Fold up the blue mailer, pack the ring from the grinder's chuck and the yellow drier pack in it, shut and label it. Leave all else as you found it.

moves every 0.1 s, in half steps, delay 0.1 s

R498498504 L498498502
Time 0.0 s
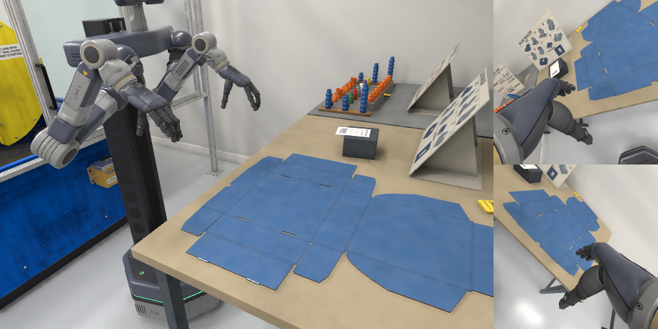C527 R438578457500600500595500470096t515488623i521606624m504606625r487607622l472604602e364586462 L490584530500600500405500530096t515512623i521394624m504394625r487393622l472396602e412585555

B502497498
R500498502 B506488492
L500500500 B511476484
B515466477
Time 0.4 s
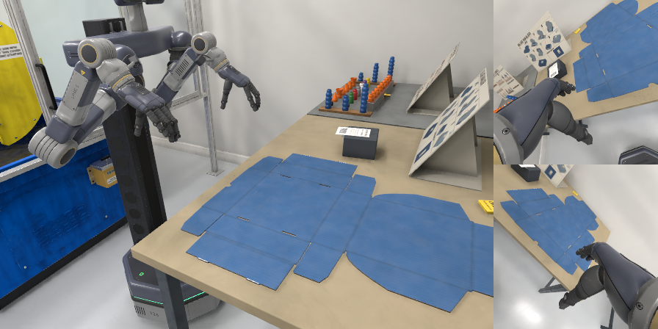C527 R436577452500600500594500467096t515488623i521606624m504606625r487607622l472604602e362586457 L490584523500600500405500532096t515512623i521394624m504394625r487393622l472396602e413585549

B519457471
B522450467
B523447464
B523446463
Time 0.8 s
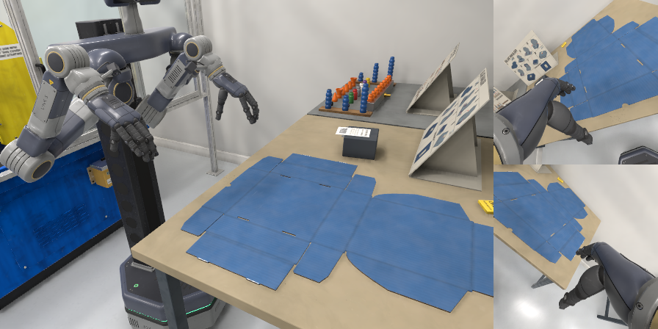C527 R425578424500600501591500458096t515488623i521606624m504606625r487607622l472604602e352586438 L486584489500600500409500542096t515512623i521394624m504394625r487393622l472396602e412585525

B523448465
B521453468
B517460473
B514469479
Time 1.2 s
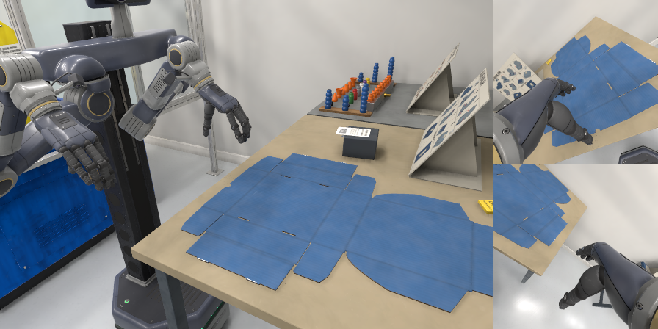C527 R411578399500600501586500449096t515488623i521606624m504606625r487607622l472604602e340586421 L478584457500600501414500550096t515512623i521394624m504394625r487393622l472396602e408585501

B509480486
B504491494
hold
hold
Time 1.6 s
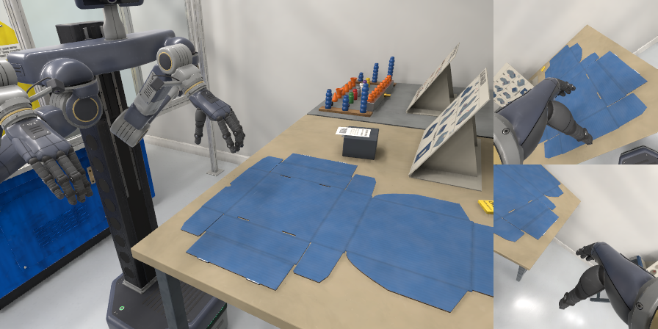C527 R407578393500600501585500447096t515488623i521606624m504606625r487607622l472604602e337585416 L476584450500600500415500552096t515512623i521394624m504394625r487393622l472396602e407585494

hold
hold
hold
hold
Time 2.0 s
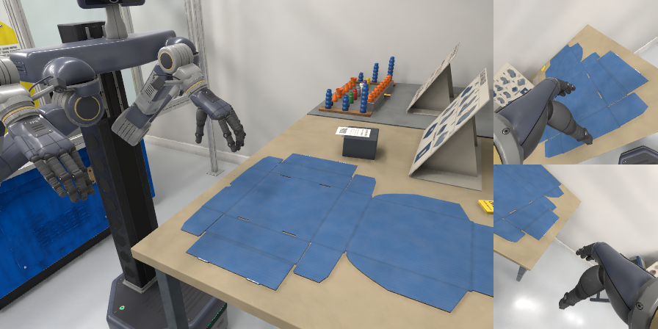C527 R408578393500600501585500447096t515488623i521606624m504606625r487607622l472604602e337586416 L476584450500600501415500552096t515512623i521394624m504394625r487393622l472396602e407585494

hold
hold
hold
hold
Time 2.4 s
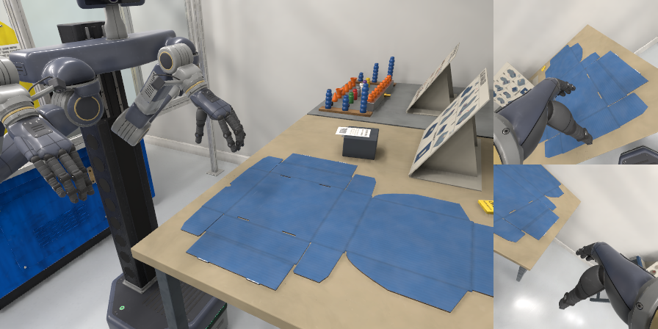C527 R408578393500600500585500447096t515488623i521606624m504606625r487607622l472604602e337586416 L476584450500600500415500552096t515512623i521394624m504394625r487393622l472396602e407585494

L500498500
L504492496498502498500
L511482493494504495500e517500492
L517472488493504493500e525502489
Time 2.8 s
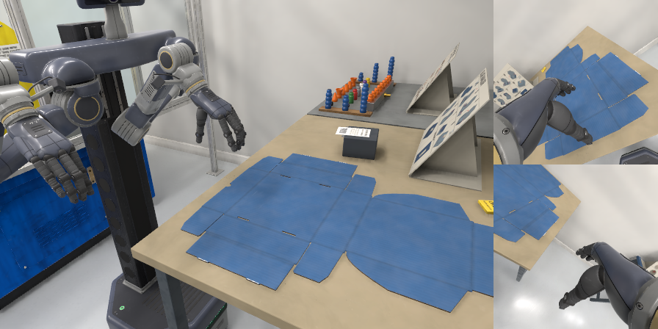C527 R408578393500600501585500447096t515488623i521606624m504606625r487607622l472604602e337586416 L477582449502600499416502554096t515512623i521394624m504394625r487393622l472396602e408585494

L524466483493506489500e532502485
L529458477491508487500e540500482
L533450473490510485500e548500481
L537444472490512481500e559500480
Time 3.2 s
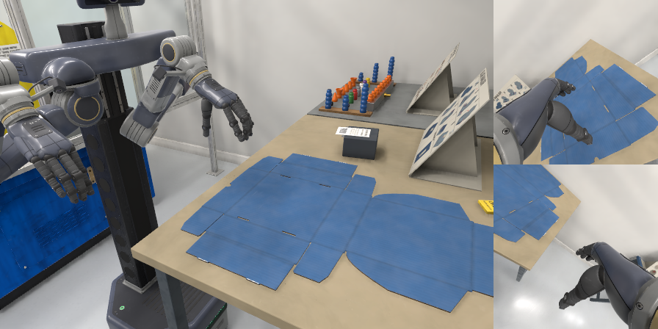C527 R408578393500600500585500447096t515488623i521606624m504606625r487607622l472604602e337586416 L484573443511599492420513558096t515512623i521394624m504394625r487393622l472396602e417585490

L541440472492512477500e566502481
L545438473493514475500e574500484
L547440473495514473500e582498487
L549444475501514472500e589500492
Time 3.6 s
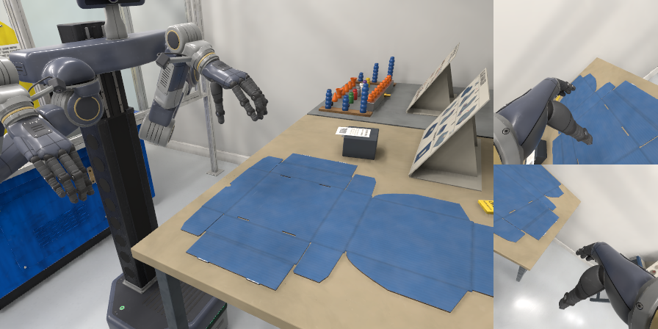C527 R408578393500600500585500447096t515488623i521606624m504606625r487607622l472604602e337586416 L495560436528595486430530565096t515512623i521394624m504394625r487393622l472396602e434585486

L551452477505516470500e597500499
L555460480509516471500e602500507
L558474482513514471500e605498516
L564488487517514474500e606498524
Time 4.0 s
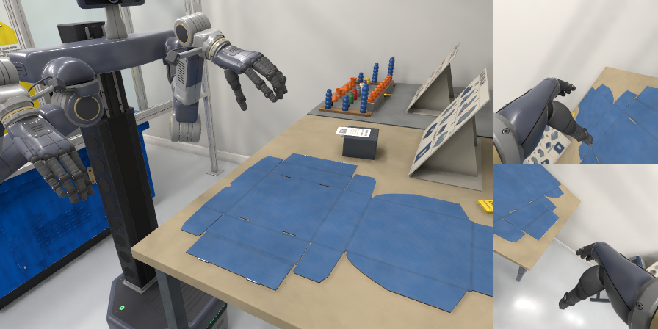C527 R408578393500600500585500447096t515488623i521606624m504606625r487607622l472604602e337586416 L509551430550586491448538576096t515512623i521394624m504394625r487393622l472396602e456584487

L568504487521514478500e607496534
L574520490522514484500e606492542
L579538499525512491500e603490552
L585558513527510497500e598490561
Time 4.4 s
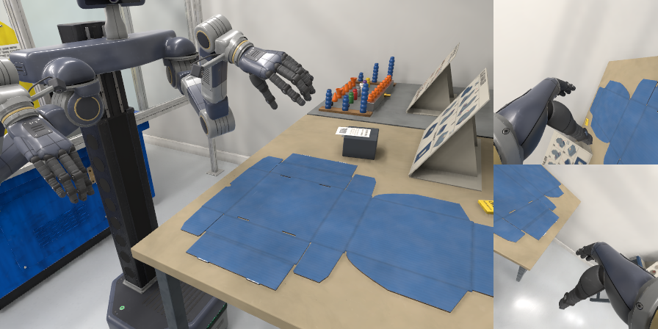C527 R408578393500600500585500447096t515488623i521606624m504606625r487607622l472604602e337586416 L524555429558582500458529586096t515512623i521394624m504394625r487393622l472396602e479583496

L592570526526506505500e593488571
L593580536521502514500e584486574
L584580541511500523500e572484572
L573576546505496529500e561482571
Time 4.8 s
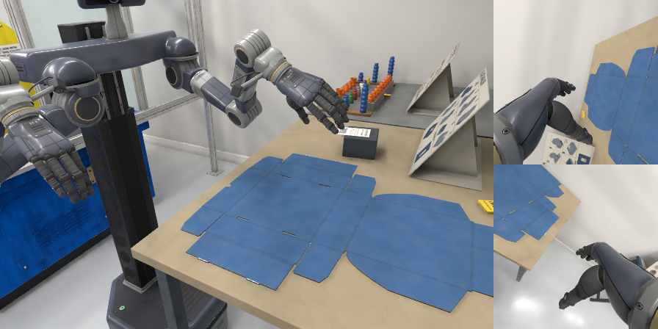C527 R408578393500600500585500447096t515488623i521606624m504606625r487607622l472604602e337586416 L544573436550586513458511590096t515512623i521394624m504394625r487393622l472396602e498580512

L567570554500492532500e553480570
L563568563498488534500e547480570
L563564569498484532500e539480569
L558558573497482530500e531482566
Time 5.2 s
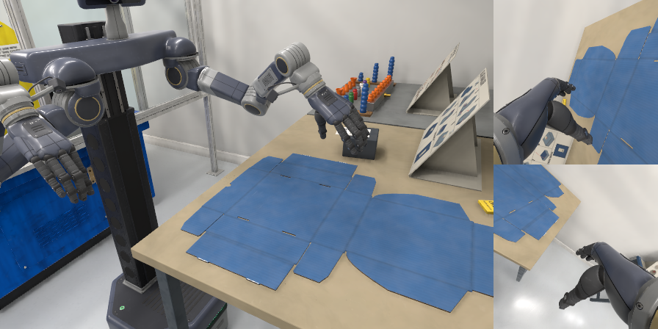C527 R408578393500600500585500447096t515488623i521606624m504606625r487607622l472604602e337586416 L558589449527595517449499586096t515512623i521394624m504394625r487393622l472396602e508575527

L552552576493480529500e527484563
L548542576493478527500e520486559
L542536571493480523500e515488548
L535530564494482519500e511488545
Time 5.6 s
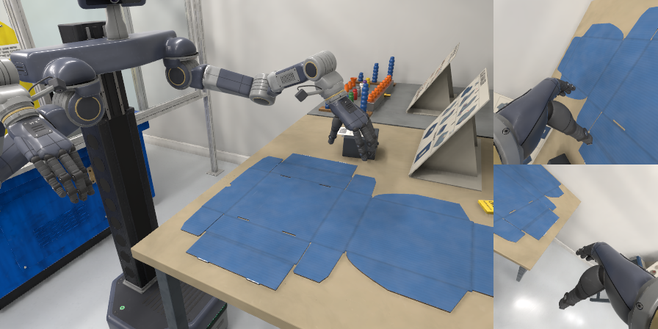C527 R408578393500600500585500447096t515488623i521606624m504606625r487607622l472604602e337586416 L568599464504599515437491577096t515512623i521394624m504394625r487393622l472396602e513572540

L530524558492482517500e510488541
L525516549492484513500e506492533
L518512540495488509500e505492525
L511508527497492506500e502494516
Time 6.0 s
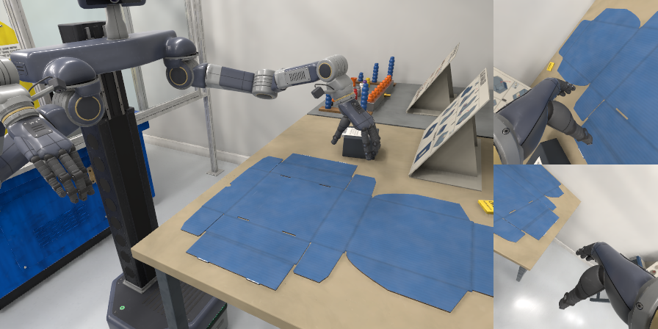C527 R408578393500600500585500447096t515488623i521606624m504606625r487607622l472604602e337586416 L573604475492599510430487570096t515512623i521394624m504394625r487393622l472396602e514570549

L506504515500496504500
L501502506500498502500
hold
hold
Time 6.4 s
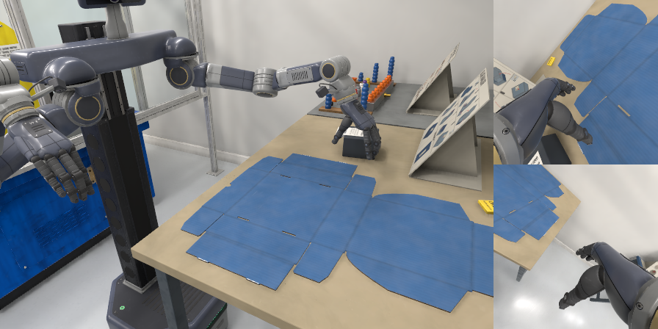C527 R408578393500600500585500447096t515488623i521606624m504606625r487607622l472604602e337586416 L574605477490599510429486569096t515512623i521394624m504394625r487393622l472396602e515570549

L498498504
R506500503 L500502502
R542512501500498502500 L515518492
R581524497502496502500 L530534481
R599528495502496502500 L539542478
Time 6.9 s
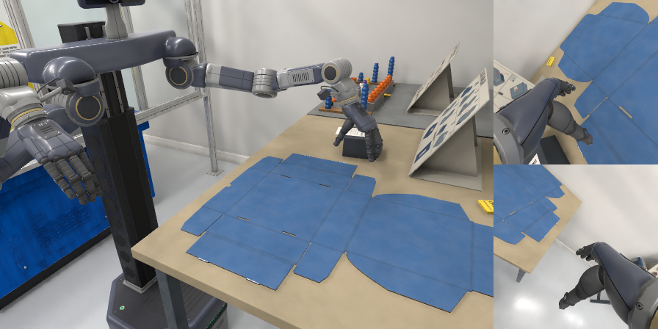C527 R417581393499600501586501449096t515488623i521606624m504606625r487607622l472604602e342585411 L577608475490599510429486569096t515512623i521394624m504394625r487393622l472396602e514570545

R601528495500494502500e559486454 L536540480
R599528497500494502500 L521524490
R597528499500496502500 L504504498498500498500
R599526499500496502500
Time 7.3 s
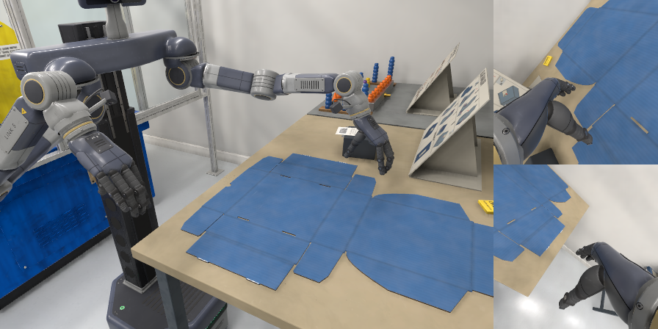C527 R442588391496600502588505452096t515488623i521606624m504606625r487607622l472604602e356583402 L582614471490599510429486569096t515512623i521394624m504394625r487393622l472396602e513569537

R599526497500496502500
R599528495500496502500e573490474 L500500504
R601530495500496500500e577486478
R599528495500494500500
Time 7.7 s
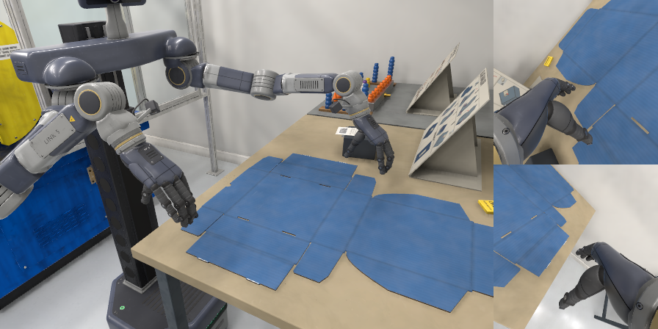C527 R461594390494600503589507455096t515488623i521606624m504606625r487607622l472604602e373580396 L583614471490599510429486569096t515512623i521394624m504394625r487393622l472396602e513569537

R599528497500494502500
R599528497500496502500
R599528495500496502500
R599528495500496500500e586486505
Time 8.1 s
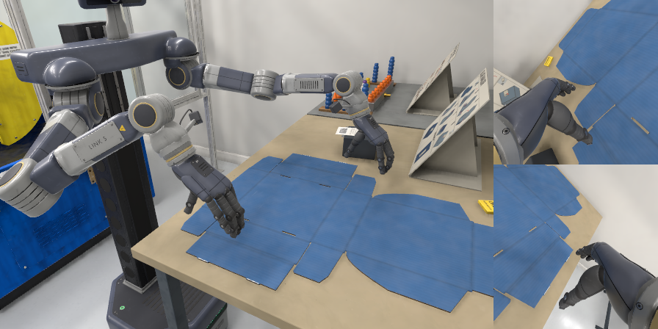C527 R483600389491600503591509459096t515488623i521606624m504606625r487607622l472604602e392578394 L583614471490599509429486569096t515512623i521394624m504394625r487393622l472396602e513569538

R599528495502496500500e585482509
R599526495500496502500
R599528495500494502500
R599528495500494500500
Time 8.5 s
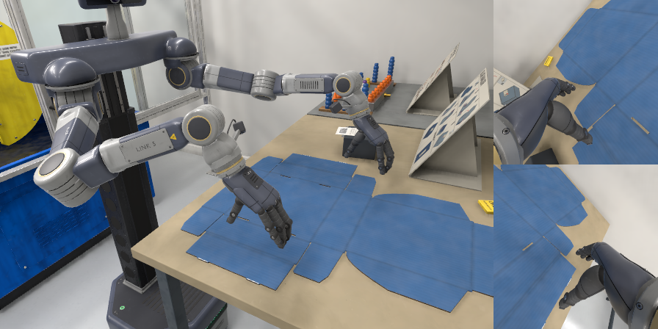C527 R506607387488599504592512463096t515488623i521606624m504606625r487607622l472604602e412575398 L583614471490599509429486569096t515512623i521394624m504394625r487393622l472396602e513569538

R597528495500496500500
R589524496500496500500
R579520495500496500500
R561516497500498500500
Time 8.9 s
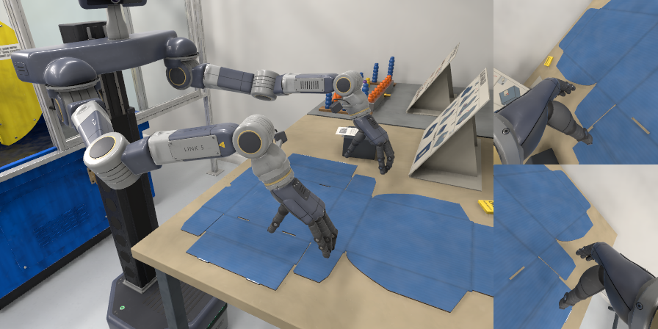C527 R526613386487599505593514466096t515488623i521606624m504606625r487607622l472604602e432570409 L583614471490599509429486569096t515512623i521394624m504394625r487393622l472396602e513569538

R530508499
hold
hold
hold
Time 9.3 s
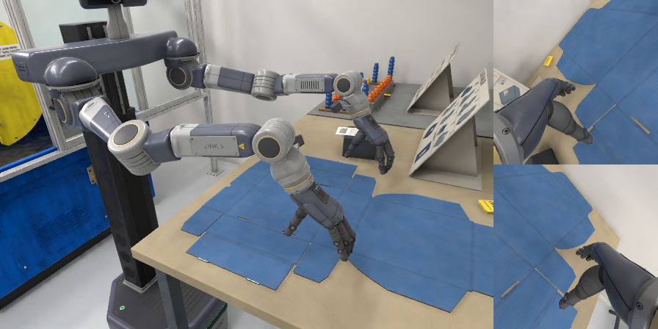C527 R530614386487599505593514466096t515488623i521606624m504606625r487607622l472604602e437568413 L583614472490599509429486569096t515512623i521394624m504394625r487393622l472396602e513569538

hold
hold
R496498504 L496498504
R494496503 L494496503
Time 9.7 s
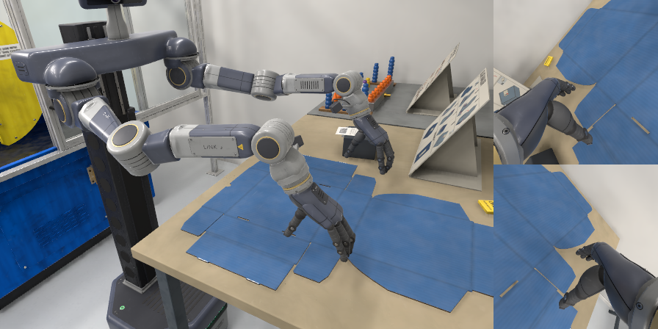C527 R530614386487599505593514466096t515488623i521606624m504606625r487607622l472604602e437568413 L583614472490599509429486569096t515512623i521394624m504394625r487393622l472396602e513569538

hold
R496498502
hold
R496500502 L496502502
R498518502 L498520502
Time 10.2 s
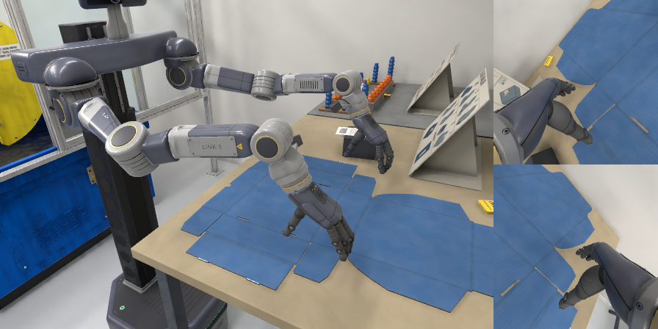C527 R530614386487599505593514466096t515488623i521606624m504606625r487607622l472604602e436569412 L582614472490599509429486569096t515512623i521394624m504394625r487393622l472396602e513569539

R498542500 L498542502
R498552502 L498550500
R498548502 L496546500
R487532507e492514495 L487532507
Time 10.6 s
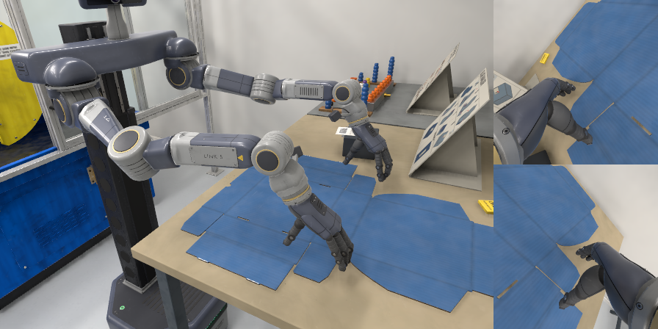C527 R530623386487599505593514466096t515488623i521606624m504606625r487607622l472604602e437573414 L583623471490599509429486569096t515512623i521394624m504394625r487393622l472396602e512574538

R476516515 L476514515
R466502520 L467504523
R459500526 L461500526e502520551
R457498527 L457498525
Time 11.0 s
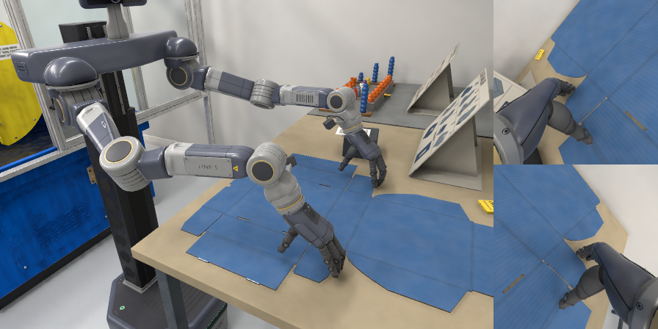C527 R525626389487599504593513466096t515488623i521606624m504606625r487607622l472604602e428578408 L578626475490599509429487569096t515512623i521394624m504393625r487393622l472396602e512580548

R457500525 L457500525
R457500525 L459500526
R457500525 L459498526m500502500
R459500526 L457500525
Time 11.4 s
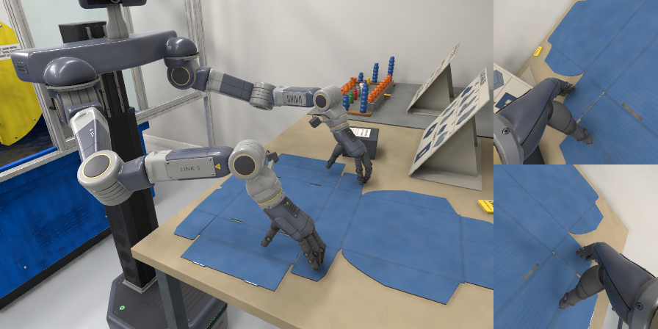C527 R516626395488599504593513466096t515488623i521606624m504607625r487607622l472604602e418583404 L569626480491599509429487569096t515512623i521394624m504392625r487393622l472396602e511585559

R461498526e469508489 L459498526
R470484515500498500500 L474484519498504500500
R483466504498494496500 L489466511496508498500m501502501
R479462504497486488500 L486462517491514493500m500500501
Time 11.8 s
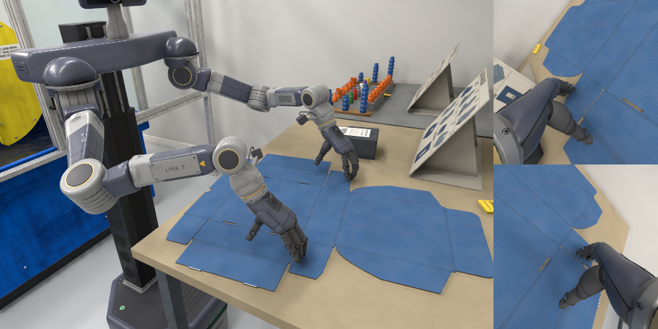C527 R509624399488599504594512467096t515488623i521606624m504607625r487607622l472604602e412584401 L562624485491599508430488570096t515512623i521394624m504394625r487393622l472396602e509587565

R463466510496478479500 L474466531483520488500m500499500e479520558
R450466515495474475500 L466466538480524484500e470528569
R448466514495474475500 L466466538480526484500
R465480508498484484500 L477478526487518491500
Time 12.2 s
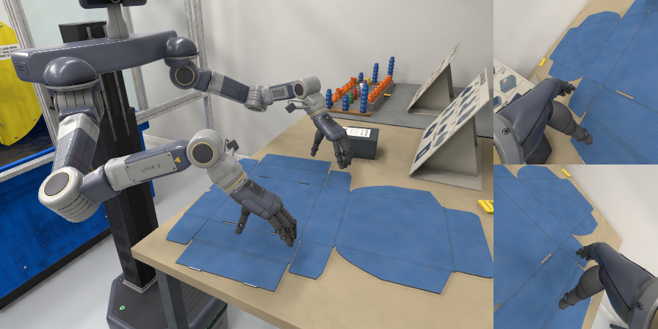C527 R501616401504600499598496483096t515488623i521606624m504607625r487607622l472604602e396590399 L557617491502600496441504581096t515512623i521394624m504394625r487393622l472396602e503593579

R488494503
L500502500500500500500
hold
hold
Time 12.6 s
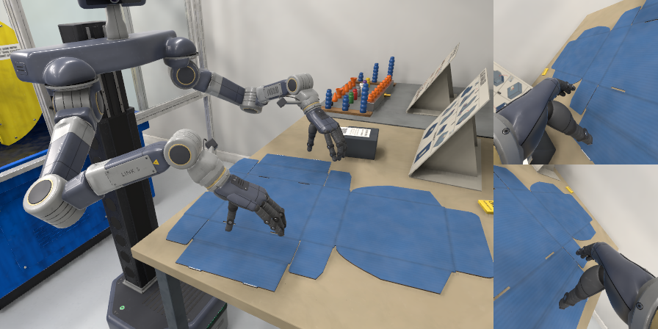C527 R499615401509600499599491488096t515488623i521606624m504607625r487607622l472604602e394591399 L556615492505600492446509584096t515512623i521394624m504393625r487393622l472396602e502594581

L496496502
hold
R513500493500500504500 L505500494502496502500
R549502477501504512500 L518502482507484507500
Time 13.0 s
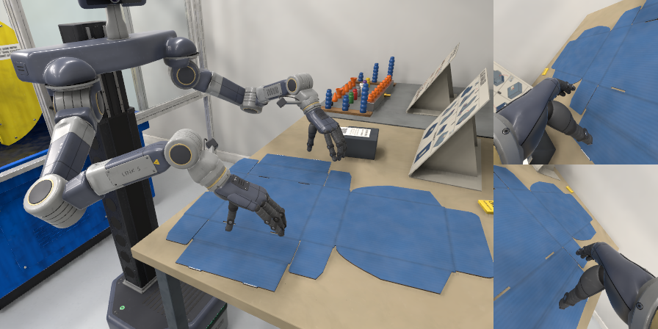C527 R499615401508600499599492487096t515488623i521606624m504607625r487607622l472604602e396590399 L555615493505600493445509583096t515512623i521394624m504393625r487393622l472396602e502594580

R580504467502506516500e599444501 L530504469513472511500
R591506462504508519500 L534506464515468514500
R585506463502508518500 L532504465513470513500
R574508470502506516500 L528504469513472511500
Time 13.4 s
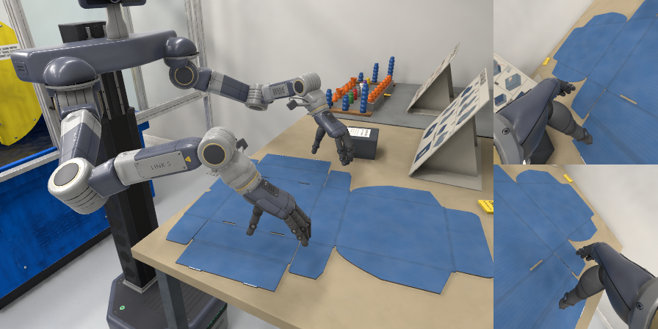C527 R515616393495600501598505483096t515488623i521606624m504607625r487607622l472604602e419578402 L562616486496600502430495571096t515512623i521394624m504393625r487393622l472396602e509586567

R559514474501506512500 L523510474511476507500
R538532484499504506500 L516528482508484505500
R517544492500502502500 L511544491504492502500
R504538496 L504542496
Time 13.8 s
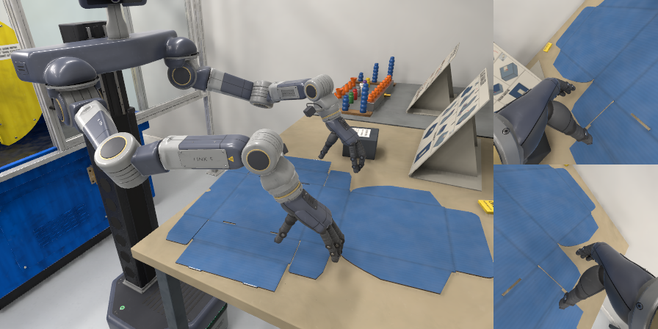C527 R527622389486599503597514480096t515488623i521606624m504607625r487607622l472604602e433574411 L567621481488599508420486559096t515512623i521394624m504393625r487393622l472396602e511584558

R498524502 L498530500e498508496
R487512507 L487514505
R477502510 L479502510
R470498515498504500500 L483498510500502500500
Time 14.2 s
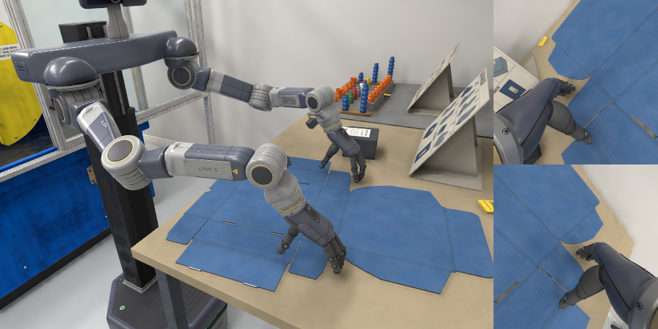C527 R526627389486599503597514480096t515488623i521606624m504607625r487607622l472604602e430577409 L566627481489599508420486558096t515512623i521394624m504393625r487393622l472396602e510586560

R470500519500506500500e470510481 L491498507500506500500
R472500519500506500500 L495498506500508500500
R472500519500508500500 L495498508500508500500
R470500521502508500500 L493498507500508500500
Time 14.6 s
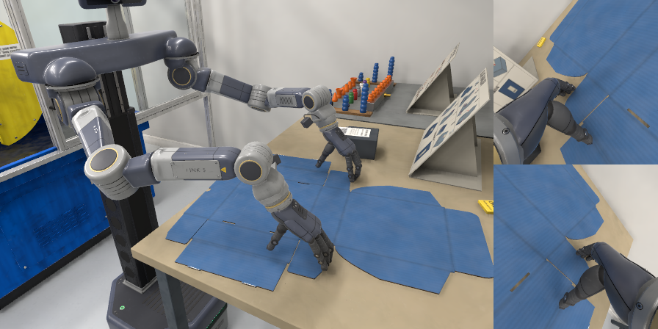C527 R520627393487599503596513475096t515488623i521606624m504608625r487607622l472604602e423580405 L564627483489599509422486562096t515512623i521394624m504393625r487393622l472396602e510587562

R470498521502508502500 L493498507500508500500
R470498521500508502500m500498501 L493498507500508500500
R470500519500506500500 L495498508500506500500
R470500519500506500500m501497501 L495500508500506500500
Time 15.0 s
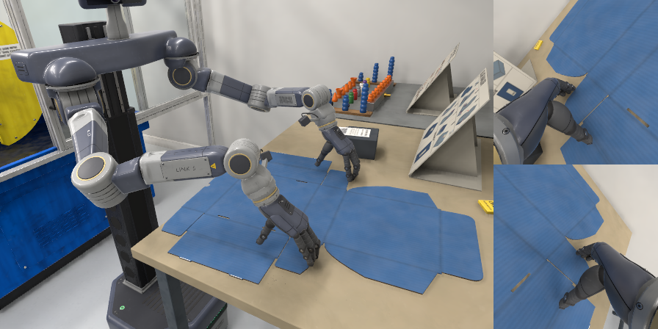C527 R514627397487599504594513469096t515488623i521606624m504608625r487607622l472604602e417583403 L563627484490599509426486566096t515512623i521394624m504393625r487393622l472396602e509587563

R474496517500506500500m501497500 L495496508498508500500
R483480510500500498500m501497500 L495478508496508498500
R488464503499492494500e483490490 L495464509494510495500
R473460505498484486500m499500500e457500485 L484462520487516491500
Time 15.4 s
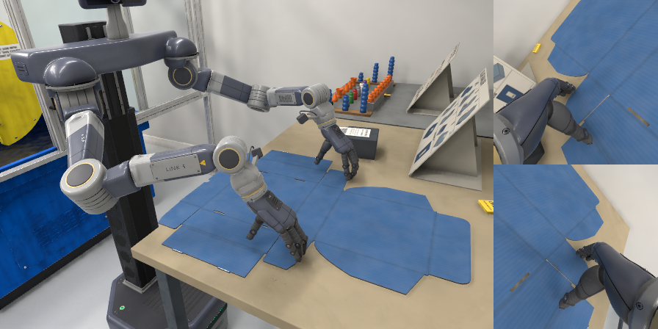C527 R509624400489599504594512468096t515488623i521606624m504605625r487607622l472604602e412583401 L563624486491599508430488571096t515512623i521394624m504393625r487393622l472396602e509587566

R456464511496478477500m500501500e431520484 L470464533481522486500
R448468514495474475500 L463466540480526484500
R452470513494476477500m500501500 L468470537483524486500e468526557
R473482507497486488500 L482484520491512491500
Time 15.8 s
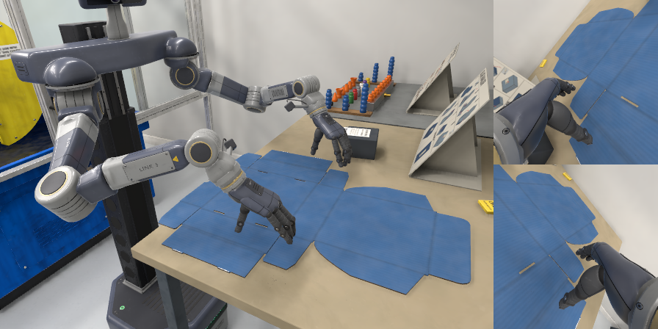C527 R501616402505600499599495484096t515488623i521606624m504606625r487607622l472604602e396589399 L557616492503600495443505582096t515512623i521394624m504393625r487393622l472396602e502594580

L495496506496504498500
L500502500
hold
hold
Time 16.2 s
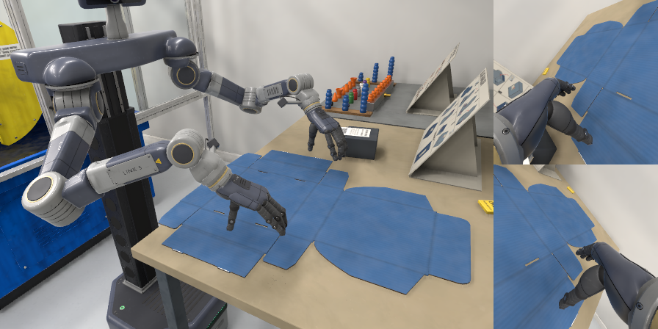C527 R500615402508600499599492488096t515488623i521606624m504606625r487607622l472604602e395589399 L556615494505600492446509584096t515512623i521394624m504393625r487393622l472396602e501595581

hold
R498496502
L498496500
hold
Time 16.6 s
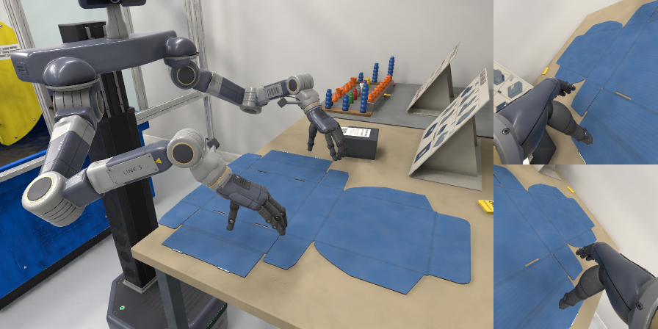C527 R499615402508600499599492488096t515488623i521606624m504606625r487607622l472604602e395589399 L556615494505600492446509584096t515512623i521394624m504393625r487393622l472396602e501594581

hold
hold
B496499501
B484496504
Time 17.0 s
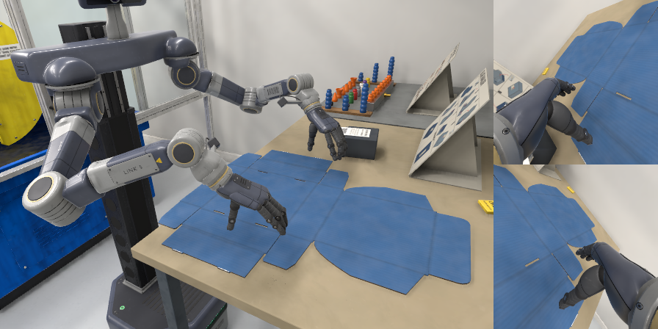C527 R499615402508600499599492488096t515488623i521606624m504606625r487607622l472604602e394589399 L556615494505600492446509584096t515512623i521394624m504393625r487393622l472396602e501594581

R494496501 B469492507
B457488510
B450486512
B447485513
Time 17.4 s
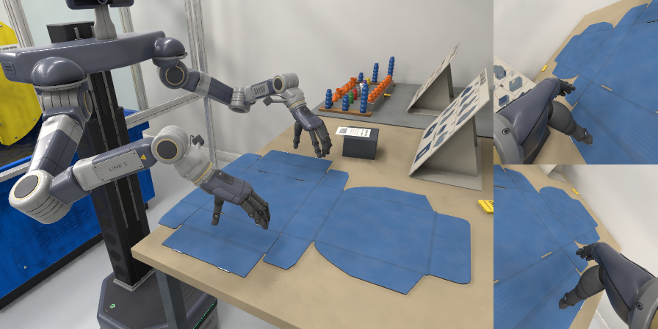C527 R485614411508600499599492491096t515488623i521606624m504606625r487607622l472604602e380589404 L539614504505600492444509582096t515512623i521394624m504393625r487393622l472396602e482594590

B450486512
R504504498500500500500 B458489510
B470492507
B484496504
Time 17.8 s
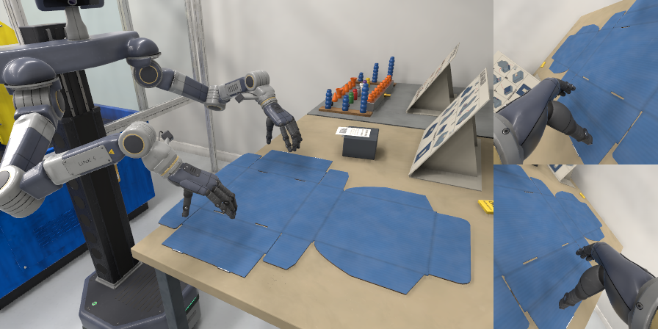C527 R469614419509600499599491494096t515488623i521606624m504606625r487607622l472604602e366589409 L520614513506600492441509580096t515512623i521394624m504393625r487393622l472396602e461594597

hold
hold
hold
hold
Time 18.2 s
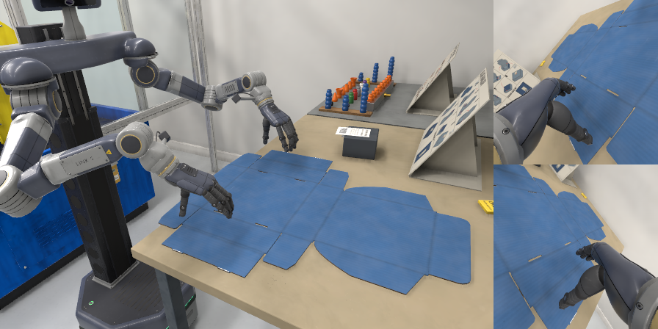C527 R470615419508600499599492494096t515488623i521606624m504606625r487607622l472604602e365589409 L521615514505600493441509580096t515512623i521394624m504393625r487393622l472396602e460594598

R492494503
hold
hold
hold
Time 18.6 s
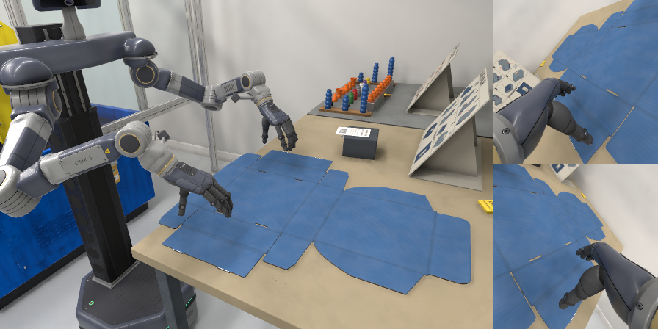C527 R469615419509600499599491494096t515488623i521606624m504606625r487607622l472604602e365589409 L520615514505600492441509580096t515512623i521394624m504393625r487393622l472396602e460594598

hold
R503498506500496500500 L490498499498502500500t500499500i500501500m500501500r500501500
R529502527500476502500 L456500495487510494500t500496501i500502501m500502500r500503500l500502501
R557506549498454504500 L423502489477520489500t500483504i500510503m500508501r500506500l500504502
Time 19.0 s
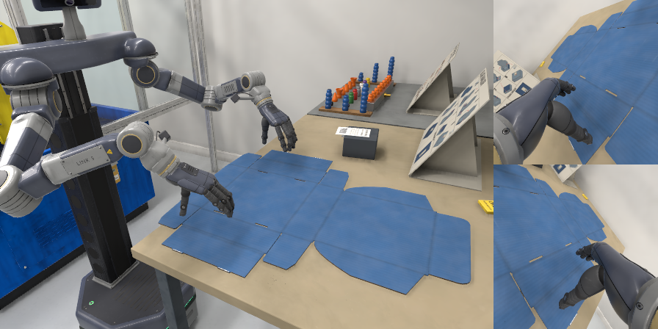C527 R472615421508600500600492502096t515488623i521606624m504606625r487607622l472604602e368588409 L516615513506599488444514582096t515510623i521396625m504394625r488395622l472396603e457598599

R572508562497446506500 L407502486471526489500t500496501i500504501m500505500l500503502
R574508562497444506500 L405502485471526489500t500494501i500504501m500501500r500505500l500504502e420568515
R572508560497444506500 L405504485471526489500t500486501i500506501m500501500e415564509
R570508560498446504500 L403504483471526489500t500499499i500500498m500505500r500505500l500501501e410564498
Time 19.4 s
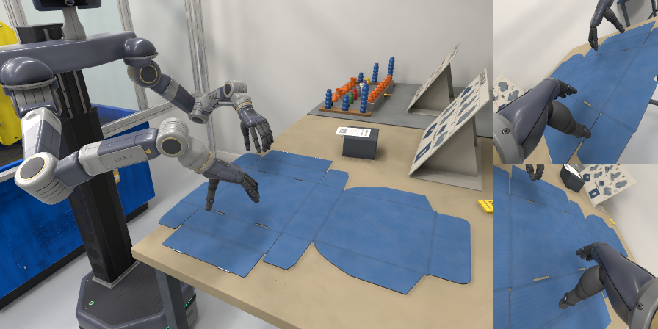C527 R490618436502600500588498548096t515488623i521606624m504606625r487607622l472604602e389582416 L493616508511592462465539585076t515495626i521408628m504399626r488402622l472402605e439613603

R559516553500454504500 L405502483471526489500i500500498m500505500r500504500e405562485
R544526539500464502500 L407504484471526489500t500505498i500501497m500504499r500505500l500501501e400556473
R524536519498480500500 L415510483473524491500t500499499i500500499m500505500r500504500l501505502e403548463
R506544505 L427516484477520491500t500497500i500502500m500505500r500503500
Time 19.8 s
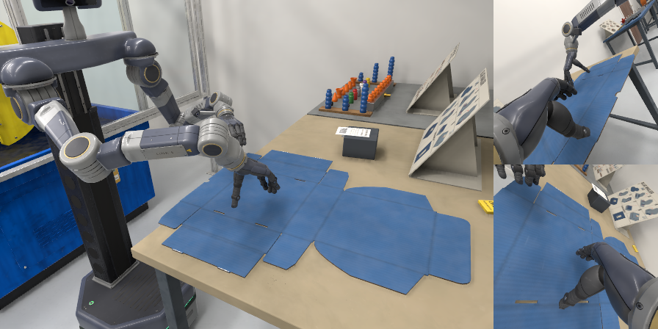C527 R499623444500600500575500566096t515488623i521606624m504606625r487607622l472604602e404579427 L476616505511582444482557580077t515499624i521408625m504405625r488407622l472404606e416626597

R496538498 L453528485485516494500t500492500i500505500m500503500l500504502
R496526500 L477540487492510497500t500484500i500510500m500504500l500502501
R498518500 L495552491498506500500t500501500i500499500m500501500
R498518502500500500500 L507552493i500496500
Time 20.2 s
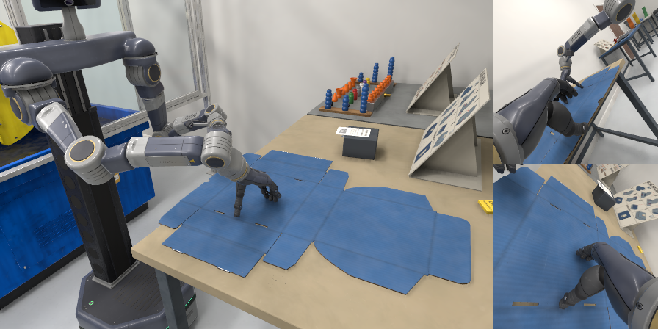C527 R498629444501600500575499566096t515488623i521606624m504605625r487607622l472604602e404582428 L470624501509576436491564576061t515488625i521414626m504410625r488408622l472407608e404631588

R498518500 L506534497
Rm500502501 L502512498
Rm499502501
Rm499503501
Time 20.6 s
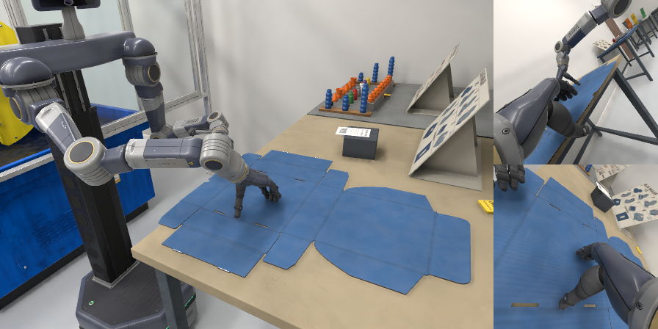C527 R499629444503600501575497566096t515487623i521606624m505605625r487607622l472604602e404582428 L471628500508577436491564576072t515497625i521410625m504409625r488408622l473407608e404631587

hold
hold
Rm498504500 L502502500
L504502500
Rt500501500m498505500 L504502500
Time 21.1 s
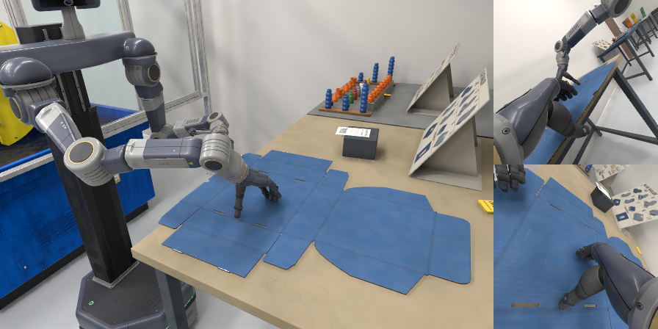C527 R499629444503600501575497566096t515487623i521606624m505605625r487607622l472604602e404583428 L471628500508577437491564576072t515497625i521410625m504409625r488408622l473407608e405631587

hold
Rm498505501
Rm498505501
hold
Rt499502501m498506500
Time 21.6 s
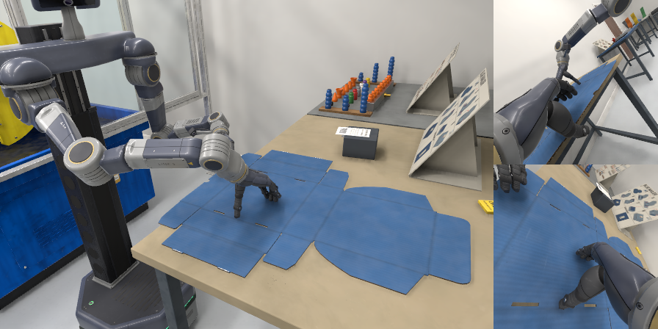C527 R498629443503600501575497566096t515487623i521606624m504605626r487607622l472604602e404583428 L472629500508577437491564576072t515497625i521410625m504409625r488408622l473407608e405631588

hold
hold
R498518502
R498520502m498506500
R498522502
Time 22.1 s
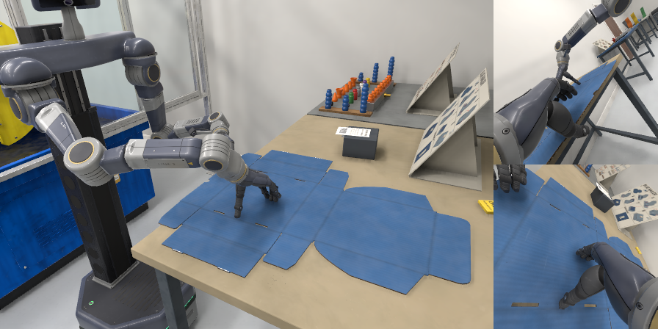C527 R499629444503600501575497566096t515488623i521606624m504607625r487607622l472604602e404583428 L472629500508577437491564576072t515497625i521410625m504409625r488408622l473407608e405631588

R498524500
R498526500m498505500
L502500500
Rt500502500m498504500
hold
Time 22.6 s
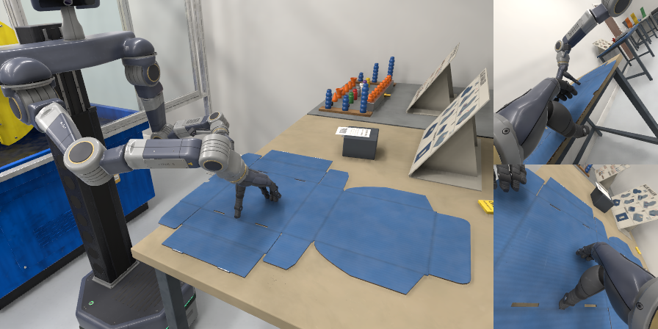C527 R499629444503600501575497566096t515487623i521606624m504607625r487607622l472604602e404583428 L472628501508577437491564576072t515497625i521410625m504409625r488408622l473407608e405631588

hold
L515500492
Rm498503501 L528498483
Rt500503501 L528484483
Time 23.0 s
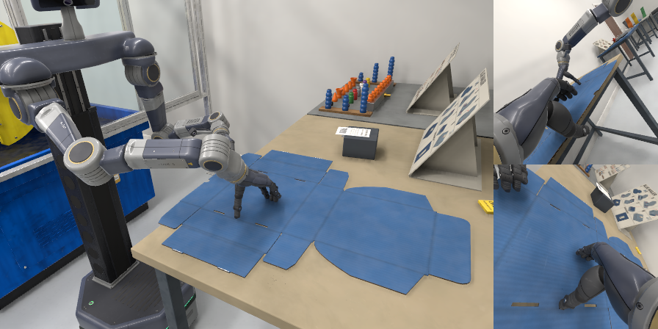C527 R498629443503600501575497566096t515487622i521606624m504608625r487607622l472604602e404583428 L474628499508577437491564576072t515497625i521410625m504409625r488408622l473407608e410630590

Rt500504501 L522468486502498500500
Rt500505501m500499501 L519454488506498501500
Rt501506501m502496501 L518448486508500501500t497495500e573468530
Rt501505501m502495501 L522448480508500501500t496493501e584460525
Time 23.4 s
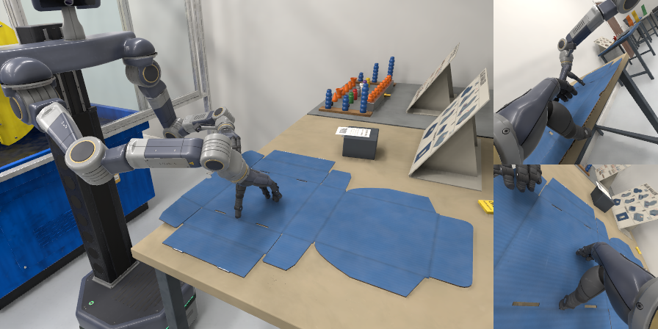C527 R499629444503600501575498566096t515488622i521606624m501613624r487607622l472604602e404582428 L478621497508579440490561579078t518503624i521410625m504409625r488408622l473407608e424624596

Rm503493502 L529452477510500501500t495491501
Rm503491502 L537462472512500501500t495491501
Rm504490502 L544472467512500499500t495489501
Rm504488503 L546484465510500499500t495489501
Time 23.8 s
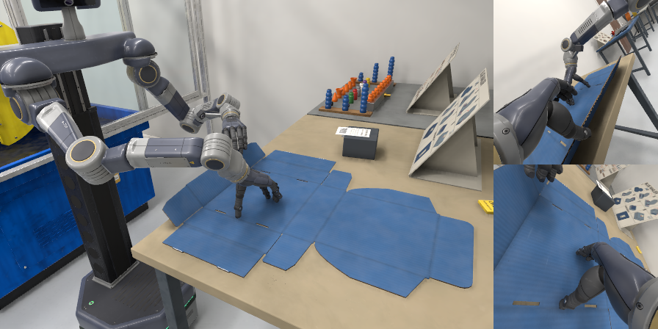C527 R499629444502600500575498566096t515487622i521606624m501613624r487607622l472604602e404582429 L485612492506584447489554584077t516501624i521410625m504409625r488408622l473407608e442614597

Rm505487503 L548494465510500501500t496490500
Rm505486503 L550504467510500501500t496491500
Rm504485503 L548516469508500499500t496491500e543468473
Rm504484503 L545526471508500499500t496492500
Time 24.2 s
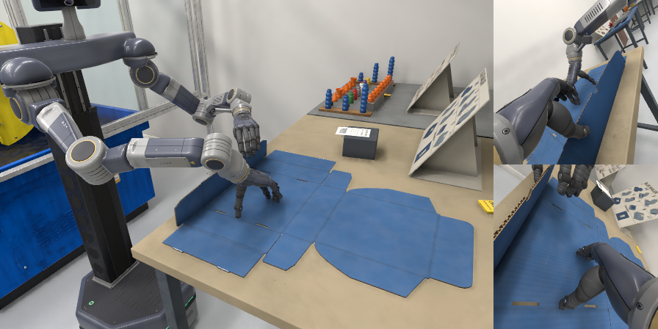C527 R499629444502600500576498565096t515487622i521606624m503612624r487607622l472604602e404582428 L495611485505589454489547588072t516497624i521410625m504409625r488408622l473407608e454606591

Rm504483503 L541534472510500499500
Rm503483503 L535542476512500499500t495493500
Rm503482503 L530546481510500499500
Rm502483503 L522546486506500499500
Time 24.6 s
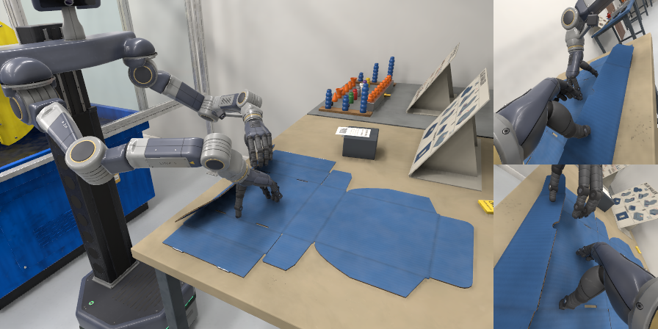C527 R499629444503600500575498566096t514488622i521606624m505608624r487607622l472604602e404583429 L502616480505592461488539591074t520499624i521410625m504409625r488408622l473407608e460601585

L511538493t488494501i500497500m500497500r500497500l500497499
Rt504503501 L493508511t487494501
L474480531t486495500i500497500m500497500e482508538
Rm500487502 L464464550496498500500t487506500i500490500m500490500r500491500l500492496
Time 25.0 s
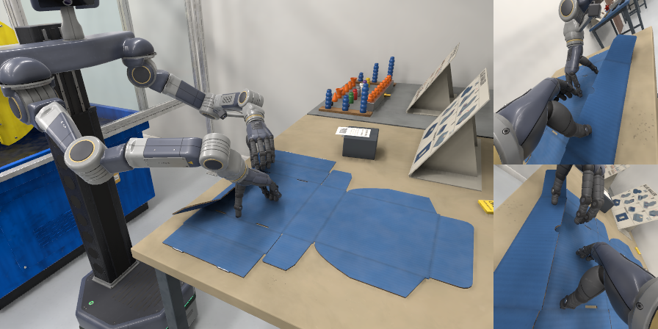C527 R499629444503600501575497566096t516488622i521606624m507605625r487607622l472604602e404582428 L500615482505593464488536592072t513494625i521407625m504407625r488406622l472405607e460600588

L459462566500494500500t492515498i500490500m500487500r500488500l500492496
L463476578506488503500t496517496i500493499l499492496
Rm499489503 L472488587511484505500t499512496i500497499
Rm498489503 L474494590513482506500t507506499i500497499
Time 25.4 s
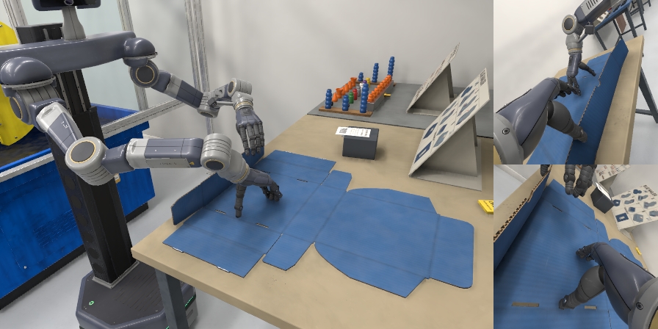C527 R499629444503600501575497566096t515487622i521606624m506604625r487607622l472604602e404583428 L494609496506594467481534592096t506510623i521397625m504394625r488394622l472396603e453602600

Rm498490503 L474496590513480506500t509501501r500499500e461496558
L476496590515480506500e464492556
Rm497491502 L478494590515480506500e460494552
L476496590515478506500e456494549
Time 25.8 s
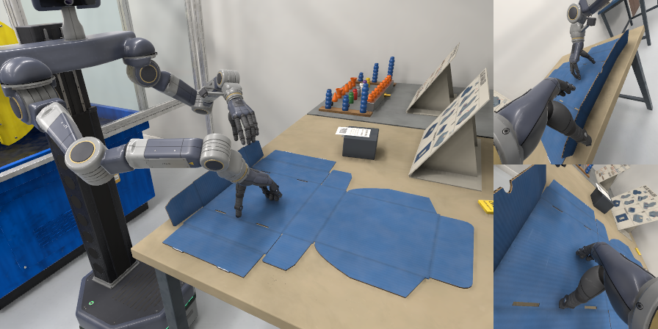C527 R499629444503600501575496567096t515488623i521606624m506605626r487607622l472604602e404583428 L488607518507597479464523591096t514513623i521394624m504394625r487393622l472395602e445601612

L476496590515478506500t501500500e455492547
R492526495m497492502 L476496590513480506500e453492545
L479494584513482506500
Rm498493502 L486496553509488505500
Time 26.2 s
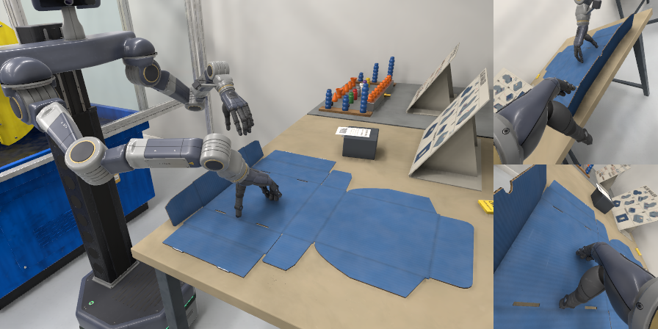C527 R499629444503600501574496567096t515489623i521606624m504604626r487607622l472604602e404583428 L483606536507599488451514586096t515512623i521394624m504394625r487393622l472395602e434600622

Rm498493502 L494500517
hold
Rm498494502
Rt503503500
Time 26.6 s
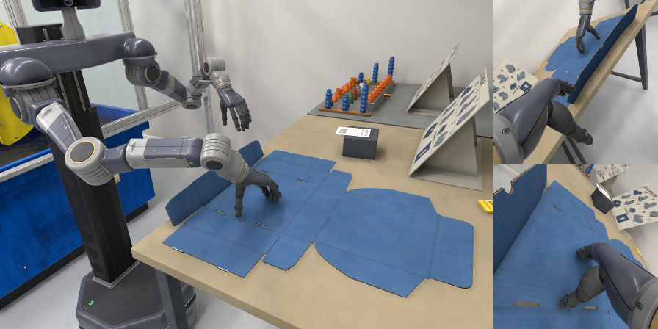C527 R499629444503600501574497567096t515489623i521606624m504605626r487607622l472604602e404583428 L482605540506599491448511585096t515513623i521394624m504394625r487393622l472395602e433599623

hold
L500502498
Rm497495501
hold
hold
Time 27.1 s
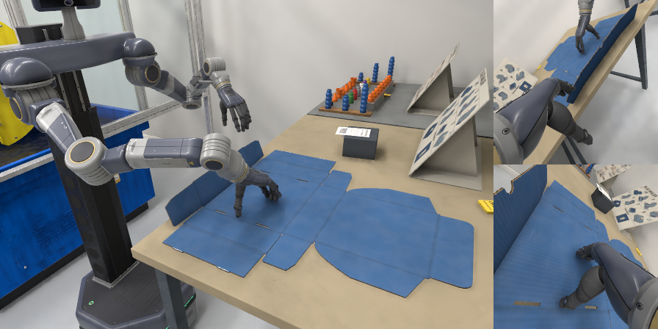C527 R499629444503600501574497567096t515489622i521606624m504605626r487607622l472604602e404583428 L482606540506599491448511585096t515513623i521394624m504394625r487393622l472395602e433599623

hold
Rm497496502
Rt503503501
hold
hold
Rm497497502
hold
Rt504503501
Rm497498501
hold
hold
Rm497499501
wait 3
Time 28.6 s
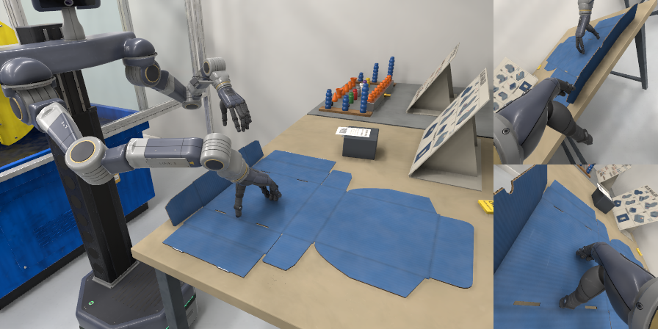C527 R499629444503600501574497567096t515490623i521606624m504605625r487607622l472604602e404583428 L482606540506599491448511585096t515513623i521394624m504394625r487393622l472395602e433599623

Rm497499501
Rm497500501
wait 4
Rm497500502
Rm497501502
hold
hold
Rm496501501
hold
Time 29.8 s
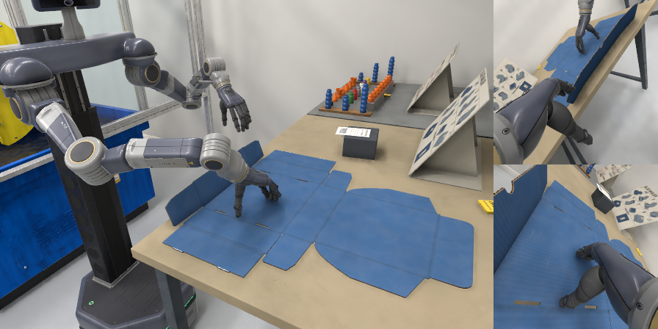C527 R499629444503600501574497567096t515490623i521606624m504606626r487607622l472604602e404583428 L482606540506599491448511585096t515513623i521394624m504394625r487393622l472395602e433599623

Rt504502500m496501500
hold
hold
Rm497501501
hold
hold
Rt504501501
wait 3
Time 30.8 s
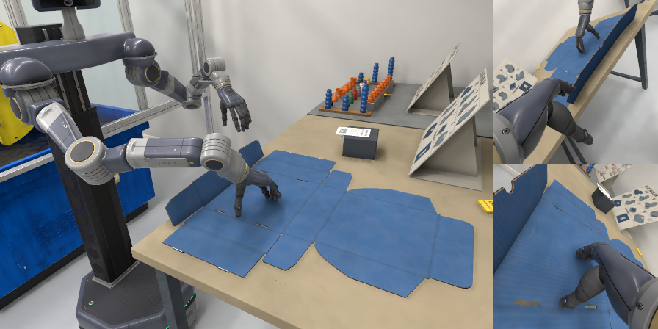C527 R499629444503600501574497567096t515490623i521606624m504606625r487607622l472604602e404583428 L482606540506599491448511585096t515513623i521394624m504394625r487393622l472395602e433599623

hold
hold
hold
Rm497502500
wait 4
Rt504502500
Rm497502501
hold
hold
Rt503501500
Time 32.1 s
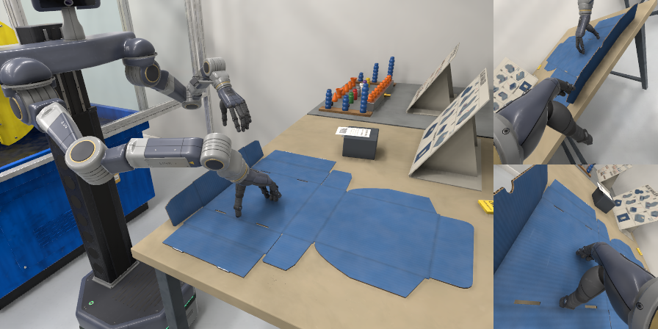C527 R499629444503600501574497567096t515490622i521606624m504607625r487607622l472604602e404582428 L482606540506599491448511585096t515513623i521394624m504394625r487393622l472395602e433599623

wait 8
Rm498501502
hold
hold
Rm497501501
hold
hold
hold
Rm497501500
hold
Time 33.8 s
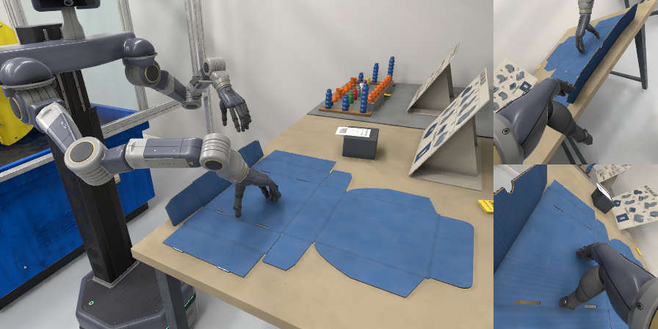C527 R499629444503600501574497567096t515490622i521606624m504607626r487607622l472604602e404583428 L482606540506599491448511585096t515513623i521394624m504394625r487393622l472395602e433599623

hold
hold
Rm497500501
hold
hold
hold
hold
hold
hold
hold
hold
hold
hold
hold
hold
Rm496500501
hold
hold
hold
hold
Rm497499501
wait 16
Rm498500502
hold
hold
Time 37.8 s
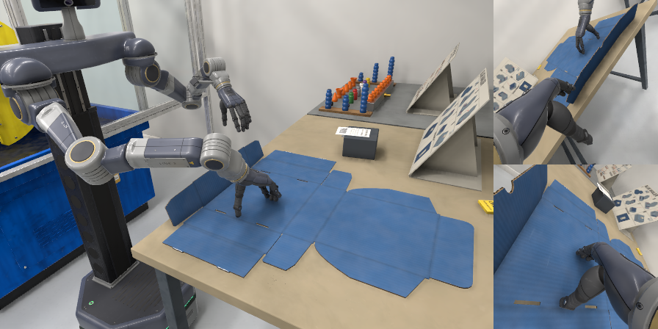C527 R499629444503600501574497567096t515490622i521606624m504606626r487607622l472604602e404583428 L482606540506599491448511585096t515513623i521394624m504394625r487393622l472395602e433599623

hold
hold
Rm497499501
hold
hold
Rm497500500
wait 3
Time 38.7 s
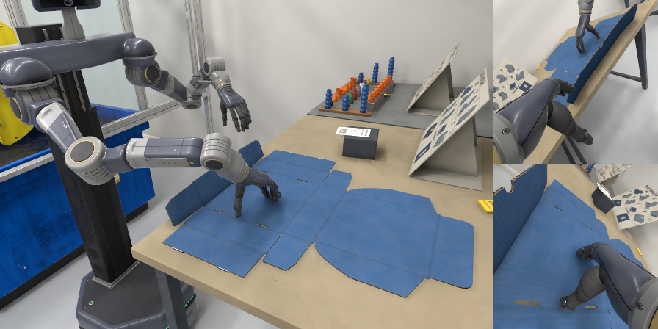C527 R499629444503600501574497567096t515490622i521606624m504606625r487607622l472604602e404582428 L482606540506599491448511585096t515513623i521394624m504394625r487393622l472395602e433599623

hold
Rm497499501
hold
hold
hold
Rm497499502
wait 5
L515544496504498502500
L531584491506496503500
L542586488506496503500
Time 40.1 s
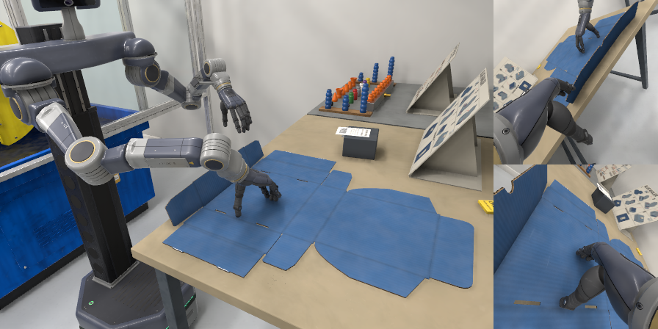C527 R499629444503600501574497567096t515490622i521606624m504606625r487607622l472604602e404583428 L484612540504600493447509584096t515513623i521394624m504394625r488393622l472395602e432603620

L548564487506498503500e514508483
L557524480e540486484
L564490471e561472481
L561476458
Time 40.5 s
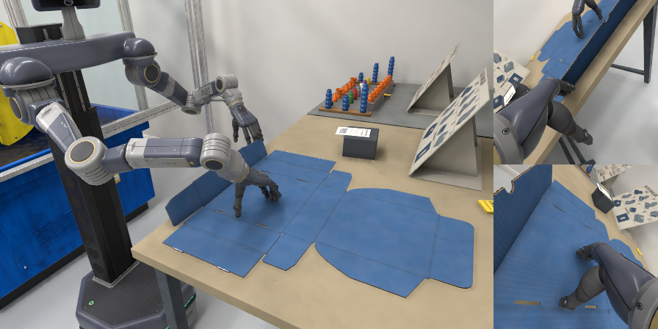C527 R499629444503600501574497567096t515490622i521606624m504606625r487607622l472604602e404582428 L495622536503600496446505584096t515513623i521394624m504394625r488393622l471395602e440602616

L552476447
Rm498500501 L539480436
L524482428
L506484424
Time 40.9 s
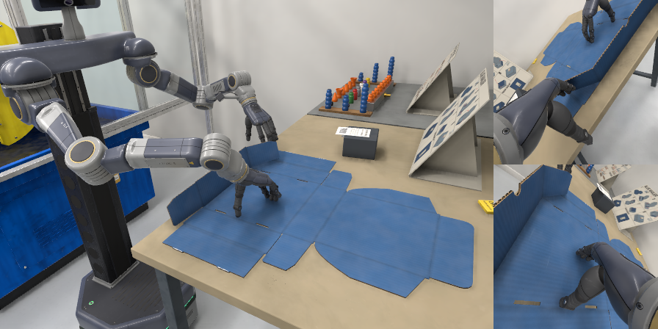C527 R499629444503600501574497567096t516490622i521606624m504606625r487607622l472604602e404583428 L506617524503600496446505584096t515513623i521394624m504394625r488393622l471395602e453596607

L490488424e539482460
L471494430e528488465
L455496437e517498470
L441502447i501498499e509506475
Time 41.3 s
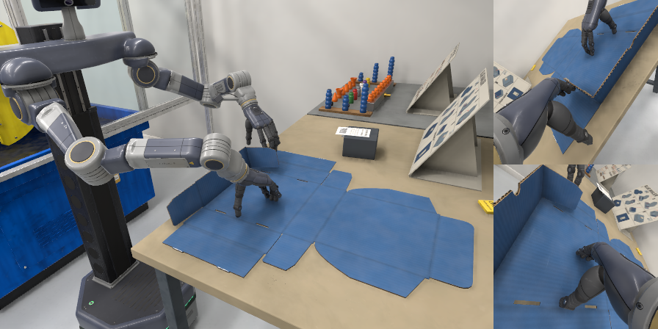C527 R499629444503600501574497567096t516490622i521606624m504606625r487607622l472604602e404583428 L502615509503600496446505584096t515513623i521395625m504394625r488393622l471395602e460593599

L432510458e502512482
L429518472
L431520484
Rm497500501 L456514493i501495498
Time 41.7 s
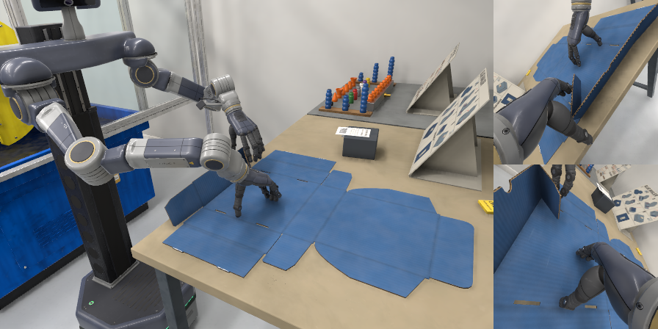C527 R499629444503600501574497567096t516490622i521606624m504606625r487607622l472604602e404583428 L487617501503600495446506584096t515512623i521397625m504394625r488393622l471395602e459597597

hold
Rm497499501 Li501494498
hold
Li500495498
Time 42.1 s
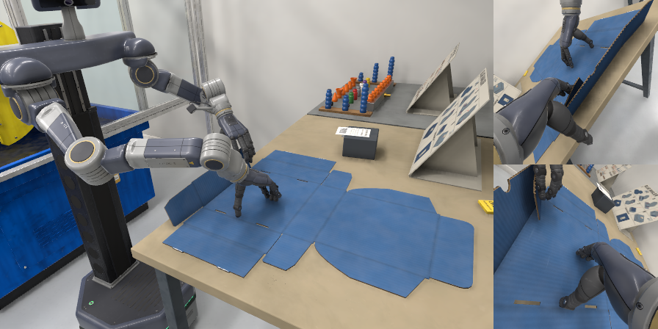C527 R499629444503600501574497567096t516490622i521606624m504607625r487607622l472604602e404583428 L484618500503600495446506584096t515512623i522394624m504394625r488393622l471395602e458598597

L500500500i500498499
hold
Li500499500
Li500499500
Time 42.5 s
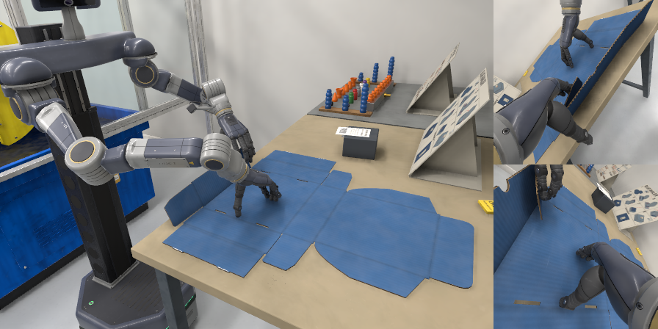C527 R499629444503600501574497567096t516490622i521606624m504607625r487607622l472604602e404582428 L483618500503600495446506584096t515513623i521393624m504394625r488393622l471395602e458598597

hold
Li500501500
Li500501500
hold
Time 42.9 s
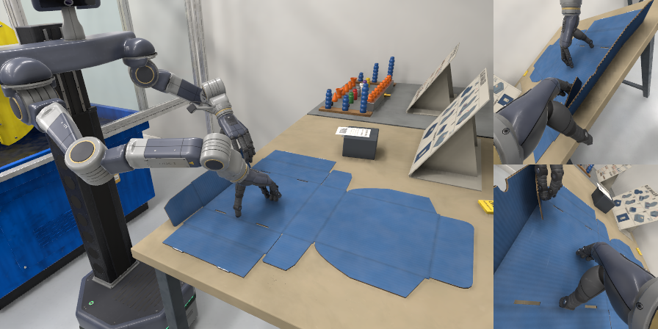C527 R499629444503600501574497567096t516490622i521606624m504607625r487607622l472604602e404582428 L483618500503600495446506584096t515513623i521394624m504394625r488393622l471395602e458598597

Li500498499
L522482504
L553454514502500502500
L564434523504504502500
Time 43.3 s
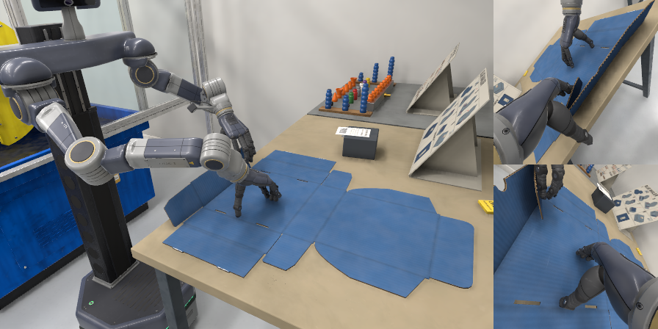C527 R499629444503600501574497567096t516490622i521606624m504607625r487607622l472604602e404582428 L487615501503600496446505584096t515513623i521397625m504394625r488393622l471395602e461594597

L555424528506508505500i500497499e532436504
R490500497497506508500 L540440500506510505500
R484458498497514508500m497499501 L527472453504512502500
R482420500497518506500t499498501 L519496416502512500500
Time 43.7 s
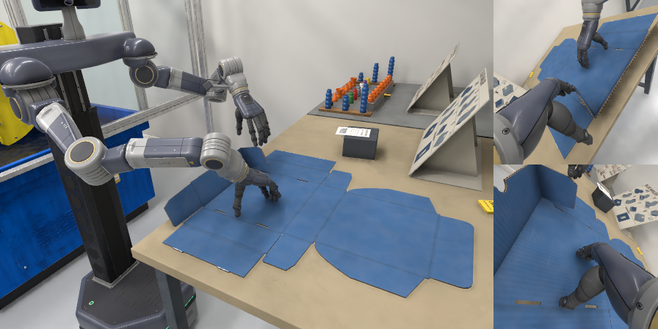C527 R498626444500600500577500564096t518491622i521606624m501606626r487607622l472604602e403582426 L499602501499600500452500588096t515513623i521396625m504394625r488393622l471395602e468583592

R476402501498518504500t498497501m502500499e487458470 L511502401500510498500
R459416504498518504500t497498500e476464465 L507510402500510498500
R443438504498520502500 L508520410500510498500
R427466502500522500500t499500500 L505540436498506498500
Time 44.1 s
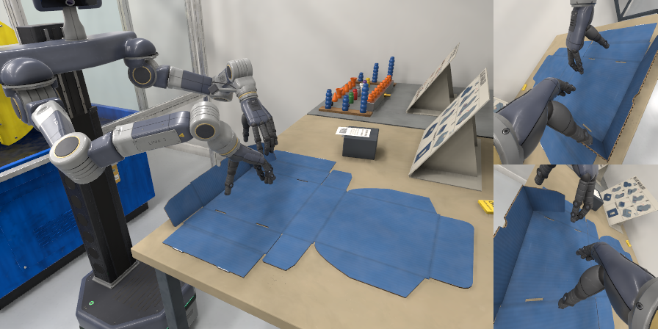C527 R491609444498600499584502554096t515488623i521606624m503606625r487607622l472604602e396576418 L501604482499600501459499591096t515513623i521396625m504394625r488393622l471395602e473579574

R413486502500524500500m501500500 L499568472498502498500e492530485
R403496503500524500500 L494586497e485542506
R399498505500524500500 L491588507e481548512
R397502505500526498500 L491576507e481542508
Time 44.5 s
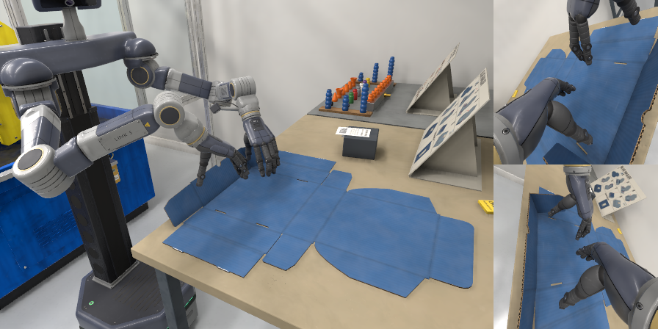C527 R472606444499600499593501537096t515488623i521606624m504606625r487607622l472604602e378581409 L502619476500600500461500592096t515513623i521396625m504394625r488393622l471395602e470587573

R399502503500526498500 L493556505e485530504
R399502501500524500500 L494538503
R399502501500524500500 L496524504
R399502503500524500500 L495522506
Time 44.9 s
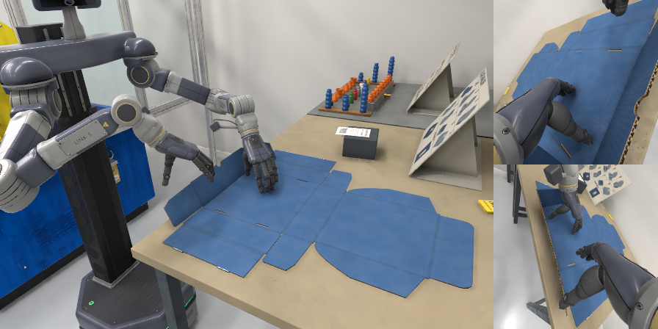C527 R450606445501600498598499518096t515488623i521606624m504606625r487607622l472604602e358587407 L500629476501600499461502592096t515513623i521396625m504394624r488393622l471395602e467592575

R401502503500524500500e417518505
R403502501500526500500
R401502501500526500500
R428502500500518500500 Lt500499500m501501502
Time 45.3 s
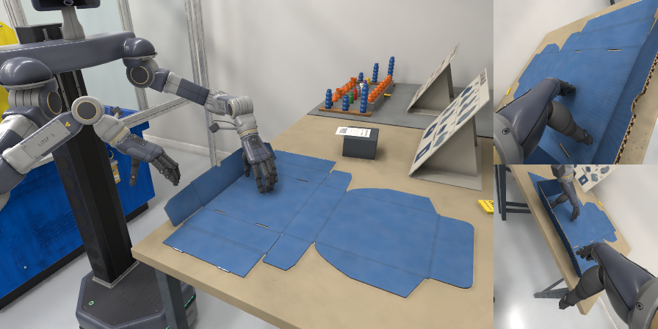C527 R428606445503600498600497499096t515488623i521606624m504606625r487607622l472604602e339592410 L500629476502600498461503592096t515513623i521396625m504393624r488393622l471395602e467593575

R470502501
hold
Lt501499500m501501502
hold
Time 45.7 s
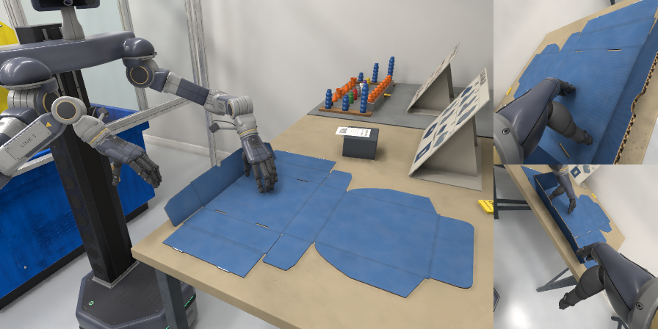C527 R421607445503600498600497493096t515488623i521606624m504606625r487607622l472604602e335593412 L500629476502600498460503592096t515513622i521396625m504393625r488393622l471395602e467593575

Lm500501502
hold
R502502498 L496520502t500498501
Lt500497501
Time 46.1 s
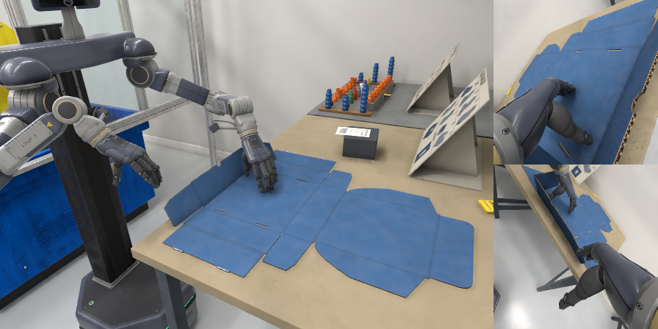C527 R421607445502600498600498493096t515488623i521606624m504606625r487607622l472604602e335593412 L500629477502600497461503592096t515513622i521396625m504394625r488393622l471395602e467593575

Lt500496501
Lt501495501
hold
hold
hold
hold
hold
Lm500502501
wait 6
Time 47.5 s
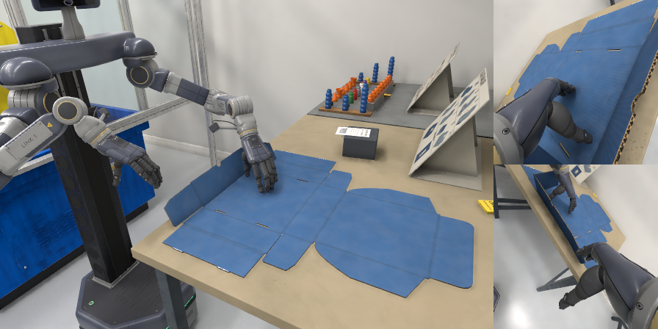C527 R421607445502600498600498493096t515488623i521606624m504606625r487607622l472604602e335593412 L500629477502600498461503592096t515511623i521396625m504393625r488393622l471395602e467593575

hold
Lm501503501
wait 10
Lm500504502
hold
hold
hold
hold
hold
hold
hold
hold
Lm501504502
hold
hold
Lt500497500
hold
hold
Lt500496501m500505502
hold
hold
Lm501504501
hold
hold
R500500500
hold
hold
hold
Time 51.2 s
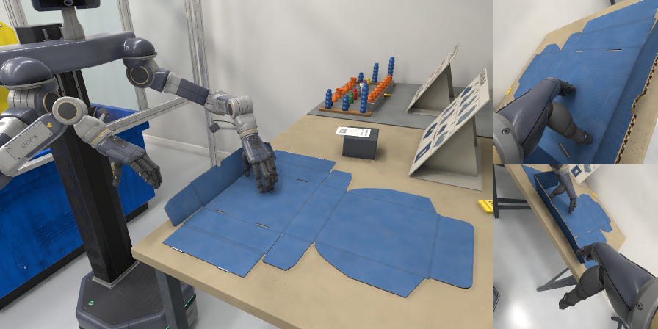C527 R421607445502600498600498493096t515488623i521606624m504606625r487607622l472604602e335593412 L500629476502600498460503592096t515511622i521396625m504394625r488393622l471395602e467593575

Lm501504502
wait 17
R515542490502504498500
R533580477502508496500e478548536
R538574468502508496500
R540550462500506496500
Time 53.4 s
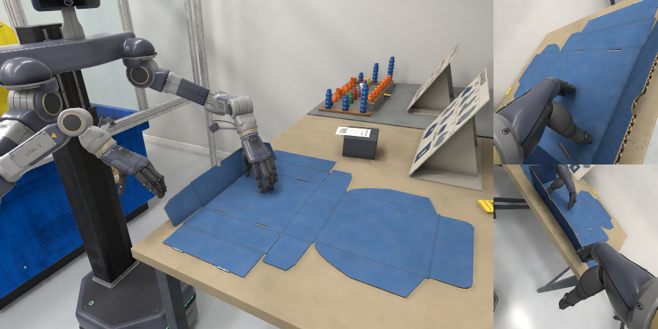C527 R426618442504600499599496490096t515488623i521606624m504606625r487607622l472604602e332600417 L500629476502600498460503592096t515511623i521396625m504393625r488393622l471395602e467593575

R549518457
R557492458
R566482467e558472468
R571482478m499501500
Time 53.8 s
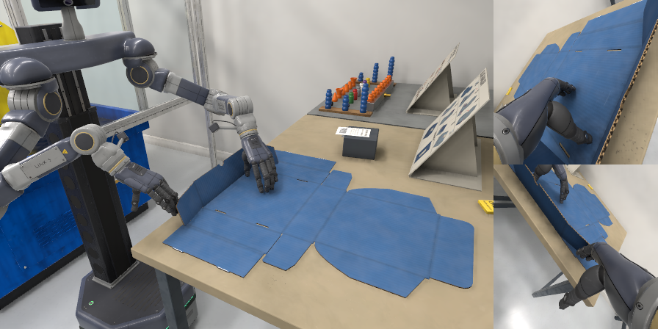C527 R439620432505600500599495488096t515488623i521606624m504605625r487607622l472604602e341598413 L500629476502600498460503592096t515511623i521396625m504394625r488393622l471395602e467593575

R573482494 Lt501496501
R573486512
R569490530m500502500
R562492543m500501500e573482498
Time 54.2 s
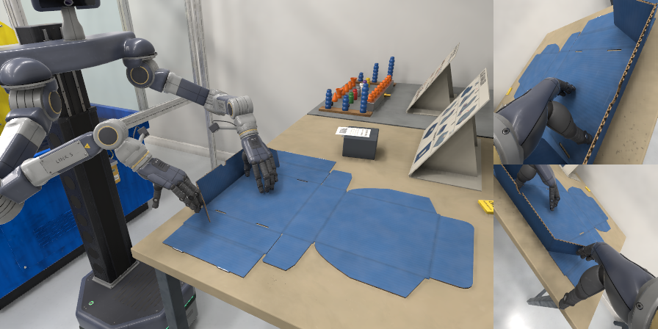C527 R453617433504600500599496488096t515488623i521605624m504606625r487607622l472604602e358594410 L500629476502600498460503592096t515511623i521396625m504394625r488393622l471395602e467593575

R548492558e566484503
R535494568m500499500e559492509
R520500575e549500513
R506508575i501502499e540506517
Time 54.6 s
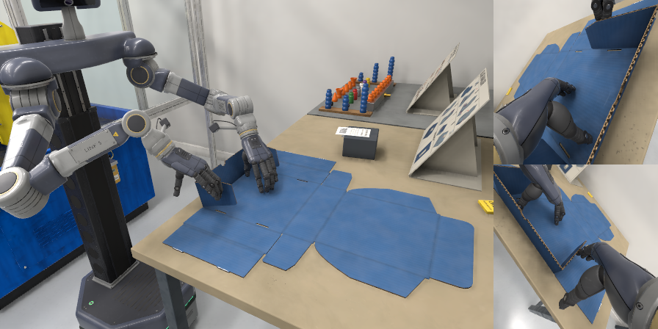C527 R463616446505600499599495487096t515488623i521605624m504607625r487607622l472604602e371591412 L500629476502600498460503592096t515511623i521396625m504394625r488393622l471395602e467593575

R492514576e530512517
R480516568e521514514
R485510541
R494506513i501505499
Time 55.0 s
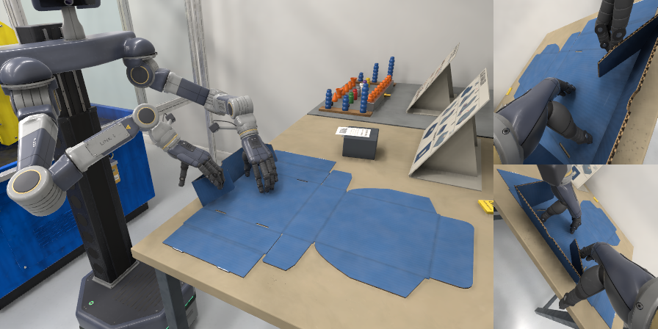C527 R461618461505600499599495487096t515488623i521603625m504606625r487607622l472604602e376594415 L500629477502600498461503592096t515511623i521396625m504393625r488393622l471395602e467593575

Lt500497500
Ri500504499
Lt500496501
Lt500497501
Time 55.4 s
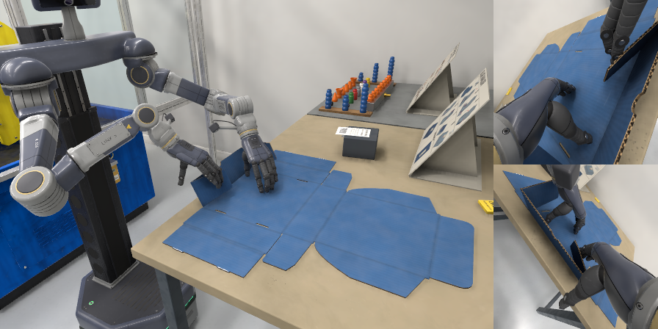C527 R460619462505600499599495488096t515488623i521609623m504606625r487607622l472604602e376594415 L500629477502600498460503592096t515511622i521396625m504393625r488393622l471395602e467593575

Ri500499500
hold
hold
hold
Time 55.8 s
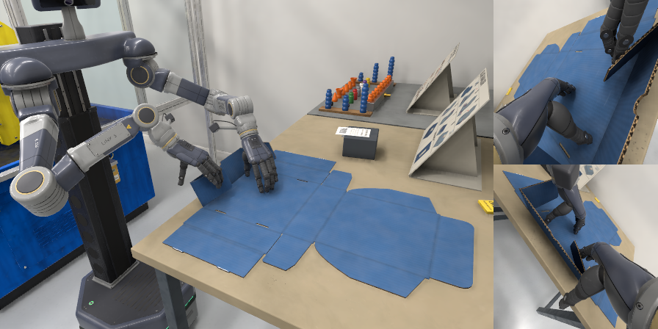C527 R460619462505600499599495488096t515488623i521604625m504606625r487607622l472604602e376594415 L500629476502600498460503592096t515511622i521396625m504394625r488393622l471395602e467593575

Lm500504501
hold
Ri500504499 Lt500496501
R500498498
R507478475i501504499
R512454443500498502500
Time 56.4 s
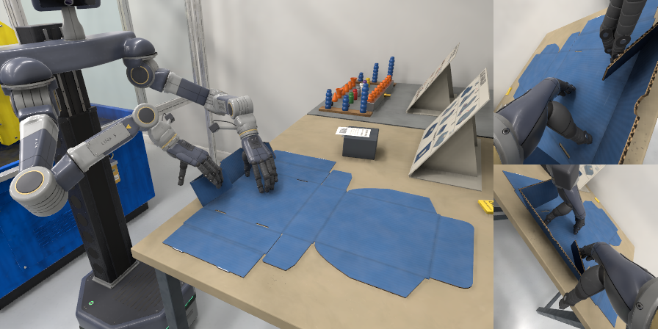C527 R461617459505600499599495487096t515488623i521608623m504606625r487607622l472604602e376593414 L500629476502600498461503592096t515511623i521396625m504394625r488393622l471395602e467593575

R505438432502496504500i500499501
R497430435501492506500t500502501i500496502m500498500r500498500l500498501 Lm501504502
R503442436500486502500t500503501i500497501m500499500r500495500l500497502 L498510504
R517462434501480492500t500514503i500492502m500495500r500493500l500496502e473484485 L498498502
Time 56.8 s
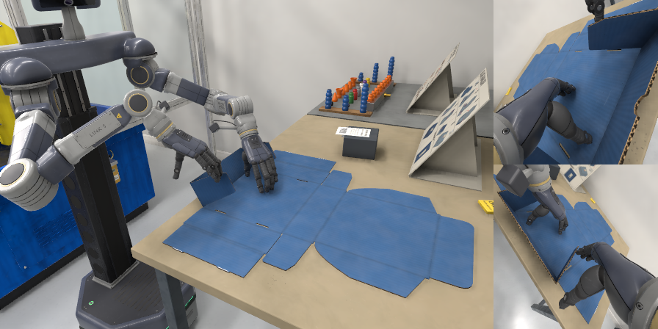C527 R462603445502600500600498494096t515489623i521604625m504605625r488604622l472603603e373585409 L500629477502600498461502592096t515510623i521396625m504393625r488393622l471395602e467593575

R528478433504476486500t500506501i500496501m500495500r500496500l500498501 L500486500
R534488429502474480500t500506500i500496500m500493500r500493500l500497502 L498478498t500501500
R536494430502472478500t500506499i500496498m500488500r500490500l500495503 L483480474t500504500m499500500
R534498431502472478500t500504499m500488500r500494500l501493503 L462492443m499497499e507486453
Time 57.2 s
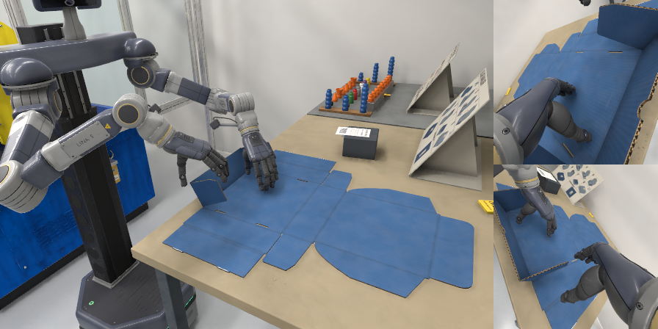C527 R470600429515599504598485514080t515500625i521594628m504596625r488594622l472598606e368587409 L499626474500600500461500592096t515510623i521396625m504397627r488393622l471395602e469590572

R534506431503474476500t500503500i500497498m500495500r500495500l501491503 L451502432e504488444
R534516431505476474500t500504500i500499499m500495500r500495500l500493502 L451506436e500494448
R531526435507476475500t500505500i500495500 L449508470e496506477
R531534437507478475500i500495500r500497500 L449510510e492518513
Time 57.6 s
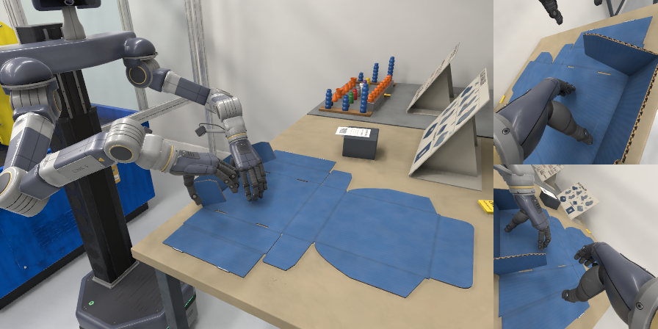C527 R479604412533593514588464532067t515506624i521588625m504586625r488587622l472588609e370592411 L487627462500600500461500592096t515512623i521396625m504394626r488393622l471395602e469589563

R529538439507478475500t500505500m500498500 L448508532e491522531
R527538441507478477500t500501500i500499500m500499500 L448504536e493518531
R519528460506486483500i500499500 L446502536t501502500
R508512485 L446500534
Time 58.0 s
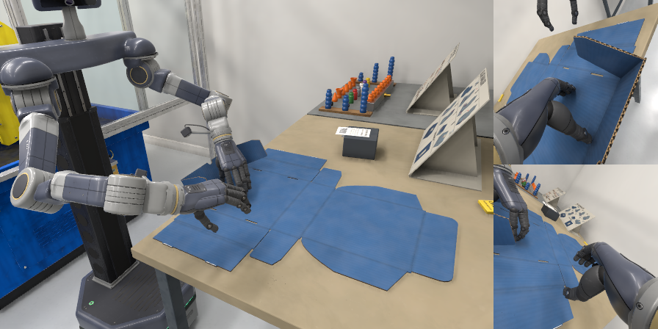C527 R485610402543587524577450540063t515508624i521586625m504585625r488587622l472588609e378592415 L477628469501600500461500592096t514511623i521396625m504394626r488393622l471395602e467594570

L444500536
L444500536t502502500
L448502532
L455504529e492510521
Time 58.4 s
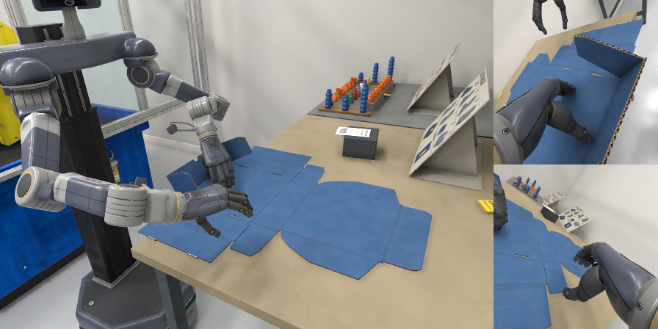C527 R485611402544587524577450540063t515508624i521586625m504585625r488587622l472588609e379592415 L466628476501600500461501592096t515511623i521396625m504394626r488393622l471395602e464598576

L470510521
L487518509t501502499
L496520504
Lt503503499m501500500
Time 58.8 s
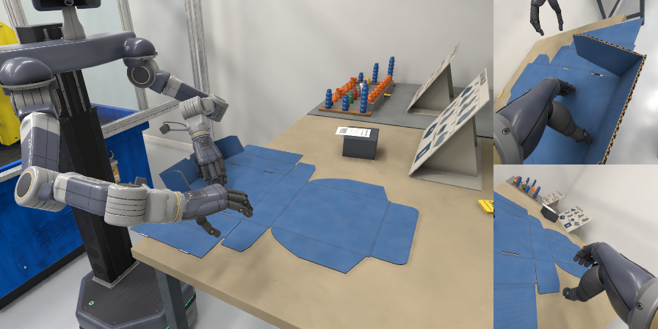C527 R484611402544587523577450540063t515508624i521586625m504585625r488587622l472588609e379592415 L462629478502600498461502592096t513511623i521396625m503394625r488393622l471395602e463599578

hold
Lt504504500
Lt505504499m501500501
hold
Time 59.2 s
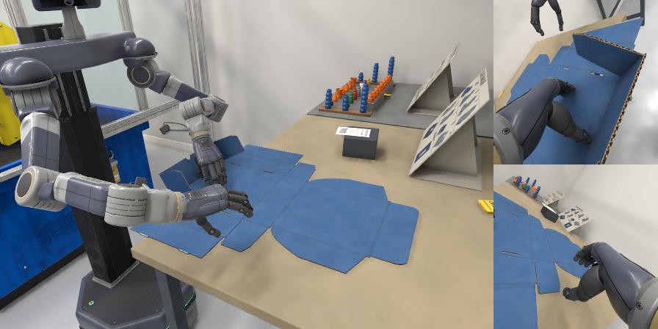C527 R485611402544587523577450540063t515508624i521586625m504585625r488587622l472588609e379592415 L462629478502600498461502592096t513510623i521396625m504394624r488393622l471395602e463600578

Lt505505498
R498498504 Lt505506498m501500502
Lt506506498
hold
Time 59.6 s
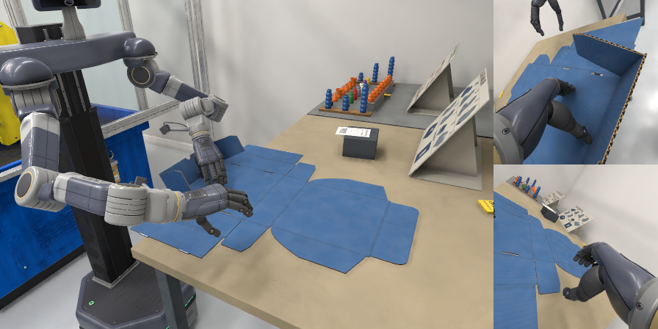C527 R484611402544587523577450540063t515508624i521586625m504585625r488587622l472588609e379592415 L462629478502600498461503592096t514511623i521396625m504394625r488393622l471395602e463600578

Lt506506498
Lt506507498
L494518503504500502500
L494520503500500496500
L491520505497500492500m501499501
L491522505495500489500t506506498m501498501
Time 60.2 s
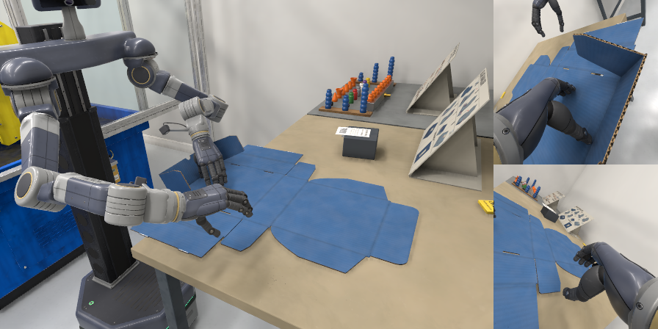C527 R484611402544587523577450540063t515508624i521586625m504585625r488587622l472588609e379592415 L462629478505600496461506592096t514512623i521396625m504395626r488393622l471395602e462601579

R502504502 L491522505495500487500
R508524501 L493522505493500487500t507507498m501497501
R514544502500498500500 L493524505493500489500
R516548504 L493524505493500489500m501497500
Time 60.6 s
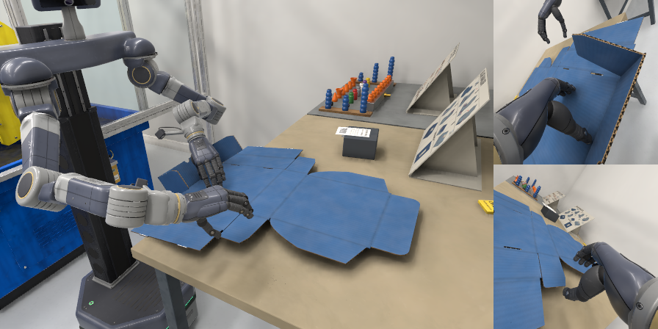C527 R486614402544587524577450540063t515508624i521586625m504585625r488587622l472588609e381593416 L462629478516598490462516591096t514512623i521396625m504395626r488393622l471395602e458604583

R517538510 L494524503495500489500
R518522520 Lm501497499
R519506528 L498520502502500500500t507508497
R519500530
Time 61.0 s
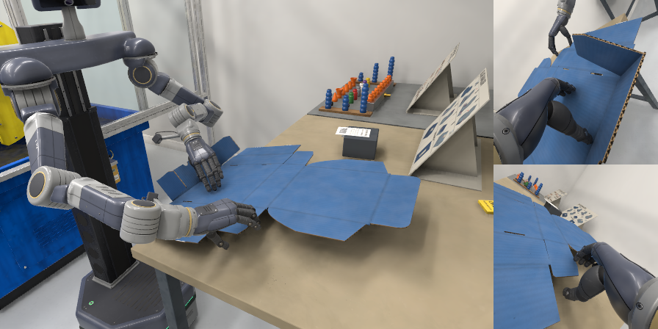C527 R489621405544587524577450541063t515508624i521586625m504585625r488587622l472588609e384594419 L461630479523596486464522591096t516512623i521396625m504394626r488393622l471395602e456607584

R517500528 Lm500497500
R508498517
hold
Rt500501500 Lm500496500
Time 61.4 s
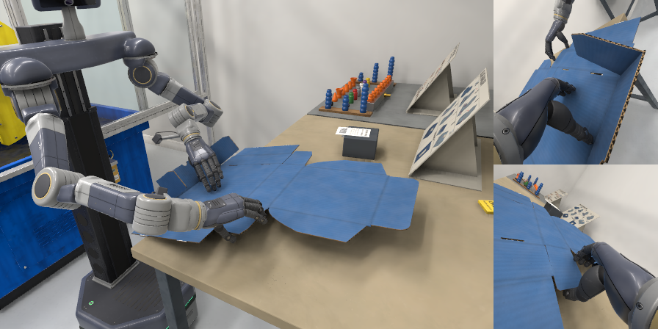C527 R492621409544587524577450541063t515508624i521586625m504585625r488587622l472588609e385595420 L461630479523596486464522591096t517513623i521396625m504394625r488393622l471395602e456607584

R500500502
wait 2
R500500502
Lt504506498
Lt503506497
R502500502 Lt502506497
Lt501507497
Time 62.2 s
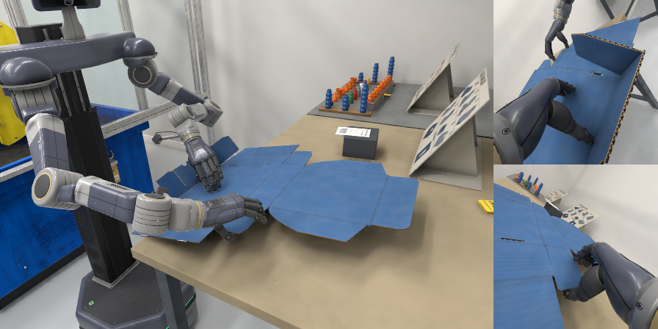C527 R492621409544587524577450541063t515508624i521586625m504585625r488587622l472588609e385595420 L461630479523596486464522591096t516513623i521396625m504393625r488393622l471395602e456607584

Lt501508497
R500478502 Lt502508496
R503448506e498478486 Lt502508496m500498500
R510436515 L504516502504500504500
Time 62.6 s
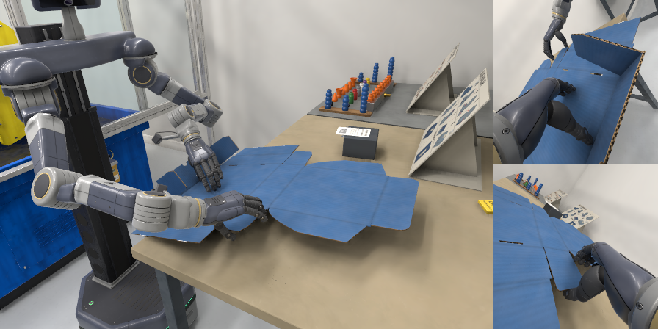C527 R493616410544587524577450541063t515508624i521586625m504585625r488587622l472588609e384593419 L461630478523596486464522591096t516514622i521396625m504393625r488393622l471395602e456607584

R517440526 L504516502507500509500t502507497
R528454541 L504514502509500513500t502506497m500499500
R536468552 L504514502511500513500
R540482559 L506514503511500513500t502505497m501499500e515486490
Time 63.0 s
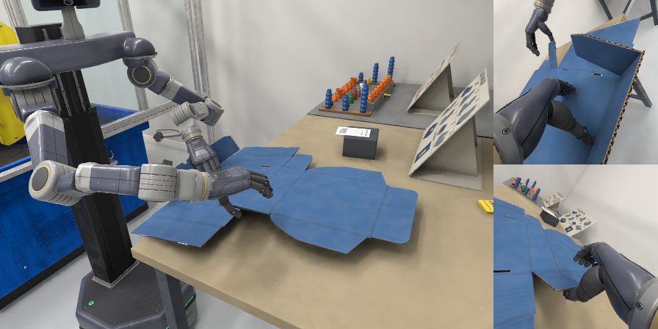C527 R498606417544587524577450541063t515507624i521586625m504585625r488587622l472588609e388590419 L461630478516598490462515591096t516514622i521396625m504393625r488393622l471395602e459604582

R540490561 L504514502509500513500t502505498e513486491
R537496562 L504514502509500513500t502503499m501499501
R535504562t501502500 L504514502509500513500t502502499
R536514560e524500519 L502514502509500513500m500500501
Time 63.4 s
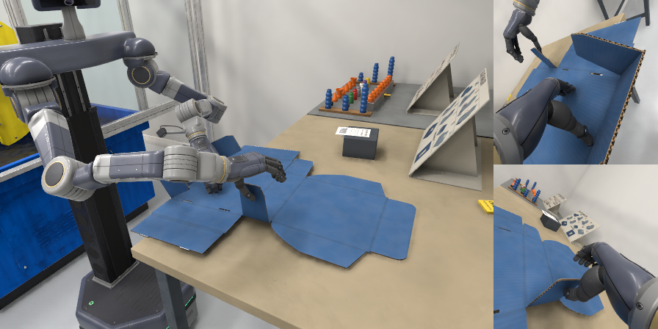C527 R507605431543587524577450541063t515508624i521586625m504585625r488587622l472588609e393590423 L462629478507600495462507592096t516514621i521396625m504392625r488393622l471395602e462601580

R536520558 L502514502511500513500
R532530554 L502514502509500509500
R527540549 Lm500501501
R524550541
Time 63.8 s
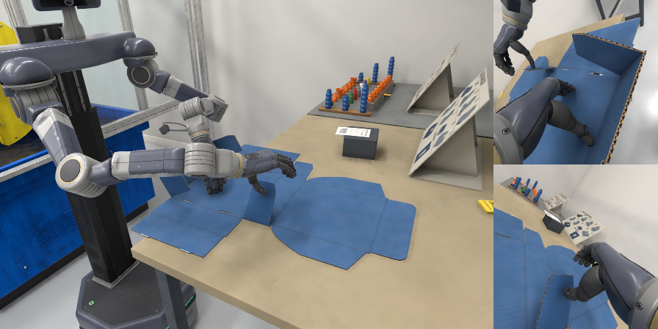C527 R514612443543587524577450541062t515508624i521586625m504585625r488587622l472588609e398591428 L462629478502600498461503592096t517514621i521396625m505392624r488393622l471395602e463600579

R520558534 Lm500502502
R512542521 Lm499503502
Rt501503500i500498500m500498500r500498500l500497500 Lt500501499
R483480486t500505500i500495500m500495500r500495500l500494500 Lm499503502
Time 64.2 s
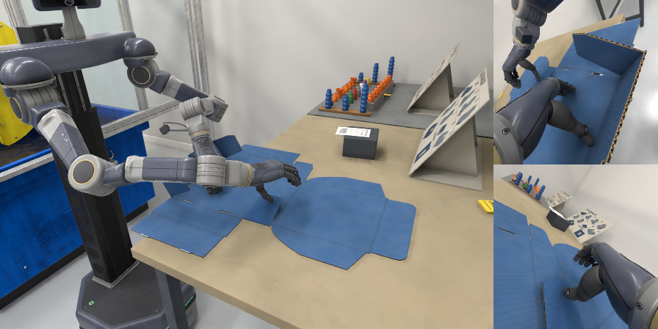C527 R517620447543587524577450541061t515510624i521585625m504585625r488586622l472587609e401594432 L462629478502600497461503592096t517514621i521396625m505392625r488393622l471395602e463600579

R460452463t500505500i500493500m500495500r500494500l500494500 Lm499504502
R448444446500498500500t500504500m500495500r500495500l500494500e461490455 L504500500
R450450440498496500500t500504500i500495500m500495500r500495500l500494500e466482458 L510478501508502505500t499501500
R463466450492492503500t500504500i500495500m500495500r500495500 L528474503506514503500t499499502m499505502
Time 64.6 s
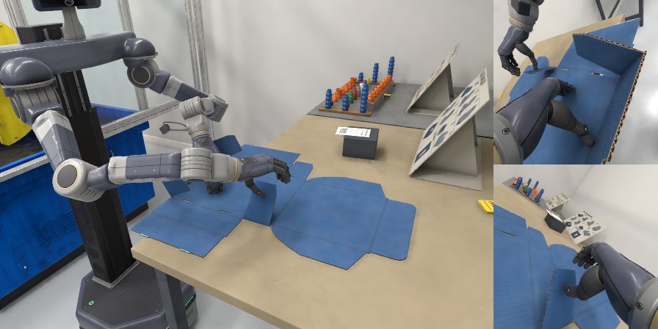C527 R508610437544587523576450542048t515516624i521578625m504578625r488579622l472579609e393593424 L463627478501600499462501593096t517515620i521396625m504395626r488393622l471395602e464598578

R473486469485484506500t500504500i500495500m500495500r500495500l500497500 L547484509502532502500t498498503m500500499
R482498482479478508500t500504500r500496500 L561494515502542502500t499498502m500498498
R487502487477476508500t500505499i500497499r500497500l500498500 L563494515500544500500t499499501
R487504487477474510500t499500500i500499500m500499500r500499500 L551504512498536500500
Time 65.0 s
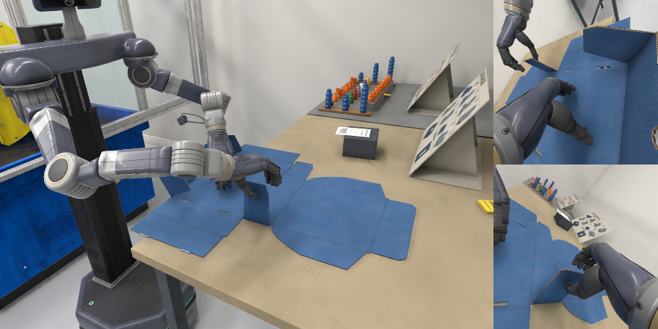C527 R503609430535592515570463562037t515521624i521572625m504573625r488573622l472575609e395586422 L476625481500600500493500600096t515512623i521396625m504394625r488393622l471395602e466593581

R483506486477474510500t500504500i500498500m500498500r500498500l500498500 L535516508498526500500
R483506486477476510500t501512498i500493499m500496499 L520524504500516498500
R485506486477476510500t500503500i500498500m500497500r500497500l500498500 L506526503
R485504486477476508500t500505499i500497499m500497499 L498526502e496508502
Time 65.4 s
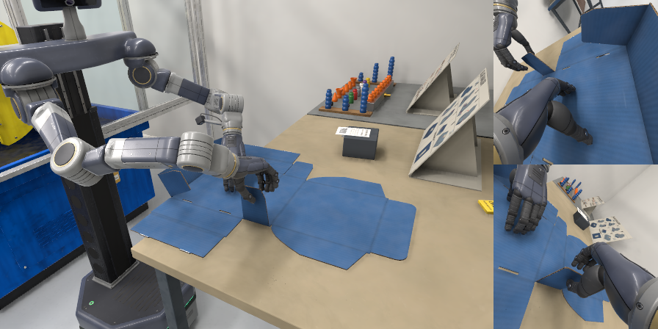C527 R500610427527596506560478577026t516528623i521568625m504570625r488571622l472573609e401577423 L480629481500600499503501600096t515513623i521396625m504394624r488393622l471395602e466594581

R485506488477476508500t499495501i500502501m500500501 L498532504m500499501e496508500
R491506491485484506500 L498534502e496508496
R498502496494494503500m500501500 Lm500499502e498506496
Lt501498501
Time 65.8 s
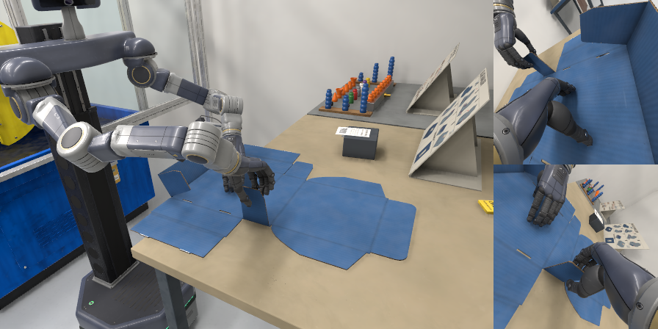C527 R498611425523597498550490586031t515524624i521570625m504570626r488570622l472573609e405572425 L480629481501600497502503600096t515514622i521396625m504395624r488393622l471395602e465594582

R500502498 L498532504508500503500
Lt501497501m500497502
R502500502502498500500 Lt501496502m500497503
R503500506502494500500 Lm500496503
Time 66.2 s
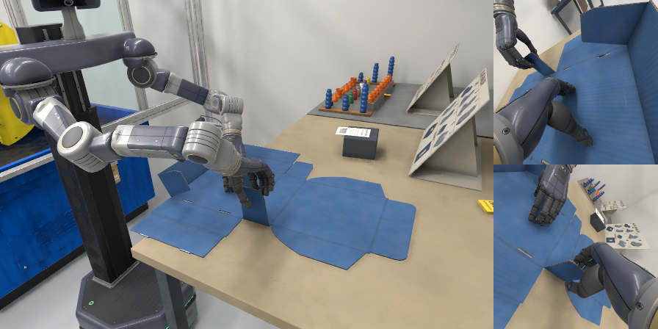C527 R498611425523597498550490586032t515524624i521570626m504570625r488570622l472573609e405572426 L480629481501600496502504600096t515514622i521396625m504395625r488393622l471395602e465594582

hold
R502500500500498500500 Lt500496502m500496502
hold
Lt500495501
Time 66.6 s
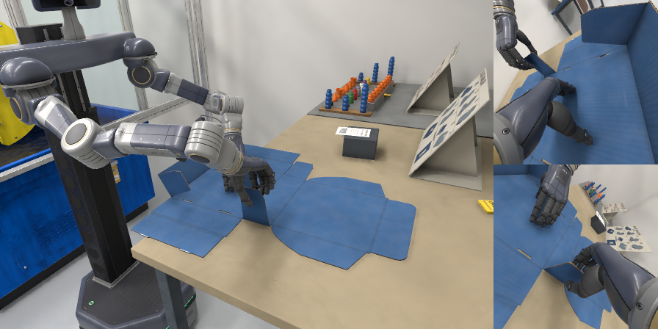C527 R499611426523597499548490587032t515524624i521570626m504570625r488570622l472573609e407571427 L480629481501600496502504600096t515513623i521396625m505395626r488393622l471395602e465595583

Lm499495501
Lt500495502
Lm499495500
R501504494
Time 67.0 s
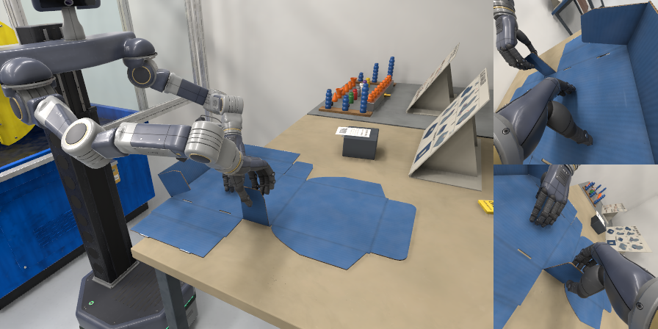C527 R498611426523597499548490587032t515524624i521570626m504570625r488570622l472573609e407571427 L480629481501600496502504600096t515513623i521396625m505395626r488393622l471395602e465595583

hold
Lt501494501m499495500
Lm499494500
hold
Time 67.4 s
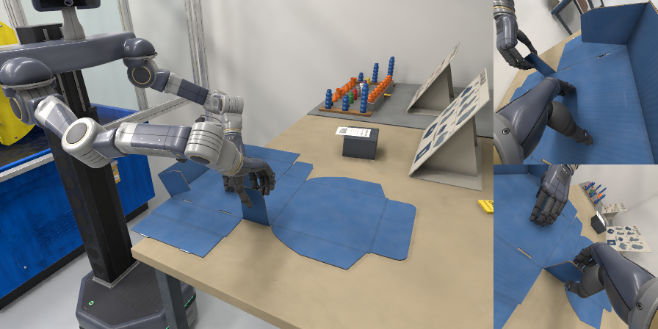C527 R499611426523597499548490587032t515524624i521570626m504570625r488570622l472573609e407571427 L480629481501600496502504600096t515513622i521396625m504394625r488393622l471395602e465594582

Lt501494502
Lt501494502
Lm498495501
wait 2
Lt500494501
Lt500495501
Rt500502500i500497500m500498500r500497500l501497500
Rt500504500i500494500m500496500r500495500l501495500
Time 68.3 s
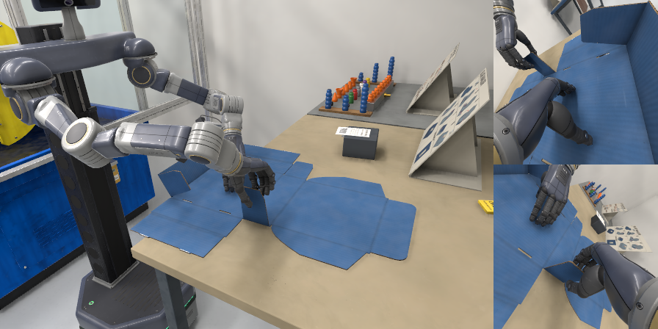C527 R498611426523597499548490587031t515524624i521570626m504570625r488570622l472572609e407571427 L480629482501600496503504600096t515513622i521396625m504394625r488393622l471395602e465594582

Rt500504500m500496500r500495500l500495500 Lm498494501
Rt500504500i500494500m500496500r500495500l500495500
Rt500503500i500494500m500496500r500495500l500495500
Rt500503500i500494500m500496500r500495500l500495500 Lt501495501m499494500
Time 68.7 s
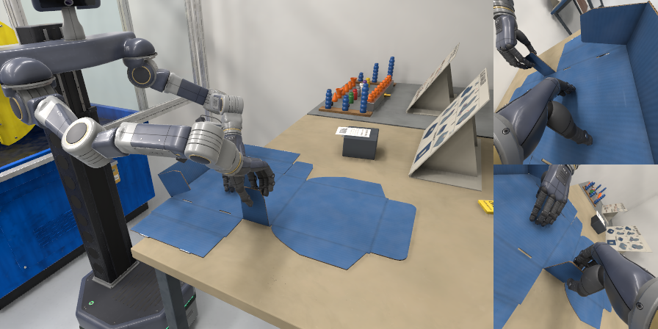C527 R498611426523597499548490587020t515528624i521562626m504565625r488564622l472566609e407571427 L480629482501600496503504600096t515513622i521396625m504394626r488393622l471395602e465594582

Rt500503500i500494499m500495500r500495500l500495500
Rt500504500i500494499m500495500r500495500l500495500
Rt500504500i500495500m500495500r500495500l500495500 Lm498494500
Rt500504500i500496500m500495500r500495500l500495500
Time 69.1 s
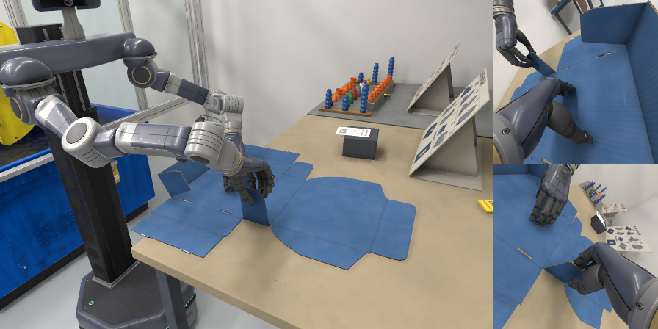C527 R499611426523597499548490587010t515532624i521555625m504559625r488557622l472559609e407570427 L480629482501600497503503600096t515512622i521396625m504393625r488393622l471395602e465594582

Rt500504500i500496500m500495500r500495500l500495500
Rt500504500m500495500l500496500
Rt500501500i500499500m500498500r500497500l500497500
Rt500506498i500497498m500500499r500496500l500496500
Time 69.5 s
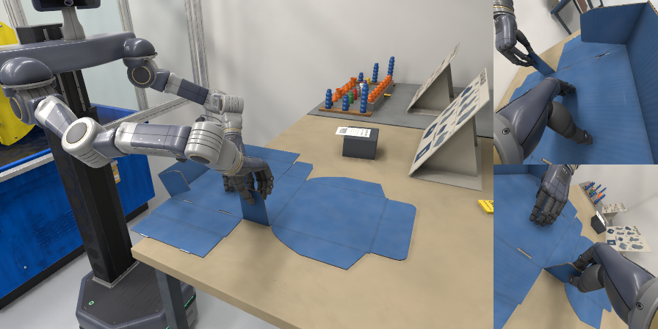C527 R498611426523597499548490587002t515536625i521552626m504553625r488552622l472553609e407570427 L480629482501600497503503600096t515512622i521396625m504393625r488393622l471395602e465594582

Rt501512496i499493497m500499499
Rt502517494i499491496m500498498r500497498
Rr501496498
Ri499490496m500497499l501499500
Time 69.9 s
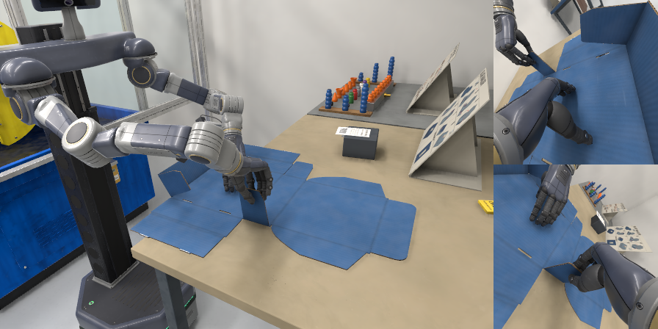C527 R498611426523597499548490587000t515538624i520551625m504552624r488550622l472550609e407570427 L480629482501600497503503600096t515512622i521396625m504393625r488393622l471395602e465594582

hold
Lm498495500
Rm501499499
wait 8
R489496507
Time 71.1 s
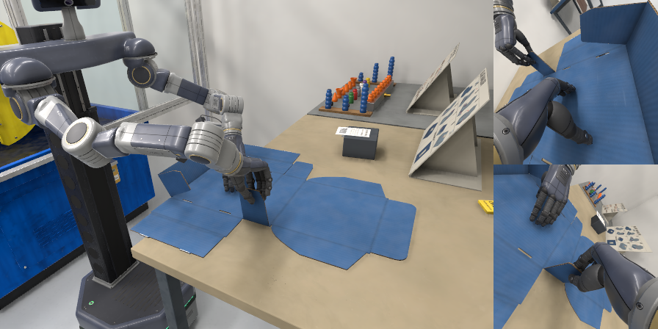C527 R498611426523597499548490587000t515537624i520551625m505552624r488550622l473549609e407570427 L480629482501600497503503600096t515512622i521396625m504393625r488393622l471395602e466594582

R476492515
R468492521
R465496522e461524472
R465500522 Lm498496501
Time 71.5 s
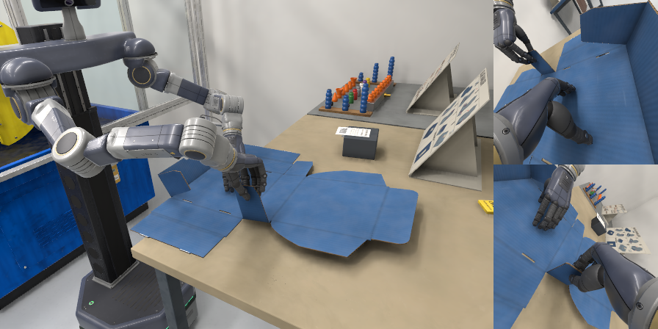C527 R494609429524597498548490587000t513537624i520550625m505551623r488550622l473549609e399576421 L480629482501600497503503600096t515512622i521396625m504393625r488393622l471395602e466594582

R465504524t505516494i500492497m500499500
R465508524502502502500
R467512523
R468516521502502502500 Lt500495501
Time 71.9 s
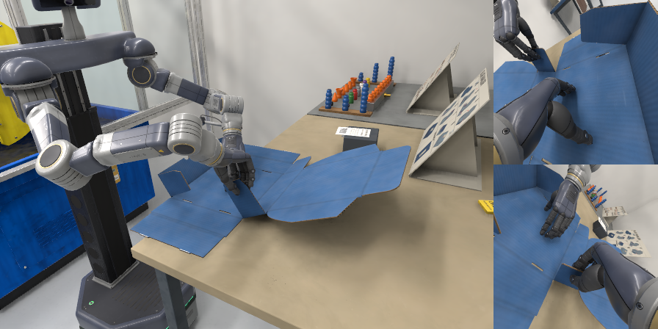C527 R487609434524597498548489587000t512537624i520550625m505552624r488551623l473549609e391582417 L480629482501600497503503600096t515512622i521396625m504393625r488393622l471395602e466594582

R470520521502504502500t507516495r501494497
R472524521502506502500
R472528521504506502500 Lm498496502
R474532521504506502500t508516494r501495497e470526497
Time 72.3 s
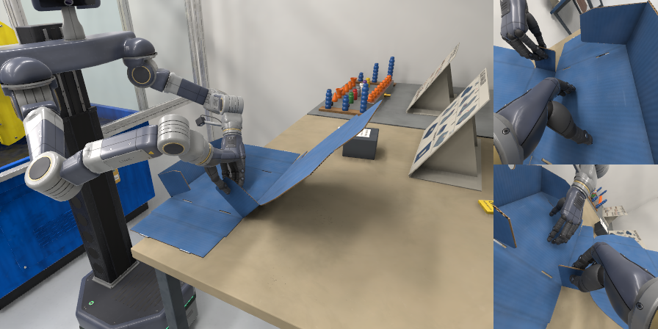C527 R481611439525597498551489585000t513537624i520550625m505552624r488551622l472549609e385588416 L480629482501600497503503600096t515512623i521396625m504393625r488393622l471395602e466594582

R478536520504508502500
R482540518504508504500r500496498l505498499
R484538516504508502500i500493497r500497499l505496498
R489534513502510502500i500492497 Lm498496500
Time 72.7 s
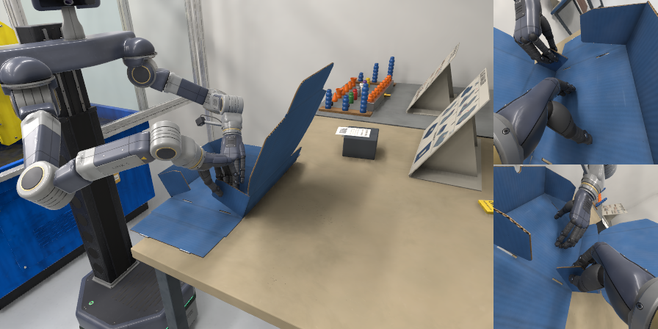C527 R477617444525597498555488583000t515538624i520550625m505552624r487551621l473551610e379593416 L480629482501600496503504600096t515512623i521396625m504393626r488393622l471395602e465594582

R493530511504510502500l501497499
R503522510506514501500l499498499
R511514513504518498500
R517510514504520498500
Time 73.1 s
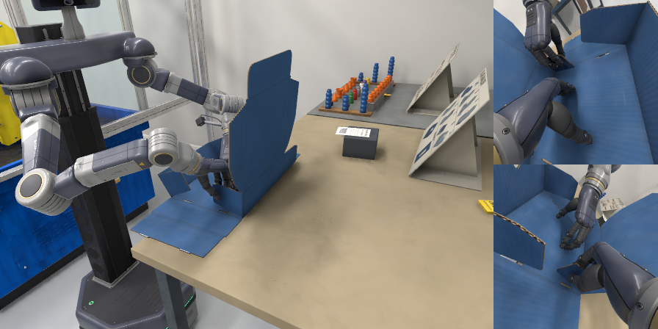C527 R476621447525597498562486577000t516538624i521551626m505552624r487550622l474551609e377597418 L480629482501600497503503600096t515512623i521396625m504393625r488393622l471395602e465594582

R519508514506520501500t504514495i499490496 Lm498497501
R513506508504514500500
hold
hold
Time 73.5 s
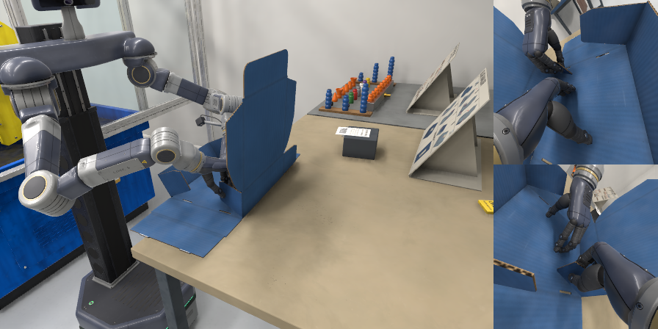C527 R479621449526597497570484570000t517538624i521552626m505552624r488549621l473550609e378598418 L480629482501600497503503600096t515512623i521396625m504393625r488393622l471395602e465594582

Lm499497500
Rt502514495i499489495
hold
Lt501496501
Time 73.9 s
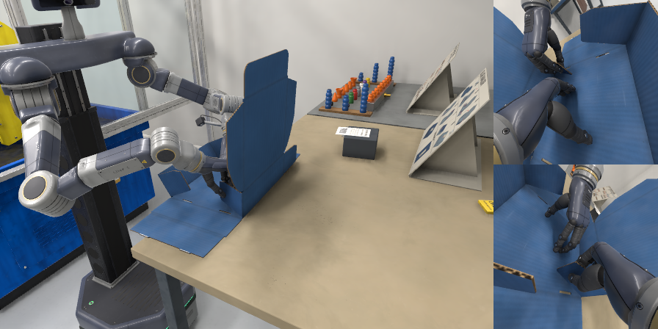C527 R479621449526597497570484570000t516539623i521552626m505552624r488549621l473550609e378598418 L480629482501600497503503600096t515513622i521396625m504394624r488393622l471395602e465594582

hold
hold
Lm499497502
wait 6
Rt501513495i499488495m500498499 Lm498496501
hold
hold
hold
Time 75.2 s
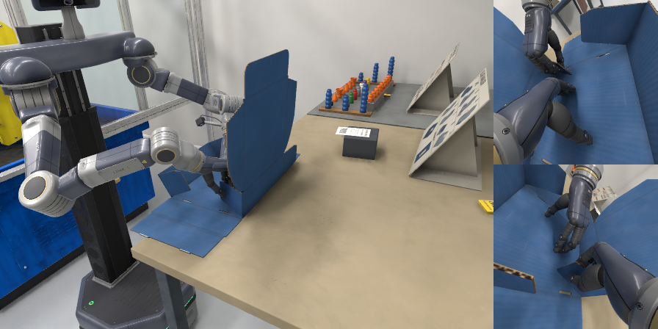C527 R479621450526597497570484570000t516539623i520552626m504551624r488549621l473550609e378598418 L480629482501600496503504600096t515513622i521396625m504394625r488393622l471395602e465594582

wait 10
Lm499495501
hold
hold
Rt500513496i500487495 Lt501495501
hold
hold
Ri498489495 Lm498495500
hold
hold
hold
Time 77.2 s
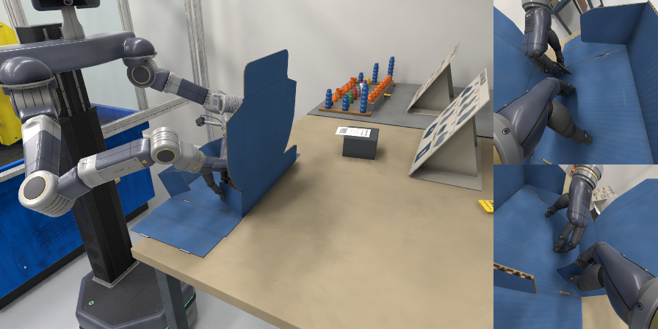C527 R479621449526597497570484569000t516538624i522552626m504551624r488549621l473550609e378598418 L480629482501600497503503600096t515512623i521396625m504394625r488393622l471395602e465594582

hold
hold
Lt502496501m499496501
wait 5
Ri498488495r500499500l501500500
hold
Lm498496500
hold
hold
Lm498496501
hold
hold
Lt501496500
hold
hold
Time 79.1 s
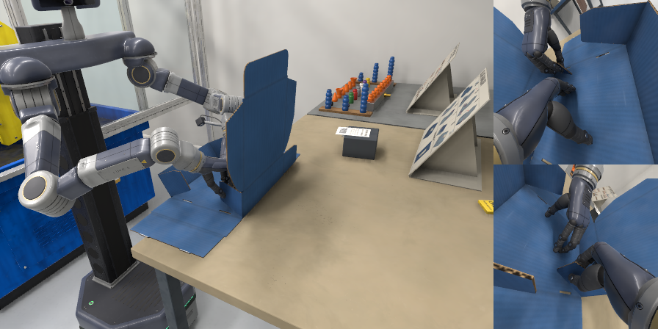C527 R479621449526597497570484569000t516538624i523552626m504551624r487549622l474550609e378598418 L480629482501600497503503600096t515513622i521396625m504394625r488393622l471395602e465594582

Lm498496502
hold
Ri497487494r501498499l499501500 Lt501495501
hold
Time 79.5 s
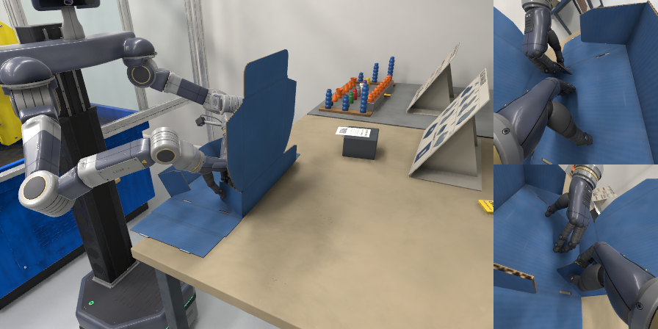C527 R479621449526597497570484569000t516538624i522552626m504551624r488549622l474550609e378598418 L480629482501600496503504600096t515513622i521396625m504393626r488393622l471395602e465594582

hold
hold
hold
Lm498496500
hold
hold
hold
hold
Lm499497501
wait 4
Lt502495501
hold
hold
hold
Ri500486494r500499500
Lm498498501
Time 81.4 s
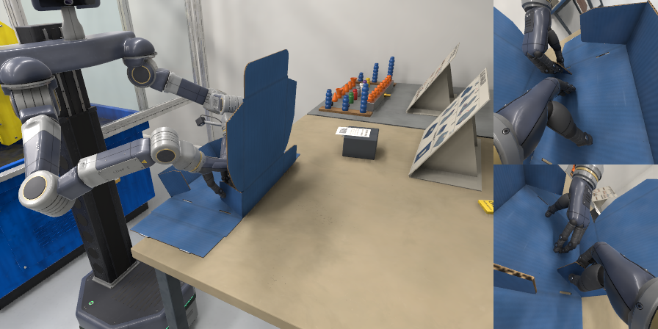C527 R479621450526597497570484569000t515538624i521551625m504551624r488549622l473551609e378598418 L480629482501600497503503600096t515513622i521396625m504393625r488393622l471395602e465594582

hold
Rt500517494r500498499 Lt501495501
R502512500t502527488i496481491m500495498r500497498
R502516500t502531484i495479489m500494497r500496498
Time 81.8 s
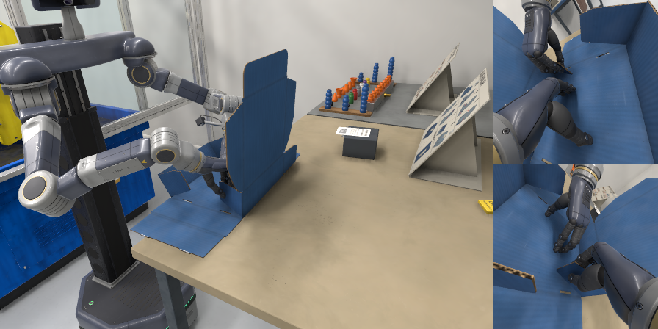C527 R479622450526597497570484569000t516539624i523552626m504551624r488549622l473551609e378598419 L480629482501600497503503600096t515513622i521396625m504393625r488393622l471395602e465594582

R502516500t502531484i496476488m500493497
R502516498i497474487
hold
R502514496 Lm499498501
hold
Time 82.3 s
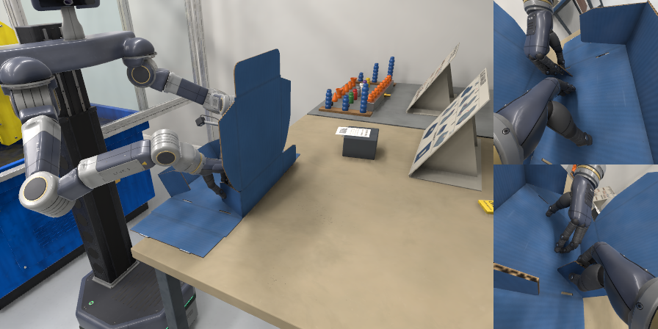C527 R479623450526596497570483569000t516540623i522552626m504550624r487548621l473551609e378599419 L480629482501600497503503600096t515513622i521396625m504393625r488393622l471395602e465594582

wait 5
Lt502495501
hold
hold
hold
L500490502m499499501
L501446506
Rt501530485i497474486m501495497r501497499 L505410507t500501501m501501501
L507402513502498500500t499503501m501501500e524446501
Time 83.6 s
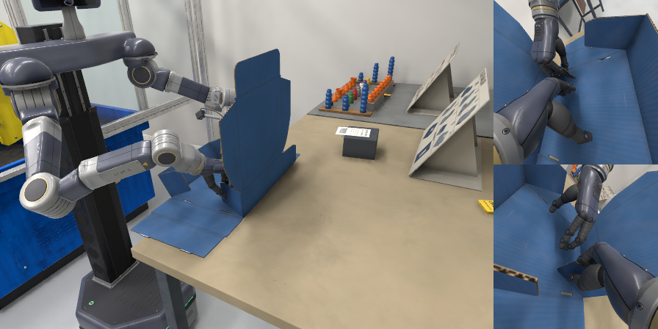C527 R480623450526597497570483569000t516540623i521552626m504550624r487548621l473551609e378599419 L481616483500600500502500600096t516510623i521396625m503392626r488393622l471395602e468589581

L515418524500492500500t499503500m501501499e517452512
L530440538500486500500m500501499
Rm500493497 L546464555502478500500
Ri498473486 L559484567502472500500
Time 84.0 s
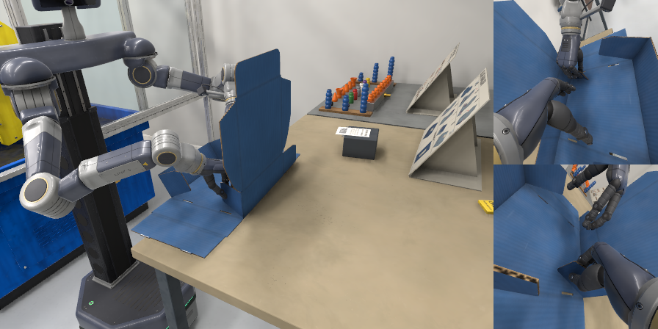C527 R480623450526597497570483569000t516540623i521552626m504551624r488548622l473551609e378599419 L488604491500600500492500600096t515512623i521396625m504393625r488393622l471395602e470581587

L566496574500470500500e484500551
L568500576500468500500e482500550
L568498576500468500500e483498544
L568498574500468500500e484498538
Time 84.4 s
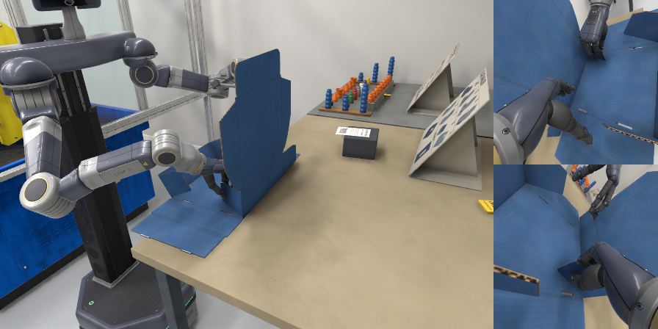C527 R480623450526597497570483569000t516540623i521552626m503550624r488548622l473551609e378599419 L503604508500600500469500595096t515512623i521396625m504393625r488393622l471395602e466582598

L568498574500468500500e484498534
L569498572500468500500e487496529
Rt501529486i498473485m501494497 L570500560502472498500e494494515
L570504540502476500500e504490498
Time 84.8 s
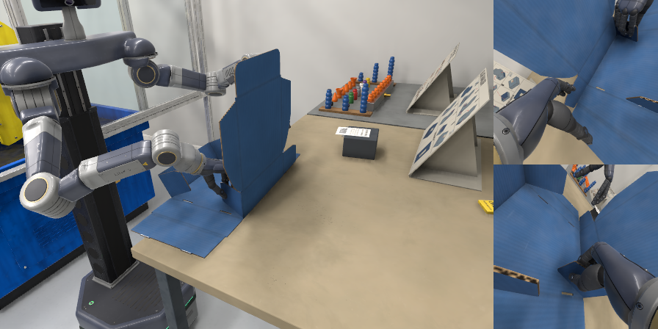C527 R480623450526597497570483569000t516540623i521552626m503550624r488548622l473551609e378599419 L518603523500600500447500585096t515512623i521396625m504393625r488393622l471395602e463581604

L572510500500484500500e519488470
L570518468e530486449
L546532465
L521548476
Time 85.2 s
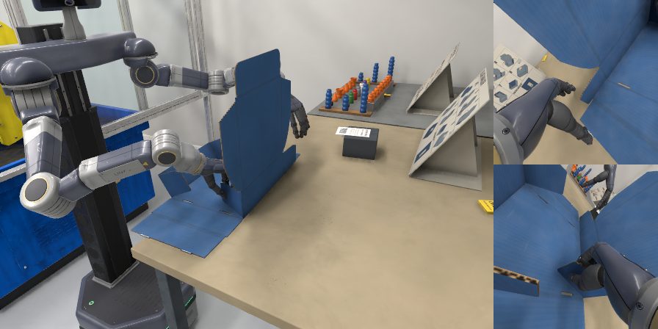C527 R480623450526597497570483569000t516540624i521552626m503550624r488548621l473551609e378599419 L532608520499600500441500581096t515512623i521396625m504393625r488393622l471395602e468579596

L503558488500500498500
L494558495
L492536497
hold
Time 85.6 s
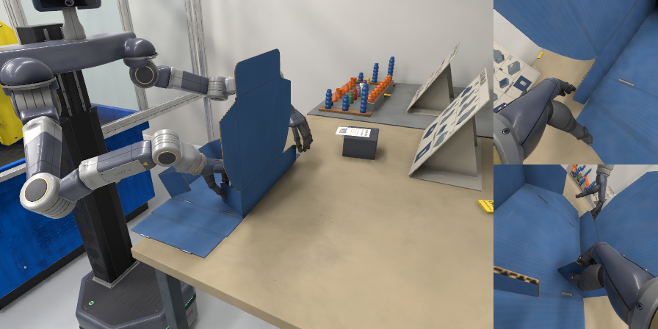C527 R480623450526597497570483569000t516539624i521552626m503550624r488548621l473551609e378599419 L532618519500600500441500581096t515512623i521396625m504393625r488393622l471395602e466585595

L498500500
hold
L494500501
L473500509
L450500517e478512536
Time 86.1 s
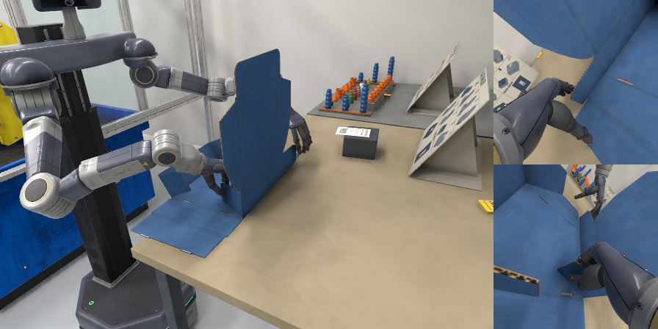C527 R480623450526597497570483569000t516539624i521552626m503550624r488548621l473551609e378599419 L531619519500600500441500581096t515512623i521396625m504393625r488393622l471395602e465586597

L438500517
Rt500529486i497472485 L436500513
L435500505
L436500497i501498499
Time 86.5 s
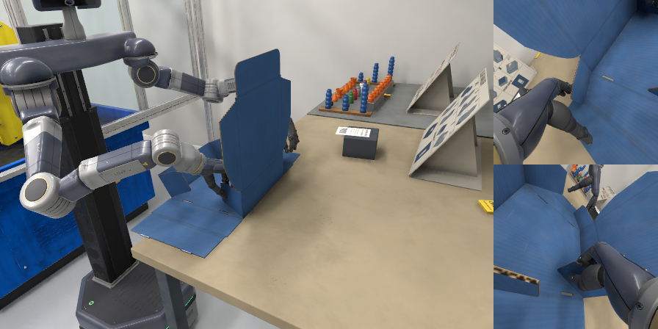C527 R480623450526596497570483569000t516539624i521552626m503550624r488548621l473551609e378599419 L516619522501600500441501581096t515512623i521395624m504393625r488393622l471395602e459590605

L437500485e487508513
L440500477
L447500470
L456500465i501496498
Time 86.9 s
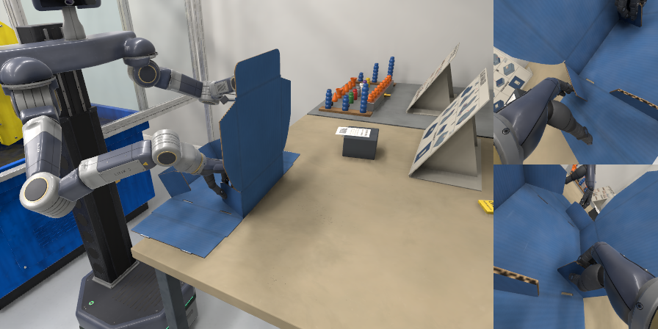C527 R480623450526597497570483569000t516539624i521552626m503550624r488548621l473551609e378599419 L504619518500600500441500581096t515512623i521397625m504393625r488393622l471395602e456592606

L466498464i501495498
L475500471i501494498
L496502500498504500500i502493498
L517502528496510498500i504493497e485500523
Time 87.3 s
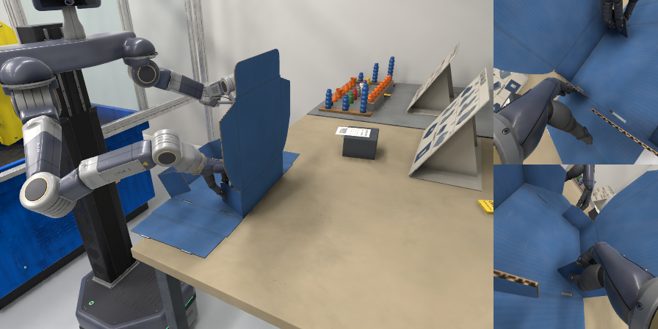C527 R480623450526597497570483569000t516539624i521551626m503550624r488548621l473551609e378599419 L499619513501600500441500581096t515512623i519397625m504393625r488393622l471395602e457593604

L531502544496510498500
L531502546496508498500i499500500
L519500528498506498500i499500500
L507500509
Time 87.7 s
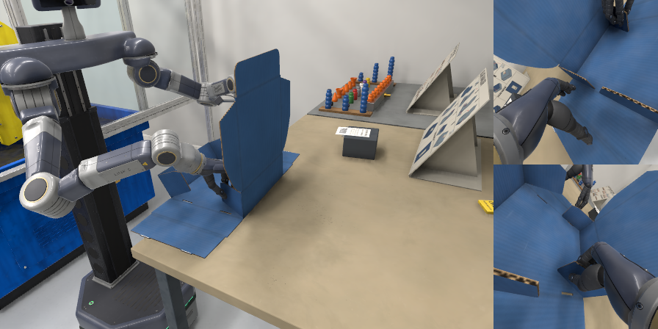C527 R480623450526597497570483569000t515539624i521551626m503550624r488548622l473551609e378599419 L505619522502600497447504585096t515512623i521394624m504393625r488393622l471395602e453594609

hold
hold
L484494534494512499500t500499500i500501500m500501500r500501500l500501501
L472490569486526496500t500498501i500502501m500503500r500503500l501502501
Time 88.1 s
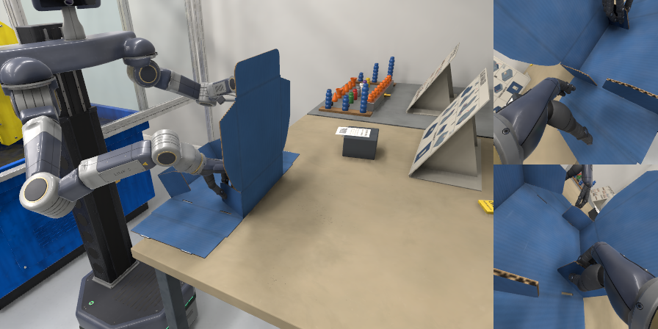C527 R480623450526597497570483569000t516539624i521551626m503550624r488548622l473551609e378599419 L505619523502600497448504585096t515512623i521395624m504393625r488393622l471395602e451595612

L467488583485530494500
L467488583485530494500t500498501m500503500r500502500l500502501
L467488581484530496500r500501500e436518533
L467490581486530496500i500501500m501500500r500502500e445514526
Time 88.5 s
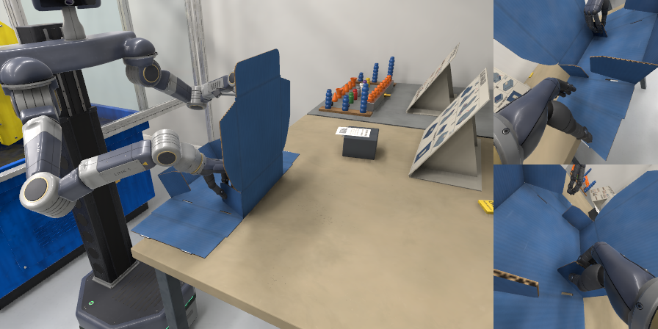C527 R480623450526596497570483569000t515539624i521551626m503550624r488548622l473551609e378599419 L497616542504598482471518594096t515509624i521397625m504397625r488396622l472398603e435601621

L473498580486528496500t500494501i500503501m500501500e452514517
L481510578486526496500t500499500i500501500l500499500e459514510
L492528576486524498500m500502500l500501501e470514503
L500544572486520498500m500501500e482514498
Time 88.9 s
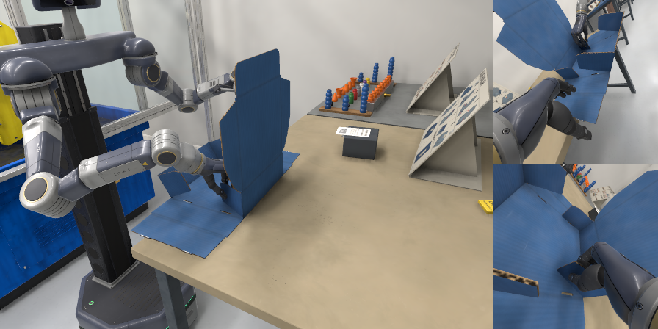C527 R480623450526597497570483569000t515539624i521551626m503550624r488548622l473551609e378599419 L493617557504596472489528595092t516506625i521400626m504398625r488398622l472397603e425604623

L511560568488516499500e492510495
L515568564490512501500e503506492
Ri497472484r501498499 L513570548492510501500e509506491
L511566531494508499500e511506489
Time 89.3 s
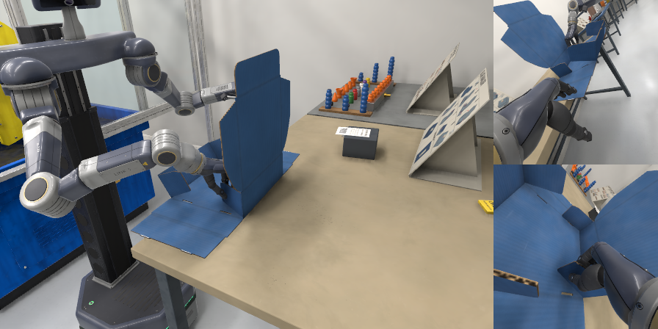C527 R480623450526597497570483569000t516539624i521551626m503550624r488548621l473551609e378599419 L495631571500593463499537593092t515508624i521403627m504399625r488398622l472399604e425606621

Rt499528487 L505562511e508510487
L503554494e504512486
L499534492
L498510496500500500500
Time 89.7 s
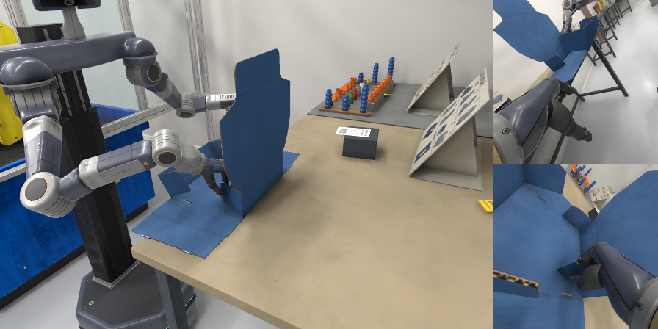C527 R480623450526597497570483569000t515539624i521551626m503550624r488548622l473551609e378599419 L497644573499592461502539592092t515508624i521403627m504399625r488398622l472399604e426609619

Rt500529486r500499500
hold
hold
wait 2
L498496498
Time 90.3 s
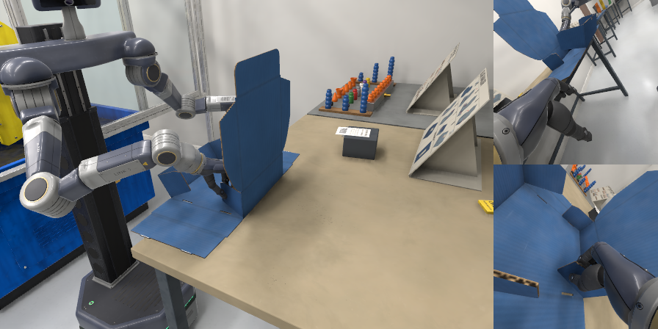C527 R480623450526597497570483569000t515539624i521551626m503550624r488549622l473551609e378599419 L497644573499592461502539592092t515508624i521403627m504399625r488398622l472399604e426609619

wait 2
L500500500
hold
L495498487
L485494468
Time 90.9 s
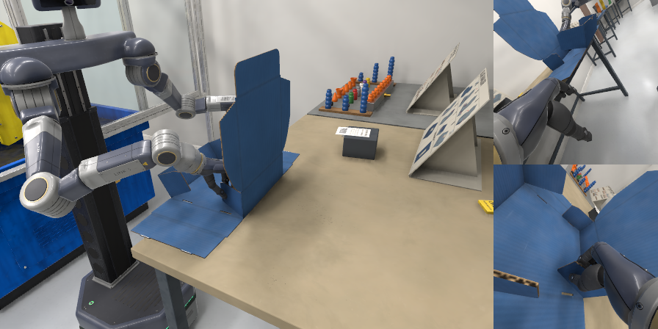C527 R480623450526597497570483569000t515539624i521551626m503550624r488549622l473551609e378599419 L497644573499592461502539592092t515508624i521403627m504399625r488398622l472399604e426609618

L481492458
L483488458
L484470464t500497501i500495499m501500500r500502500l500501500e492502501
Rt500528487r500498499 L489446477498500500500t500492502i500496499m501500500e501492510
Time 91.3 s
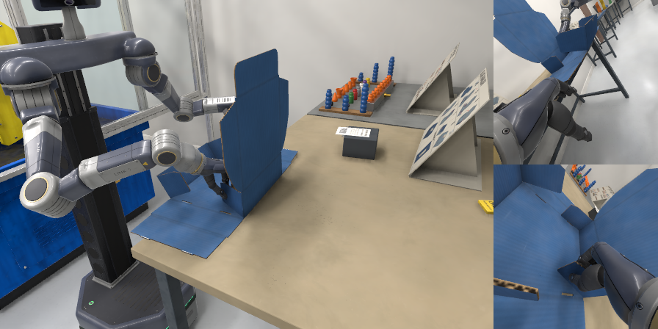C527 R480623449526596497570483569000t515539624i521551626m503550624r488548622l473551609e378599419 L493641565499592461501539592090t515508624i521403627m504402626r488398622l472399604e422611617

L492430481498502500500t500483503i500503501m500502500r500503500l500502501e509486513
L492424481t500472501i500512503m500506500e513482513
L490424477500502500500t500475500i500512502r500503500l501502501e515480512
L489426471500504500500t501474496i499514501m500506499e519480510
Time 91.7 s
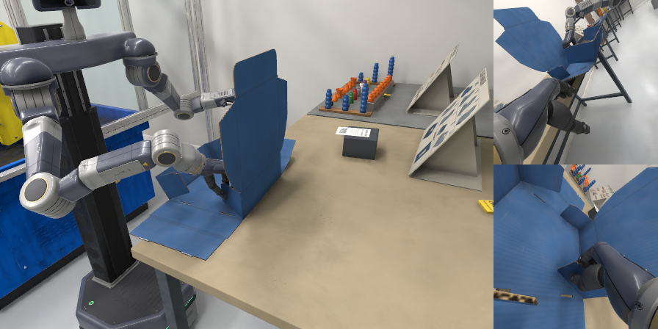C527 R480623449526596497570483569000t515539624i521551626m503550624r488548622l473551609e378599419 L492626561499591460502540591061t516484627i521408628m504408626r488401622l472402605e424608620

L488430462500506500500t501487496i500509499m500506499r500504500l500503501e523480509
L487434456500506500500t499521499i500497497m500501500r500508500l500506503e528480505
L483440452498506500500t499528500m500498500l500504502e528480501
L482446446498508500500t499525500i500491498m500493500r500501500
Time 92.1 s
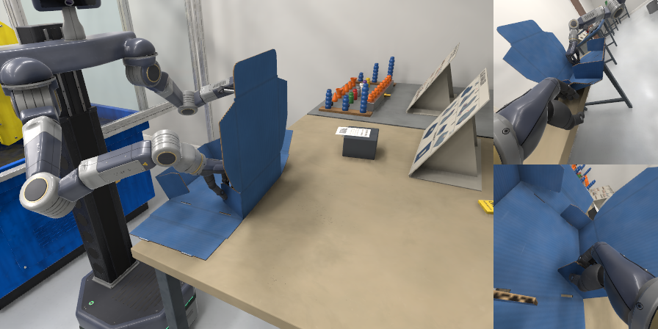C527 R480623449526596497570483569000t515539624i521551626m503550624r488548622l473551609e378599419 L489611552498592460506540591051t516481625i521415626m504415625r488408622l472406607e430603621

L481452439500510500500t500509500i500497500m499496500r500501500l500501501
L481458436500512500500t500503500i500499500m499496500r499500500
L485464432500512500500t500498500i500502500m499500500r500502500l500502501
L488470428500512500500e548478481
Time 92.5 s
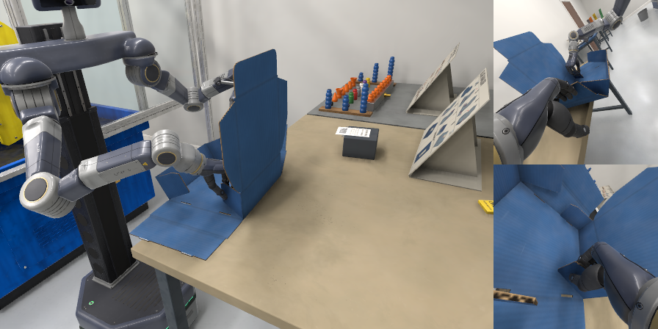C527 R480623449526596497570483569000t515539624i521551626m503550624r488548622l473551609e378599419 L485601539494591460513540591071t515496625i521410626m503411625r487410622l473410609e439600618

L490482443498508500500e536482484
L495492473498504500500m501499500e517494492
hold
hold
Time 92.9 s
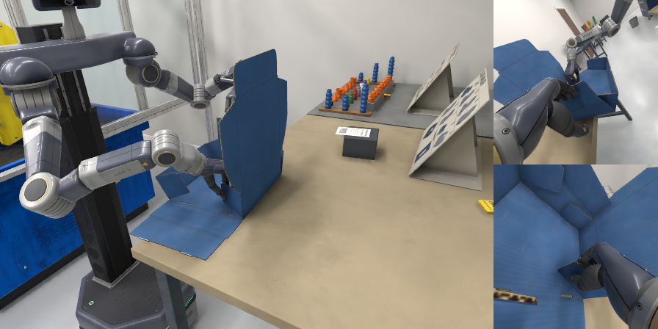C527 R480623449526596497570483569000t515539624i521551626m503550624r488548622l473551609e378599419 L483598529492591460518541590067t515495625i521412625m504412625r488411622l472410609e444597617

hold
L498500500
hold
L498502500
hold
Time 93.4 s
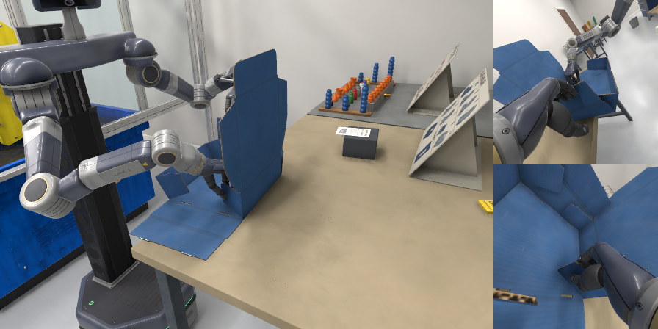C527 R480623449526596497570483569000t515539624i521551626m503550624r488548622l473551609e378599419 L484598530492591460518541589067t515495625i521412625m504412625r488411622l472410609e444597617

hold
hold
L492500485
L485502470
L482504462
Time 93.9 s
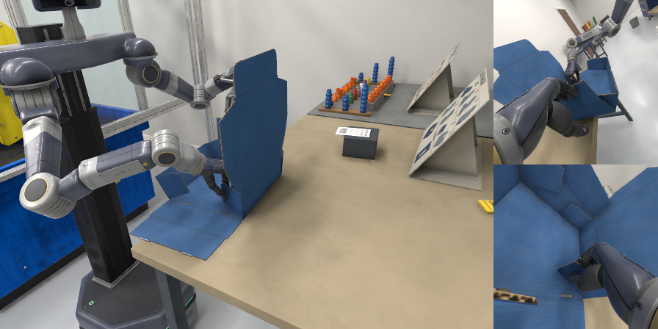C527 R480623449526596497570483569000t515539624i521551626m503550624r488548622l473551609e378599419 L482598528492591460518541589067t515495625i521412625m504412625r488411622l472410609e444598616

L482504462502502500500
L484504462502504500500
L488504462502504498500i501497500
L492506461504506498500e524488485
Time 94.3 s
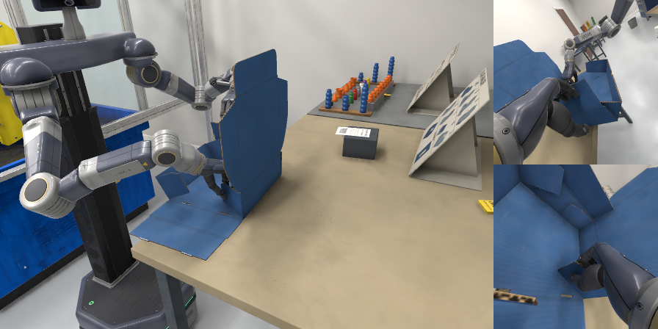C527 R480623449526596497570483569000t515539624i521551626m503550624r488548622l473551609e378599419 L479599520491592461519540590065t515494625i521417625m504411625r488411622l472410609e447598612

L494506459504508498500i501492500e528484481
L496510459504508498500i500491500e527490477
L496516461506506497500m500501500r500501500e527490477
L496522463508506497500i500492499
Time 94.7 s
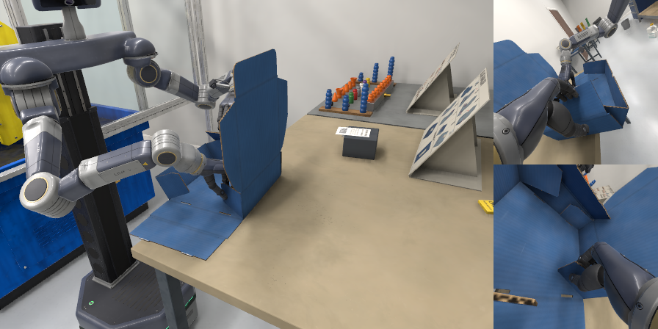C527 R480623449526596497570483569000t515539624i521551626m503550624r488548622l473551609e378599419 L478601512490593464525537590067t515494625i521414626m504411625r488411622l472410609e453595608

L497522470508506497500
L498514482504504498500
hold
Li499498500
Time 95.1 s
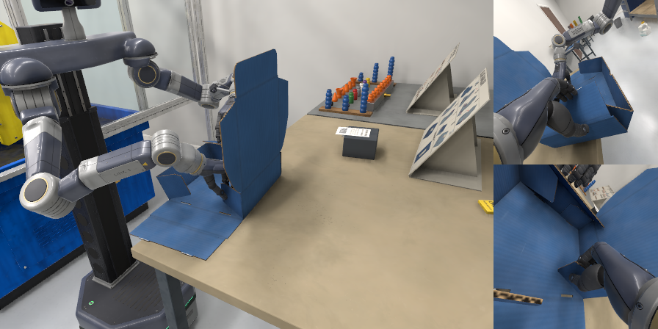C527 R480623449526596497570483569000t515539624i521551626m503550624r488548622l473551609e378599419 L478604507490594468529533590069t515494625i521409625m504413625r488412622l472410609e456595605

L500502500i499499500
Rt500526489i498474486m501495498r500499500 Li500501500
R496508498500496502500t500522491i498477488m501497498
R493504489500492502500t500519492i498480490r500499500 Li500502501
R486502482500484502500t500518493i498481491m501498498 L500502500i500503501
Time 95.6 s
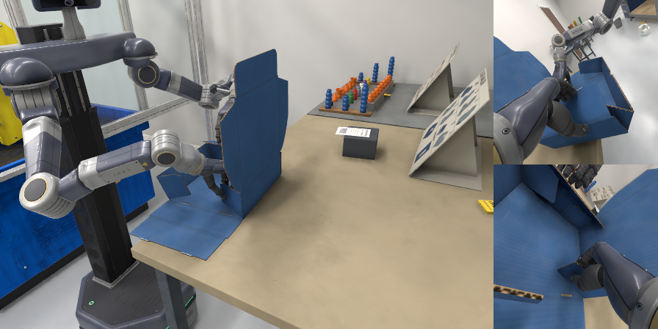C527 R479623448525597498568484572000t515538624i522551626m504550624r487548622l473551609e377599418 L478604507490594468529533590069t515494625i521409625m504413625r488412622l472410609e456595605

R478502477496476502500t499516494i498483492m500498499 Li500504501m499499500
R475502473494472503500t499516494
R475502471496472504500t499515495 Li499505500
R479502470496474504500t500515495i498485493m500498499r501496498 Li499505500
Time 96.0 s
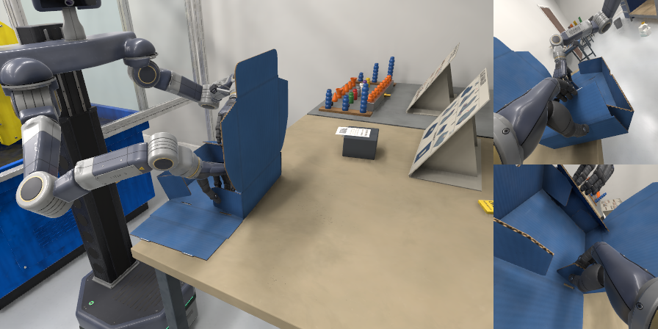C527 R474623444524597499554487583000t514537624i521550625m504551624r487551623l472552609e377597417 L478604506490594468529533590069t515494625i521410626m503412625r488412622l472410609e456595605

R481502472496478504500t500511496i499489495r501497499 Li499505500m501500500
R488504483498486502500t500505499i498497499m500499500r500498499l500499500 Li500505500
Rt501501500i497503501m500501500r500500499l500499500
R498502496t501499500i500504501m500502500r500501499l500501500
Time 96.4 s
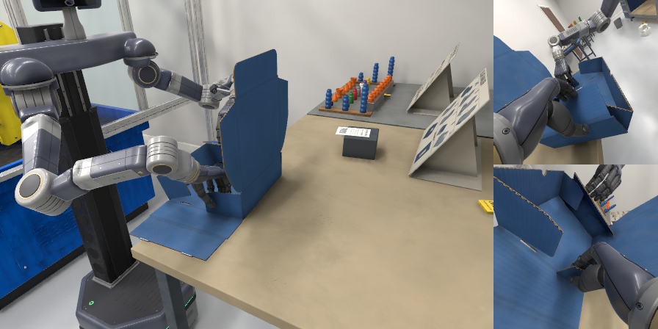C527 R472623440523597500544489589000t514535625i521549625m504551625r487552624l472554610e378595416 L478604506490594468528533590067t515494625i520413625m504412625r488412622l472410609e456595605

Rt501498499i500507501m500504500r500503500l500502499
Rt501497499i500505500m500505500r500504500l499504500 Li501503500
Rt501489499i500514500m500513500r501513499l500515500
Rt500491500i500513500m500512501r501511499l500512500 Li501502500
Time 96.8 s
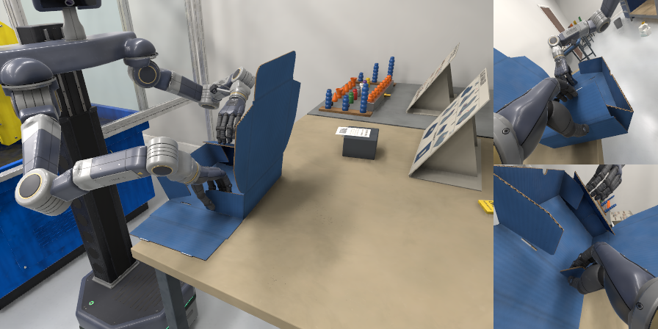C527 R472623439523597500545490589013t515530624i521558626m504559624r487558623l471561610e378595416 L478604506490594468528533590067t515494625i521414625m504412625r488412622l472410609e456595605

Rt500496501r501508499
Rr500505499l501503499
Rt500501500r500503499
Li500501501
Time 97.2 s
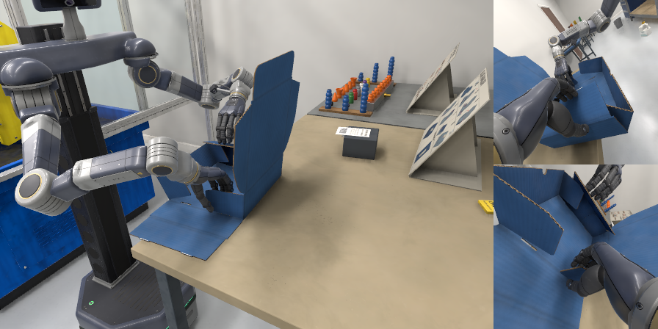C527 R472623439523597500545490589027t515526625i521568626m504567625r488568621l473569609e378595416 L478604506490594468528533590067t515494625i521414625m504412625r488412622l472410609e456595605

R494498503t500498500i500502500m500503500r500502500l500503500
R473492511498500496500t500498500e477506493
R452488519495500493500t500497500i500503500m500503500r500503500l500503500 Li501500500
R443484522495500491500t500497500m500503500r500503500l500503500 Li500500499
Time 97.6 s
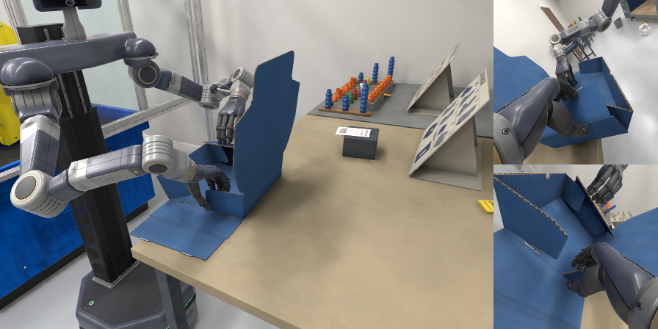C527 R465621442526596498544490589032t515523624i521570626m504570625r488571621l473573609e372597415 L478604506490594468528533590067t515494625i521413626m504412625r488412622l472410609e456595605

R441482524497500492500t500497500i500503500r500503500l500503500
R443484524497500494500t500497500i500503500m500503500r500503500l500503500
R443484524497500494500t500497500r500503500l500503500
R443484524497500494500t500496500i500504500m500504500r500504500l500504500e453514505 Li500500501
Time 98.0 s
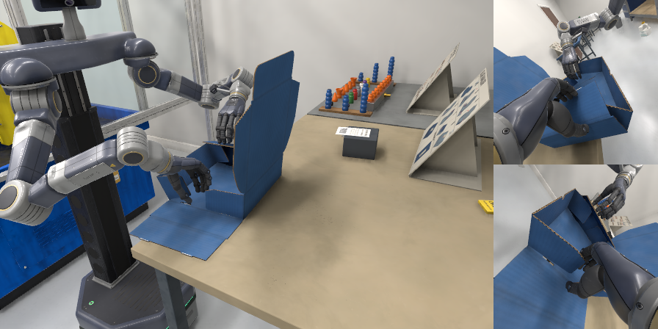C527 R455618447531595495544490589038t515520624i521573626m504573625r488574621l473576609e361603416 L478604507490594468528533590067t515494625i521413625m504412625r488412622l472410609e456595605

R447484520497500494500
R468490513
R489496505
hold
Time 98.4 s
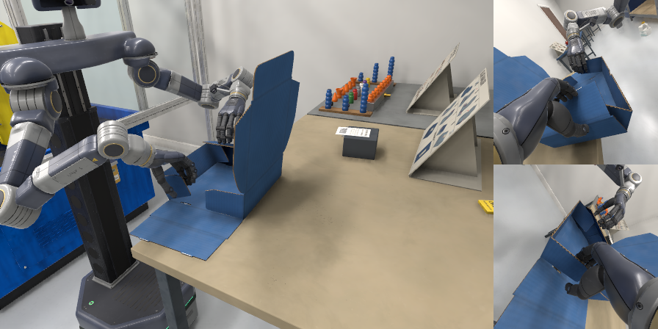C527 R448615450534594494544490589044t514518624i521576626m504576625r488577621l473579609e355604417 L478604507490594468528533590067t515494625i521413626m504412625r488412622l472410609e456595605

Rt501506500i500494500m500495500r500496500l499495500
R498500500r500495500l499494500
Rt500506500i500493500m500495500r500495500l500494500
Rt500505500i500493500m500494500r500495500l500494500
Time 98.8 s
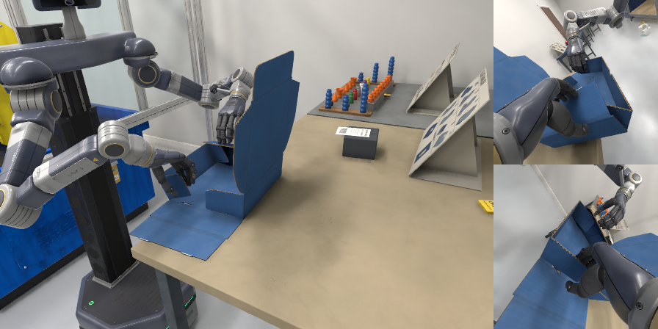C527 R448616449534594494544490589033t515523624i521570626m504571625r488572621l472573609e355604417 L478604507490594468528533590067t515494625i521413626m504412625r488412622l472410609e456595605

Rt500504500i500493500m500495500r500495500l500495500 Li500500499
Rt500504500i500493500m500494500r500495500l500495500
Rt500504500i500493500m500494500r500495500l500495500
Rt500505500i500493500m500494500r500495500l500495500
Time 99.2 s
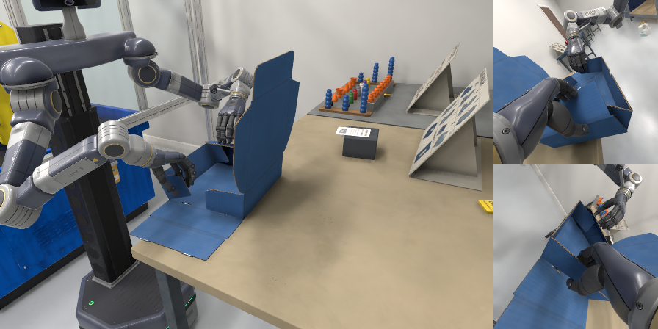C527 R448616449534594494544490589020t515528625i521561626m504564626r488566621l472566609e355604417 L478605507490594469529533590067t515494625i521412625m504412625r488412622l472410609e456595605

Rt500505500i500493500m500494500r500495500l500495500
Rt500505500i500492499m500494500r500495500l500496500
Rt500505500i500493499m500494500r500495500l500496500
Rt500505500m500494500r500495500l500496500 Li500500501
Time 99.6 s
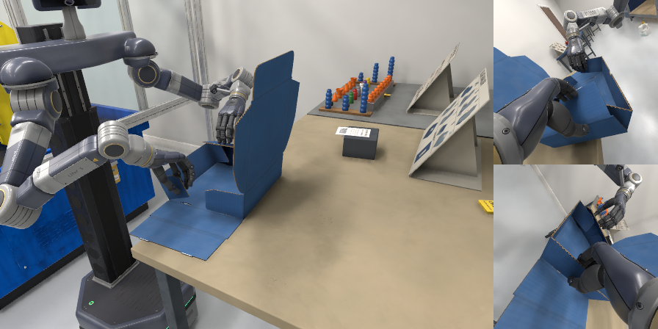C527 R448616449534594494544490589005t515535625i521552626m504555626r488559622l472560609e355604417 L478605507490594469528533590067t515494625i521412625m504412625r488412622l472410609e456595605

Rt500501500i500499500m500494500r500495500l500496500
Rt500506498i499496499m501499499r500490500l500490500
Rt501512496i499492497m501499498
Rt501517494i499489496m500499498
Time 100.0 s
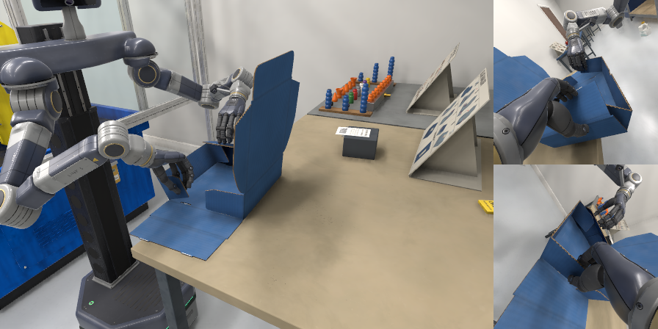C527 R448616449534594494544490589000t515537624i521552626m504552624r487549622l472550609e355604417 L478604507490594468528533590067t515494625i521412626m504412625r488412622l472410609e456595605

R500500500t501515494i499489495
R508508499503500506500t501515494i498487495m500497499r500499500l500499500
R516516498506500515500t501515495r500498500
R521520496510500519500r501497499
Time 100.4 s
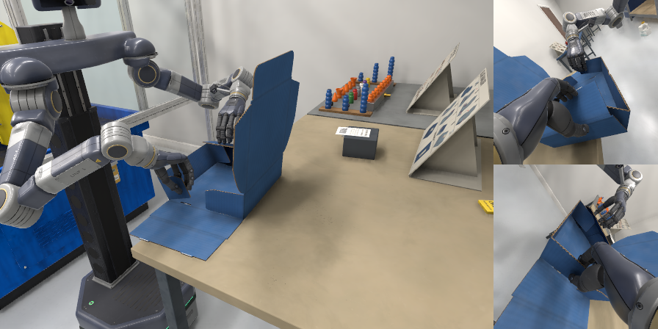C527 R450618449527596497545490589000t515538624i520551626m504551624r487548622l472549609e358603416 L478604507490594468528533590067t515494625i521412626m504412625r488412622l472410609e456595605

R521520496510500519500r501496498
R519520496508500517500
R514520498507500513500
R510520499505500509500 Li500501499
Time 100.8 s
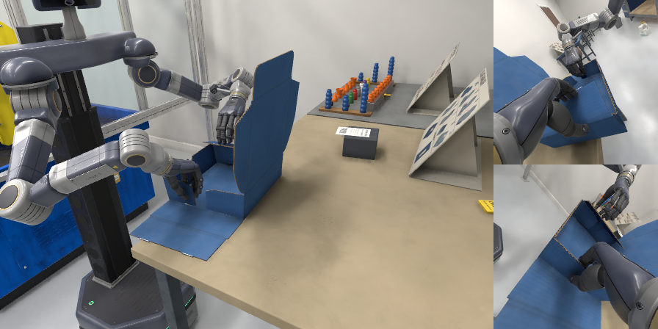C527 R453622449516599503546490588000t515537624i519551626m504551624r487548622l472549609e365601416 L478605507490594469528533590067t515494625i521412626m504412625r488412622l472410609e456595605

R504518500
R500512500
R498506500500500500500
hold
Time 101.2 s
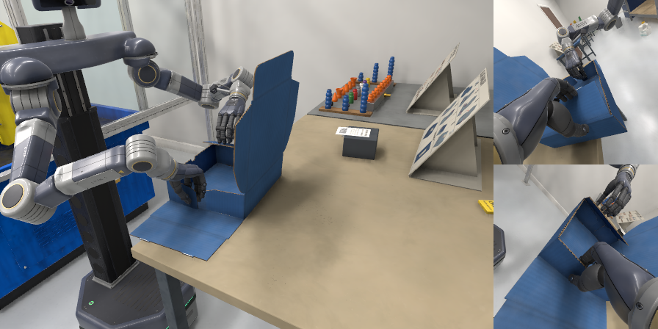C527 R454624449514599505546489588000t515537624i519550626m504551624r487548622l472549609e366601416 L478604507490594468528533590067t515494625i521412625m504412625r488412622l472410609e456595605

Li500501501
L498504498502502500500
L501518492504504498500t500499500m500501500
L504532486506506497500t500501500m499500500r500502500l500501500
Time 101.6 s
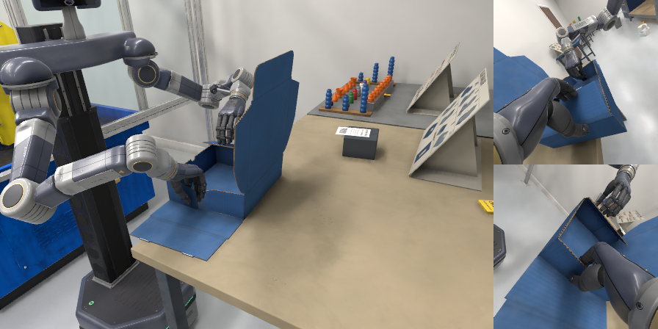C527 R454624449514599505546490588000t515537624i519550626m504551624r487548622l472549609e366601416 L478606506490595470530532590067t515494625i521412626m504412625r488412622l472410609e456595604

L506538487508506497500t500493500i500504500m500502500
L505538491508506497500t501484499i500508500m500504500r500503500l500503500
L503534494506506497500t502471496i500514499m500508499r500505500l500505500
L502532496506506497500t502463493i499518498m500510499
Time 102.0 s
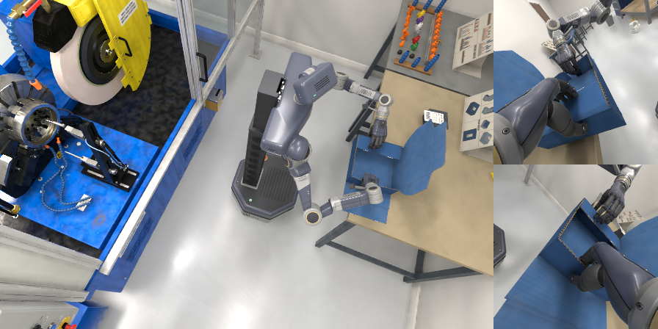C565 R679880401513599507528490595000t515537624i519550626m504551624r487548622l472549609e599857353 L694869461496596474518526595058t515489624i521418626m505415625r488415622l473414609e655851551

L501530496506506500500t502466493e511494493
Ri501491496r501494497 L501530496509506499500i500519496m500514498r500507500l500507500
L501528496509506499500t501491499i500513498m500509500r500511500l500511500
Rt503517494i500493497 L499526496509506499500t501498500i500505499m500503500r500507500l500506500
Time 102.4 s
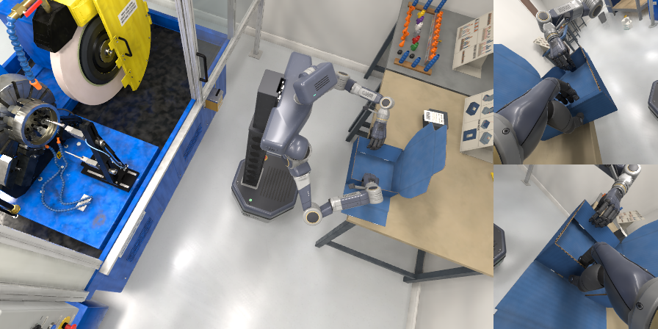C565 R679880401513599507528490595000t514536624i521549625m504551624r486550623l472549609e599857353 L695875462496598480522520595025t516470622i521431624m505428623r488424622l472423609e657850550

L499524498511506497500t499500500i500496501m500495501r500497500l500496500
R498504501 L500522500514504496500t500498499m500496500l500494500
L501518502512504495500t500497499r500498500l500498500
L503516505511504497500t500502502i500502500m499500501r500505500l500505500
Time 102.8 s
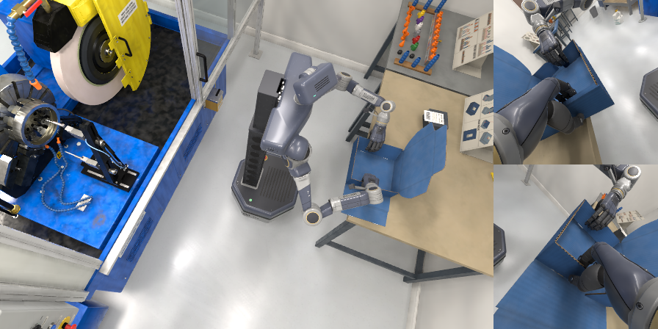C565 R679880401513599507528490595000t515537624i521549625m504551624r486550623l472549609e599857353 L696879462498599489526511596031t515471622i521425625m505424624r488422622l472420609e659848549

L503516505513504498500t501490498i500511498m500505500r500507500l500507500
Ri499493497r502492496 L503516505514504496500t503476492i499517497m500508499
L503514505509502497500t503473489i499517496m500508498r500505499
L501510502507502498500t502476490i500515496m500508498r500505499l500502500
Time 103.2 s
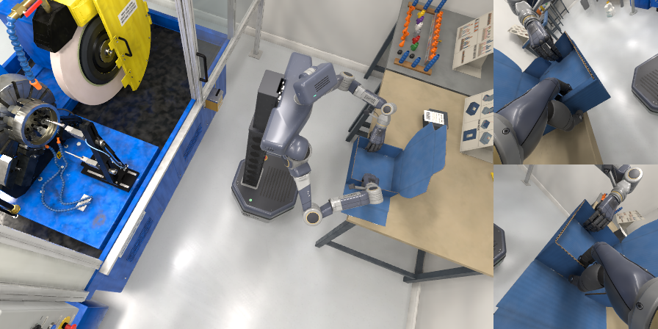C565 R679880401513599507528490595000t515536624i520549625m504551624r486550623l472549609e599857353 L697882464499600498528502596010t516459619i520436623m504431623r488429621l472427609e661846548

L500506500t502482493i500512497m500507499l500505500
L498504499502502499500i500512497r500503499l500506500
Lt502484493i499515495m500505499r500503500l500506500
L499506502t502483493i499516495m500506499l500504500
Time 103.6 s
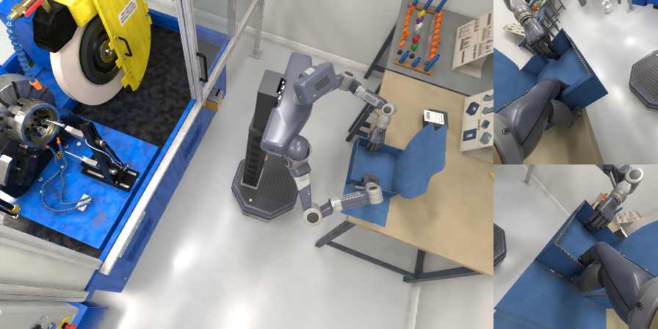C565 R679880401513599507528490595000t514536624i520549625m504551624r486550623l472549609e599857353 L697882464500600500530500596004t516456619i521437624m504436623r488434620l472433609e662845547

L499506504500502500500t502482492r500502500l500503500
L501506504i500517494m500506498r500503500
L500508506t502482491i500518493m500508497r500503499l500502500
L500506506r500503499
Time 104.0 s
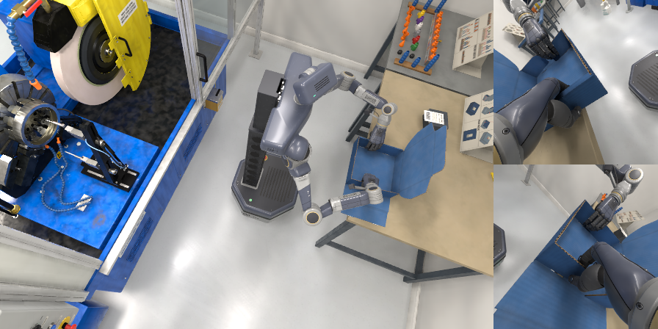C565 R679880401513599507528490595000t514536624i520549625m504551624r486550623l472549609e599857353 L697882464500600499531501595004t516455620i521437624m504436624r488435621l472435609e662845547

Lr500504499l501503499
L500508506
Rt503517494i500494498r503491496
hold
L502506507502502501500t501482492i499518494m501508497l500501500
R491506510500506500500 L506506508502506501500
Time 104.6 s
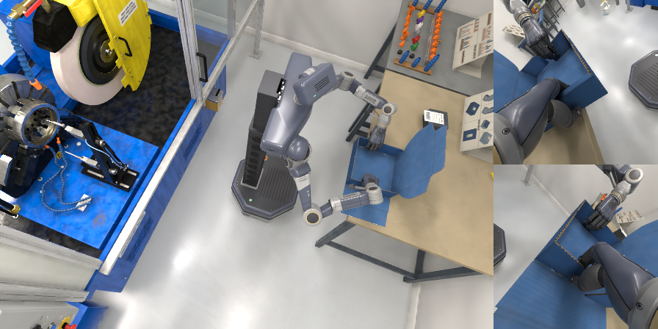C565 R679880401513599507528490595000t515536624i521549625m504551624r488550623l472549609e599857353 L697882465500600500532500595004t516455620i521437624m504436624r487436621l472436609e662845547

R483506514500512500500 L508506507500510500500
R486504510e484506497 L507506504
hold
Lt501480490i499518493m500509496
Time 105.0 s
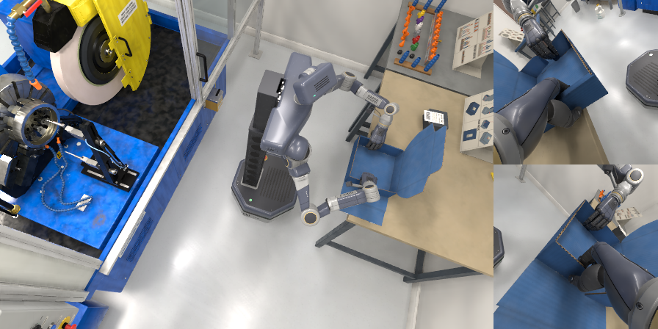C565 R677880403513599506533490594000t515537624i521549625m504551624r488550623l472549609e597858353 L698882465500600499536501593004t516456621i521438624m504437624r487437621l472437609e663844546

hold
Rt502513496i499496498m500499499r501494497 L501508502501500498500
R499502504t501504499i500499500m500499500r500498499
R499500504t500499500i500501500m500501500r500501500l500501500
R498498501t500498500i500502500m500502500r500502500l500503500 Lt500481491l500501500
R498496501500502500500t500501500i500500499m500501500r501500500l500501500
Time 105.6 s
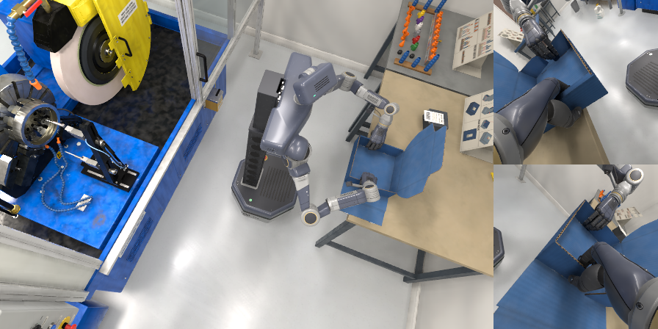C565 R677880403513599506533490594002t515535625i521551625m504551624r488551623l473549609e597857353 L698882465500600500536500593003t516456621i521438624m504437623r487437621l472437609e663844546

R499494502t500499500i500501500m500501500r500501500l500501500
R500484500t500496499i500504500m500504500r500504500l500504500
R502448499t501489499i500515501m500512501r500514499l499516501
R506414502t501497500i500508500m500506501r500507499l500509500
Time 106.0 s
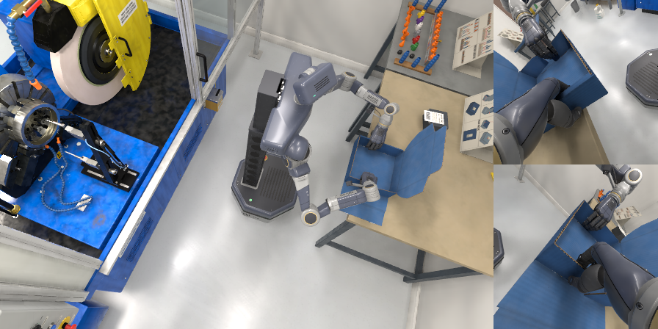C565 R677877403513599506534490594008t515532624i521554625m504555624r488554623l473554609e598855352 L698882465500600500536500593003t516456621i521438624m504437623r487437621l472437609e663844546

R515412513502504501500t500494500i500511500m500510501r500508499l500509500e542446486
R527428527504508501500t500498500r499506499l500508500
R546458549506512500500t500499500l500507500
R560486571506518500500
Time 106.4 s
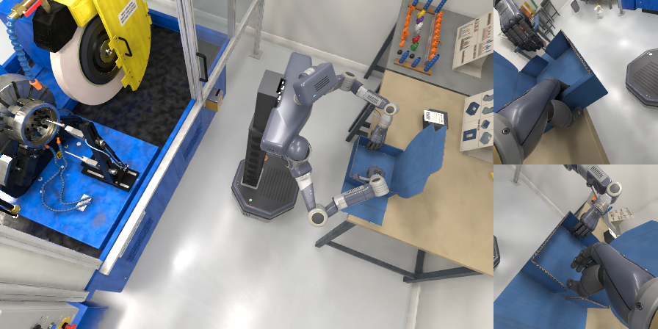C565 R682859407513599508538488592026t515525624i521567625m504566625r488566621l472568610e608846351 L698882465500600500536500593004t516456621i521438624m504437623r487437621l472437609e663844546

R565498581506522500500 Lt500482492m500509496r501503499l500501500
R567500583508522500500e557490538
R569502584509522499500e557486540
R569502584509522499500 Le502496501
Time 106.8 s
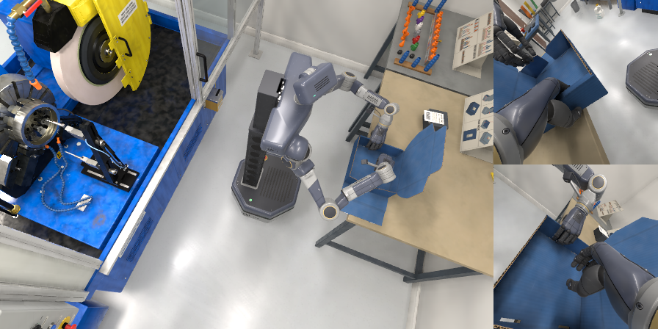C565 R697859424513598511552483584026t515526624i521567625m504567625r487567621l472570609e621843359 L698882465500600500536500593004t516457621i521438624m504438623r488437621l472437609e663844546

R569502584509522499500 L501506502
R567502581509522499500 Lt499481491m501509495l500501500
R566504579509522499500
R559508573507520498500
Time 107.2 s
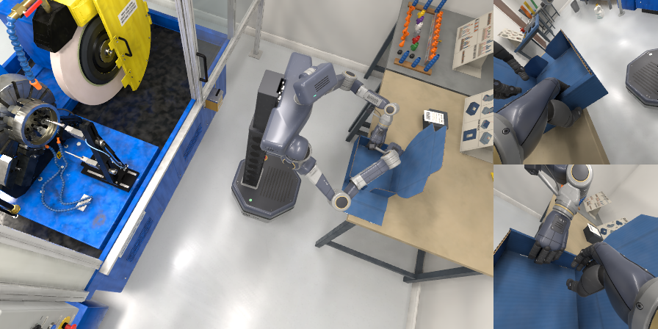C565 R712859442515598515565478573026t515526624i521567625m504567625r487567621l472570609e633841372 L698882465500600500536500593004t516457621i521439624m504438623r488437621l472438609e663844546

R538524547505512497500e524498539
R517538520502506499500
R505528504
R498510499
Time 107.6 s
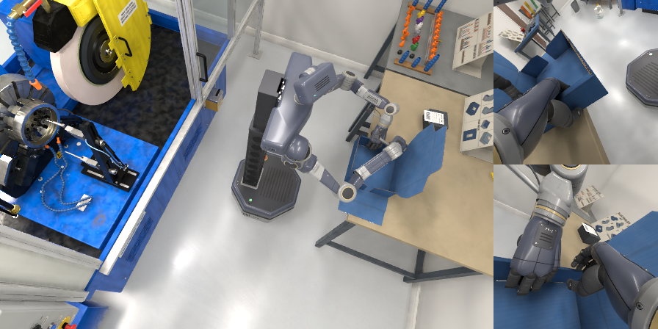C565 R719864451516597517570476567026t515526624i521567625m504567625r487568621l472570609e635841377 L698882465500600500536500593004t516457621i521439624m505438623r488437621l472438609e663844547

hold
R498502499
Lt499485494i499514495m500509496
R498508501 Lt498491497i499511497m500507497r500501500
R495514503498500499500 Lt499494498i499508498m500506497
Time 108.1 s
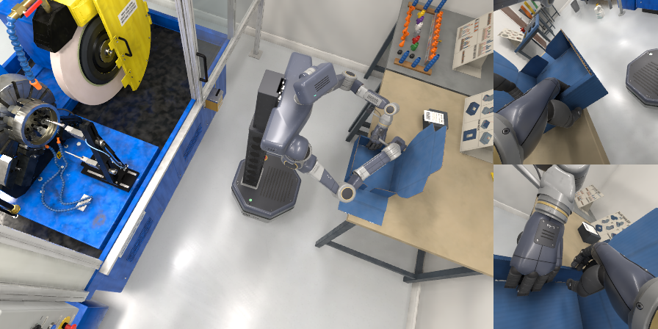C565 R719865451517597517570476567027t515526624i521567625m504567625r487568621l472570609e635842377 L698882465500600500536500593004t515457621i521439624m504438623r488438621l472438609e663844547

R493520502 Lt499496499i499506499m500504499r499500500
R496524501 Lt500497499i500505499m500502499
R496528501 Lt500498499m500501500
R496532501 Li500504499
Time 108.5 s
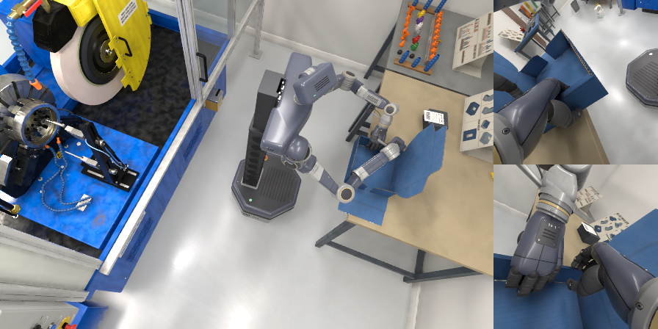C565 R719865452520597517570474567027t515526624i521567625m504568624r487568621l472570609e634843377 L698882465500600500536500593006t515459622i521439625m504438623r487437621l472438609e663844546

R496536499m501499503 Li500503499m500500501
R494540498 L501504502t500499500r500499501
R494542498
R494544500m500499504 Lt501499500
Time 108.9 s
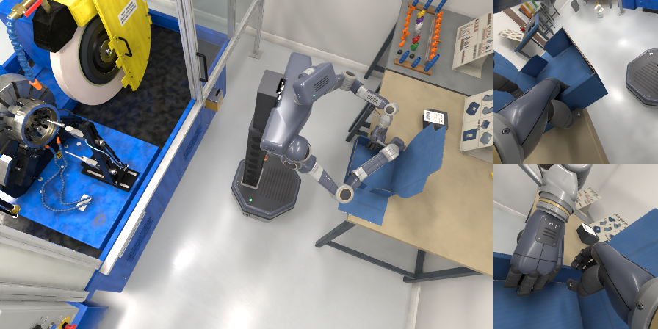C565 R719866451521596518569472567027t515526624i521568625m504568623r487568621l472570609e634844377 L698883465500600500536500593007t515460622i521438625m504437624r487436622l472438609e663844546

R494544500m500499505 Lr500501500
hold
Ri500499500
Rm500499505 Lr500501500
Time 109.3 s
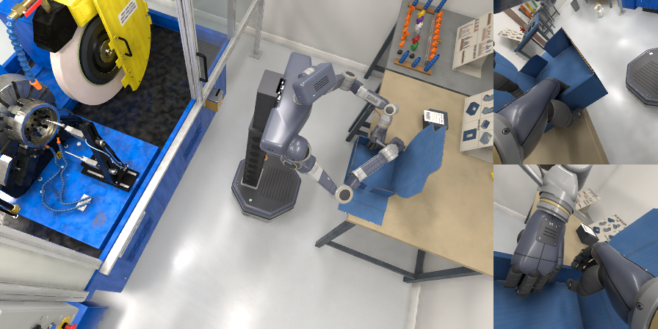C565 R719866451522596519569471566027t515526624i521568625m504568624r487568621l472570609e633845377 L698883465500600500536500593007t515460622i521438625m504437624r487437622l472438609e663844546

Li500503500
Rm501499506
R496546499 Lr500501500
hold
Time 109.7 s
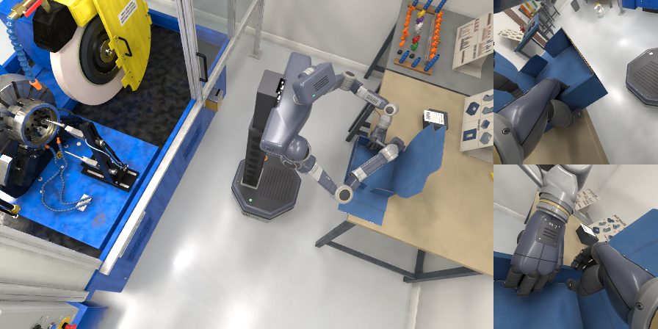C565 R719865451522596519569471566026t515526624i521567625m504567625r487568621l472570609e633845377 L698883465500600500536500593007t515460623i521438625m504437624r487437622l472438609e663844546

Rm500500504
R494546500t500499500i500502500m500503504r500502500l500502500 Lr500502499
R494528498
R491506495t500497500i500503500m500505504r500503500l500503500 Lr500501500
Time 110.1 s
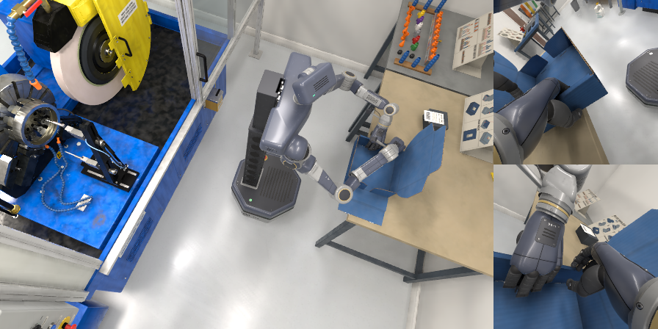C565 R719865451522596519569471566027t515526624i521568625m504567626r487569621l473571609e634844376 L698883465500600500536500593007t515460623i521438625m504437624r487438622l472438609e663844546

R485490487m500505503 Lt500499500i500501500
R474478475t500497500i500502500m500505502r500502500l500502500e493484475 L499500502t500501500i500499500m500499500r500499500l500499500
R457470456499502504500t500497500i500503500m500504499r500503500l500503500 Lt500502500i500497500m500497500r500497500l500497500
R441472440t500498500i500502500m500501497r500502500l500502500 L494490498t500503500i500496500m500496500r500496500l500496500
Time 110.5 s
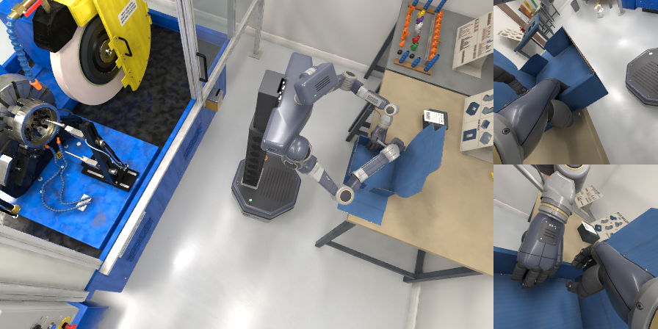C565 R715862447518597516570476567035t515523624i521571625m504574630r487571621l473573609e631842371 L699883466500600500536500593009t515461623i521437626m504437624r487437622l472437609e663844547

R434478430499504502500t500495500i500505500m500502497r500505500l500505500 L495454496t500504500i500496500m500496500r500495500l500495500
R431482425498504501500t500498500i500502500m500500497r500502500l500502500 L497414495t500507501m500498501l500495500
R431484425498504501500t500494500i500505500m500504498r500505500l500505500e439510446 L495398494t500508501m500500501e525446495
R431484425499504502500t500497500i500503500m500503499r500503500l500503500e436508449 L497406491502496501500t500507501e525444493
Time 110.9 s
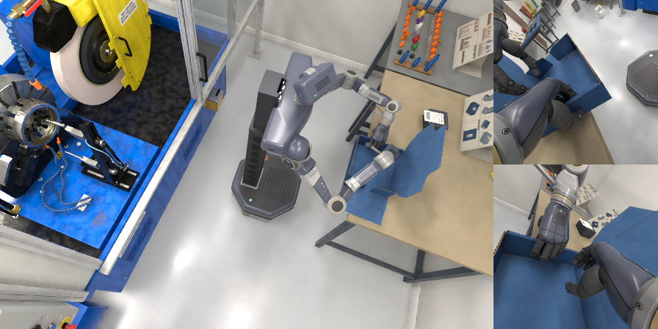C565 R701858432518597515572477565041t515519624i521575625m504575626r487576621l473577609e619846359 L699871465501600500536500593019t515467623i521433626m504433625r487432622l472431609e666837547

R429486424499502504500t500494500i500506500m500506500r500506500l500506500e434512455 L498438479506486500500t500505501
R431486425499502504500t500497500i500503500m500503500r500503500l500503500e433512461 L498472464511478499500
R431486425499504502500t500494500i500506500m500505500r500505500l500505500 L499494454515472498500m500499500
R430490426t500497500i500503500m500503500l500503500 L501504450515468498500t500501500r500501500
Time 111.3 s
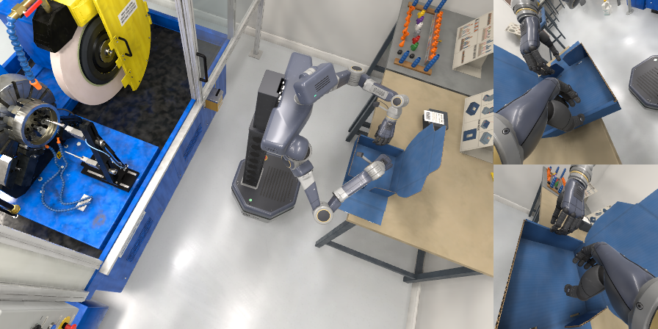C565 R686854415517598514574478563052t515514624i521580625m504581625r487581621l473583609e603849350 L699859459500600506524494597025t515473624i521433626m504433625r487432622l472431609e671828542

R432498427t500494500i500506500m500506500r500506500l500503500 L501506450516468496500
R433506425t500497500i500503500m500503500r500503500l500503500e418522488 L500506452516468496500
R435516426t500493500i500506500m500506500r500506500l500504499e414526495 L501514454513470498500
R434524428501498498500t500496500i500503500m500503500r500503500e415536510 L502526459511476497500
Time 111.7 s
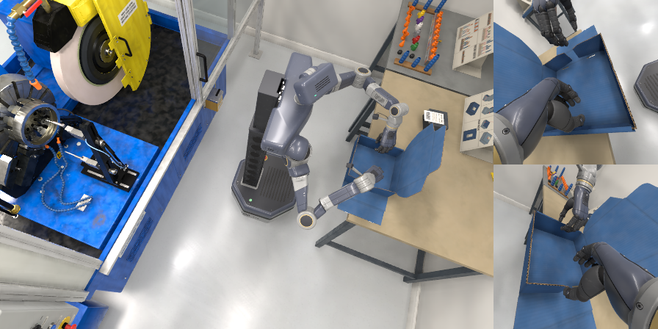C565 R672855399517598514575478562063t515508624i521586626m504586625r487587621l472589609e584855347 L699861449499598518500482598026t515474624i521433626m504432625r487432622l472431609e675823534

R436530428502496499500t500493500i500507500m500507500r500507500l500506498e417540519 L504542466509484499500
R437534426502496499500t500496500i500504500m500504500r501504500l499506498e423536525 L505556470504488499500
R436536428502496499500t500493500i500507500m500507500r501507500l499509496e431532529 L504570474502494499500
R438536429502494499500t500496500i500504500m500504500r500504500l499505498e438528531 L505574478e500530479
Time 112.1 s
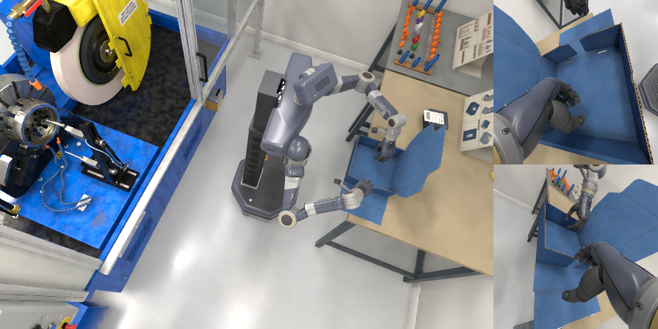C565 R658862382519597516573475564077t515501624i521593626m504593625r488593621l473593608e566863353 L700871441497597524488476596026t515474624i521433626m504432625r487432622l472430609e677826526

R440538429503494497500t500494500i500506500m500506500r500506500l500506497e446522532 L503562484e498526485
R439542431503494497500 L502546492e497524491
R442550436503492497500t500496500i500503500m500504500r500504500l500504498 L499530498e497516495
R447558440506490495500l499504498 L499522504
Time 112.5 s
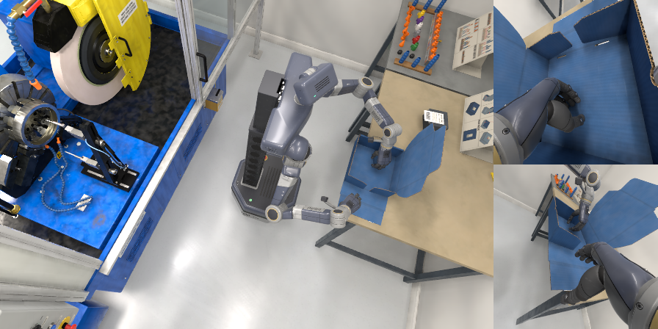C565 R643872365522595520568470567092t514493624i521600626m504600625r488600622l473598606e555868361 L701883437497597524488476596024t515474624i521436625m504433625r487432622l472430609e677830524

R455566442508488494500
R460572446509488492500 L500518508i500494502
R469570457506490494500 Li500493502
R479566473503492497500 Li500491502m500496502
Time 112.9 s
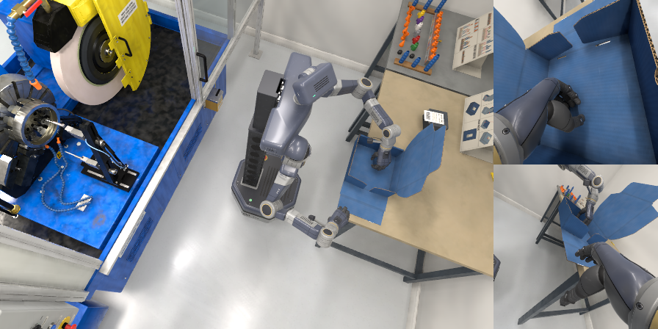C565 R634886355525593528562462569094t514492624i521601626m504601625r488602622l473599605e553872366 L701884437498597523488477597022t515474624i521438624m504435624r487432622l472430609e676831524

R495564490501496498500e502506507 Li500490502m500495502
R506558502 Li500489503
R505534504 Li500488503m500494503
Li500487503
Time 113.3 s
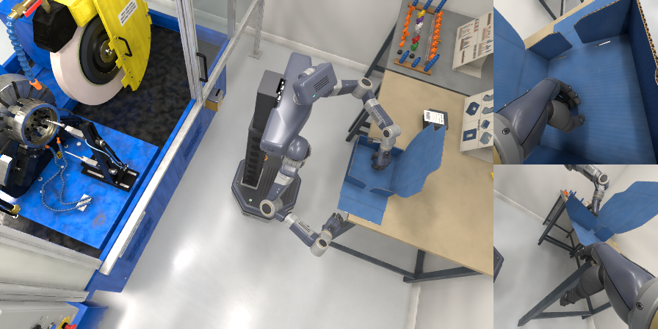C565 R633899353526592530559461570094t515492624i521601626m504601625r488602622l473599605e554873368 L701884437498597522488477597022t515474624i521438624m504435624r487432622l472430609e676831524

Li500486503m500494503
R501498502 Li500486503m500494503
Li500485503m499493503
Li500484503
R501498504 Li500483503
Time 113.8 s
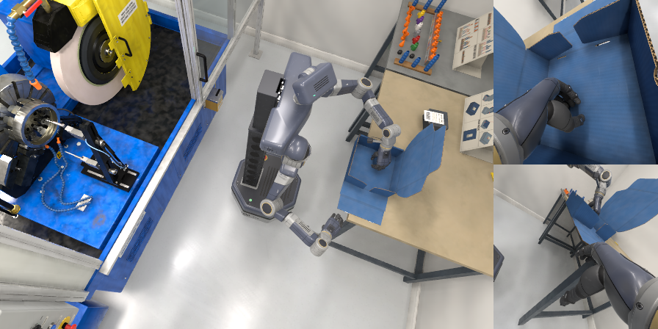C565 R634900353525592529559461571094t515493624i521601626m504601625r488602622l472600605e554873368 L701883437498597522488477597023t515474624i521437624m504434624r487432622l472430609e676831524

R501496504 Li500482503m500493503
Lm500492504
Li500481503
Li500481503
Li500480503
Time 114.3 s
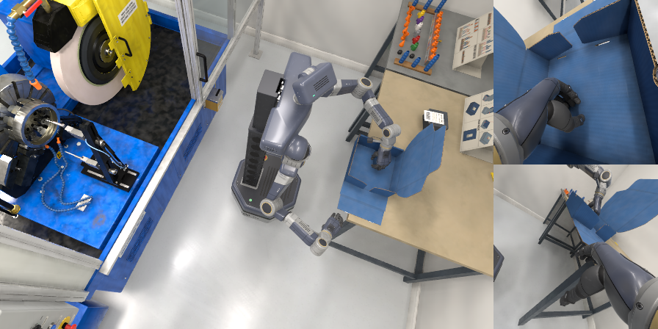C565 R633899353526592529559461571094t515492624i521601626m504601625r488602622l472600605e554874368 L701883437498597522488477597024t515474624i521436625m504433625r487432622l472430609e676831524

R504500507 Li500480503
R513496525 Li500479503
R521494540
R524494545500502500500 Li500478502
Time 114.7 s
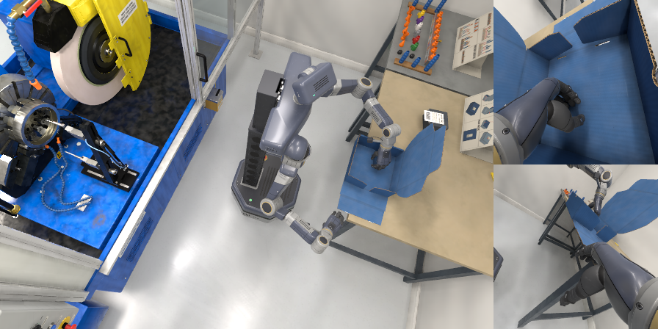C565 R636898358525592529559461571094t515492624i521601626m504601625r488602622l472600605e554875370 L701883437498597522488478597025t515473624i521435626m504433626r487432622l472430609e676831524

R521484540t500501500r500499500l500501500
R517460534502500499500i500499500m500506499e500500500 Li500477501
R516438530t500503500i500500499m500506499r500498500l500499501e498490485 L495522503i501476502
R514426529500498500500i500499499m500508499e503486476 Li502475502m500491503
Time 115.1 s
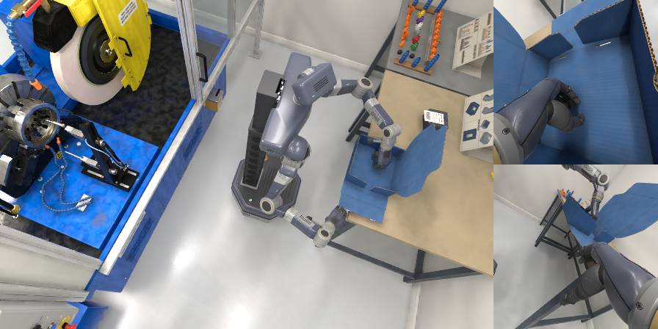C565 R638890363528591531560459568087t515494625i521600626m503592626r488600622l472600605e554876371 L702883437498597523488477597024t515473624i520435625m504434626r487432622l472430609e676831524

R515424527t500503500i500496500m501504499r500497500l500498501e506484473
R517424528t500503501i500498501m501501500l500499501e509482469 Li502475502
R520426531t500506501i500497501m500497500r500496500l500498501e512480468 Lm499492502
R522432538t500508501i500497501m500497500e516482469
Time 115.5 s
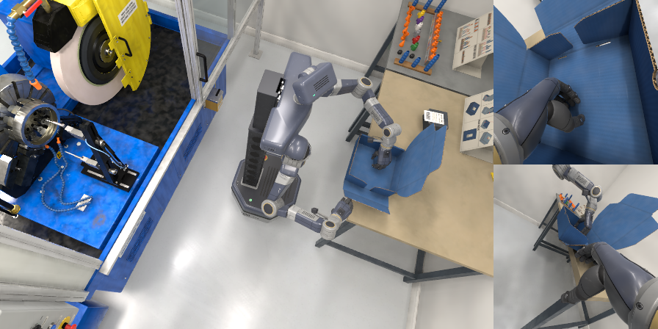C565 R642874370527591530560460569082t515499625i521597626m504593626r488596622l473597606e556872365 L702883438498597522488478597025t515473624i520434625m504432626r487432622l472430609e676831524

R525436543t500504500m500497499r500496500l500497501e519482472 Li502475501
R527444550t500504500i500498500m500498499e523484473
R531450556t500501500m500498500r500496500l499497501e527484475 Li503475501
R535456557t500503500i500498500m500499500e533484474 Lm499493502
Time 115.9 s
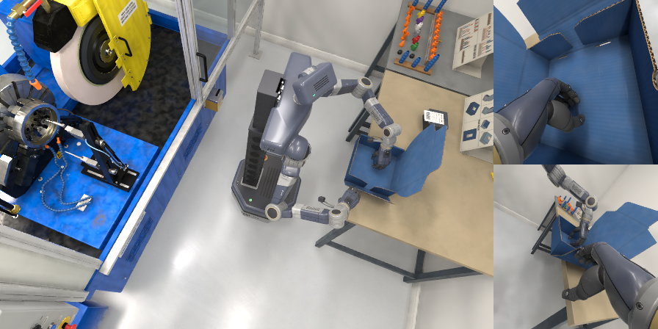C565 R648861381527592530560460569071t515505626i521594626m504588625r488592622l473593607e561868359 L702883438498597522488478597026t515473624i521433625m504432625r487432622l472430609e676831524

R539464558500498500500t500501500m500499500r500497500l500497501e539482474
R545470558t500503500i500499500e547480475 Lm499494502
R545478551501498498500t500503500i500500499m500498500e546482480
R527490529i500500499 Li502476502
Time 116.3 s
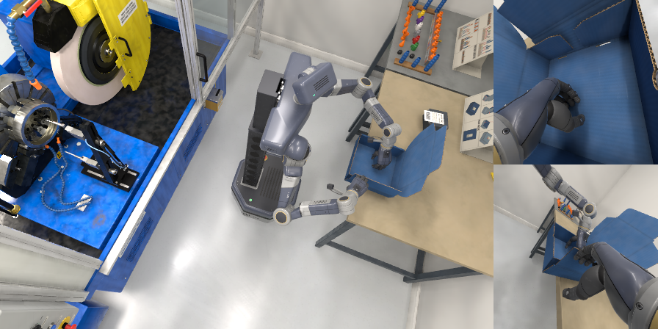C565 R658854394526592530559460570065t515508626i521588626m504586625r488589622l473591608e571864353 L702883438498597522488478597027t515474624i521432625m504432625r487432622l472430609e676831524

Rt500503499i500500499
Rt500503499i500499500 Li502477502
Rt500496499i500501499m500503500l500498501 Lm500495502
R500500500 Li502478502
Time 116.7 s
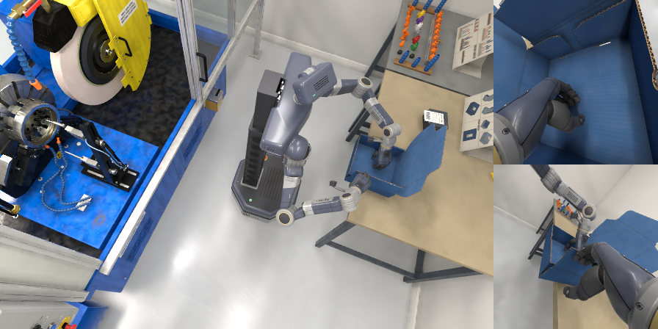C565 R658853394527591531559459570062t515510625i521587626m504586625r488589622l473590609e571864353 L702883438498597522488478597027t515474624i521432625m504431625r487432622l472430609e676831524

hold
R510502509501498502500l500501500 Lm500496502
R522504523 Li501478502
R529506530500496500500 Li501479502
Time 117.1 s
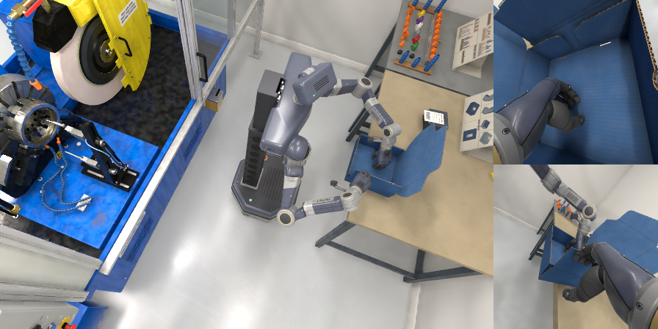C565 R660854396525591532558460570068t515505624i521587625m504588625r488589622l473590609e574863353 L702883438498597522488478597026t515474624i521433625m504432626r487432622l472430609e676831524

R530506532500494500500i500502501
R530506532498494501500
R532506531497494503500
R532510531495492503500
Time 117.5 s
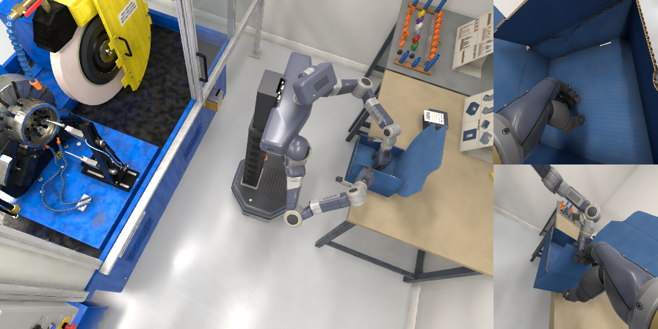C565 R667855403523592532555461574066t515505624i521584626m504588625r488589622l473590609e582861351 L702883438498597522488478597026t515474624i521433625m504432626r487432622l472430609e676831524

R531516530495492503500t500501500i500506500m500499500r500499500
R529522528494492505500e535484496 Li501479502
R526526525493492504500i500505499 Lm501496501
R521532519493492504500i500503499
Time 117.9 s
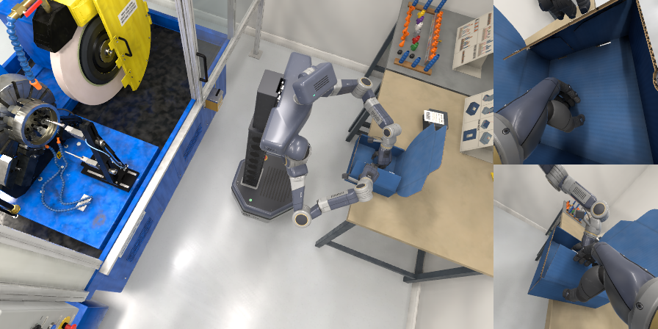C565 R673859409518594529551466579067t515506624i521587626m504588625r488589622l473590609e590858351 L702883438498597522488478597026t515474624i521433625m504432626r487432622l472430609e676831524

R519538512493492504500t500501500m500499500r500498500l500499500
R515540507493494504500t500504500i500499500l500498500
R511538504493494504500t500509500i500495500m500498500r500496500l500497500
R509536499493494504500t501519499i499489500m500495500 Lm500497501
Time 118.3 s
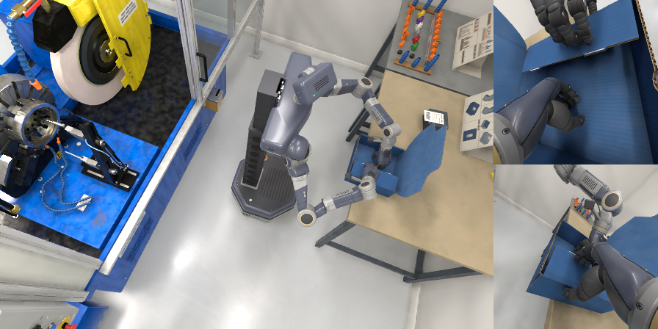C565 R676867411514596525548472583063t515509624i521586625m504587625r488586622l473588609e594858352 L702883438498598522488478597026t515474624i521433625m505432625r487432622l472430609e676831524

R505532497494494505500t502529495i499485499m500491499r500495500l500496500
R503530497494494505500t503535492i499484498m500490499 Li501480502m499498501
R504528501493494502500t502529494i500489499
R505530504493494504500t501527494i500487498m500492499r500493500l499492500
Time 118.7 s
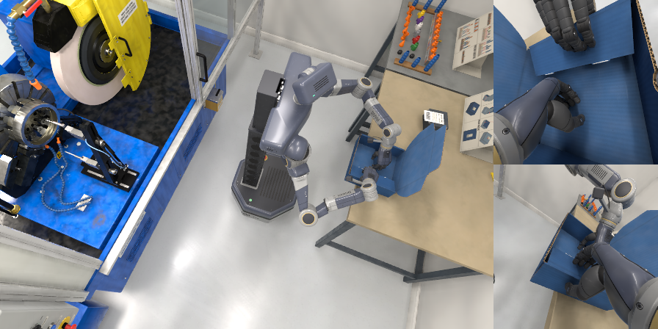C565 R676873408510598519544478587040t516521623i521575625m505578624r488581622l473583609e595857352 L702883437498597523488477597025t515474624i520434625m504432625r487432622l472430609e676831524

R505530506492494506500t500516497i500493499m500495500e511492497
R505528506490494505500t500512498i500496499m500498500l500495500 Li502479503
R505526506491494503500t501508499i500501500m500502501
R503524503490496505500t501511499i500500501m500501501
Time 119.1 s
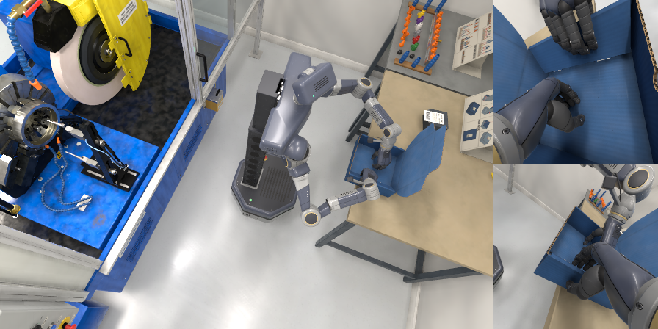C565 R676877408506599513542486590036t516523623i521573624m505575624r488575622l473577609e598855351 L702883437498597522488478597025t515474624i521434626m504432626r487432622l472430609e676831524

R502522501488496505500t501514497i500496500m500499500 Li502478502m500498501
R502522499488496505500t502525493i500488498m500495499
R502520499488496505500t502527491i500486497m500494498 Li502477502
R502518501490496505500t502530489i499484496m500490498r500497500l500497500 Lm500499501
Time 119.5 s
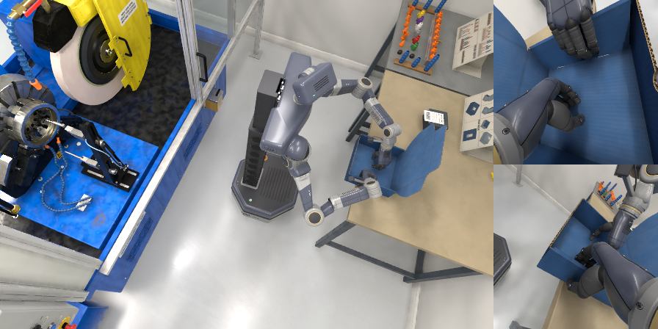C565 R676881406502600504540496592025t517530622i521567624m505571623r488575622l473577609e601853351 L702883437498597522488478597025t515474624i521434626m504432626r487432622l472430609e676831524

R503516503493496504500t502527490i499486497m500492499r500492500l500493500 Li503477501
R501516502l500493500
R500518500498498501500t502527490m500494499 Li503477501
R501518498 Li502477501m500499500
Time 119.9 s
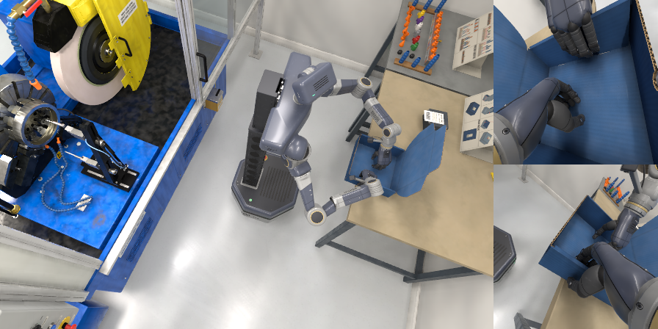C565 R676881406500600501538499593023t517530622i520567624m504568624r488568622l473569609e602851351 L702883438498598522488478597026t515474624i521433625m504432626r487432622l472430609e676831524

R499518496i500486496r500495498 Lm500499500
R500518494
R500520494
R498520493 Li502479502m500500501
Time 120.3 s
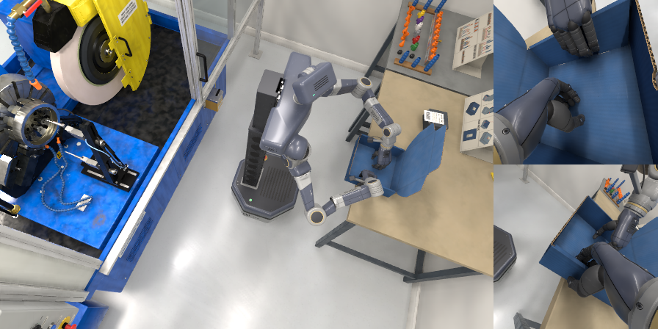C565 R676881406501600501537499593022t517531622i521568624m504568624r488568621l473569609e602852351 L702883438498598522488478597027t515474624i521432625m504431625r487432622l472430609e676831524

R499518491498498501500 Lm500501500
R499518491
Li501479502
Li501480502
hold
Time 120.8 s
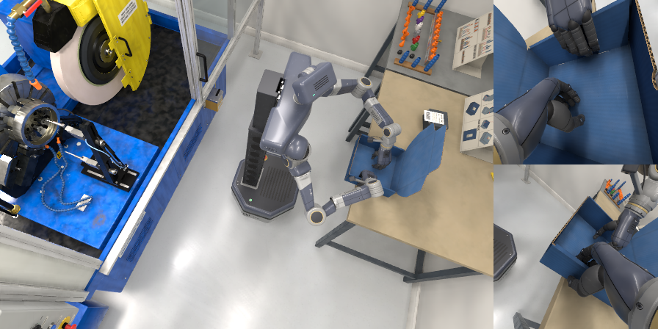C565 R676881405501600501536498593021t517533622i521568624m504569624r488568621l473569609e602852351 L702883438498598522488478597027t515474624i521432625m504432625r487432622l472430609e676831524

hold
R499518491509502499500 Li501481503
R497514489523502494500
R495512488530500490500e457540510 Li502481502
R497510489531500487500e458540514
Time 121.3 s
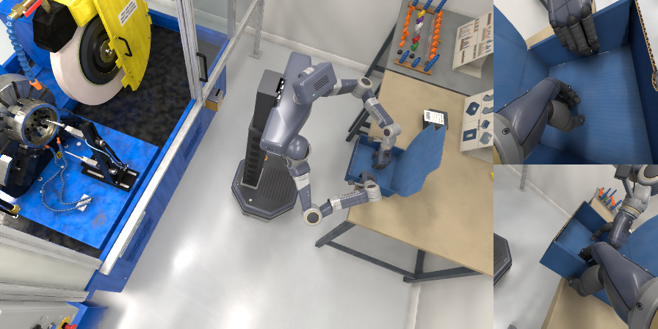C565 R676881405506599516536483592020t517535621i521570625m504570625r488569621l473569609e596857352 L702883437498598522488478597026t515474624i521433626m504432625r487432622l472430609e676831524

R499508491524502491500t501521492i500482495m500491497
R499506496t501519492l500498500
R500506500495502503500
R501508502483502507500
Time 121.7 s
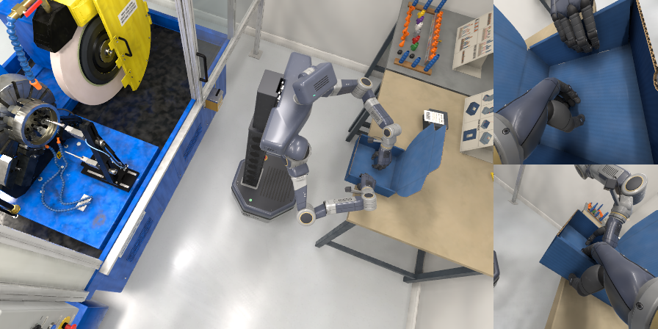C565 R675881404509597524535475590017t517537620i521569625m504570625r488569621l473569609e593860353 L702883437498598522488478597025t515474624i521434625m504432625r487432622l472430609e676831524

R503510505479500508500
R503512505476500509500 Li501479502
R501514502483502507500
Ri499484495l500501500
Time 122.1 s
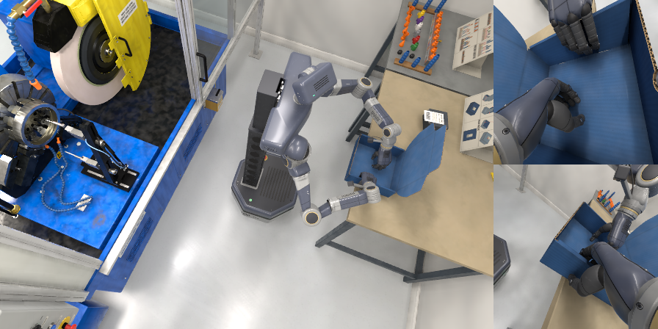C565 R676881405504599510536490593018t517535621i521568624m504568624r488567621l473567609e598855351 L702883438498598522488478597026t515474624i521433625m504432625r487432622l472430609e676831524

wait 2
Li502479502
R502514501t501516495i500488497m500495499r500498500
R501514502t500505498i500496499m500498499r500499500
R503516503497500503500t500501500i500499500m500499500
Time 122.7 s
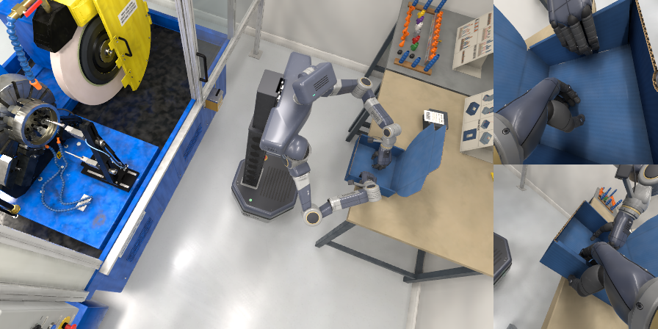C565 R676881405503600509536490593020t517533621i521568624m504568623r488567621l473568609e599855352 L702883437498598522488478597026t515474624i521433625m504432625r487432622l472430609e676831524

R504516507490500505500i500499500m500499500 Li502478502
R505510510483500507500t499499502i500501501m500502502r500501501
R502504507486500504500t500514497i500494499m500498500r500500501
R499502502t502529489i500487496m500495498r500497499
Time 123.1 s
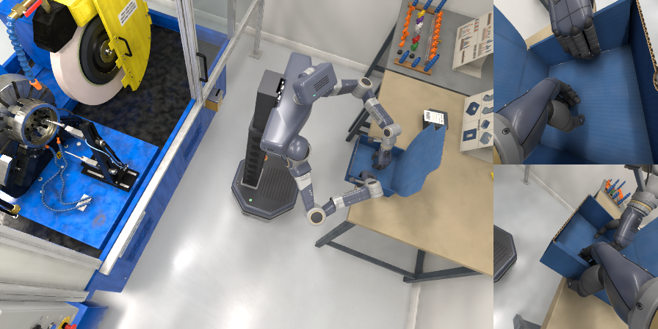C565 R676883406500600500536500593024t516530623i521568625m504569625r488568622l473568609e602852351 L702883437498598522488478597026t515474624i521433625m504432625r487432622l472430609e676831524

R498500499t503533485i500485495m500493497r500495499
R499500498t503533485i499483495m500491497l500499500
Rt503531486l500498500
R498500499r501495499 Li501477502
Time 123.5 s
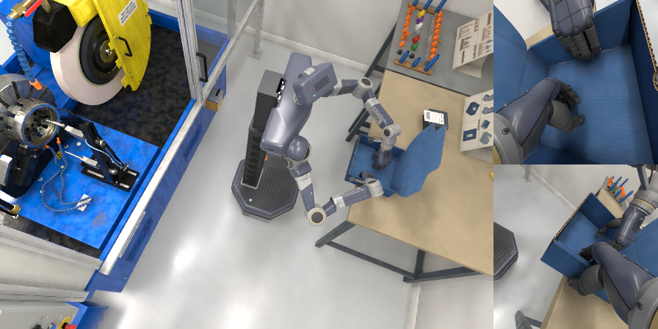C565 R676883405500600500536500593019t516534623i520567624m504567624r487566621l473567609e602852351 L702883437498598522488478597026t515474624i521433625m504432625r487432622l472430609e676831524

R499500498
R499500498502502501500
R497498495516502496500e480512498
R498494493528500490500
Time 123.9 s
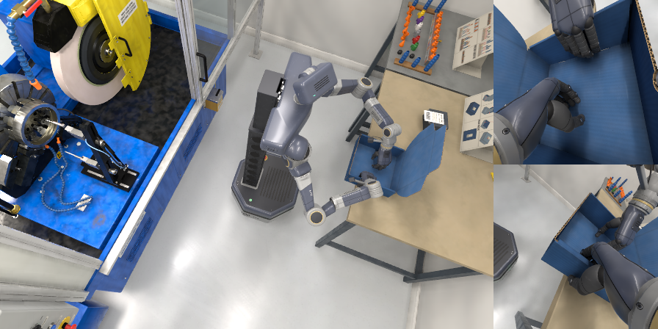C565 R676883404501600505537495593016t516536622i520566624m504567624r488566621l473566609e600853351 L702883437498598522488478597026t515474624i521433625m504432625r487432622l472430609e676831524

R497492495533500487500t504529487i500483495m501491498r500495499l500498500 Li502477501
R497490495531502487500
R499490498520502489500i500483495m501491497r500495499l499498500 Li502476501
R499492502507500496500
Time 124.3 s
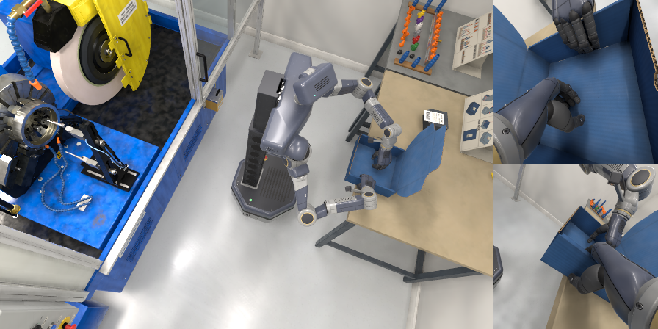C565 R676883404509597524535474590011t516537622i521563625m504564624r488564621l473566609e593861354 L702883437498597522488478597026t515474624i521433625m504433625r487432622l472430609e676831524

R501494502493500502500t504529486i500486495r500495499l500498500 Li501476502
R503496505483502507500
R502498507479502508500m500494497l501498500
R502500507479500508500
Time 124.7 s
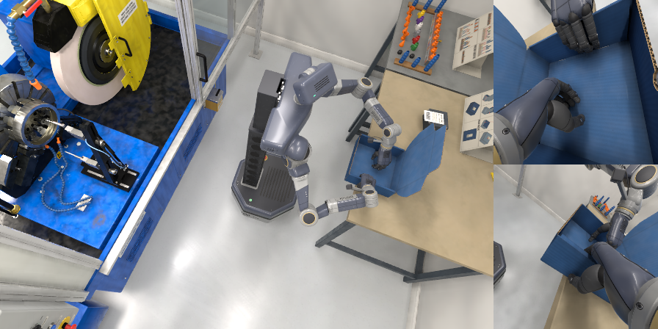C565 R676883404505599514536485592011t517537623i521562625m505563624r487562621l473564609e596857352 L702883438498597522488478597026t515474624i521433625m504433625r487432622l472430609e676831524

Li501477502
R501502502495502503500
Rt504530484 Li501478502
Li501478503
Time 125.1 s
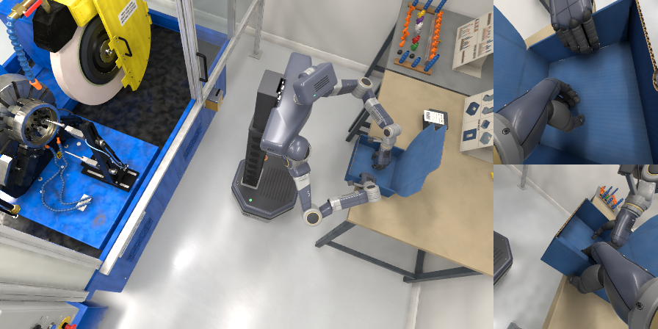C565 R676883404503600508536491593011t517537623i521562624m505563624r487562621l473563609e598855352 L702883437498598522488478597025t515474624i521434626m504433625r487432622l472430609e676831524

Rt503528486i499489496m500496499 Li501479503
Rt503524489i499491497m500497500r500498500
R501502504t502518493i499493498m500498500
R502502507t501506498i500498499m500499499r500499500 Li502478502
R502502507498500501500t500499500i501501500m500500499r500501500l500501500
R503502509491500503500t500499499i501502500m500502499r500503500l500503500e518482495 Li502477501
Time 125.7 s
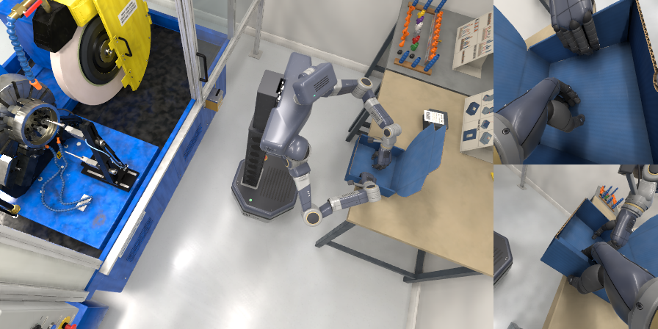C565 R676882405503600508536491593014t517534624i521562624m505562623r487562622l473563609e599855352 L702883437498598522488478597025t515474624i521434626m504433625r487432622l472430609e676831524

R504504514484500505500t500502499i500501500m500501500r500501500l500501500e527472494
R503504509488500505500t500503499i500499500r500501500l500501500
R501502502495500503500t499499500i499500501m499500502r500498500l499499500 Li502477502
R498504499i500499501m499499502
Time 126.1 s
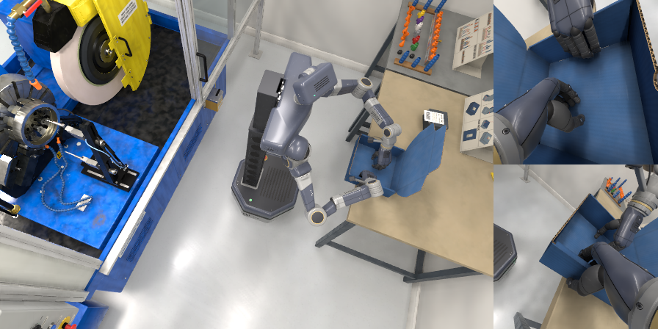C565 R676883406500600500537500593020t516529624i521563625m504564624r487563622l473565609e602851351 L702883437498598522488478597026t515474624i521433625m504433625r487432622l472430609e676831524

R499504498i500498501m500498501r500495500l499496500
R499502496t499500500i500496500m500496500 Li501477502
R497502495i500495500m500495500r500494500l500495500
R497500495i500495500r500494500l500494500 Li501477502
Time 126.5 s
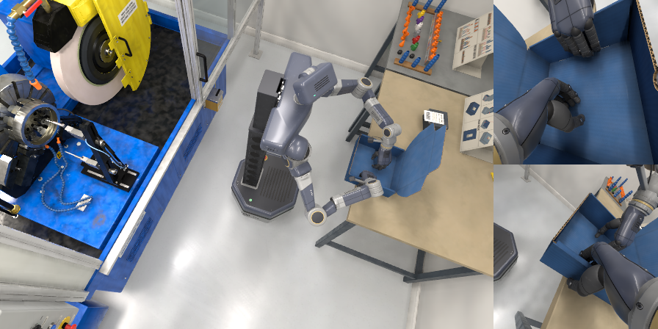C565 R676883405500600500536500593017t515528624i521560626m504560625r487558622l472559609e602851351 L702883438498598522488478597026t515474624i521433625m504433625r487432622l472430609e676831524

R497500495502500501500i500499500m500501500r500499500l500496500
R497500491514500496500t500509498i499496498m500499499r501496499l500499500
R497498489528500490500t502521494i499489496m501495498r501494498
R497496489533500487500t503531487i499483492m501491496r501493497l501499499
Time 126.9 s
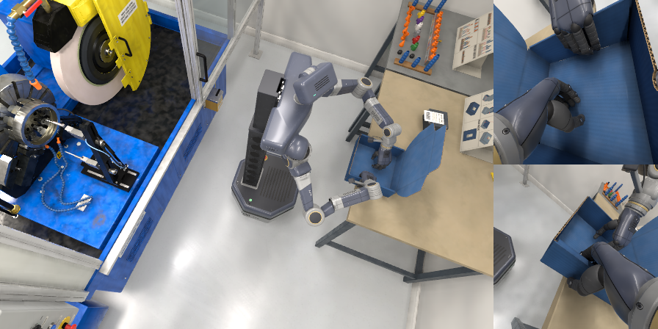C565 R676882405505599514536485592012t515533623i521559625m504559625r487558623l472558610e598855352 L702883438498598522488478597026t515474624i521433625m504433625r487432622l472430609e676831524

R497494489531502487500t504531486i499481492m501491496r501491496l501497499
R498494493521502492500t504531486i499482492m500491496r501493497 Li501478502
R501494498507502498500t503529486l500498500
R502496501493502502500i500485494m500495498
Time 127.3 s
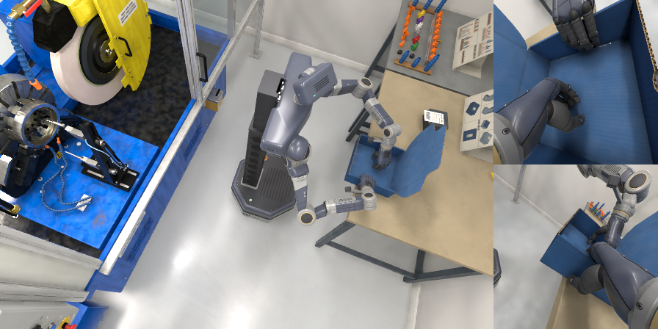C565 R675882404508597524534474590004t516535623i520554624m504555623r488554621l472557609e593861354 L702883437498598522488478597026t515474624i521433625m504433625r487432622l472430609e676831524

R503498503484502505500
R503500505481504507500l501497499
R503502505481502507500m500494497e522470488
R501502504486500504500
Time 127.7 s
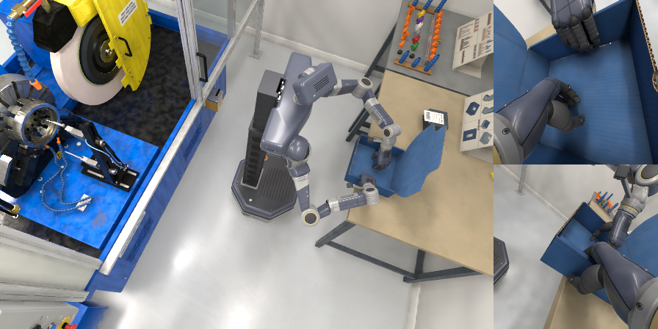C565 R676883404504599511536489593004t516536623i522554625m504555624r488554621l473555609e597855351 L701883437498598522488478597026t515474624i521433625m504433625r487432622l472430609e676831524

hold
hold
L496482505
L495444503i502479502
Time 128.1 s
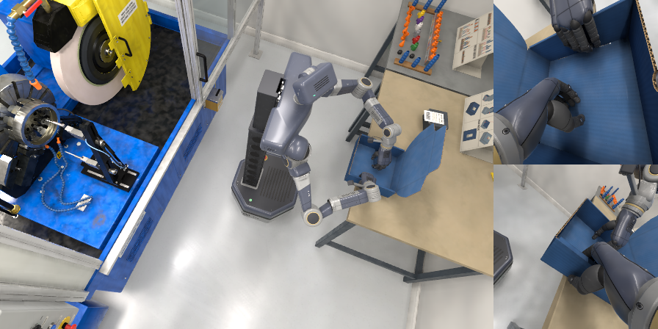C565 R676883404503600508536491593004t516536623i522554624m504554623r488554621l473555609e598854351 L701881438497597523488477597032t515474624i521421627m504433625r487433622l472430609e677830524

L497422491498500499500i501498500e509462492
L494422479492502500500i499516499e507466490
L493438460486502498500i499518498e506482481
L493458441478504497500i499512498e506496475
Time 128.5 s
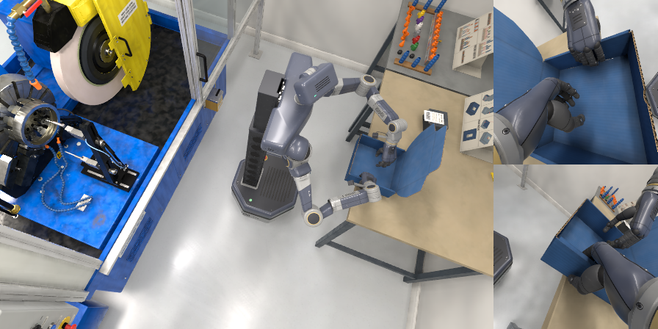C565 R676883404503600508536491593004t516536623i522554625m504554623r488554621l473555609e598854351 L701866433498598517489482598029t515474624i521427626m504433625r487433622l472430609e678824522

L494472425471504498500
L493478419470504497500i500502500
L492482416468506496500i500501500
L492484416468506496500
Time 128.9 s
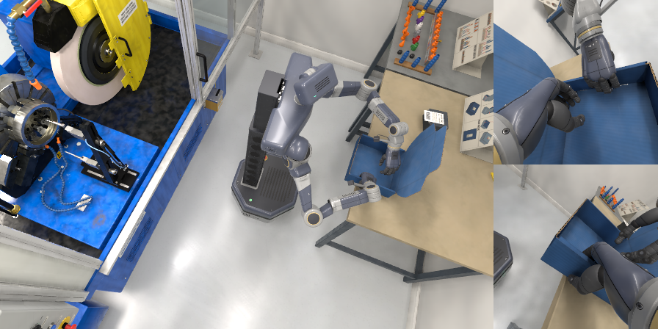C565 R676883404503600508536491593004t516536623i522554625m504554623r488554621l473555609e598854351 L700861414500600495493505600026t515474624i521432625m504433625r487433622l472430609e678828515

L492488422470504497500e496524465
L493496433473504498500
L496516459484502499500
L496530484492500500500
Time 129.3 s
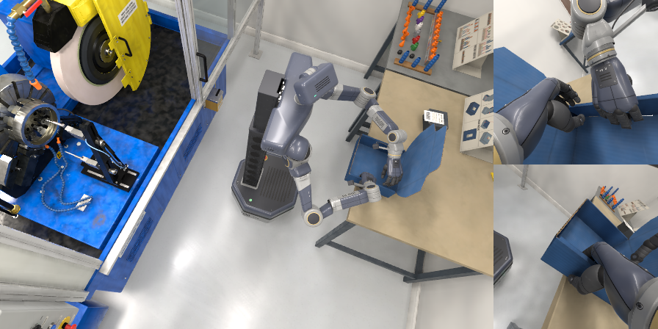C565 R676883404503600508536491593004t516536623i522554625m504555623r488554621l473555609e598854351 L699861399501597477496523597026t515474624i521433625m504433625r487433622l472430609e677833508

L499522498
hold
hold
L497500503
Rt501529486i497485493
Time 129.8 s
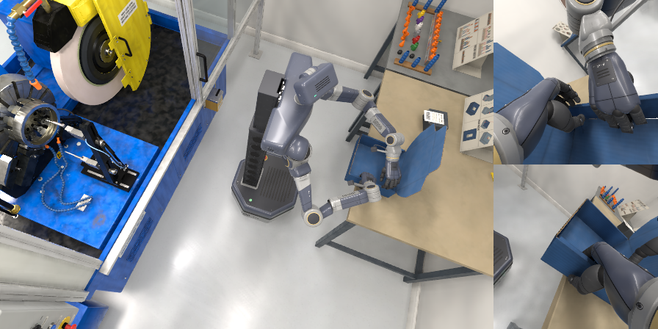C565 R676883404503600508536491593004t516536623i522554625m504555623r488554621l473555609e598854351 L699864398501597476496524597026t515474624i521433625m504433625r487433622l472430609e677836509

Rt501526488i497487494r500497499l501500500
R500500500t500519492i499491496m501497499r500498499 L498508501
R500500500500502500500t500515494i501493497m501498499 L500516500
Rt499512496i501495498m500499499l499501500 L499516502
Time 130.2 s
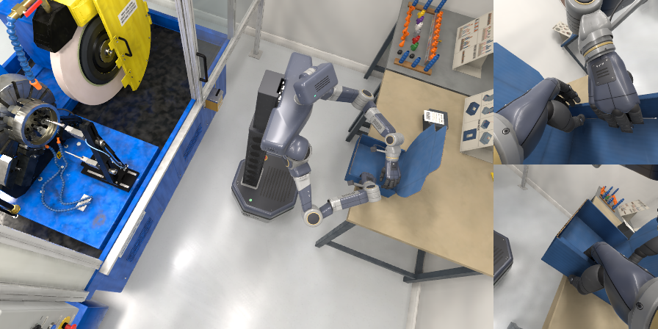C565 R676883404503600508536491593004t515536623i520555625m504555624r487555621l473555609e598854351 L698865398501597476496525597026t515474624i521433625m504433625r487433622l472430609e676837509

Rt499509497i500496498m500499499r501498499 L499520504
Rt499507498m500499500 L501524504
Rt499506498i500496499r500499500 L501528504
Rt499505499 L501532504m500499503
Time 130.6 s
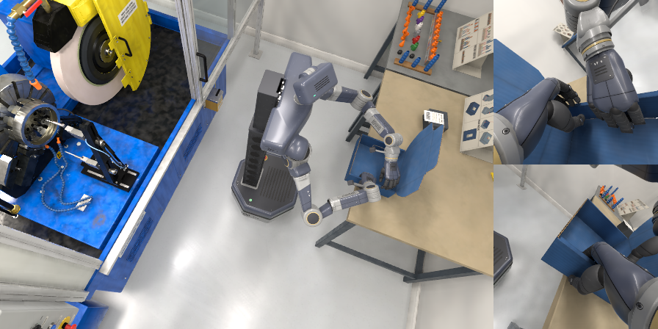C565 R676883404503600508537491593006t515535623i521556624m504556624r488555622l472556609e598854351 L698865398502596474496526596026t515474624i521433625m504433623r487433622l472430609e676838509

Rt499506499m500498500 L501536504
Rr500498499 L501540504
Rm500497499 L500544506m500498505
hold
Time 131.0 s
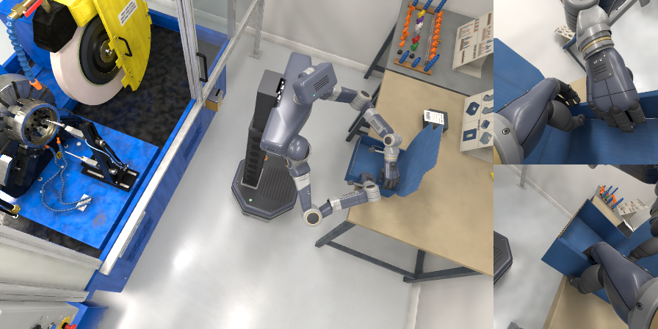C565 R676883404503600508537491593006t514535624i521556625m504556625r487555622l472556609e598854351 L699866398503596472496528596025t515474624i521433625m504434622r487433622l472430609e675839509

L500544506
hold
Lm499498506
Ri499496499 Lm499498507
Rt500506498
Lm499497507
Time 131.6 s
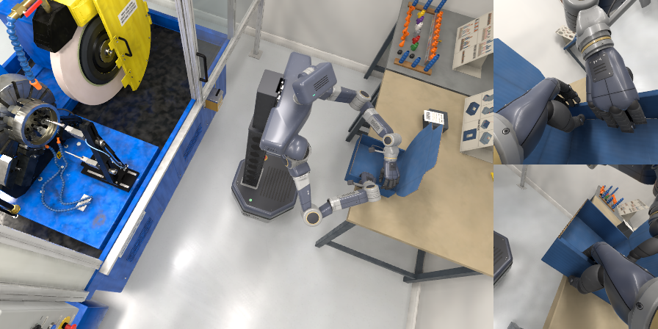C565 R676883404503600508537491593006t514535624i521556625m504556625r487555622l472556609e598854351 L698866398503596471496529596025t515474624i521433625m504434623r487433622l472430609e675840510

Lm499496507
R502502499
R501504496
Lm500496506
hold
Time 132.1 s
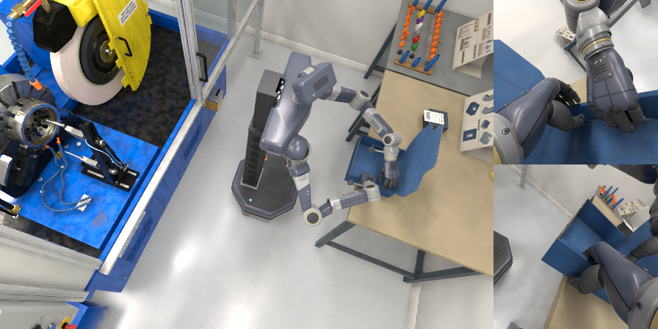C565 R675883404503600508536491593006t514535623i520556625m504556625r487555622l472556609e598854351 L698865398503596471496529596025t515474624i521433625m504434625r487433622l472430609e675840510

Lm500496506
hold
Rt502513496i500493498m500495498 L501538504m499496506
Rt503522492i500488496m500493497r501497499 L501518504e506484494
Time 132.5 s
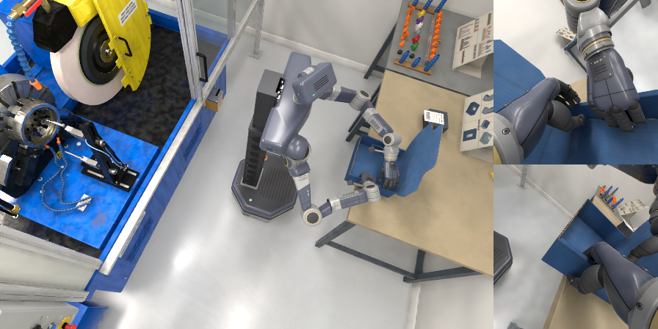C565 R675883404503600508537491593006t514535623i520556625m504555625r487555622l472556609e598854351 L698865398503596471496529595026t515474624i521433625m504433625r487433622l472430609e675839510

Rt503524490i500486494m500492496 L501510502m499496505
Rt503524490i499486494m501491496 L502512501m499496503
R506502494t503524490i498485494 L506514494m499494502
R516502482500500500500 L515514484m499493502
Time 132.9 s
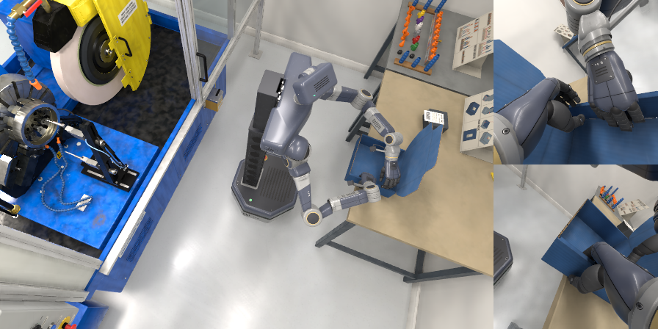C565 R676883404503600508536491593004t515536623i521555625m505555625r488555622l472556609e598854351 L699864398502596474496526596025t515474624i521433625m504434628r487433622l472430609e676837509

R526502470500498500500 L525514472504498501500
R534502458500498500500 L533514462m499494501
R537504453500498500500 L538514457504498501500
R539504453500498500500 L539514455504496499500m500495500
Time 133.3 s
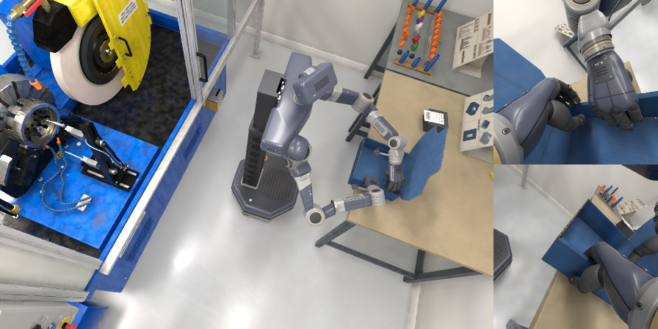C565 R682883397502600509535491593004t515536623i519555625m505555625r488555622l472556609e603851351 L705865392501597474495526596027t515474624i521433625m504431628r487433622l472430609e676835499

R539502455500498500500 L538512457m500497500
R537502455 L538512459m500497500
R533504462498498499500e527474502 L532510464502498501500
R523504472 L523510473502496501500m500498500
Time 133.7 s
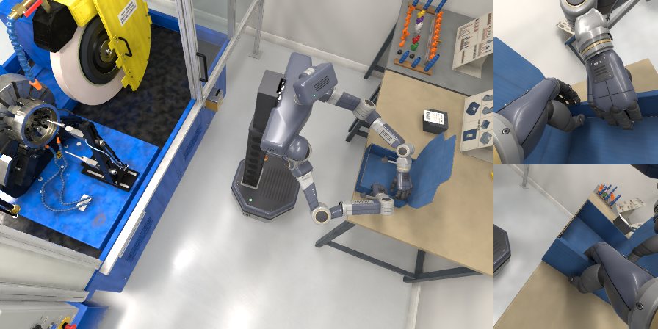C565 R691883386502600509533491594004t515536623i519555625m505555625r488555622l472556609e609846352 L714865381502597475493525597027t515474624i521433625m504431625r487433622l472430609e674831485

R517502480 L513508485
L506508495m500499501
hold
hold
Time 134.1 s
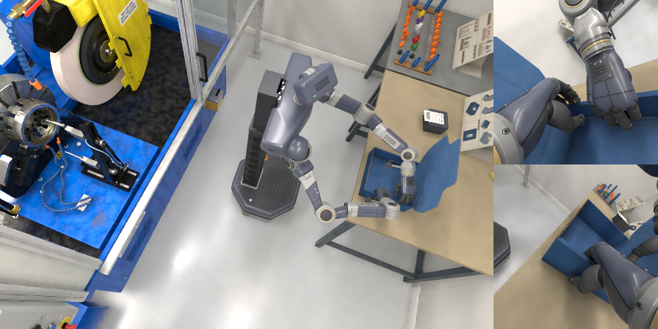C565 R693883384502600508533491594004t515536623i519555625m505555625r488555622l472556609e611845352 L716865379502597475492525597027t515474624i521433625m504431625r487433622l472430609e672829481

Rt502519493i501489496m500493497r500498499 L497474518502496501500t500501500i500499500r500499500l500499500
Rt501507498i500496499m500498499r500499500 L493444536502490501500t500504500i500497500m499496501r500496500l500496500e522478551
Rt500499500i499501500m500501500r500501500l500501500 L488440561500484500500i500497500m500498500e528480586
Ri499500500 L481460584498478499500m500500499
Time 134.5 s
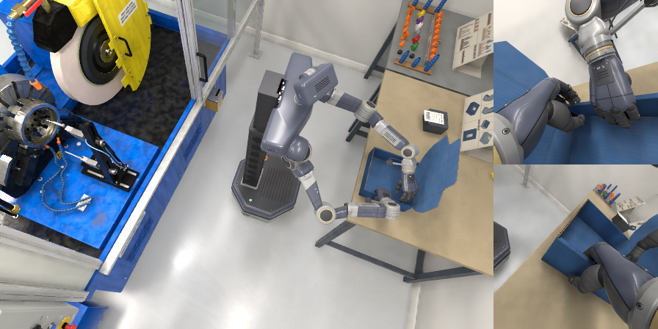C565 R693883384502600508533491594006t515535624i520556626m505556625r488555622l472557609e611844352 L714857386504597476485524596033t515477624i521430625m504428626r487429622l472427609e677826492

Rt500499500i500501500m500501500r500501500l500502500 L479470596498474499500t500503500i500497500m500499499r501497500l500497500
R499500502l500501500 L478472600498472501500
R498466501t500495500i499506499m500506500r500506500l500506500 L480480600498472499500t500503500i500496500m500497500r500497500l500497500e497494606
R498422501t500496500i500507499m500505500l500505500 L482490601498474499500e489498599
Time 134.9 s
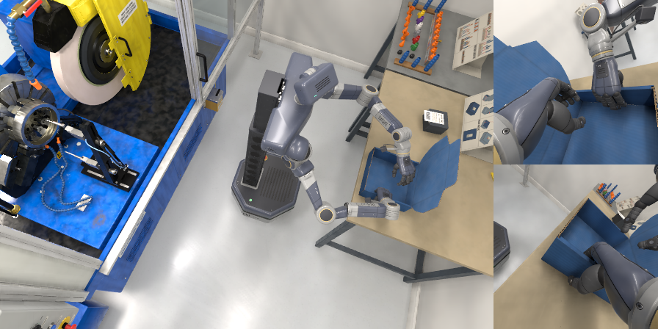C565 R693882384502600508533492594009t515533624i519558626m505557625r488557622l472558609e611844351 L711851405509596475468526591037t515479624i521427625m504427625r488427622l473425609e678826518

R498400501501500498500t500489500i501512499m500512500r500508499l500509500 L486500602498476499500t500502500r500498500l500498500e479510596
R499402504499498498500t500497500i502505500m499504500r500505500l500505500 L487512603497476497500m500499500e471516596
R496426507493496488500t500491500i501509500m499510500r500510500l500511500 L489522603497476497500
R493452515486494477500i501508500m499508500r500511500l500511500 L493526605497476497500
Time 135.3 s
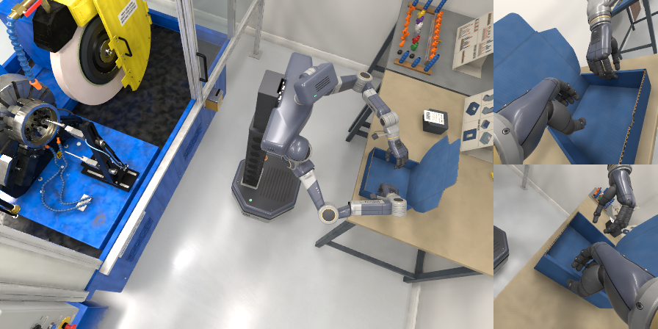C565 R693861384507600506531492595029t515525624i521569625m504568625r488567622l472569609e612835349 L708853430517595475450530581041t514481624i521425625m504425625r488424622l473422609e672829539

R490474518479492466500 L494528603495476496500
R488486519476490461500 L492528602495478496500e432542578
R488494519477490459500 L492528602497478495500e426540571
R488494519475488459500 L492528600497476495500e419540565
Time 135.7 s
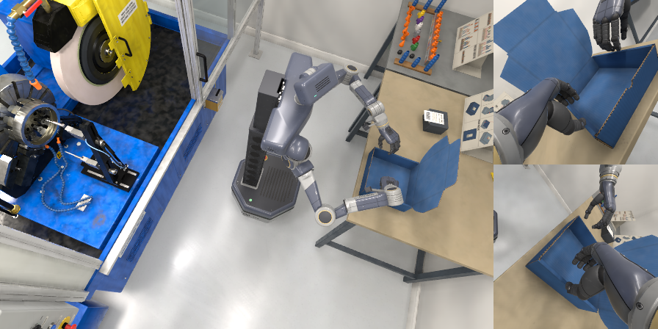C565 R692856387530595492525500597041t515519624i521575625m504575625r488575621l472578609e605838346 L707858450524594475439535571041t514481624i521425625m504425625r488424622l473422609e657839557

R488496519475488459500 L492530600495476496500e409544558
R490494518477490459500 L494530601495478496500e403540552
R490496518477490459500e464524495 L492528600497478497500e399534544
R488496519475488459500 L492528600497476497500e395528535
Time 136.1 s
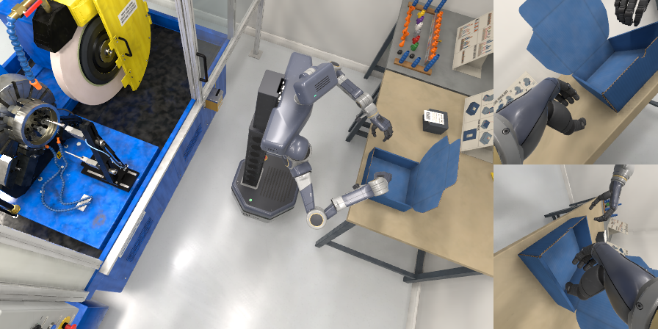C565 R691855390559578479519512598041t515519624i521575625m504575625r488576621l472578609e597843344 L706865472531592476429540558041t515481624i521425625m504425625r488424622l473422609e635849569

R488496517475488459500 L492528600495476494500e390524525
R491496516475488459500 L491528598495478494500
R491496516475490459500 L494518567499486498500
R491496516476490461500 L499506525500494500500
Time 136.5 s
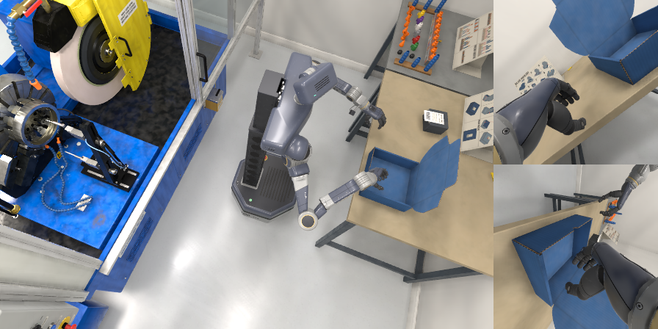C565 R690853394582551473516526595041t515519624i521575625m504575625r488576621l472578609e588851346 L705871494539590478422544543041t514481624i521425625m504425625r488424622l473422609e613852574

R495498511485492474500
R497500503495496490500
hold
hold
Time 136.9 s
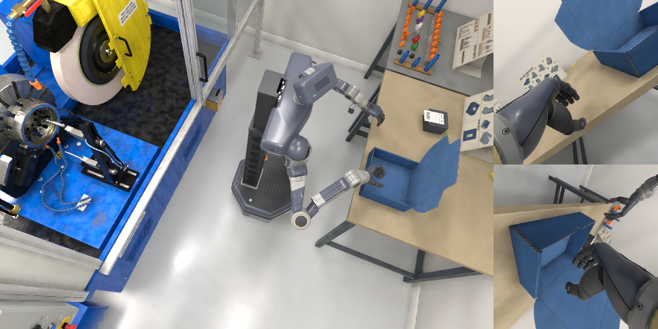C565 R690852396590535472516532593041t515519624i521575625m504575625r488576621l472578609e584855347 L706871495539590479421544543041t514481624i521425625m504425625r488424622l473422609e613853573

hold
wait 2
R496498501
hold
hold
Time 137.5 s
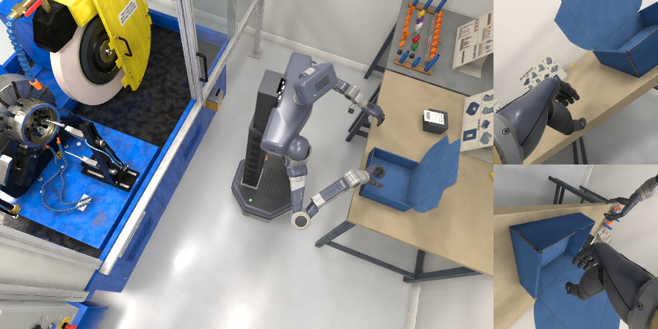C565 R689852396590535472516532593041t515519624i521575625m504575625r488576621l472578609e584855347 L705871495539590479421544543041t514481624i521425625m504425625r488424622l473422609e613853573

R498498499
hold
Re503508505
Re504528520
Re508544534
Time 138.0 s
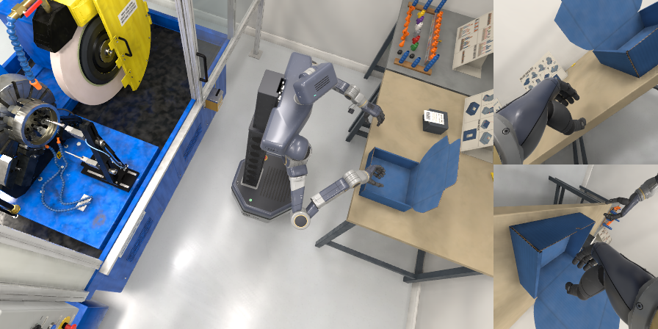C565 R689852396590535472516532593041t515519624i521575625m504575625r488576621l472578609e584858349 L705871495539590479421544543041t514481624i521425625m504425625r488424622l473422609e613853573

Re511548541
Re510546543
hold
Re503512511
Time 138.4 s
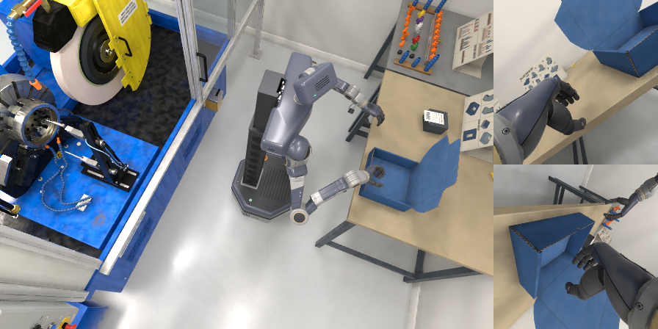C565 R689852396590535473516532593041t515519624i521575625m504575625r488576621l472578609e586866357 L705871495539590479421544543041t514481624i521425625m504425625r488424622l473422609e613852573

hold
hold
R498498499 L498498501
R498490499e500492500 L498492501e500492500
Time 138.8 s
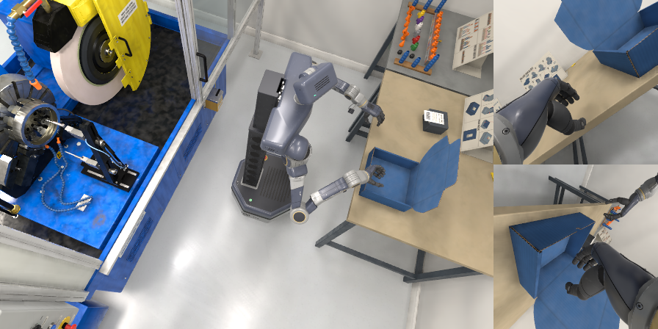C565 R689852396589535472516532593041t515519624i521575625m504575625r488576621l472578609e586867357 L705871495539590479421544543041t514481624i521425625m504425625r488424622l473422609e613852574

R498478499e500480500 L498480499e502480501
R498468501e500468500 L496466499e502468499
R498458501e501460498 L496456499e504460501
R498446499e506452495 L498446501e506454502
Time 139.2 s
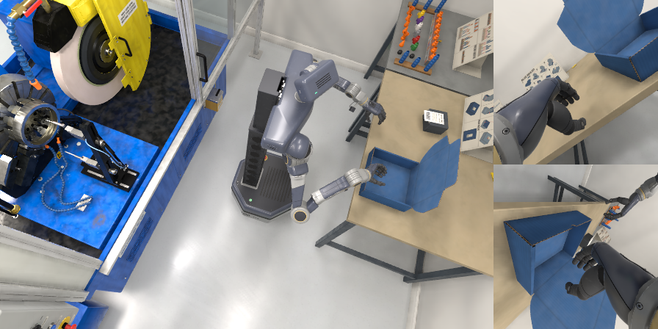C565 R689845396590535472516532593041t515519624i521575625m504575625r488576621l472578609e587860357 L705864495539590479421544543041t514481624i521425625m504425625r488424622l473422609e613846574

R498448499e506452495 L498448499e506454502
R498456499e501458498 L498456499e504458499
R498460499e500462500 L498460499e502462499
R498460499e500462500 L498460501e502462499
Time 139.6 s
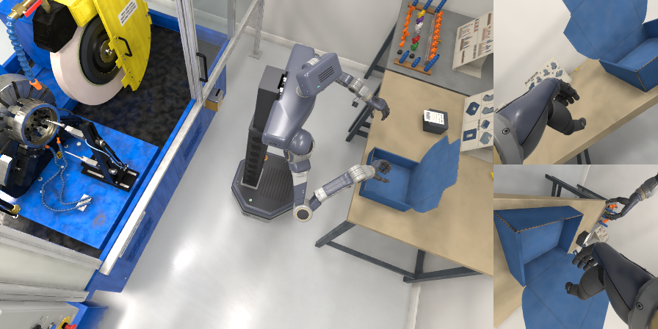C565 R690835396589535472516532593041t515519624i521575625m504575625r488576621l472578609e588850357 L705854495539590479421544543041t514481624i521425625m504425625r488424622l473422609e614836574

R498462501e498462501 L498462499e501462498
R498458501e498460501 L498458499e501460498
R496456499e500458500 L498456501e502458499
R496460499e500460500 L498458501e502460501
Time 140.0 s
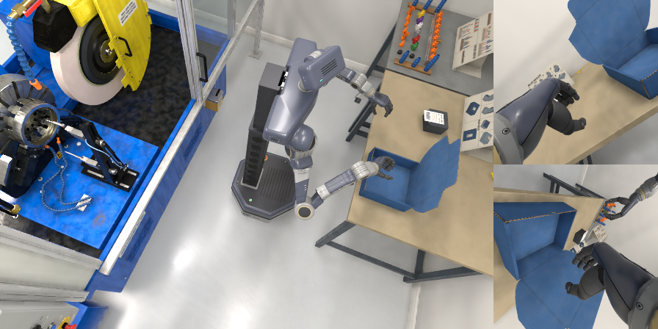C565 R689825396589535472516532593041t515519624i521575625m504575625r488576621l472578609e587841357 L705845495539590479421544543041t514481624i521425625m504425625r488424622l473422609e613827574

R498462499e500462500 L498460499e502462499
R498458499e500460500 L498458499e502460499
R498458499e500460500 L498460499e502460499
R498466501e495464503 L498468499e499464498
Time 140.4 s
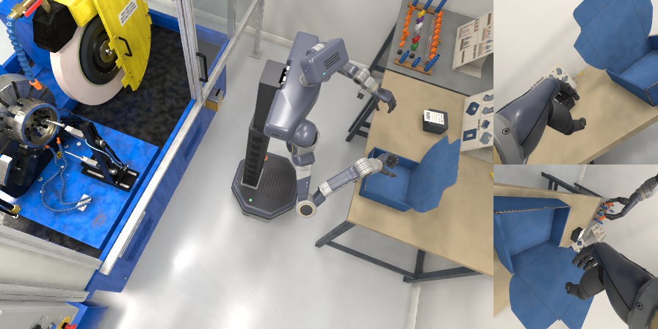C565 R690816396590535472516532593041t515519624i521575625m504575625r488576621l472578609e587832357 L705835495539590479421544543041t514481624i521425625m504425625r488424622l473422609e613818574

R498480501e492474506 L498478501e497474497
hold
hold
R498498499
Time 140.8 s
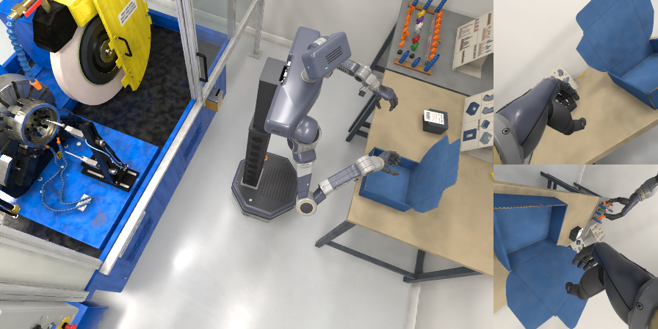C565 R689814396589535472516532593041t515519624i521575625m504575625r488576621l472578609e586829358 L705834495539590479421544543041t514481624i521425625m504425625r488424622l473422609e613815573

hold
hold
hold
B500500498
B501500494
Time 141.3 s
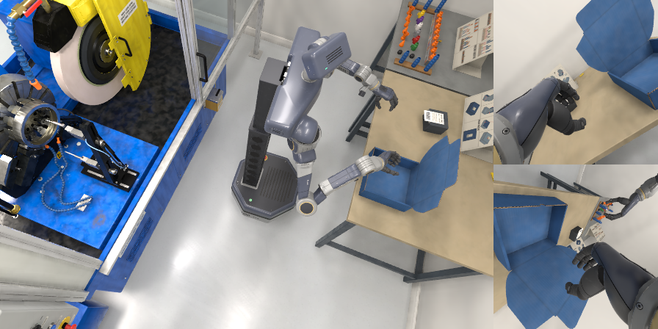C565 R689814396589535472516532593041t515519624i521575625m504575625r488576621l472578609e586829357 L705834495539590479421544543041t514481624i521425625m504425625r488424622l473422609e613815573

B501500490
B501500487
B502499484
L496498499 B503499480
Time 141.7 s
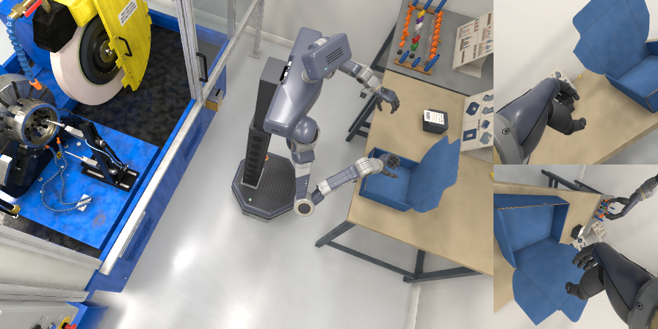C565 R687814391588535469520532593041t515519624i521575625m504575625r488576621l472578609e583829356 L707834489538590477423544546041t514481624i521425625m504425625r488424622l473422609e618815571

B503500476
B503500472
B503499469
B503499466
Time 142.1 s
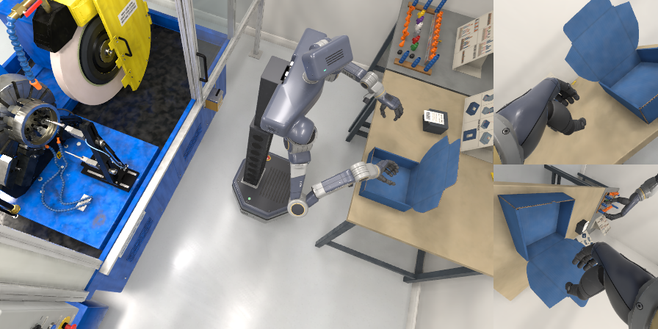C565 R681814379585535460529532590041t515519624i521575625m504575625r488576621l472578609e575829355 L710834475535590474428544553041t514481624i521425625m504425625r488424622l473422609e627815566

B504499462
B505499459
B505499456
B505499453
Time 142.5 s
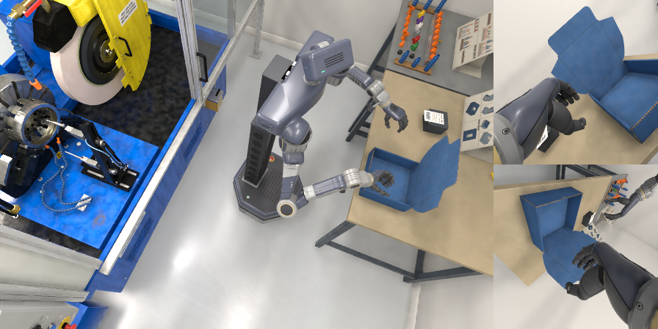C565 R672814366580535451539532586041t515519624i521575625m504575625r488576621l472578609e563829354 L712834458532590470434544561041t514481624i521425625m504425625r488424622l473422609e641815557

B505499449
B506499446
B506498444
B507498441
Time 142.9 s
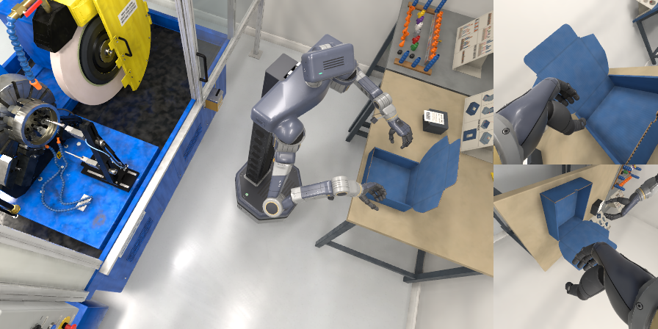C565 R657814350571535439552532579041t515519624i521575625m504575625r488576621l472578609e547829356 L711834434527590465445544571041t514481624i521425625m504425625r488424622l473422609e658815543

B507499438
B507499436
B507498434
B507498431
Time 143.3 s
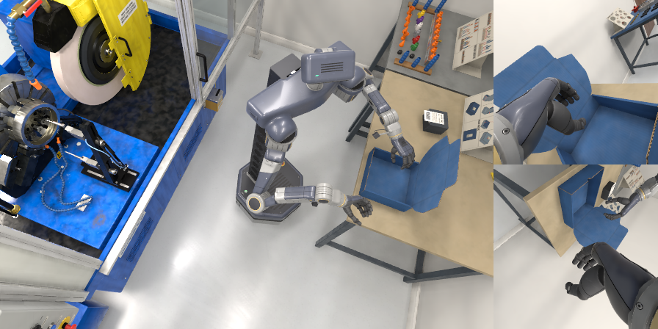C565 R635814333557535426567532567041t515519624i521575625m504575625r488576621l472578609e528829361 L705834405520590461460544580041t514481624i521425625m504425625r488424622l473422609e674815522

B508498429
B508498427
B508498425
B508498423
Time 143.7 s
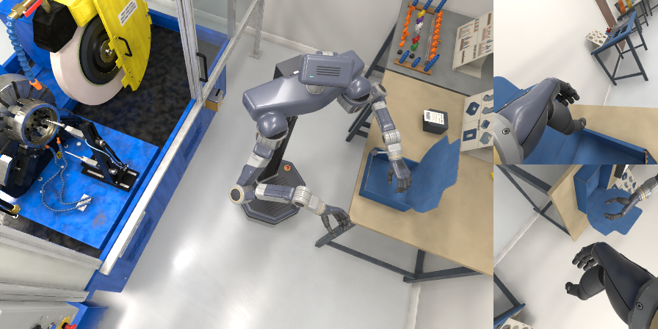C565 R603814319537535414582532548041t515519624i521575625m504575625r488576621l472578609e509829371 L688834370509590457481544588041t514481624i521425625m504425625r488424622l473422609e687815496

B509498421
B509498420
B509498419
B509498417
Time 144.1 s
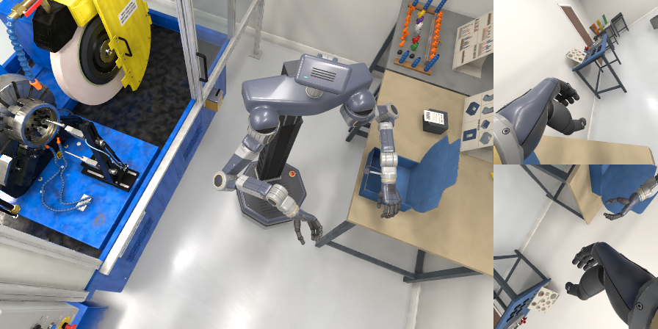C565 R573814313517535408590532529041t515519624i521575625m504575625r488576621l472578609e491829386 L668834345499590456501544590041t514481624i521425625m504425625r488424622l473422609e694815464

B509497416
B509497416
B509498415
B509498414
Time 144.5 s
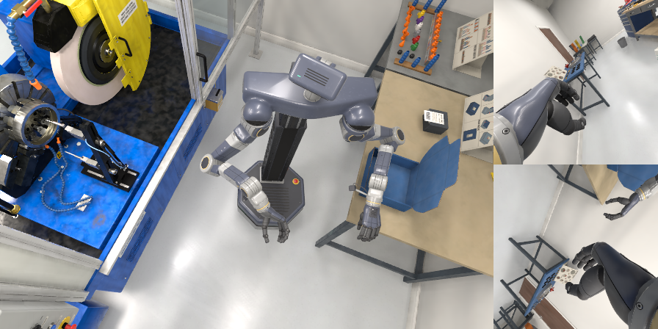C565 R537814315493535407595532505041t515519624i521575625m504575625r488576621l472578609e476829407 L637834321488590458524544587041t514481624i521425625m504425625r488424622l473422609e693815429

B509498414
B510497413
B510497413
B509498414
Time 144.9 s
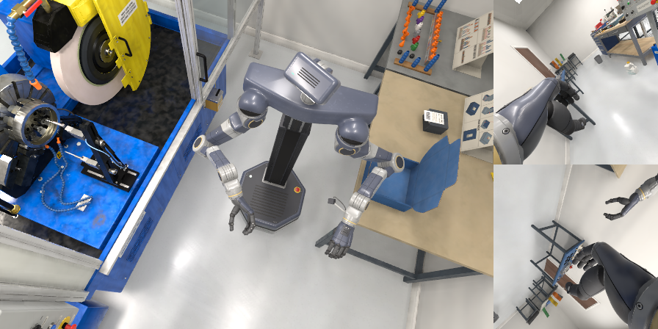C565 R502814327468535412592532480041t515519624i521575625m504575625r488576621l472578609e468829431 L600834306477590462546544577041t514481624i521425625m504425625r488424622l473422609e682815395

B509498414
B509498414
B509497414
B509497415
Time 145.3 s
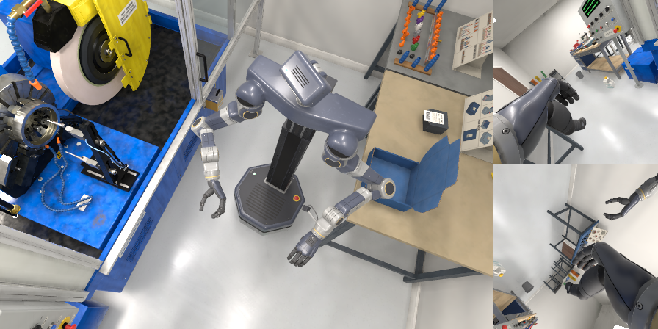C565 R471814347446535423584532456041t515519624i521575625m504575625r488576621l472578609e466829457 L560834302468590470565544562041t514481624i521425625m504425625r488424622l473422609e664815366

B510498416
B509498417
B509498419
B509498420
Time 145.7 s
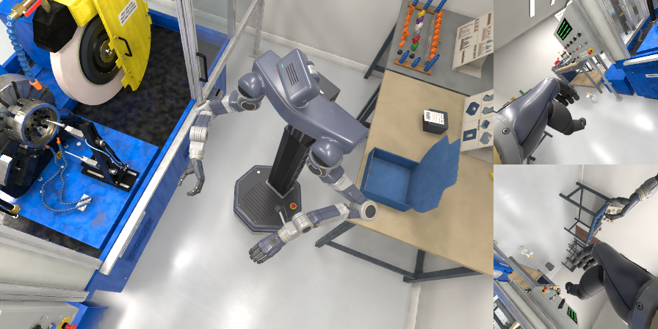C565 R447814374429535439570532436041t515519624i521575625m504575625r488576621l472578609e471829481 L522834307462590479579544544041t514481624i521425625m504425625r488424622l473422609e639815343

B509498421
B508498422
B508498424
B508498426
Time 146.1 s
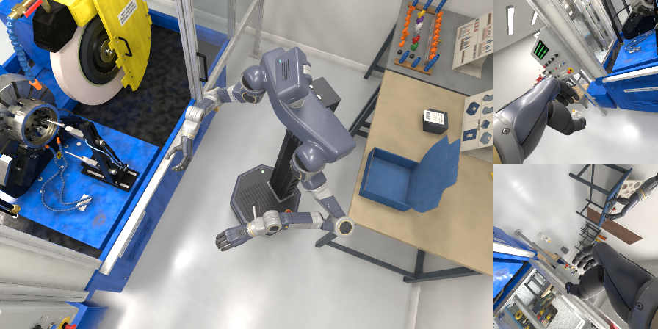C565 R432814403416535458553532421041t515519624i521575625m504575625r488576621l472578609e481829503 L489834321458590489587544524041t514481624i521425625m504425625r488424622l473422609e610815328

B508498429
B507498431
B507498433
B507498435
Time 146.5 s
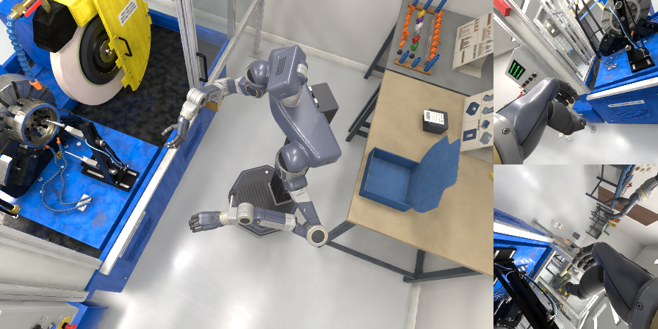C565 R425814433409535477534532412041t515519624i521575625m504575625r488576621l472578609e493829519 L463834340456590498590544504041t514481624i521425625m504425625r488424622l473422609e583815321

B507499437
B507499440
B506499443
B506498446
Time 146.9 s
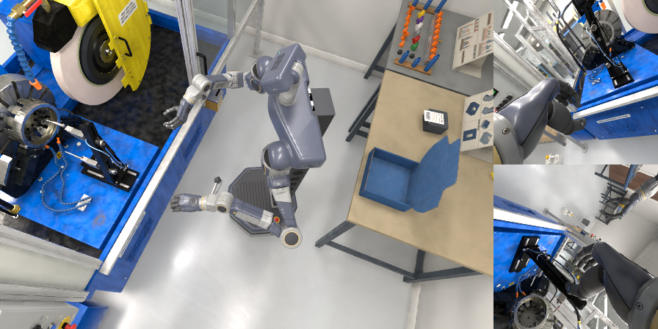C565 R424814458407535495517532407041t515519624i521575625m504575625r488576621l472578609e507829531 L444834360457590506589544488041t514481624i521425625m504425625r488424622l473422609e558815319

B506498449
B505499452
B505499455
B505499458
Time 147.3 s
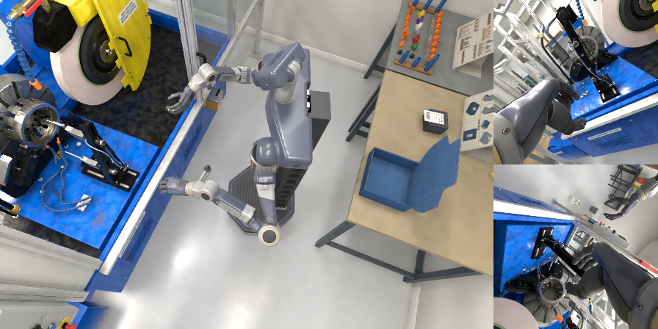C565 R427814479407535509503532405041t515519624i521575625m504575625r488576621l472578609e520829538 L432834379458590513586544474041t514481624i521425625m504425625r488424622l473422609e538815321

B504499461
B503499465
B503499468
B503500472
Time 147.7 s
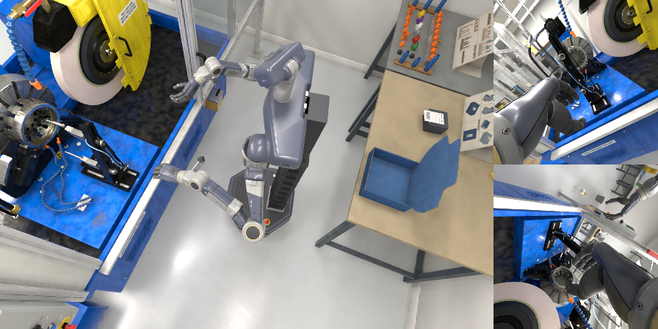C565 R431814494408535519493532406041t515519624i521575625m504575625r488576621l472578609e530829542 L425834394460590517583544465041t514481624i521425625m504425625r488424622l473422609e524815325

B503500475
B503500479
B502499482
B501499486
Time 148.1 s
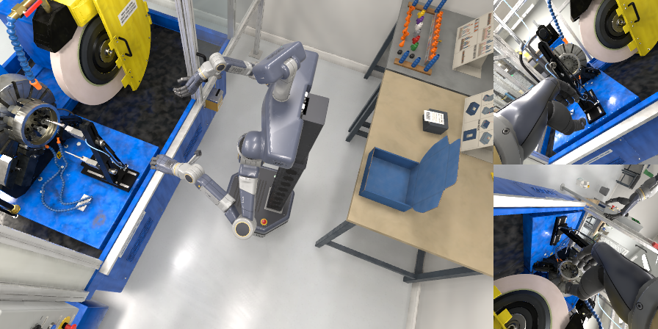C565 R434814503410535525486532406041t515519624i521575625m504575625r488576621l472578609e536829544 L421834404461590520580544460041t514481624i521425625m504425625r488424622l473422609e516815328

B501500490
B501500493
hold
hold
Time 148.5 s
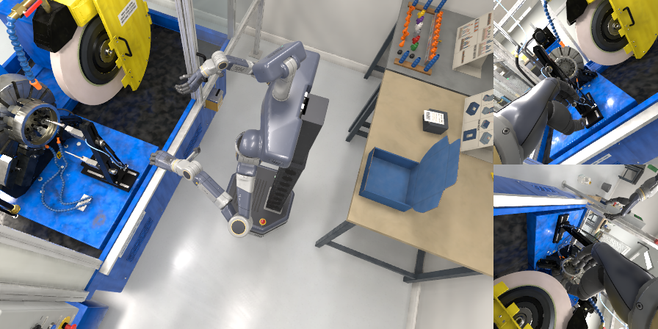C565 R435814506410535527484532407041t515519624i521575625m504575625r488576621l472578609e538829545 L420834407461590521579544458041t514481624i521425625m504425625r488424622l473422609e513815329

hold
hold
B501501500
B505505499
B511510498
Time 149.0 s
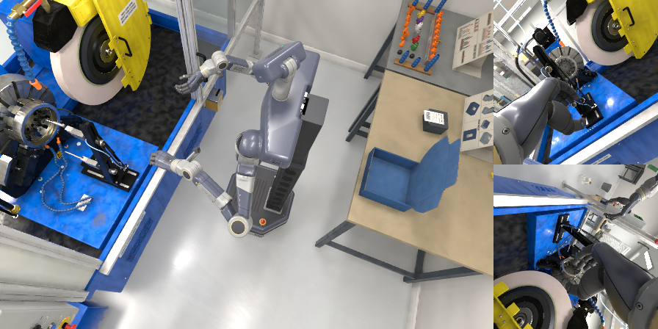C565 R435814506410535527484532407041t515519624i521575625m504575625r488576621l472578609e537829544 L420833407461590521579544458041t514481624i521425625m504425625r488424622l473422609e512815328

B518517498
B525523497
B531528496
B536532495
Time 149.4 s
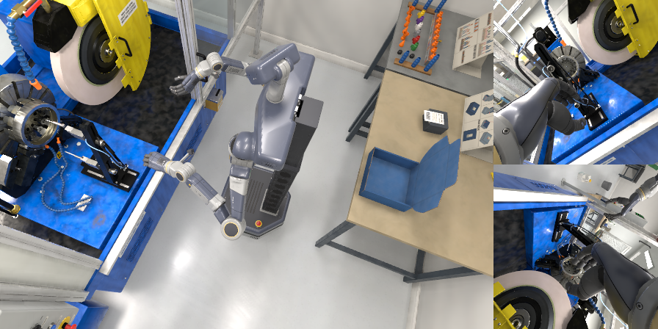C565 R425814502411535528483532407041t515519624i521575625m504575625r488576621l472578609e525829539 L409833403461590521579544457041t515481624i521425625m504425625r488424622l473422609e498815323

B540537495
B544540495
B547543494
B549545494
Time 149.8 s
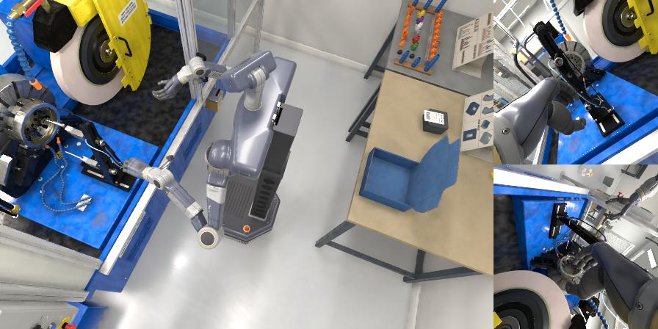C565 R403814493411535529482532407041t515519624i521575625m504575625r488576621l472578609e504829528 L385834395462590522578544456041t514481624i521425625m504425625r488424622l473422609e472815313

B550546494
B550545494
B550545493
B548544494
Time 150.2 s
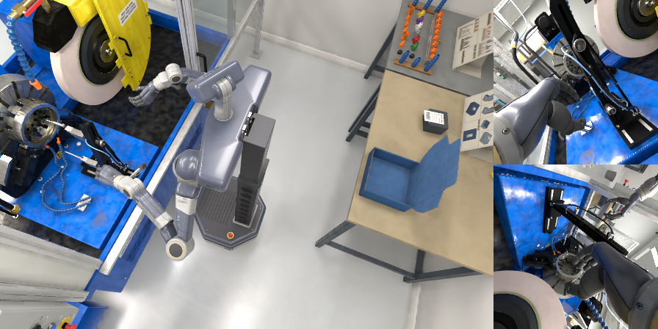C565 R373814482412535531480532407041t515519624i521575625m504575625r488576621l472578609e478829516 L354834384462590523577544454041t514481624i521425625m504425625r488424622l473422609e443815302

B545541494
B541537495
B537534495
B533530496
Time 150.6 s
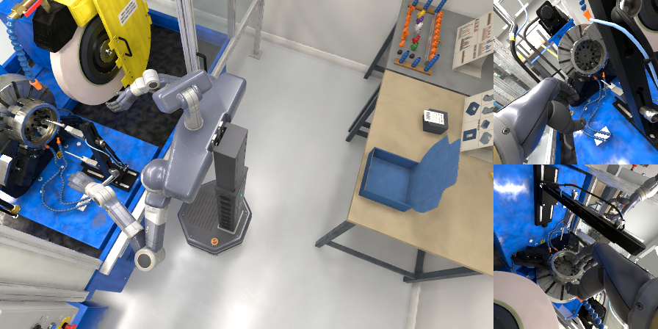C565 R353814475412535533479532408041t515519624i521575625m504575625r488576621l472578609e457829507 L332834377463590523577544453041t514481624i521425625m504425625r488424622l473422609e418815293

B527525497
B521519497
B514513498
B507506499
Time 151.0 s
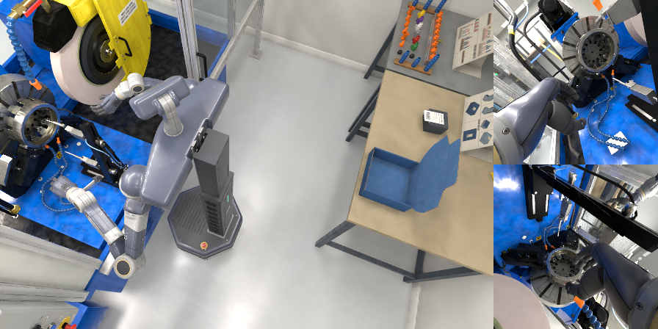C565 R339814470413535534478532408041t515519624i521575625m504575625r488576621l472578609e446829502 L317834373463590524576544452041t514481624i521425625m504425625r488424622l473422609e405815288

hold
hold
hold
hold
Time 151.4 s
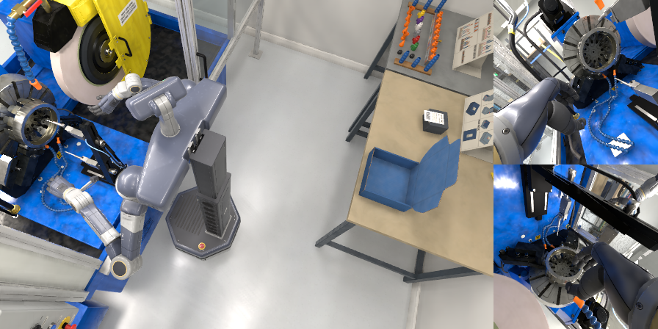C565 R340814471413535534477532408041t515519624i521575625m504575625r488576621l472578609e445829502 L318833373463590524576544452041t514481624i521425625m504425625r488424622l473422609e405815288

hold
R459508498515498505500
R421514497533496510500
R407518495538494512500
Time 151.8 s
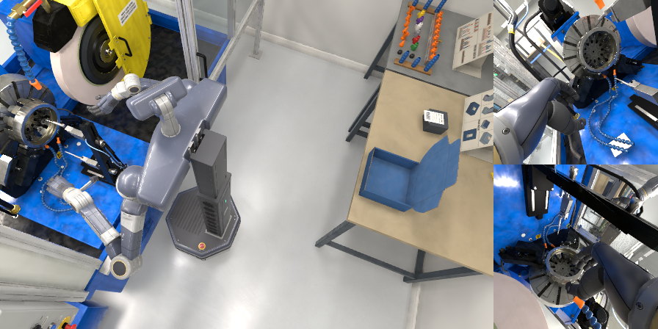C565 R333815470412530535478539411041t515519624i521575625m504575625r488576621l472578609e439827503 L317834373463590524576544452041t514481624i521425625m504425625r488424622l473422609e404815288

R405518496538494514500
R405518496538494514500
R407516497538494514500
R409512495534496512500
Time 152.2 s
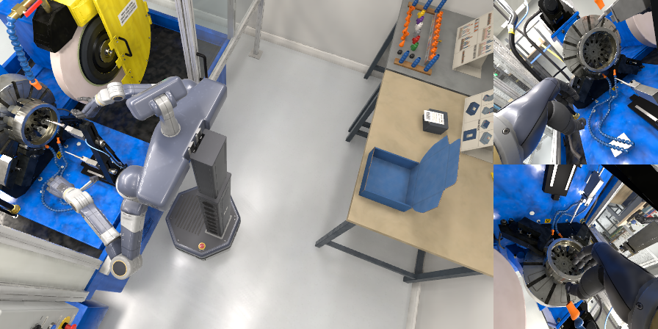C565 R312819470408512538476561424041t515519624i521575625m504575625r488576621l472578609e425821502 L317834373463590523576544452041t514481624i521425625m504425625r488424622l473422609e404815288

R410510493526496510500
R412506494515498507500
R416500493
R425498494
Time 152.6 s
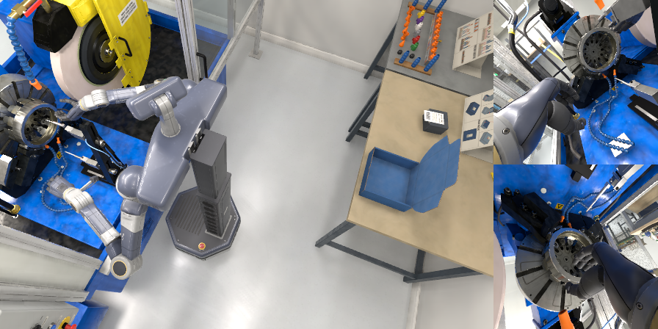C565 R289821468407500537474571434041t515519624i521575625m504575625r488576621l472578609e410814496 L317834373463590523576544452041t514481624i521425625m504425625r488424622l473422609e405815288

R434496497500498500500
R449496503
R462496509
R469498512
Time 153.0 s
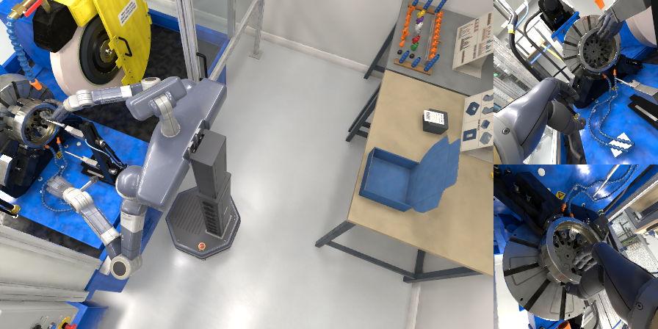C565 R277821469407501537474571434041t515519624i521575625m504575625r488576621l472578609e401808492 L317834373463590524576544452041t514481624i521425625m504425625r488424622l473422609e405815288

R472498510 L504498501
R470498510
R472498510
R486498506
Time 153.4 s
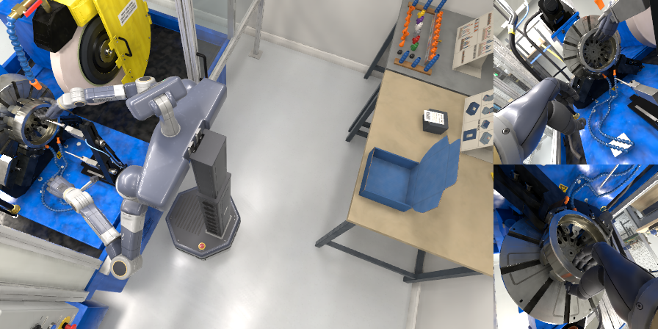C565 R270821471407500537474571434041t515519624i521575625m504575625r488576621l472578609e396803488 L317834373463590524576544452041t514481624i521425625m504425625r488424622l473422609e405815288

R499498502
hold
hold
hold
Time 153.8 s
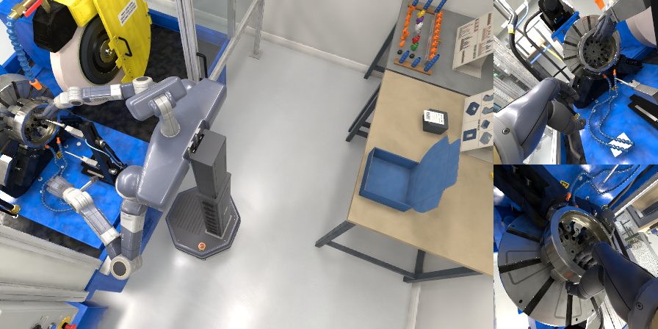C565 R269820471407500537474571434041t515519624i521575625m504575625r488576621l472578609e396803488 L317834373463590524576544452041t514481624i521425625m504425625r488424622l473422609e405815288

hold
Rt500505500i500496500m500495500r500495500l500494500
hold
Ri500496500m500495500r500495500l500494500
Rt500503500i500497500m500495500r500496500l500495500
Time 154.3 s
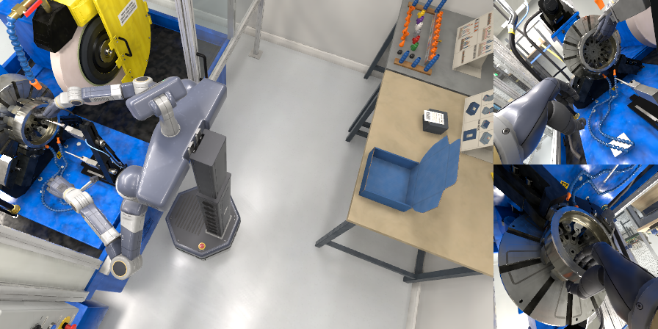C565 R269821471407500537474571434032t515524624i521571625m504570625r488571621l472572609e396803488 L317834373463590524576544452041t514481624i521425625m504425625r488424622l473422609e405815288

Ri500497500m500496500r500496500l500495500
Rt500503500i500497500m500495500r500496500l500495500
Ri500497500m500495500r500496500l500495500
Rt500503500i500497500m500495500r500496500l501500500
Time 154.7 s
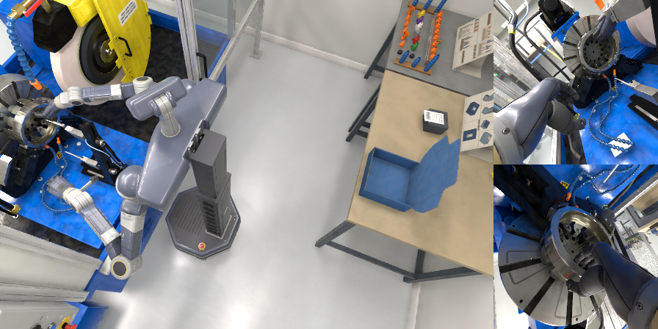C565 R269821471407500537474571434026t515526624i521568625m504565625r488566621l472567609e396803488 L317834373463590524576544452041t514481624i521425625m504425625r488424622l473422609e405815288

Rt500503500i500497500m500495500r500496500l500501500
Rt500501500i500497500m500495500r500496500
Rt500498500i500497500m500495500r500496500
Ri500497500m500498500r500501500
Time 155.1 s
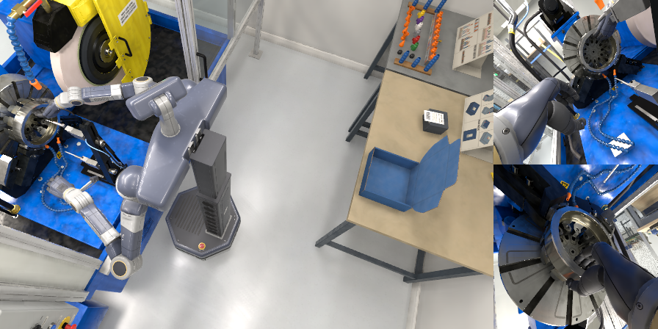C565 R269821471407501537475571434020t515526624i521563625m504558626r487562622l472567609e396803488 L317834373463590524576544452041t514481624i521425625m504425625r488424622l473422609e405815288

Ri500497500m500501499r500501500
Ri500496500
Rm500501500
Ri500496500
Ri500496500m500501500
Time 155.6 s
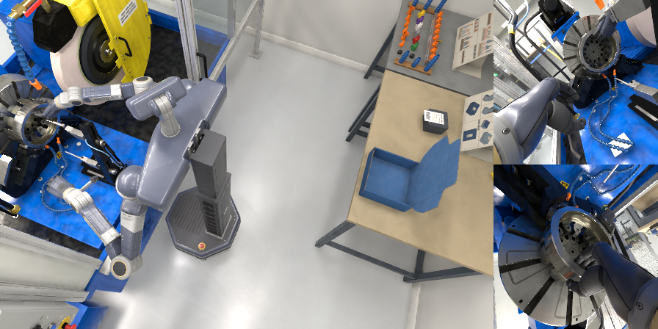C565 R269821471407500537474571434019t515526624i521559625m504559625r487563622l472567609e396803488 L317834373463590524576544452041t514481624i521425625m504425625r488424622l473422609e405815288

Ri500498500
Rt501513497i499495498m500496499r500498499l500499500
Rt502526492i499488495m501492498r500496499
Rt504534486i499483492m501490496r500495498l500498500
Ri499483492
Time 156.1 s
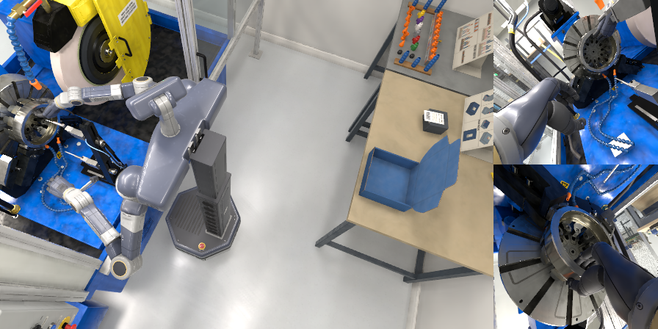C565 R269821471407500537475571434012t515530624i521557625m504557625r487562621l472566609e396803488 L317834373463590524576544452041t514481624i521425625m504425625r488424622l473422609e405815288

Rt504533486i499481492m500490496l500498500
Rl500497500
hold
Rm501490495
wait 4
R505498504
hold
hold
R504490495511500497500r501496499l500497499
R500482485523500492500
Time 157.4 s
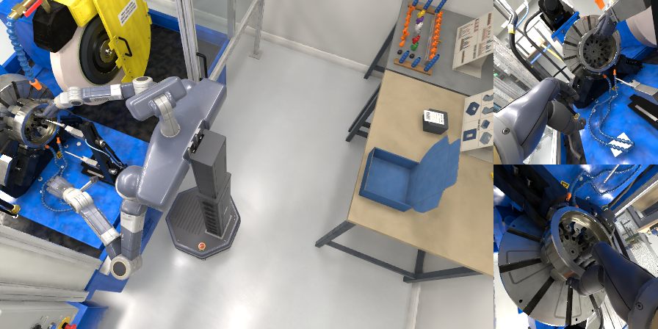C565 R269820471407500537475572435012t516530624i522557625m505557625r487561621l473566609e396802488 L317834373463590524576544452041t514481624i521425625m504425625r488424622l473422609e405815288

R499476477528500490500
R497472470528498490500
R495472467528498492500t499532486i497479490
R495472467528498492500
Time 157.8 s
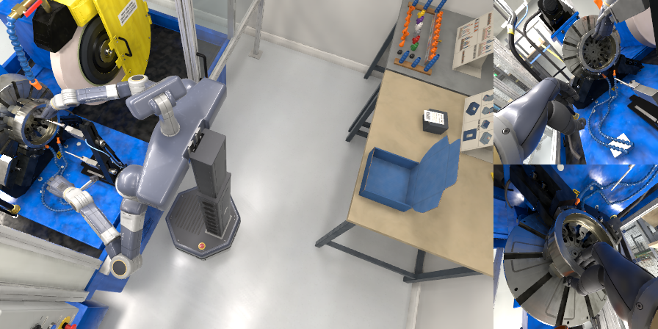C565 R267817468407501537482587454012t519531624i523558626m505557625r488560621l473563608e391796483 L317834373463590523576544452041t514481624i521425625m504425625r488424622l473422609e405815288

R495472469525498493500
R496470474523498494500
R496466478518500495500
R498462480514500496500
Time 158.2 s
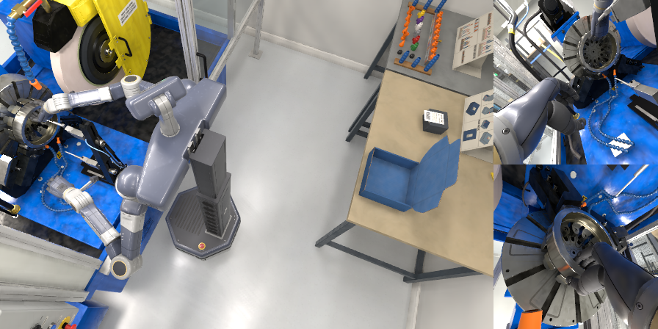C565 R266815464407501537488594468012t519532624i525559626m505558625r488561621l473565609e386790477 L317834373463590524576544452041t514481624i521425625m504425625r488424622l473422609e405815288

R499456483513498498500t497530486i494477489m500488494l500498500
R502452488513498500500t501531485i494480491m500488495r500495498l499498500
R504446489510500501500
R505440491508500502500t502528487i497476491r500493498l499496500
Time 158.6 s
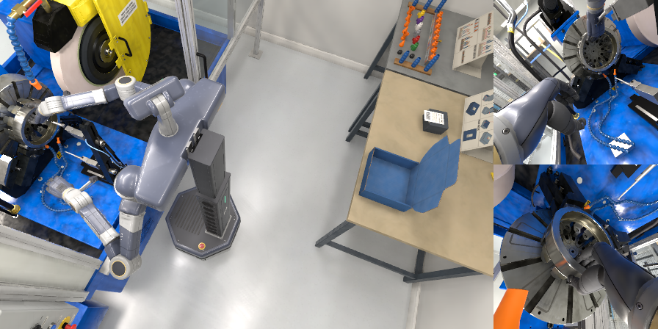C565 R264812460407502537494597478012t517537622i521563626m504563627r488568622l474571609e384787473 L316834373463590524576544452041t514481624i521425625m504425625r488424622l473422609e405815288

R509438492507500504500t502525487i499474490r500493498l499496500
R514430496507500504500t502524488l499497500
R527438502l499498500
R537448509500500506500e512484535
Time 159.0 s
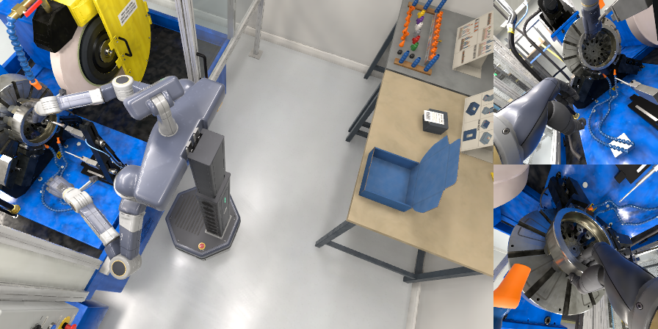C565 R266806459407502537497599486012t516541621i519567627m504567628r487571623l473575610e384783473 L317834373463590524576544452041t514481624i521425625m504425625r488424622l473422609e405815288

R545460516r501491497l499498500
R547462518500500506500
R550462520t502520490r501491497l499498500
R552464522r501492498
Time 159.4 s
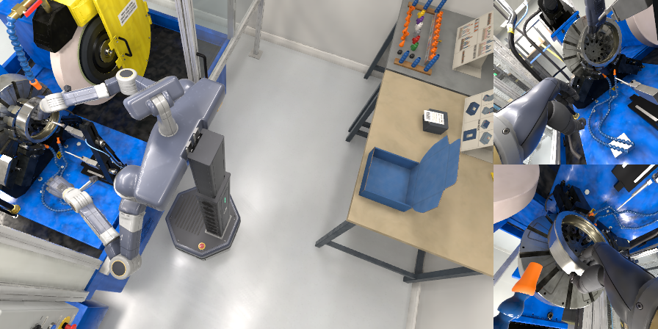C565 R274804463407502537497599487011t516543620i519569627m504568628r487572623l473578609e388783484 L316834373463590524576544452041t514481624i521425625m504425625r488424622l473422609e405815288

R554464527500500506500
R557464534
R559468541
R562468544
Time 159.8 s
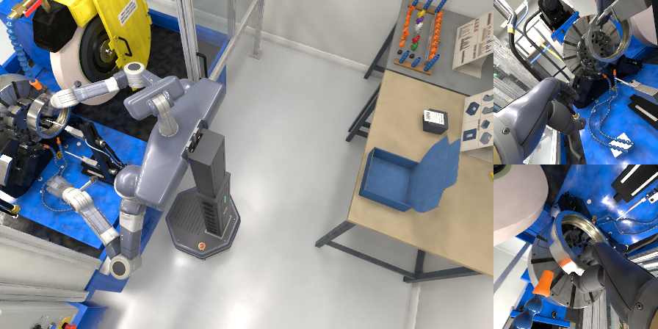C565 R286802469407502536497599488011t516543620i519570628m504569629r487573623l473579609e396785495 L317834373463590524576544452041t514481624i521425625m504425625r488424622l473422609e405815288

R567466541
R569460534e546500548
R574454525e545496543
R576450517r501492497l499497500e545496539
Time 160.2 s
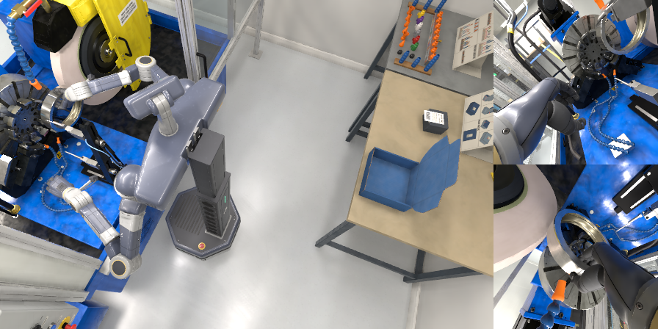C565 R299801477407502536498599488011t516543620i519569627m504569629r487574623l474580609e407786506 L317834374463590523576544452041t514481624i521425625m504425625r488424622l473422609e405815288

R576450513e547496537
R574452512e544494532
R571450507r500494498e538492526
R567448500e530486519
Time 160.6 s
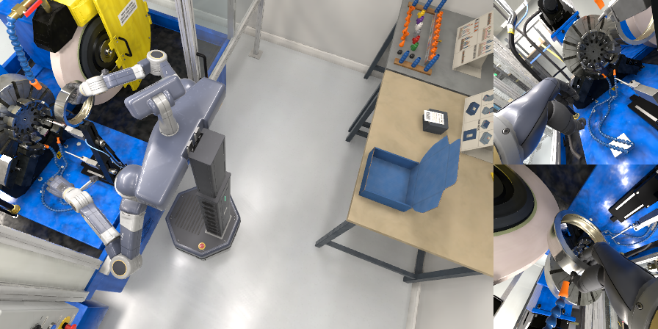C565 R316796481407502536498599488011t516544620i519570628m504569629r488574622l474580609e417785514 L317834373463590523576544452041t514481624i521425625m504425625r488424622l473422609e405815288

R565446493
R562448488r500494499
R561448485
R557450486
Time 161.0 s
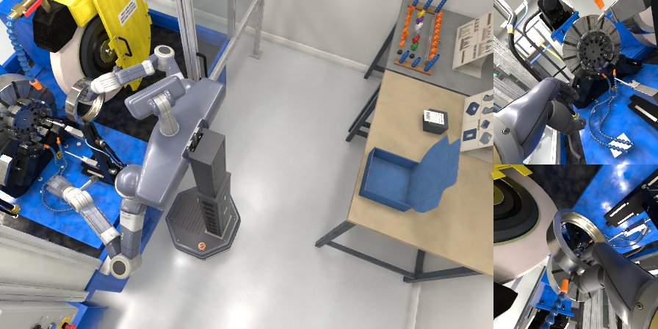C565 R329790479407502536498599488011t515544620i519570628m504570629r488575622l474581609e422782517 L317834374463590523576544452041t514481624i521425625m504425625r488424622l473422609e405815288

R536460492
hold
R502478501
hold
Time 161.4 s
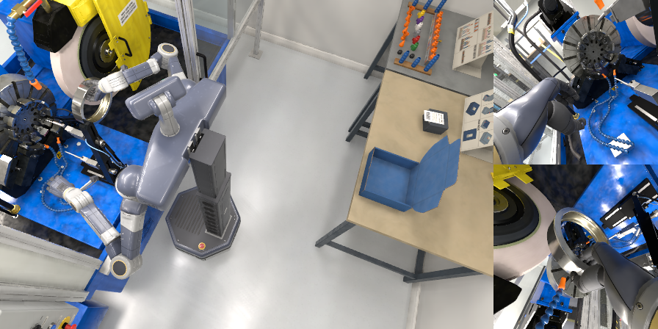C565 R336787478407502536498599488012t515544620i519570628m504570629r488576622l474580609e424781518 L317834373463590523576544452041t514481624i521425625m504425625r488424622l473422609e405815288

B499500500
B494500500
B483500500
B471500500
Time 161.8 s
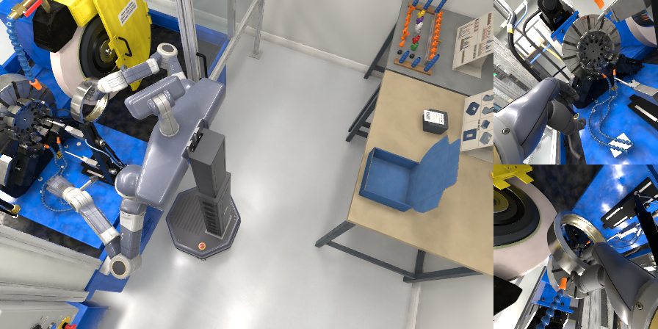C565 R336788478407502536498599488011t516545620i518571628m504570629r488575622l474581608e427781516 L319835373463590523576543452041t514481624i521425625m504425625r488424622l473422609e408815287

B460500500
B451500500
B444500500
B439500500
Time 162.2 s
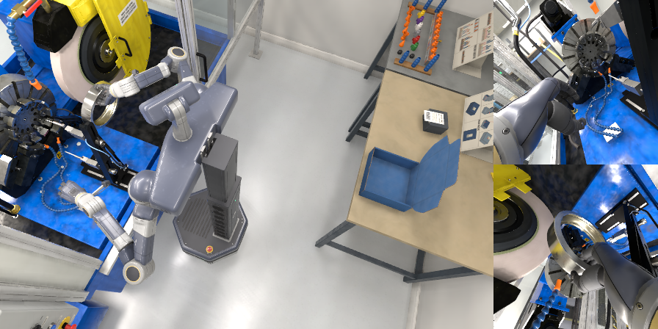C565 R355787471407501536497599489011t516545620i519571628m504570629r488576622l474581608e446781509 L336834366463590523576544452041t514481624i521425625m504425625r488424622l473422609e428815279

B437500500
R498478499496500507500 B437500500
B439500500
B444500500
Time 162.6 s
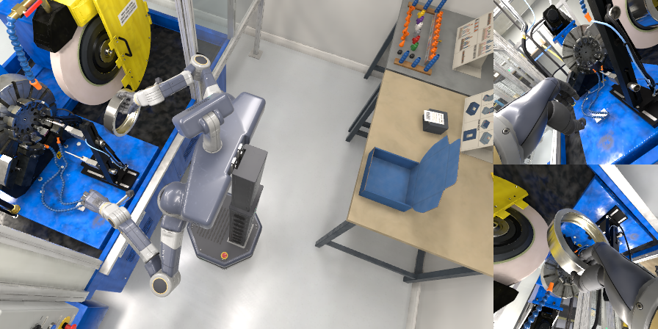C565 R380787461407502536497599488011t516545620i519571628m504571629r487576622l474581608e472782499 L362834356463590523576544452041t514481624i521425625m504425625r488424622l473422609e453815269

R502476499496502507500 B451500500
B459501500
B469501500
R496478499498500508500 B481500500
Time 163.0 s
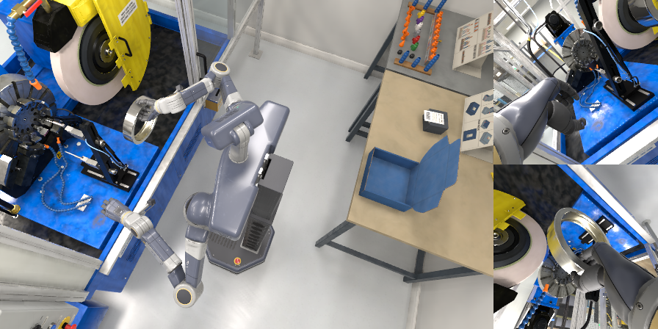C565 R400787453407502537497599487012t515544620i519571628m504571629r488576622l474581609e489782492 L382833348463590523576544452041t514481624i521425625m504425625r488424622l473422609e470815262

B492499500
B498499502
B499499506
B498499511
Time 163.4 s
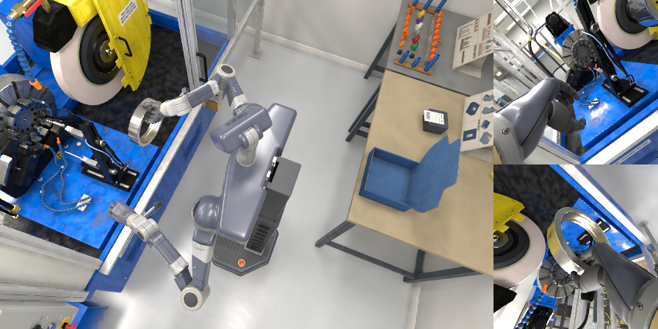C565 R402788452407502536497599487011t515545620i519571628m504571629r488576622l474581608e490782491 L384834347463590523576544452041t514481624i521425625m504425625r488424622l473422609e473815262

B496498516
B494497520
B493497524
B493496528
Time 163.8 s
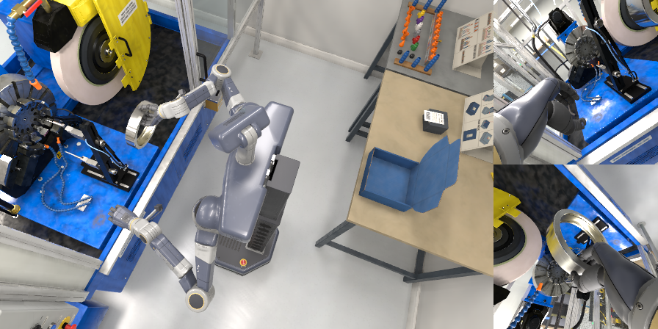C565 R400787445405502531497599487011t515545620i519571628m504571629r488576622l474581608e486782489 L388834340462590521579544456041t514481624i521425625m504425625r488424622l473422609e483815259

B492495533
B491495537
B490494541
B489493545
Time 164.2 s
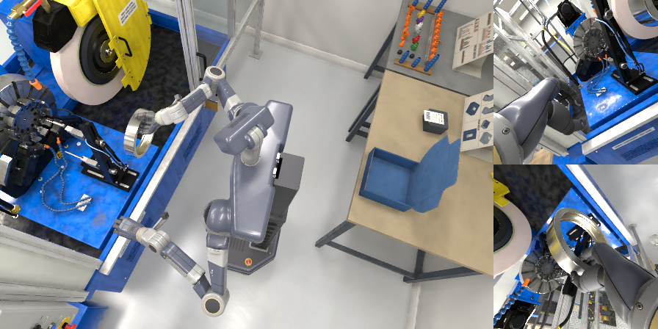C565 R397787433402502521499599487011t515545620i519571628m504571629r488576622l474582608e477782485 L396834327460590517583544465041t514481624i521425625m504425625r488424622l473422609e499815256

B487493549
R509474497496500507500 B486493552
B486492555
B485491559
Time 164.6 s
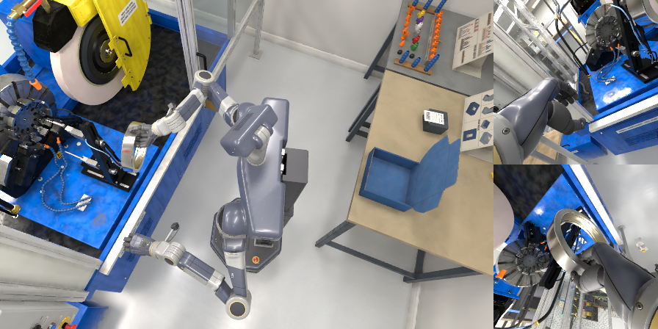C565 R395787414400501506501599487011t515545620i519571628m504571629r488576622l474582608e465782478 L410834309457590511587544478041t514481624i521425625m504425625r488424622l473422609e524815255

B484490562
B484490565
B484490568
B483489571
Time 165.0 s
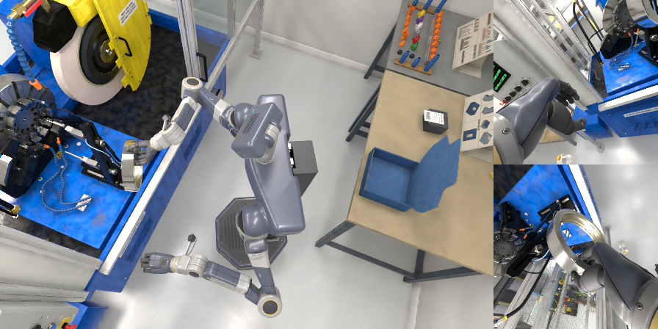C565 R396787390401502486503599487011t515545620i519571628m504571629r488576622l474582608e452782466 L431834290456590502590544495041t514481624i521425625m504425625r488424622l473422609e554815259

B481489574
B481488576
B481488577
B480488579
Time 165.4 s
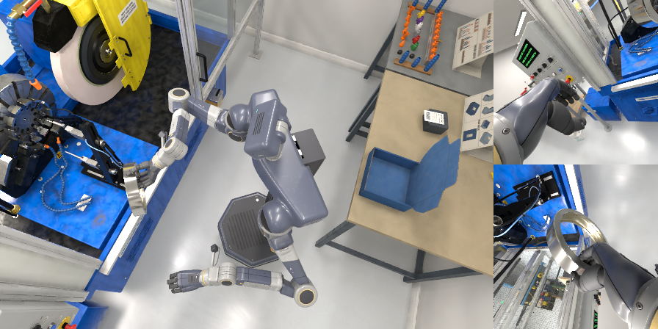C565 R404787363407502464506599488011t515545620i519571628m504571629r488576622l474582608e441782450 L461834273457590492588544516041t514481624i521425625m504425625r488424622l473422609e588815272

B480488581
R503476503 B480487582
B479487583
B479487584
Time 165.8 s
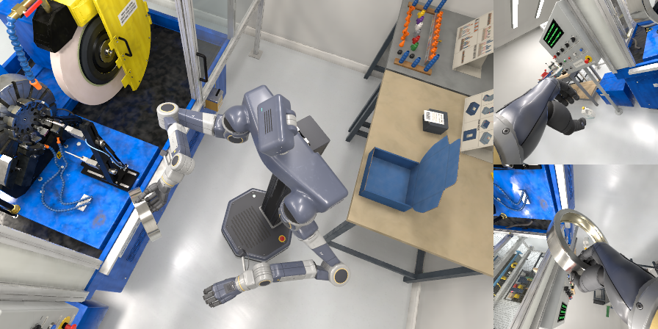C565 R418787336419502442509599490011t515545620i519571628m504571629r488576622l474582608e433782429 L496834263460590482582544538041t514481624i521425625m504425625r488424622l473422609e620815294

R507474504493500504500 B479487585
R505474504 B479486586
B478486586
B479487585
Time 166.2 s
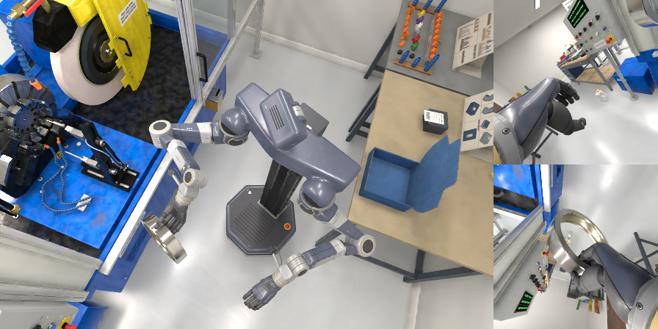C565 R441787312437501423510599493011t515545620i519571628m504571629r488576622l474582608e430782407 L535834263466590472569544558041t514481624i521425625m504425625r488424622l473422609e646815325

R500476506 B479487585
B479487585
B479487584
B479487583
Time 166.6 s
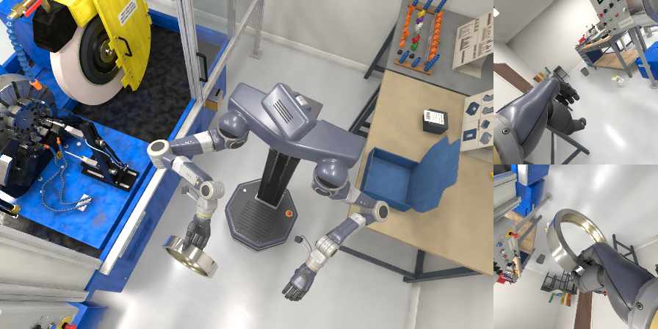C565 R468787296459501409512599496011t515545620i519571628m504571629r488576622l474582608e434782384 L572834273475590464552544574041t514481624i521425625m504425625r488424622l473422609e663815361

R502474507492500500500 B480487582
B480488580
B480488579
B481488577
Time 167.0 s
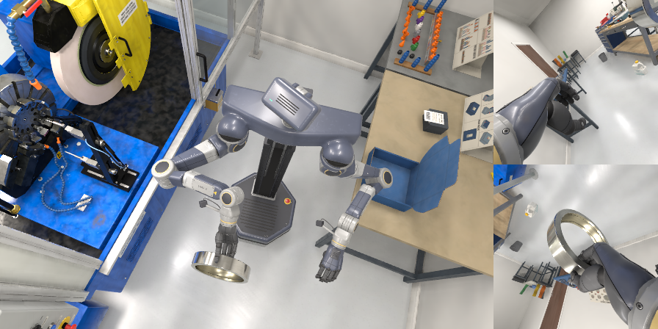C565 R498787288483500401512599498011t515545620i518571628m504571629r488576622l474581608e442782364 L604834291484590459532544584041t514481624i521425625m504425625r488424622l473422609e670815399

R501476504495500496500 B482488575
B482489572
B482489570
B483490567
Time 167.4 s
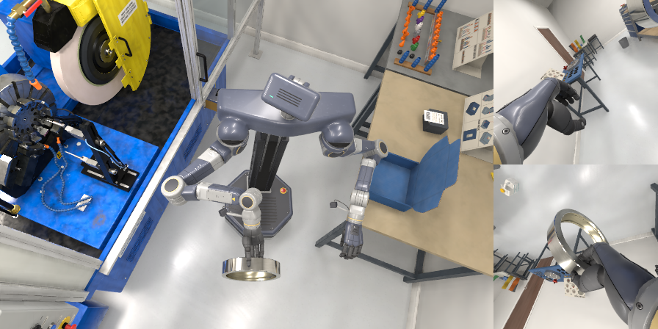C565 R526787286506501400512599502011t515545620i518571628m504571629r488576622l474581608e454782349 L629834314494590457512544589041t514481624i521425625m504425625r488424622l473422609e668815434

B484490564
B485491561
B485491558
B486492555
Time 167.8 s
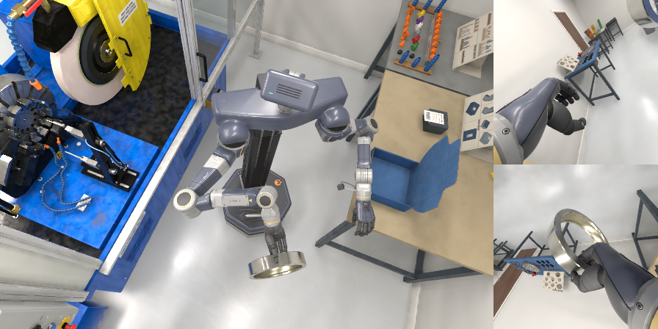C565 R550787291526501403512599504011t515545620i518571628m504571629r488576622l474581608e467782338 L645834337503590456494544590041t514481624i521425625m504425625r488424622l473422609e661815462

B487493551
R497474503496502493500 B488493547
R497476503498502493500 B489493543
B490494540
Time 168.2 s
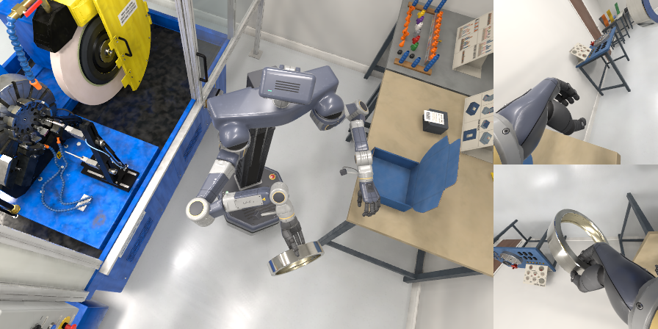C565 R567787297540501408512599506011t515545620i518571628m504571629r488576622l474581608e478782331 L654834358509590457480544588041t514481624i521425625m504425625r488424622l473422609e651815483

B491495536
R499474504 B492496531
R499474504 B493496527
B495497523
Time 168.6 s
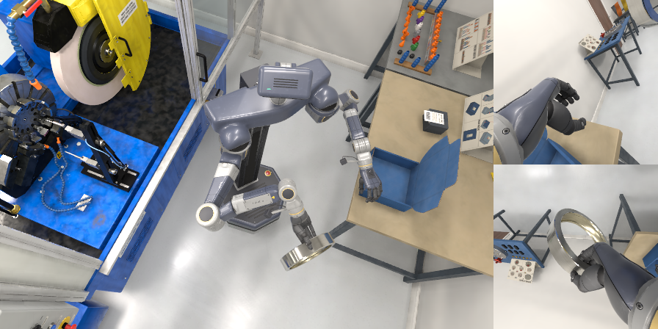C565 R579787303549502413511599508011t515545620i518571628m504571629r488576622l474581608e486782328 L659834373514590458471544585041t514481624i521425625m504425625r488424622l473422609e643815496

B496497518
B496498513
B497499509
B499500505
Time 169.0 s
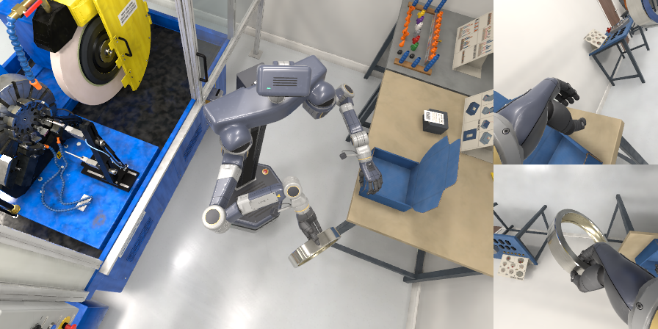C565 R584787306554502416510599508011t516545620i518571628m504571629r488576622l474581608e489782326 L660834380516590459467544584041t514481624i521425625m504425625r488424622l473422609e639815501

hold
hold
hold
hold
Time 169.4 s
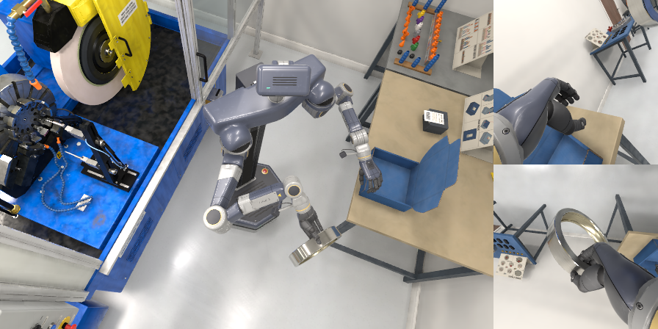C565 R585787307554502416510599508011t515545620i518571628m504571629r488576622l474581608e490782326 L661834381516590459466544583041t514481624i521425625m504425625r488424622l473422609e639815502

hold
hold
R498484508501500496500
B501502505
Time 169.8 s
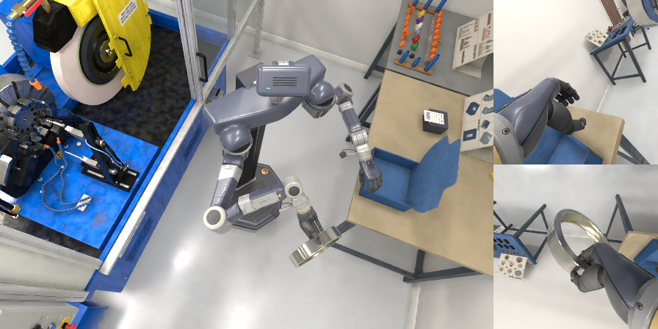C565 R585788307554503416509599509011t515545620i518571628m504571629r488576622l474581608e490782326 L661834381516590459466544583041t514481624i521425625m504425625r488424622l473422609e639815502

B503504515
B505507526
B506511536
Rr500494498 B508514545
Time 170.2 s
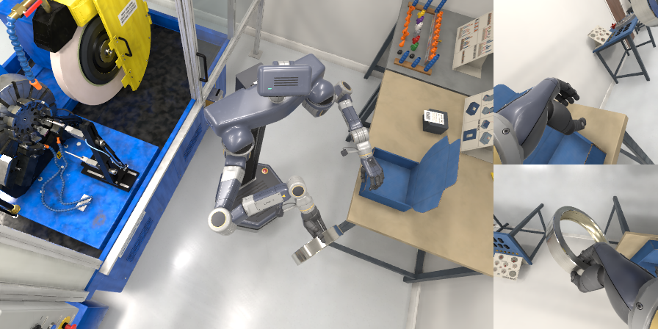C565 R597789310560504420508599510012t515544620i519570628m504571629r488577622l475582608e502782323 L668834389520590461461544581041t515481624i521425625m504425625r488424622l473422609e639815509

R507476511 B510516553
R503476509499500491500 B511518561
B511521567
R498474508 B512522571
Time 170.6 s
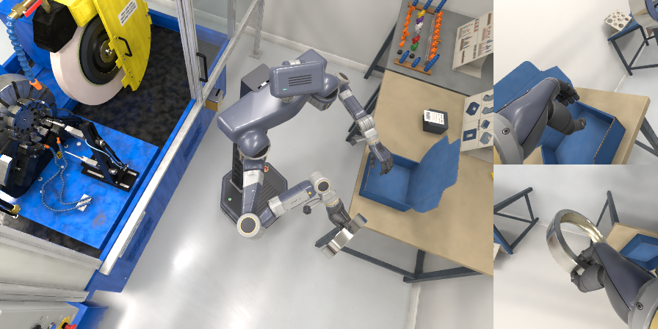C565 R626789322572503430506599511011t515545620i519571628m504571629r488577622l474582608e534782320 L684834411525590464448544574041t514481624i521425625m504425625r488424622l473422609e634815527

B512523575
B513524578
R496476507500500492500 B513524578
B513523577
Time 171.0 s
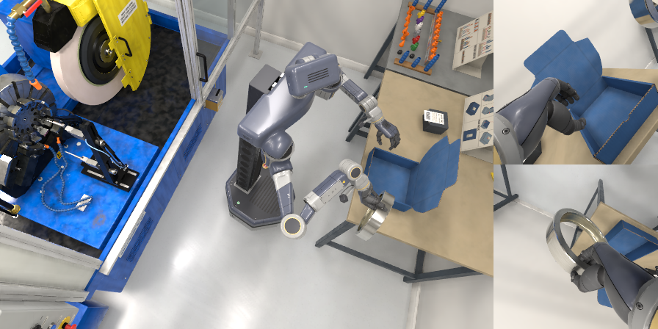C565 R664789347586503449504599512011t515545620i519571628m504571629r488577622l474582608e575782324 L699834448533590471433544560041t514481624i521425625m504425625r488424622l473422609e624815549

R497476503 B513523575
B512522572
B511520567
B510518560
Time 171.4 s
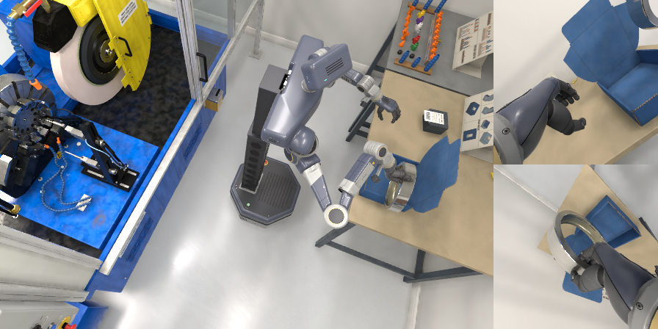C565 R695789380595503470501599513011t516545620i518571628m504571629r488577622l474582608e612782336 L706834485538590479421544543041t514481624i521425625m504425625r488424622l473422609e610815567

R490474499 B509516553
R491474495502500494500 B508513544
R493476496 B507510535
R495476494502502492500t503516491r500495499 B505508525
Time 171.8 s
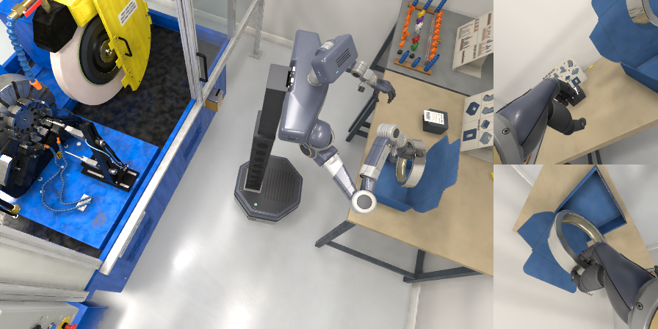C565 R710788406599503485499599513011t516546619i518572628m504571629r488576621l474581608e634782348 L705834512541590485415544530041t514481624i521425625m504425625r488424622l473422609e599815576

B503505515
R494476494
hold
hold
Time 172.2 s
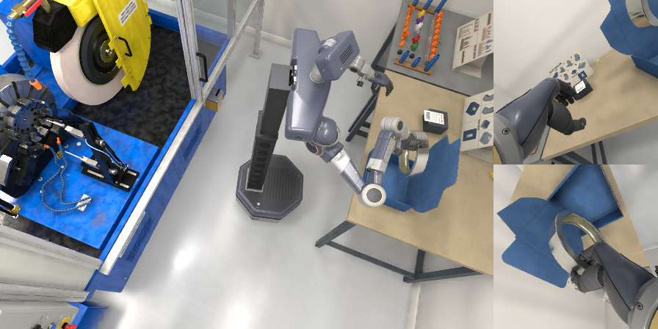C565 R713789413599502488500599512011t516546619i518572628m504571629r487576621l474581608e638782351 L704834518542590487414544527041t514481624i521425625m504425625r488424622l473422609e597815578

hold
R498476501504500495500
hold
R498474506504500495500
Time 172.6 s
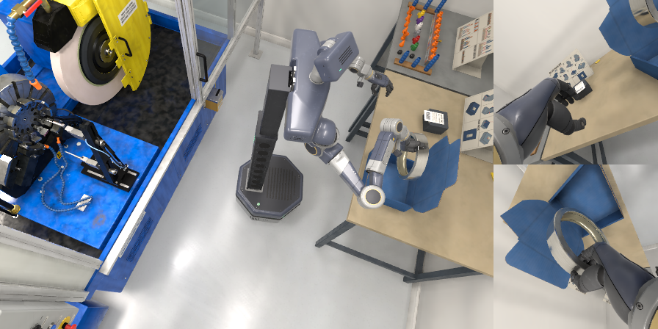C565 R713789411599502488499599512011t515545620i518571628m504571629r488577622l474582608e638782351 L704834517542590487414544527041t514481624i521425625m504425625r488424622l473422609e597815578

hold
Rr500495499
R494476498
R491486501503500497500 L493496488499502498500
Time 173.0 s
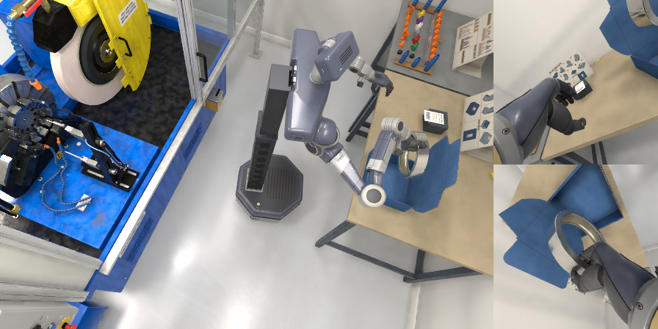C565 R713789412599503489499599512011t516546619i518571628m504571629r488577621l474582608e638782351 L704834518542590487414544527041t514481624i521425625m504425625r488424622l473422609e597815578

L490498449499508491500
R495480503 L489500413498514487500t501501500i500499500m500499500
L491500399496516486500
L490500397496516486500t500501500r500499500l500499500
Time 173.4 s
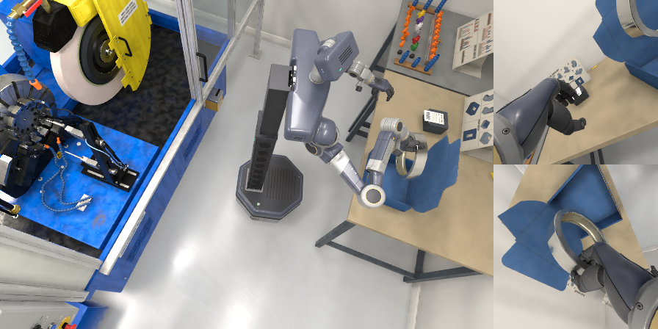C565 R713790412599504489498599512011t516545619i518571628m504571629r488577621l474582608e638782351 L704834504546587482419550532042t515482624i521425625m504424625r488424622l473422609e602825571

L489500398495516484500
L489500400495516484500
L489500400496514486500
L489500400496514484500t500501500i500499500m500499500l500499500
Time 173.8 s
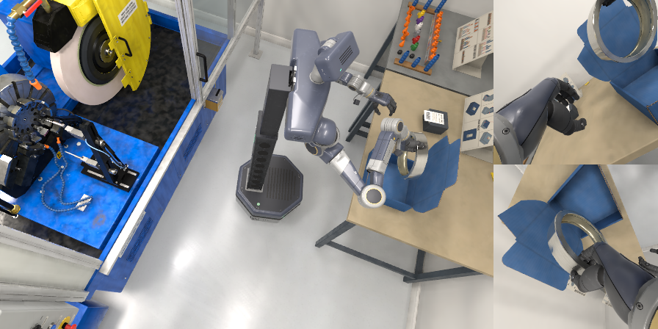C565 R713790412599504489498599512011t516546619i518571628m504571629r488577621l474582608e638782351 L703835481553581474430559540043t515482624i521424625m504424625r488423622l473421609e608838557

L489500400495516484500
L491502401494516486500r500499500
L491502401496516486500
L491500401496516484500t500501500
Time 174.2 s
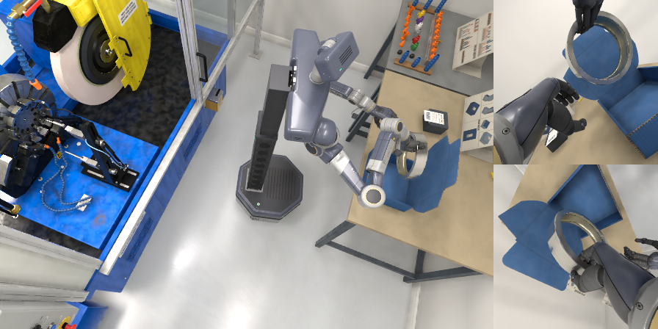C565 R713790412599504489498599512011t516546619i518571628m504571629r488577621l474582608e638782351 L703835457557574465441567545045t515483624i521423625m504423625r488423622l473421609e612846542

L490498403495516484500e528516442
L490500403495516484500i500499500m500499500r500499500l500499500e531510447
R495476503504500495500 L491500405495514484500e533506447
L493498412493512483500
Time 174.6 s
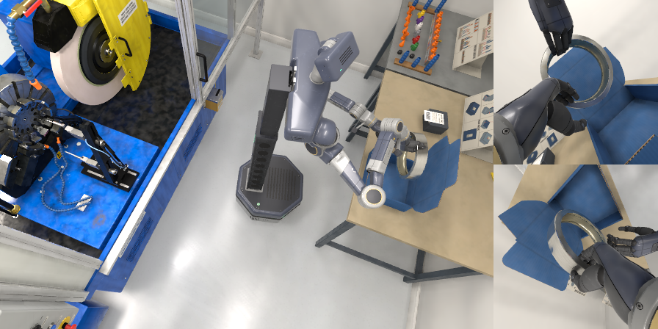C565 R713790412599504489498599512011t516545619i518571628m504571629r488577621l474582608e638782351 L702836434560566456455574550046t515484624i521423625m504422625r488422622l473420609e618848529

L494500429493504483500
L496502453493496483500
L496504478492490485500e470512453
R494474505 L497506497493486488500e470508468
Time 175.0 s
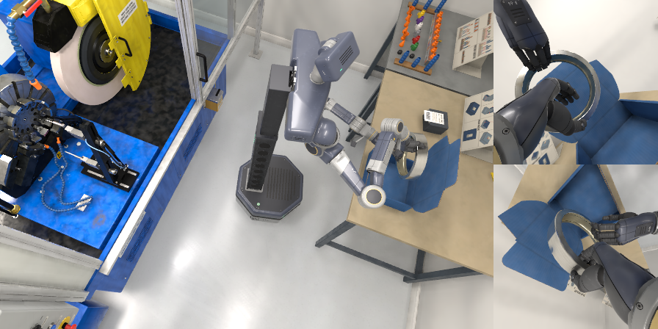C565 R713790412599504489497599512011t516546619i518571628m504571629r488577621l474582608e638782351 L702837419567557452465581547046t515484624i521422625m504422625r488422622l473420609e614851518

L498506506493486488500
L498506506495486488500
L499508504494482486500
L501506504491478483500
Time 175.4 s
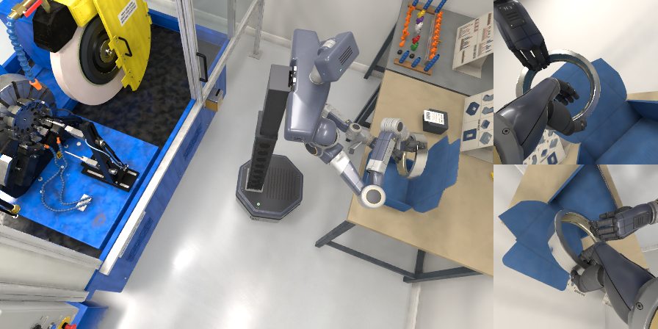C565 R713790412599504489497599512011t516545619i518571628m504571629r488577621l474582608e638782351 L703839419576550458466585540046t515484624i521422625m504422625r488422622l473420609e610852514

L499506502489478480500
L499508502490474478500
L501510502490472478500
L501512502490472478500e541490469
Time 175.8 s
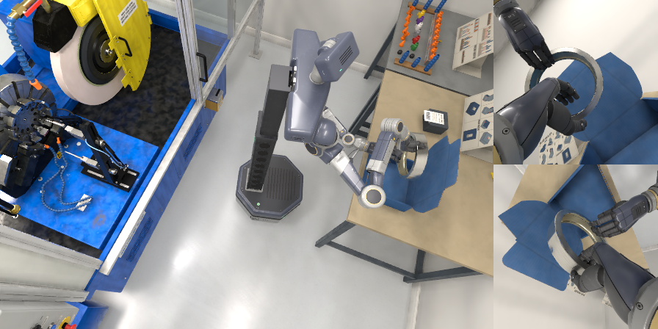C565 R713790412599504489497599512011t516546619i518571628m504571629r488577621l474582608e638782351 L705842420589535471473592528046t515484624i521422625m504422625r488422622l473420609e616851512

L501514502490472478500e544488459
L501514502489472480500e546484451
L501506504492480485500
hold
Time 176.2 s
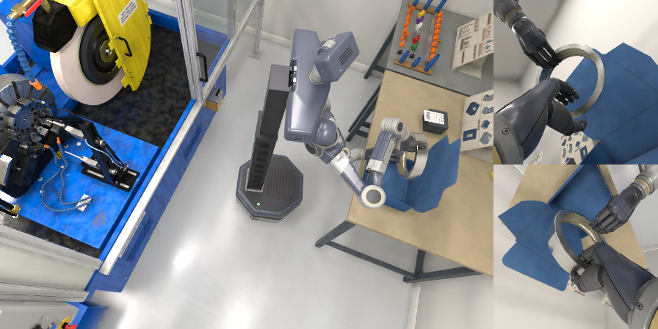C565 R713790412599504489497599512011t516546619i518571628m504571629r488577621l474582608e638782351 L707845420597518488484597516046t515484624i521422625m504422625r488422622l473420609e624848503

hold
hold
hold
hold
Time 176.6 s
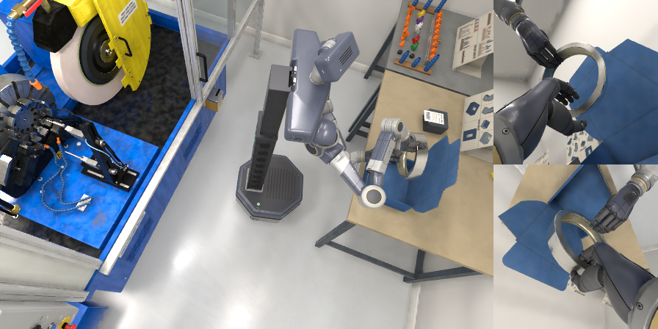C565 R713790412599504489497599512011t516546619i518571628m504571629r488577621l474582608e638782351 L707845420598517489484598515046t515484624i521422625m504422625r488422622l473420609e624848503

hold
R497472503 L493496504
R496468507 L492494506
R495466509
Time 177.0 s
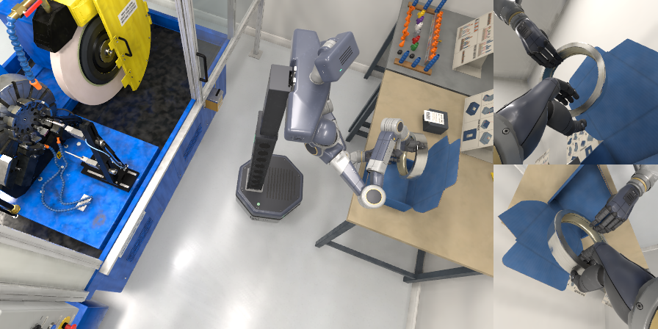C565 R713789412599504489497599512011t516545619i518571628m504571629r488577621l474582608e638782351 L707845420598517489484598515046t515484624i521422625m504422625r488422622l473420609e624848504

R493468508 L494494506
hold
hold
R498476501
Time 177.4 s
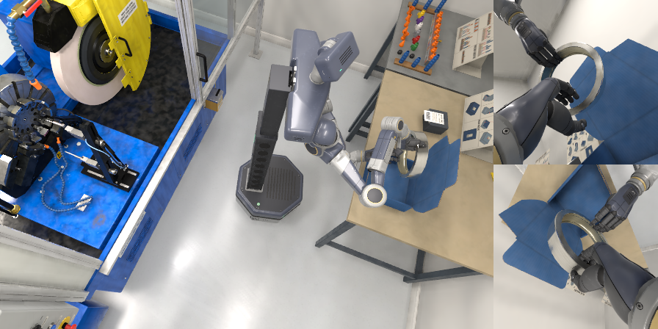C565 R713788413599504489497599512011t516546619i518571628m504571629r488577621l474582608e639781352 L707844421598517489484598515046t515484624i521422625m504422625r488422622l473420609e624848504

hold
hold
hold
hold
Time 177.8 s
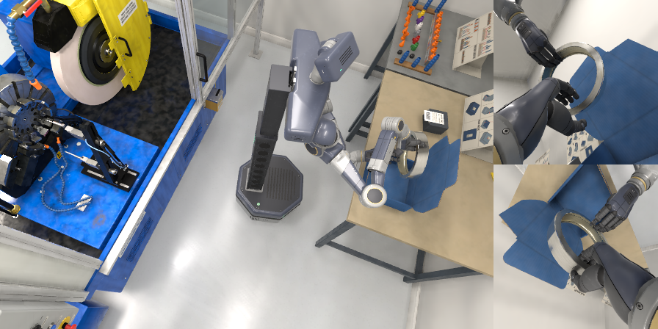C565 R713788412599504489497599512011t516546619i518571628m504571629r488577621l474582608e639781352 L707844421598517489484598515046t515484624i521422625m504422625r488422622l473420609e624848504

hold
L493496504
hold
hold
L508492502500498500500
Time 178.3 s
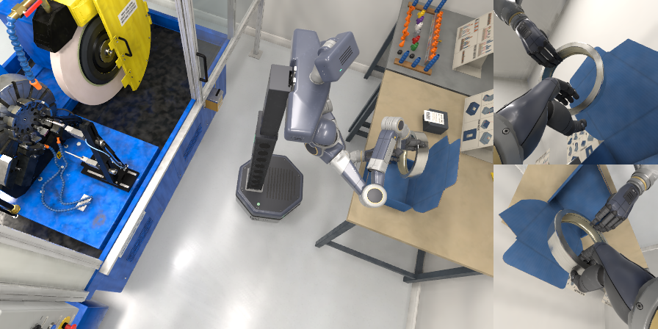C565 R713788413599504489497599512011t516546619i518571628m504571629r488577621l474582608e639781352 L706844421598517489484598515046t515484624i521422625m504422625r488422622l473420609e624848504

L521490500
L525490499499498502500
L525490501
L523490501499498502500
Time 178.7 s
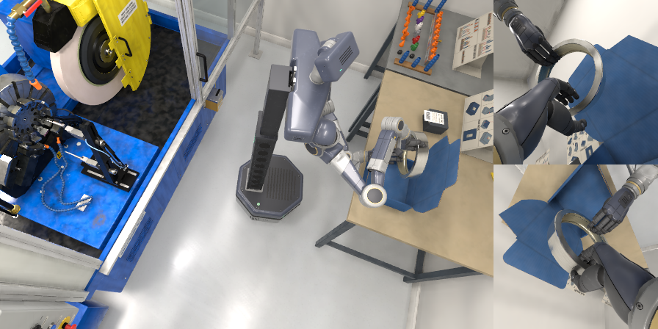C565 R713788413599504489497599512011t516546619i518571628m504571629r488577621l474582608e639781352 L712843420598519491483597515046t515484624i521422625m504422625r488422622l473420609e627847501

L521490500499498502500
L510492501499500502500
hold
L494496505500500500500
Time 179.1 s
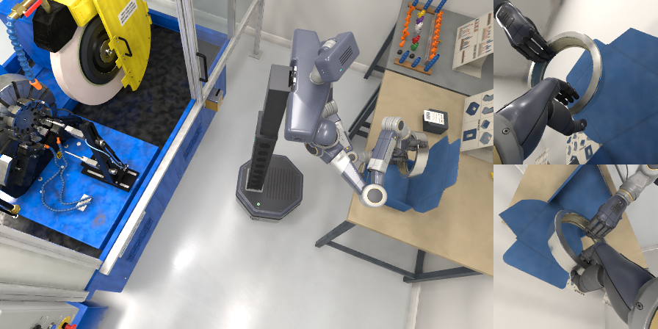C565 R713788413599504489497599512011t516546619i518571628m504571629r488577621l474582608e639781352 L717843420598520491481597515046t515484624i521422625m504422625r488422622l473420609e629846500

Lt500496500i500504500m500504500r500504500l500504500
Lt500495500i500505500m500505500r500505500l500505500
Lt500495500i500505500m500505500r500505500
Lt500496500i500505500m500505500r500505500l500505500
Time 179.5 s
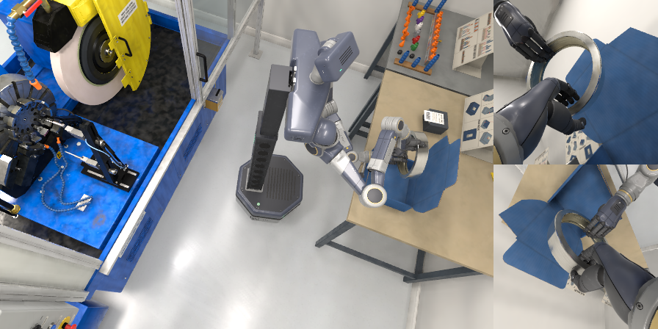C565 R713788413599504489497599512011t516546619i518571628m504571629r488577621l474582608e639781352 L717843420598520491481597515036t515479624i521428625m504427625r488427622l473425609e629846500

Lt500496500i500505500m500505500r500505500l500505500
Lt500496500i500505500m500505500r500505500l500505500
Lt500496500i500505500m500505500r500505500l500505500
Lt500496500i500505500m500505500r500505500l500505500
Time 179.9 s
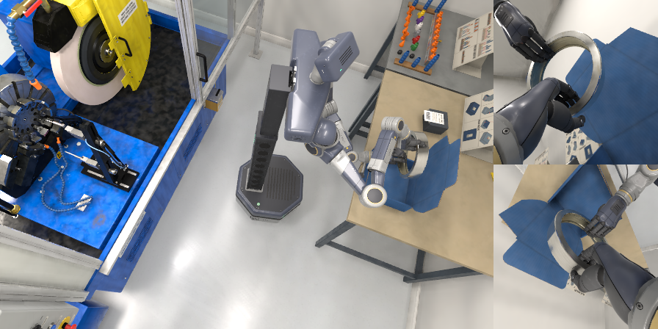C565 R713788413599504489497599512011t516546619i518571628m504571629r488577621l474582608e639781352 L717843420598520491481597515026t515475624i521433625m504433625r488433622l473431609e629846500

Lt500496500i500505500m500505500r500505500l500505500
Lt500496500i500505500m500505500r500503500l500505500
Lt500495500i500505500m500505500r500500499l500505500
Lt499500500i500505500m500505500l499500500
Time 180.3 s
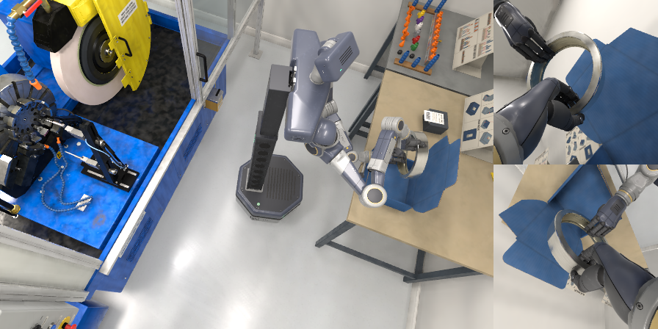C565 R713788413599504489497599512011t516546619i518571628m504571629r488577621l474582608e639781352 L716843419598520491481597515017t515471625i521439626m504439626r488436622l473436609e629846500

L494496505t500494498i500503499m500502499r500501499l500501500
Lt502479493i499510496m501505497l500502499
Lt504468487i499515493m501507496r500503499
Lt503472490i499514495
Lt503470488i499515494m500508497
Lt504467486i499517493m500509496r500503499
Lt504466484i499518492
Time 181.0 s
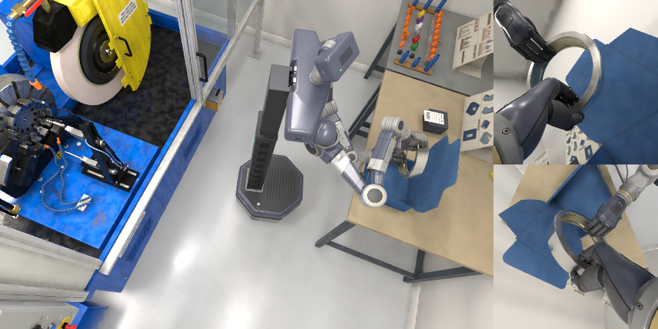C565 R713788413599504489497599512011t516545619i518571628m504571629r488577621l474582608e639781352 L716843420598520491481597516013t516469624i523441625m504440625r487437621l473436609e629846500

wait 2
R504486507502498499500 L486492506498498514500
R515494513499494504500 L477488506496494528500
R520498517497492510500 L474482504494494532500
R523496515500492515500 L474472504494496532500
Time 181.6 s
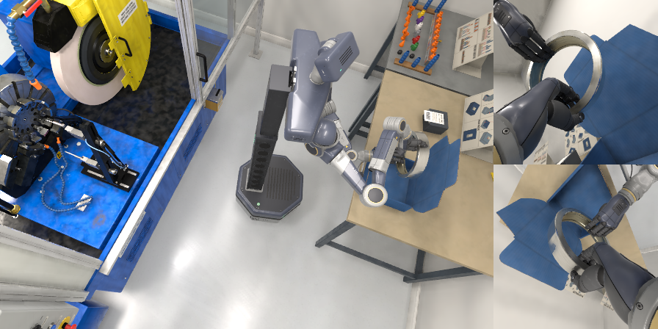C565 R716790414599508492493599510012t516544620i518571628m504571629r488576621l474580609e641781354 L714844420594533494468594514014t516470624i523442624m504441624r488438620l473437609e625847501

R525494514500490519500r500496500l499496501 L475466505494496532500i497515494m501507497r500501500
R528494513499490523500t503520490r500496500 L476464503496496532500
R528494513501490525500 L477462501496496532500
R525496514501492523500t503523488m500480492r500497500l500500499 L478462504496496532500t504462484i500515494m500506497r500502500
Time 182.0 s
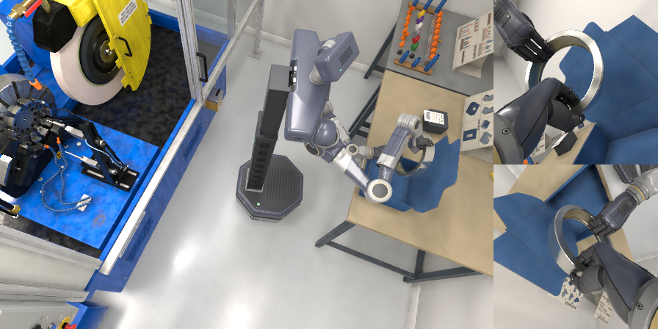C565 R724791416597524499476597507012t516541621i518567627m504567629r488572621l473576610e646777358 L710842421583555496446583510014t515473624i520444624m505443624r488439620l473438609e623848499

R519498512502494521500 L480464504497500530500
R514500508502498520500 L477460506496504528500
R509504505501504517500i502473490m502481492r500496499l499497500 L479466508497508524500
R504506501502508513500 L483474507500512521500
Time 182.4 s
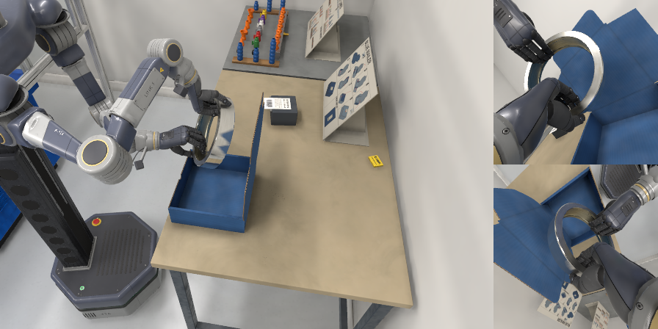C548 R492662455589542519458591499013t516539622i520566627m503567629r487571622l473576609e424643388 L466708455568573508427569495014t516473624i522445624m504444623r487440620l473438609e370716513

R497512496501512510500 L486484508497518519500
R494512490501518507500t502525486r500498500l500497500 L490490510496522516500
R490516485500524504500e504502509 L491496513498526512500
R487518482502526501500e500506504 L491500513498530508500
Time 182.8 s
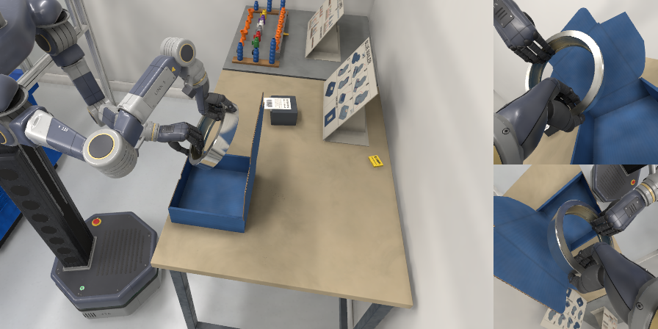C548 R494667453587547510452588504013t518539622i524566627m505566628r487571622l473573609e425644390 L464710456560580499421560505014t516473624i522444624m504443623r487439621l473438609e367717516

R484520480503528499500t500526486i495473490m500483493r500497499l501498500e501510498 L492504514499532506500
R482520479503530499500e499512497 L494506515499532506500
R483520477504532497500t501524488m500481492r500495499l500498500e499512497 L498504512499532506500
R483524477504532497500e500516500 L499508511499534506500
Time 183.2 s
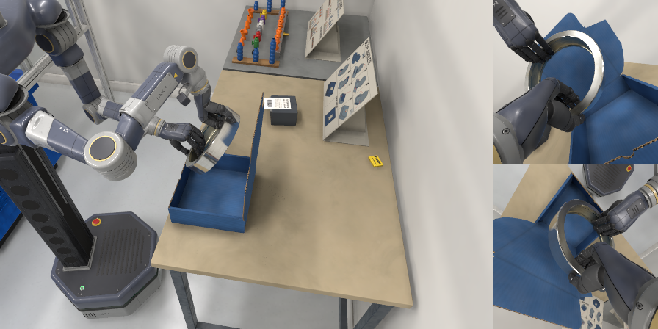C548 R493673448587548492453587516013t516539622i518566627m504566629r487570621l474572609e425647389 L464715458555582486422557524014t516473624i522444624m504443623r487439621l473438609e361720522

R480526478502532496500e501516503 L500512509499534506500
R480524478502532496500e501514503 L501512507499534506500
R478526477502532496500e497516496 L501516507500534504500
R478530477502532496500i502472490r501496499l499498500e498518499 L503518506500534504500
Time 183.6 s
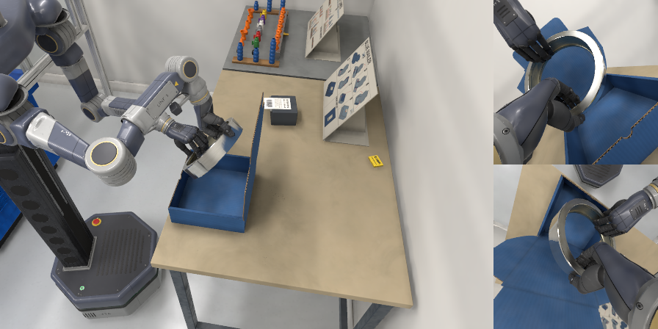C548 R492681441583548472459587527013t516538622i518566627m503566628r487569621l473571609e424651388 L465722459547584473429555544014t516473624i522444624m504443624r487439621l473438609e360720525

R479530475502532496500e499520502 L509520505500532504500
R479532475503532495500e496522498 L510522503502532505500
R479534472501532494500e497524501 L509526505503534504500
R479534472500534496500t501526487i495473489r500496499l500498500e498524504 L509526505503534504500
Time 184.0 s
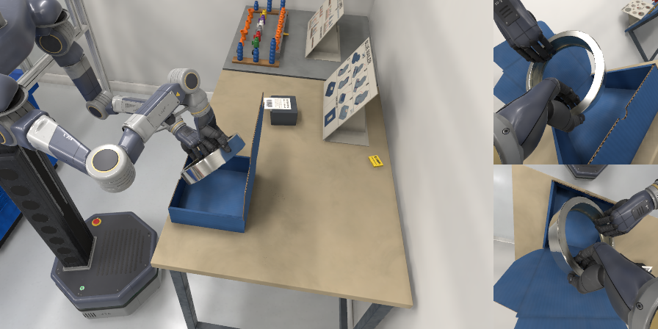C548 R490690434575547454468587537013t519537623i525565627m504565628r488568621l472570609e423656387 L467730459538585463441553561014t515472624i522444624m504443624r487439621l473437609e367718529

R478534474500534496500e498522504 L509528505502534505500
R481530476498530495500e497516501 L509524505502530505500
R487512486498518495500e502506505 L503508504501518503500
Re503500506 L495492502501506503500
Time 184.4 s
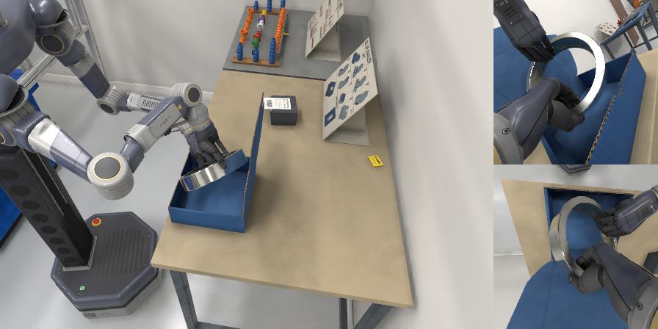C548 R487700428564547439478587543013t518537623i516566627m503566628r488568621l472569609e422660386 L471738459528585456457552574013t515472624i522444624m504443624r487438621l473437609e376714531

R490484501 L489486503
hold
R492490502501502498500 L491490504
R496510498506502501500 L491502509508500507500
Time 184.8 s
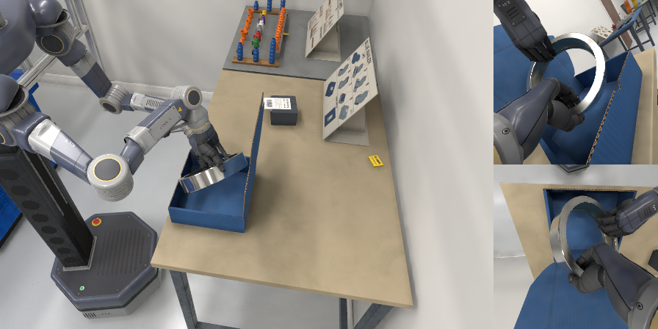C548 R486700427563547438478587544013t518537623i516565627m503566628r488568621l472569609e422661386 L470738459527585455458552574013t515472624i522444625m504443624r487438621l473437609e376714531

R498532495513502505500 L488512514517500511500
R498542492517502507500 L487516516518498512500
R498538492517502507500e489526494 L487512516519498511500
R496534495517502507500e490524497 L487508516521500511500
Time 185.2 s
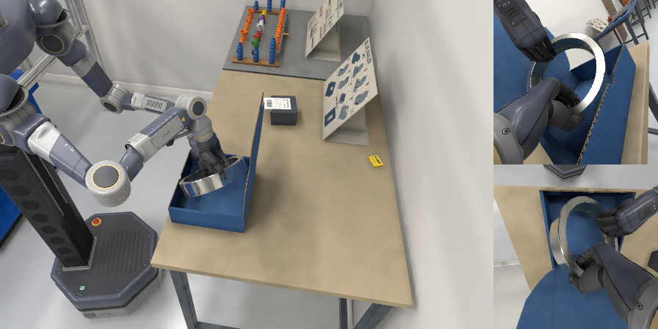C548 R487710426559557443473581553013t518537623i516565627m503565628r488568621l472569609e419667384 L469744461521591464454542579013t515472624i522444625m504443624r487438621l473436609e377714532

R497532496517502507500e491522500 L488502518520500513500
R497532496520500509500e491522500 L489500517522500514500
R498534495522502510500e491522500 L490500515525500513500
R500538491526502512500e492524502 L491494513526498514500
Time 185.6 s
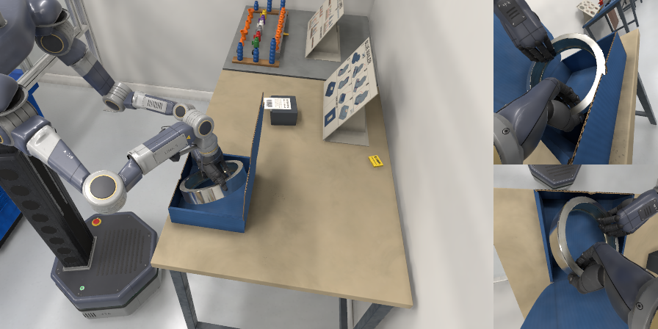C548 R488721424554570452466569564013t518537623i516565627m503565628r488568621l472568609e416673382 L467748464513597479452525584013t515471624i522443625m504442624r487438621l473436609e381711532

R500540488527502513500e492524502 L490492510529498518500t504464484i498516492m500508496r501504499
R499544490529502514500e494524511 L491494509531500519500e555468496
R498546492531502515500e498524517 L492496507531500519500e557464492
R496548495530500516500l500498500e503520524 L493498508531498519500e554462484
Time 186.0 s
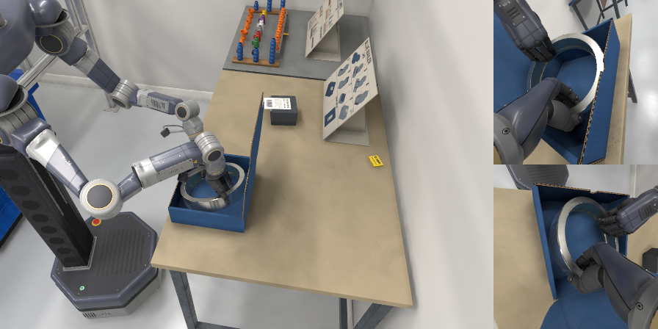C548 R489734421544584468460550577013t518536623i516565627m503565628r488567621l472568609e413679383 L466748466501600499451501587013t514470624i520442625m504441624r488437621l473435609e391706531

R495546497528500515500e509514530 L493500508532498517500e552464476
R496542498527502513500e515508535 L494500506530498516500e549464472
R496538498524502511500e520502538 L495500504526498514500e543466471
R494538494512502507500e518502530 L495500504516498509500t506467486i500519492m501511495r500506498
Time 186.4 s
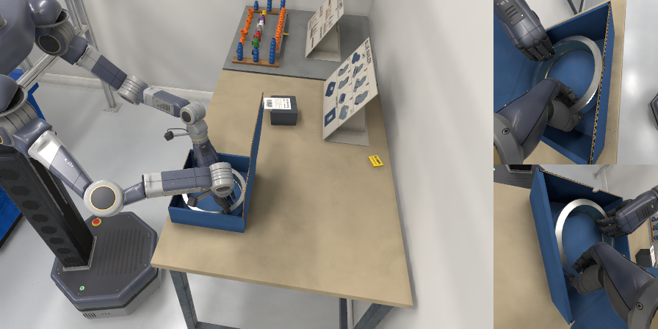C548 R490743421534593488455527585006t517539622i516560625m504560627r488565620l472566609e415681388 L465749467489597520452477584013t513468624i520441625m504440625r488436622l473434609e400698526

Rm501486494r500498500l500499500e512504525
Rt503525488i504477491
L502500505504498502500
hold
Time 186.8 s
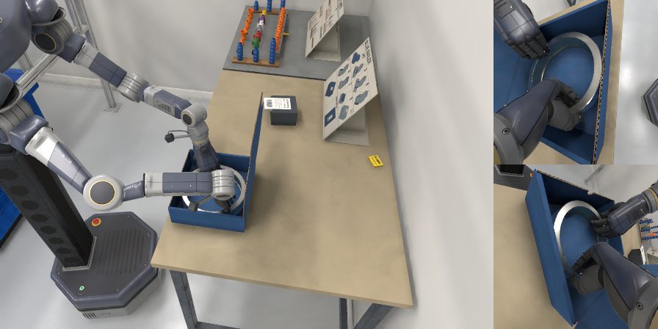C548 R490743422533594492456523587006t516539621i516559625m503560627r488563620l473566609e415681389 L465749467487596524452473583013t515468624i522441625m504440625r488436622l473435609e401696524

Rr500498500l500499500
hold
R496556491494500506500t502520491i504481493m501489495r500499500 L499500506t504471487i498516493m500510496l498503500
R495550493t501507498i502494499m500496499r500501500e508504511 Lt503477491i498513495m500508497r500505498
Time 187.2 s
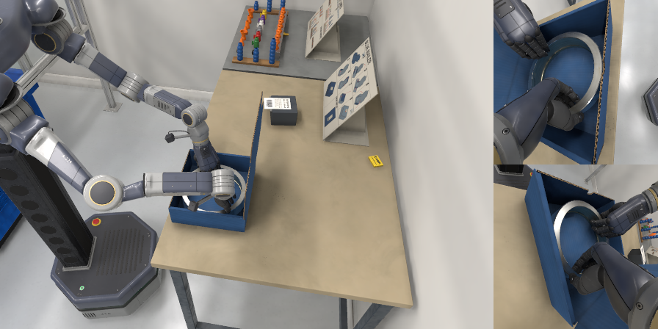C548 R490744422533594491456524586007t516539621i517560626m504560627r488561620l473565609e415680390 L465749467487596524452472583013t515468624i521440625m504439625r488436622l473435609e401696524

R492540493t500499500i499501500m500501500r500502500l500502500 L499512506t502485495i499509497m500506498r500504499l499502500
R491530495497500505500t501498500i498502499m500503500r500504500l500503500 L499510506t501495499i501504499m501502499r500501500l500501500
R490522497t502499501m500501500r500502500l500502500 L498508508503496504500t500501500i501499500m500499500r500499500l501499500
R489512499t502498502i499501500m500501500r500503500l500502500 L496506507t500501500i501498500m500497500r500497500l500497500
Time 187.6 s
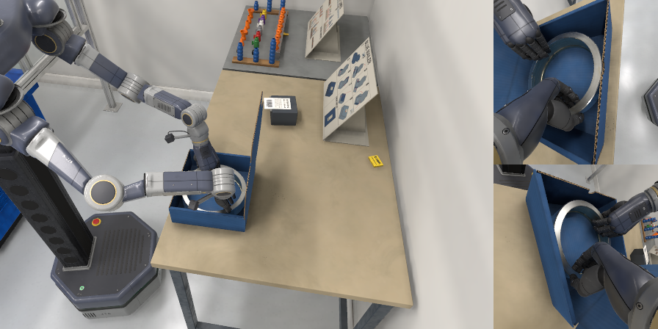C548 R490744422533594490456525586010t514538620i516562625m503562627r488565620l473567609e415680389 L465749467486596524451472583016t515471625i521440625m504439625r488436622l473434609e401697525

R487502502t502491503i499507500m500508500r500507500l500507500 L493500508t500502500i500496500m500496500r500496500l500497500
R489482503498498504500t502484504i502509500m500508499r500508501 L494474506t500504500i500496500m500496500r500496500l500497500
R492462502t502481504i502506500m501506499r500504501l500503500 L495444504t500506500i500492500m500492500r500493500l500495500
R494448503t500490502i503502500r499500501 L496428500m500494500l499494500
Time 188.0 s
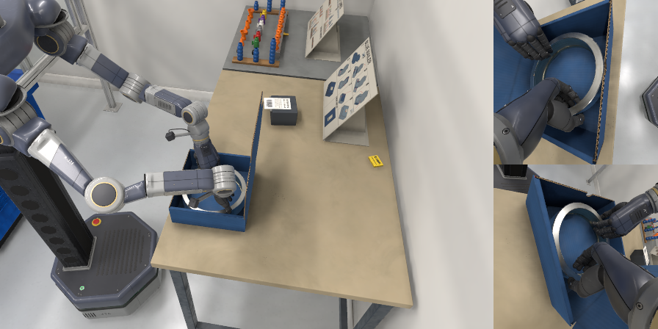C548 R489740422532594489454525585032t516523624i517570625m504570626r488572621l473573609e415679387 L465743468485596525451471582026t515475624i522434625m504433625r488430622l474430609e402696526

R492446502502502501500t500501500i503499500m500499499r499498500l500498500 L494428499500500500500t500502500m500497500r500497500l498495500
R487444500504508502500i503499500 L496430503496500498500t500501500i499498500m500499500r500502500l499499500
R475442496506516501500t499506500i502497500m500497500r500497500l500497500 L501436507493502496500t500503500i499497500m500498500r500501500l499499500
R457438488511530504500t500508499i501495499m500498500e461508451 L505442512488502493500e507488520
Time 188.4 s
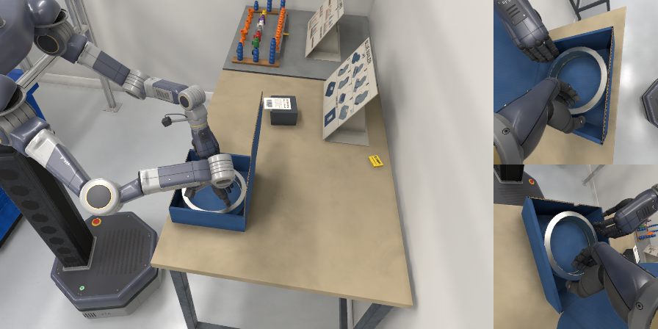C548 R486726421530595490463521590028t515525624i521568625m504568625r487569621l473570609e413678382 L466727468488597521451475584035t515478624i521428625m504428625r488428622l472425609e405694527

R440436481516542504500t500502500i500496500m500497500l500497500e441520441 L509446516482502490500t500504500i500497500m500496500r500497500l500497500
R430432478519548503500t500504499i500497499r500497500e429530443 L507448520481502489500i500498500
R428432477520550504500t501513496i500493498m500496498r500495500l500496500e426534455 L506450519478504490500t501504500i500497500m500496500r500496500l500497500
R428432477522550505500t500502500i500498500m500497500r500496500e428530465 L508450518479504489500i500497500
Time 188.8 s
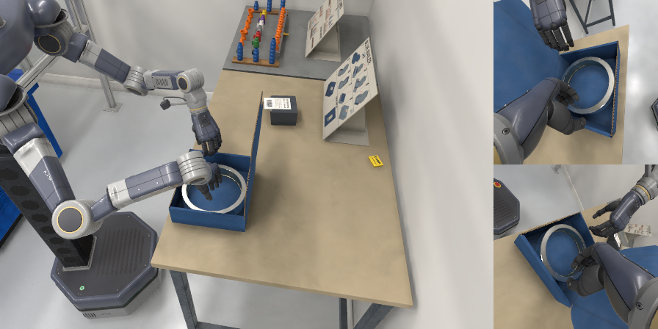C548 R473713417525597494493508599017t516532623i521563624m504565625r487565621l473568609e397684370 L468717471495600508451490587042t515482624i521425625m504425625r488425622l473422609e403694533

R430434478520550504500t499499502i500499502m500496501r500496500l500496500 L512450520479502489500t500503500i500496500m500497500r500496500l500497500
R431434476519548506500t499497502i500500501 L509450521479502489500t500503500m500497500l500497500
R431434476519548506500t500501501i500496500m500495500r500496500l500496500 L509450521479504489500t500504500i500497500m500497500r500496500l500496500
R430434478519550506500t500502499i500497499m500499499 L509452521479504489500i500497500m500497500l500497500
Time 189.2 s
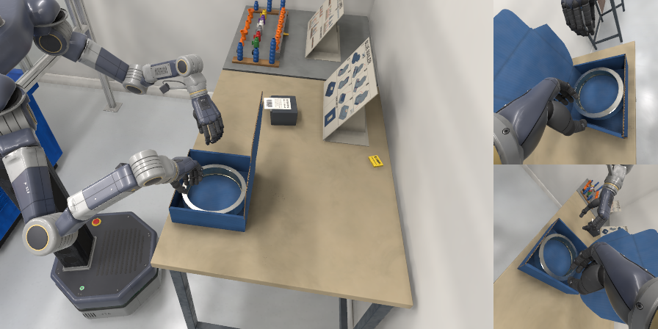C548 R457698411521598500530493595014t515532624i521560625m504561626r487561621l473563609e381691365 L471706474504600492453509588050t515485624i521421625m504421625r488420622l472418609e402695536

R430434478520550504500t501511497i500493498m500497499r500496500l500496500e440516488 L508450518478504490500t500503500i500497500m500497500r500497500l500497500
R430434478520550504500t500504500i500497500m500497500 L508450518478502490500t500503500i500497500m500497500r500497500l500497500
R428434477521550507500t500501501i500498501m500496500r500495500l500496500 L510450519479502489500t500503500i500497500m500497500r500497500l500497500
R428434477521550507500t499499502i500498501m500496500r500495500l499496500 L509452521479504489500t500504500i500496500m500496500r500496500l500497500
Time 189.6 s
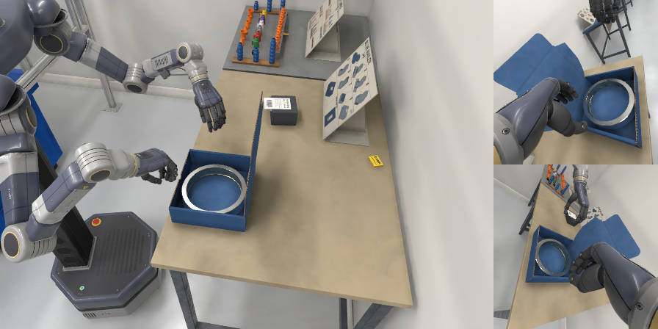C548 R440682405519598509568480571004t515537624i521556625m504556625r487555622l473558609e368694363 L474693478513596474457529586058t515490624i521417625m504417625r488416622l472413609e401696539

R434438480518546505500t500502501i500496500m500495500r500495500l499496500 L508456518479504489500
R458462489511528504500t500504500i500495500l500496500 L505472512
Rt500505500m500496500r500498500 L500490504496500498500
Rt501509497i500495498m500498499
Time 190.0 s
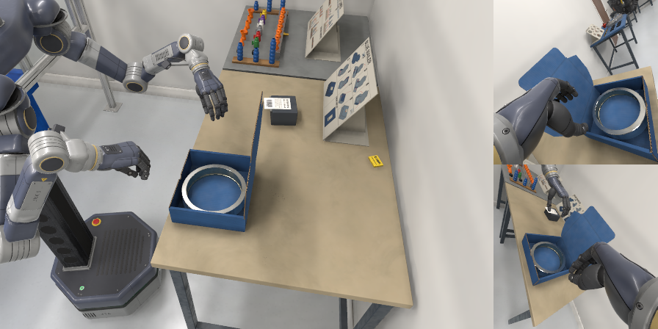C548 R433675403520597513579476556000t515540625i521552626m504552625r487551622l473554609e363694362 L475688479517593467460537584062t515492624i521414625m504414625r488414622l472412609e401696540

Rt502521491i499488495m501495497l500499500
R499498502t503524489i499486494m501494497
Rt502514495i499491497m500497499
Rt501503499i498496499m500500501 L496500503
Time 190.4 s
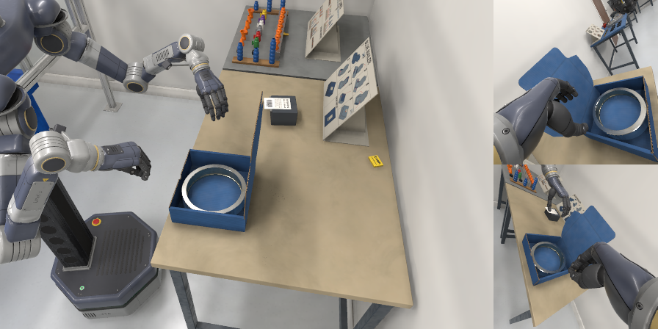C548 R433675403519597513579477557000t515546623i523551626m504550624r487551622l473553609e363693361 L475688479516593467460537584062t515492624i521414625m504414625r488414622l472412609e400696540

Rt500499500i498498499 L499502502
hold
hold
hold
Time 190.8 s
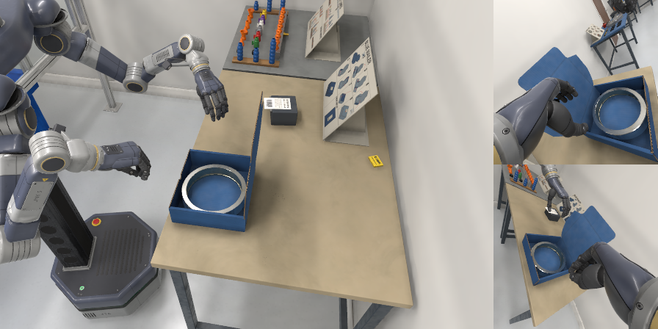C548 R433675403519597513579477557000t515542624i522552626m504550625r487551622l473553609e363693361 L476689479516593467460537584062t515492624i521414625m504414625r488414622l472412609e400696539

hold
L499498506500498500500
L509500521501492503500
L526500548502480505500e504486527
Rt500503499 L544502586504468509500e502478547
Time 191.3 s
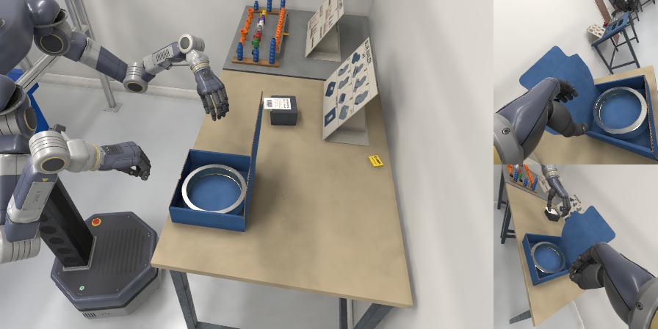C548 R433675403519597513579477557000t515542624i522552626m504550625r487551622l473553609e363693361 L479689484517593469453536581063t515492624i521414625m504414625r488414622l472412609e401695542

L556504626507454513500e500472559
L560504661508442514500e496466571
L558504694508434514500e487460582
L547500719507428513500e477454588
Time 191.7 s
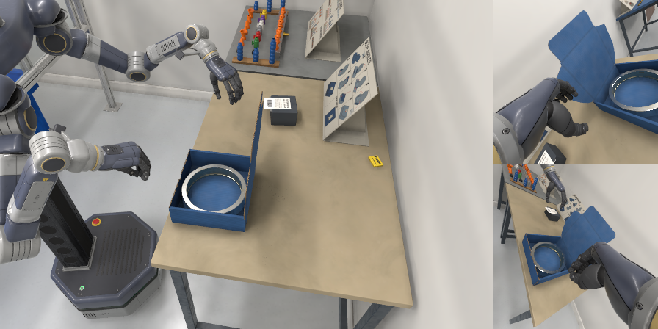C548 R433675403519597513579477557000t514542624i522552626m504550625r487551622l473553609e363693362 L491690512517596480425526561063t515492624i521414625m504414625r488414622l472412609e399687557

L529496739506424510500e467452589
L507494745507424508500e457454583
L485492736506428506500e455456574
L468488713508436502500e452460563
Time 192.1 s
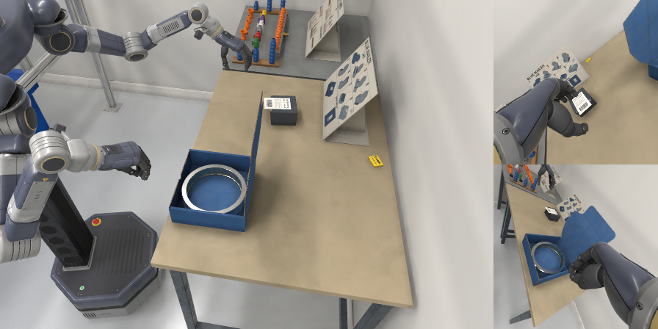C548 R433675403519597513579477557000t514542624i522552626m504550625r487551622l473553609e363693362 L496690565517598494402517511063t515492624i521414625m504414625r488414622l472412609e391677576

L461488677507446499500e456466551
L462488632505460498500e466474536
L472492580504476500500e480484521
L486496534504490500500e493492508
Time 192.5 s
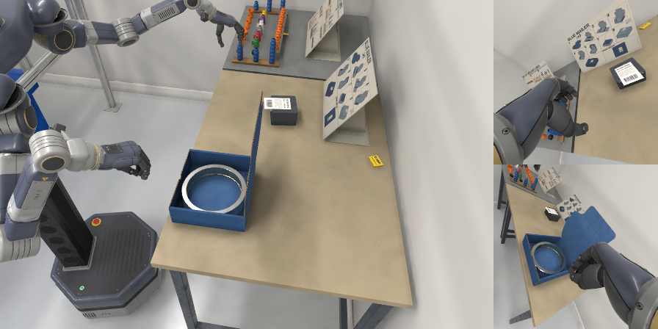C548 R433675404519597513579477557000t514542624i522552626m504550625r487551622l473553609e363693362 L488687603517598504405517474063t515492624i521414625m504414625r488414622l472412609e383671585

L497500505502496501500
L499498497
hold
hold
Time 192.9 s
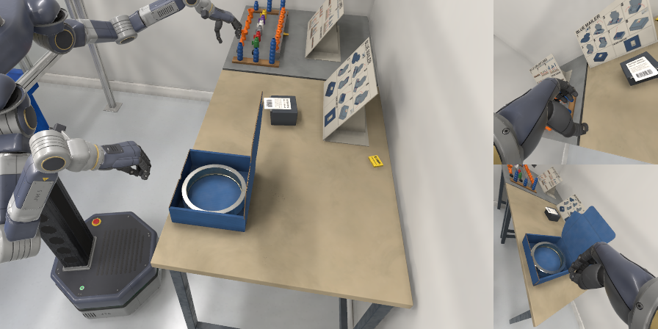C548 R433675403519597513579477557000t514542624i522552626m504550625r487551622l473553609e363693362 L488688604516599505405517472063t515492624i521414625m504414625r488414622l472412609e383671585

hold
hold
L499498497
L500498496
hold
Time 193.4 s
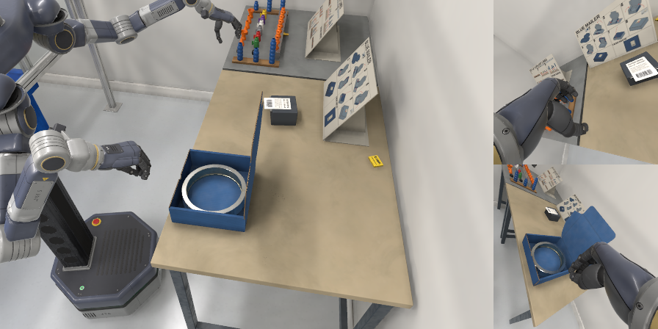C548 R433675403519597513579477557000t514542624i522552626m504550625r487551622l473553609e363693362 L488687603516599505405517472063t515492624i521414625m504414625r488414622l472412609e383671585

hold
hold
B501502497
B504505490
B508510480
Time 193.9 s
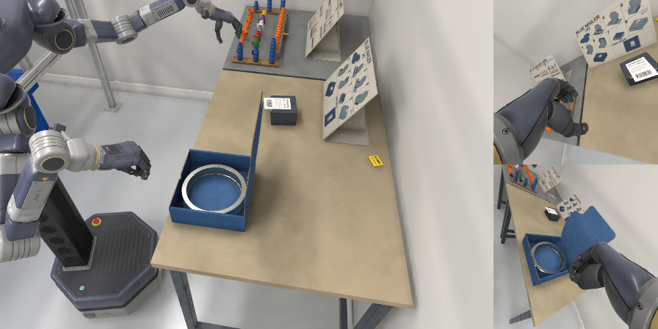C548 R433675403519597513579477556000t514542624i522552626m504550625r487551622l473553609e362693362 L489687602517599505405517473063t515492624i521414625m504414625r488414622l472412609e385671585

B513515471
B516520462
B520524454
B523528446
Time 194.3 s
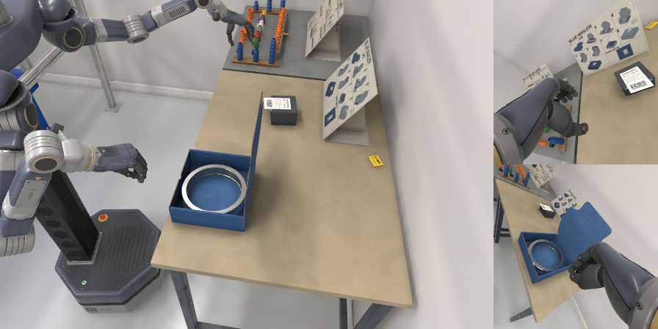C548 R432675401520597511585477548000t514542624i522552626m504550625r487551622l473553609e357693368 L507687594517599503403517483063t515492624i521414625m504414625r488414622l472412609e404671587

B526531440
L497500501 B529534434
B531536429
B533537425
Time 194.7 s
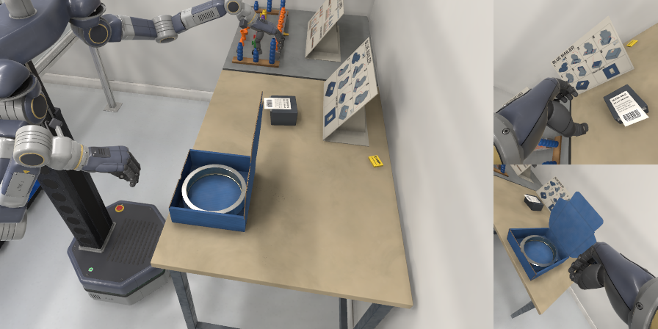C548 R427675398522597506593477528000t514542624i522552626m504550625r487551622l473553609e347693381 L543687569517599499402517504063t515492624i521414625m504414625r488414622l472412609e438671585

B534539423
B535540421
B536540420
B535539421
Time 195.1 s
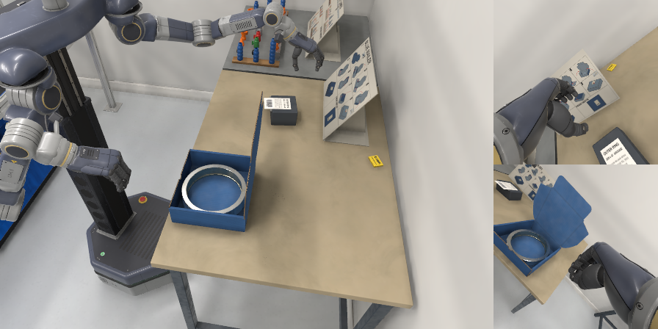C548 R422675395523597501597477508000t514542624i522552626m504550625r487551622l473553609e340693397 L572688539516599496405517525063t515492624i521414625m504414625r488414622l472412609e477671574

B534538423
B533537425
B531536429
B528533435
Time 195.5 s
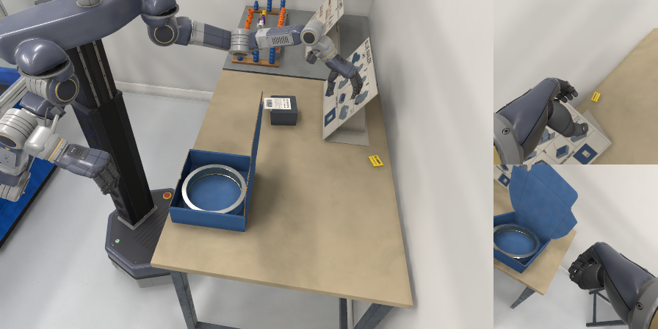C548 R417675393523597496596477485000t514542624i522552626m504550625r487551622l473553609e337693415 L596688498515599492413517547063t515492624i521414625m504414625r488414622l472412609e511671555

B526530441
B523527447
B519523455
B515519463
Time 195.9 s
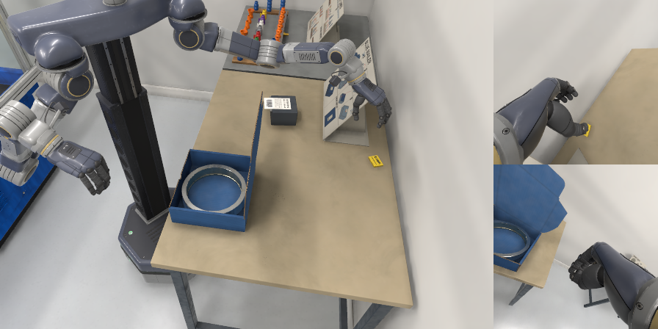C548 R412675393522597492592477468000t514542624i522552626m504550625r487551622l473553609e337693427 L607688464513599490423517561063t515492624i521414625m504414625r488414622l472412609e532671537

B512515472
B508510481
B504505491
hold
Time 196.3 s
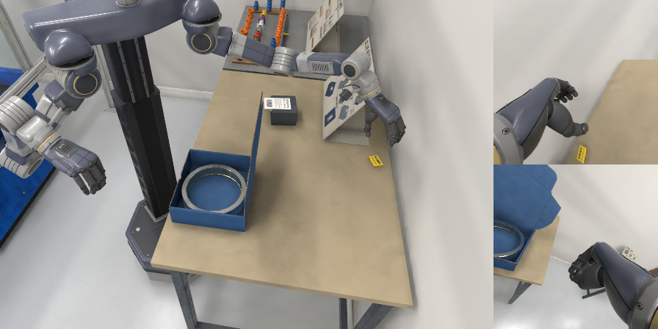C548 R411675393521597490589477461000t514542624i522552626m504550625r487551622l473553609e338693432 L610688449512599489428517567063t515492624i521414625m504414625r488414622l472412609e539671530

hold
hold
hold
hold
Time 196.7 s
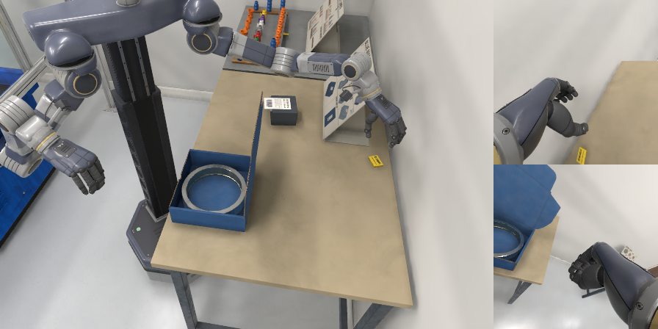C548 R410675393521597490589477461000t514542624i522552626m504550625r487551622l473553609e338693432 L609687450513599488428517567063t515492624i521414625m504414625r488414622l472412609e539671530

hold
hold
hold
hold
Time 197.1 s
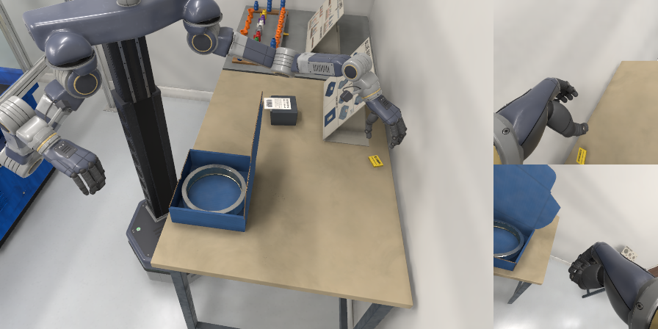C548 R410675393521597490589477461000t514542624i522552626m504550625r487551622l473553609e338693432 L610688449513599488428517567063t515492624i521414625m504414625r488414622l472412609e539671530

R499504502 L497502501
R499514502e501514498 L499514502e499514497
R499528502e500528496 L499528502e501528498
R499540502e499540497 L499540502e501540498
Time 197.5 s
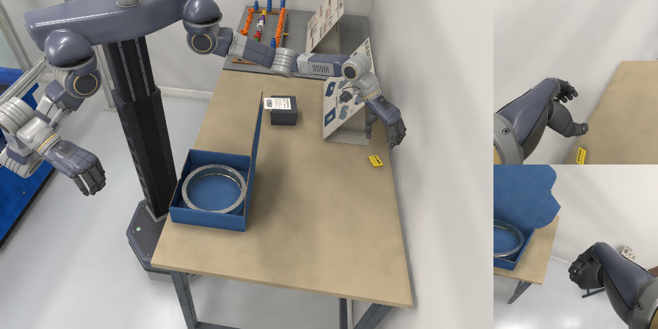C548 R410677393521597490589477461000t514542624i522552626m504550625r487551622l473553609e338697432 L610690449513599488428517567063t515492624i521414625m504414625r488414622l472412609e539674530

R497548501e503548504 L499548502e499546497
R497550501e505550507 L497550501e497548496
R499544502e504544502 L497542501e499542497
R498538504e501540498 L497536501e501538498
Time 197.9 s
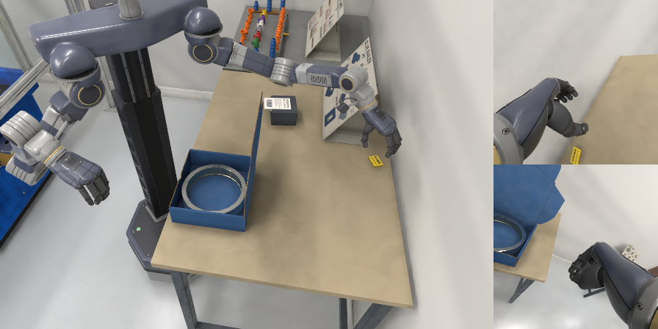C548 R410688393521597490589477461000t514542624i522552626m504550625r487551622l473553609e339707433 L610701449512599488428517567063t515492624i521414625m504414625r488414622l472412609e539684530

R498538504e499538497 L499536502e501538498
R499540502e501540498 L499540502e501540498
R497538501e499538497 L499538502e501540498
R497538501e499540497 L499538502e501540498
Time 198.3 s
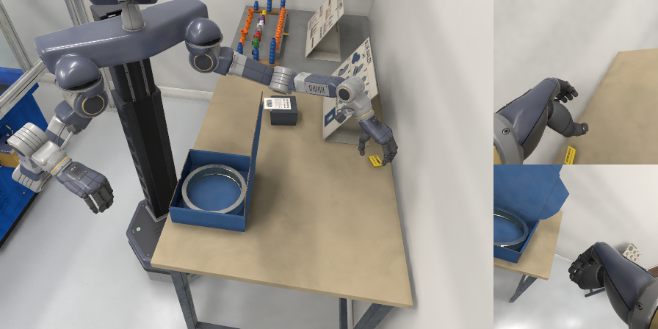C548 R410697393521597490589477461000t514542624i522552626m504550625r487551622l473553609e339716433 L610710449513599488428517567063t515492624i521414625m504414625r488414622l472412609e539693530

R499540502e501540498 L499538502e501540498
R499538502e501538498 L496538503e501540498
R499530502e498530492 L496528503e502534496
R497516501e497518489 L499514502e504522497
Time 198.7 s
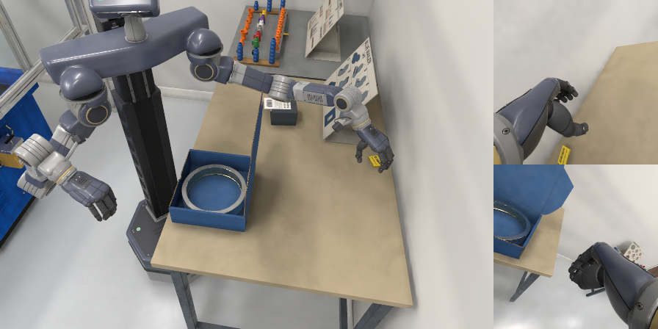C548 R410706393521597490589477461000t514542624i522552626m504550625r487551622l473553609e339724432 L609718449513599489428517567063t515492624i521414625m504414625r488414622l472412609e539702530

hold
hold
hold
hold
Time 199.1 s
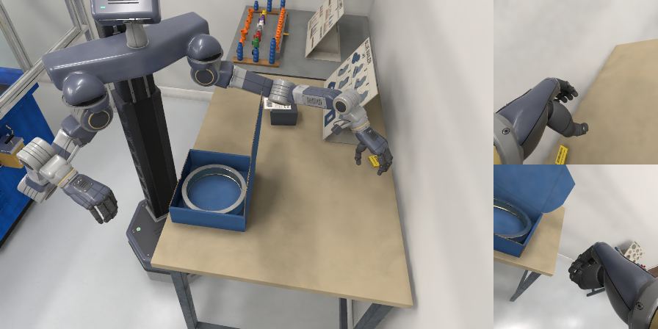C548 R410707393521597490589477461000t514542624i522552626m504550625r487551622l473553609e338725431 L610719449513599488428517567063t515492624i521414625m504414625r488414622l472412609e539703530

R499500502 L519514531500480504500
L540530561499460506500
L547534573499454506500
L547532573501454507500
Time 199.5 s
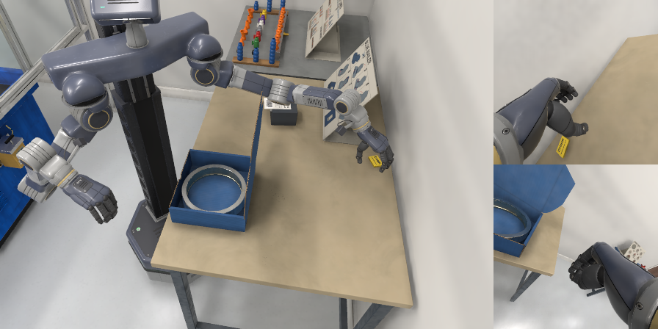C548 R410707393521597490589477461000t514542624i522552626m504550625r487551622l473553609e338725431 L615724458511599490416515552063t515492624i521414625m504414625r488414622l472412609e539705532

L546532571500454509500
L547532569498454508500t500501500i500499500l500499500e504490502
L547532569501454507500
L548530572501454507500
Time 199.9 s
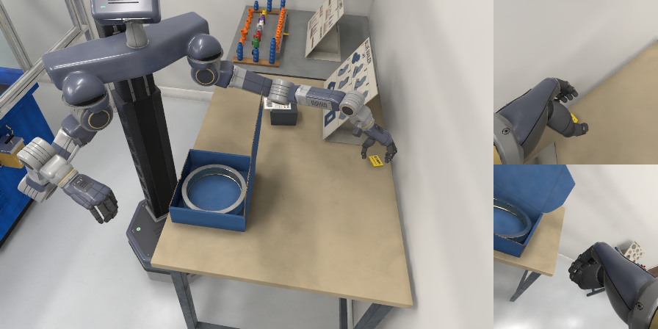C548 R410707393521597490589477461000t514542624i522552626m504550625r487551622l473553609e338725432 L627732475507600494401508515063t515492624i521414625m504414625r488414622l472411609e539703532

L546532571501456507500
L541528566502458505500
L524518540501474503500
L507504513500492500500
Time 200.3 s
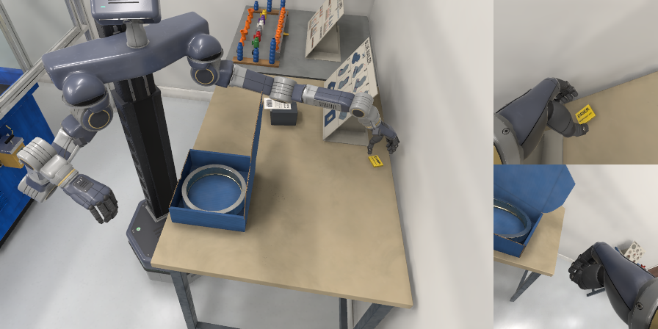C548 R410707393521597490589477461000t514542624i522552626m504550625r487551622l473553609e338725432 L636738488504600495401503486064t515493624i521414625m504414625r488414622l472411609e541699528

hold
hold
hold
hold
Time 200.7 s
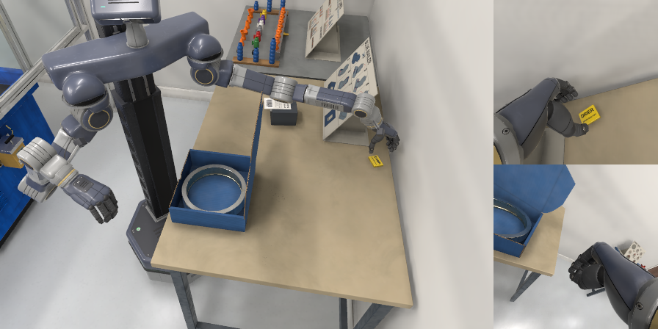C548 R410707393521597490589477461000t514542624i522552626m504550625r487551622l473553609e338725432 L636738488504600495401503486064t515493624i521414625m504414625r488414622l472411609e541699528

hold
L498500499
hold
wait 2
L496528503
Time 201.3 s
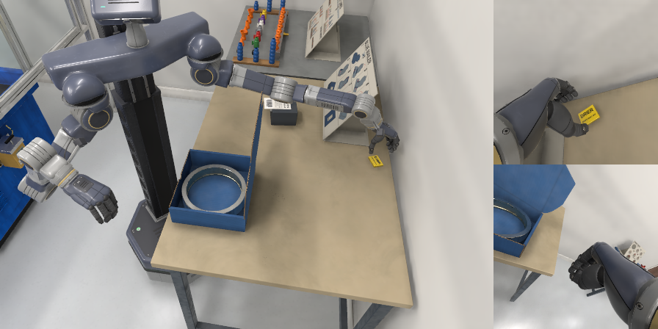C548 R410707393521597490589477461000t514542624i522552626m504550625r487551622l473553609e338725432 L636738488504600495401503486064t515493624i521414625m504414625r488414622l472411609e541699528

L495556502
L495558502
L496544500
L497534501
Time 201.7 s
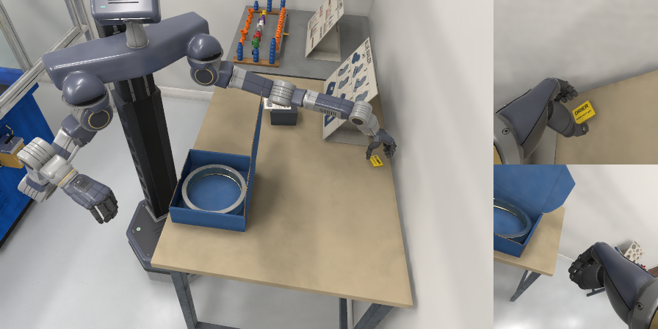C548 R410707393521597490589477461000t514542624i522552626m504550625r487551622l473553609e338725432 L636749488504600495401503486064t515493624i521414625m504414625r488414622l472411609e539704527

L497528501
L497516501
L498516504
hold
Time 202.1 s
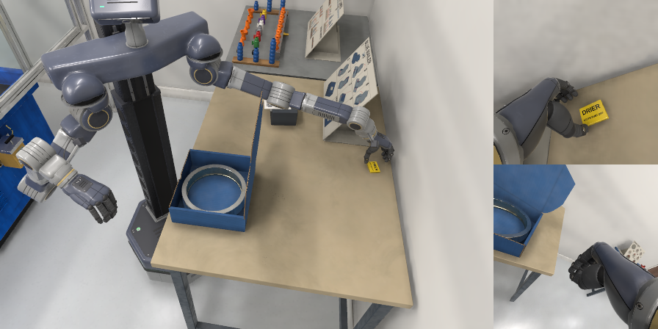C548 R410707393521597490589477461000t514542624i522552626m504550625r487551622l473553609e338725432 L635753488504600495401503486065t514494624i521414625m504414625r488414622l472411609e539705526

Lt501498500
L497500501t501497500
L495472497499502497500t501496500
L492444486499508497500e508486514
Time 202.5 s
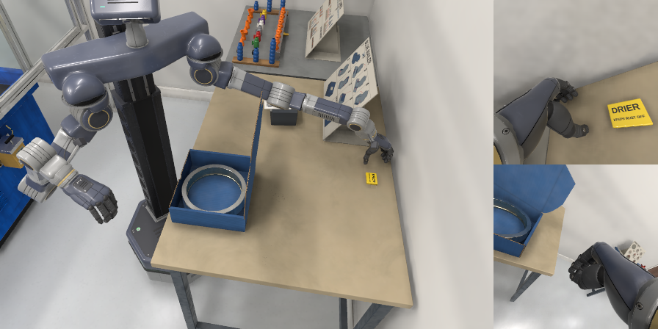C548 R410707393521597490589477461000t514542624i522552626m504550625r487551622l473553609e338725432 L635753488504600495401503486065t515493624i521414625m504414625r488414622l472411609e539705527

L481448460500522500500t500499500
L467472434500536500500t500501500
L462490420500542500500
L464494424500540500500
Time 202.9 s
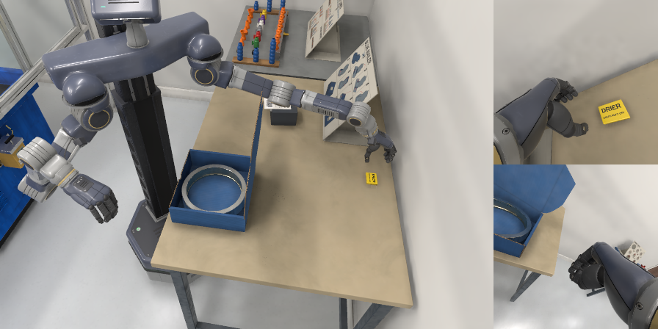C548 R410707393521597490589477461000t514542624i522552626m504550625r487551622l473553609e338725432 L630745477503600495400504506063t515492624i521414625m504414625r488414622l472411609e539705527

Ri499497499 L478494454500526500500
L492496486
hold
hold
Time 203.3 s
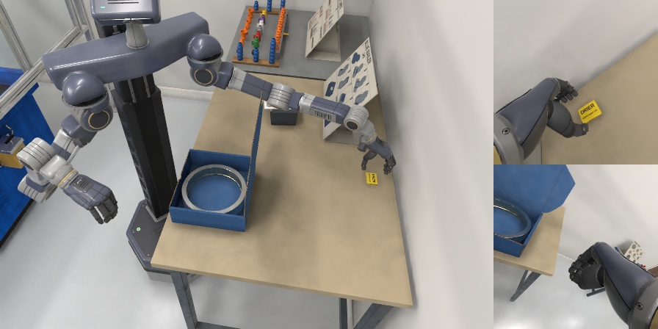C548 R410707393521597490589477461000t514542624i521552626m504550625r487551622l473553609e338725432 L627744468502600495402503522064t515492624i521414625m504414625r488414622l472411609e538705526

Rt501503499
hold
Ri500497499 L496506495
L493522487500502500500
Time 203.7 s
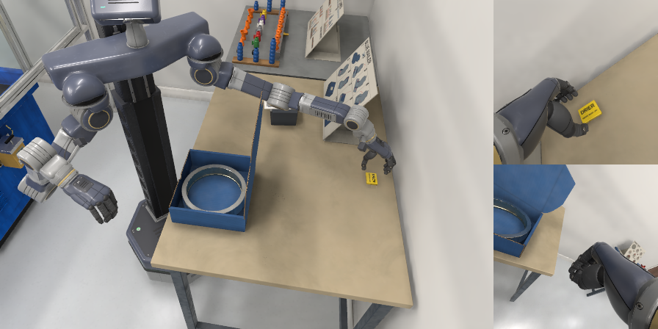C548 R410707393521597490589477461000t515542624i521552626m504550625r487551622l473553609e338725432 L627744468502600494402503521064t515492624i521414625m504414625r488414622l472411609e538705525

L491534484
L492532489
L496526498
L497524501
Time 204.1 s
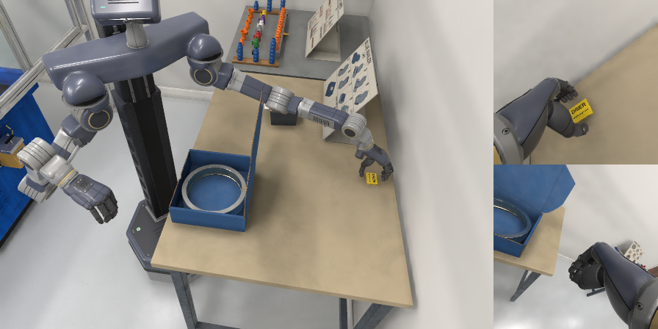C548 R410707393521597490589477461000t515542624i522552626m504550625r487551622l473553609e338725432 L626752465502600494403503522064t515492624i521414625m504414625r488414622l472411609e537708523

L497518501
Rt500503499
hold
hold
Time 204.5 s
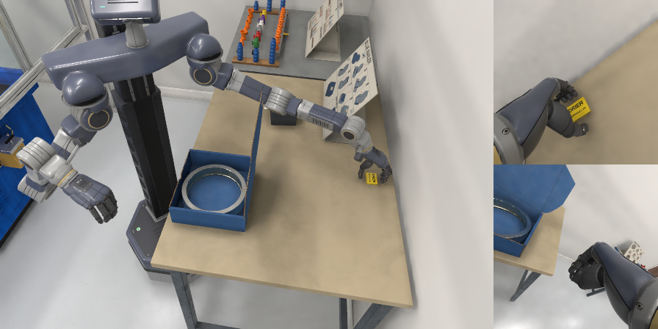C548 R410707393521597490589477461000t514542624i522552626m504550625r487551622l473553609e338725432 L625753465502600494403503522064t515492624i521414625m504414625r488414622l472411609e537708523

Lt500495500i500504500m500504500r500504500l500502500
Lt500487500i500512500m500512500r500512500l500510500
Li500512500m500512500r500512500l500510500
Lt501488500i500512500m500512500r500512500l500510499
Lt500490500i500505500m500505500r500506500l500509500
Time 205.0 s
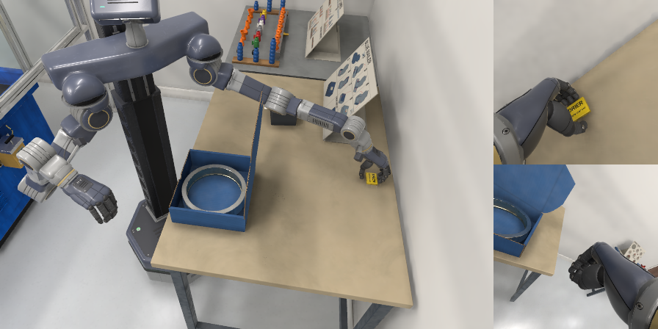C548 R410707393521597490589477461000t514542624i522552626m504550625r487551622l473553609e338725432 L625753465502600494403503522043t515484624i521425625m504426625r488425622l473421609e537708523

Lt500491500i500505500m500505500r500505500l500504500
Lt500499500i500501500m500500499r500504500l500506500
Lt501497499i500503499m500501499
L500498504r500502499
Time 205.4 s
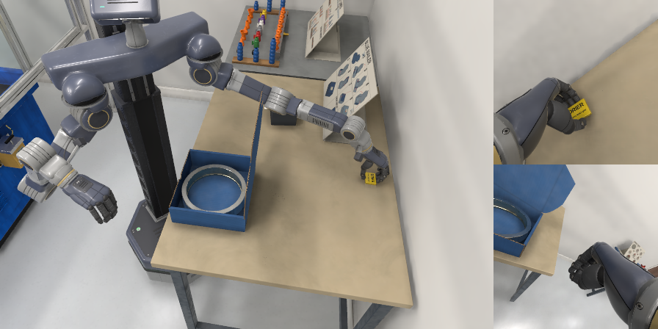C548 R410707393521597490589477461000t514542624i522552626m504550625r487551622l473553609e338725432 L625753465502600494403503522038t515482625i521429626m504429625r488431622l473430609e537708523

L496462503t500493499i500505499m500504500l500504500
L495418502e510472515
L489398499499504497500i500504500m500503500e515464515
L484404496499510497500e512470511
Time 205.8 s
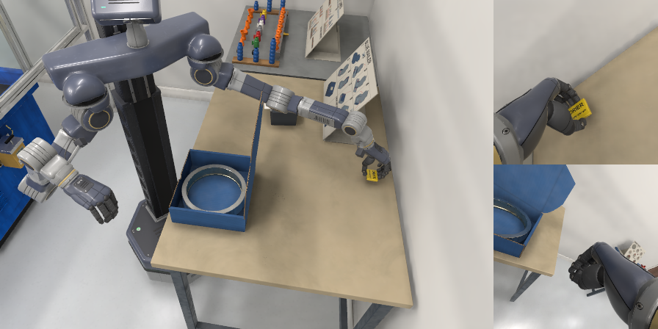C548 R410707393521597490589477461000t514542624i522552626m504550625r487551622l473553609e338725432 L625742465503600494403504523036t515482624i521430625m504431625r488433621l473434609e539704526

L476420482498518495500e507482508
L468438471499528493500e505490507
L460452460499538490500e499502511
L454462455498544487500e497510510
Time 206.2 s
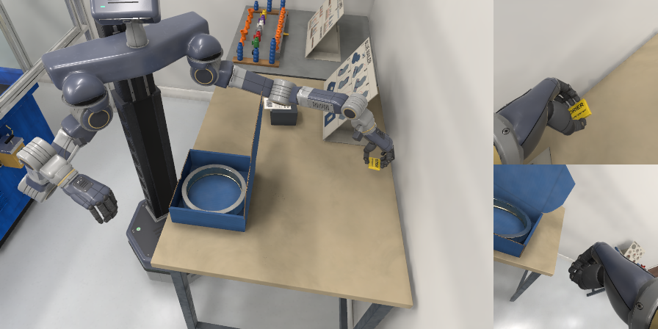C548 R410707393521597490589477461000t514542624i522552626m504550625r487551622l473553609e338725432 L619726460506600493408509539036t515482624i521430626m504430626r488433621l473435609e540702528

L451466453498546487500e496510507
L453468456498544487500
L471480473498528492500
L490492492
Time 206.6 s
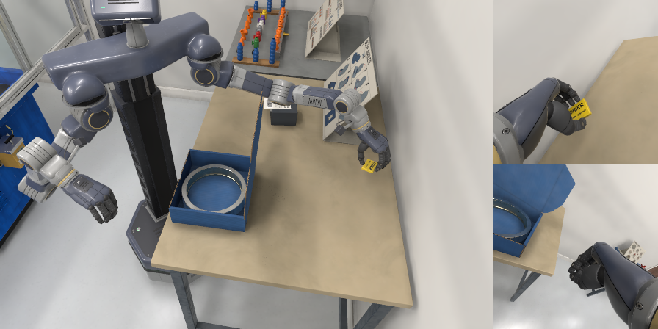C548 R410707393521597490589477461000t514542624i522552626m504550625r487551622l473553609e338725431 L610719450513598488428518567036t515482624i521430626m504430626r488433621l473435609e539704530

Ri500498499
L499500502
hold
B497496505
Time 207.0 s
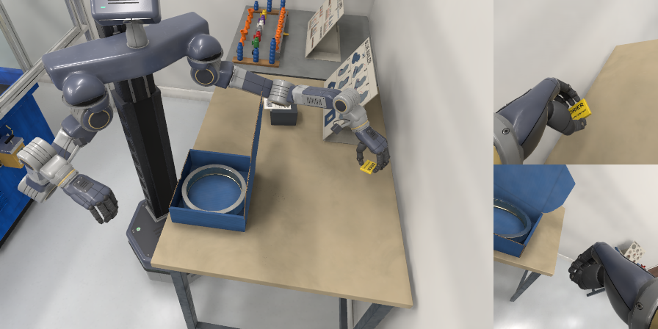C548 R410707393521597490589477461000t515543624i522552625m504550625r487551622l473553609e338725431 L610719450513598488428518567036t515482624i521430626m504430626r488433621l473435609e539704530

B493489513
B488482522
B483475530
B478467538
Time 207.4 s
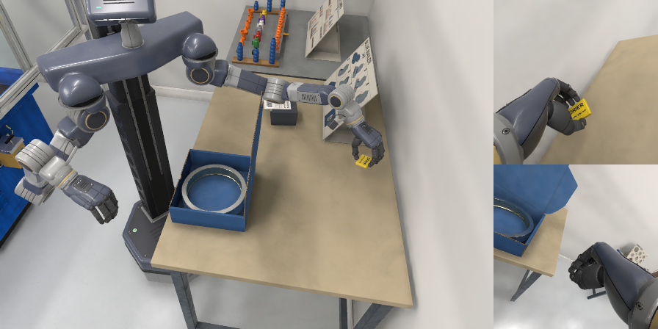C548 R410707393521597492592477467000t515543624i522552625m504550625r487551622l473553609e335725427 L605719462513598489424518562036t515482624i521430626m504430626r488433621l473435609e529704537

Ri499497499 B474461545
B471456552
B469451557
B467447562
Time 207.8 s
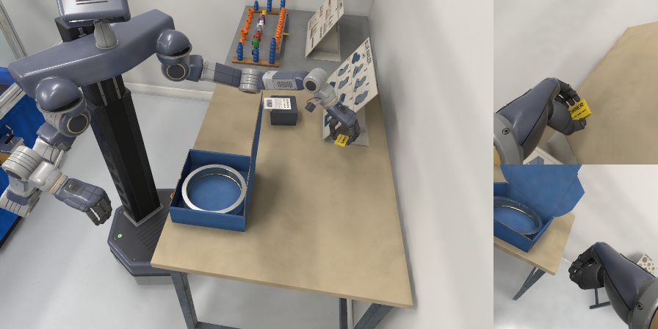C548 R405707392522597495596477482000t514543624i522552626m504550625r487551622l473553609e327725413 L588719490515598491415518550036t515482624i521430626m504430626r488433621l473435609e501704552

B465445565
B464443567
B464442567
B464442567
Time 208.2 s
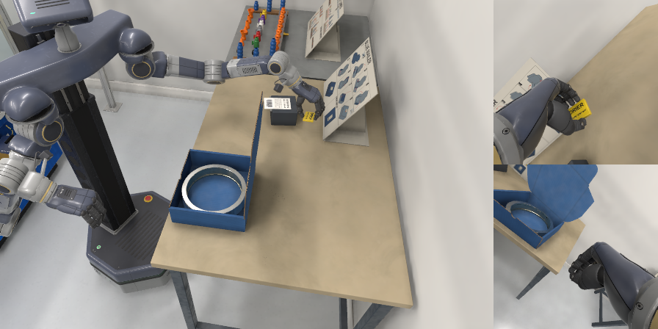C548 R401707389523597500597477502000t514543624i522552626m504550625r487551622l473553609e320725394 L559719523517598494407518531036t515482624i521430626m504430626r488433621l473435609e462704566

B465444565
B467447562
B469451558
B471455553
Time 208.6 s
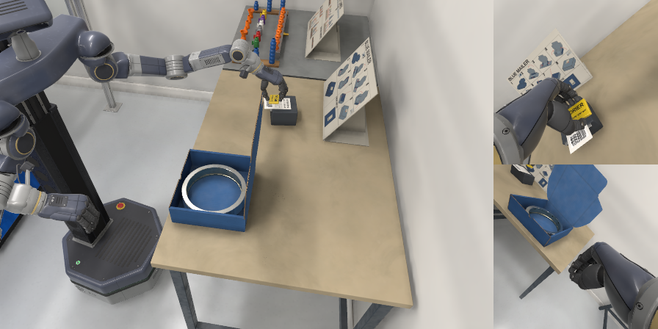C548 R397707385523597504595477520000t514543624i522552626m504550625r487551622l473553609e317725375 L527719547518598498402518513036t515482624i521430626m504430626r488433621l473435609e424704571

B474460547
B478467539
B482474531
B487480523
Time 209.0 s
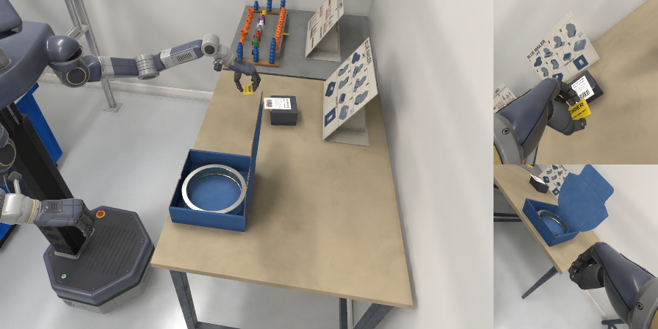C548 R395707382522597507592477532000t514543624i522552626m504550625r487551622l473553609e317725363 L504719559518598500402518501036t515482624i521430626m504430626r488433621l473435609e399704570

B492488515
B497495506
Rt500502499
hold
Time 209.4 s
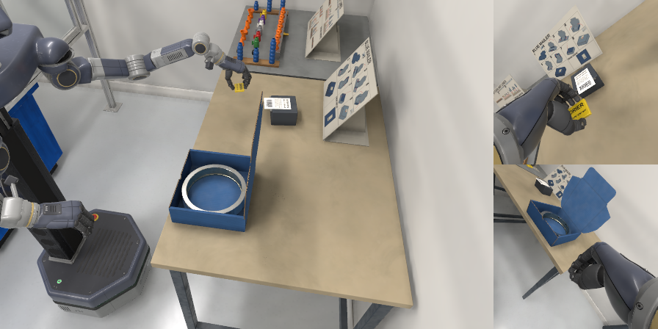C548 R396707382522597508591477534000t514542623i522552626m504550625r487551622l473553609e317725360 L500719561518598500402518498036t515482624i521430626m504430626r488433621l473435609e394704570

hold
hold
hold
hold
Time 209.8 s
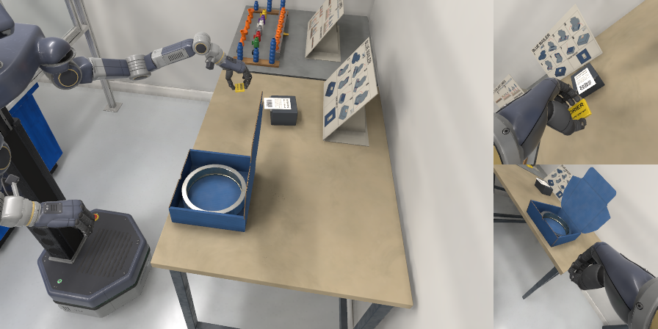C548 R395707382522597508591477534000t514542623i522552625m504550625r487551622l473553609e317725360 L500719561518598500402518498036t515482624i521430626m504430626r488433621l473435609e394704570

hold
hold
hold
L490498456501510503500
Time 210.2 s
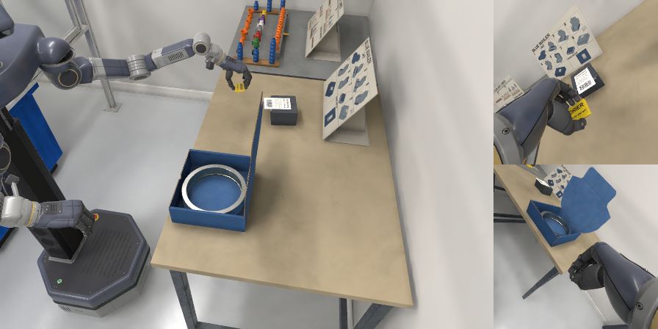C548 R396707382522597508591477534000t514542623i522552625m504550625r487551622l473553609e317725360 L500719561518598500402518498036t515482624i521430626m504430626r488433621l473435609e394704570

L481498410503518504500
L480498391503520504500
L481498394502522505500e515502481
L480498395502522505500t501494499e518498480
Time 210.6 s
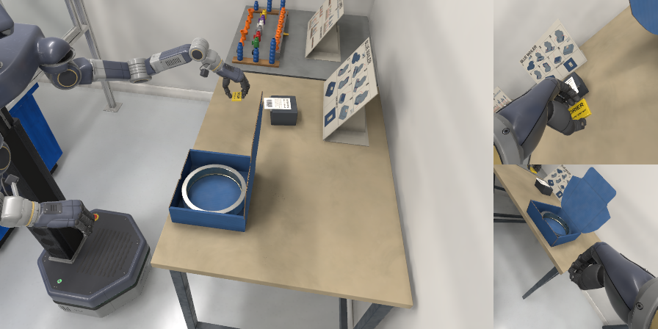C548 R395707382522597508591477534000t514542623i522552625m504550625r487551622l473553609e317725360 L496719540514599499402514513036t515482624i521430626m504430626r488433621l473435609e396706566

L480498398502522505500e520498477
L480500398500522504500e522498473
L480498395500522504500e523496470
L480498395502522505500e526494464
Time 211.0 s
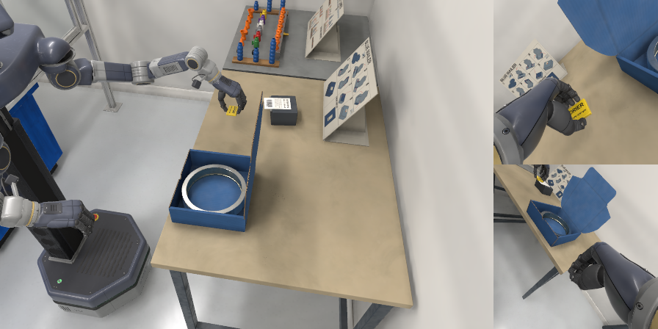C548 R396707382522597508591477534000t514542623i522552625m504550625r487551622l473553609e317725360 L492719517511599498405511529036t515481624i521430626m504430626r488433621l473435609e400705560

L480498395503520504500e528492461
L480498395502520505500e529488459
L481498396500522504500e529488455
L480498398500522504500e529488452
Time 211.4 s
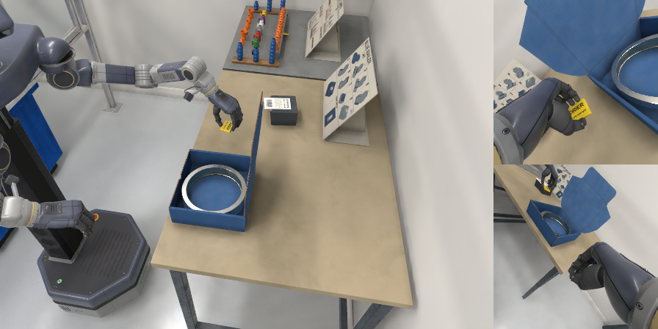C548 R395707382522597508591477534000t514542623i522552625m504550625r487551622l473553609e317725360 L488719493507600498411507545036t515481624i521430626m504430626r488433621l473435609e407703551

L480498398503522504500e527488446
L481498396503522504500e527484442
L481498396500520504500e524482440
L480500398500520504500e521482436
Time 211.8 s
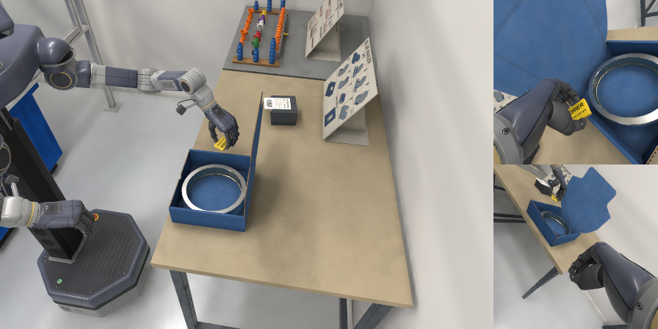C548 R396707382522597508591477534000t514542623i522552625m504550625r487551622l473553609e317725360 L484719470503600499419503559036t515481624i521430626m504430626r488433621l473435609e412700539

L480502403501520503500e518486434
L483518418501516503500e510496444
L487536436501512503500e503506456
L490558460e496522473
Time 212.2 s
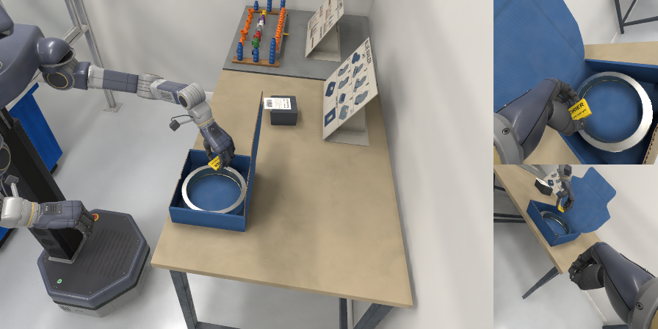C548 R395707382522597508591477534000t514542623i522552625m504550625r487551622l473553609e317725360 L480724451500600500427500568036t515481624i521430626m504430626r488433621l473435609e415698527

L494576478500502500500e490536485
L496584486e487538491
L496582486
L496572491
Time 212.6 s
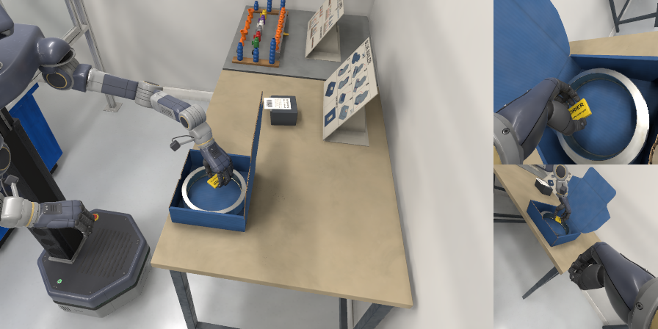C548 R396707382522597508591477534000t514542623i522552625m504550625r487551622l473553609e317725360 L479741447500600501428499569036t515481624i521430626m504430626r488433621l473435609e412706524

L496558495
L498544499498500499500
L499534502t500495500i500503499
L498520504t500498500i500501500m500501500
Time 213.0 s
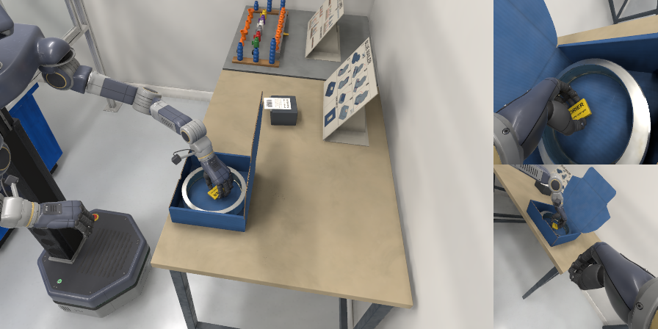C548 R395707382522597508591477534000t514542623i522552625m504550625r487551622l473553609e317725360 L479752446500600500428500569036t515482624i521430626m504431625r488433621l473435609e410711523

Lt500501500i500499500m500499500r500499500l500499500
Rt501503500 Lt500501499i500497500m500497500r500498500l500497500
Lt500503500i500496500m500496500r500496500l500496500
Rt501503499 Lt500504500i500494500m500495500r500495500l500495500
Lt500507500i500487500m500487500r500488500l500484500
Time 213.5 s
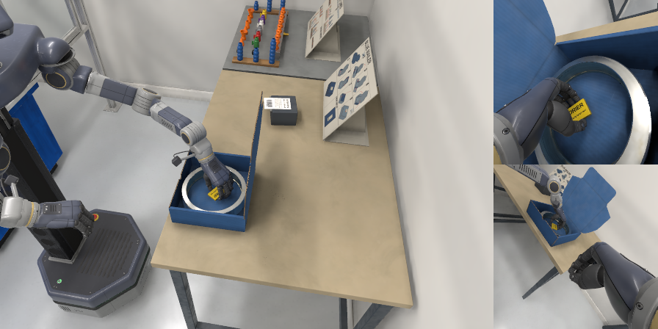C548 R395707382522597508591477534000t515542624i522552626m504550625r487551622l473553609e317725360 L479753446500600500428500569041t515485624i521429625m504428625r488430621l473431609e410711523

Lt500507500i500486500m500487500
Rt500503499 Li500489500m500489500
Lt500499500i500494500
Lt500497500
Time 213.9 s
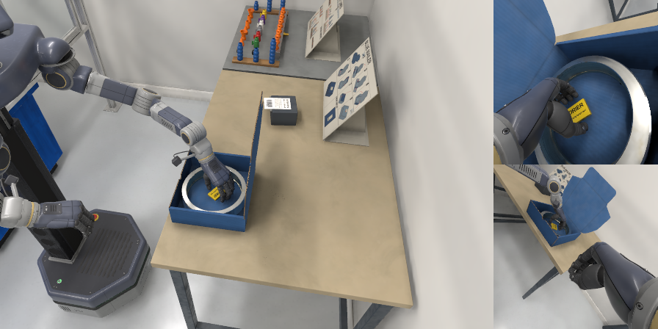C548 R395707382522597508591477534000t514542624i522552625m504550625r487551622l473553609e317725360 L479753446500600500428500569061t515491624i521415625m504416625r487419621l473416609e410711523

Lt500493500i500501500m500499500
Lt500491500i500505500m500502500
hold
hold
R539492521515512497500 L494458511496496495500t501494500i500504500m500503500
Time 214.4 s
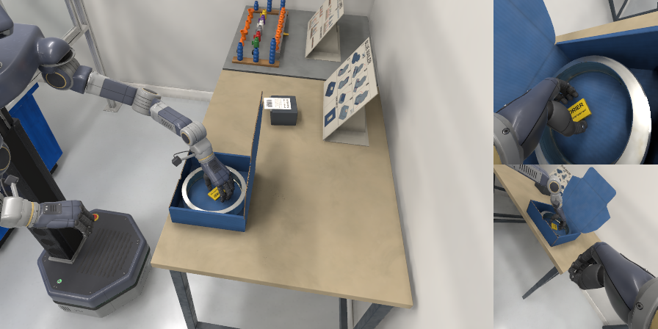C548 R395707382522597508591477534000t514542624i522552625m504550625r487551622l473553609e317725360 L479753446500600500428500569054t515486624i521417625m504416625r487419621l473416609e410711523

R578486540531524497500 L491414520492492489500t501494500e503488540
R590486547536526497500 L492396527489490487500t500499500i500502500e504482543
R590486549537526495500 L490398526491490488500t500506500i500498500m500499500r500498500l500499500e504482534
R588484548537528495500 L488396523491488488500t500509500i500496500m500498500l500498500e506478526
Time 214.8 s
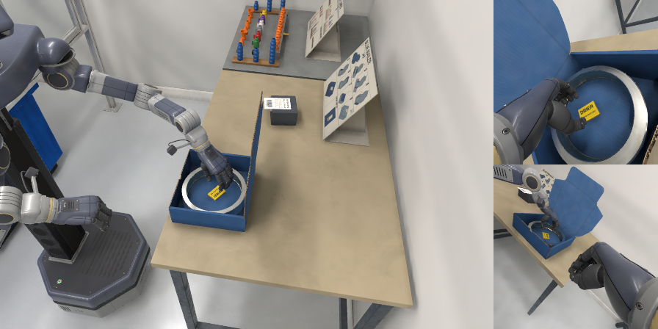C548 R412704390526593525594470513000t514542624i522552625m504550625r487551622l473553609e329726360 L478735450508600494424510564046t515481624i521421625m504419625r487419621l473416609e411709532

R589486546537528495500 L489396521491486488500t500507500i500497500
R590486547537528495500 L489398524492484486500t500507500i500495500m500496500r500496500l500497500
R590486549539528496500 L489400524492482486500t500504500i500497500
R590486549538528493500 L489400521492480486500t500506500i500494500m500494500r500494500l500497500e510464510
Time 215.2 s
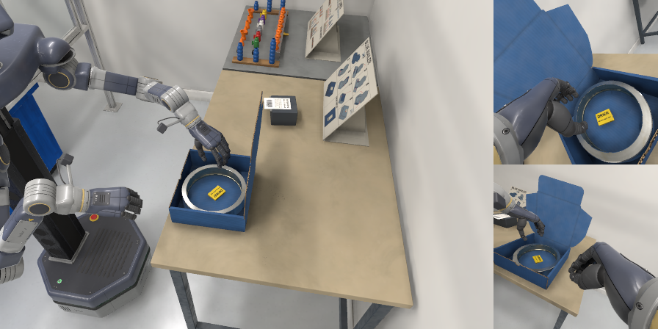C548 R432701401535583544594468485000t514542624i522552625m504550625r487551622l473553609e343727363 L476713454519597489419522554060t515491624i521415625m504415625r487415621l473412609e412704536

R590488549538528493500 L489398521493480487500t500503500i500497500m500497500r500497500l500497500
R590488549537528495500e563502534 L488398523493482487500t500507500i500494500m500494500r500494500l500495498
R590486549537530495500e564500537 L490400522492482486500t500504500i500497500m500497500r500497500l500497499
R590486549539530496500e565500544 L499402518493482487500t500506500i500495500m500495500r500495500l499494498
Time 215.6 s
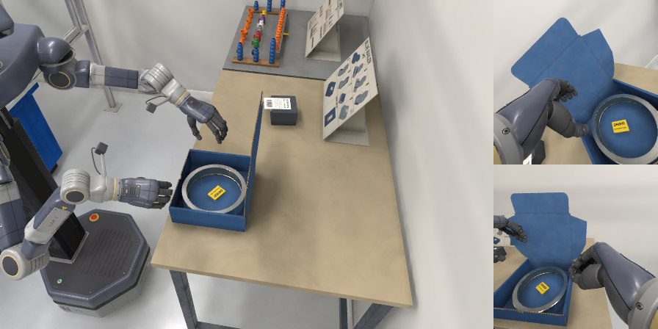C548 R453698411548567556587473458000t514542624i522552625m504550625r487551622l473553609e357727371 L475690459531594486415534540073t515497624i521409625m504409625r487409621l473410609e414694537

R590488549539528496500e565500552 L508406511495482488500
R590488549537528495500e564496558 L524412502496482491500t500504500i500496500m500496500r500496500l500496498
R588488548537530495500e562492561 L541420493498482495500l500498499
R586488547535528494500 L556424485499482497500
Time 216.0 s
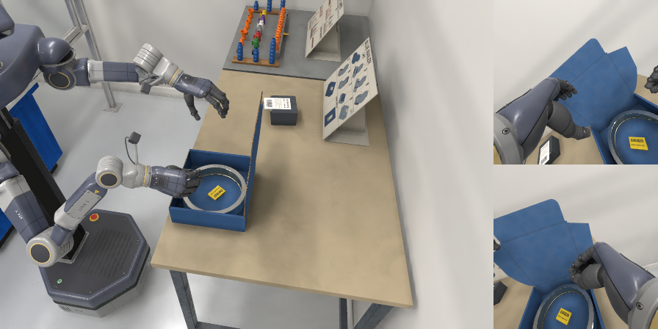C548 R474695422562549561575487435000t514542624i522552625m504550625r487551622l473553609e371726383 L479670460540591488413542527082t515502624i521405625m504405625r487404621l473405607e417681531

R582488542532524495500 L565430481500482500500
R568490526523518496500 L575440479500484500500
R554494509513510498500 L577454480502488501500
R547496498 L565488485502494505500
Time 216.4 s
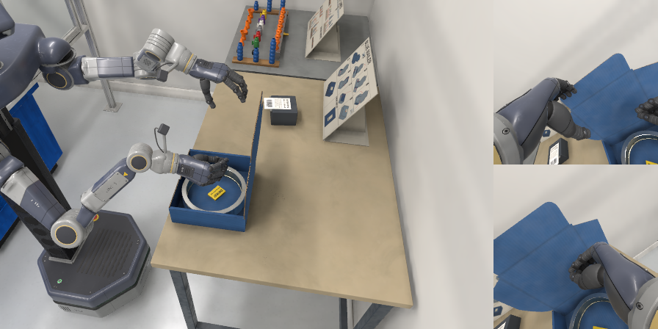C548 R491693429572535560564499423000t514542624i522552625m504550625r487551622l473553609e380722393 L495656456540591493410541515084t515503624i521404625m504404625r487403621l473405607e417666515

R542498493e522472505 L550522491501498507500
R541498495t500502499e521470503 L526548498502500505500
R539498496 L502558501502500505500
R522498498 L494540503
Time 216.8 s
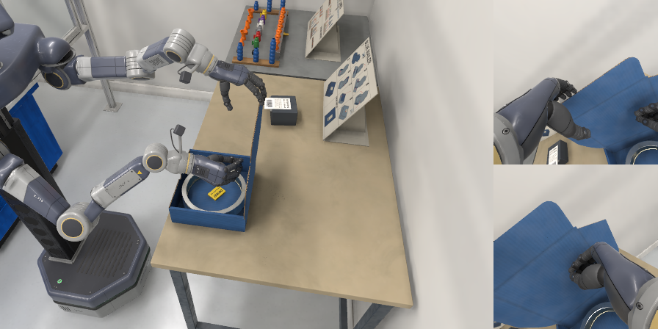C548 R501693428573534560564500423000t514542623i522552625m504550625r487551622l473553609e385716394 L504662454535594495407535514084t515503624i521404625m504404625r487403621l473405607e417666511

L494514503
hold
hold
hold
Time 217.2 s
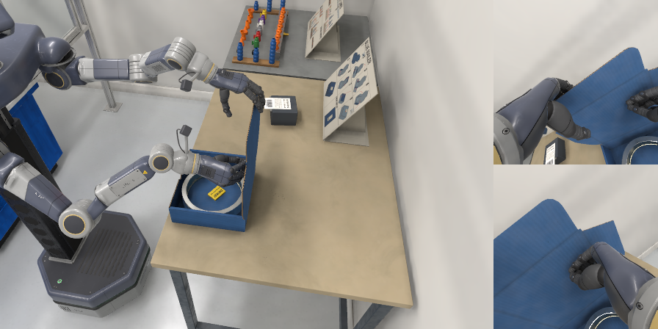C548 R503692428573534560563500423000t514542623i522551625m504550625r487551622l473553609e385716394 L503665454534594495407535514084t515503624i521404625m504404625r487403621l473404606e417668512

Ll499499499
R499502502 L499502502
R500504500 Ll498499499
R500508500
R500508500t501503499 Ll498498499
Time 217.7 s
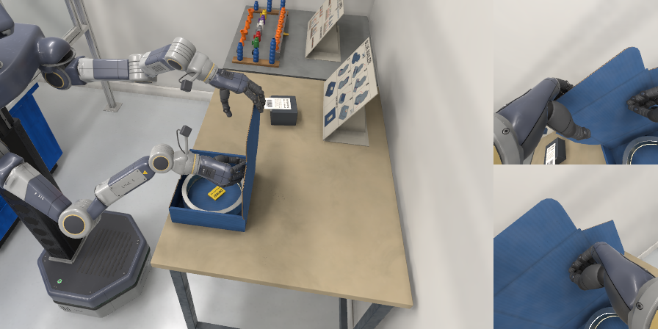C548 R503693428573534560563500423000t514542623i521551625m504549625r487551622l473553609e385716394 L503665454534594495407535514084t515503624i521404625m504404625r487403621l473404606e417668512

R500506500
R500502500
hold
Rt500503499
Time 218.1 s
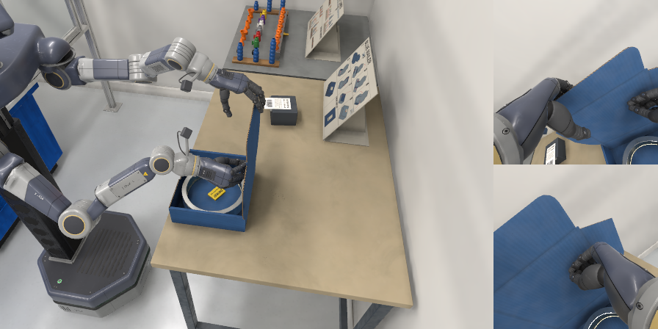C548 R503694427573534560563500423000t514542623i521551625m504549625r487551622l473553609e385717394 L503665454534594495407535515084t515503624i521404625m504404625r487403621l472403606e417668512

L496502503l498498499
L479504505498500499500
L459506507498500495500e506522540
L457512508497500485500e506538551
Ri500499500 L466520509496500475500
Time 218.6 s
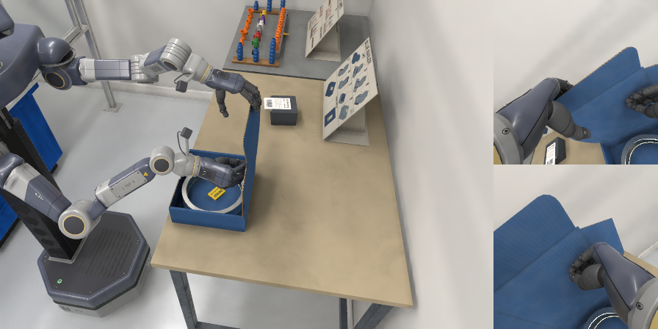C548 R503694427573534560563500423000t514541624i521550625m504548624r487551622l473553609e385717394 L498666455538592495409538515084t515503624i521403625m504404625r487403621l472402606e418673519

L474526506495500472500
L477530505494498469500i499502500l499500500
L477536504495498468500
L477542504495500468500l499501500
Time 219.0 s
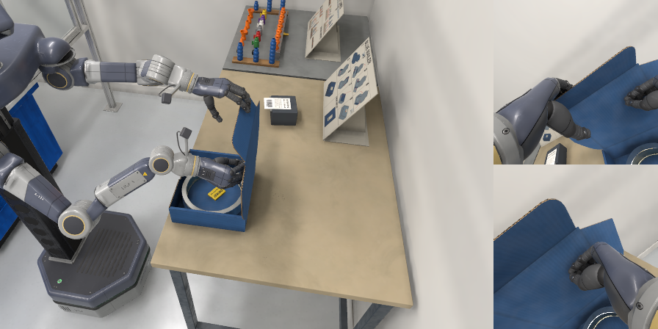C548 R503694427573534560563500423000t514541624i521549625m504548624r487551622l473553609e385717394 L493671456558581492420559513084t515503624i521403625m504403625r487403621l472402606e417686529

Ri500501500 L481548506492500468500
Rt500503499 L486552504492500468500i500503501m501502501
L494554503494500469500i500504501m500503501e476566523
L499558502496500470500i500505501m500505501r500502501e474562518
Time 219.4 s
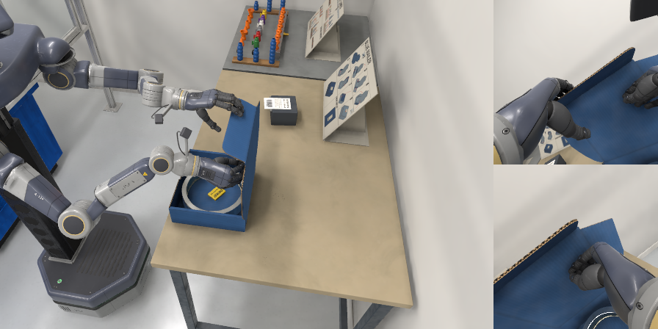C548 R503694427573534560563500423000t514541624i521550625m504548624r487551622l473553609e385717394 L491681457578561488440579509087t515503624i521401625m504400625r487402621l472406607e413701535

L507562499495500472500i500507501r500503501l500497499e473562508
L513562498496500475500m500507500e475556500
L508544498497500485500i500507501
L503520499500500496500i500507501m500507500
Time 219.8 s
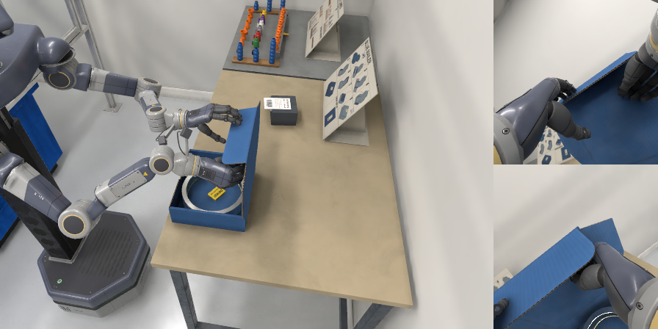C548 R503694427573534559563500423000t514541623i522551625m504549625r487551622l473553609e385717394 L492690456588546486455589507086t515503624i521403625m504401625r487404622l472403606e408712537

Rt501513496i500494498m500498499 Lr500499500
Rt503525488i499487494m500495497 Lm500507500
Rt505533482i498481491m501492496 Li500506501
R499498502i496482491m501492495
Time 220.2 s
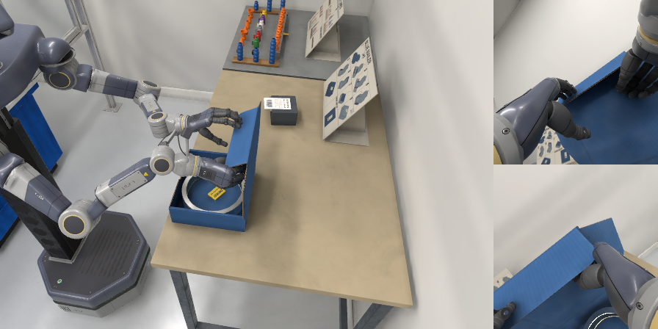C548 R503694427573534560563500423000t514547622i524550625m504549625r487551622l473553609e385717394 L492691456589544486456590507084t515503624i521404625m504403625r487404622l472403606e408712537

R495498502 L502502501500500504500t500496500i500504501m500504501r500502499l500503501
R466498500i498480490 L493468508501500514500t500495501m500502501r500506499l500505502
R436498492t506527485 L484430516504500525500t500492501i500505500m500503500r500506500
R438498464500498500500t505519490i498486493m500494496r500502500l500502500e462528466 L487430545504500525500r500504500l500503501e517442527
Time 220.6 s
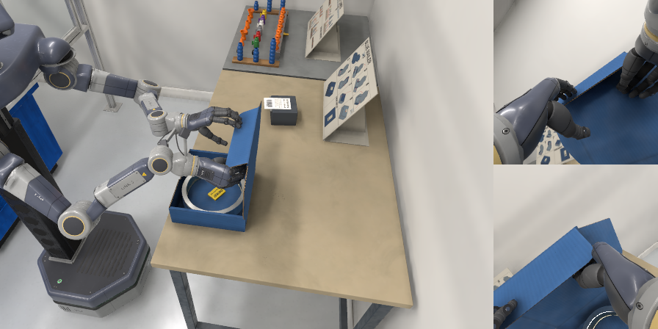C548 R499694427573534560563500423000t514549621i522551625m505551625r487551622l473553609e381721393 L492686457585550486450586507078t515499625i521406626m504405626r487408621l472407608e410707537

R456498430500494500500t502503499i498495498m500499499r500503500l500503500 L496454573504500518500t500496500r500502500e501460553
R468500412500492500500t502482503i500511500m500507499r500511500l500509500 L508470593503500511500t500496500i500504500m500502500r500503500l500503501e486476568
R473500408499492502500t502488503i501504500m500504501r500503500l500504500 L512476600500500509500m500503500r500503500e478484570
R474498406499492502500t501482502i501512501m499512501r500509500l500507500 L513480594494500511500t500497499i500504500m500503500r500503500l500503501e475488562
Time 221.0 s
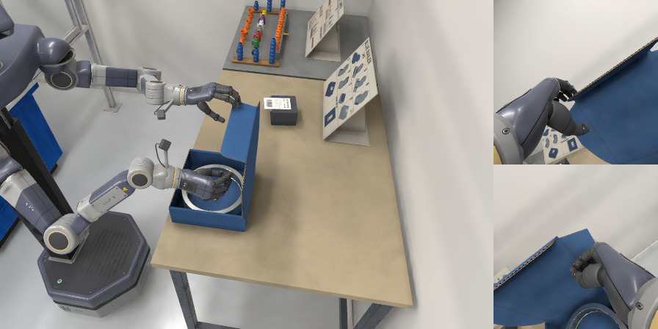C548 R489694412570534562566500425000t515542623i521556625m504555624r487558621l473559609e373723382 L492677474578561488440579510068t515493625i521410625m504408625r488412621l472410609e408700551

R474494406500492500500t500493500i501503500m499505501r500503500l500503500 L514484583489500512500t500496499i500504500m500503500r500503500l500503500e477494547
R484488412501492498500t500488500i500509500m500511500r500509500l499511500 L517492561476502514500t500494499i500505500m500504500r500504500l500504500e482500529
R498482424500490500500t500487501i500511499m500512500r500513500l499514500 L521502541464502519500t500499500i500502500m500502500r500502500l500502500
R523470444499490502500r500510500l500511500 L525510530455502523500t500498500i500505500m500505500r500504500l500503500
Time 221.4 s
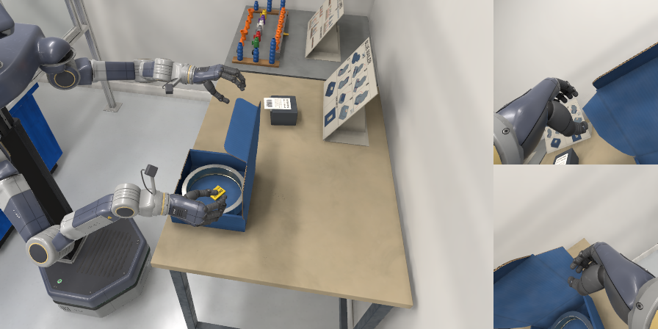C548 R486692390566534567572500430028t515525624i521568626m504568625r487568622l472571609e368720373 L496675490570567476430571497058t515487624i521416625m504412625r488416621l473415609e404700559

R545458468500488500500t500499500i500501500m500501500r500501500l500501500 L524512522451502523500t500498500i500505500m500505500r500505500l500504500
R547470498498490499500t501500500i499500500m501500500r501500500l501500500 L524512522451502523500m500505500r500504500
R537492520498494499500t500503500i500498500m500498500r500498500l500498500 L523512521450502525500t500497500i500504500m500505500r500503500l500503500e497512496
R530508532i500499500m500499500 L521514520450502525500m500505500r500502500e497512496
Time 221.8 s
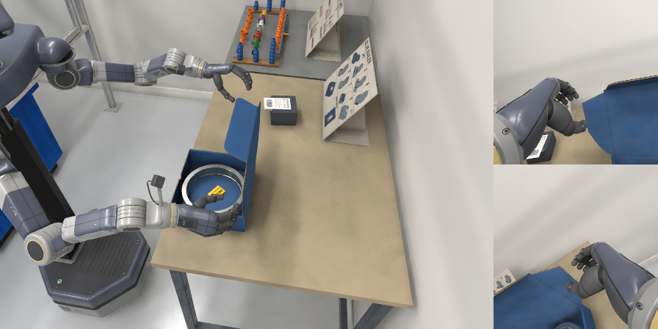C548 R494687387561535572576500435034t515522624i521571625m504571625r488571622l473574609e376710372 L501678493558566452419554477051t515485624i521421625m504418625r488421621l473419609e403704557

R529514534500498500500t500503500i500497500m500497500r500497500l500497500 L523514521451502523500t500497500i500503500m500505500r500503500l500503500e499512493
R528516536t501507498i500496499m500498499 L523516520451502523500t500497500m500501500
R525514534500498500500t500502500i500498500m500498500l500498500 L522516519453502524500t501487498i500507499m500502499r500503500l500503500
R515510522t500507499i500497500m500498500 L521516511456504522500t500499500i500501500m500501500
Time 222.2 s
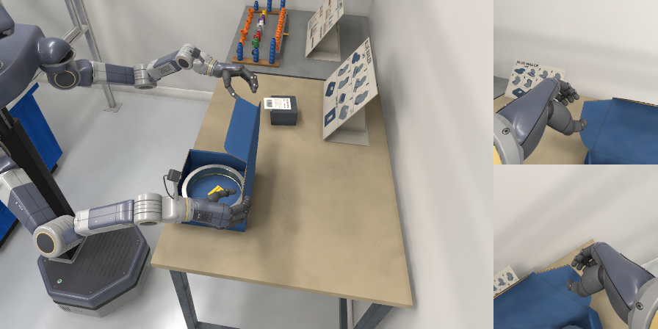C548 R501690395559535573578500437026t516527624i521568625m504568625r488569622l473571609e380709377 L506681497545553428411526463043t515482624i521424625m504422625r488424621l473422609e403707556

Rt501513497i500493499m500496499 L520516504463502518500t500490498i500506499m500505499r500503500l500503500
Rt500497500i500501500m500501500 L519516494469502515500t499503501i500500501m500501501
Rm500501500 L519516483478502511500t500500501i500501500r500504500l500504500
Rt499491502m500502501 L518516471487502507500t501490498i500506499m500503500
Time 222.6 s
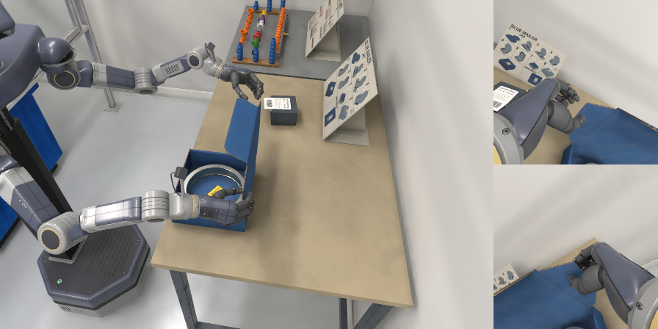C548 R503691397559535573578500437020t516532623i521565625m504567625r488568622l473571609e381709377 L511684497537537415408504461034t515476624i521428625m504425625r488427621l473425609e404709551

L517516464494502503500t500498500i500504500m500505500r500504500l500504500
L518516459498504499500m500505500
Rt500503500i500497500m500496500r500497500l500497500 L516516459t499501501i500503500m500505500r500505500l500505500e515490476
Rt500505500i500496500m500495500r500495500l500495500 L508508473i500504500m500505500r500505500l500505500
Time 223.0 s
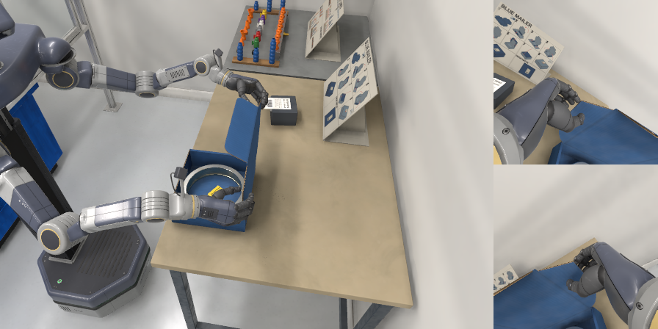C548 R503691397559535573578500437027t515526624i521568625m504568625r488568622l473570609e381709377 L515688488534534412407500464027t515473624i521432625m504430625r488431621l473430609e407708546

Rt500505500i500496500m500495500r500495500l500495500 L501502489500500500500t500497500i500504500m500505500r500505500l500505500
Rt500504500i500495500m500495500r500495500l500495500 Lt500497500i500504500m500505500r500505500l500505500
Rt500504500i500495500m500495500r500495500l500495500 Lt500497500i500504500m500505500r500505500l500505500
Rt500504500i500495500m500494500r500495500l500495500 Lt500497500i500504500m500505500r500505500l500505500
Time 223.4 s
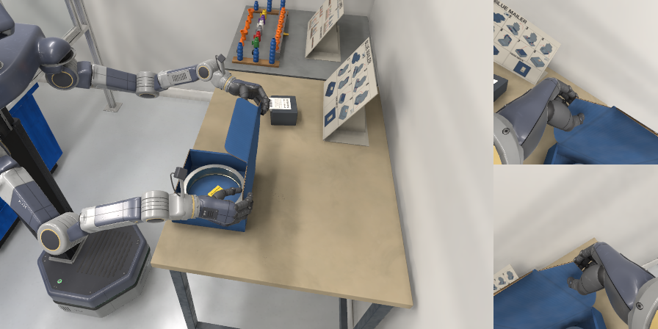C548 R502691397559535573578500437015t515532624i521562625m504561626r488562622l473564609e381709377 L516689486534534412407500464018t515470624i521438625m504436625r488438622l473436609e407708545

Rt500504500i500495500m500494500r500495500l500495500 Lt500497500i500504500m500505500r500505500l500505500
Rt500504500i500495500m500494500r500499500l500495500 Lt500497500i500505500m500505500r500505500l500505500
Rt500499500i500495500m500494500l500495500 Lt500496500i500505500m500505500r500501500l500505500
Ri500495500l500495500 Lt500501500i500505500m500505500l500505500
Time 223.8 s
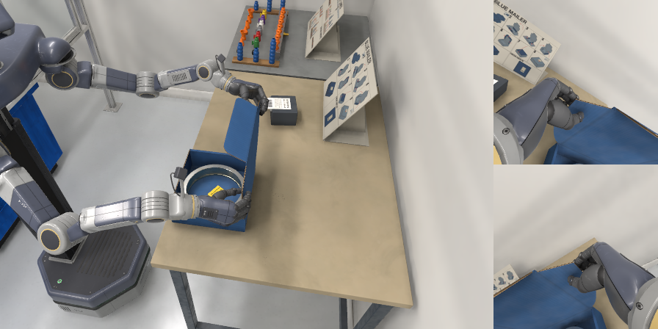C548 R503691397559535573578500437006t515534625i521556626m504554626r487559622l472557609e381709377 L516689486534534412407500464009t515467624i521443625m504443625r487443622l473443609e407708545

Rt500507498i500498499m500498498r500498499l500494500 Li500505500m500505500
Rt502522493i499492496m500495497r500497499 L497498501t500494498i500502499m500501499r500502499l500503500
Rt504533485i499487493m501492495r500496498 Lt502479493i499509496m500504497r500503499l500501500
Rt505535482i499485492m501489494r501495498 Lt504468487i498514493m500507496r500505498l500502500
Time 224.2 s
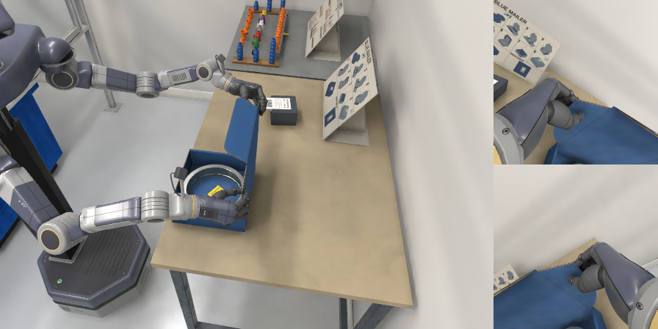C548 R503691397559535573578500437000t515538624i521551624m504553626r487558622l472551609e381709378 L516689486534534412407500464001t515463623i521449624m504446625r487442622l473447609e407708545

Rt505533483m501488493r501494498l500499500 Lt504468485i498516492m500510495r501506497
Ri499484492r501495498 Li500517491m501511494r501507497l500503499
Rt505531484 Lt505469485i500518491m501512494
Rm501488494 Lm501511494r501505498
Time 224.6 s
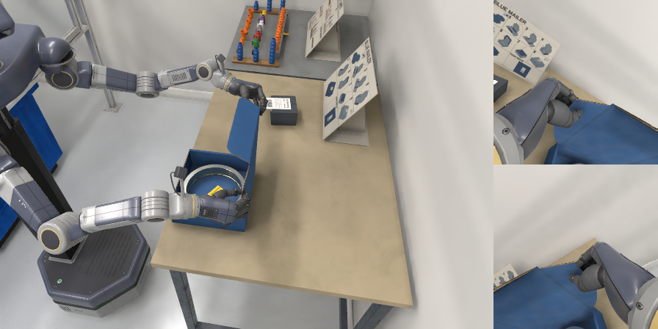C548 R503691397559535573578499438000t515539623i520551624m504553625r488557621l472550609e381709378 L516689486534535412407501464000t515461623i521449624m504447625r488444621l473449609e407708545

Lt504469484
R494498499503502499500 L495498502499498502500
R482498504502514501500 L482500499499486502500
R466500511500528500500 L466500495499470502500
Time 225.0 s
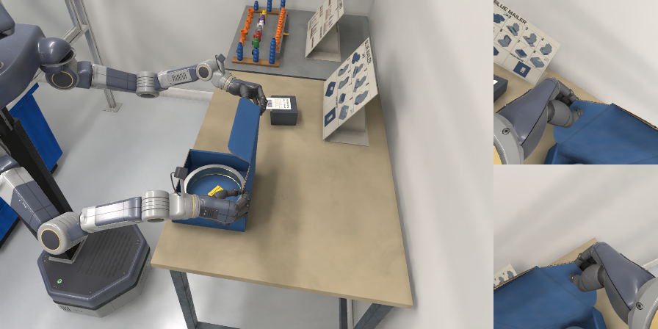C548 R502691397562535571575500434000t515539623i522551624m504553626r488557621l473550609e379710377 L515689486537535414408500460000t515461623i521450624m503447625r488444621l472449609e406709546

R457500520500536500500 L456500489500464500500
R461498526502538501500e490536522 L457500483500464500500
R469498536502536501500e502528533 L461500472499464502500
R474498543503536499500e515520544 L462498461497464501500
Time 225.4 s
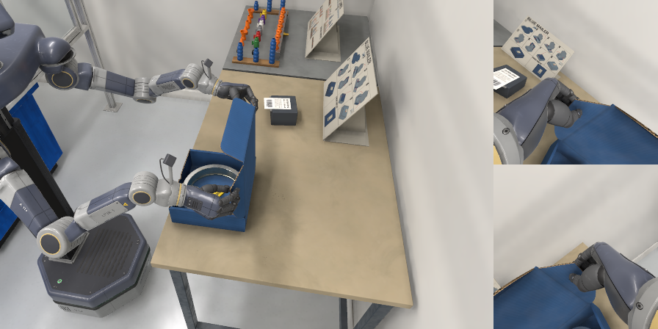C548 R495691400577535553557500418000t515540623i522551624m504553626r488558621l472550609e376719381 L508689485557535426420501439000t514460623i521449624m503446625r488442622l473450609e403717542

R478496552503536499500 L462498452498464499500t505471486m502512494l500500501
R485496558500534500500 L466498445500464500500
R492496557500534500500t504530485i498483492r500499500 L474498443500466500500i498521490m501513494e522486435
R495498552501532498500 L479498443501468498500i497523489l498494502
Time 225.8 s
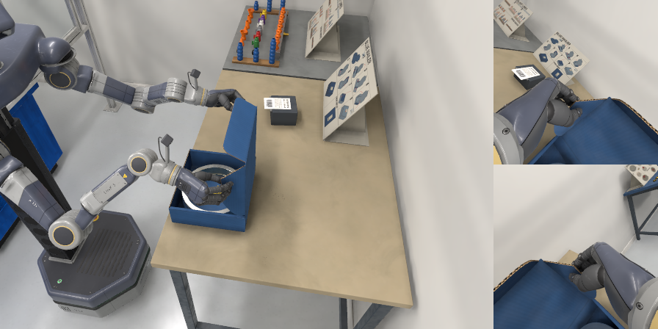C548 R491691408589535530532500405000t516540623i522552624m504552625r488553619l472550609e382720392 L502689480576535445442500419000t516458623i522447625m506446625r488445621l474456607e406718530

R486502542501526498500 L473502453501474498500
R474508536500520500500i501481491m501490495r500499500 L464508466500482500500t502471485i498521489m499509495l501499500
R458518532 L451516478500492500500
R443526528502500501500 L439524487i498520490
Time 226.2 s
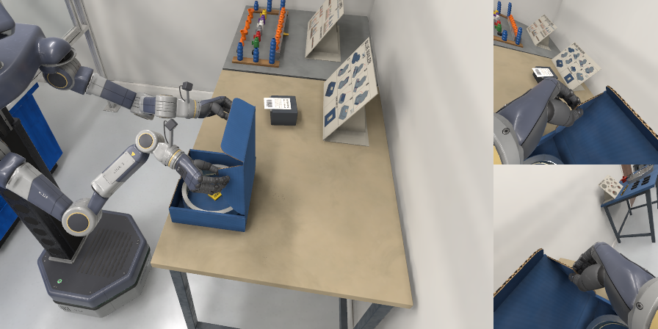C548 R488692413594533511512499401000t516540623i519553625m504552625r488553620l472550609e383721399 L497690475586534462459500409000t517460624i522447625m506447625r488448619l472450609e406719523

R439534524e468536496 L435532490e474538515
R443538521501496503500t503529485i500480490r500499500 L439538492e470538518
R446544520 L442544493t503472485i499523489m499511494e465540515
R448548520 L444550494e460542515
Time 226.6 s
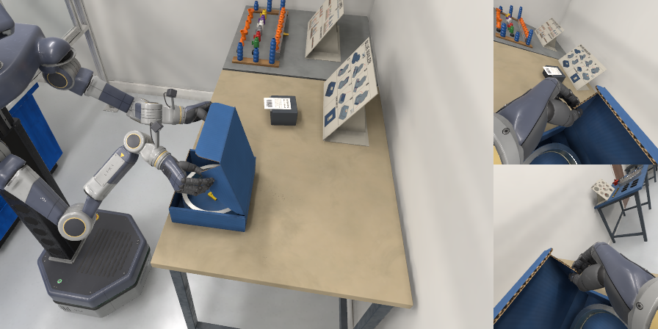C548 R475699416594533510510500401000t516540623i520553625m504552626r488553620l472550609e375730398 L484697476587533463460500408000t516460623i520446625m506447625r488448619l473450609e399727526

R453552520 L447556494e458542514
R458556518 L451558494
R461558517 L456562492
R466558516t501529486m501489494r500499500 L461560492
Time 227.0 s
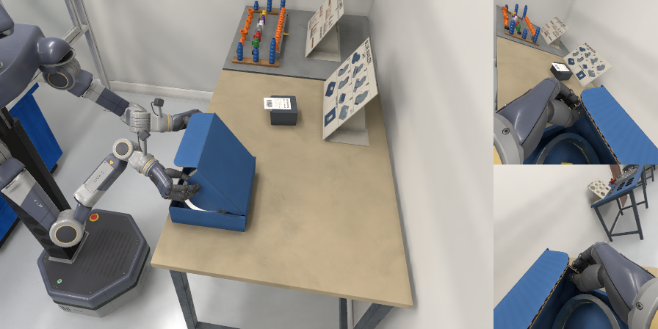C548 R465709417594532510510500401000t516540623i521554625m504552626r488552620l472550609e364739399 L473708478587533462460500408000t517460623i522446626m504448625r488448619l473450609e389737529

R479540514 L473542492
R492516511
R499504511
Lt501472486i497524487m500509495
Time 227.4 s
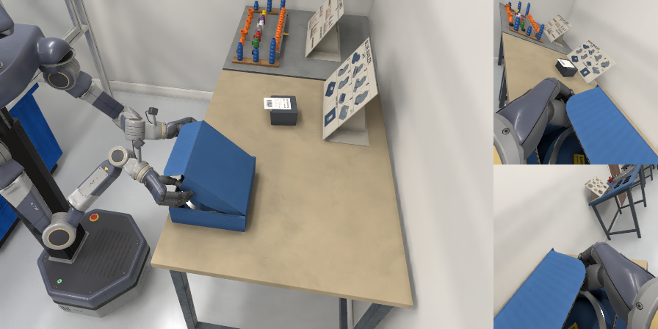C548 R461716418594533510510500401000t516540624i521554625m503552625r488551620l472550609e360742399 L469715478586533462460500408000t517460623i522446626m504448625r488448619l473450609e384740530

Lt501477489i497520490m500507496
Lt500491497i499508497m500503499
L496504491t500501500i500499500m501499500r500499500l500499500
Lt500502500i499498500m500497500r500498500l500498500
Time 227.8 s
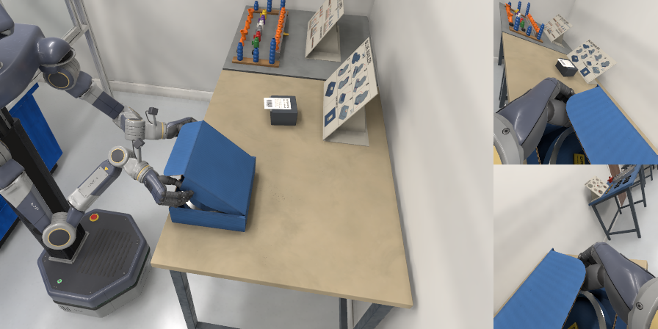C548 R461716418594533510510500401000t516540624i521554625m503552625r488551620l472550609e360742399 L469715478586533462460500409000t517461624i522444626m504448625r488448619l473450609e384740530

Lt499503500i500498500m500496500r500496500l500496500
Lm500498500r500499500
Lt500503500i500499499m501497500r500498500l500496500
Rt501528485i498479489r500499500 Lt499504500i499496499m501493500r500495501l500491500
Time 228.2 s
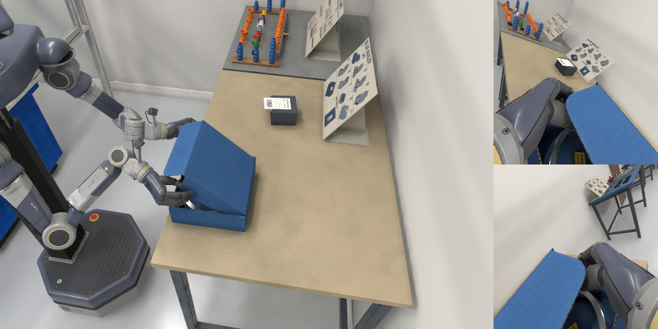C548 R461716418594533510511500401000t516540624i521554625m503552625r488551620l472550609e360742399 L469715477586534461459500409007t517464624i523440626m504443625r488445619l473446609e384740530

Lt499504500m500492500r499493502
Lt499503501i498498499l500493500
L498500499t499505501i498497499m500494501r499494501l500493500
Lt499505500m500496500r500495500l500494500
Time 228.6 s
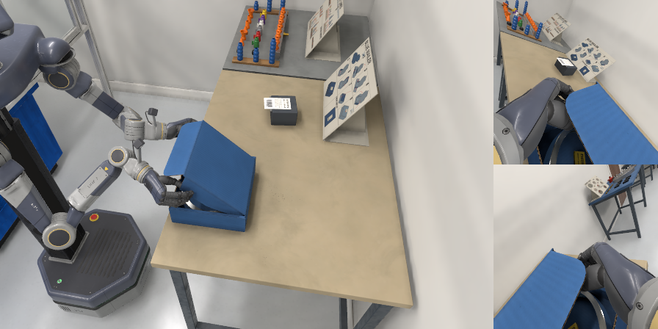C548 R461716418594533510511500401000t516540623i521553625m503552625r488550620l472550609e360742399 L469715477585534461458500409020t515469624i521434625m504434625r488438621l473436609e384740530

Li499499499m500498500r500496500
Lt500502500l500498500
Lt500505500i500497499m500497500r500495500l500495500
L498500504t500504500
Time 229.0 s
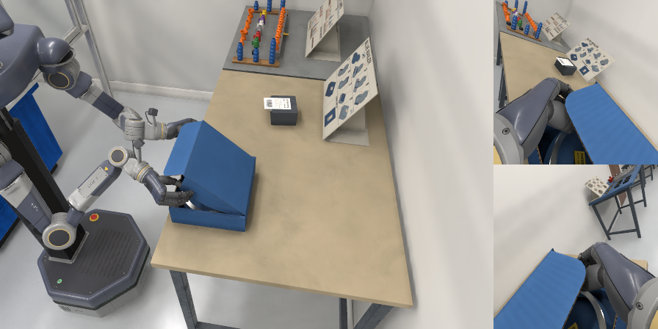C548 R461716418594533510511500401000t516540623i521553625m503551625r488550620l472550609e360742399 L469715477585534461458500409028t515473624i520431624m504431625r488433621l473431609e384740530

L494498506t500505500i501496500m500495500r500495500l500495500
L466484520t500507500i501495501m500494500r500493500l500493500e484506512
L435472540502502501500t500505500i501497501m500497500r500495500l500495500e469514519
L440470556513512505500t500507500i500494501m500494500r500493500l500493500
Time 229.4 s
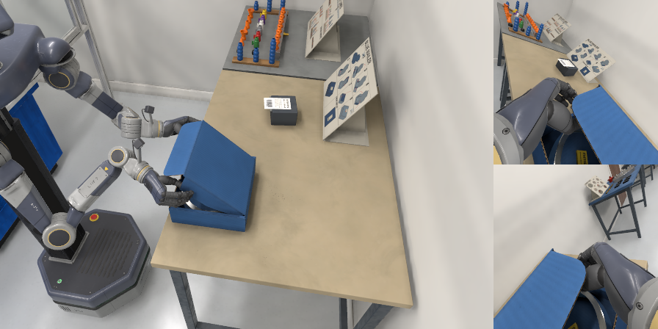C548 R461716418594533510511500401000t516540623i521553625m503551625r488550620l472550609e359742399 L462712481585535460457501410041t515481624i521425625m504425625r488425621l473423609e380742533

Rt500528486i498479489r500499500 L463472564527522508500t500503500i500497500m500497500r500497500l500497500
L479470564535526510500t500507500i500494500m500494500r500494500l500495500
L486470554539530512500t500503500i500498500m500498500r500498500l500498500e502484551
L492464536539530512500t500505500i500496500m500496500r500495500l500496500e533464552
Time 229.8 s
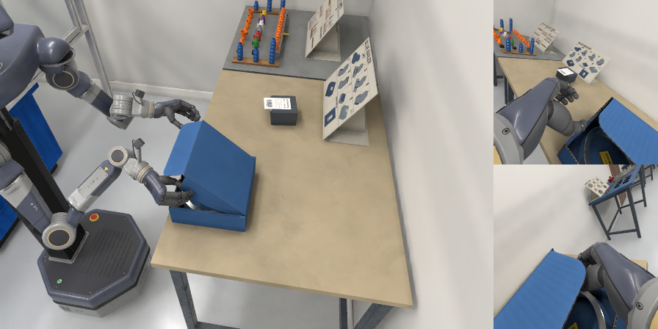C548 R461716418594533510511500401000t516540623i522553625m503551625r488549620l472550609e360742399 L456707493573552456440518422052t515487624i521420625m504419625r487419621l472417609e375742542

L496456516539530512500i500497500r500497500l500497500
L499448497538530514500
L501442482538530514500m500499500
L501444469538532514500
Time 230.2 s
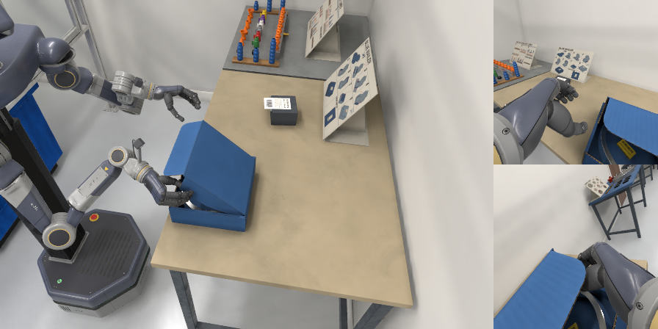C548 R461716418594533510511500401000t516540623i522553625m503551625r488549620l472550609e360742399 L455697493557571459422531445058t515490624i521417625m504417625r487416621l472414609e391728550

L503450461538532514500e578406499
L507458449538530514500e571408486
L509468437537530516500e564414466
L513478423536530517500e556420451
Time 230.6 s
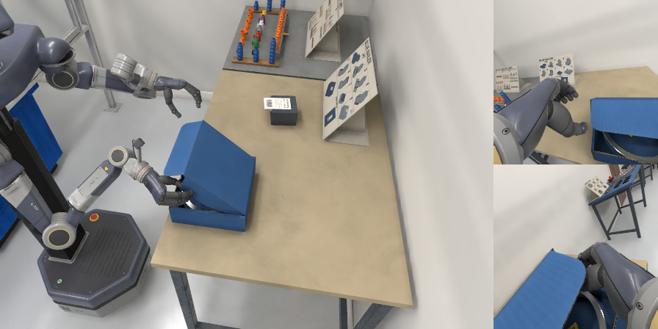C548 R461716418594533510510500401000t516540623i522553625m503551625r488549620l472550609e360742399 L456689482539587471409532475058t515490624i521417625m504417625r487416621l472414609e407708546

Rt499528486i498478488r500499500 L515486410536530517500e550424438
L517494402536530517500e541428425
L519500399534530516500e532434417
L516510416528524520500e520450426
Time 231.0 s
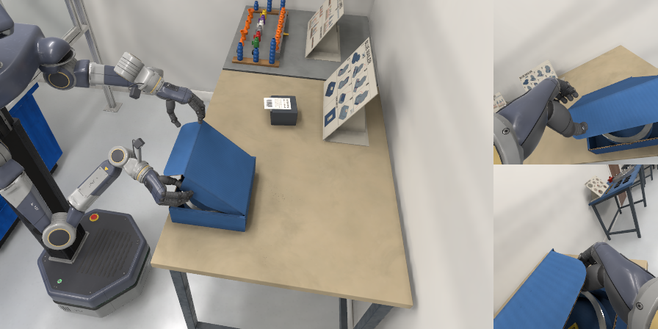C548 R461716418594533510511500401000t515540623i520553624m503551625r488548620l472550609e360742399 L460688459519598492402520508058t515490624i521417625m504417625r487416621l472414609e416691530

L512522440520518522500
L506536472512510525500
L501546494506504526500
L499532502502500517500
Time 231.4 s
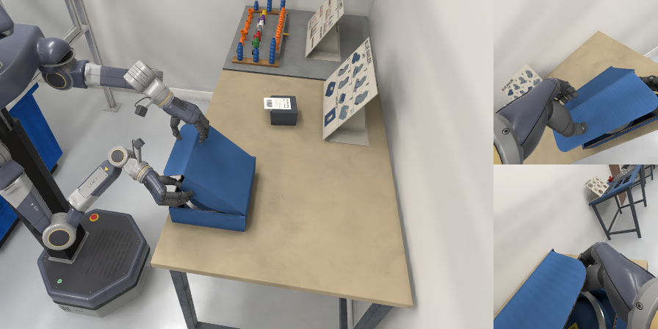C548 R461716418594533510511500401000t515540623i520553624m503551625r488548620l472550609e360742399 L461695453501600500401501516058t515490624i521417625m504417625r487416621l472414609e417688521

L498512504
hold
hold
hold
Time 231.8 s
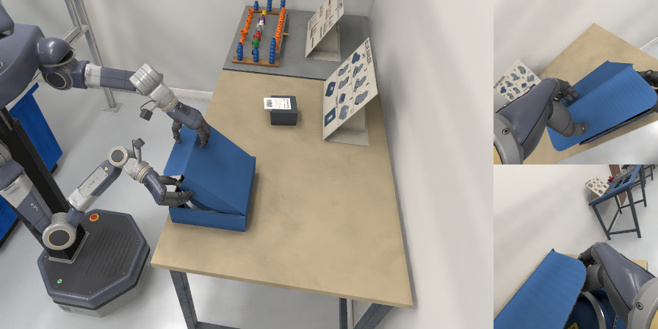C548 R461716418594533510511500401000t515540623i520553624m503551625r488548620l472550609e360742400 L461696453499600500401499515058t515490624i521417625m504417625r487416621l472414609e417688520

hold
L499498506
hold
L499498506
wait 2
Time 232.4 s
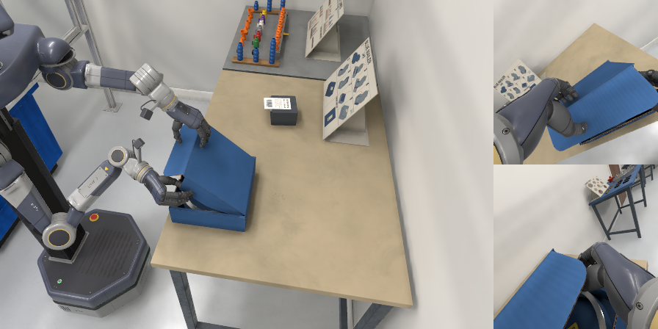C548 R461716418594533510511500401000t515540623i520553624m503551625r488548620l472550609e359742399 L461696454499600500401499515058t515490624i521417625m504417625r487416621l472414609e417688521

Rt499527487i499477488r500499500
Rt499517494i500486494m501494497
R497500510t500503499i500498499m500499499r500501500
R496500511t500499500i499501500m500501500r500502500l500501500
R494498511t499498500i498502500m500502500r500503500l500503500
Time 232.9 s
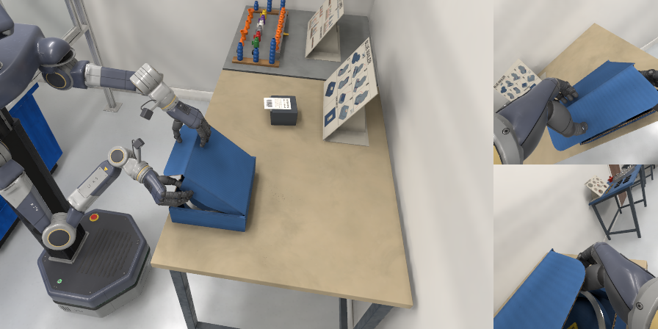C548 R461716418594533511511500401001t515538624i521555625m503553626r488549620l472550609e359742400 L461696454499600500401499515058t515490624i521417625m504417625r487416621l472414609e417688521

R493498508t500500499i499499499m500500499r500501500l500501500
R495498504t500499499i500499499m500500499r500502500l500502500
R495498504t500494500i500505499m500509500r500509501l499508500
R494498503t500486501i500515500m500520501r500518501l499519500
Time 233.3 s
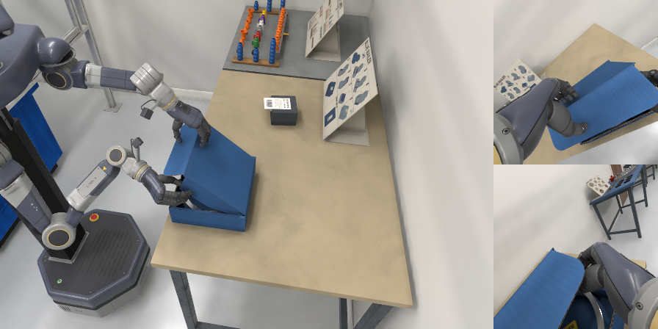C548 R460715419593534512512500401007t515536623i520559625m503557626r488553620l472554609e359742400 L461696454499600500401499515058t515490624i521417625m504417625r487416621l472414609e417688521

R477492501t500493501i500509500m501512499r500510501l500511500
R439478494t500489501i500514500m501514498r499513501l501511500
R416466479499500502500t500495500i501505500m501503499r499507501l501508500e457518495
R421462452498498504500t500492500i500504500m500504500r499509500l501511500e457516488
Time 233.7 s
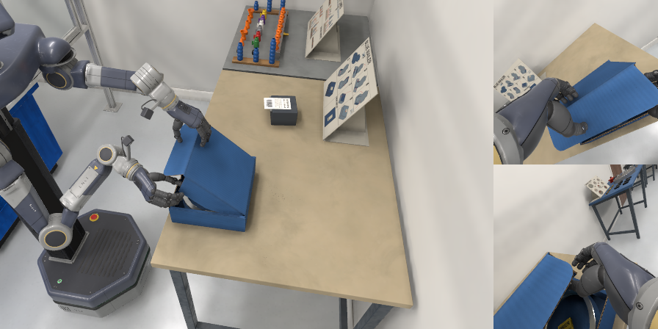C548 R449711417593534512513500401037t515523624i521575625m504575624r488570622l472571610e353745400 L461696454499600500401499515058t515490624i521416625m504416625r487416621l472414609e417688521

R435464431499496506500m500500501e458512486 L496502500500500496500
R447464417499494506500r500504500e464508483 L493506501498500487500
R453462411498494508500e474502477 L492512502496500482500
R453464411498494508500e484496471 L491516504496500477500
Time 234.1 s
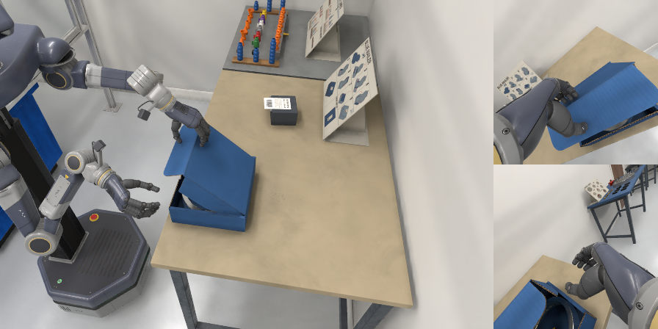C548 R437703400591539515517500401042t515519624i520575625m504575625r487576622l473578609e345747396 L460697454507600499401507515058t515490624i521416625m504416625r487416621l472414609e417691523

R459468425499494506500e491492470 L491520504496500473500
R476482460e496494482 L490528501496500470500
R494494490499500502500e500496496 L492532502495500468500
Re503498499 L494538503495500468500t501500500
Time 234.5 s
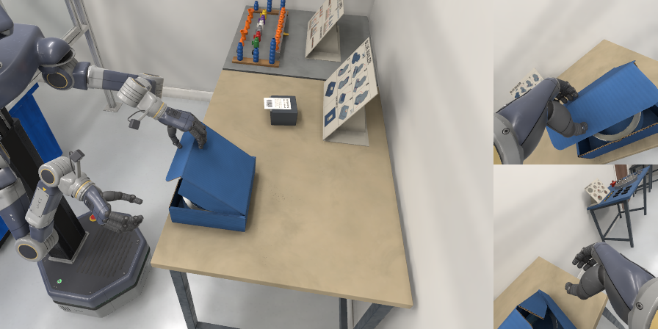C548 R431699389589542518520500402042t515519624i520575625m504575625r487576622l473578609e343746392 L460703455529595496406530514058t514490624i521416625m504416625r487416621l472414609e414700530

L496544503495500472500
L497546501495500479500t501500501
L497544501498500483500e482532520
L497544501499500486500e483528518
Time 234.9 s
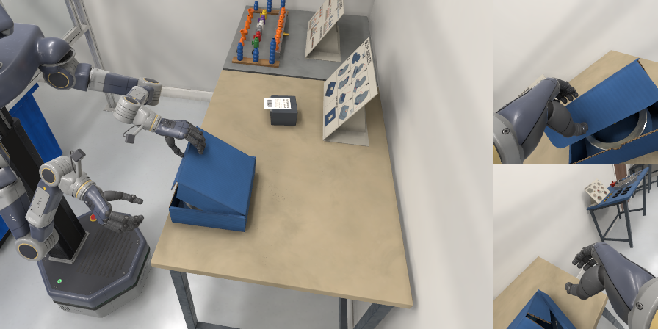C548 R431699390589542517519500402042t515519624i520575625m504575625r487576622l473578609e344746392 L459712455545589493412546513060t515492625i521416625m504416625r487416621l472414609e410708535

L495544502500500488500t501498500e481530517
L492544502499500490500e481532515
L489542503499500490500t500495500i500503500m500502500r500505500l500505500e481528515
L490536501t500493500i500504500r500506500l500506500
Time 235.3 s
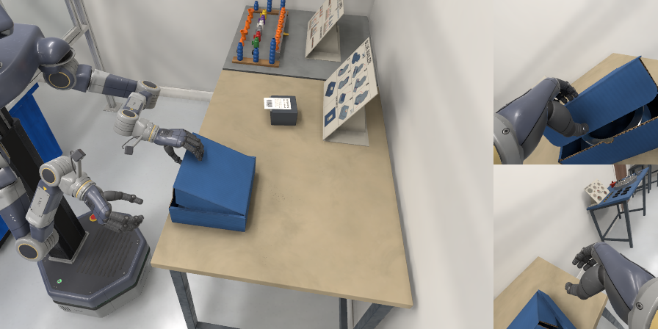C548 R431699390589542517519500402042t515519624i520575625m504575625r487576622l473578609e344746392 L458720455552585492416553513061t515493625i521416625m504416625r487417621l472416609e406715538

L492530502500500500500
L494528503500500504500t501493500i500504500m500502500r500501500
L495522502502500505500t500493500i500504500m500503500l500501500
L496512503
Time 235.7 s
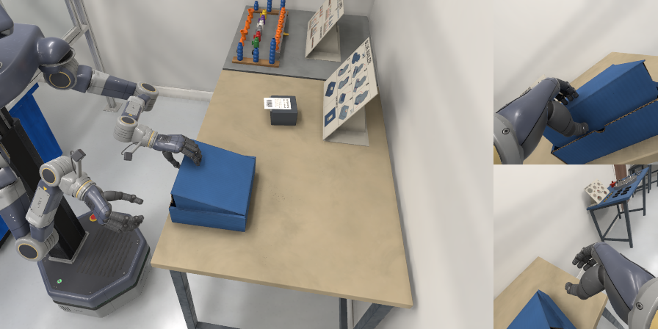C548 R431700389589542517519500402042t515519624i520575625m504575625r487576622l473578609e344746392 L456726455551586492416552513058t515491625i521418625m504418625r487421621l472420609e404718539

Lr500501500l500501500
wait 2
Lt500496500i500502500
Lt500497500m500502500
R496498503 Lt500498500i500501500
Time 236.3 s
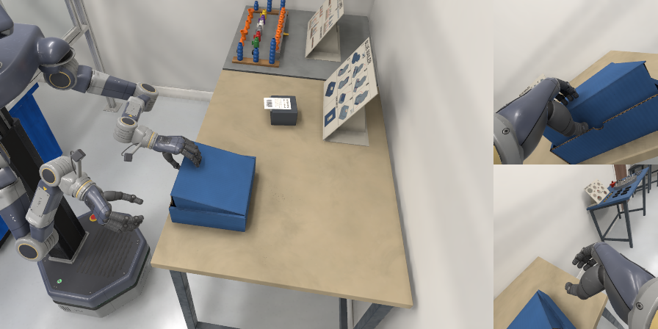C548 R431699389589542517519500402042t515519624i520575625m504575625r487576622l473578609e344746392 L456726455551586492415551514058t515491625i521418625m504418625r487421621l472421609e404718539

Lt500498500
Lm500501500
Lt500496500
Lt500495500i500502500m500502500
hold
L496504500500500504500t500498500i500501500m500501500
L490510501501500510500t500501500i500499500m500499500
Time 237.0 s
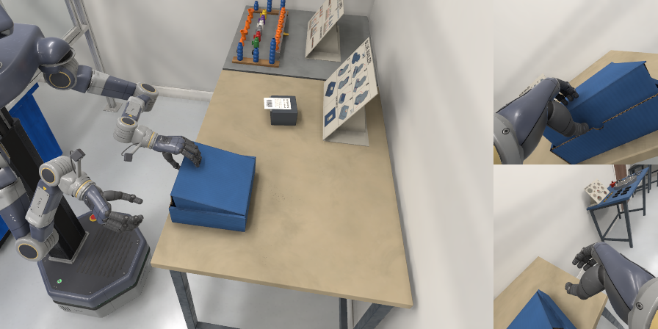C548 R431699390589542517519500402042t515519624i520575625m504575625r487576622l473578609e344746392 L456726455550586492415551514059t515492625i521418625m504418626r487421621l472421609e404718539

L486512501502500513500t500503500i500498500m500498500r500498500l500498500
L484510500500500513500t500501500i500501500m500501500r500499500l500499500
L484510500500500513500t500501500i499500500m500501500r500498500l500498500
L483512502502500513500t500503500i500497500m500499500r500497500l500496500
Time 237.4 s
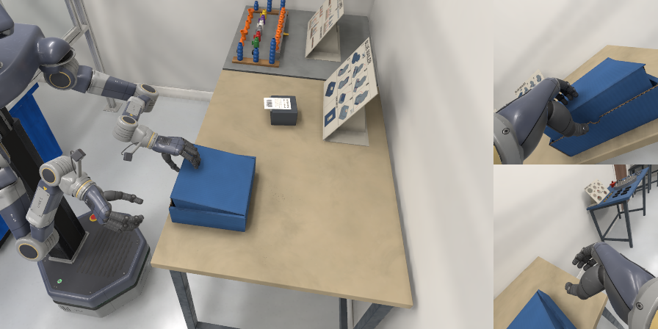C548 R431699390589542517519500402042t515519624i520575625m504575625r487576622l473578609e344746392 L453729455542590493411543514062t515493625i521416625m504415626r487420621l472420609e404718538

L487516502502500513500i500496500m500497500r500496500
L490518501500500512500t500502500i500497500
L490522501501498510500t500501500i500496500m500497500r500492500l501494500
L492524502501500510500t500502500m500497499r500492500l501493500e500500500
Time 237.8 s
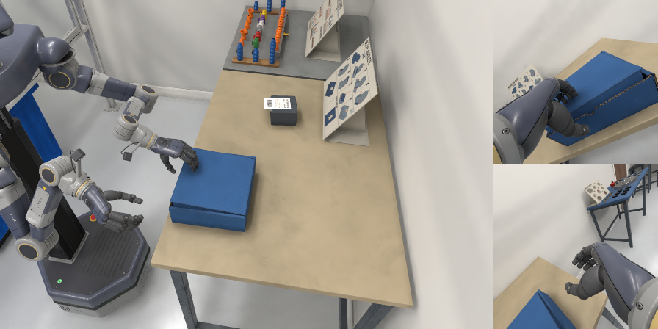C548 R431699390589542517519500402042t515519624i520575625m504575625r487576622l473578609e344746392 L450734456533594495407534514071t515496625i521411625m504409626r487414622l472414609e403720537

L493524501501500510500m500499499
L493522501501500510500l500497499
L495514502m500502500
Lm500504501
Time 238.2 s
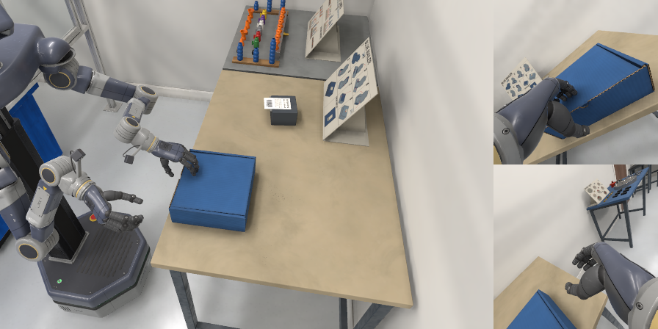C548 R431699390589542517519500402042t515519624i520575625m504575625r487576622l473578609e344746392 L449737456528596495405529514076t515497625i521408625m504405624r487409622l473409609e403720537

Lm500506501
Li500502500m500507501
Li500502500m500507501
L497508501i500502500m500508501
L496506503m500506501
L493478508t500497500i500504501m500503501
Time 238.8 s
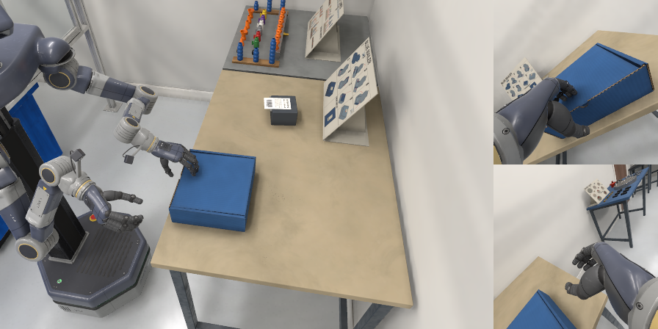C548 R431699390589542517519500402042t515519624i520575625m504575625r487576622l473578609e344746392 L449737456529596495405529514076t515497625i521409625m504405625r487409621l472408608e403720537

L490442518501498503500t500487500i500508500m500505500r500503500l500502501
L506434540500494496500t501476499i500513500m500506500e511474517
L525454566501490489500t502469495i500517498m500510499r500505500l500505501e497482544
L541468584501490485500t500506500i500498500m500505500e482494558
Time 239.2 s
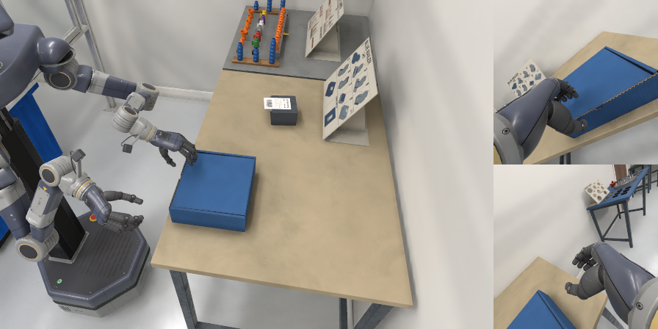C548 R431699389589542517519500402042t515519624i520575625m504575625r487576622l473578609e343746392 L451726464532595497406532510040t516474624i521424625m504414625r487412621l473411609e404716542

L546472587500490484500t499514501i500495500m500504500r500506500l499503500e475500562
R499498502 L548474588500488484500r500504500l500502500e472500560
L548474588500488484500t499502500i500502500m500502500r500502500l500502500e470498554
L546474587500488484500t500496499i500502500m501500500r500503500l500504500e468500551
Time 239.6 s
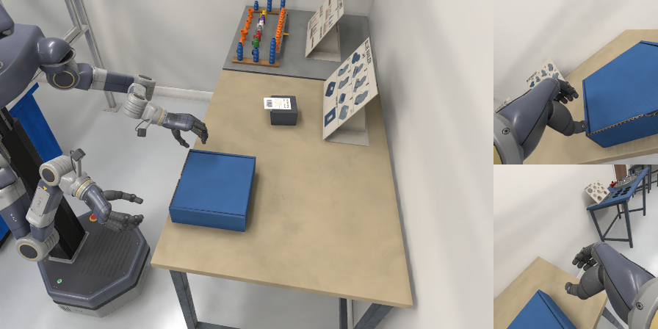C548 R431699390589542517519500402042t515519624i520575625m504575625r487576622l473578609e344746392 L462720484543590500410543503054t515487625i521419625m504418625r487417621l472415609e398716555

L546474587501488482500t501489499i500505500m500502500r500506500l500506500e466500545
L546474587502488483500t500497500i500503500m500505500r500505500e468498542
L546476587501488485500t500498500i500505500r500505500l500505500e468498537
L547474585500488484500m500505500r500504500e470500534
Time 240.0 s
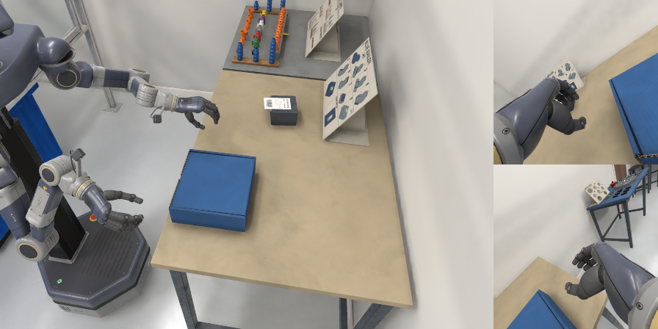C548 R431699390589542517519500402042t515519624i520575625m504575625r487576622l473578609e344745392 L474715503553584505416554495043t515481624i521424625m504422625r487423622l472421609e391715565

L545474584500488484500t500497500i500505500m500505500r500505500l500505500e473500529
L545474584501488482500m500505500r500504500e475500525
L547478585501488482500t500497500i500504500m500505500r500504500l500504500e477498522
L547490580500490487500t500499500i500501500m500501500
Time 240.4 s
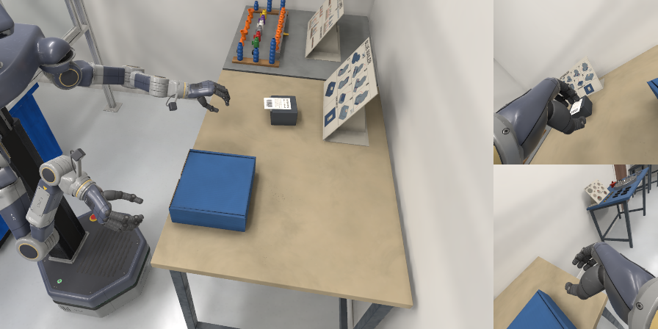C548 R431699390589542517519500402042t515519624i520575625m504575625r487576622l473578609e344746392 L485709522563577511424564488034t516478624i521429625m504428625r487429622l472427609e385715571

L548506572500492488500t500491498i500505499m500502499
L550532559500496491500t499500500i500501500m500501500
L553554549501498494500t500494499i500503500m500502500e492516493
L552564542t500502501i500499501m500500501
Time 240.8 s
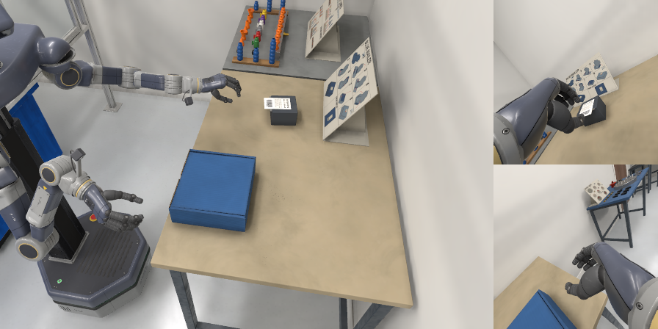C548 R431699390589542517519500402042t515519624i520575625m504575625r487576622l473578609e344746392 L497716536567573513428568485028t515474624i521432625m504430625r487430622l472428609e382718571

L551562539t500495500i500502500m500501500
L549550536501500498500t500503501i500499500m500501500
L544538533500500496500i500499500
L542532532
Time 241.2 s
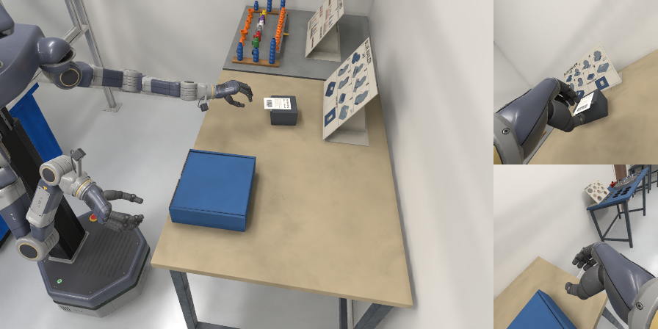C548 R431699390589542517519500402042t515519624i520575625m504575625r487576622l473578609e344745392 L508727545568572514429569486028t515474624i521432625m504431625r487430622l472428609e384720568

L543530530e525494484
L545528531501500498500e527490483
L542526532
L525516521
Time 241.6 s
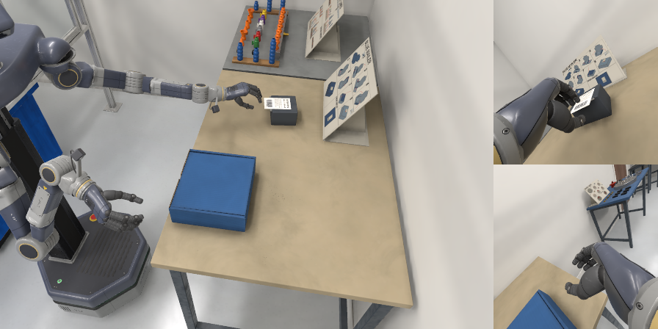C548 R431699390589542517519500402042t515519624i520575625m504575625r487576622l473578609e344746392 L519735553568572514430570486029t515475624i521431625m504431625r487430622l472428609e389718564

L508504507
hold
hold
hold
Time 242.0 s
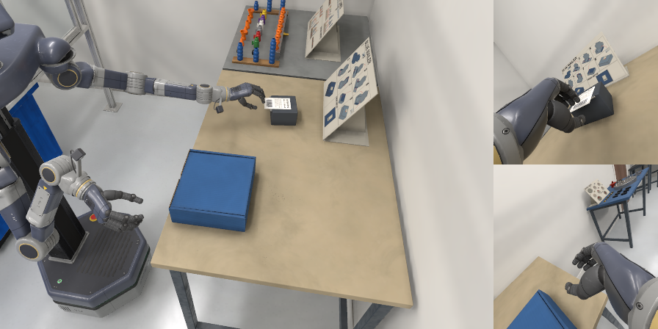C548 R431699390589542517519500402042t515519624i520575625m504575625r487576622l473578609e344746392 L520735553569571514430570486029t515475624i521431625m504431625r487430622l472428609e390719563

hold
hold
L496496495
L497496494501500498500
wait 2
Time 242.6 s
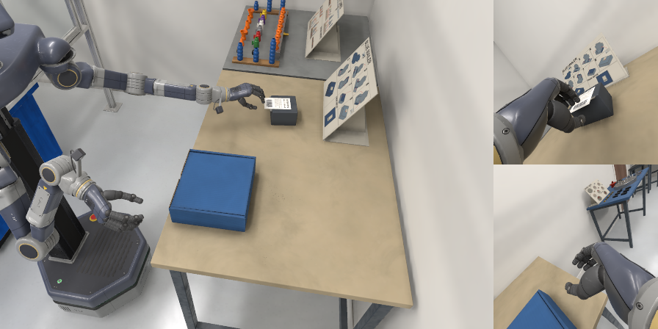C548 R431699390589542517519500402042t515519624i520575625m504575625r487576622l473578609e344746392 L519735552569571514430570486029t515475624i521431625m504431625r487430622l472428609e390719563

L499498502
L509502505
L519504508
L522504510
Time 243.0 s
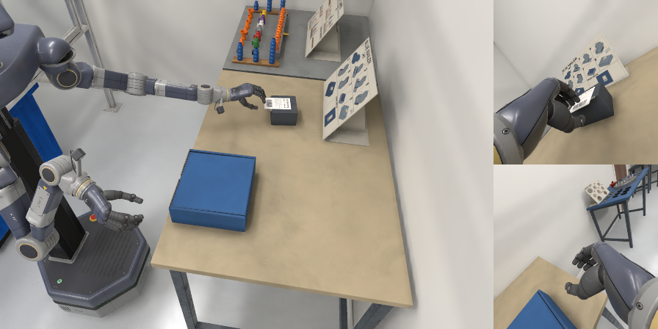C548 R431699390589542517519500402042t515519624i520575625m504575625r487576622l473578609e344746392 L523736554569571514430570486029t515475624i521431625m504431625r487430622l472428609e392718561

L524504511
L523504512
L519504511
L511500506498498499500
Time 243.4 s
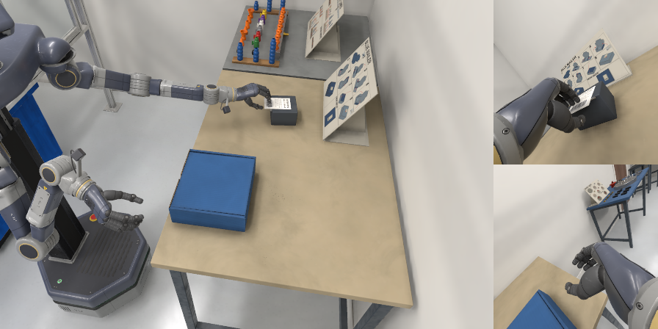C548 R431699390589542517519500402042t515519624i520575625m504575625r487576622l473578609e344746392 L528738556569571514430570486029t515475624i521431625m504431625r487430622l472428609e396717557

L502498501
hold
Lt500496500i500504500m500504500r500504500l500504500
Lt500495500i500505500r500505500l500505500
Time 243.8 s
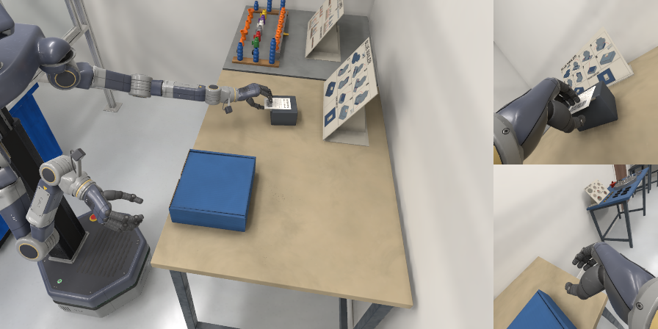C548 R431699390589542517519500402042t515519624i520575625m504575625r487576622l473578609e344746392 L528738556569571514431570485027t515475624i521432625m504432625r487431622l472429609e397717556

Lt500495500i500505500m500505500r500505500l501505500
Lt500496500i500505500m500505500r500505500l501506500
Lt500496500i500505500m500505500r500505500l500506500
Lt500496500i500505500m500505500r500505500l500505500
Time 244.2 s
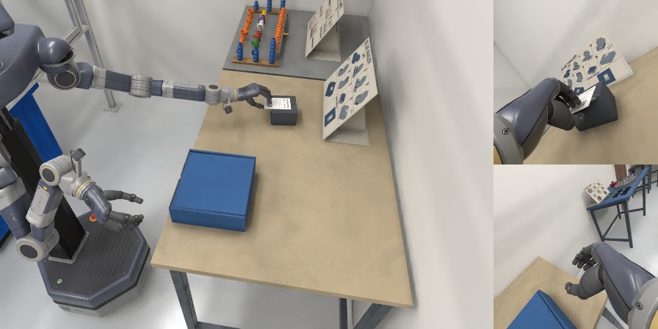C548 R431699390589542517519500402042t515519624i520575625m504575625r487576622l473578609e344746392 L528738556569571514431570485015t515469624i521439625m504439625r487438622l473437609e397717556

Lt500496500i500505500m500505500r500505500l500505500
Lt500496500i500506500m499500500r500505500l500506500
Lt499495500i500501500m500499500r500505500l500506500
Lt500499499i500502499m500502499r500506500l500505500
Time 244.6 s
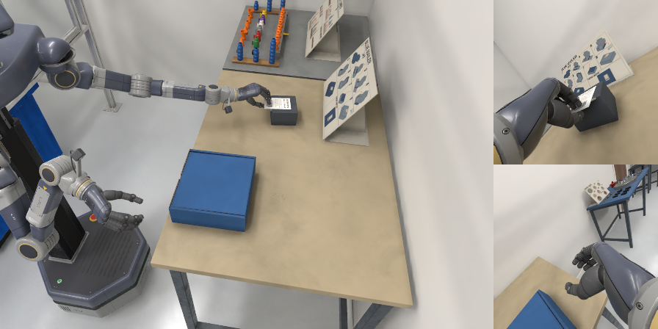C548 R431699390589542517519500402042t515519624i520575625m504575625r487576622l473578609e344746392 L528737556569571514431571485009t515465625i521443626m504440626r487444622l472444609e397717556

Lt501493498i500506498m500504499
Lt501492497i500507498r500502499
L496498500500500500500i500505499r501503499
L484488496t501491497m500503499
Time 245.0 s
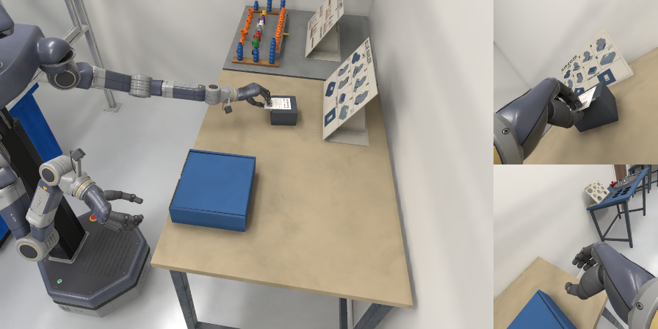C548 R431699390589542517519500402042t515519624i520575625m504575625r487576622l473578609e344746392 L528737556569571514431571485005t515463624i521444626m504442625r487445622l472447609e396717556

L471480491i499506498m500504499r501503499
L459472484t500494498i499508497m501505498r500506497l500501500e473496538
L451464482t500493498i499508497m501503499
L450462479t500492498r500501499
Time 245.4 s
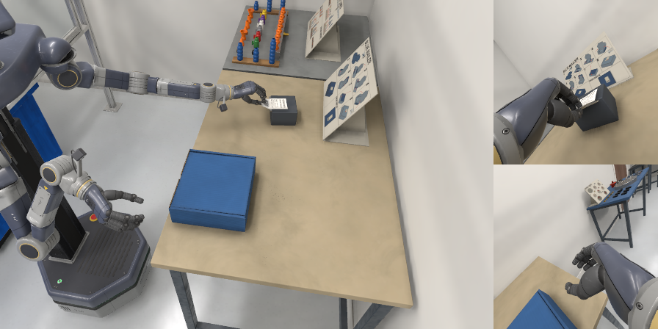C548 R431699390589542517519500402042t515519624i520575625m504575625r487576622l473578609e344746392 L520731554570570514431571485000t516459623i520448625m504446624r488450620l472447609e391717564

L449460472500500504500t501492497i500506497m500502499
L448454470t501490497i500507498m500503499l500501500
L449446472t501489496i500508497e482482529
L454438475499502502500m500504499
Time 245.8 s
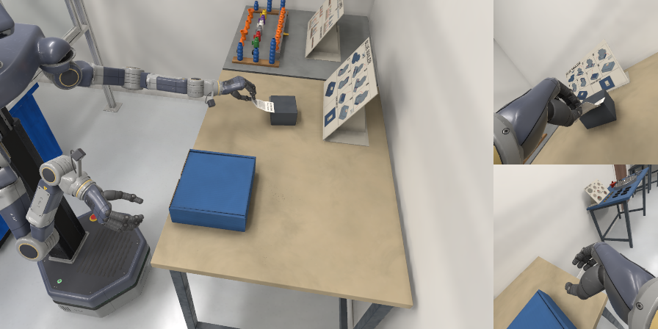C548 R431699390589542517519500402042t515519624i520575625m504575625r487576622l473578609e344745392 L509722548568572514430570485000t516458623i521448625m504446624r488449620l472448609e385715570

L458432477i499509496
L461432479501500503500t501489496m500505498
L467436482i499508497l500501500
L479460489499500502500t501488496e505476512
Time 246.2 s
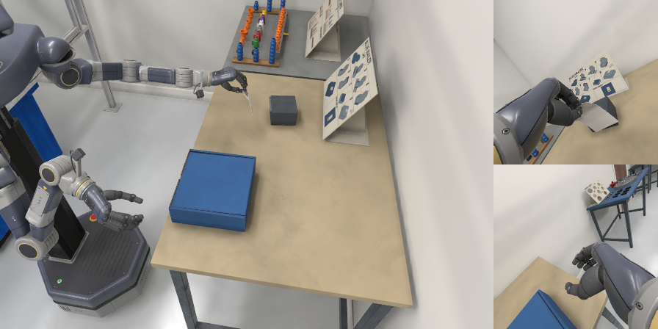C548 R431699390589542517519500402042t515519624i520575625m504575625r487576622l473578609e343745392 L501708543567573514429569485000t515458623i521448625m504447624r488449620l472449609e384710575

L491484495
hold
L498498499i500510496
L497498494
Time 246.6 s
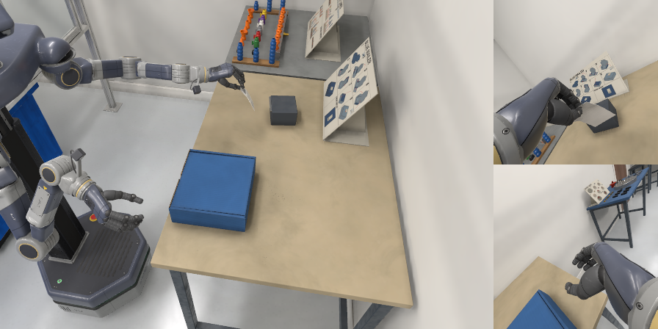C548 R431699390589542517519500402042t515519624i520575625m504575625r487576622l473578609e344746392 L500706543567573513428568485000t515458623i521448625m504447624r488449620l472449609e384708576

L486500458503504499500
L475502420505506496500e516514479
L469502403505506496500
L470502401505506496500
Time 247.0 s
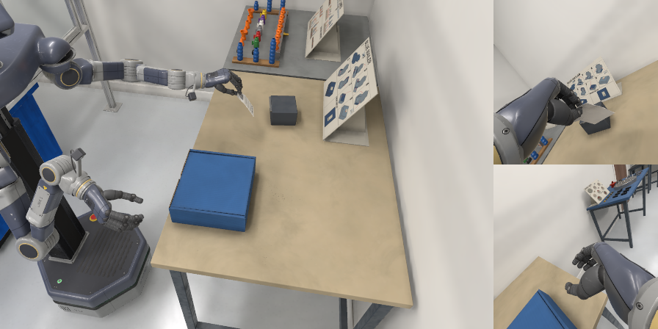C548 R431699390589542517519500402042t515519624i520575625m504575625r487576622l473578609e344746392 L496706529569571513429570489000t516458624i522448625m504447625r488449620l472449609e387711572

L470504401506508497500e528512465
L471504402506508497500m500505497l501501500e531506464
L470502404505506496500e532508458
L469502403505508496500e532508454
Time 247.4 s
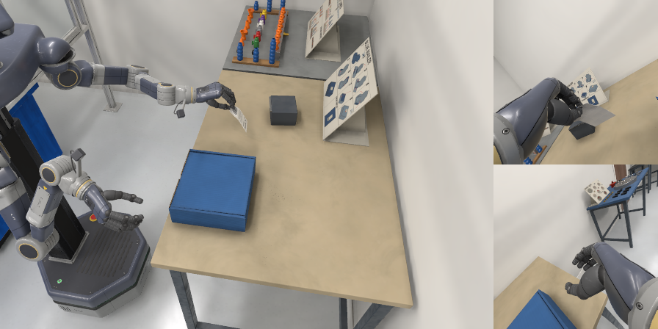C548 R431699390589542517519500402042t515519624i520575625m504575625r487576622l473578609e344745392 L490707507571569512431572496000t516458624i522448625m504447624r488449620l473450609e393714564

L470502404505508496500e534502455
L470502404505508496500e535502448
L470502404505508496500e533502443
L470504404504506497500e534498439
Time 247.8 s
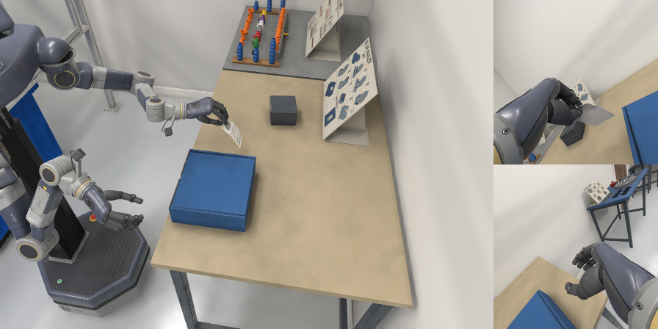C548 R431699390589542517519500402042t515519624i520575625m504575625r487576622l473578609e344746392 L484708485574566510433575503000t516458624i522448625m504447624r488449620l473450609e400714553

L470504404505506496500e533496436
L470502404506508497500e529496434
L470502404506508497500e527494430
L469502406505508496500e523492428
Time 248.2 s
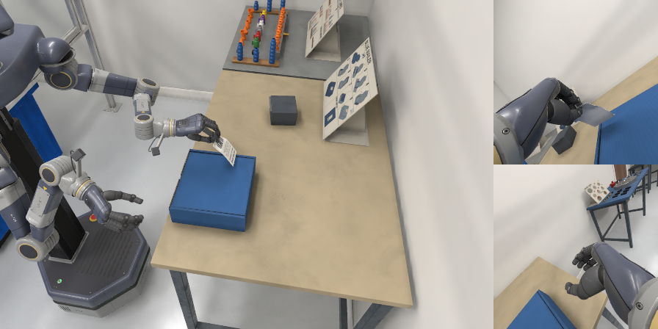C548 R431699390589542517519500402042t515519624i520575625m504575625r487576622l473578609e344746392 L478709464576564509435576509000t516458624i522448625m504447624r488449620l473450609e407713538

L469502406505508496500e520490426
L471502411505506496500e514490428
L482502445502504496500
L493500483
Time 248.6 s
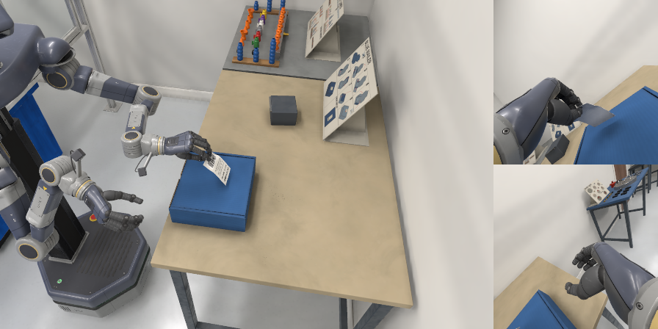C548 R431699389589542517519500402042t515519624i520575625m504575625r487576622l473578609e344745392 L472710446579561507438577514000t516458624i522448625m504447624r488449620l473450609e410712524

hold
hold
Lm501506497
hold
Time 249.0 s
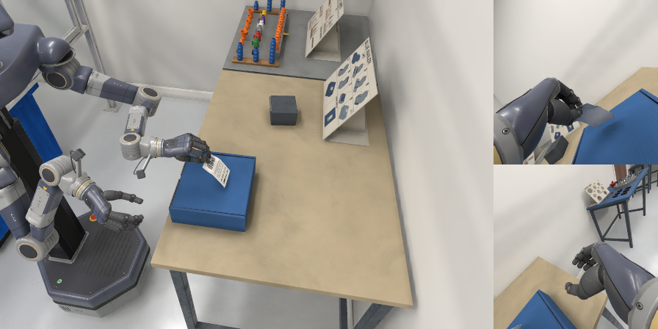C548 R431699390589542517519500402042t515519624i520575625m504575625r487576622l473578609e344745392 L472710446579561507438577514000t516458624i522448625m504447624r488449620l473450609e410712524

L498500504
L497500505
hold
hold
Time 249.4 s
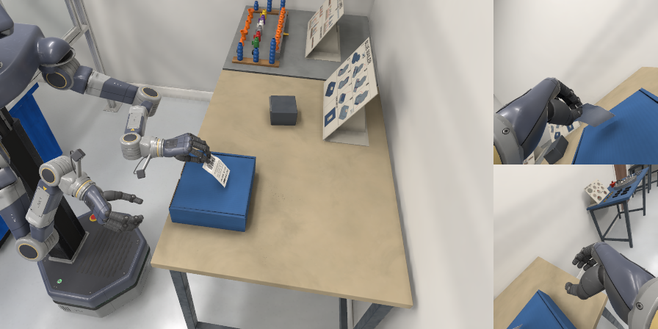C548 R431699390589542517519500402042t515519624i520575625m504575625r487576622l473578609e344745392 L472710446579561507438577514000t516459624i522448625m505447624r488449620l473450609e410712525

hold
L496522503499500497500
L494544503498500495500
L492550502499500493500
L493548501e489518503
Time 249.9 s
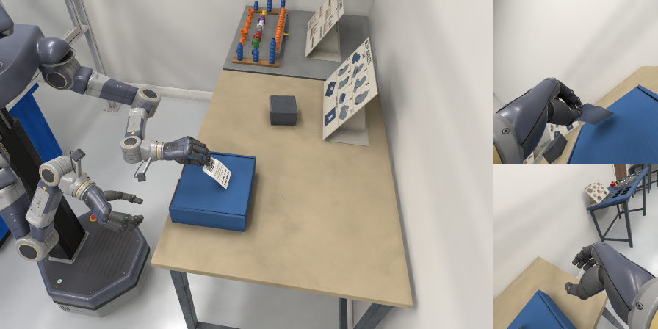C548 R431699390589542517519500402042t515519624i520575625m504575625r487576622l473578609e344745392 L472716447580559507440579514000t516459624i522448625m505447624r488449620l473450609e407716526

L492544502500500504500e493512501
L492536502501500514500
L490532501503500520500
L490526501504500525500
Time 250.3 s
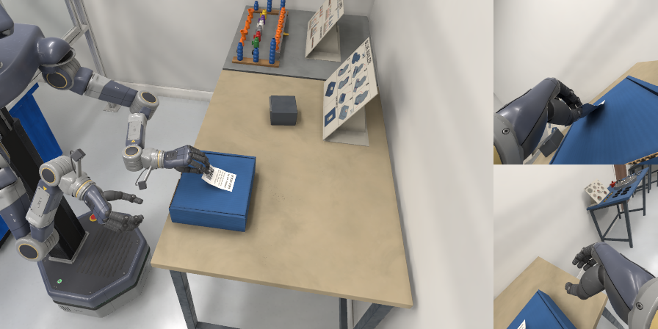C548 R431699390589542517519500402042t515519624i520575625m504575625r487576622l473578609e344746392 L470726447577564507436575514000t516459624i522448625m505447624r488449620l473450609e406719526

L495516502505500528500
L499506502504500530500
L502502501504500530500
L504500500504500530500e513480489
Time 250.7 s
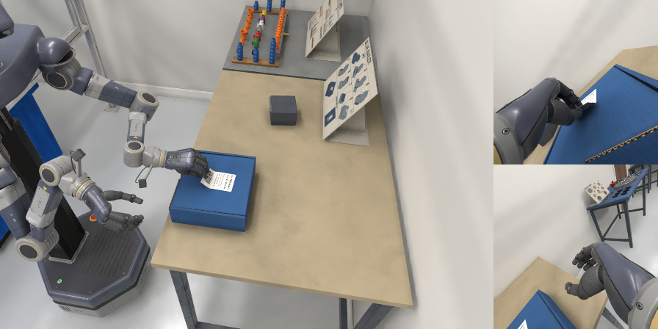C548 R431699390589542517519500402042t515519624i520575625m504575625r487576622l473578609e344746392 L469730447559580510420557517000t516459624i522448625m505448624r488449620l473450609e407717524

L504500500504500530500
L504502500504500530500
L506504501504500530500
L506506501504500530500
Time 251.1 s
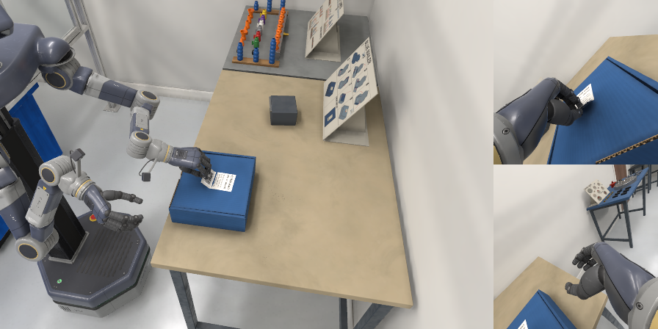C548 R431699390589542517519500402042t515519624i520575625m504575625r487576622l473578609e344746392 L470730447543590512410540518000t516460624i522448625m505449623r488449620l473450609e409713520

L507508499504500530500
L507510499503500531500t501484494i498509497m500503499e512474482
L507514499505500532500
L508518502507500533500
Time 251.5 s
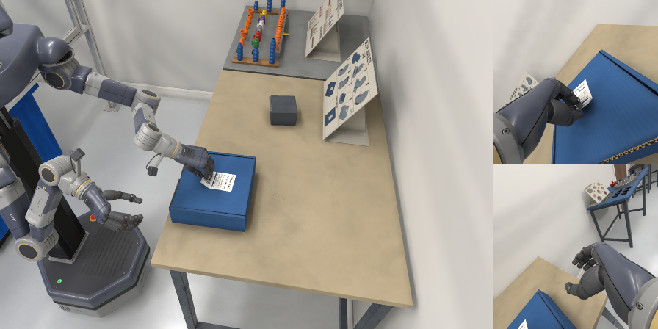C548 R431699390589542517519500402042t515519624i520575625m504575625r487576622l473578609e344746392 L470730447522596515404519519000t516464625i521449625m505449623r488449620l473450609e412707516

L508524502506500535500i499507497m500501499
L505530503506500535500
L503532504504500525500t502478492i500507497m500499501
Lt501482494i500504498m500498502r500499501
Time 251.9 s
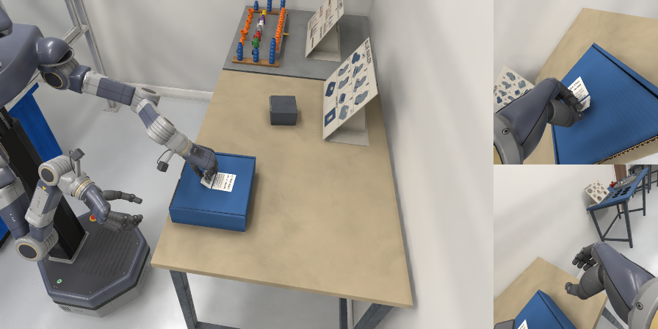C548 R431699390589542517519500402042t515519624i520575625m504575625r487576622l473578609e344746392 L471730446501598517402497520003t515469626i520450625m505451622r488449620l473450609e413702511

Lt500484496i501501500m500497502
hold
Li500501500l500497500
Lt502491497m499500500r500501500
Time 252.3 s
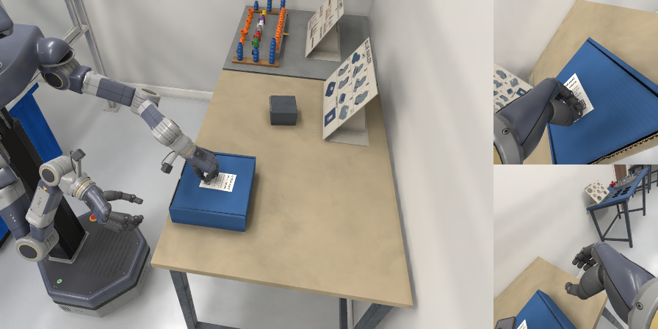C548 R431700390589542517519500402042t515519624i520575625m504575625r487576622l473578609e344746391 L471733446497598518402493520000t514461624i521453624m505448624r488448621l473450609e413703511

hold
L495506504502498501500t502494498i500498500m500499500r500499500l499497500
L495506504t501501500i500493501m500495501r500494500l500495500
L493506505t501506500i500488501m500492501r500492500l500493500
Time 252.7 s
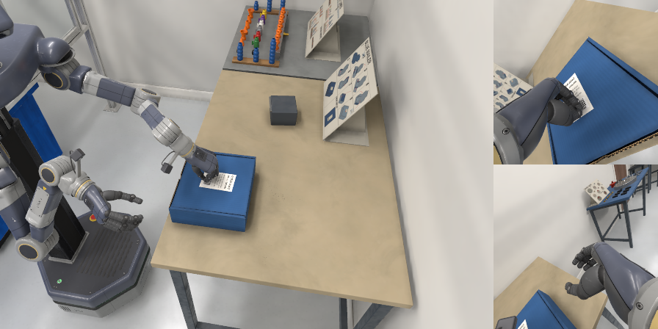C548 R431699390589542517519500402042t515519624i520575625m504575625r487576622l473578609e344746391 L471733446497598518402493520000t514460624i521450624m504447624r488448621l472446609e413703510

L493504505502500501500i501490502m500494501l500494500
L493504505t500507500i501486501m500494500r500493500l500494500
L494504506i501486502m500496500l500493500
L494504506502498501500t500506500i500483501m500494500r500494500l500492500
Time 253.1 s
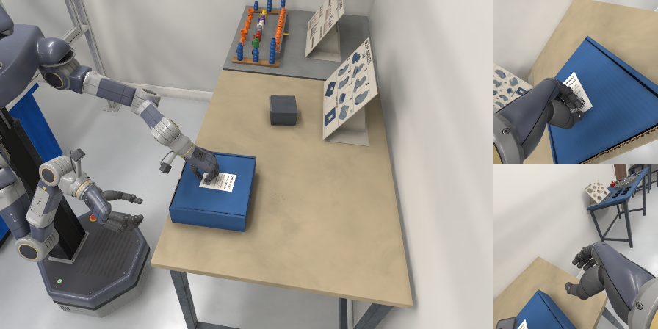C548 R431699390589542517519500402042t515519624i520575625m504575625r487576622l473578609e344746392 L469733447496598519402492520012t515467624i521443623m504439625r488438621l473438609e413703511

L495504504t500505500i500483502r500495500l500494500
L495504504t500506500i500482502m500494500r500494500l500494500
L494504506501500503500t500506500i500483502m500495500r500495500l500495500
L494506506t500506500i501483501m500495500r500495500l500495500
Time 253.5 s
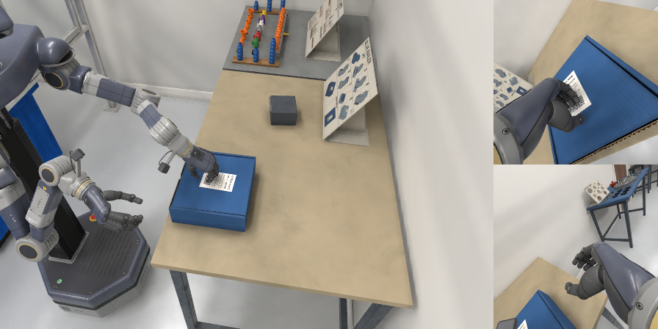C548 R431699390589542517519500402042t515519624i520575625m504575625r487576622l473578609e344746392 L468732447495598519402491520027t515474624i521431624m504432625r488431621l472429609e413703511

L496506507t500506500i501483501m500495500r500495500l500495500
L497508505t500505500i501484500m500495500r500495500l500495500
L497508505i501486501m500497500r500497500
L497508505501498503500i501488501
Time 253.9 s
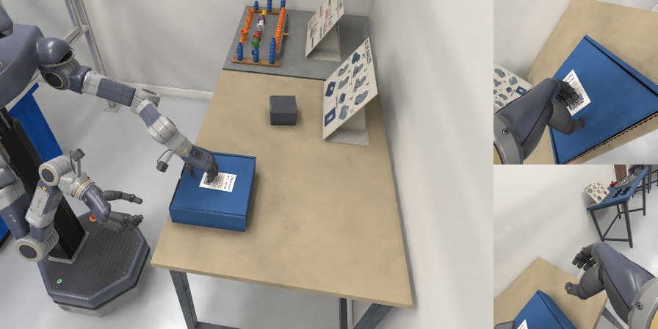C548 R431699390589542517519500402042t515519624i520575625m504575625r487576622l473578609e344746392 L467732447495598519403491520042t515481624i521421624m504426625r488425621l472423609e413704511

Li501491501
Li501493501
Li501494501
L503506504500498500500i501495501
L505498503493496501500i501496501
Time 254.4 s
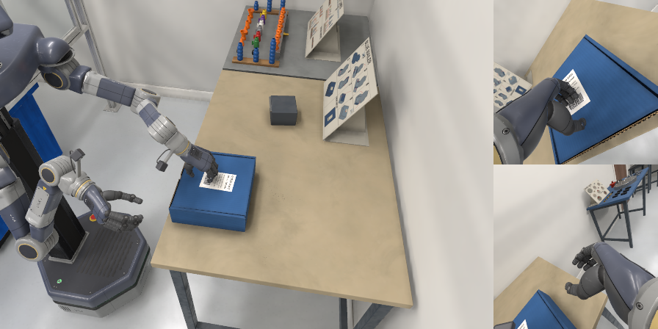C548 R431699390589542517519500402042t515519624i520575625m504575625r487576622l473578609e344746392 L466732447494598518402491520044t515482624i521420625m504425625r488424621l472422609e413704511

L507488499486494501500i501496501
L506490497480492498500i500499501
L502496496480492496500i499506500
L498504499483494498500i499508499
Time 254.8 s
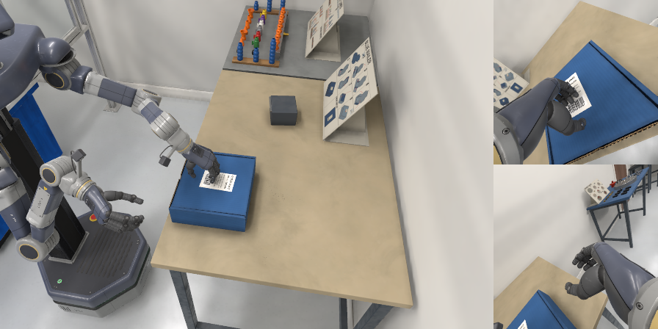C548 R431699390589542517519500402042t515519624i520575625m504575625r487576622l473578609e344746391 L468731446495600503401494516044t515482624i521420626m504425625r488424621l472422609e412706514

L497510501489496499500
L499512502
L499512502i500501500e500500504
L499508502
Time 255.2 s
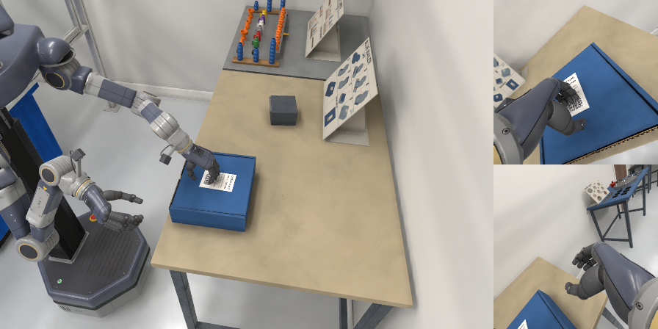C548 R431699390589542517519500402042t515519624i520575625m504575625r487576622l473578609e344745392 L468733445495600500401495514041t515482624i521425625m504425625r488424621l472422609e411708516

hold
hold
hold
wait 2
L489508503m500499501
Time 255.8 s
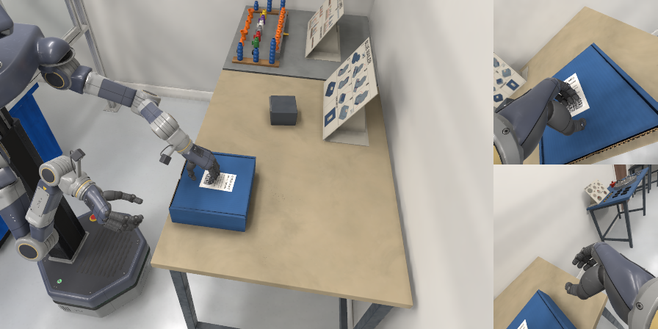C548 R431699390589542517519500402042t515519624i520575625m504575625r487576622l473578609e344746392 L468733445496600500401496514041t515482624i521426625m504425625r488424621l472422609e411708516

L479506505i501499501
L472508505
L470508504
L486508504
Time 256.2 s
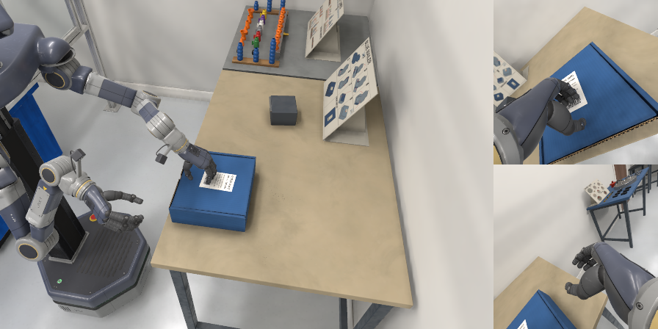C548 R431699390589542517519500402042t515519624i520575625m504575625r487576622l473578609e344745392 L464733446496600499401497514044t515482624i522422626m504424626r488424621l472422609e410710517

L511506501i500504499
L526508498i499504499
L533508498m500499500
L535506499
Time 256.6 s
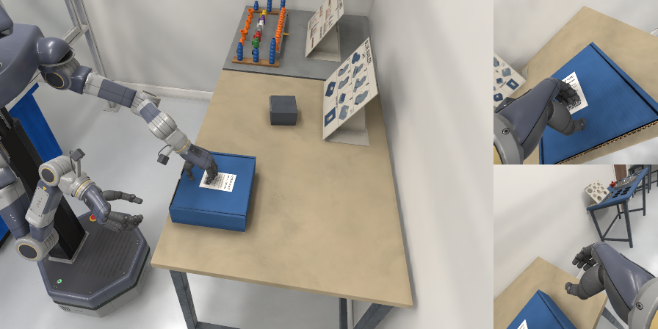C548 R431699390589542517519500402042t515519624i520575625m504575625r487576622l473578609e344745392 L468733445496600500401496515038t515482624i521429625m504428625r488424621l472422609e411708515

L535508499i500497501m500496501
L533508498i500495501m500495501
L533510498i500493501
L536510497i500492501m500494501
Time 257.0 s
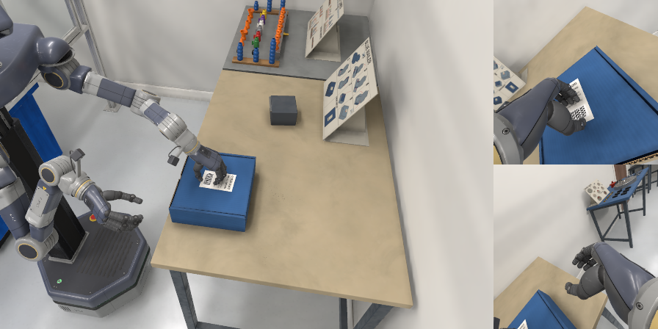C548 R431699390589542517519500402042t515519624i520575625m504575625r487576622l473578609e344745392 L476733444496600500401496515038t515482624i521430624m504427624r488424621l472422609e412705512

L535510499i500491501
L535512499i500490502m500494502
L535512499
L525512500i500490502
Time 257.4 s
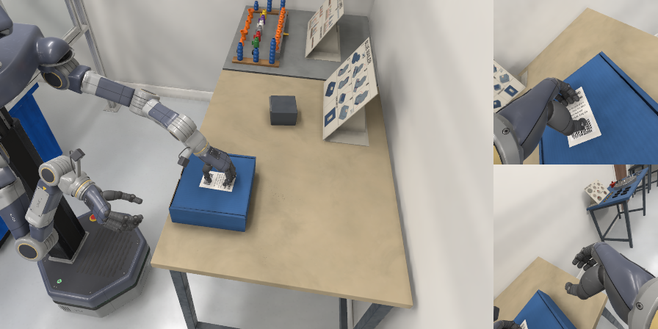C548 R431699390589542517519500402042t515519624i520575625m504575625r487576622l473578609e344745392 L483732443496600500401496515040t515482624i521428625m504425625r488424621l472422609e413701508

L512514502
Li501490501
Li501489501
Rt500499500m500501500 Li501488500
Rt500491500i501509500m500509500r500509500l500509500 L492490510t500501500i501488500m500495501r500499500l500499500
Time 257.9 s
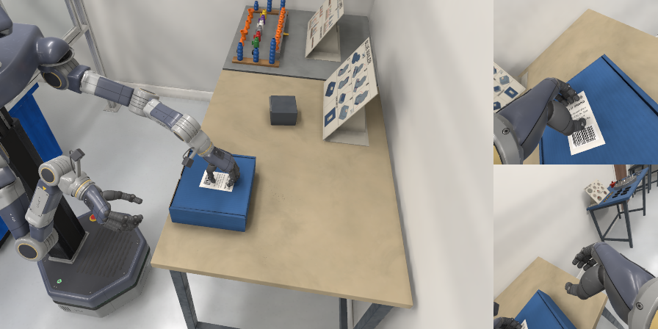C548 R431699390589542517519500402042t515519624i520575625m504575625r487576622l473578609e344745392 L485732442496600499401496515041t515482624i521427625m504424625r488424621l472422609e413700507

Rt500483500i501517500m500517500r500516500l500513499 L479454518502500501500i500488500
Rt500477500i500523500m500521500r500520500l500517496 L464436537499504493500t500505501m500495500r500495500l500495500
Rt500479499i500519500m500522500r500519500l500513495 L449446564496508486500i499503500m500499499r500496500l500496500
Rt500486498l500511495 L442464585495510484500t500509500i500499500m500495499r500491500l501494500e486548602
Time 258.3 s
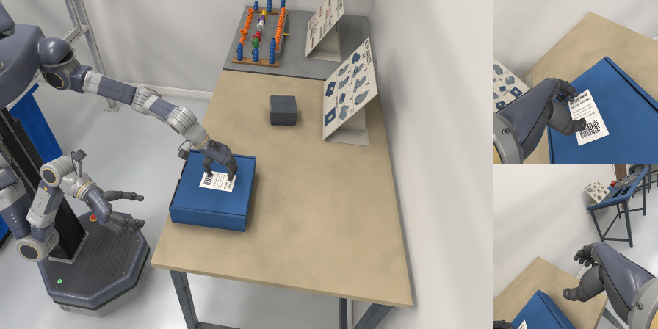C548 R432700389589542518519500402084t515498625i521597626m504595626r487595622l473595607e344746392 L480724448500600499401500517054t515485625i521414625m504418626r488421621l472419610e413704517

Ri500506499r500508499l499507496 L443474592494512481500t500502500i500504500m500500499r500498500l500495500e474550602
Rr500505500l499506497 L443478592494512481500t500509500i500494500m500493500r500491500l500492499e463552594
Rr500503500 L442476589496512482500t501504500i500499500m500497500r500497500l500496499e455548587
L442476589496512482500t501508500i500492500m500492500r500492500l500495498e448546583
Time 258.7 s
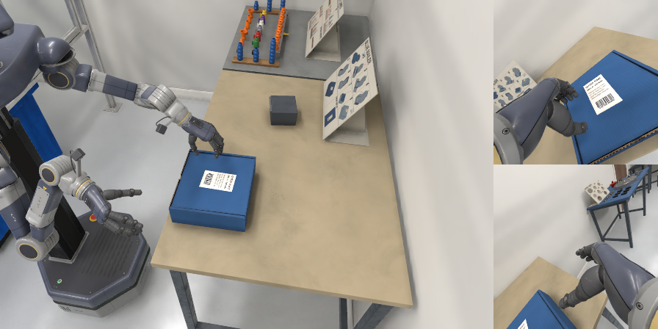C548 R431699390589542517519500402096t515488623i521605625m504606626r487607622l472603603e344745392 L468718467515599494404516524064t514493625i521414626m504414625r488413622l472410609e405715539

L442476589494510481500t500506500m500496500r500497500l500496499e437546577
L442478589494510481500t500509500i500491500m500491500r500491500l500492497e429546571
L442478589496512482500t500508500i500492500m500495500r500494500l500495498
L442476589496512482500t500508500i500492500m500491500r500491500l500494497
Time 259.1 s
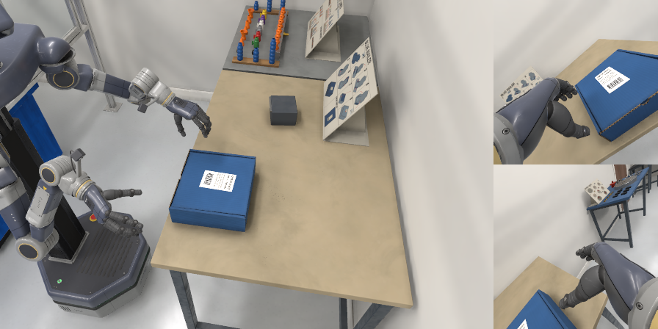C548 R431699390589542517519500402096t515488623i521604625m504606626r487607622l472604602e344746392 L457712487529595488410531531082t515502625i521405626m504405625r488405622l472403606e390725555

L444476590495512479500t500509498i500494499m500489500r500492500l500493496
L457482566497508485500i500494498r500493500
L479492530i500496499r500495500
hold
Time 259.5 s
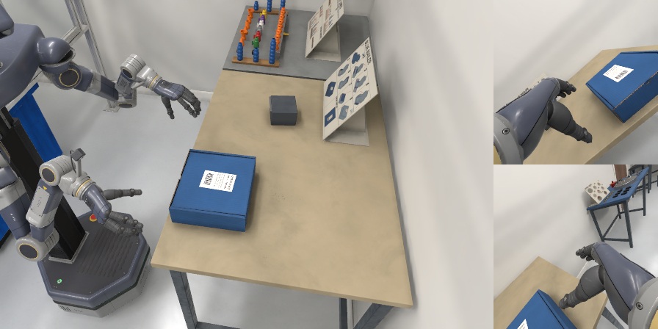C548 R431699390589542517519500402096t515488623i521604625m504606626r487607622l472604602e344746392 L447708502540590483417543535096t515511623i521396624m504394625r487396622l472396602e375733560

hold
hold
hold
hold
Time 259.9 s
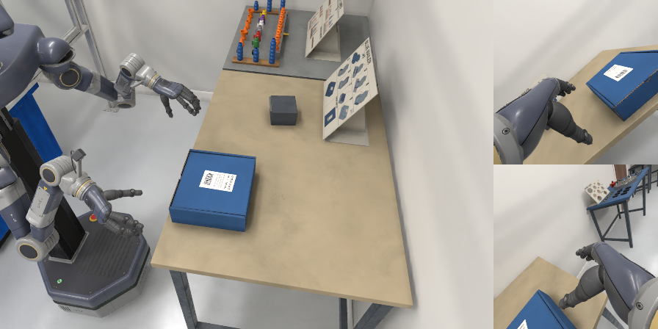C548 R431699390589542517519500402096t515488623i521604625m504606626r487607622l472604602e344746392 L447708502539591483417542536096t515512623i521394624m504394625r487393622l472396602e375733560

R496498500
L498498499
hold
hold
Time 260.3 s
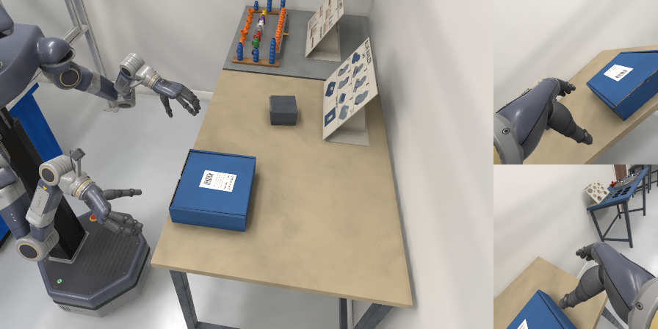C548 R431699390589542517519500402096t515488623i521604625m504606626r487607622l472604602e344746392 L447708502539591483417542536096t515512623i521394624m504394625r487393622l472396602e376733560

hold
hold
hold
hold
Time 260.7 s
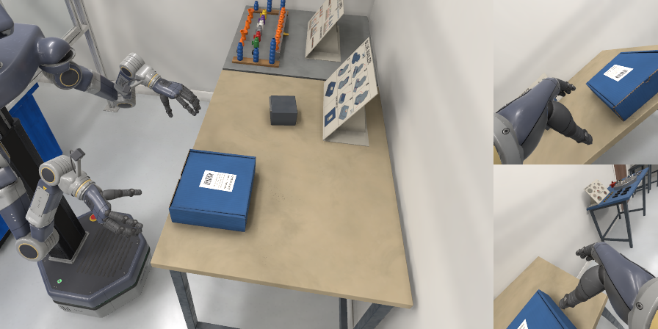C548 R431699390589542517519500402096t515488623i521604625m504606626r487607622l472604602e344745392 L447708502539591483417542536096t515512623i521394624m504394625r487393622l472396602e376733560

hold
hold
hold
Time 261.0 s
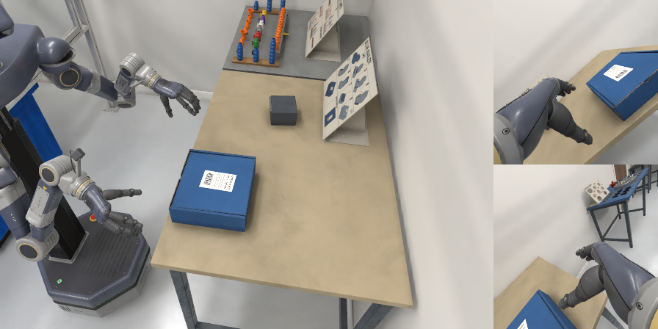C548 R431699390589542517519500402096t515488623i521604625m504606626r487607622l472604602e344745392 L447708502539591483417542536096t515512623i521394624m504394625r487393622l472396602e376733560

hold
hold
hold
hold
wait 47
done
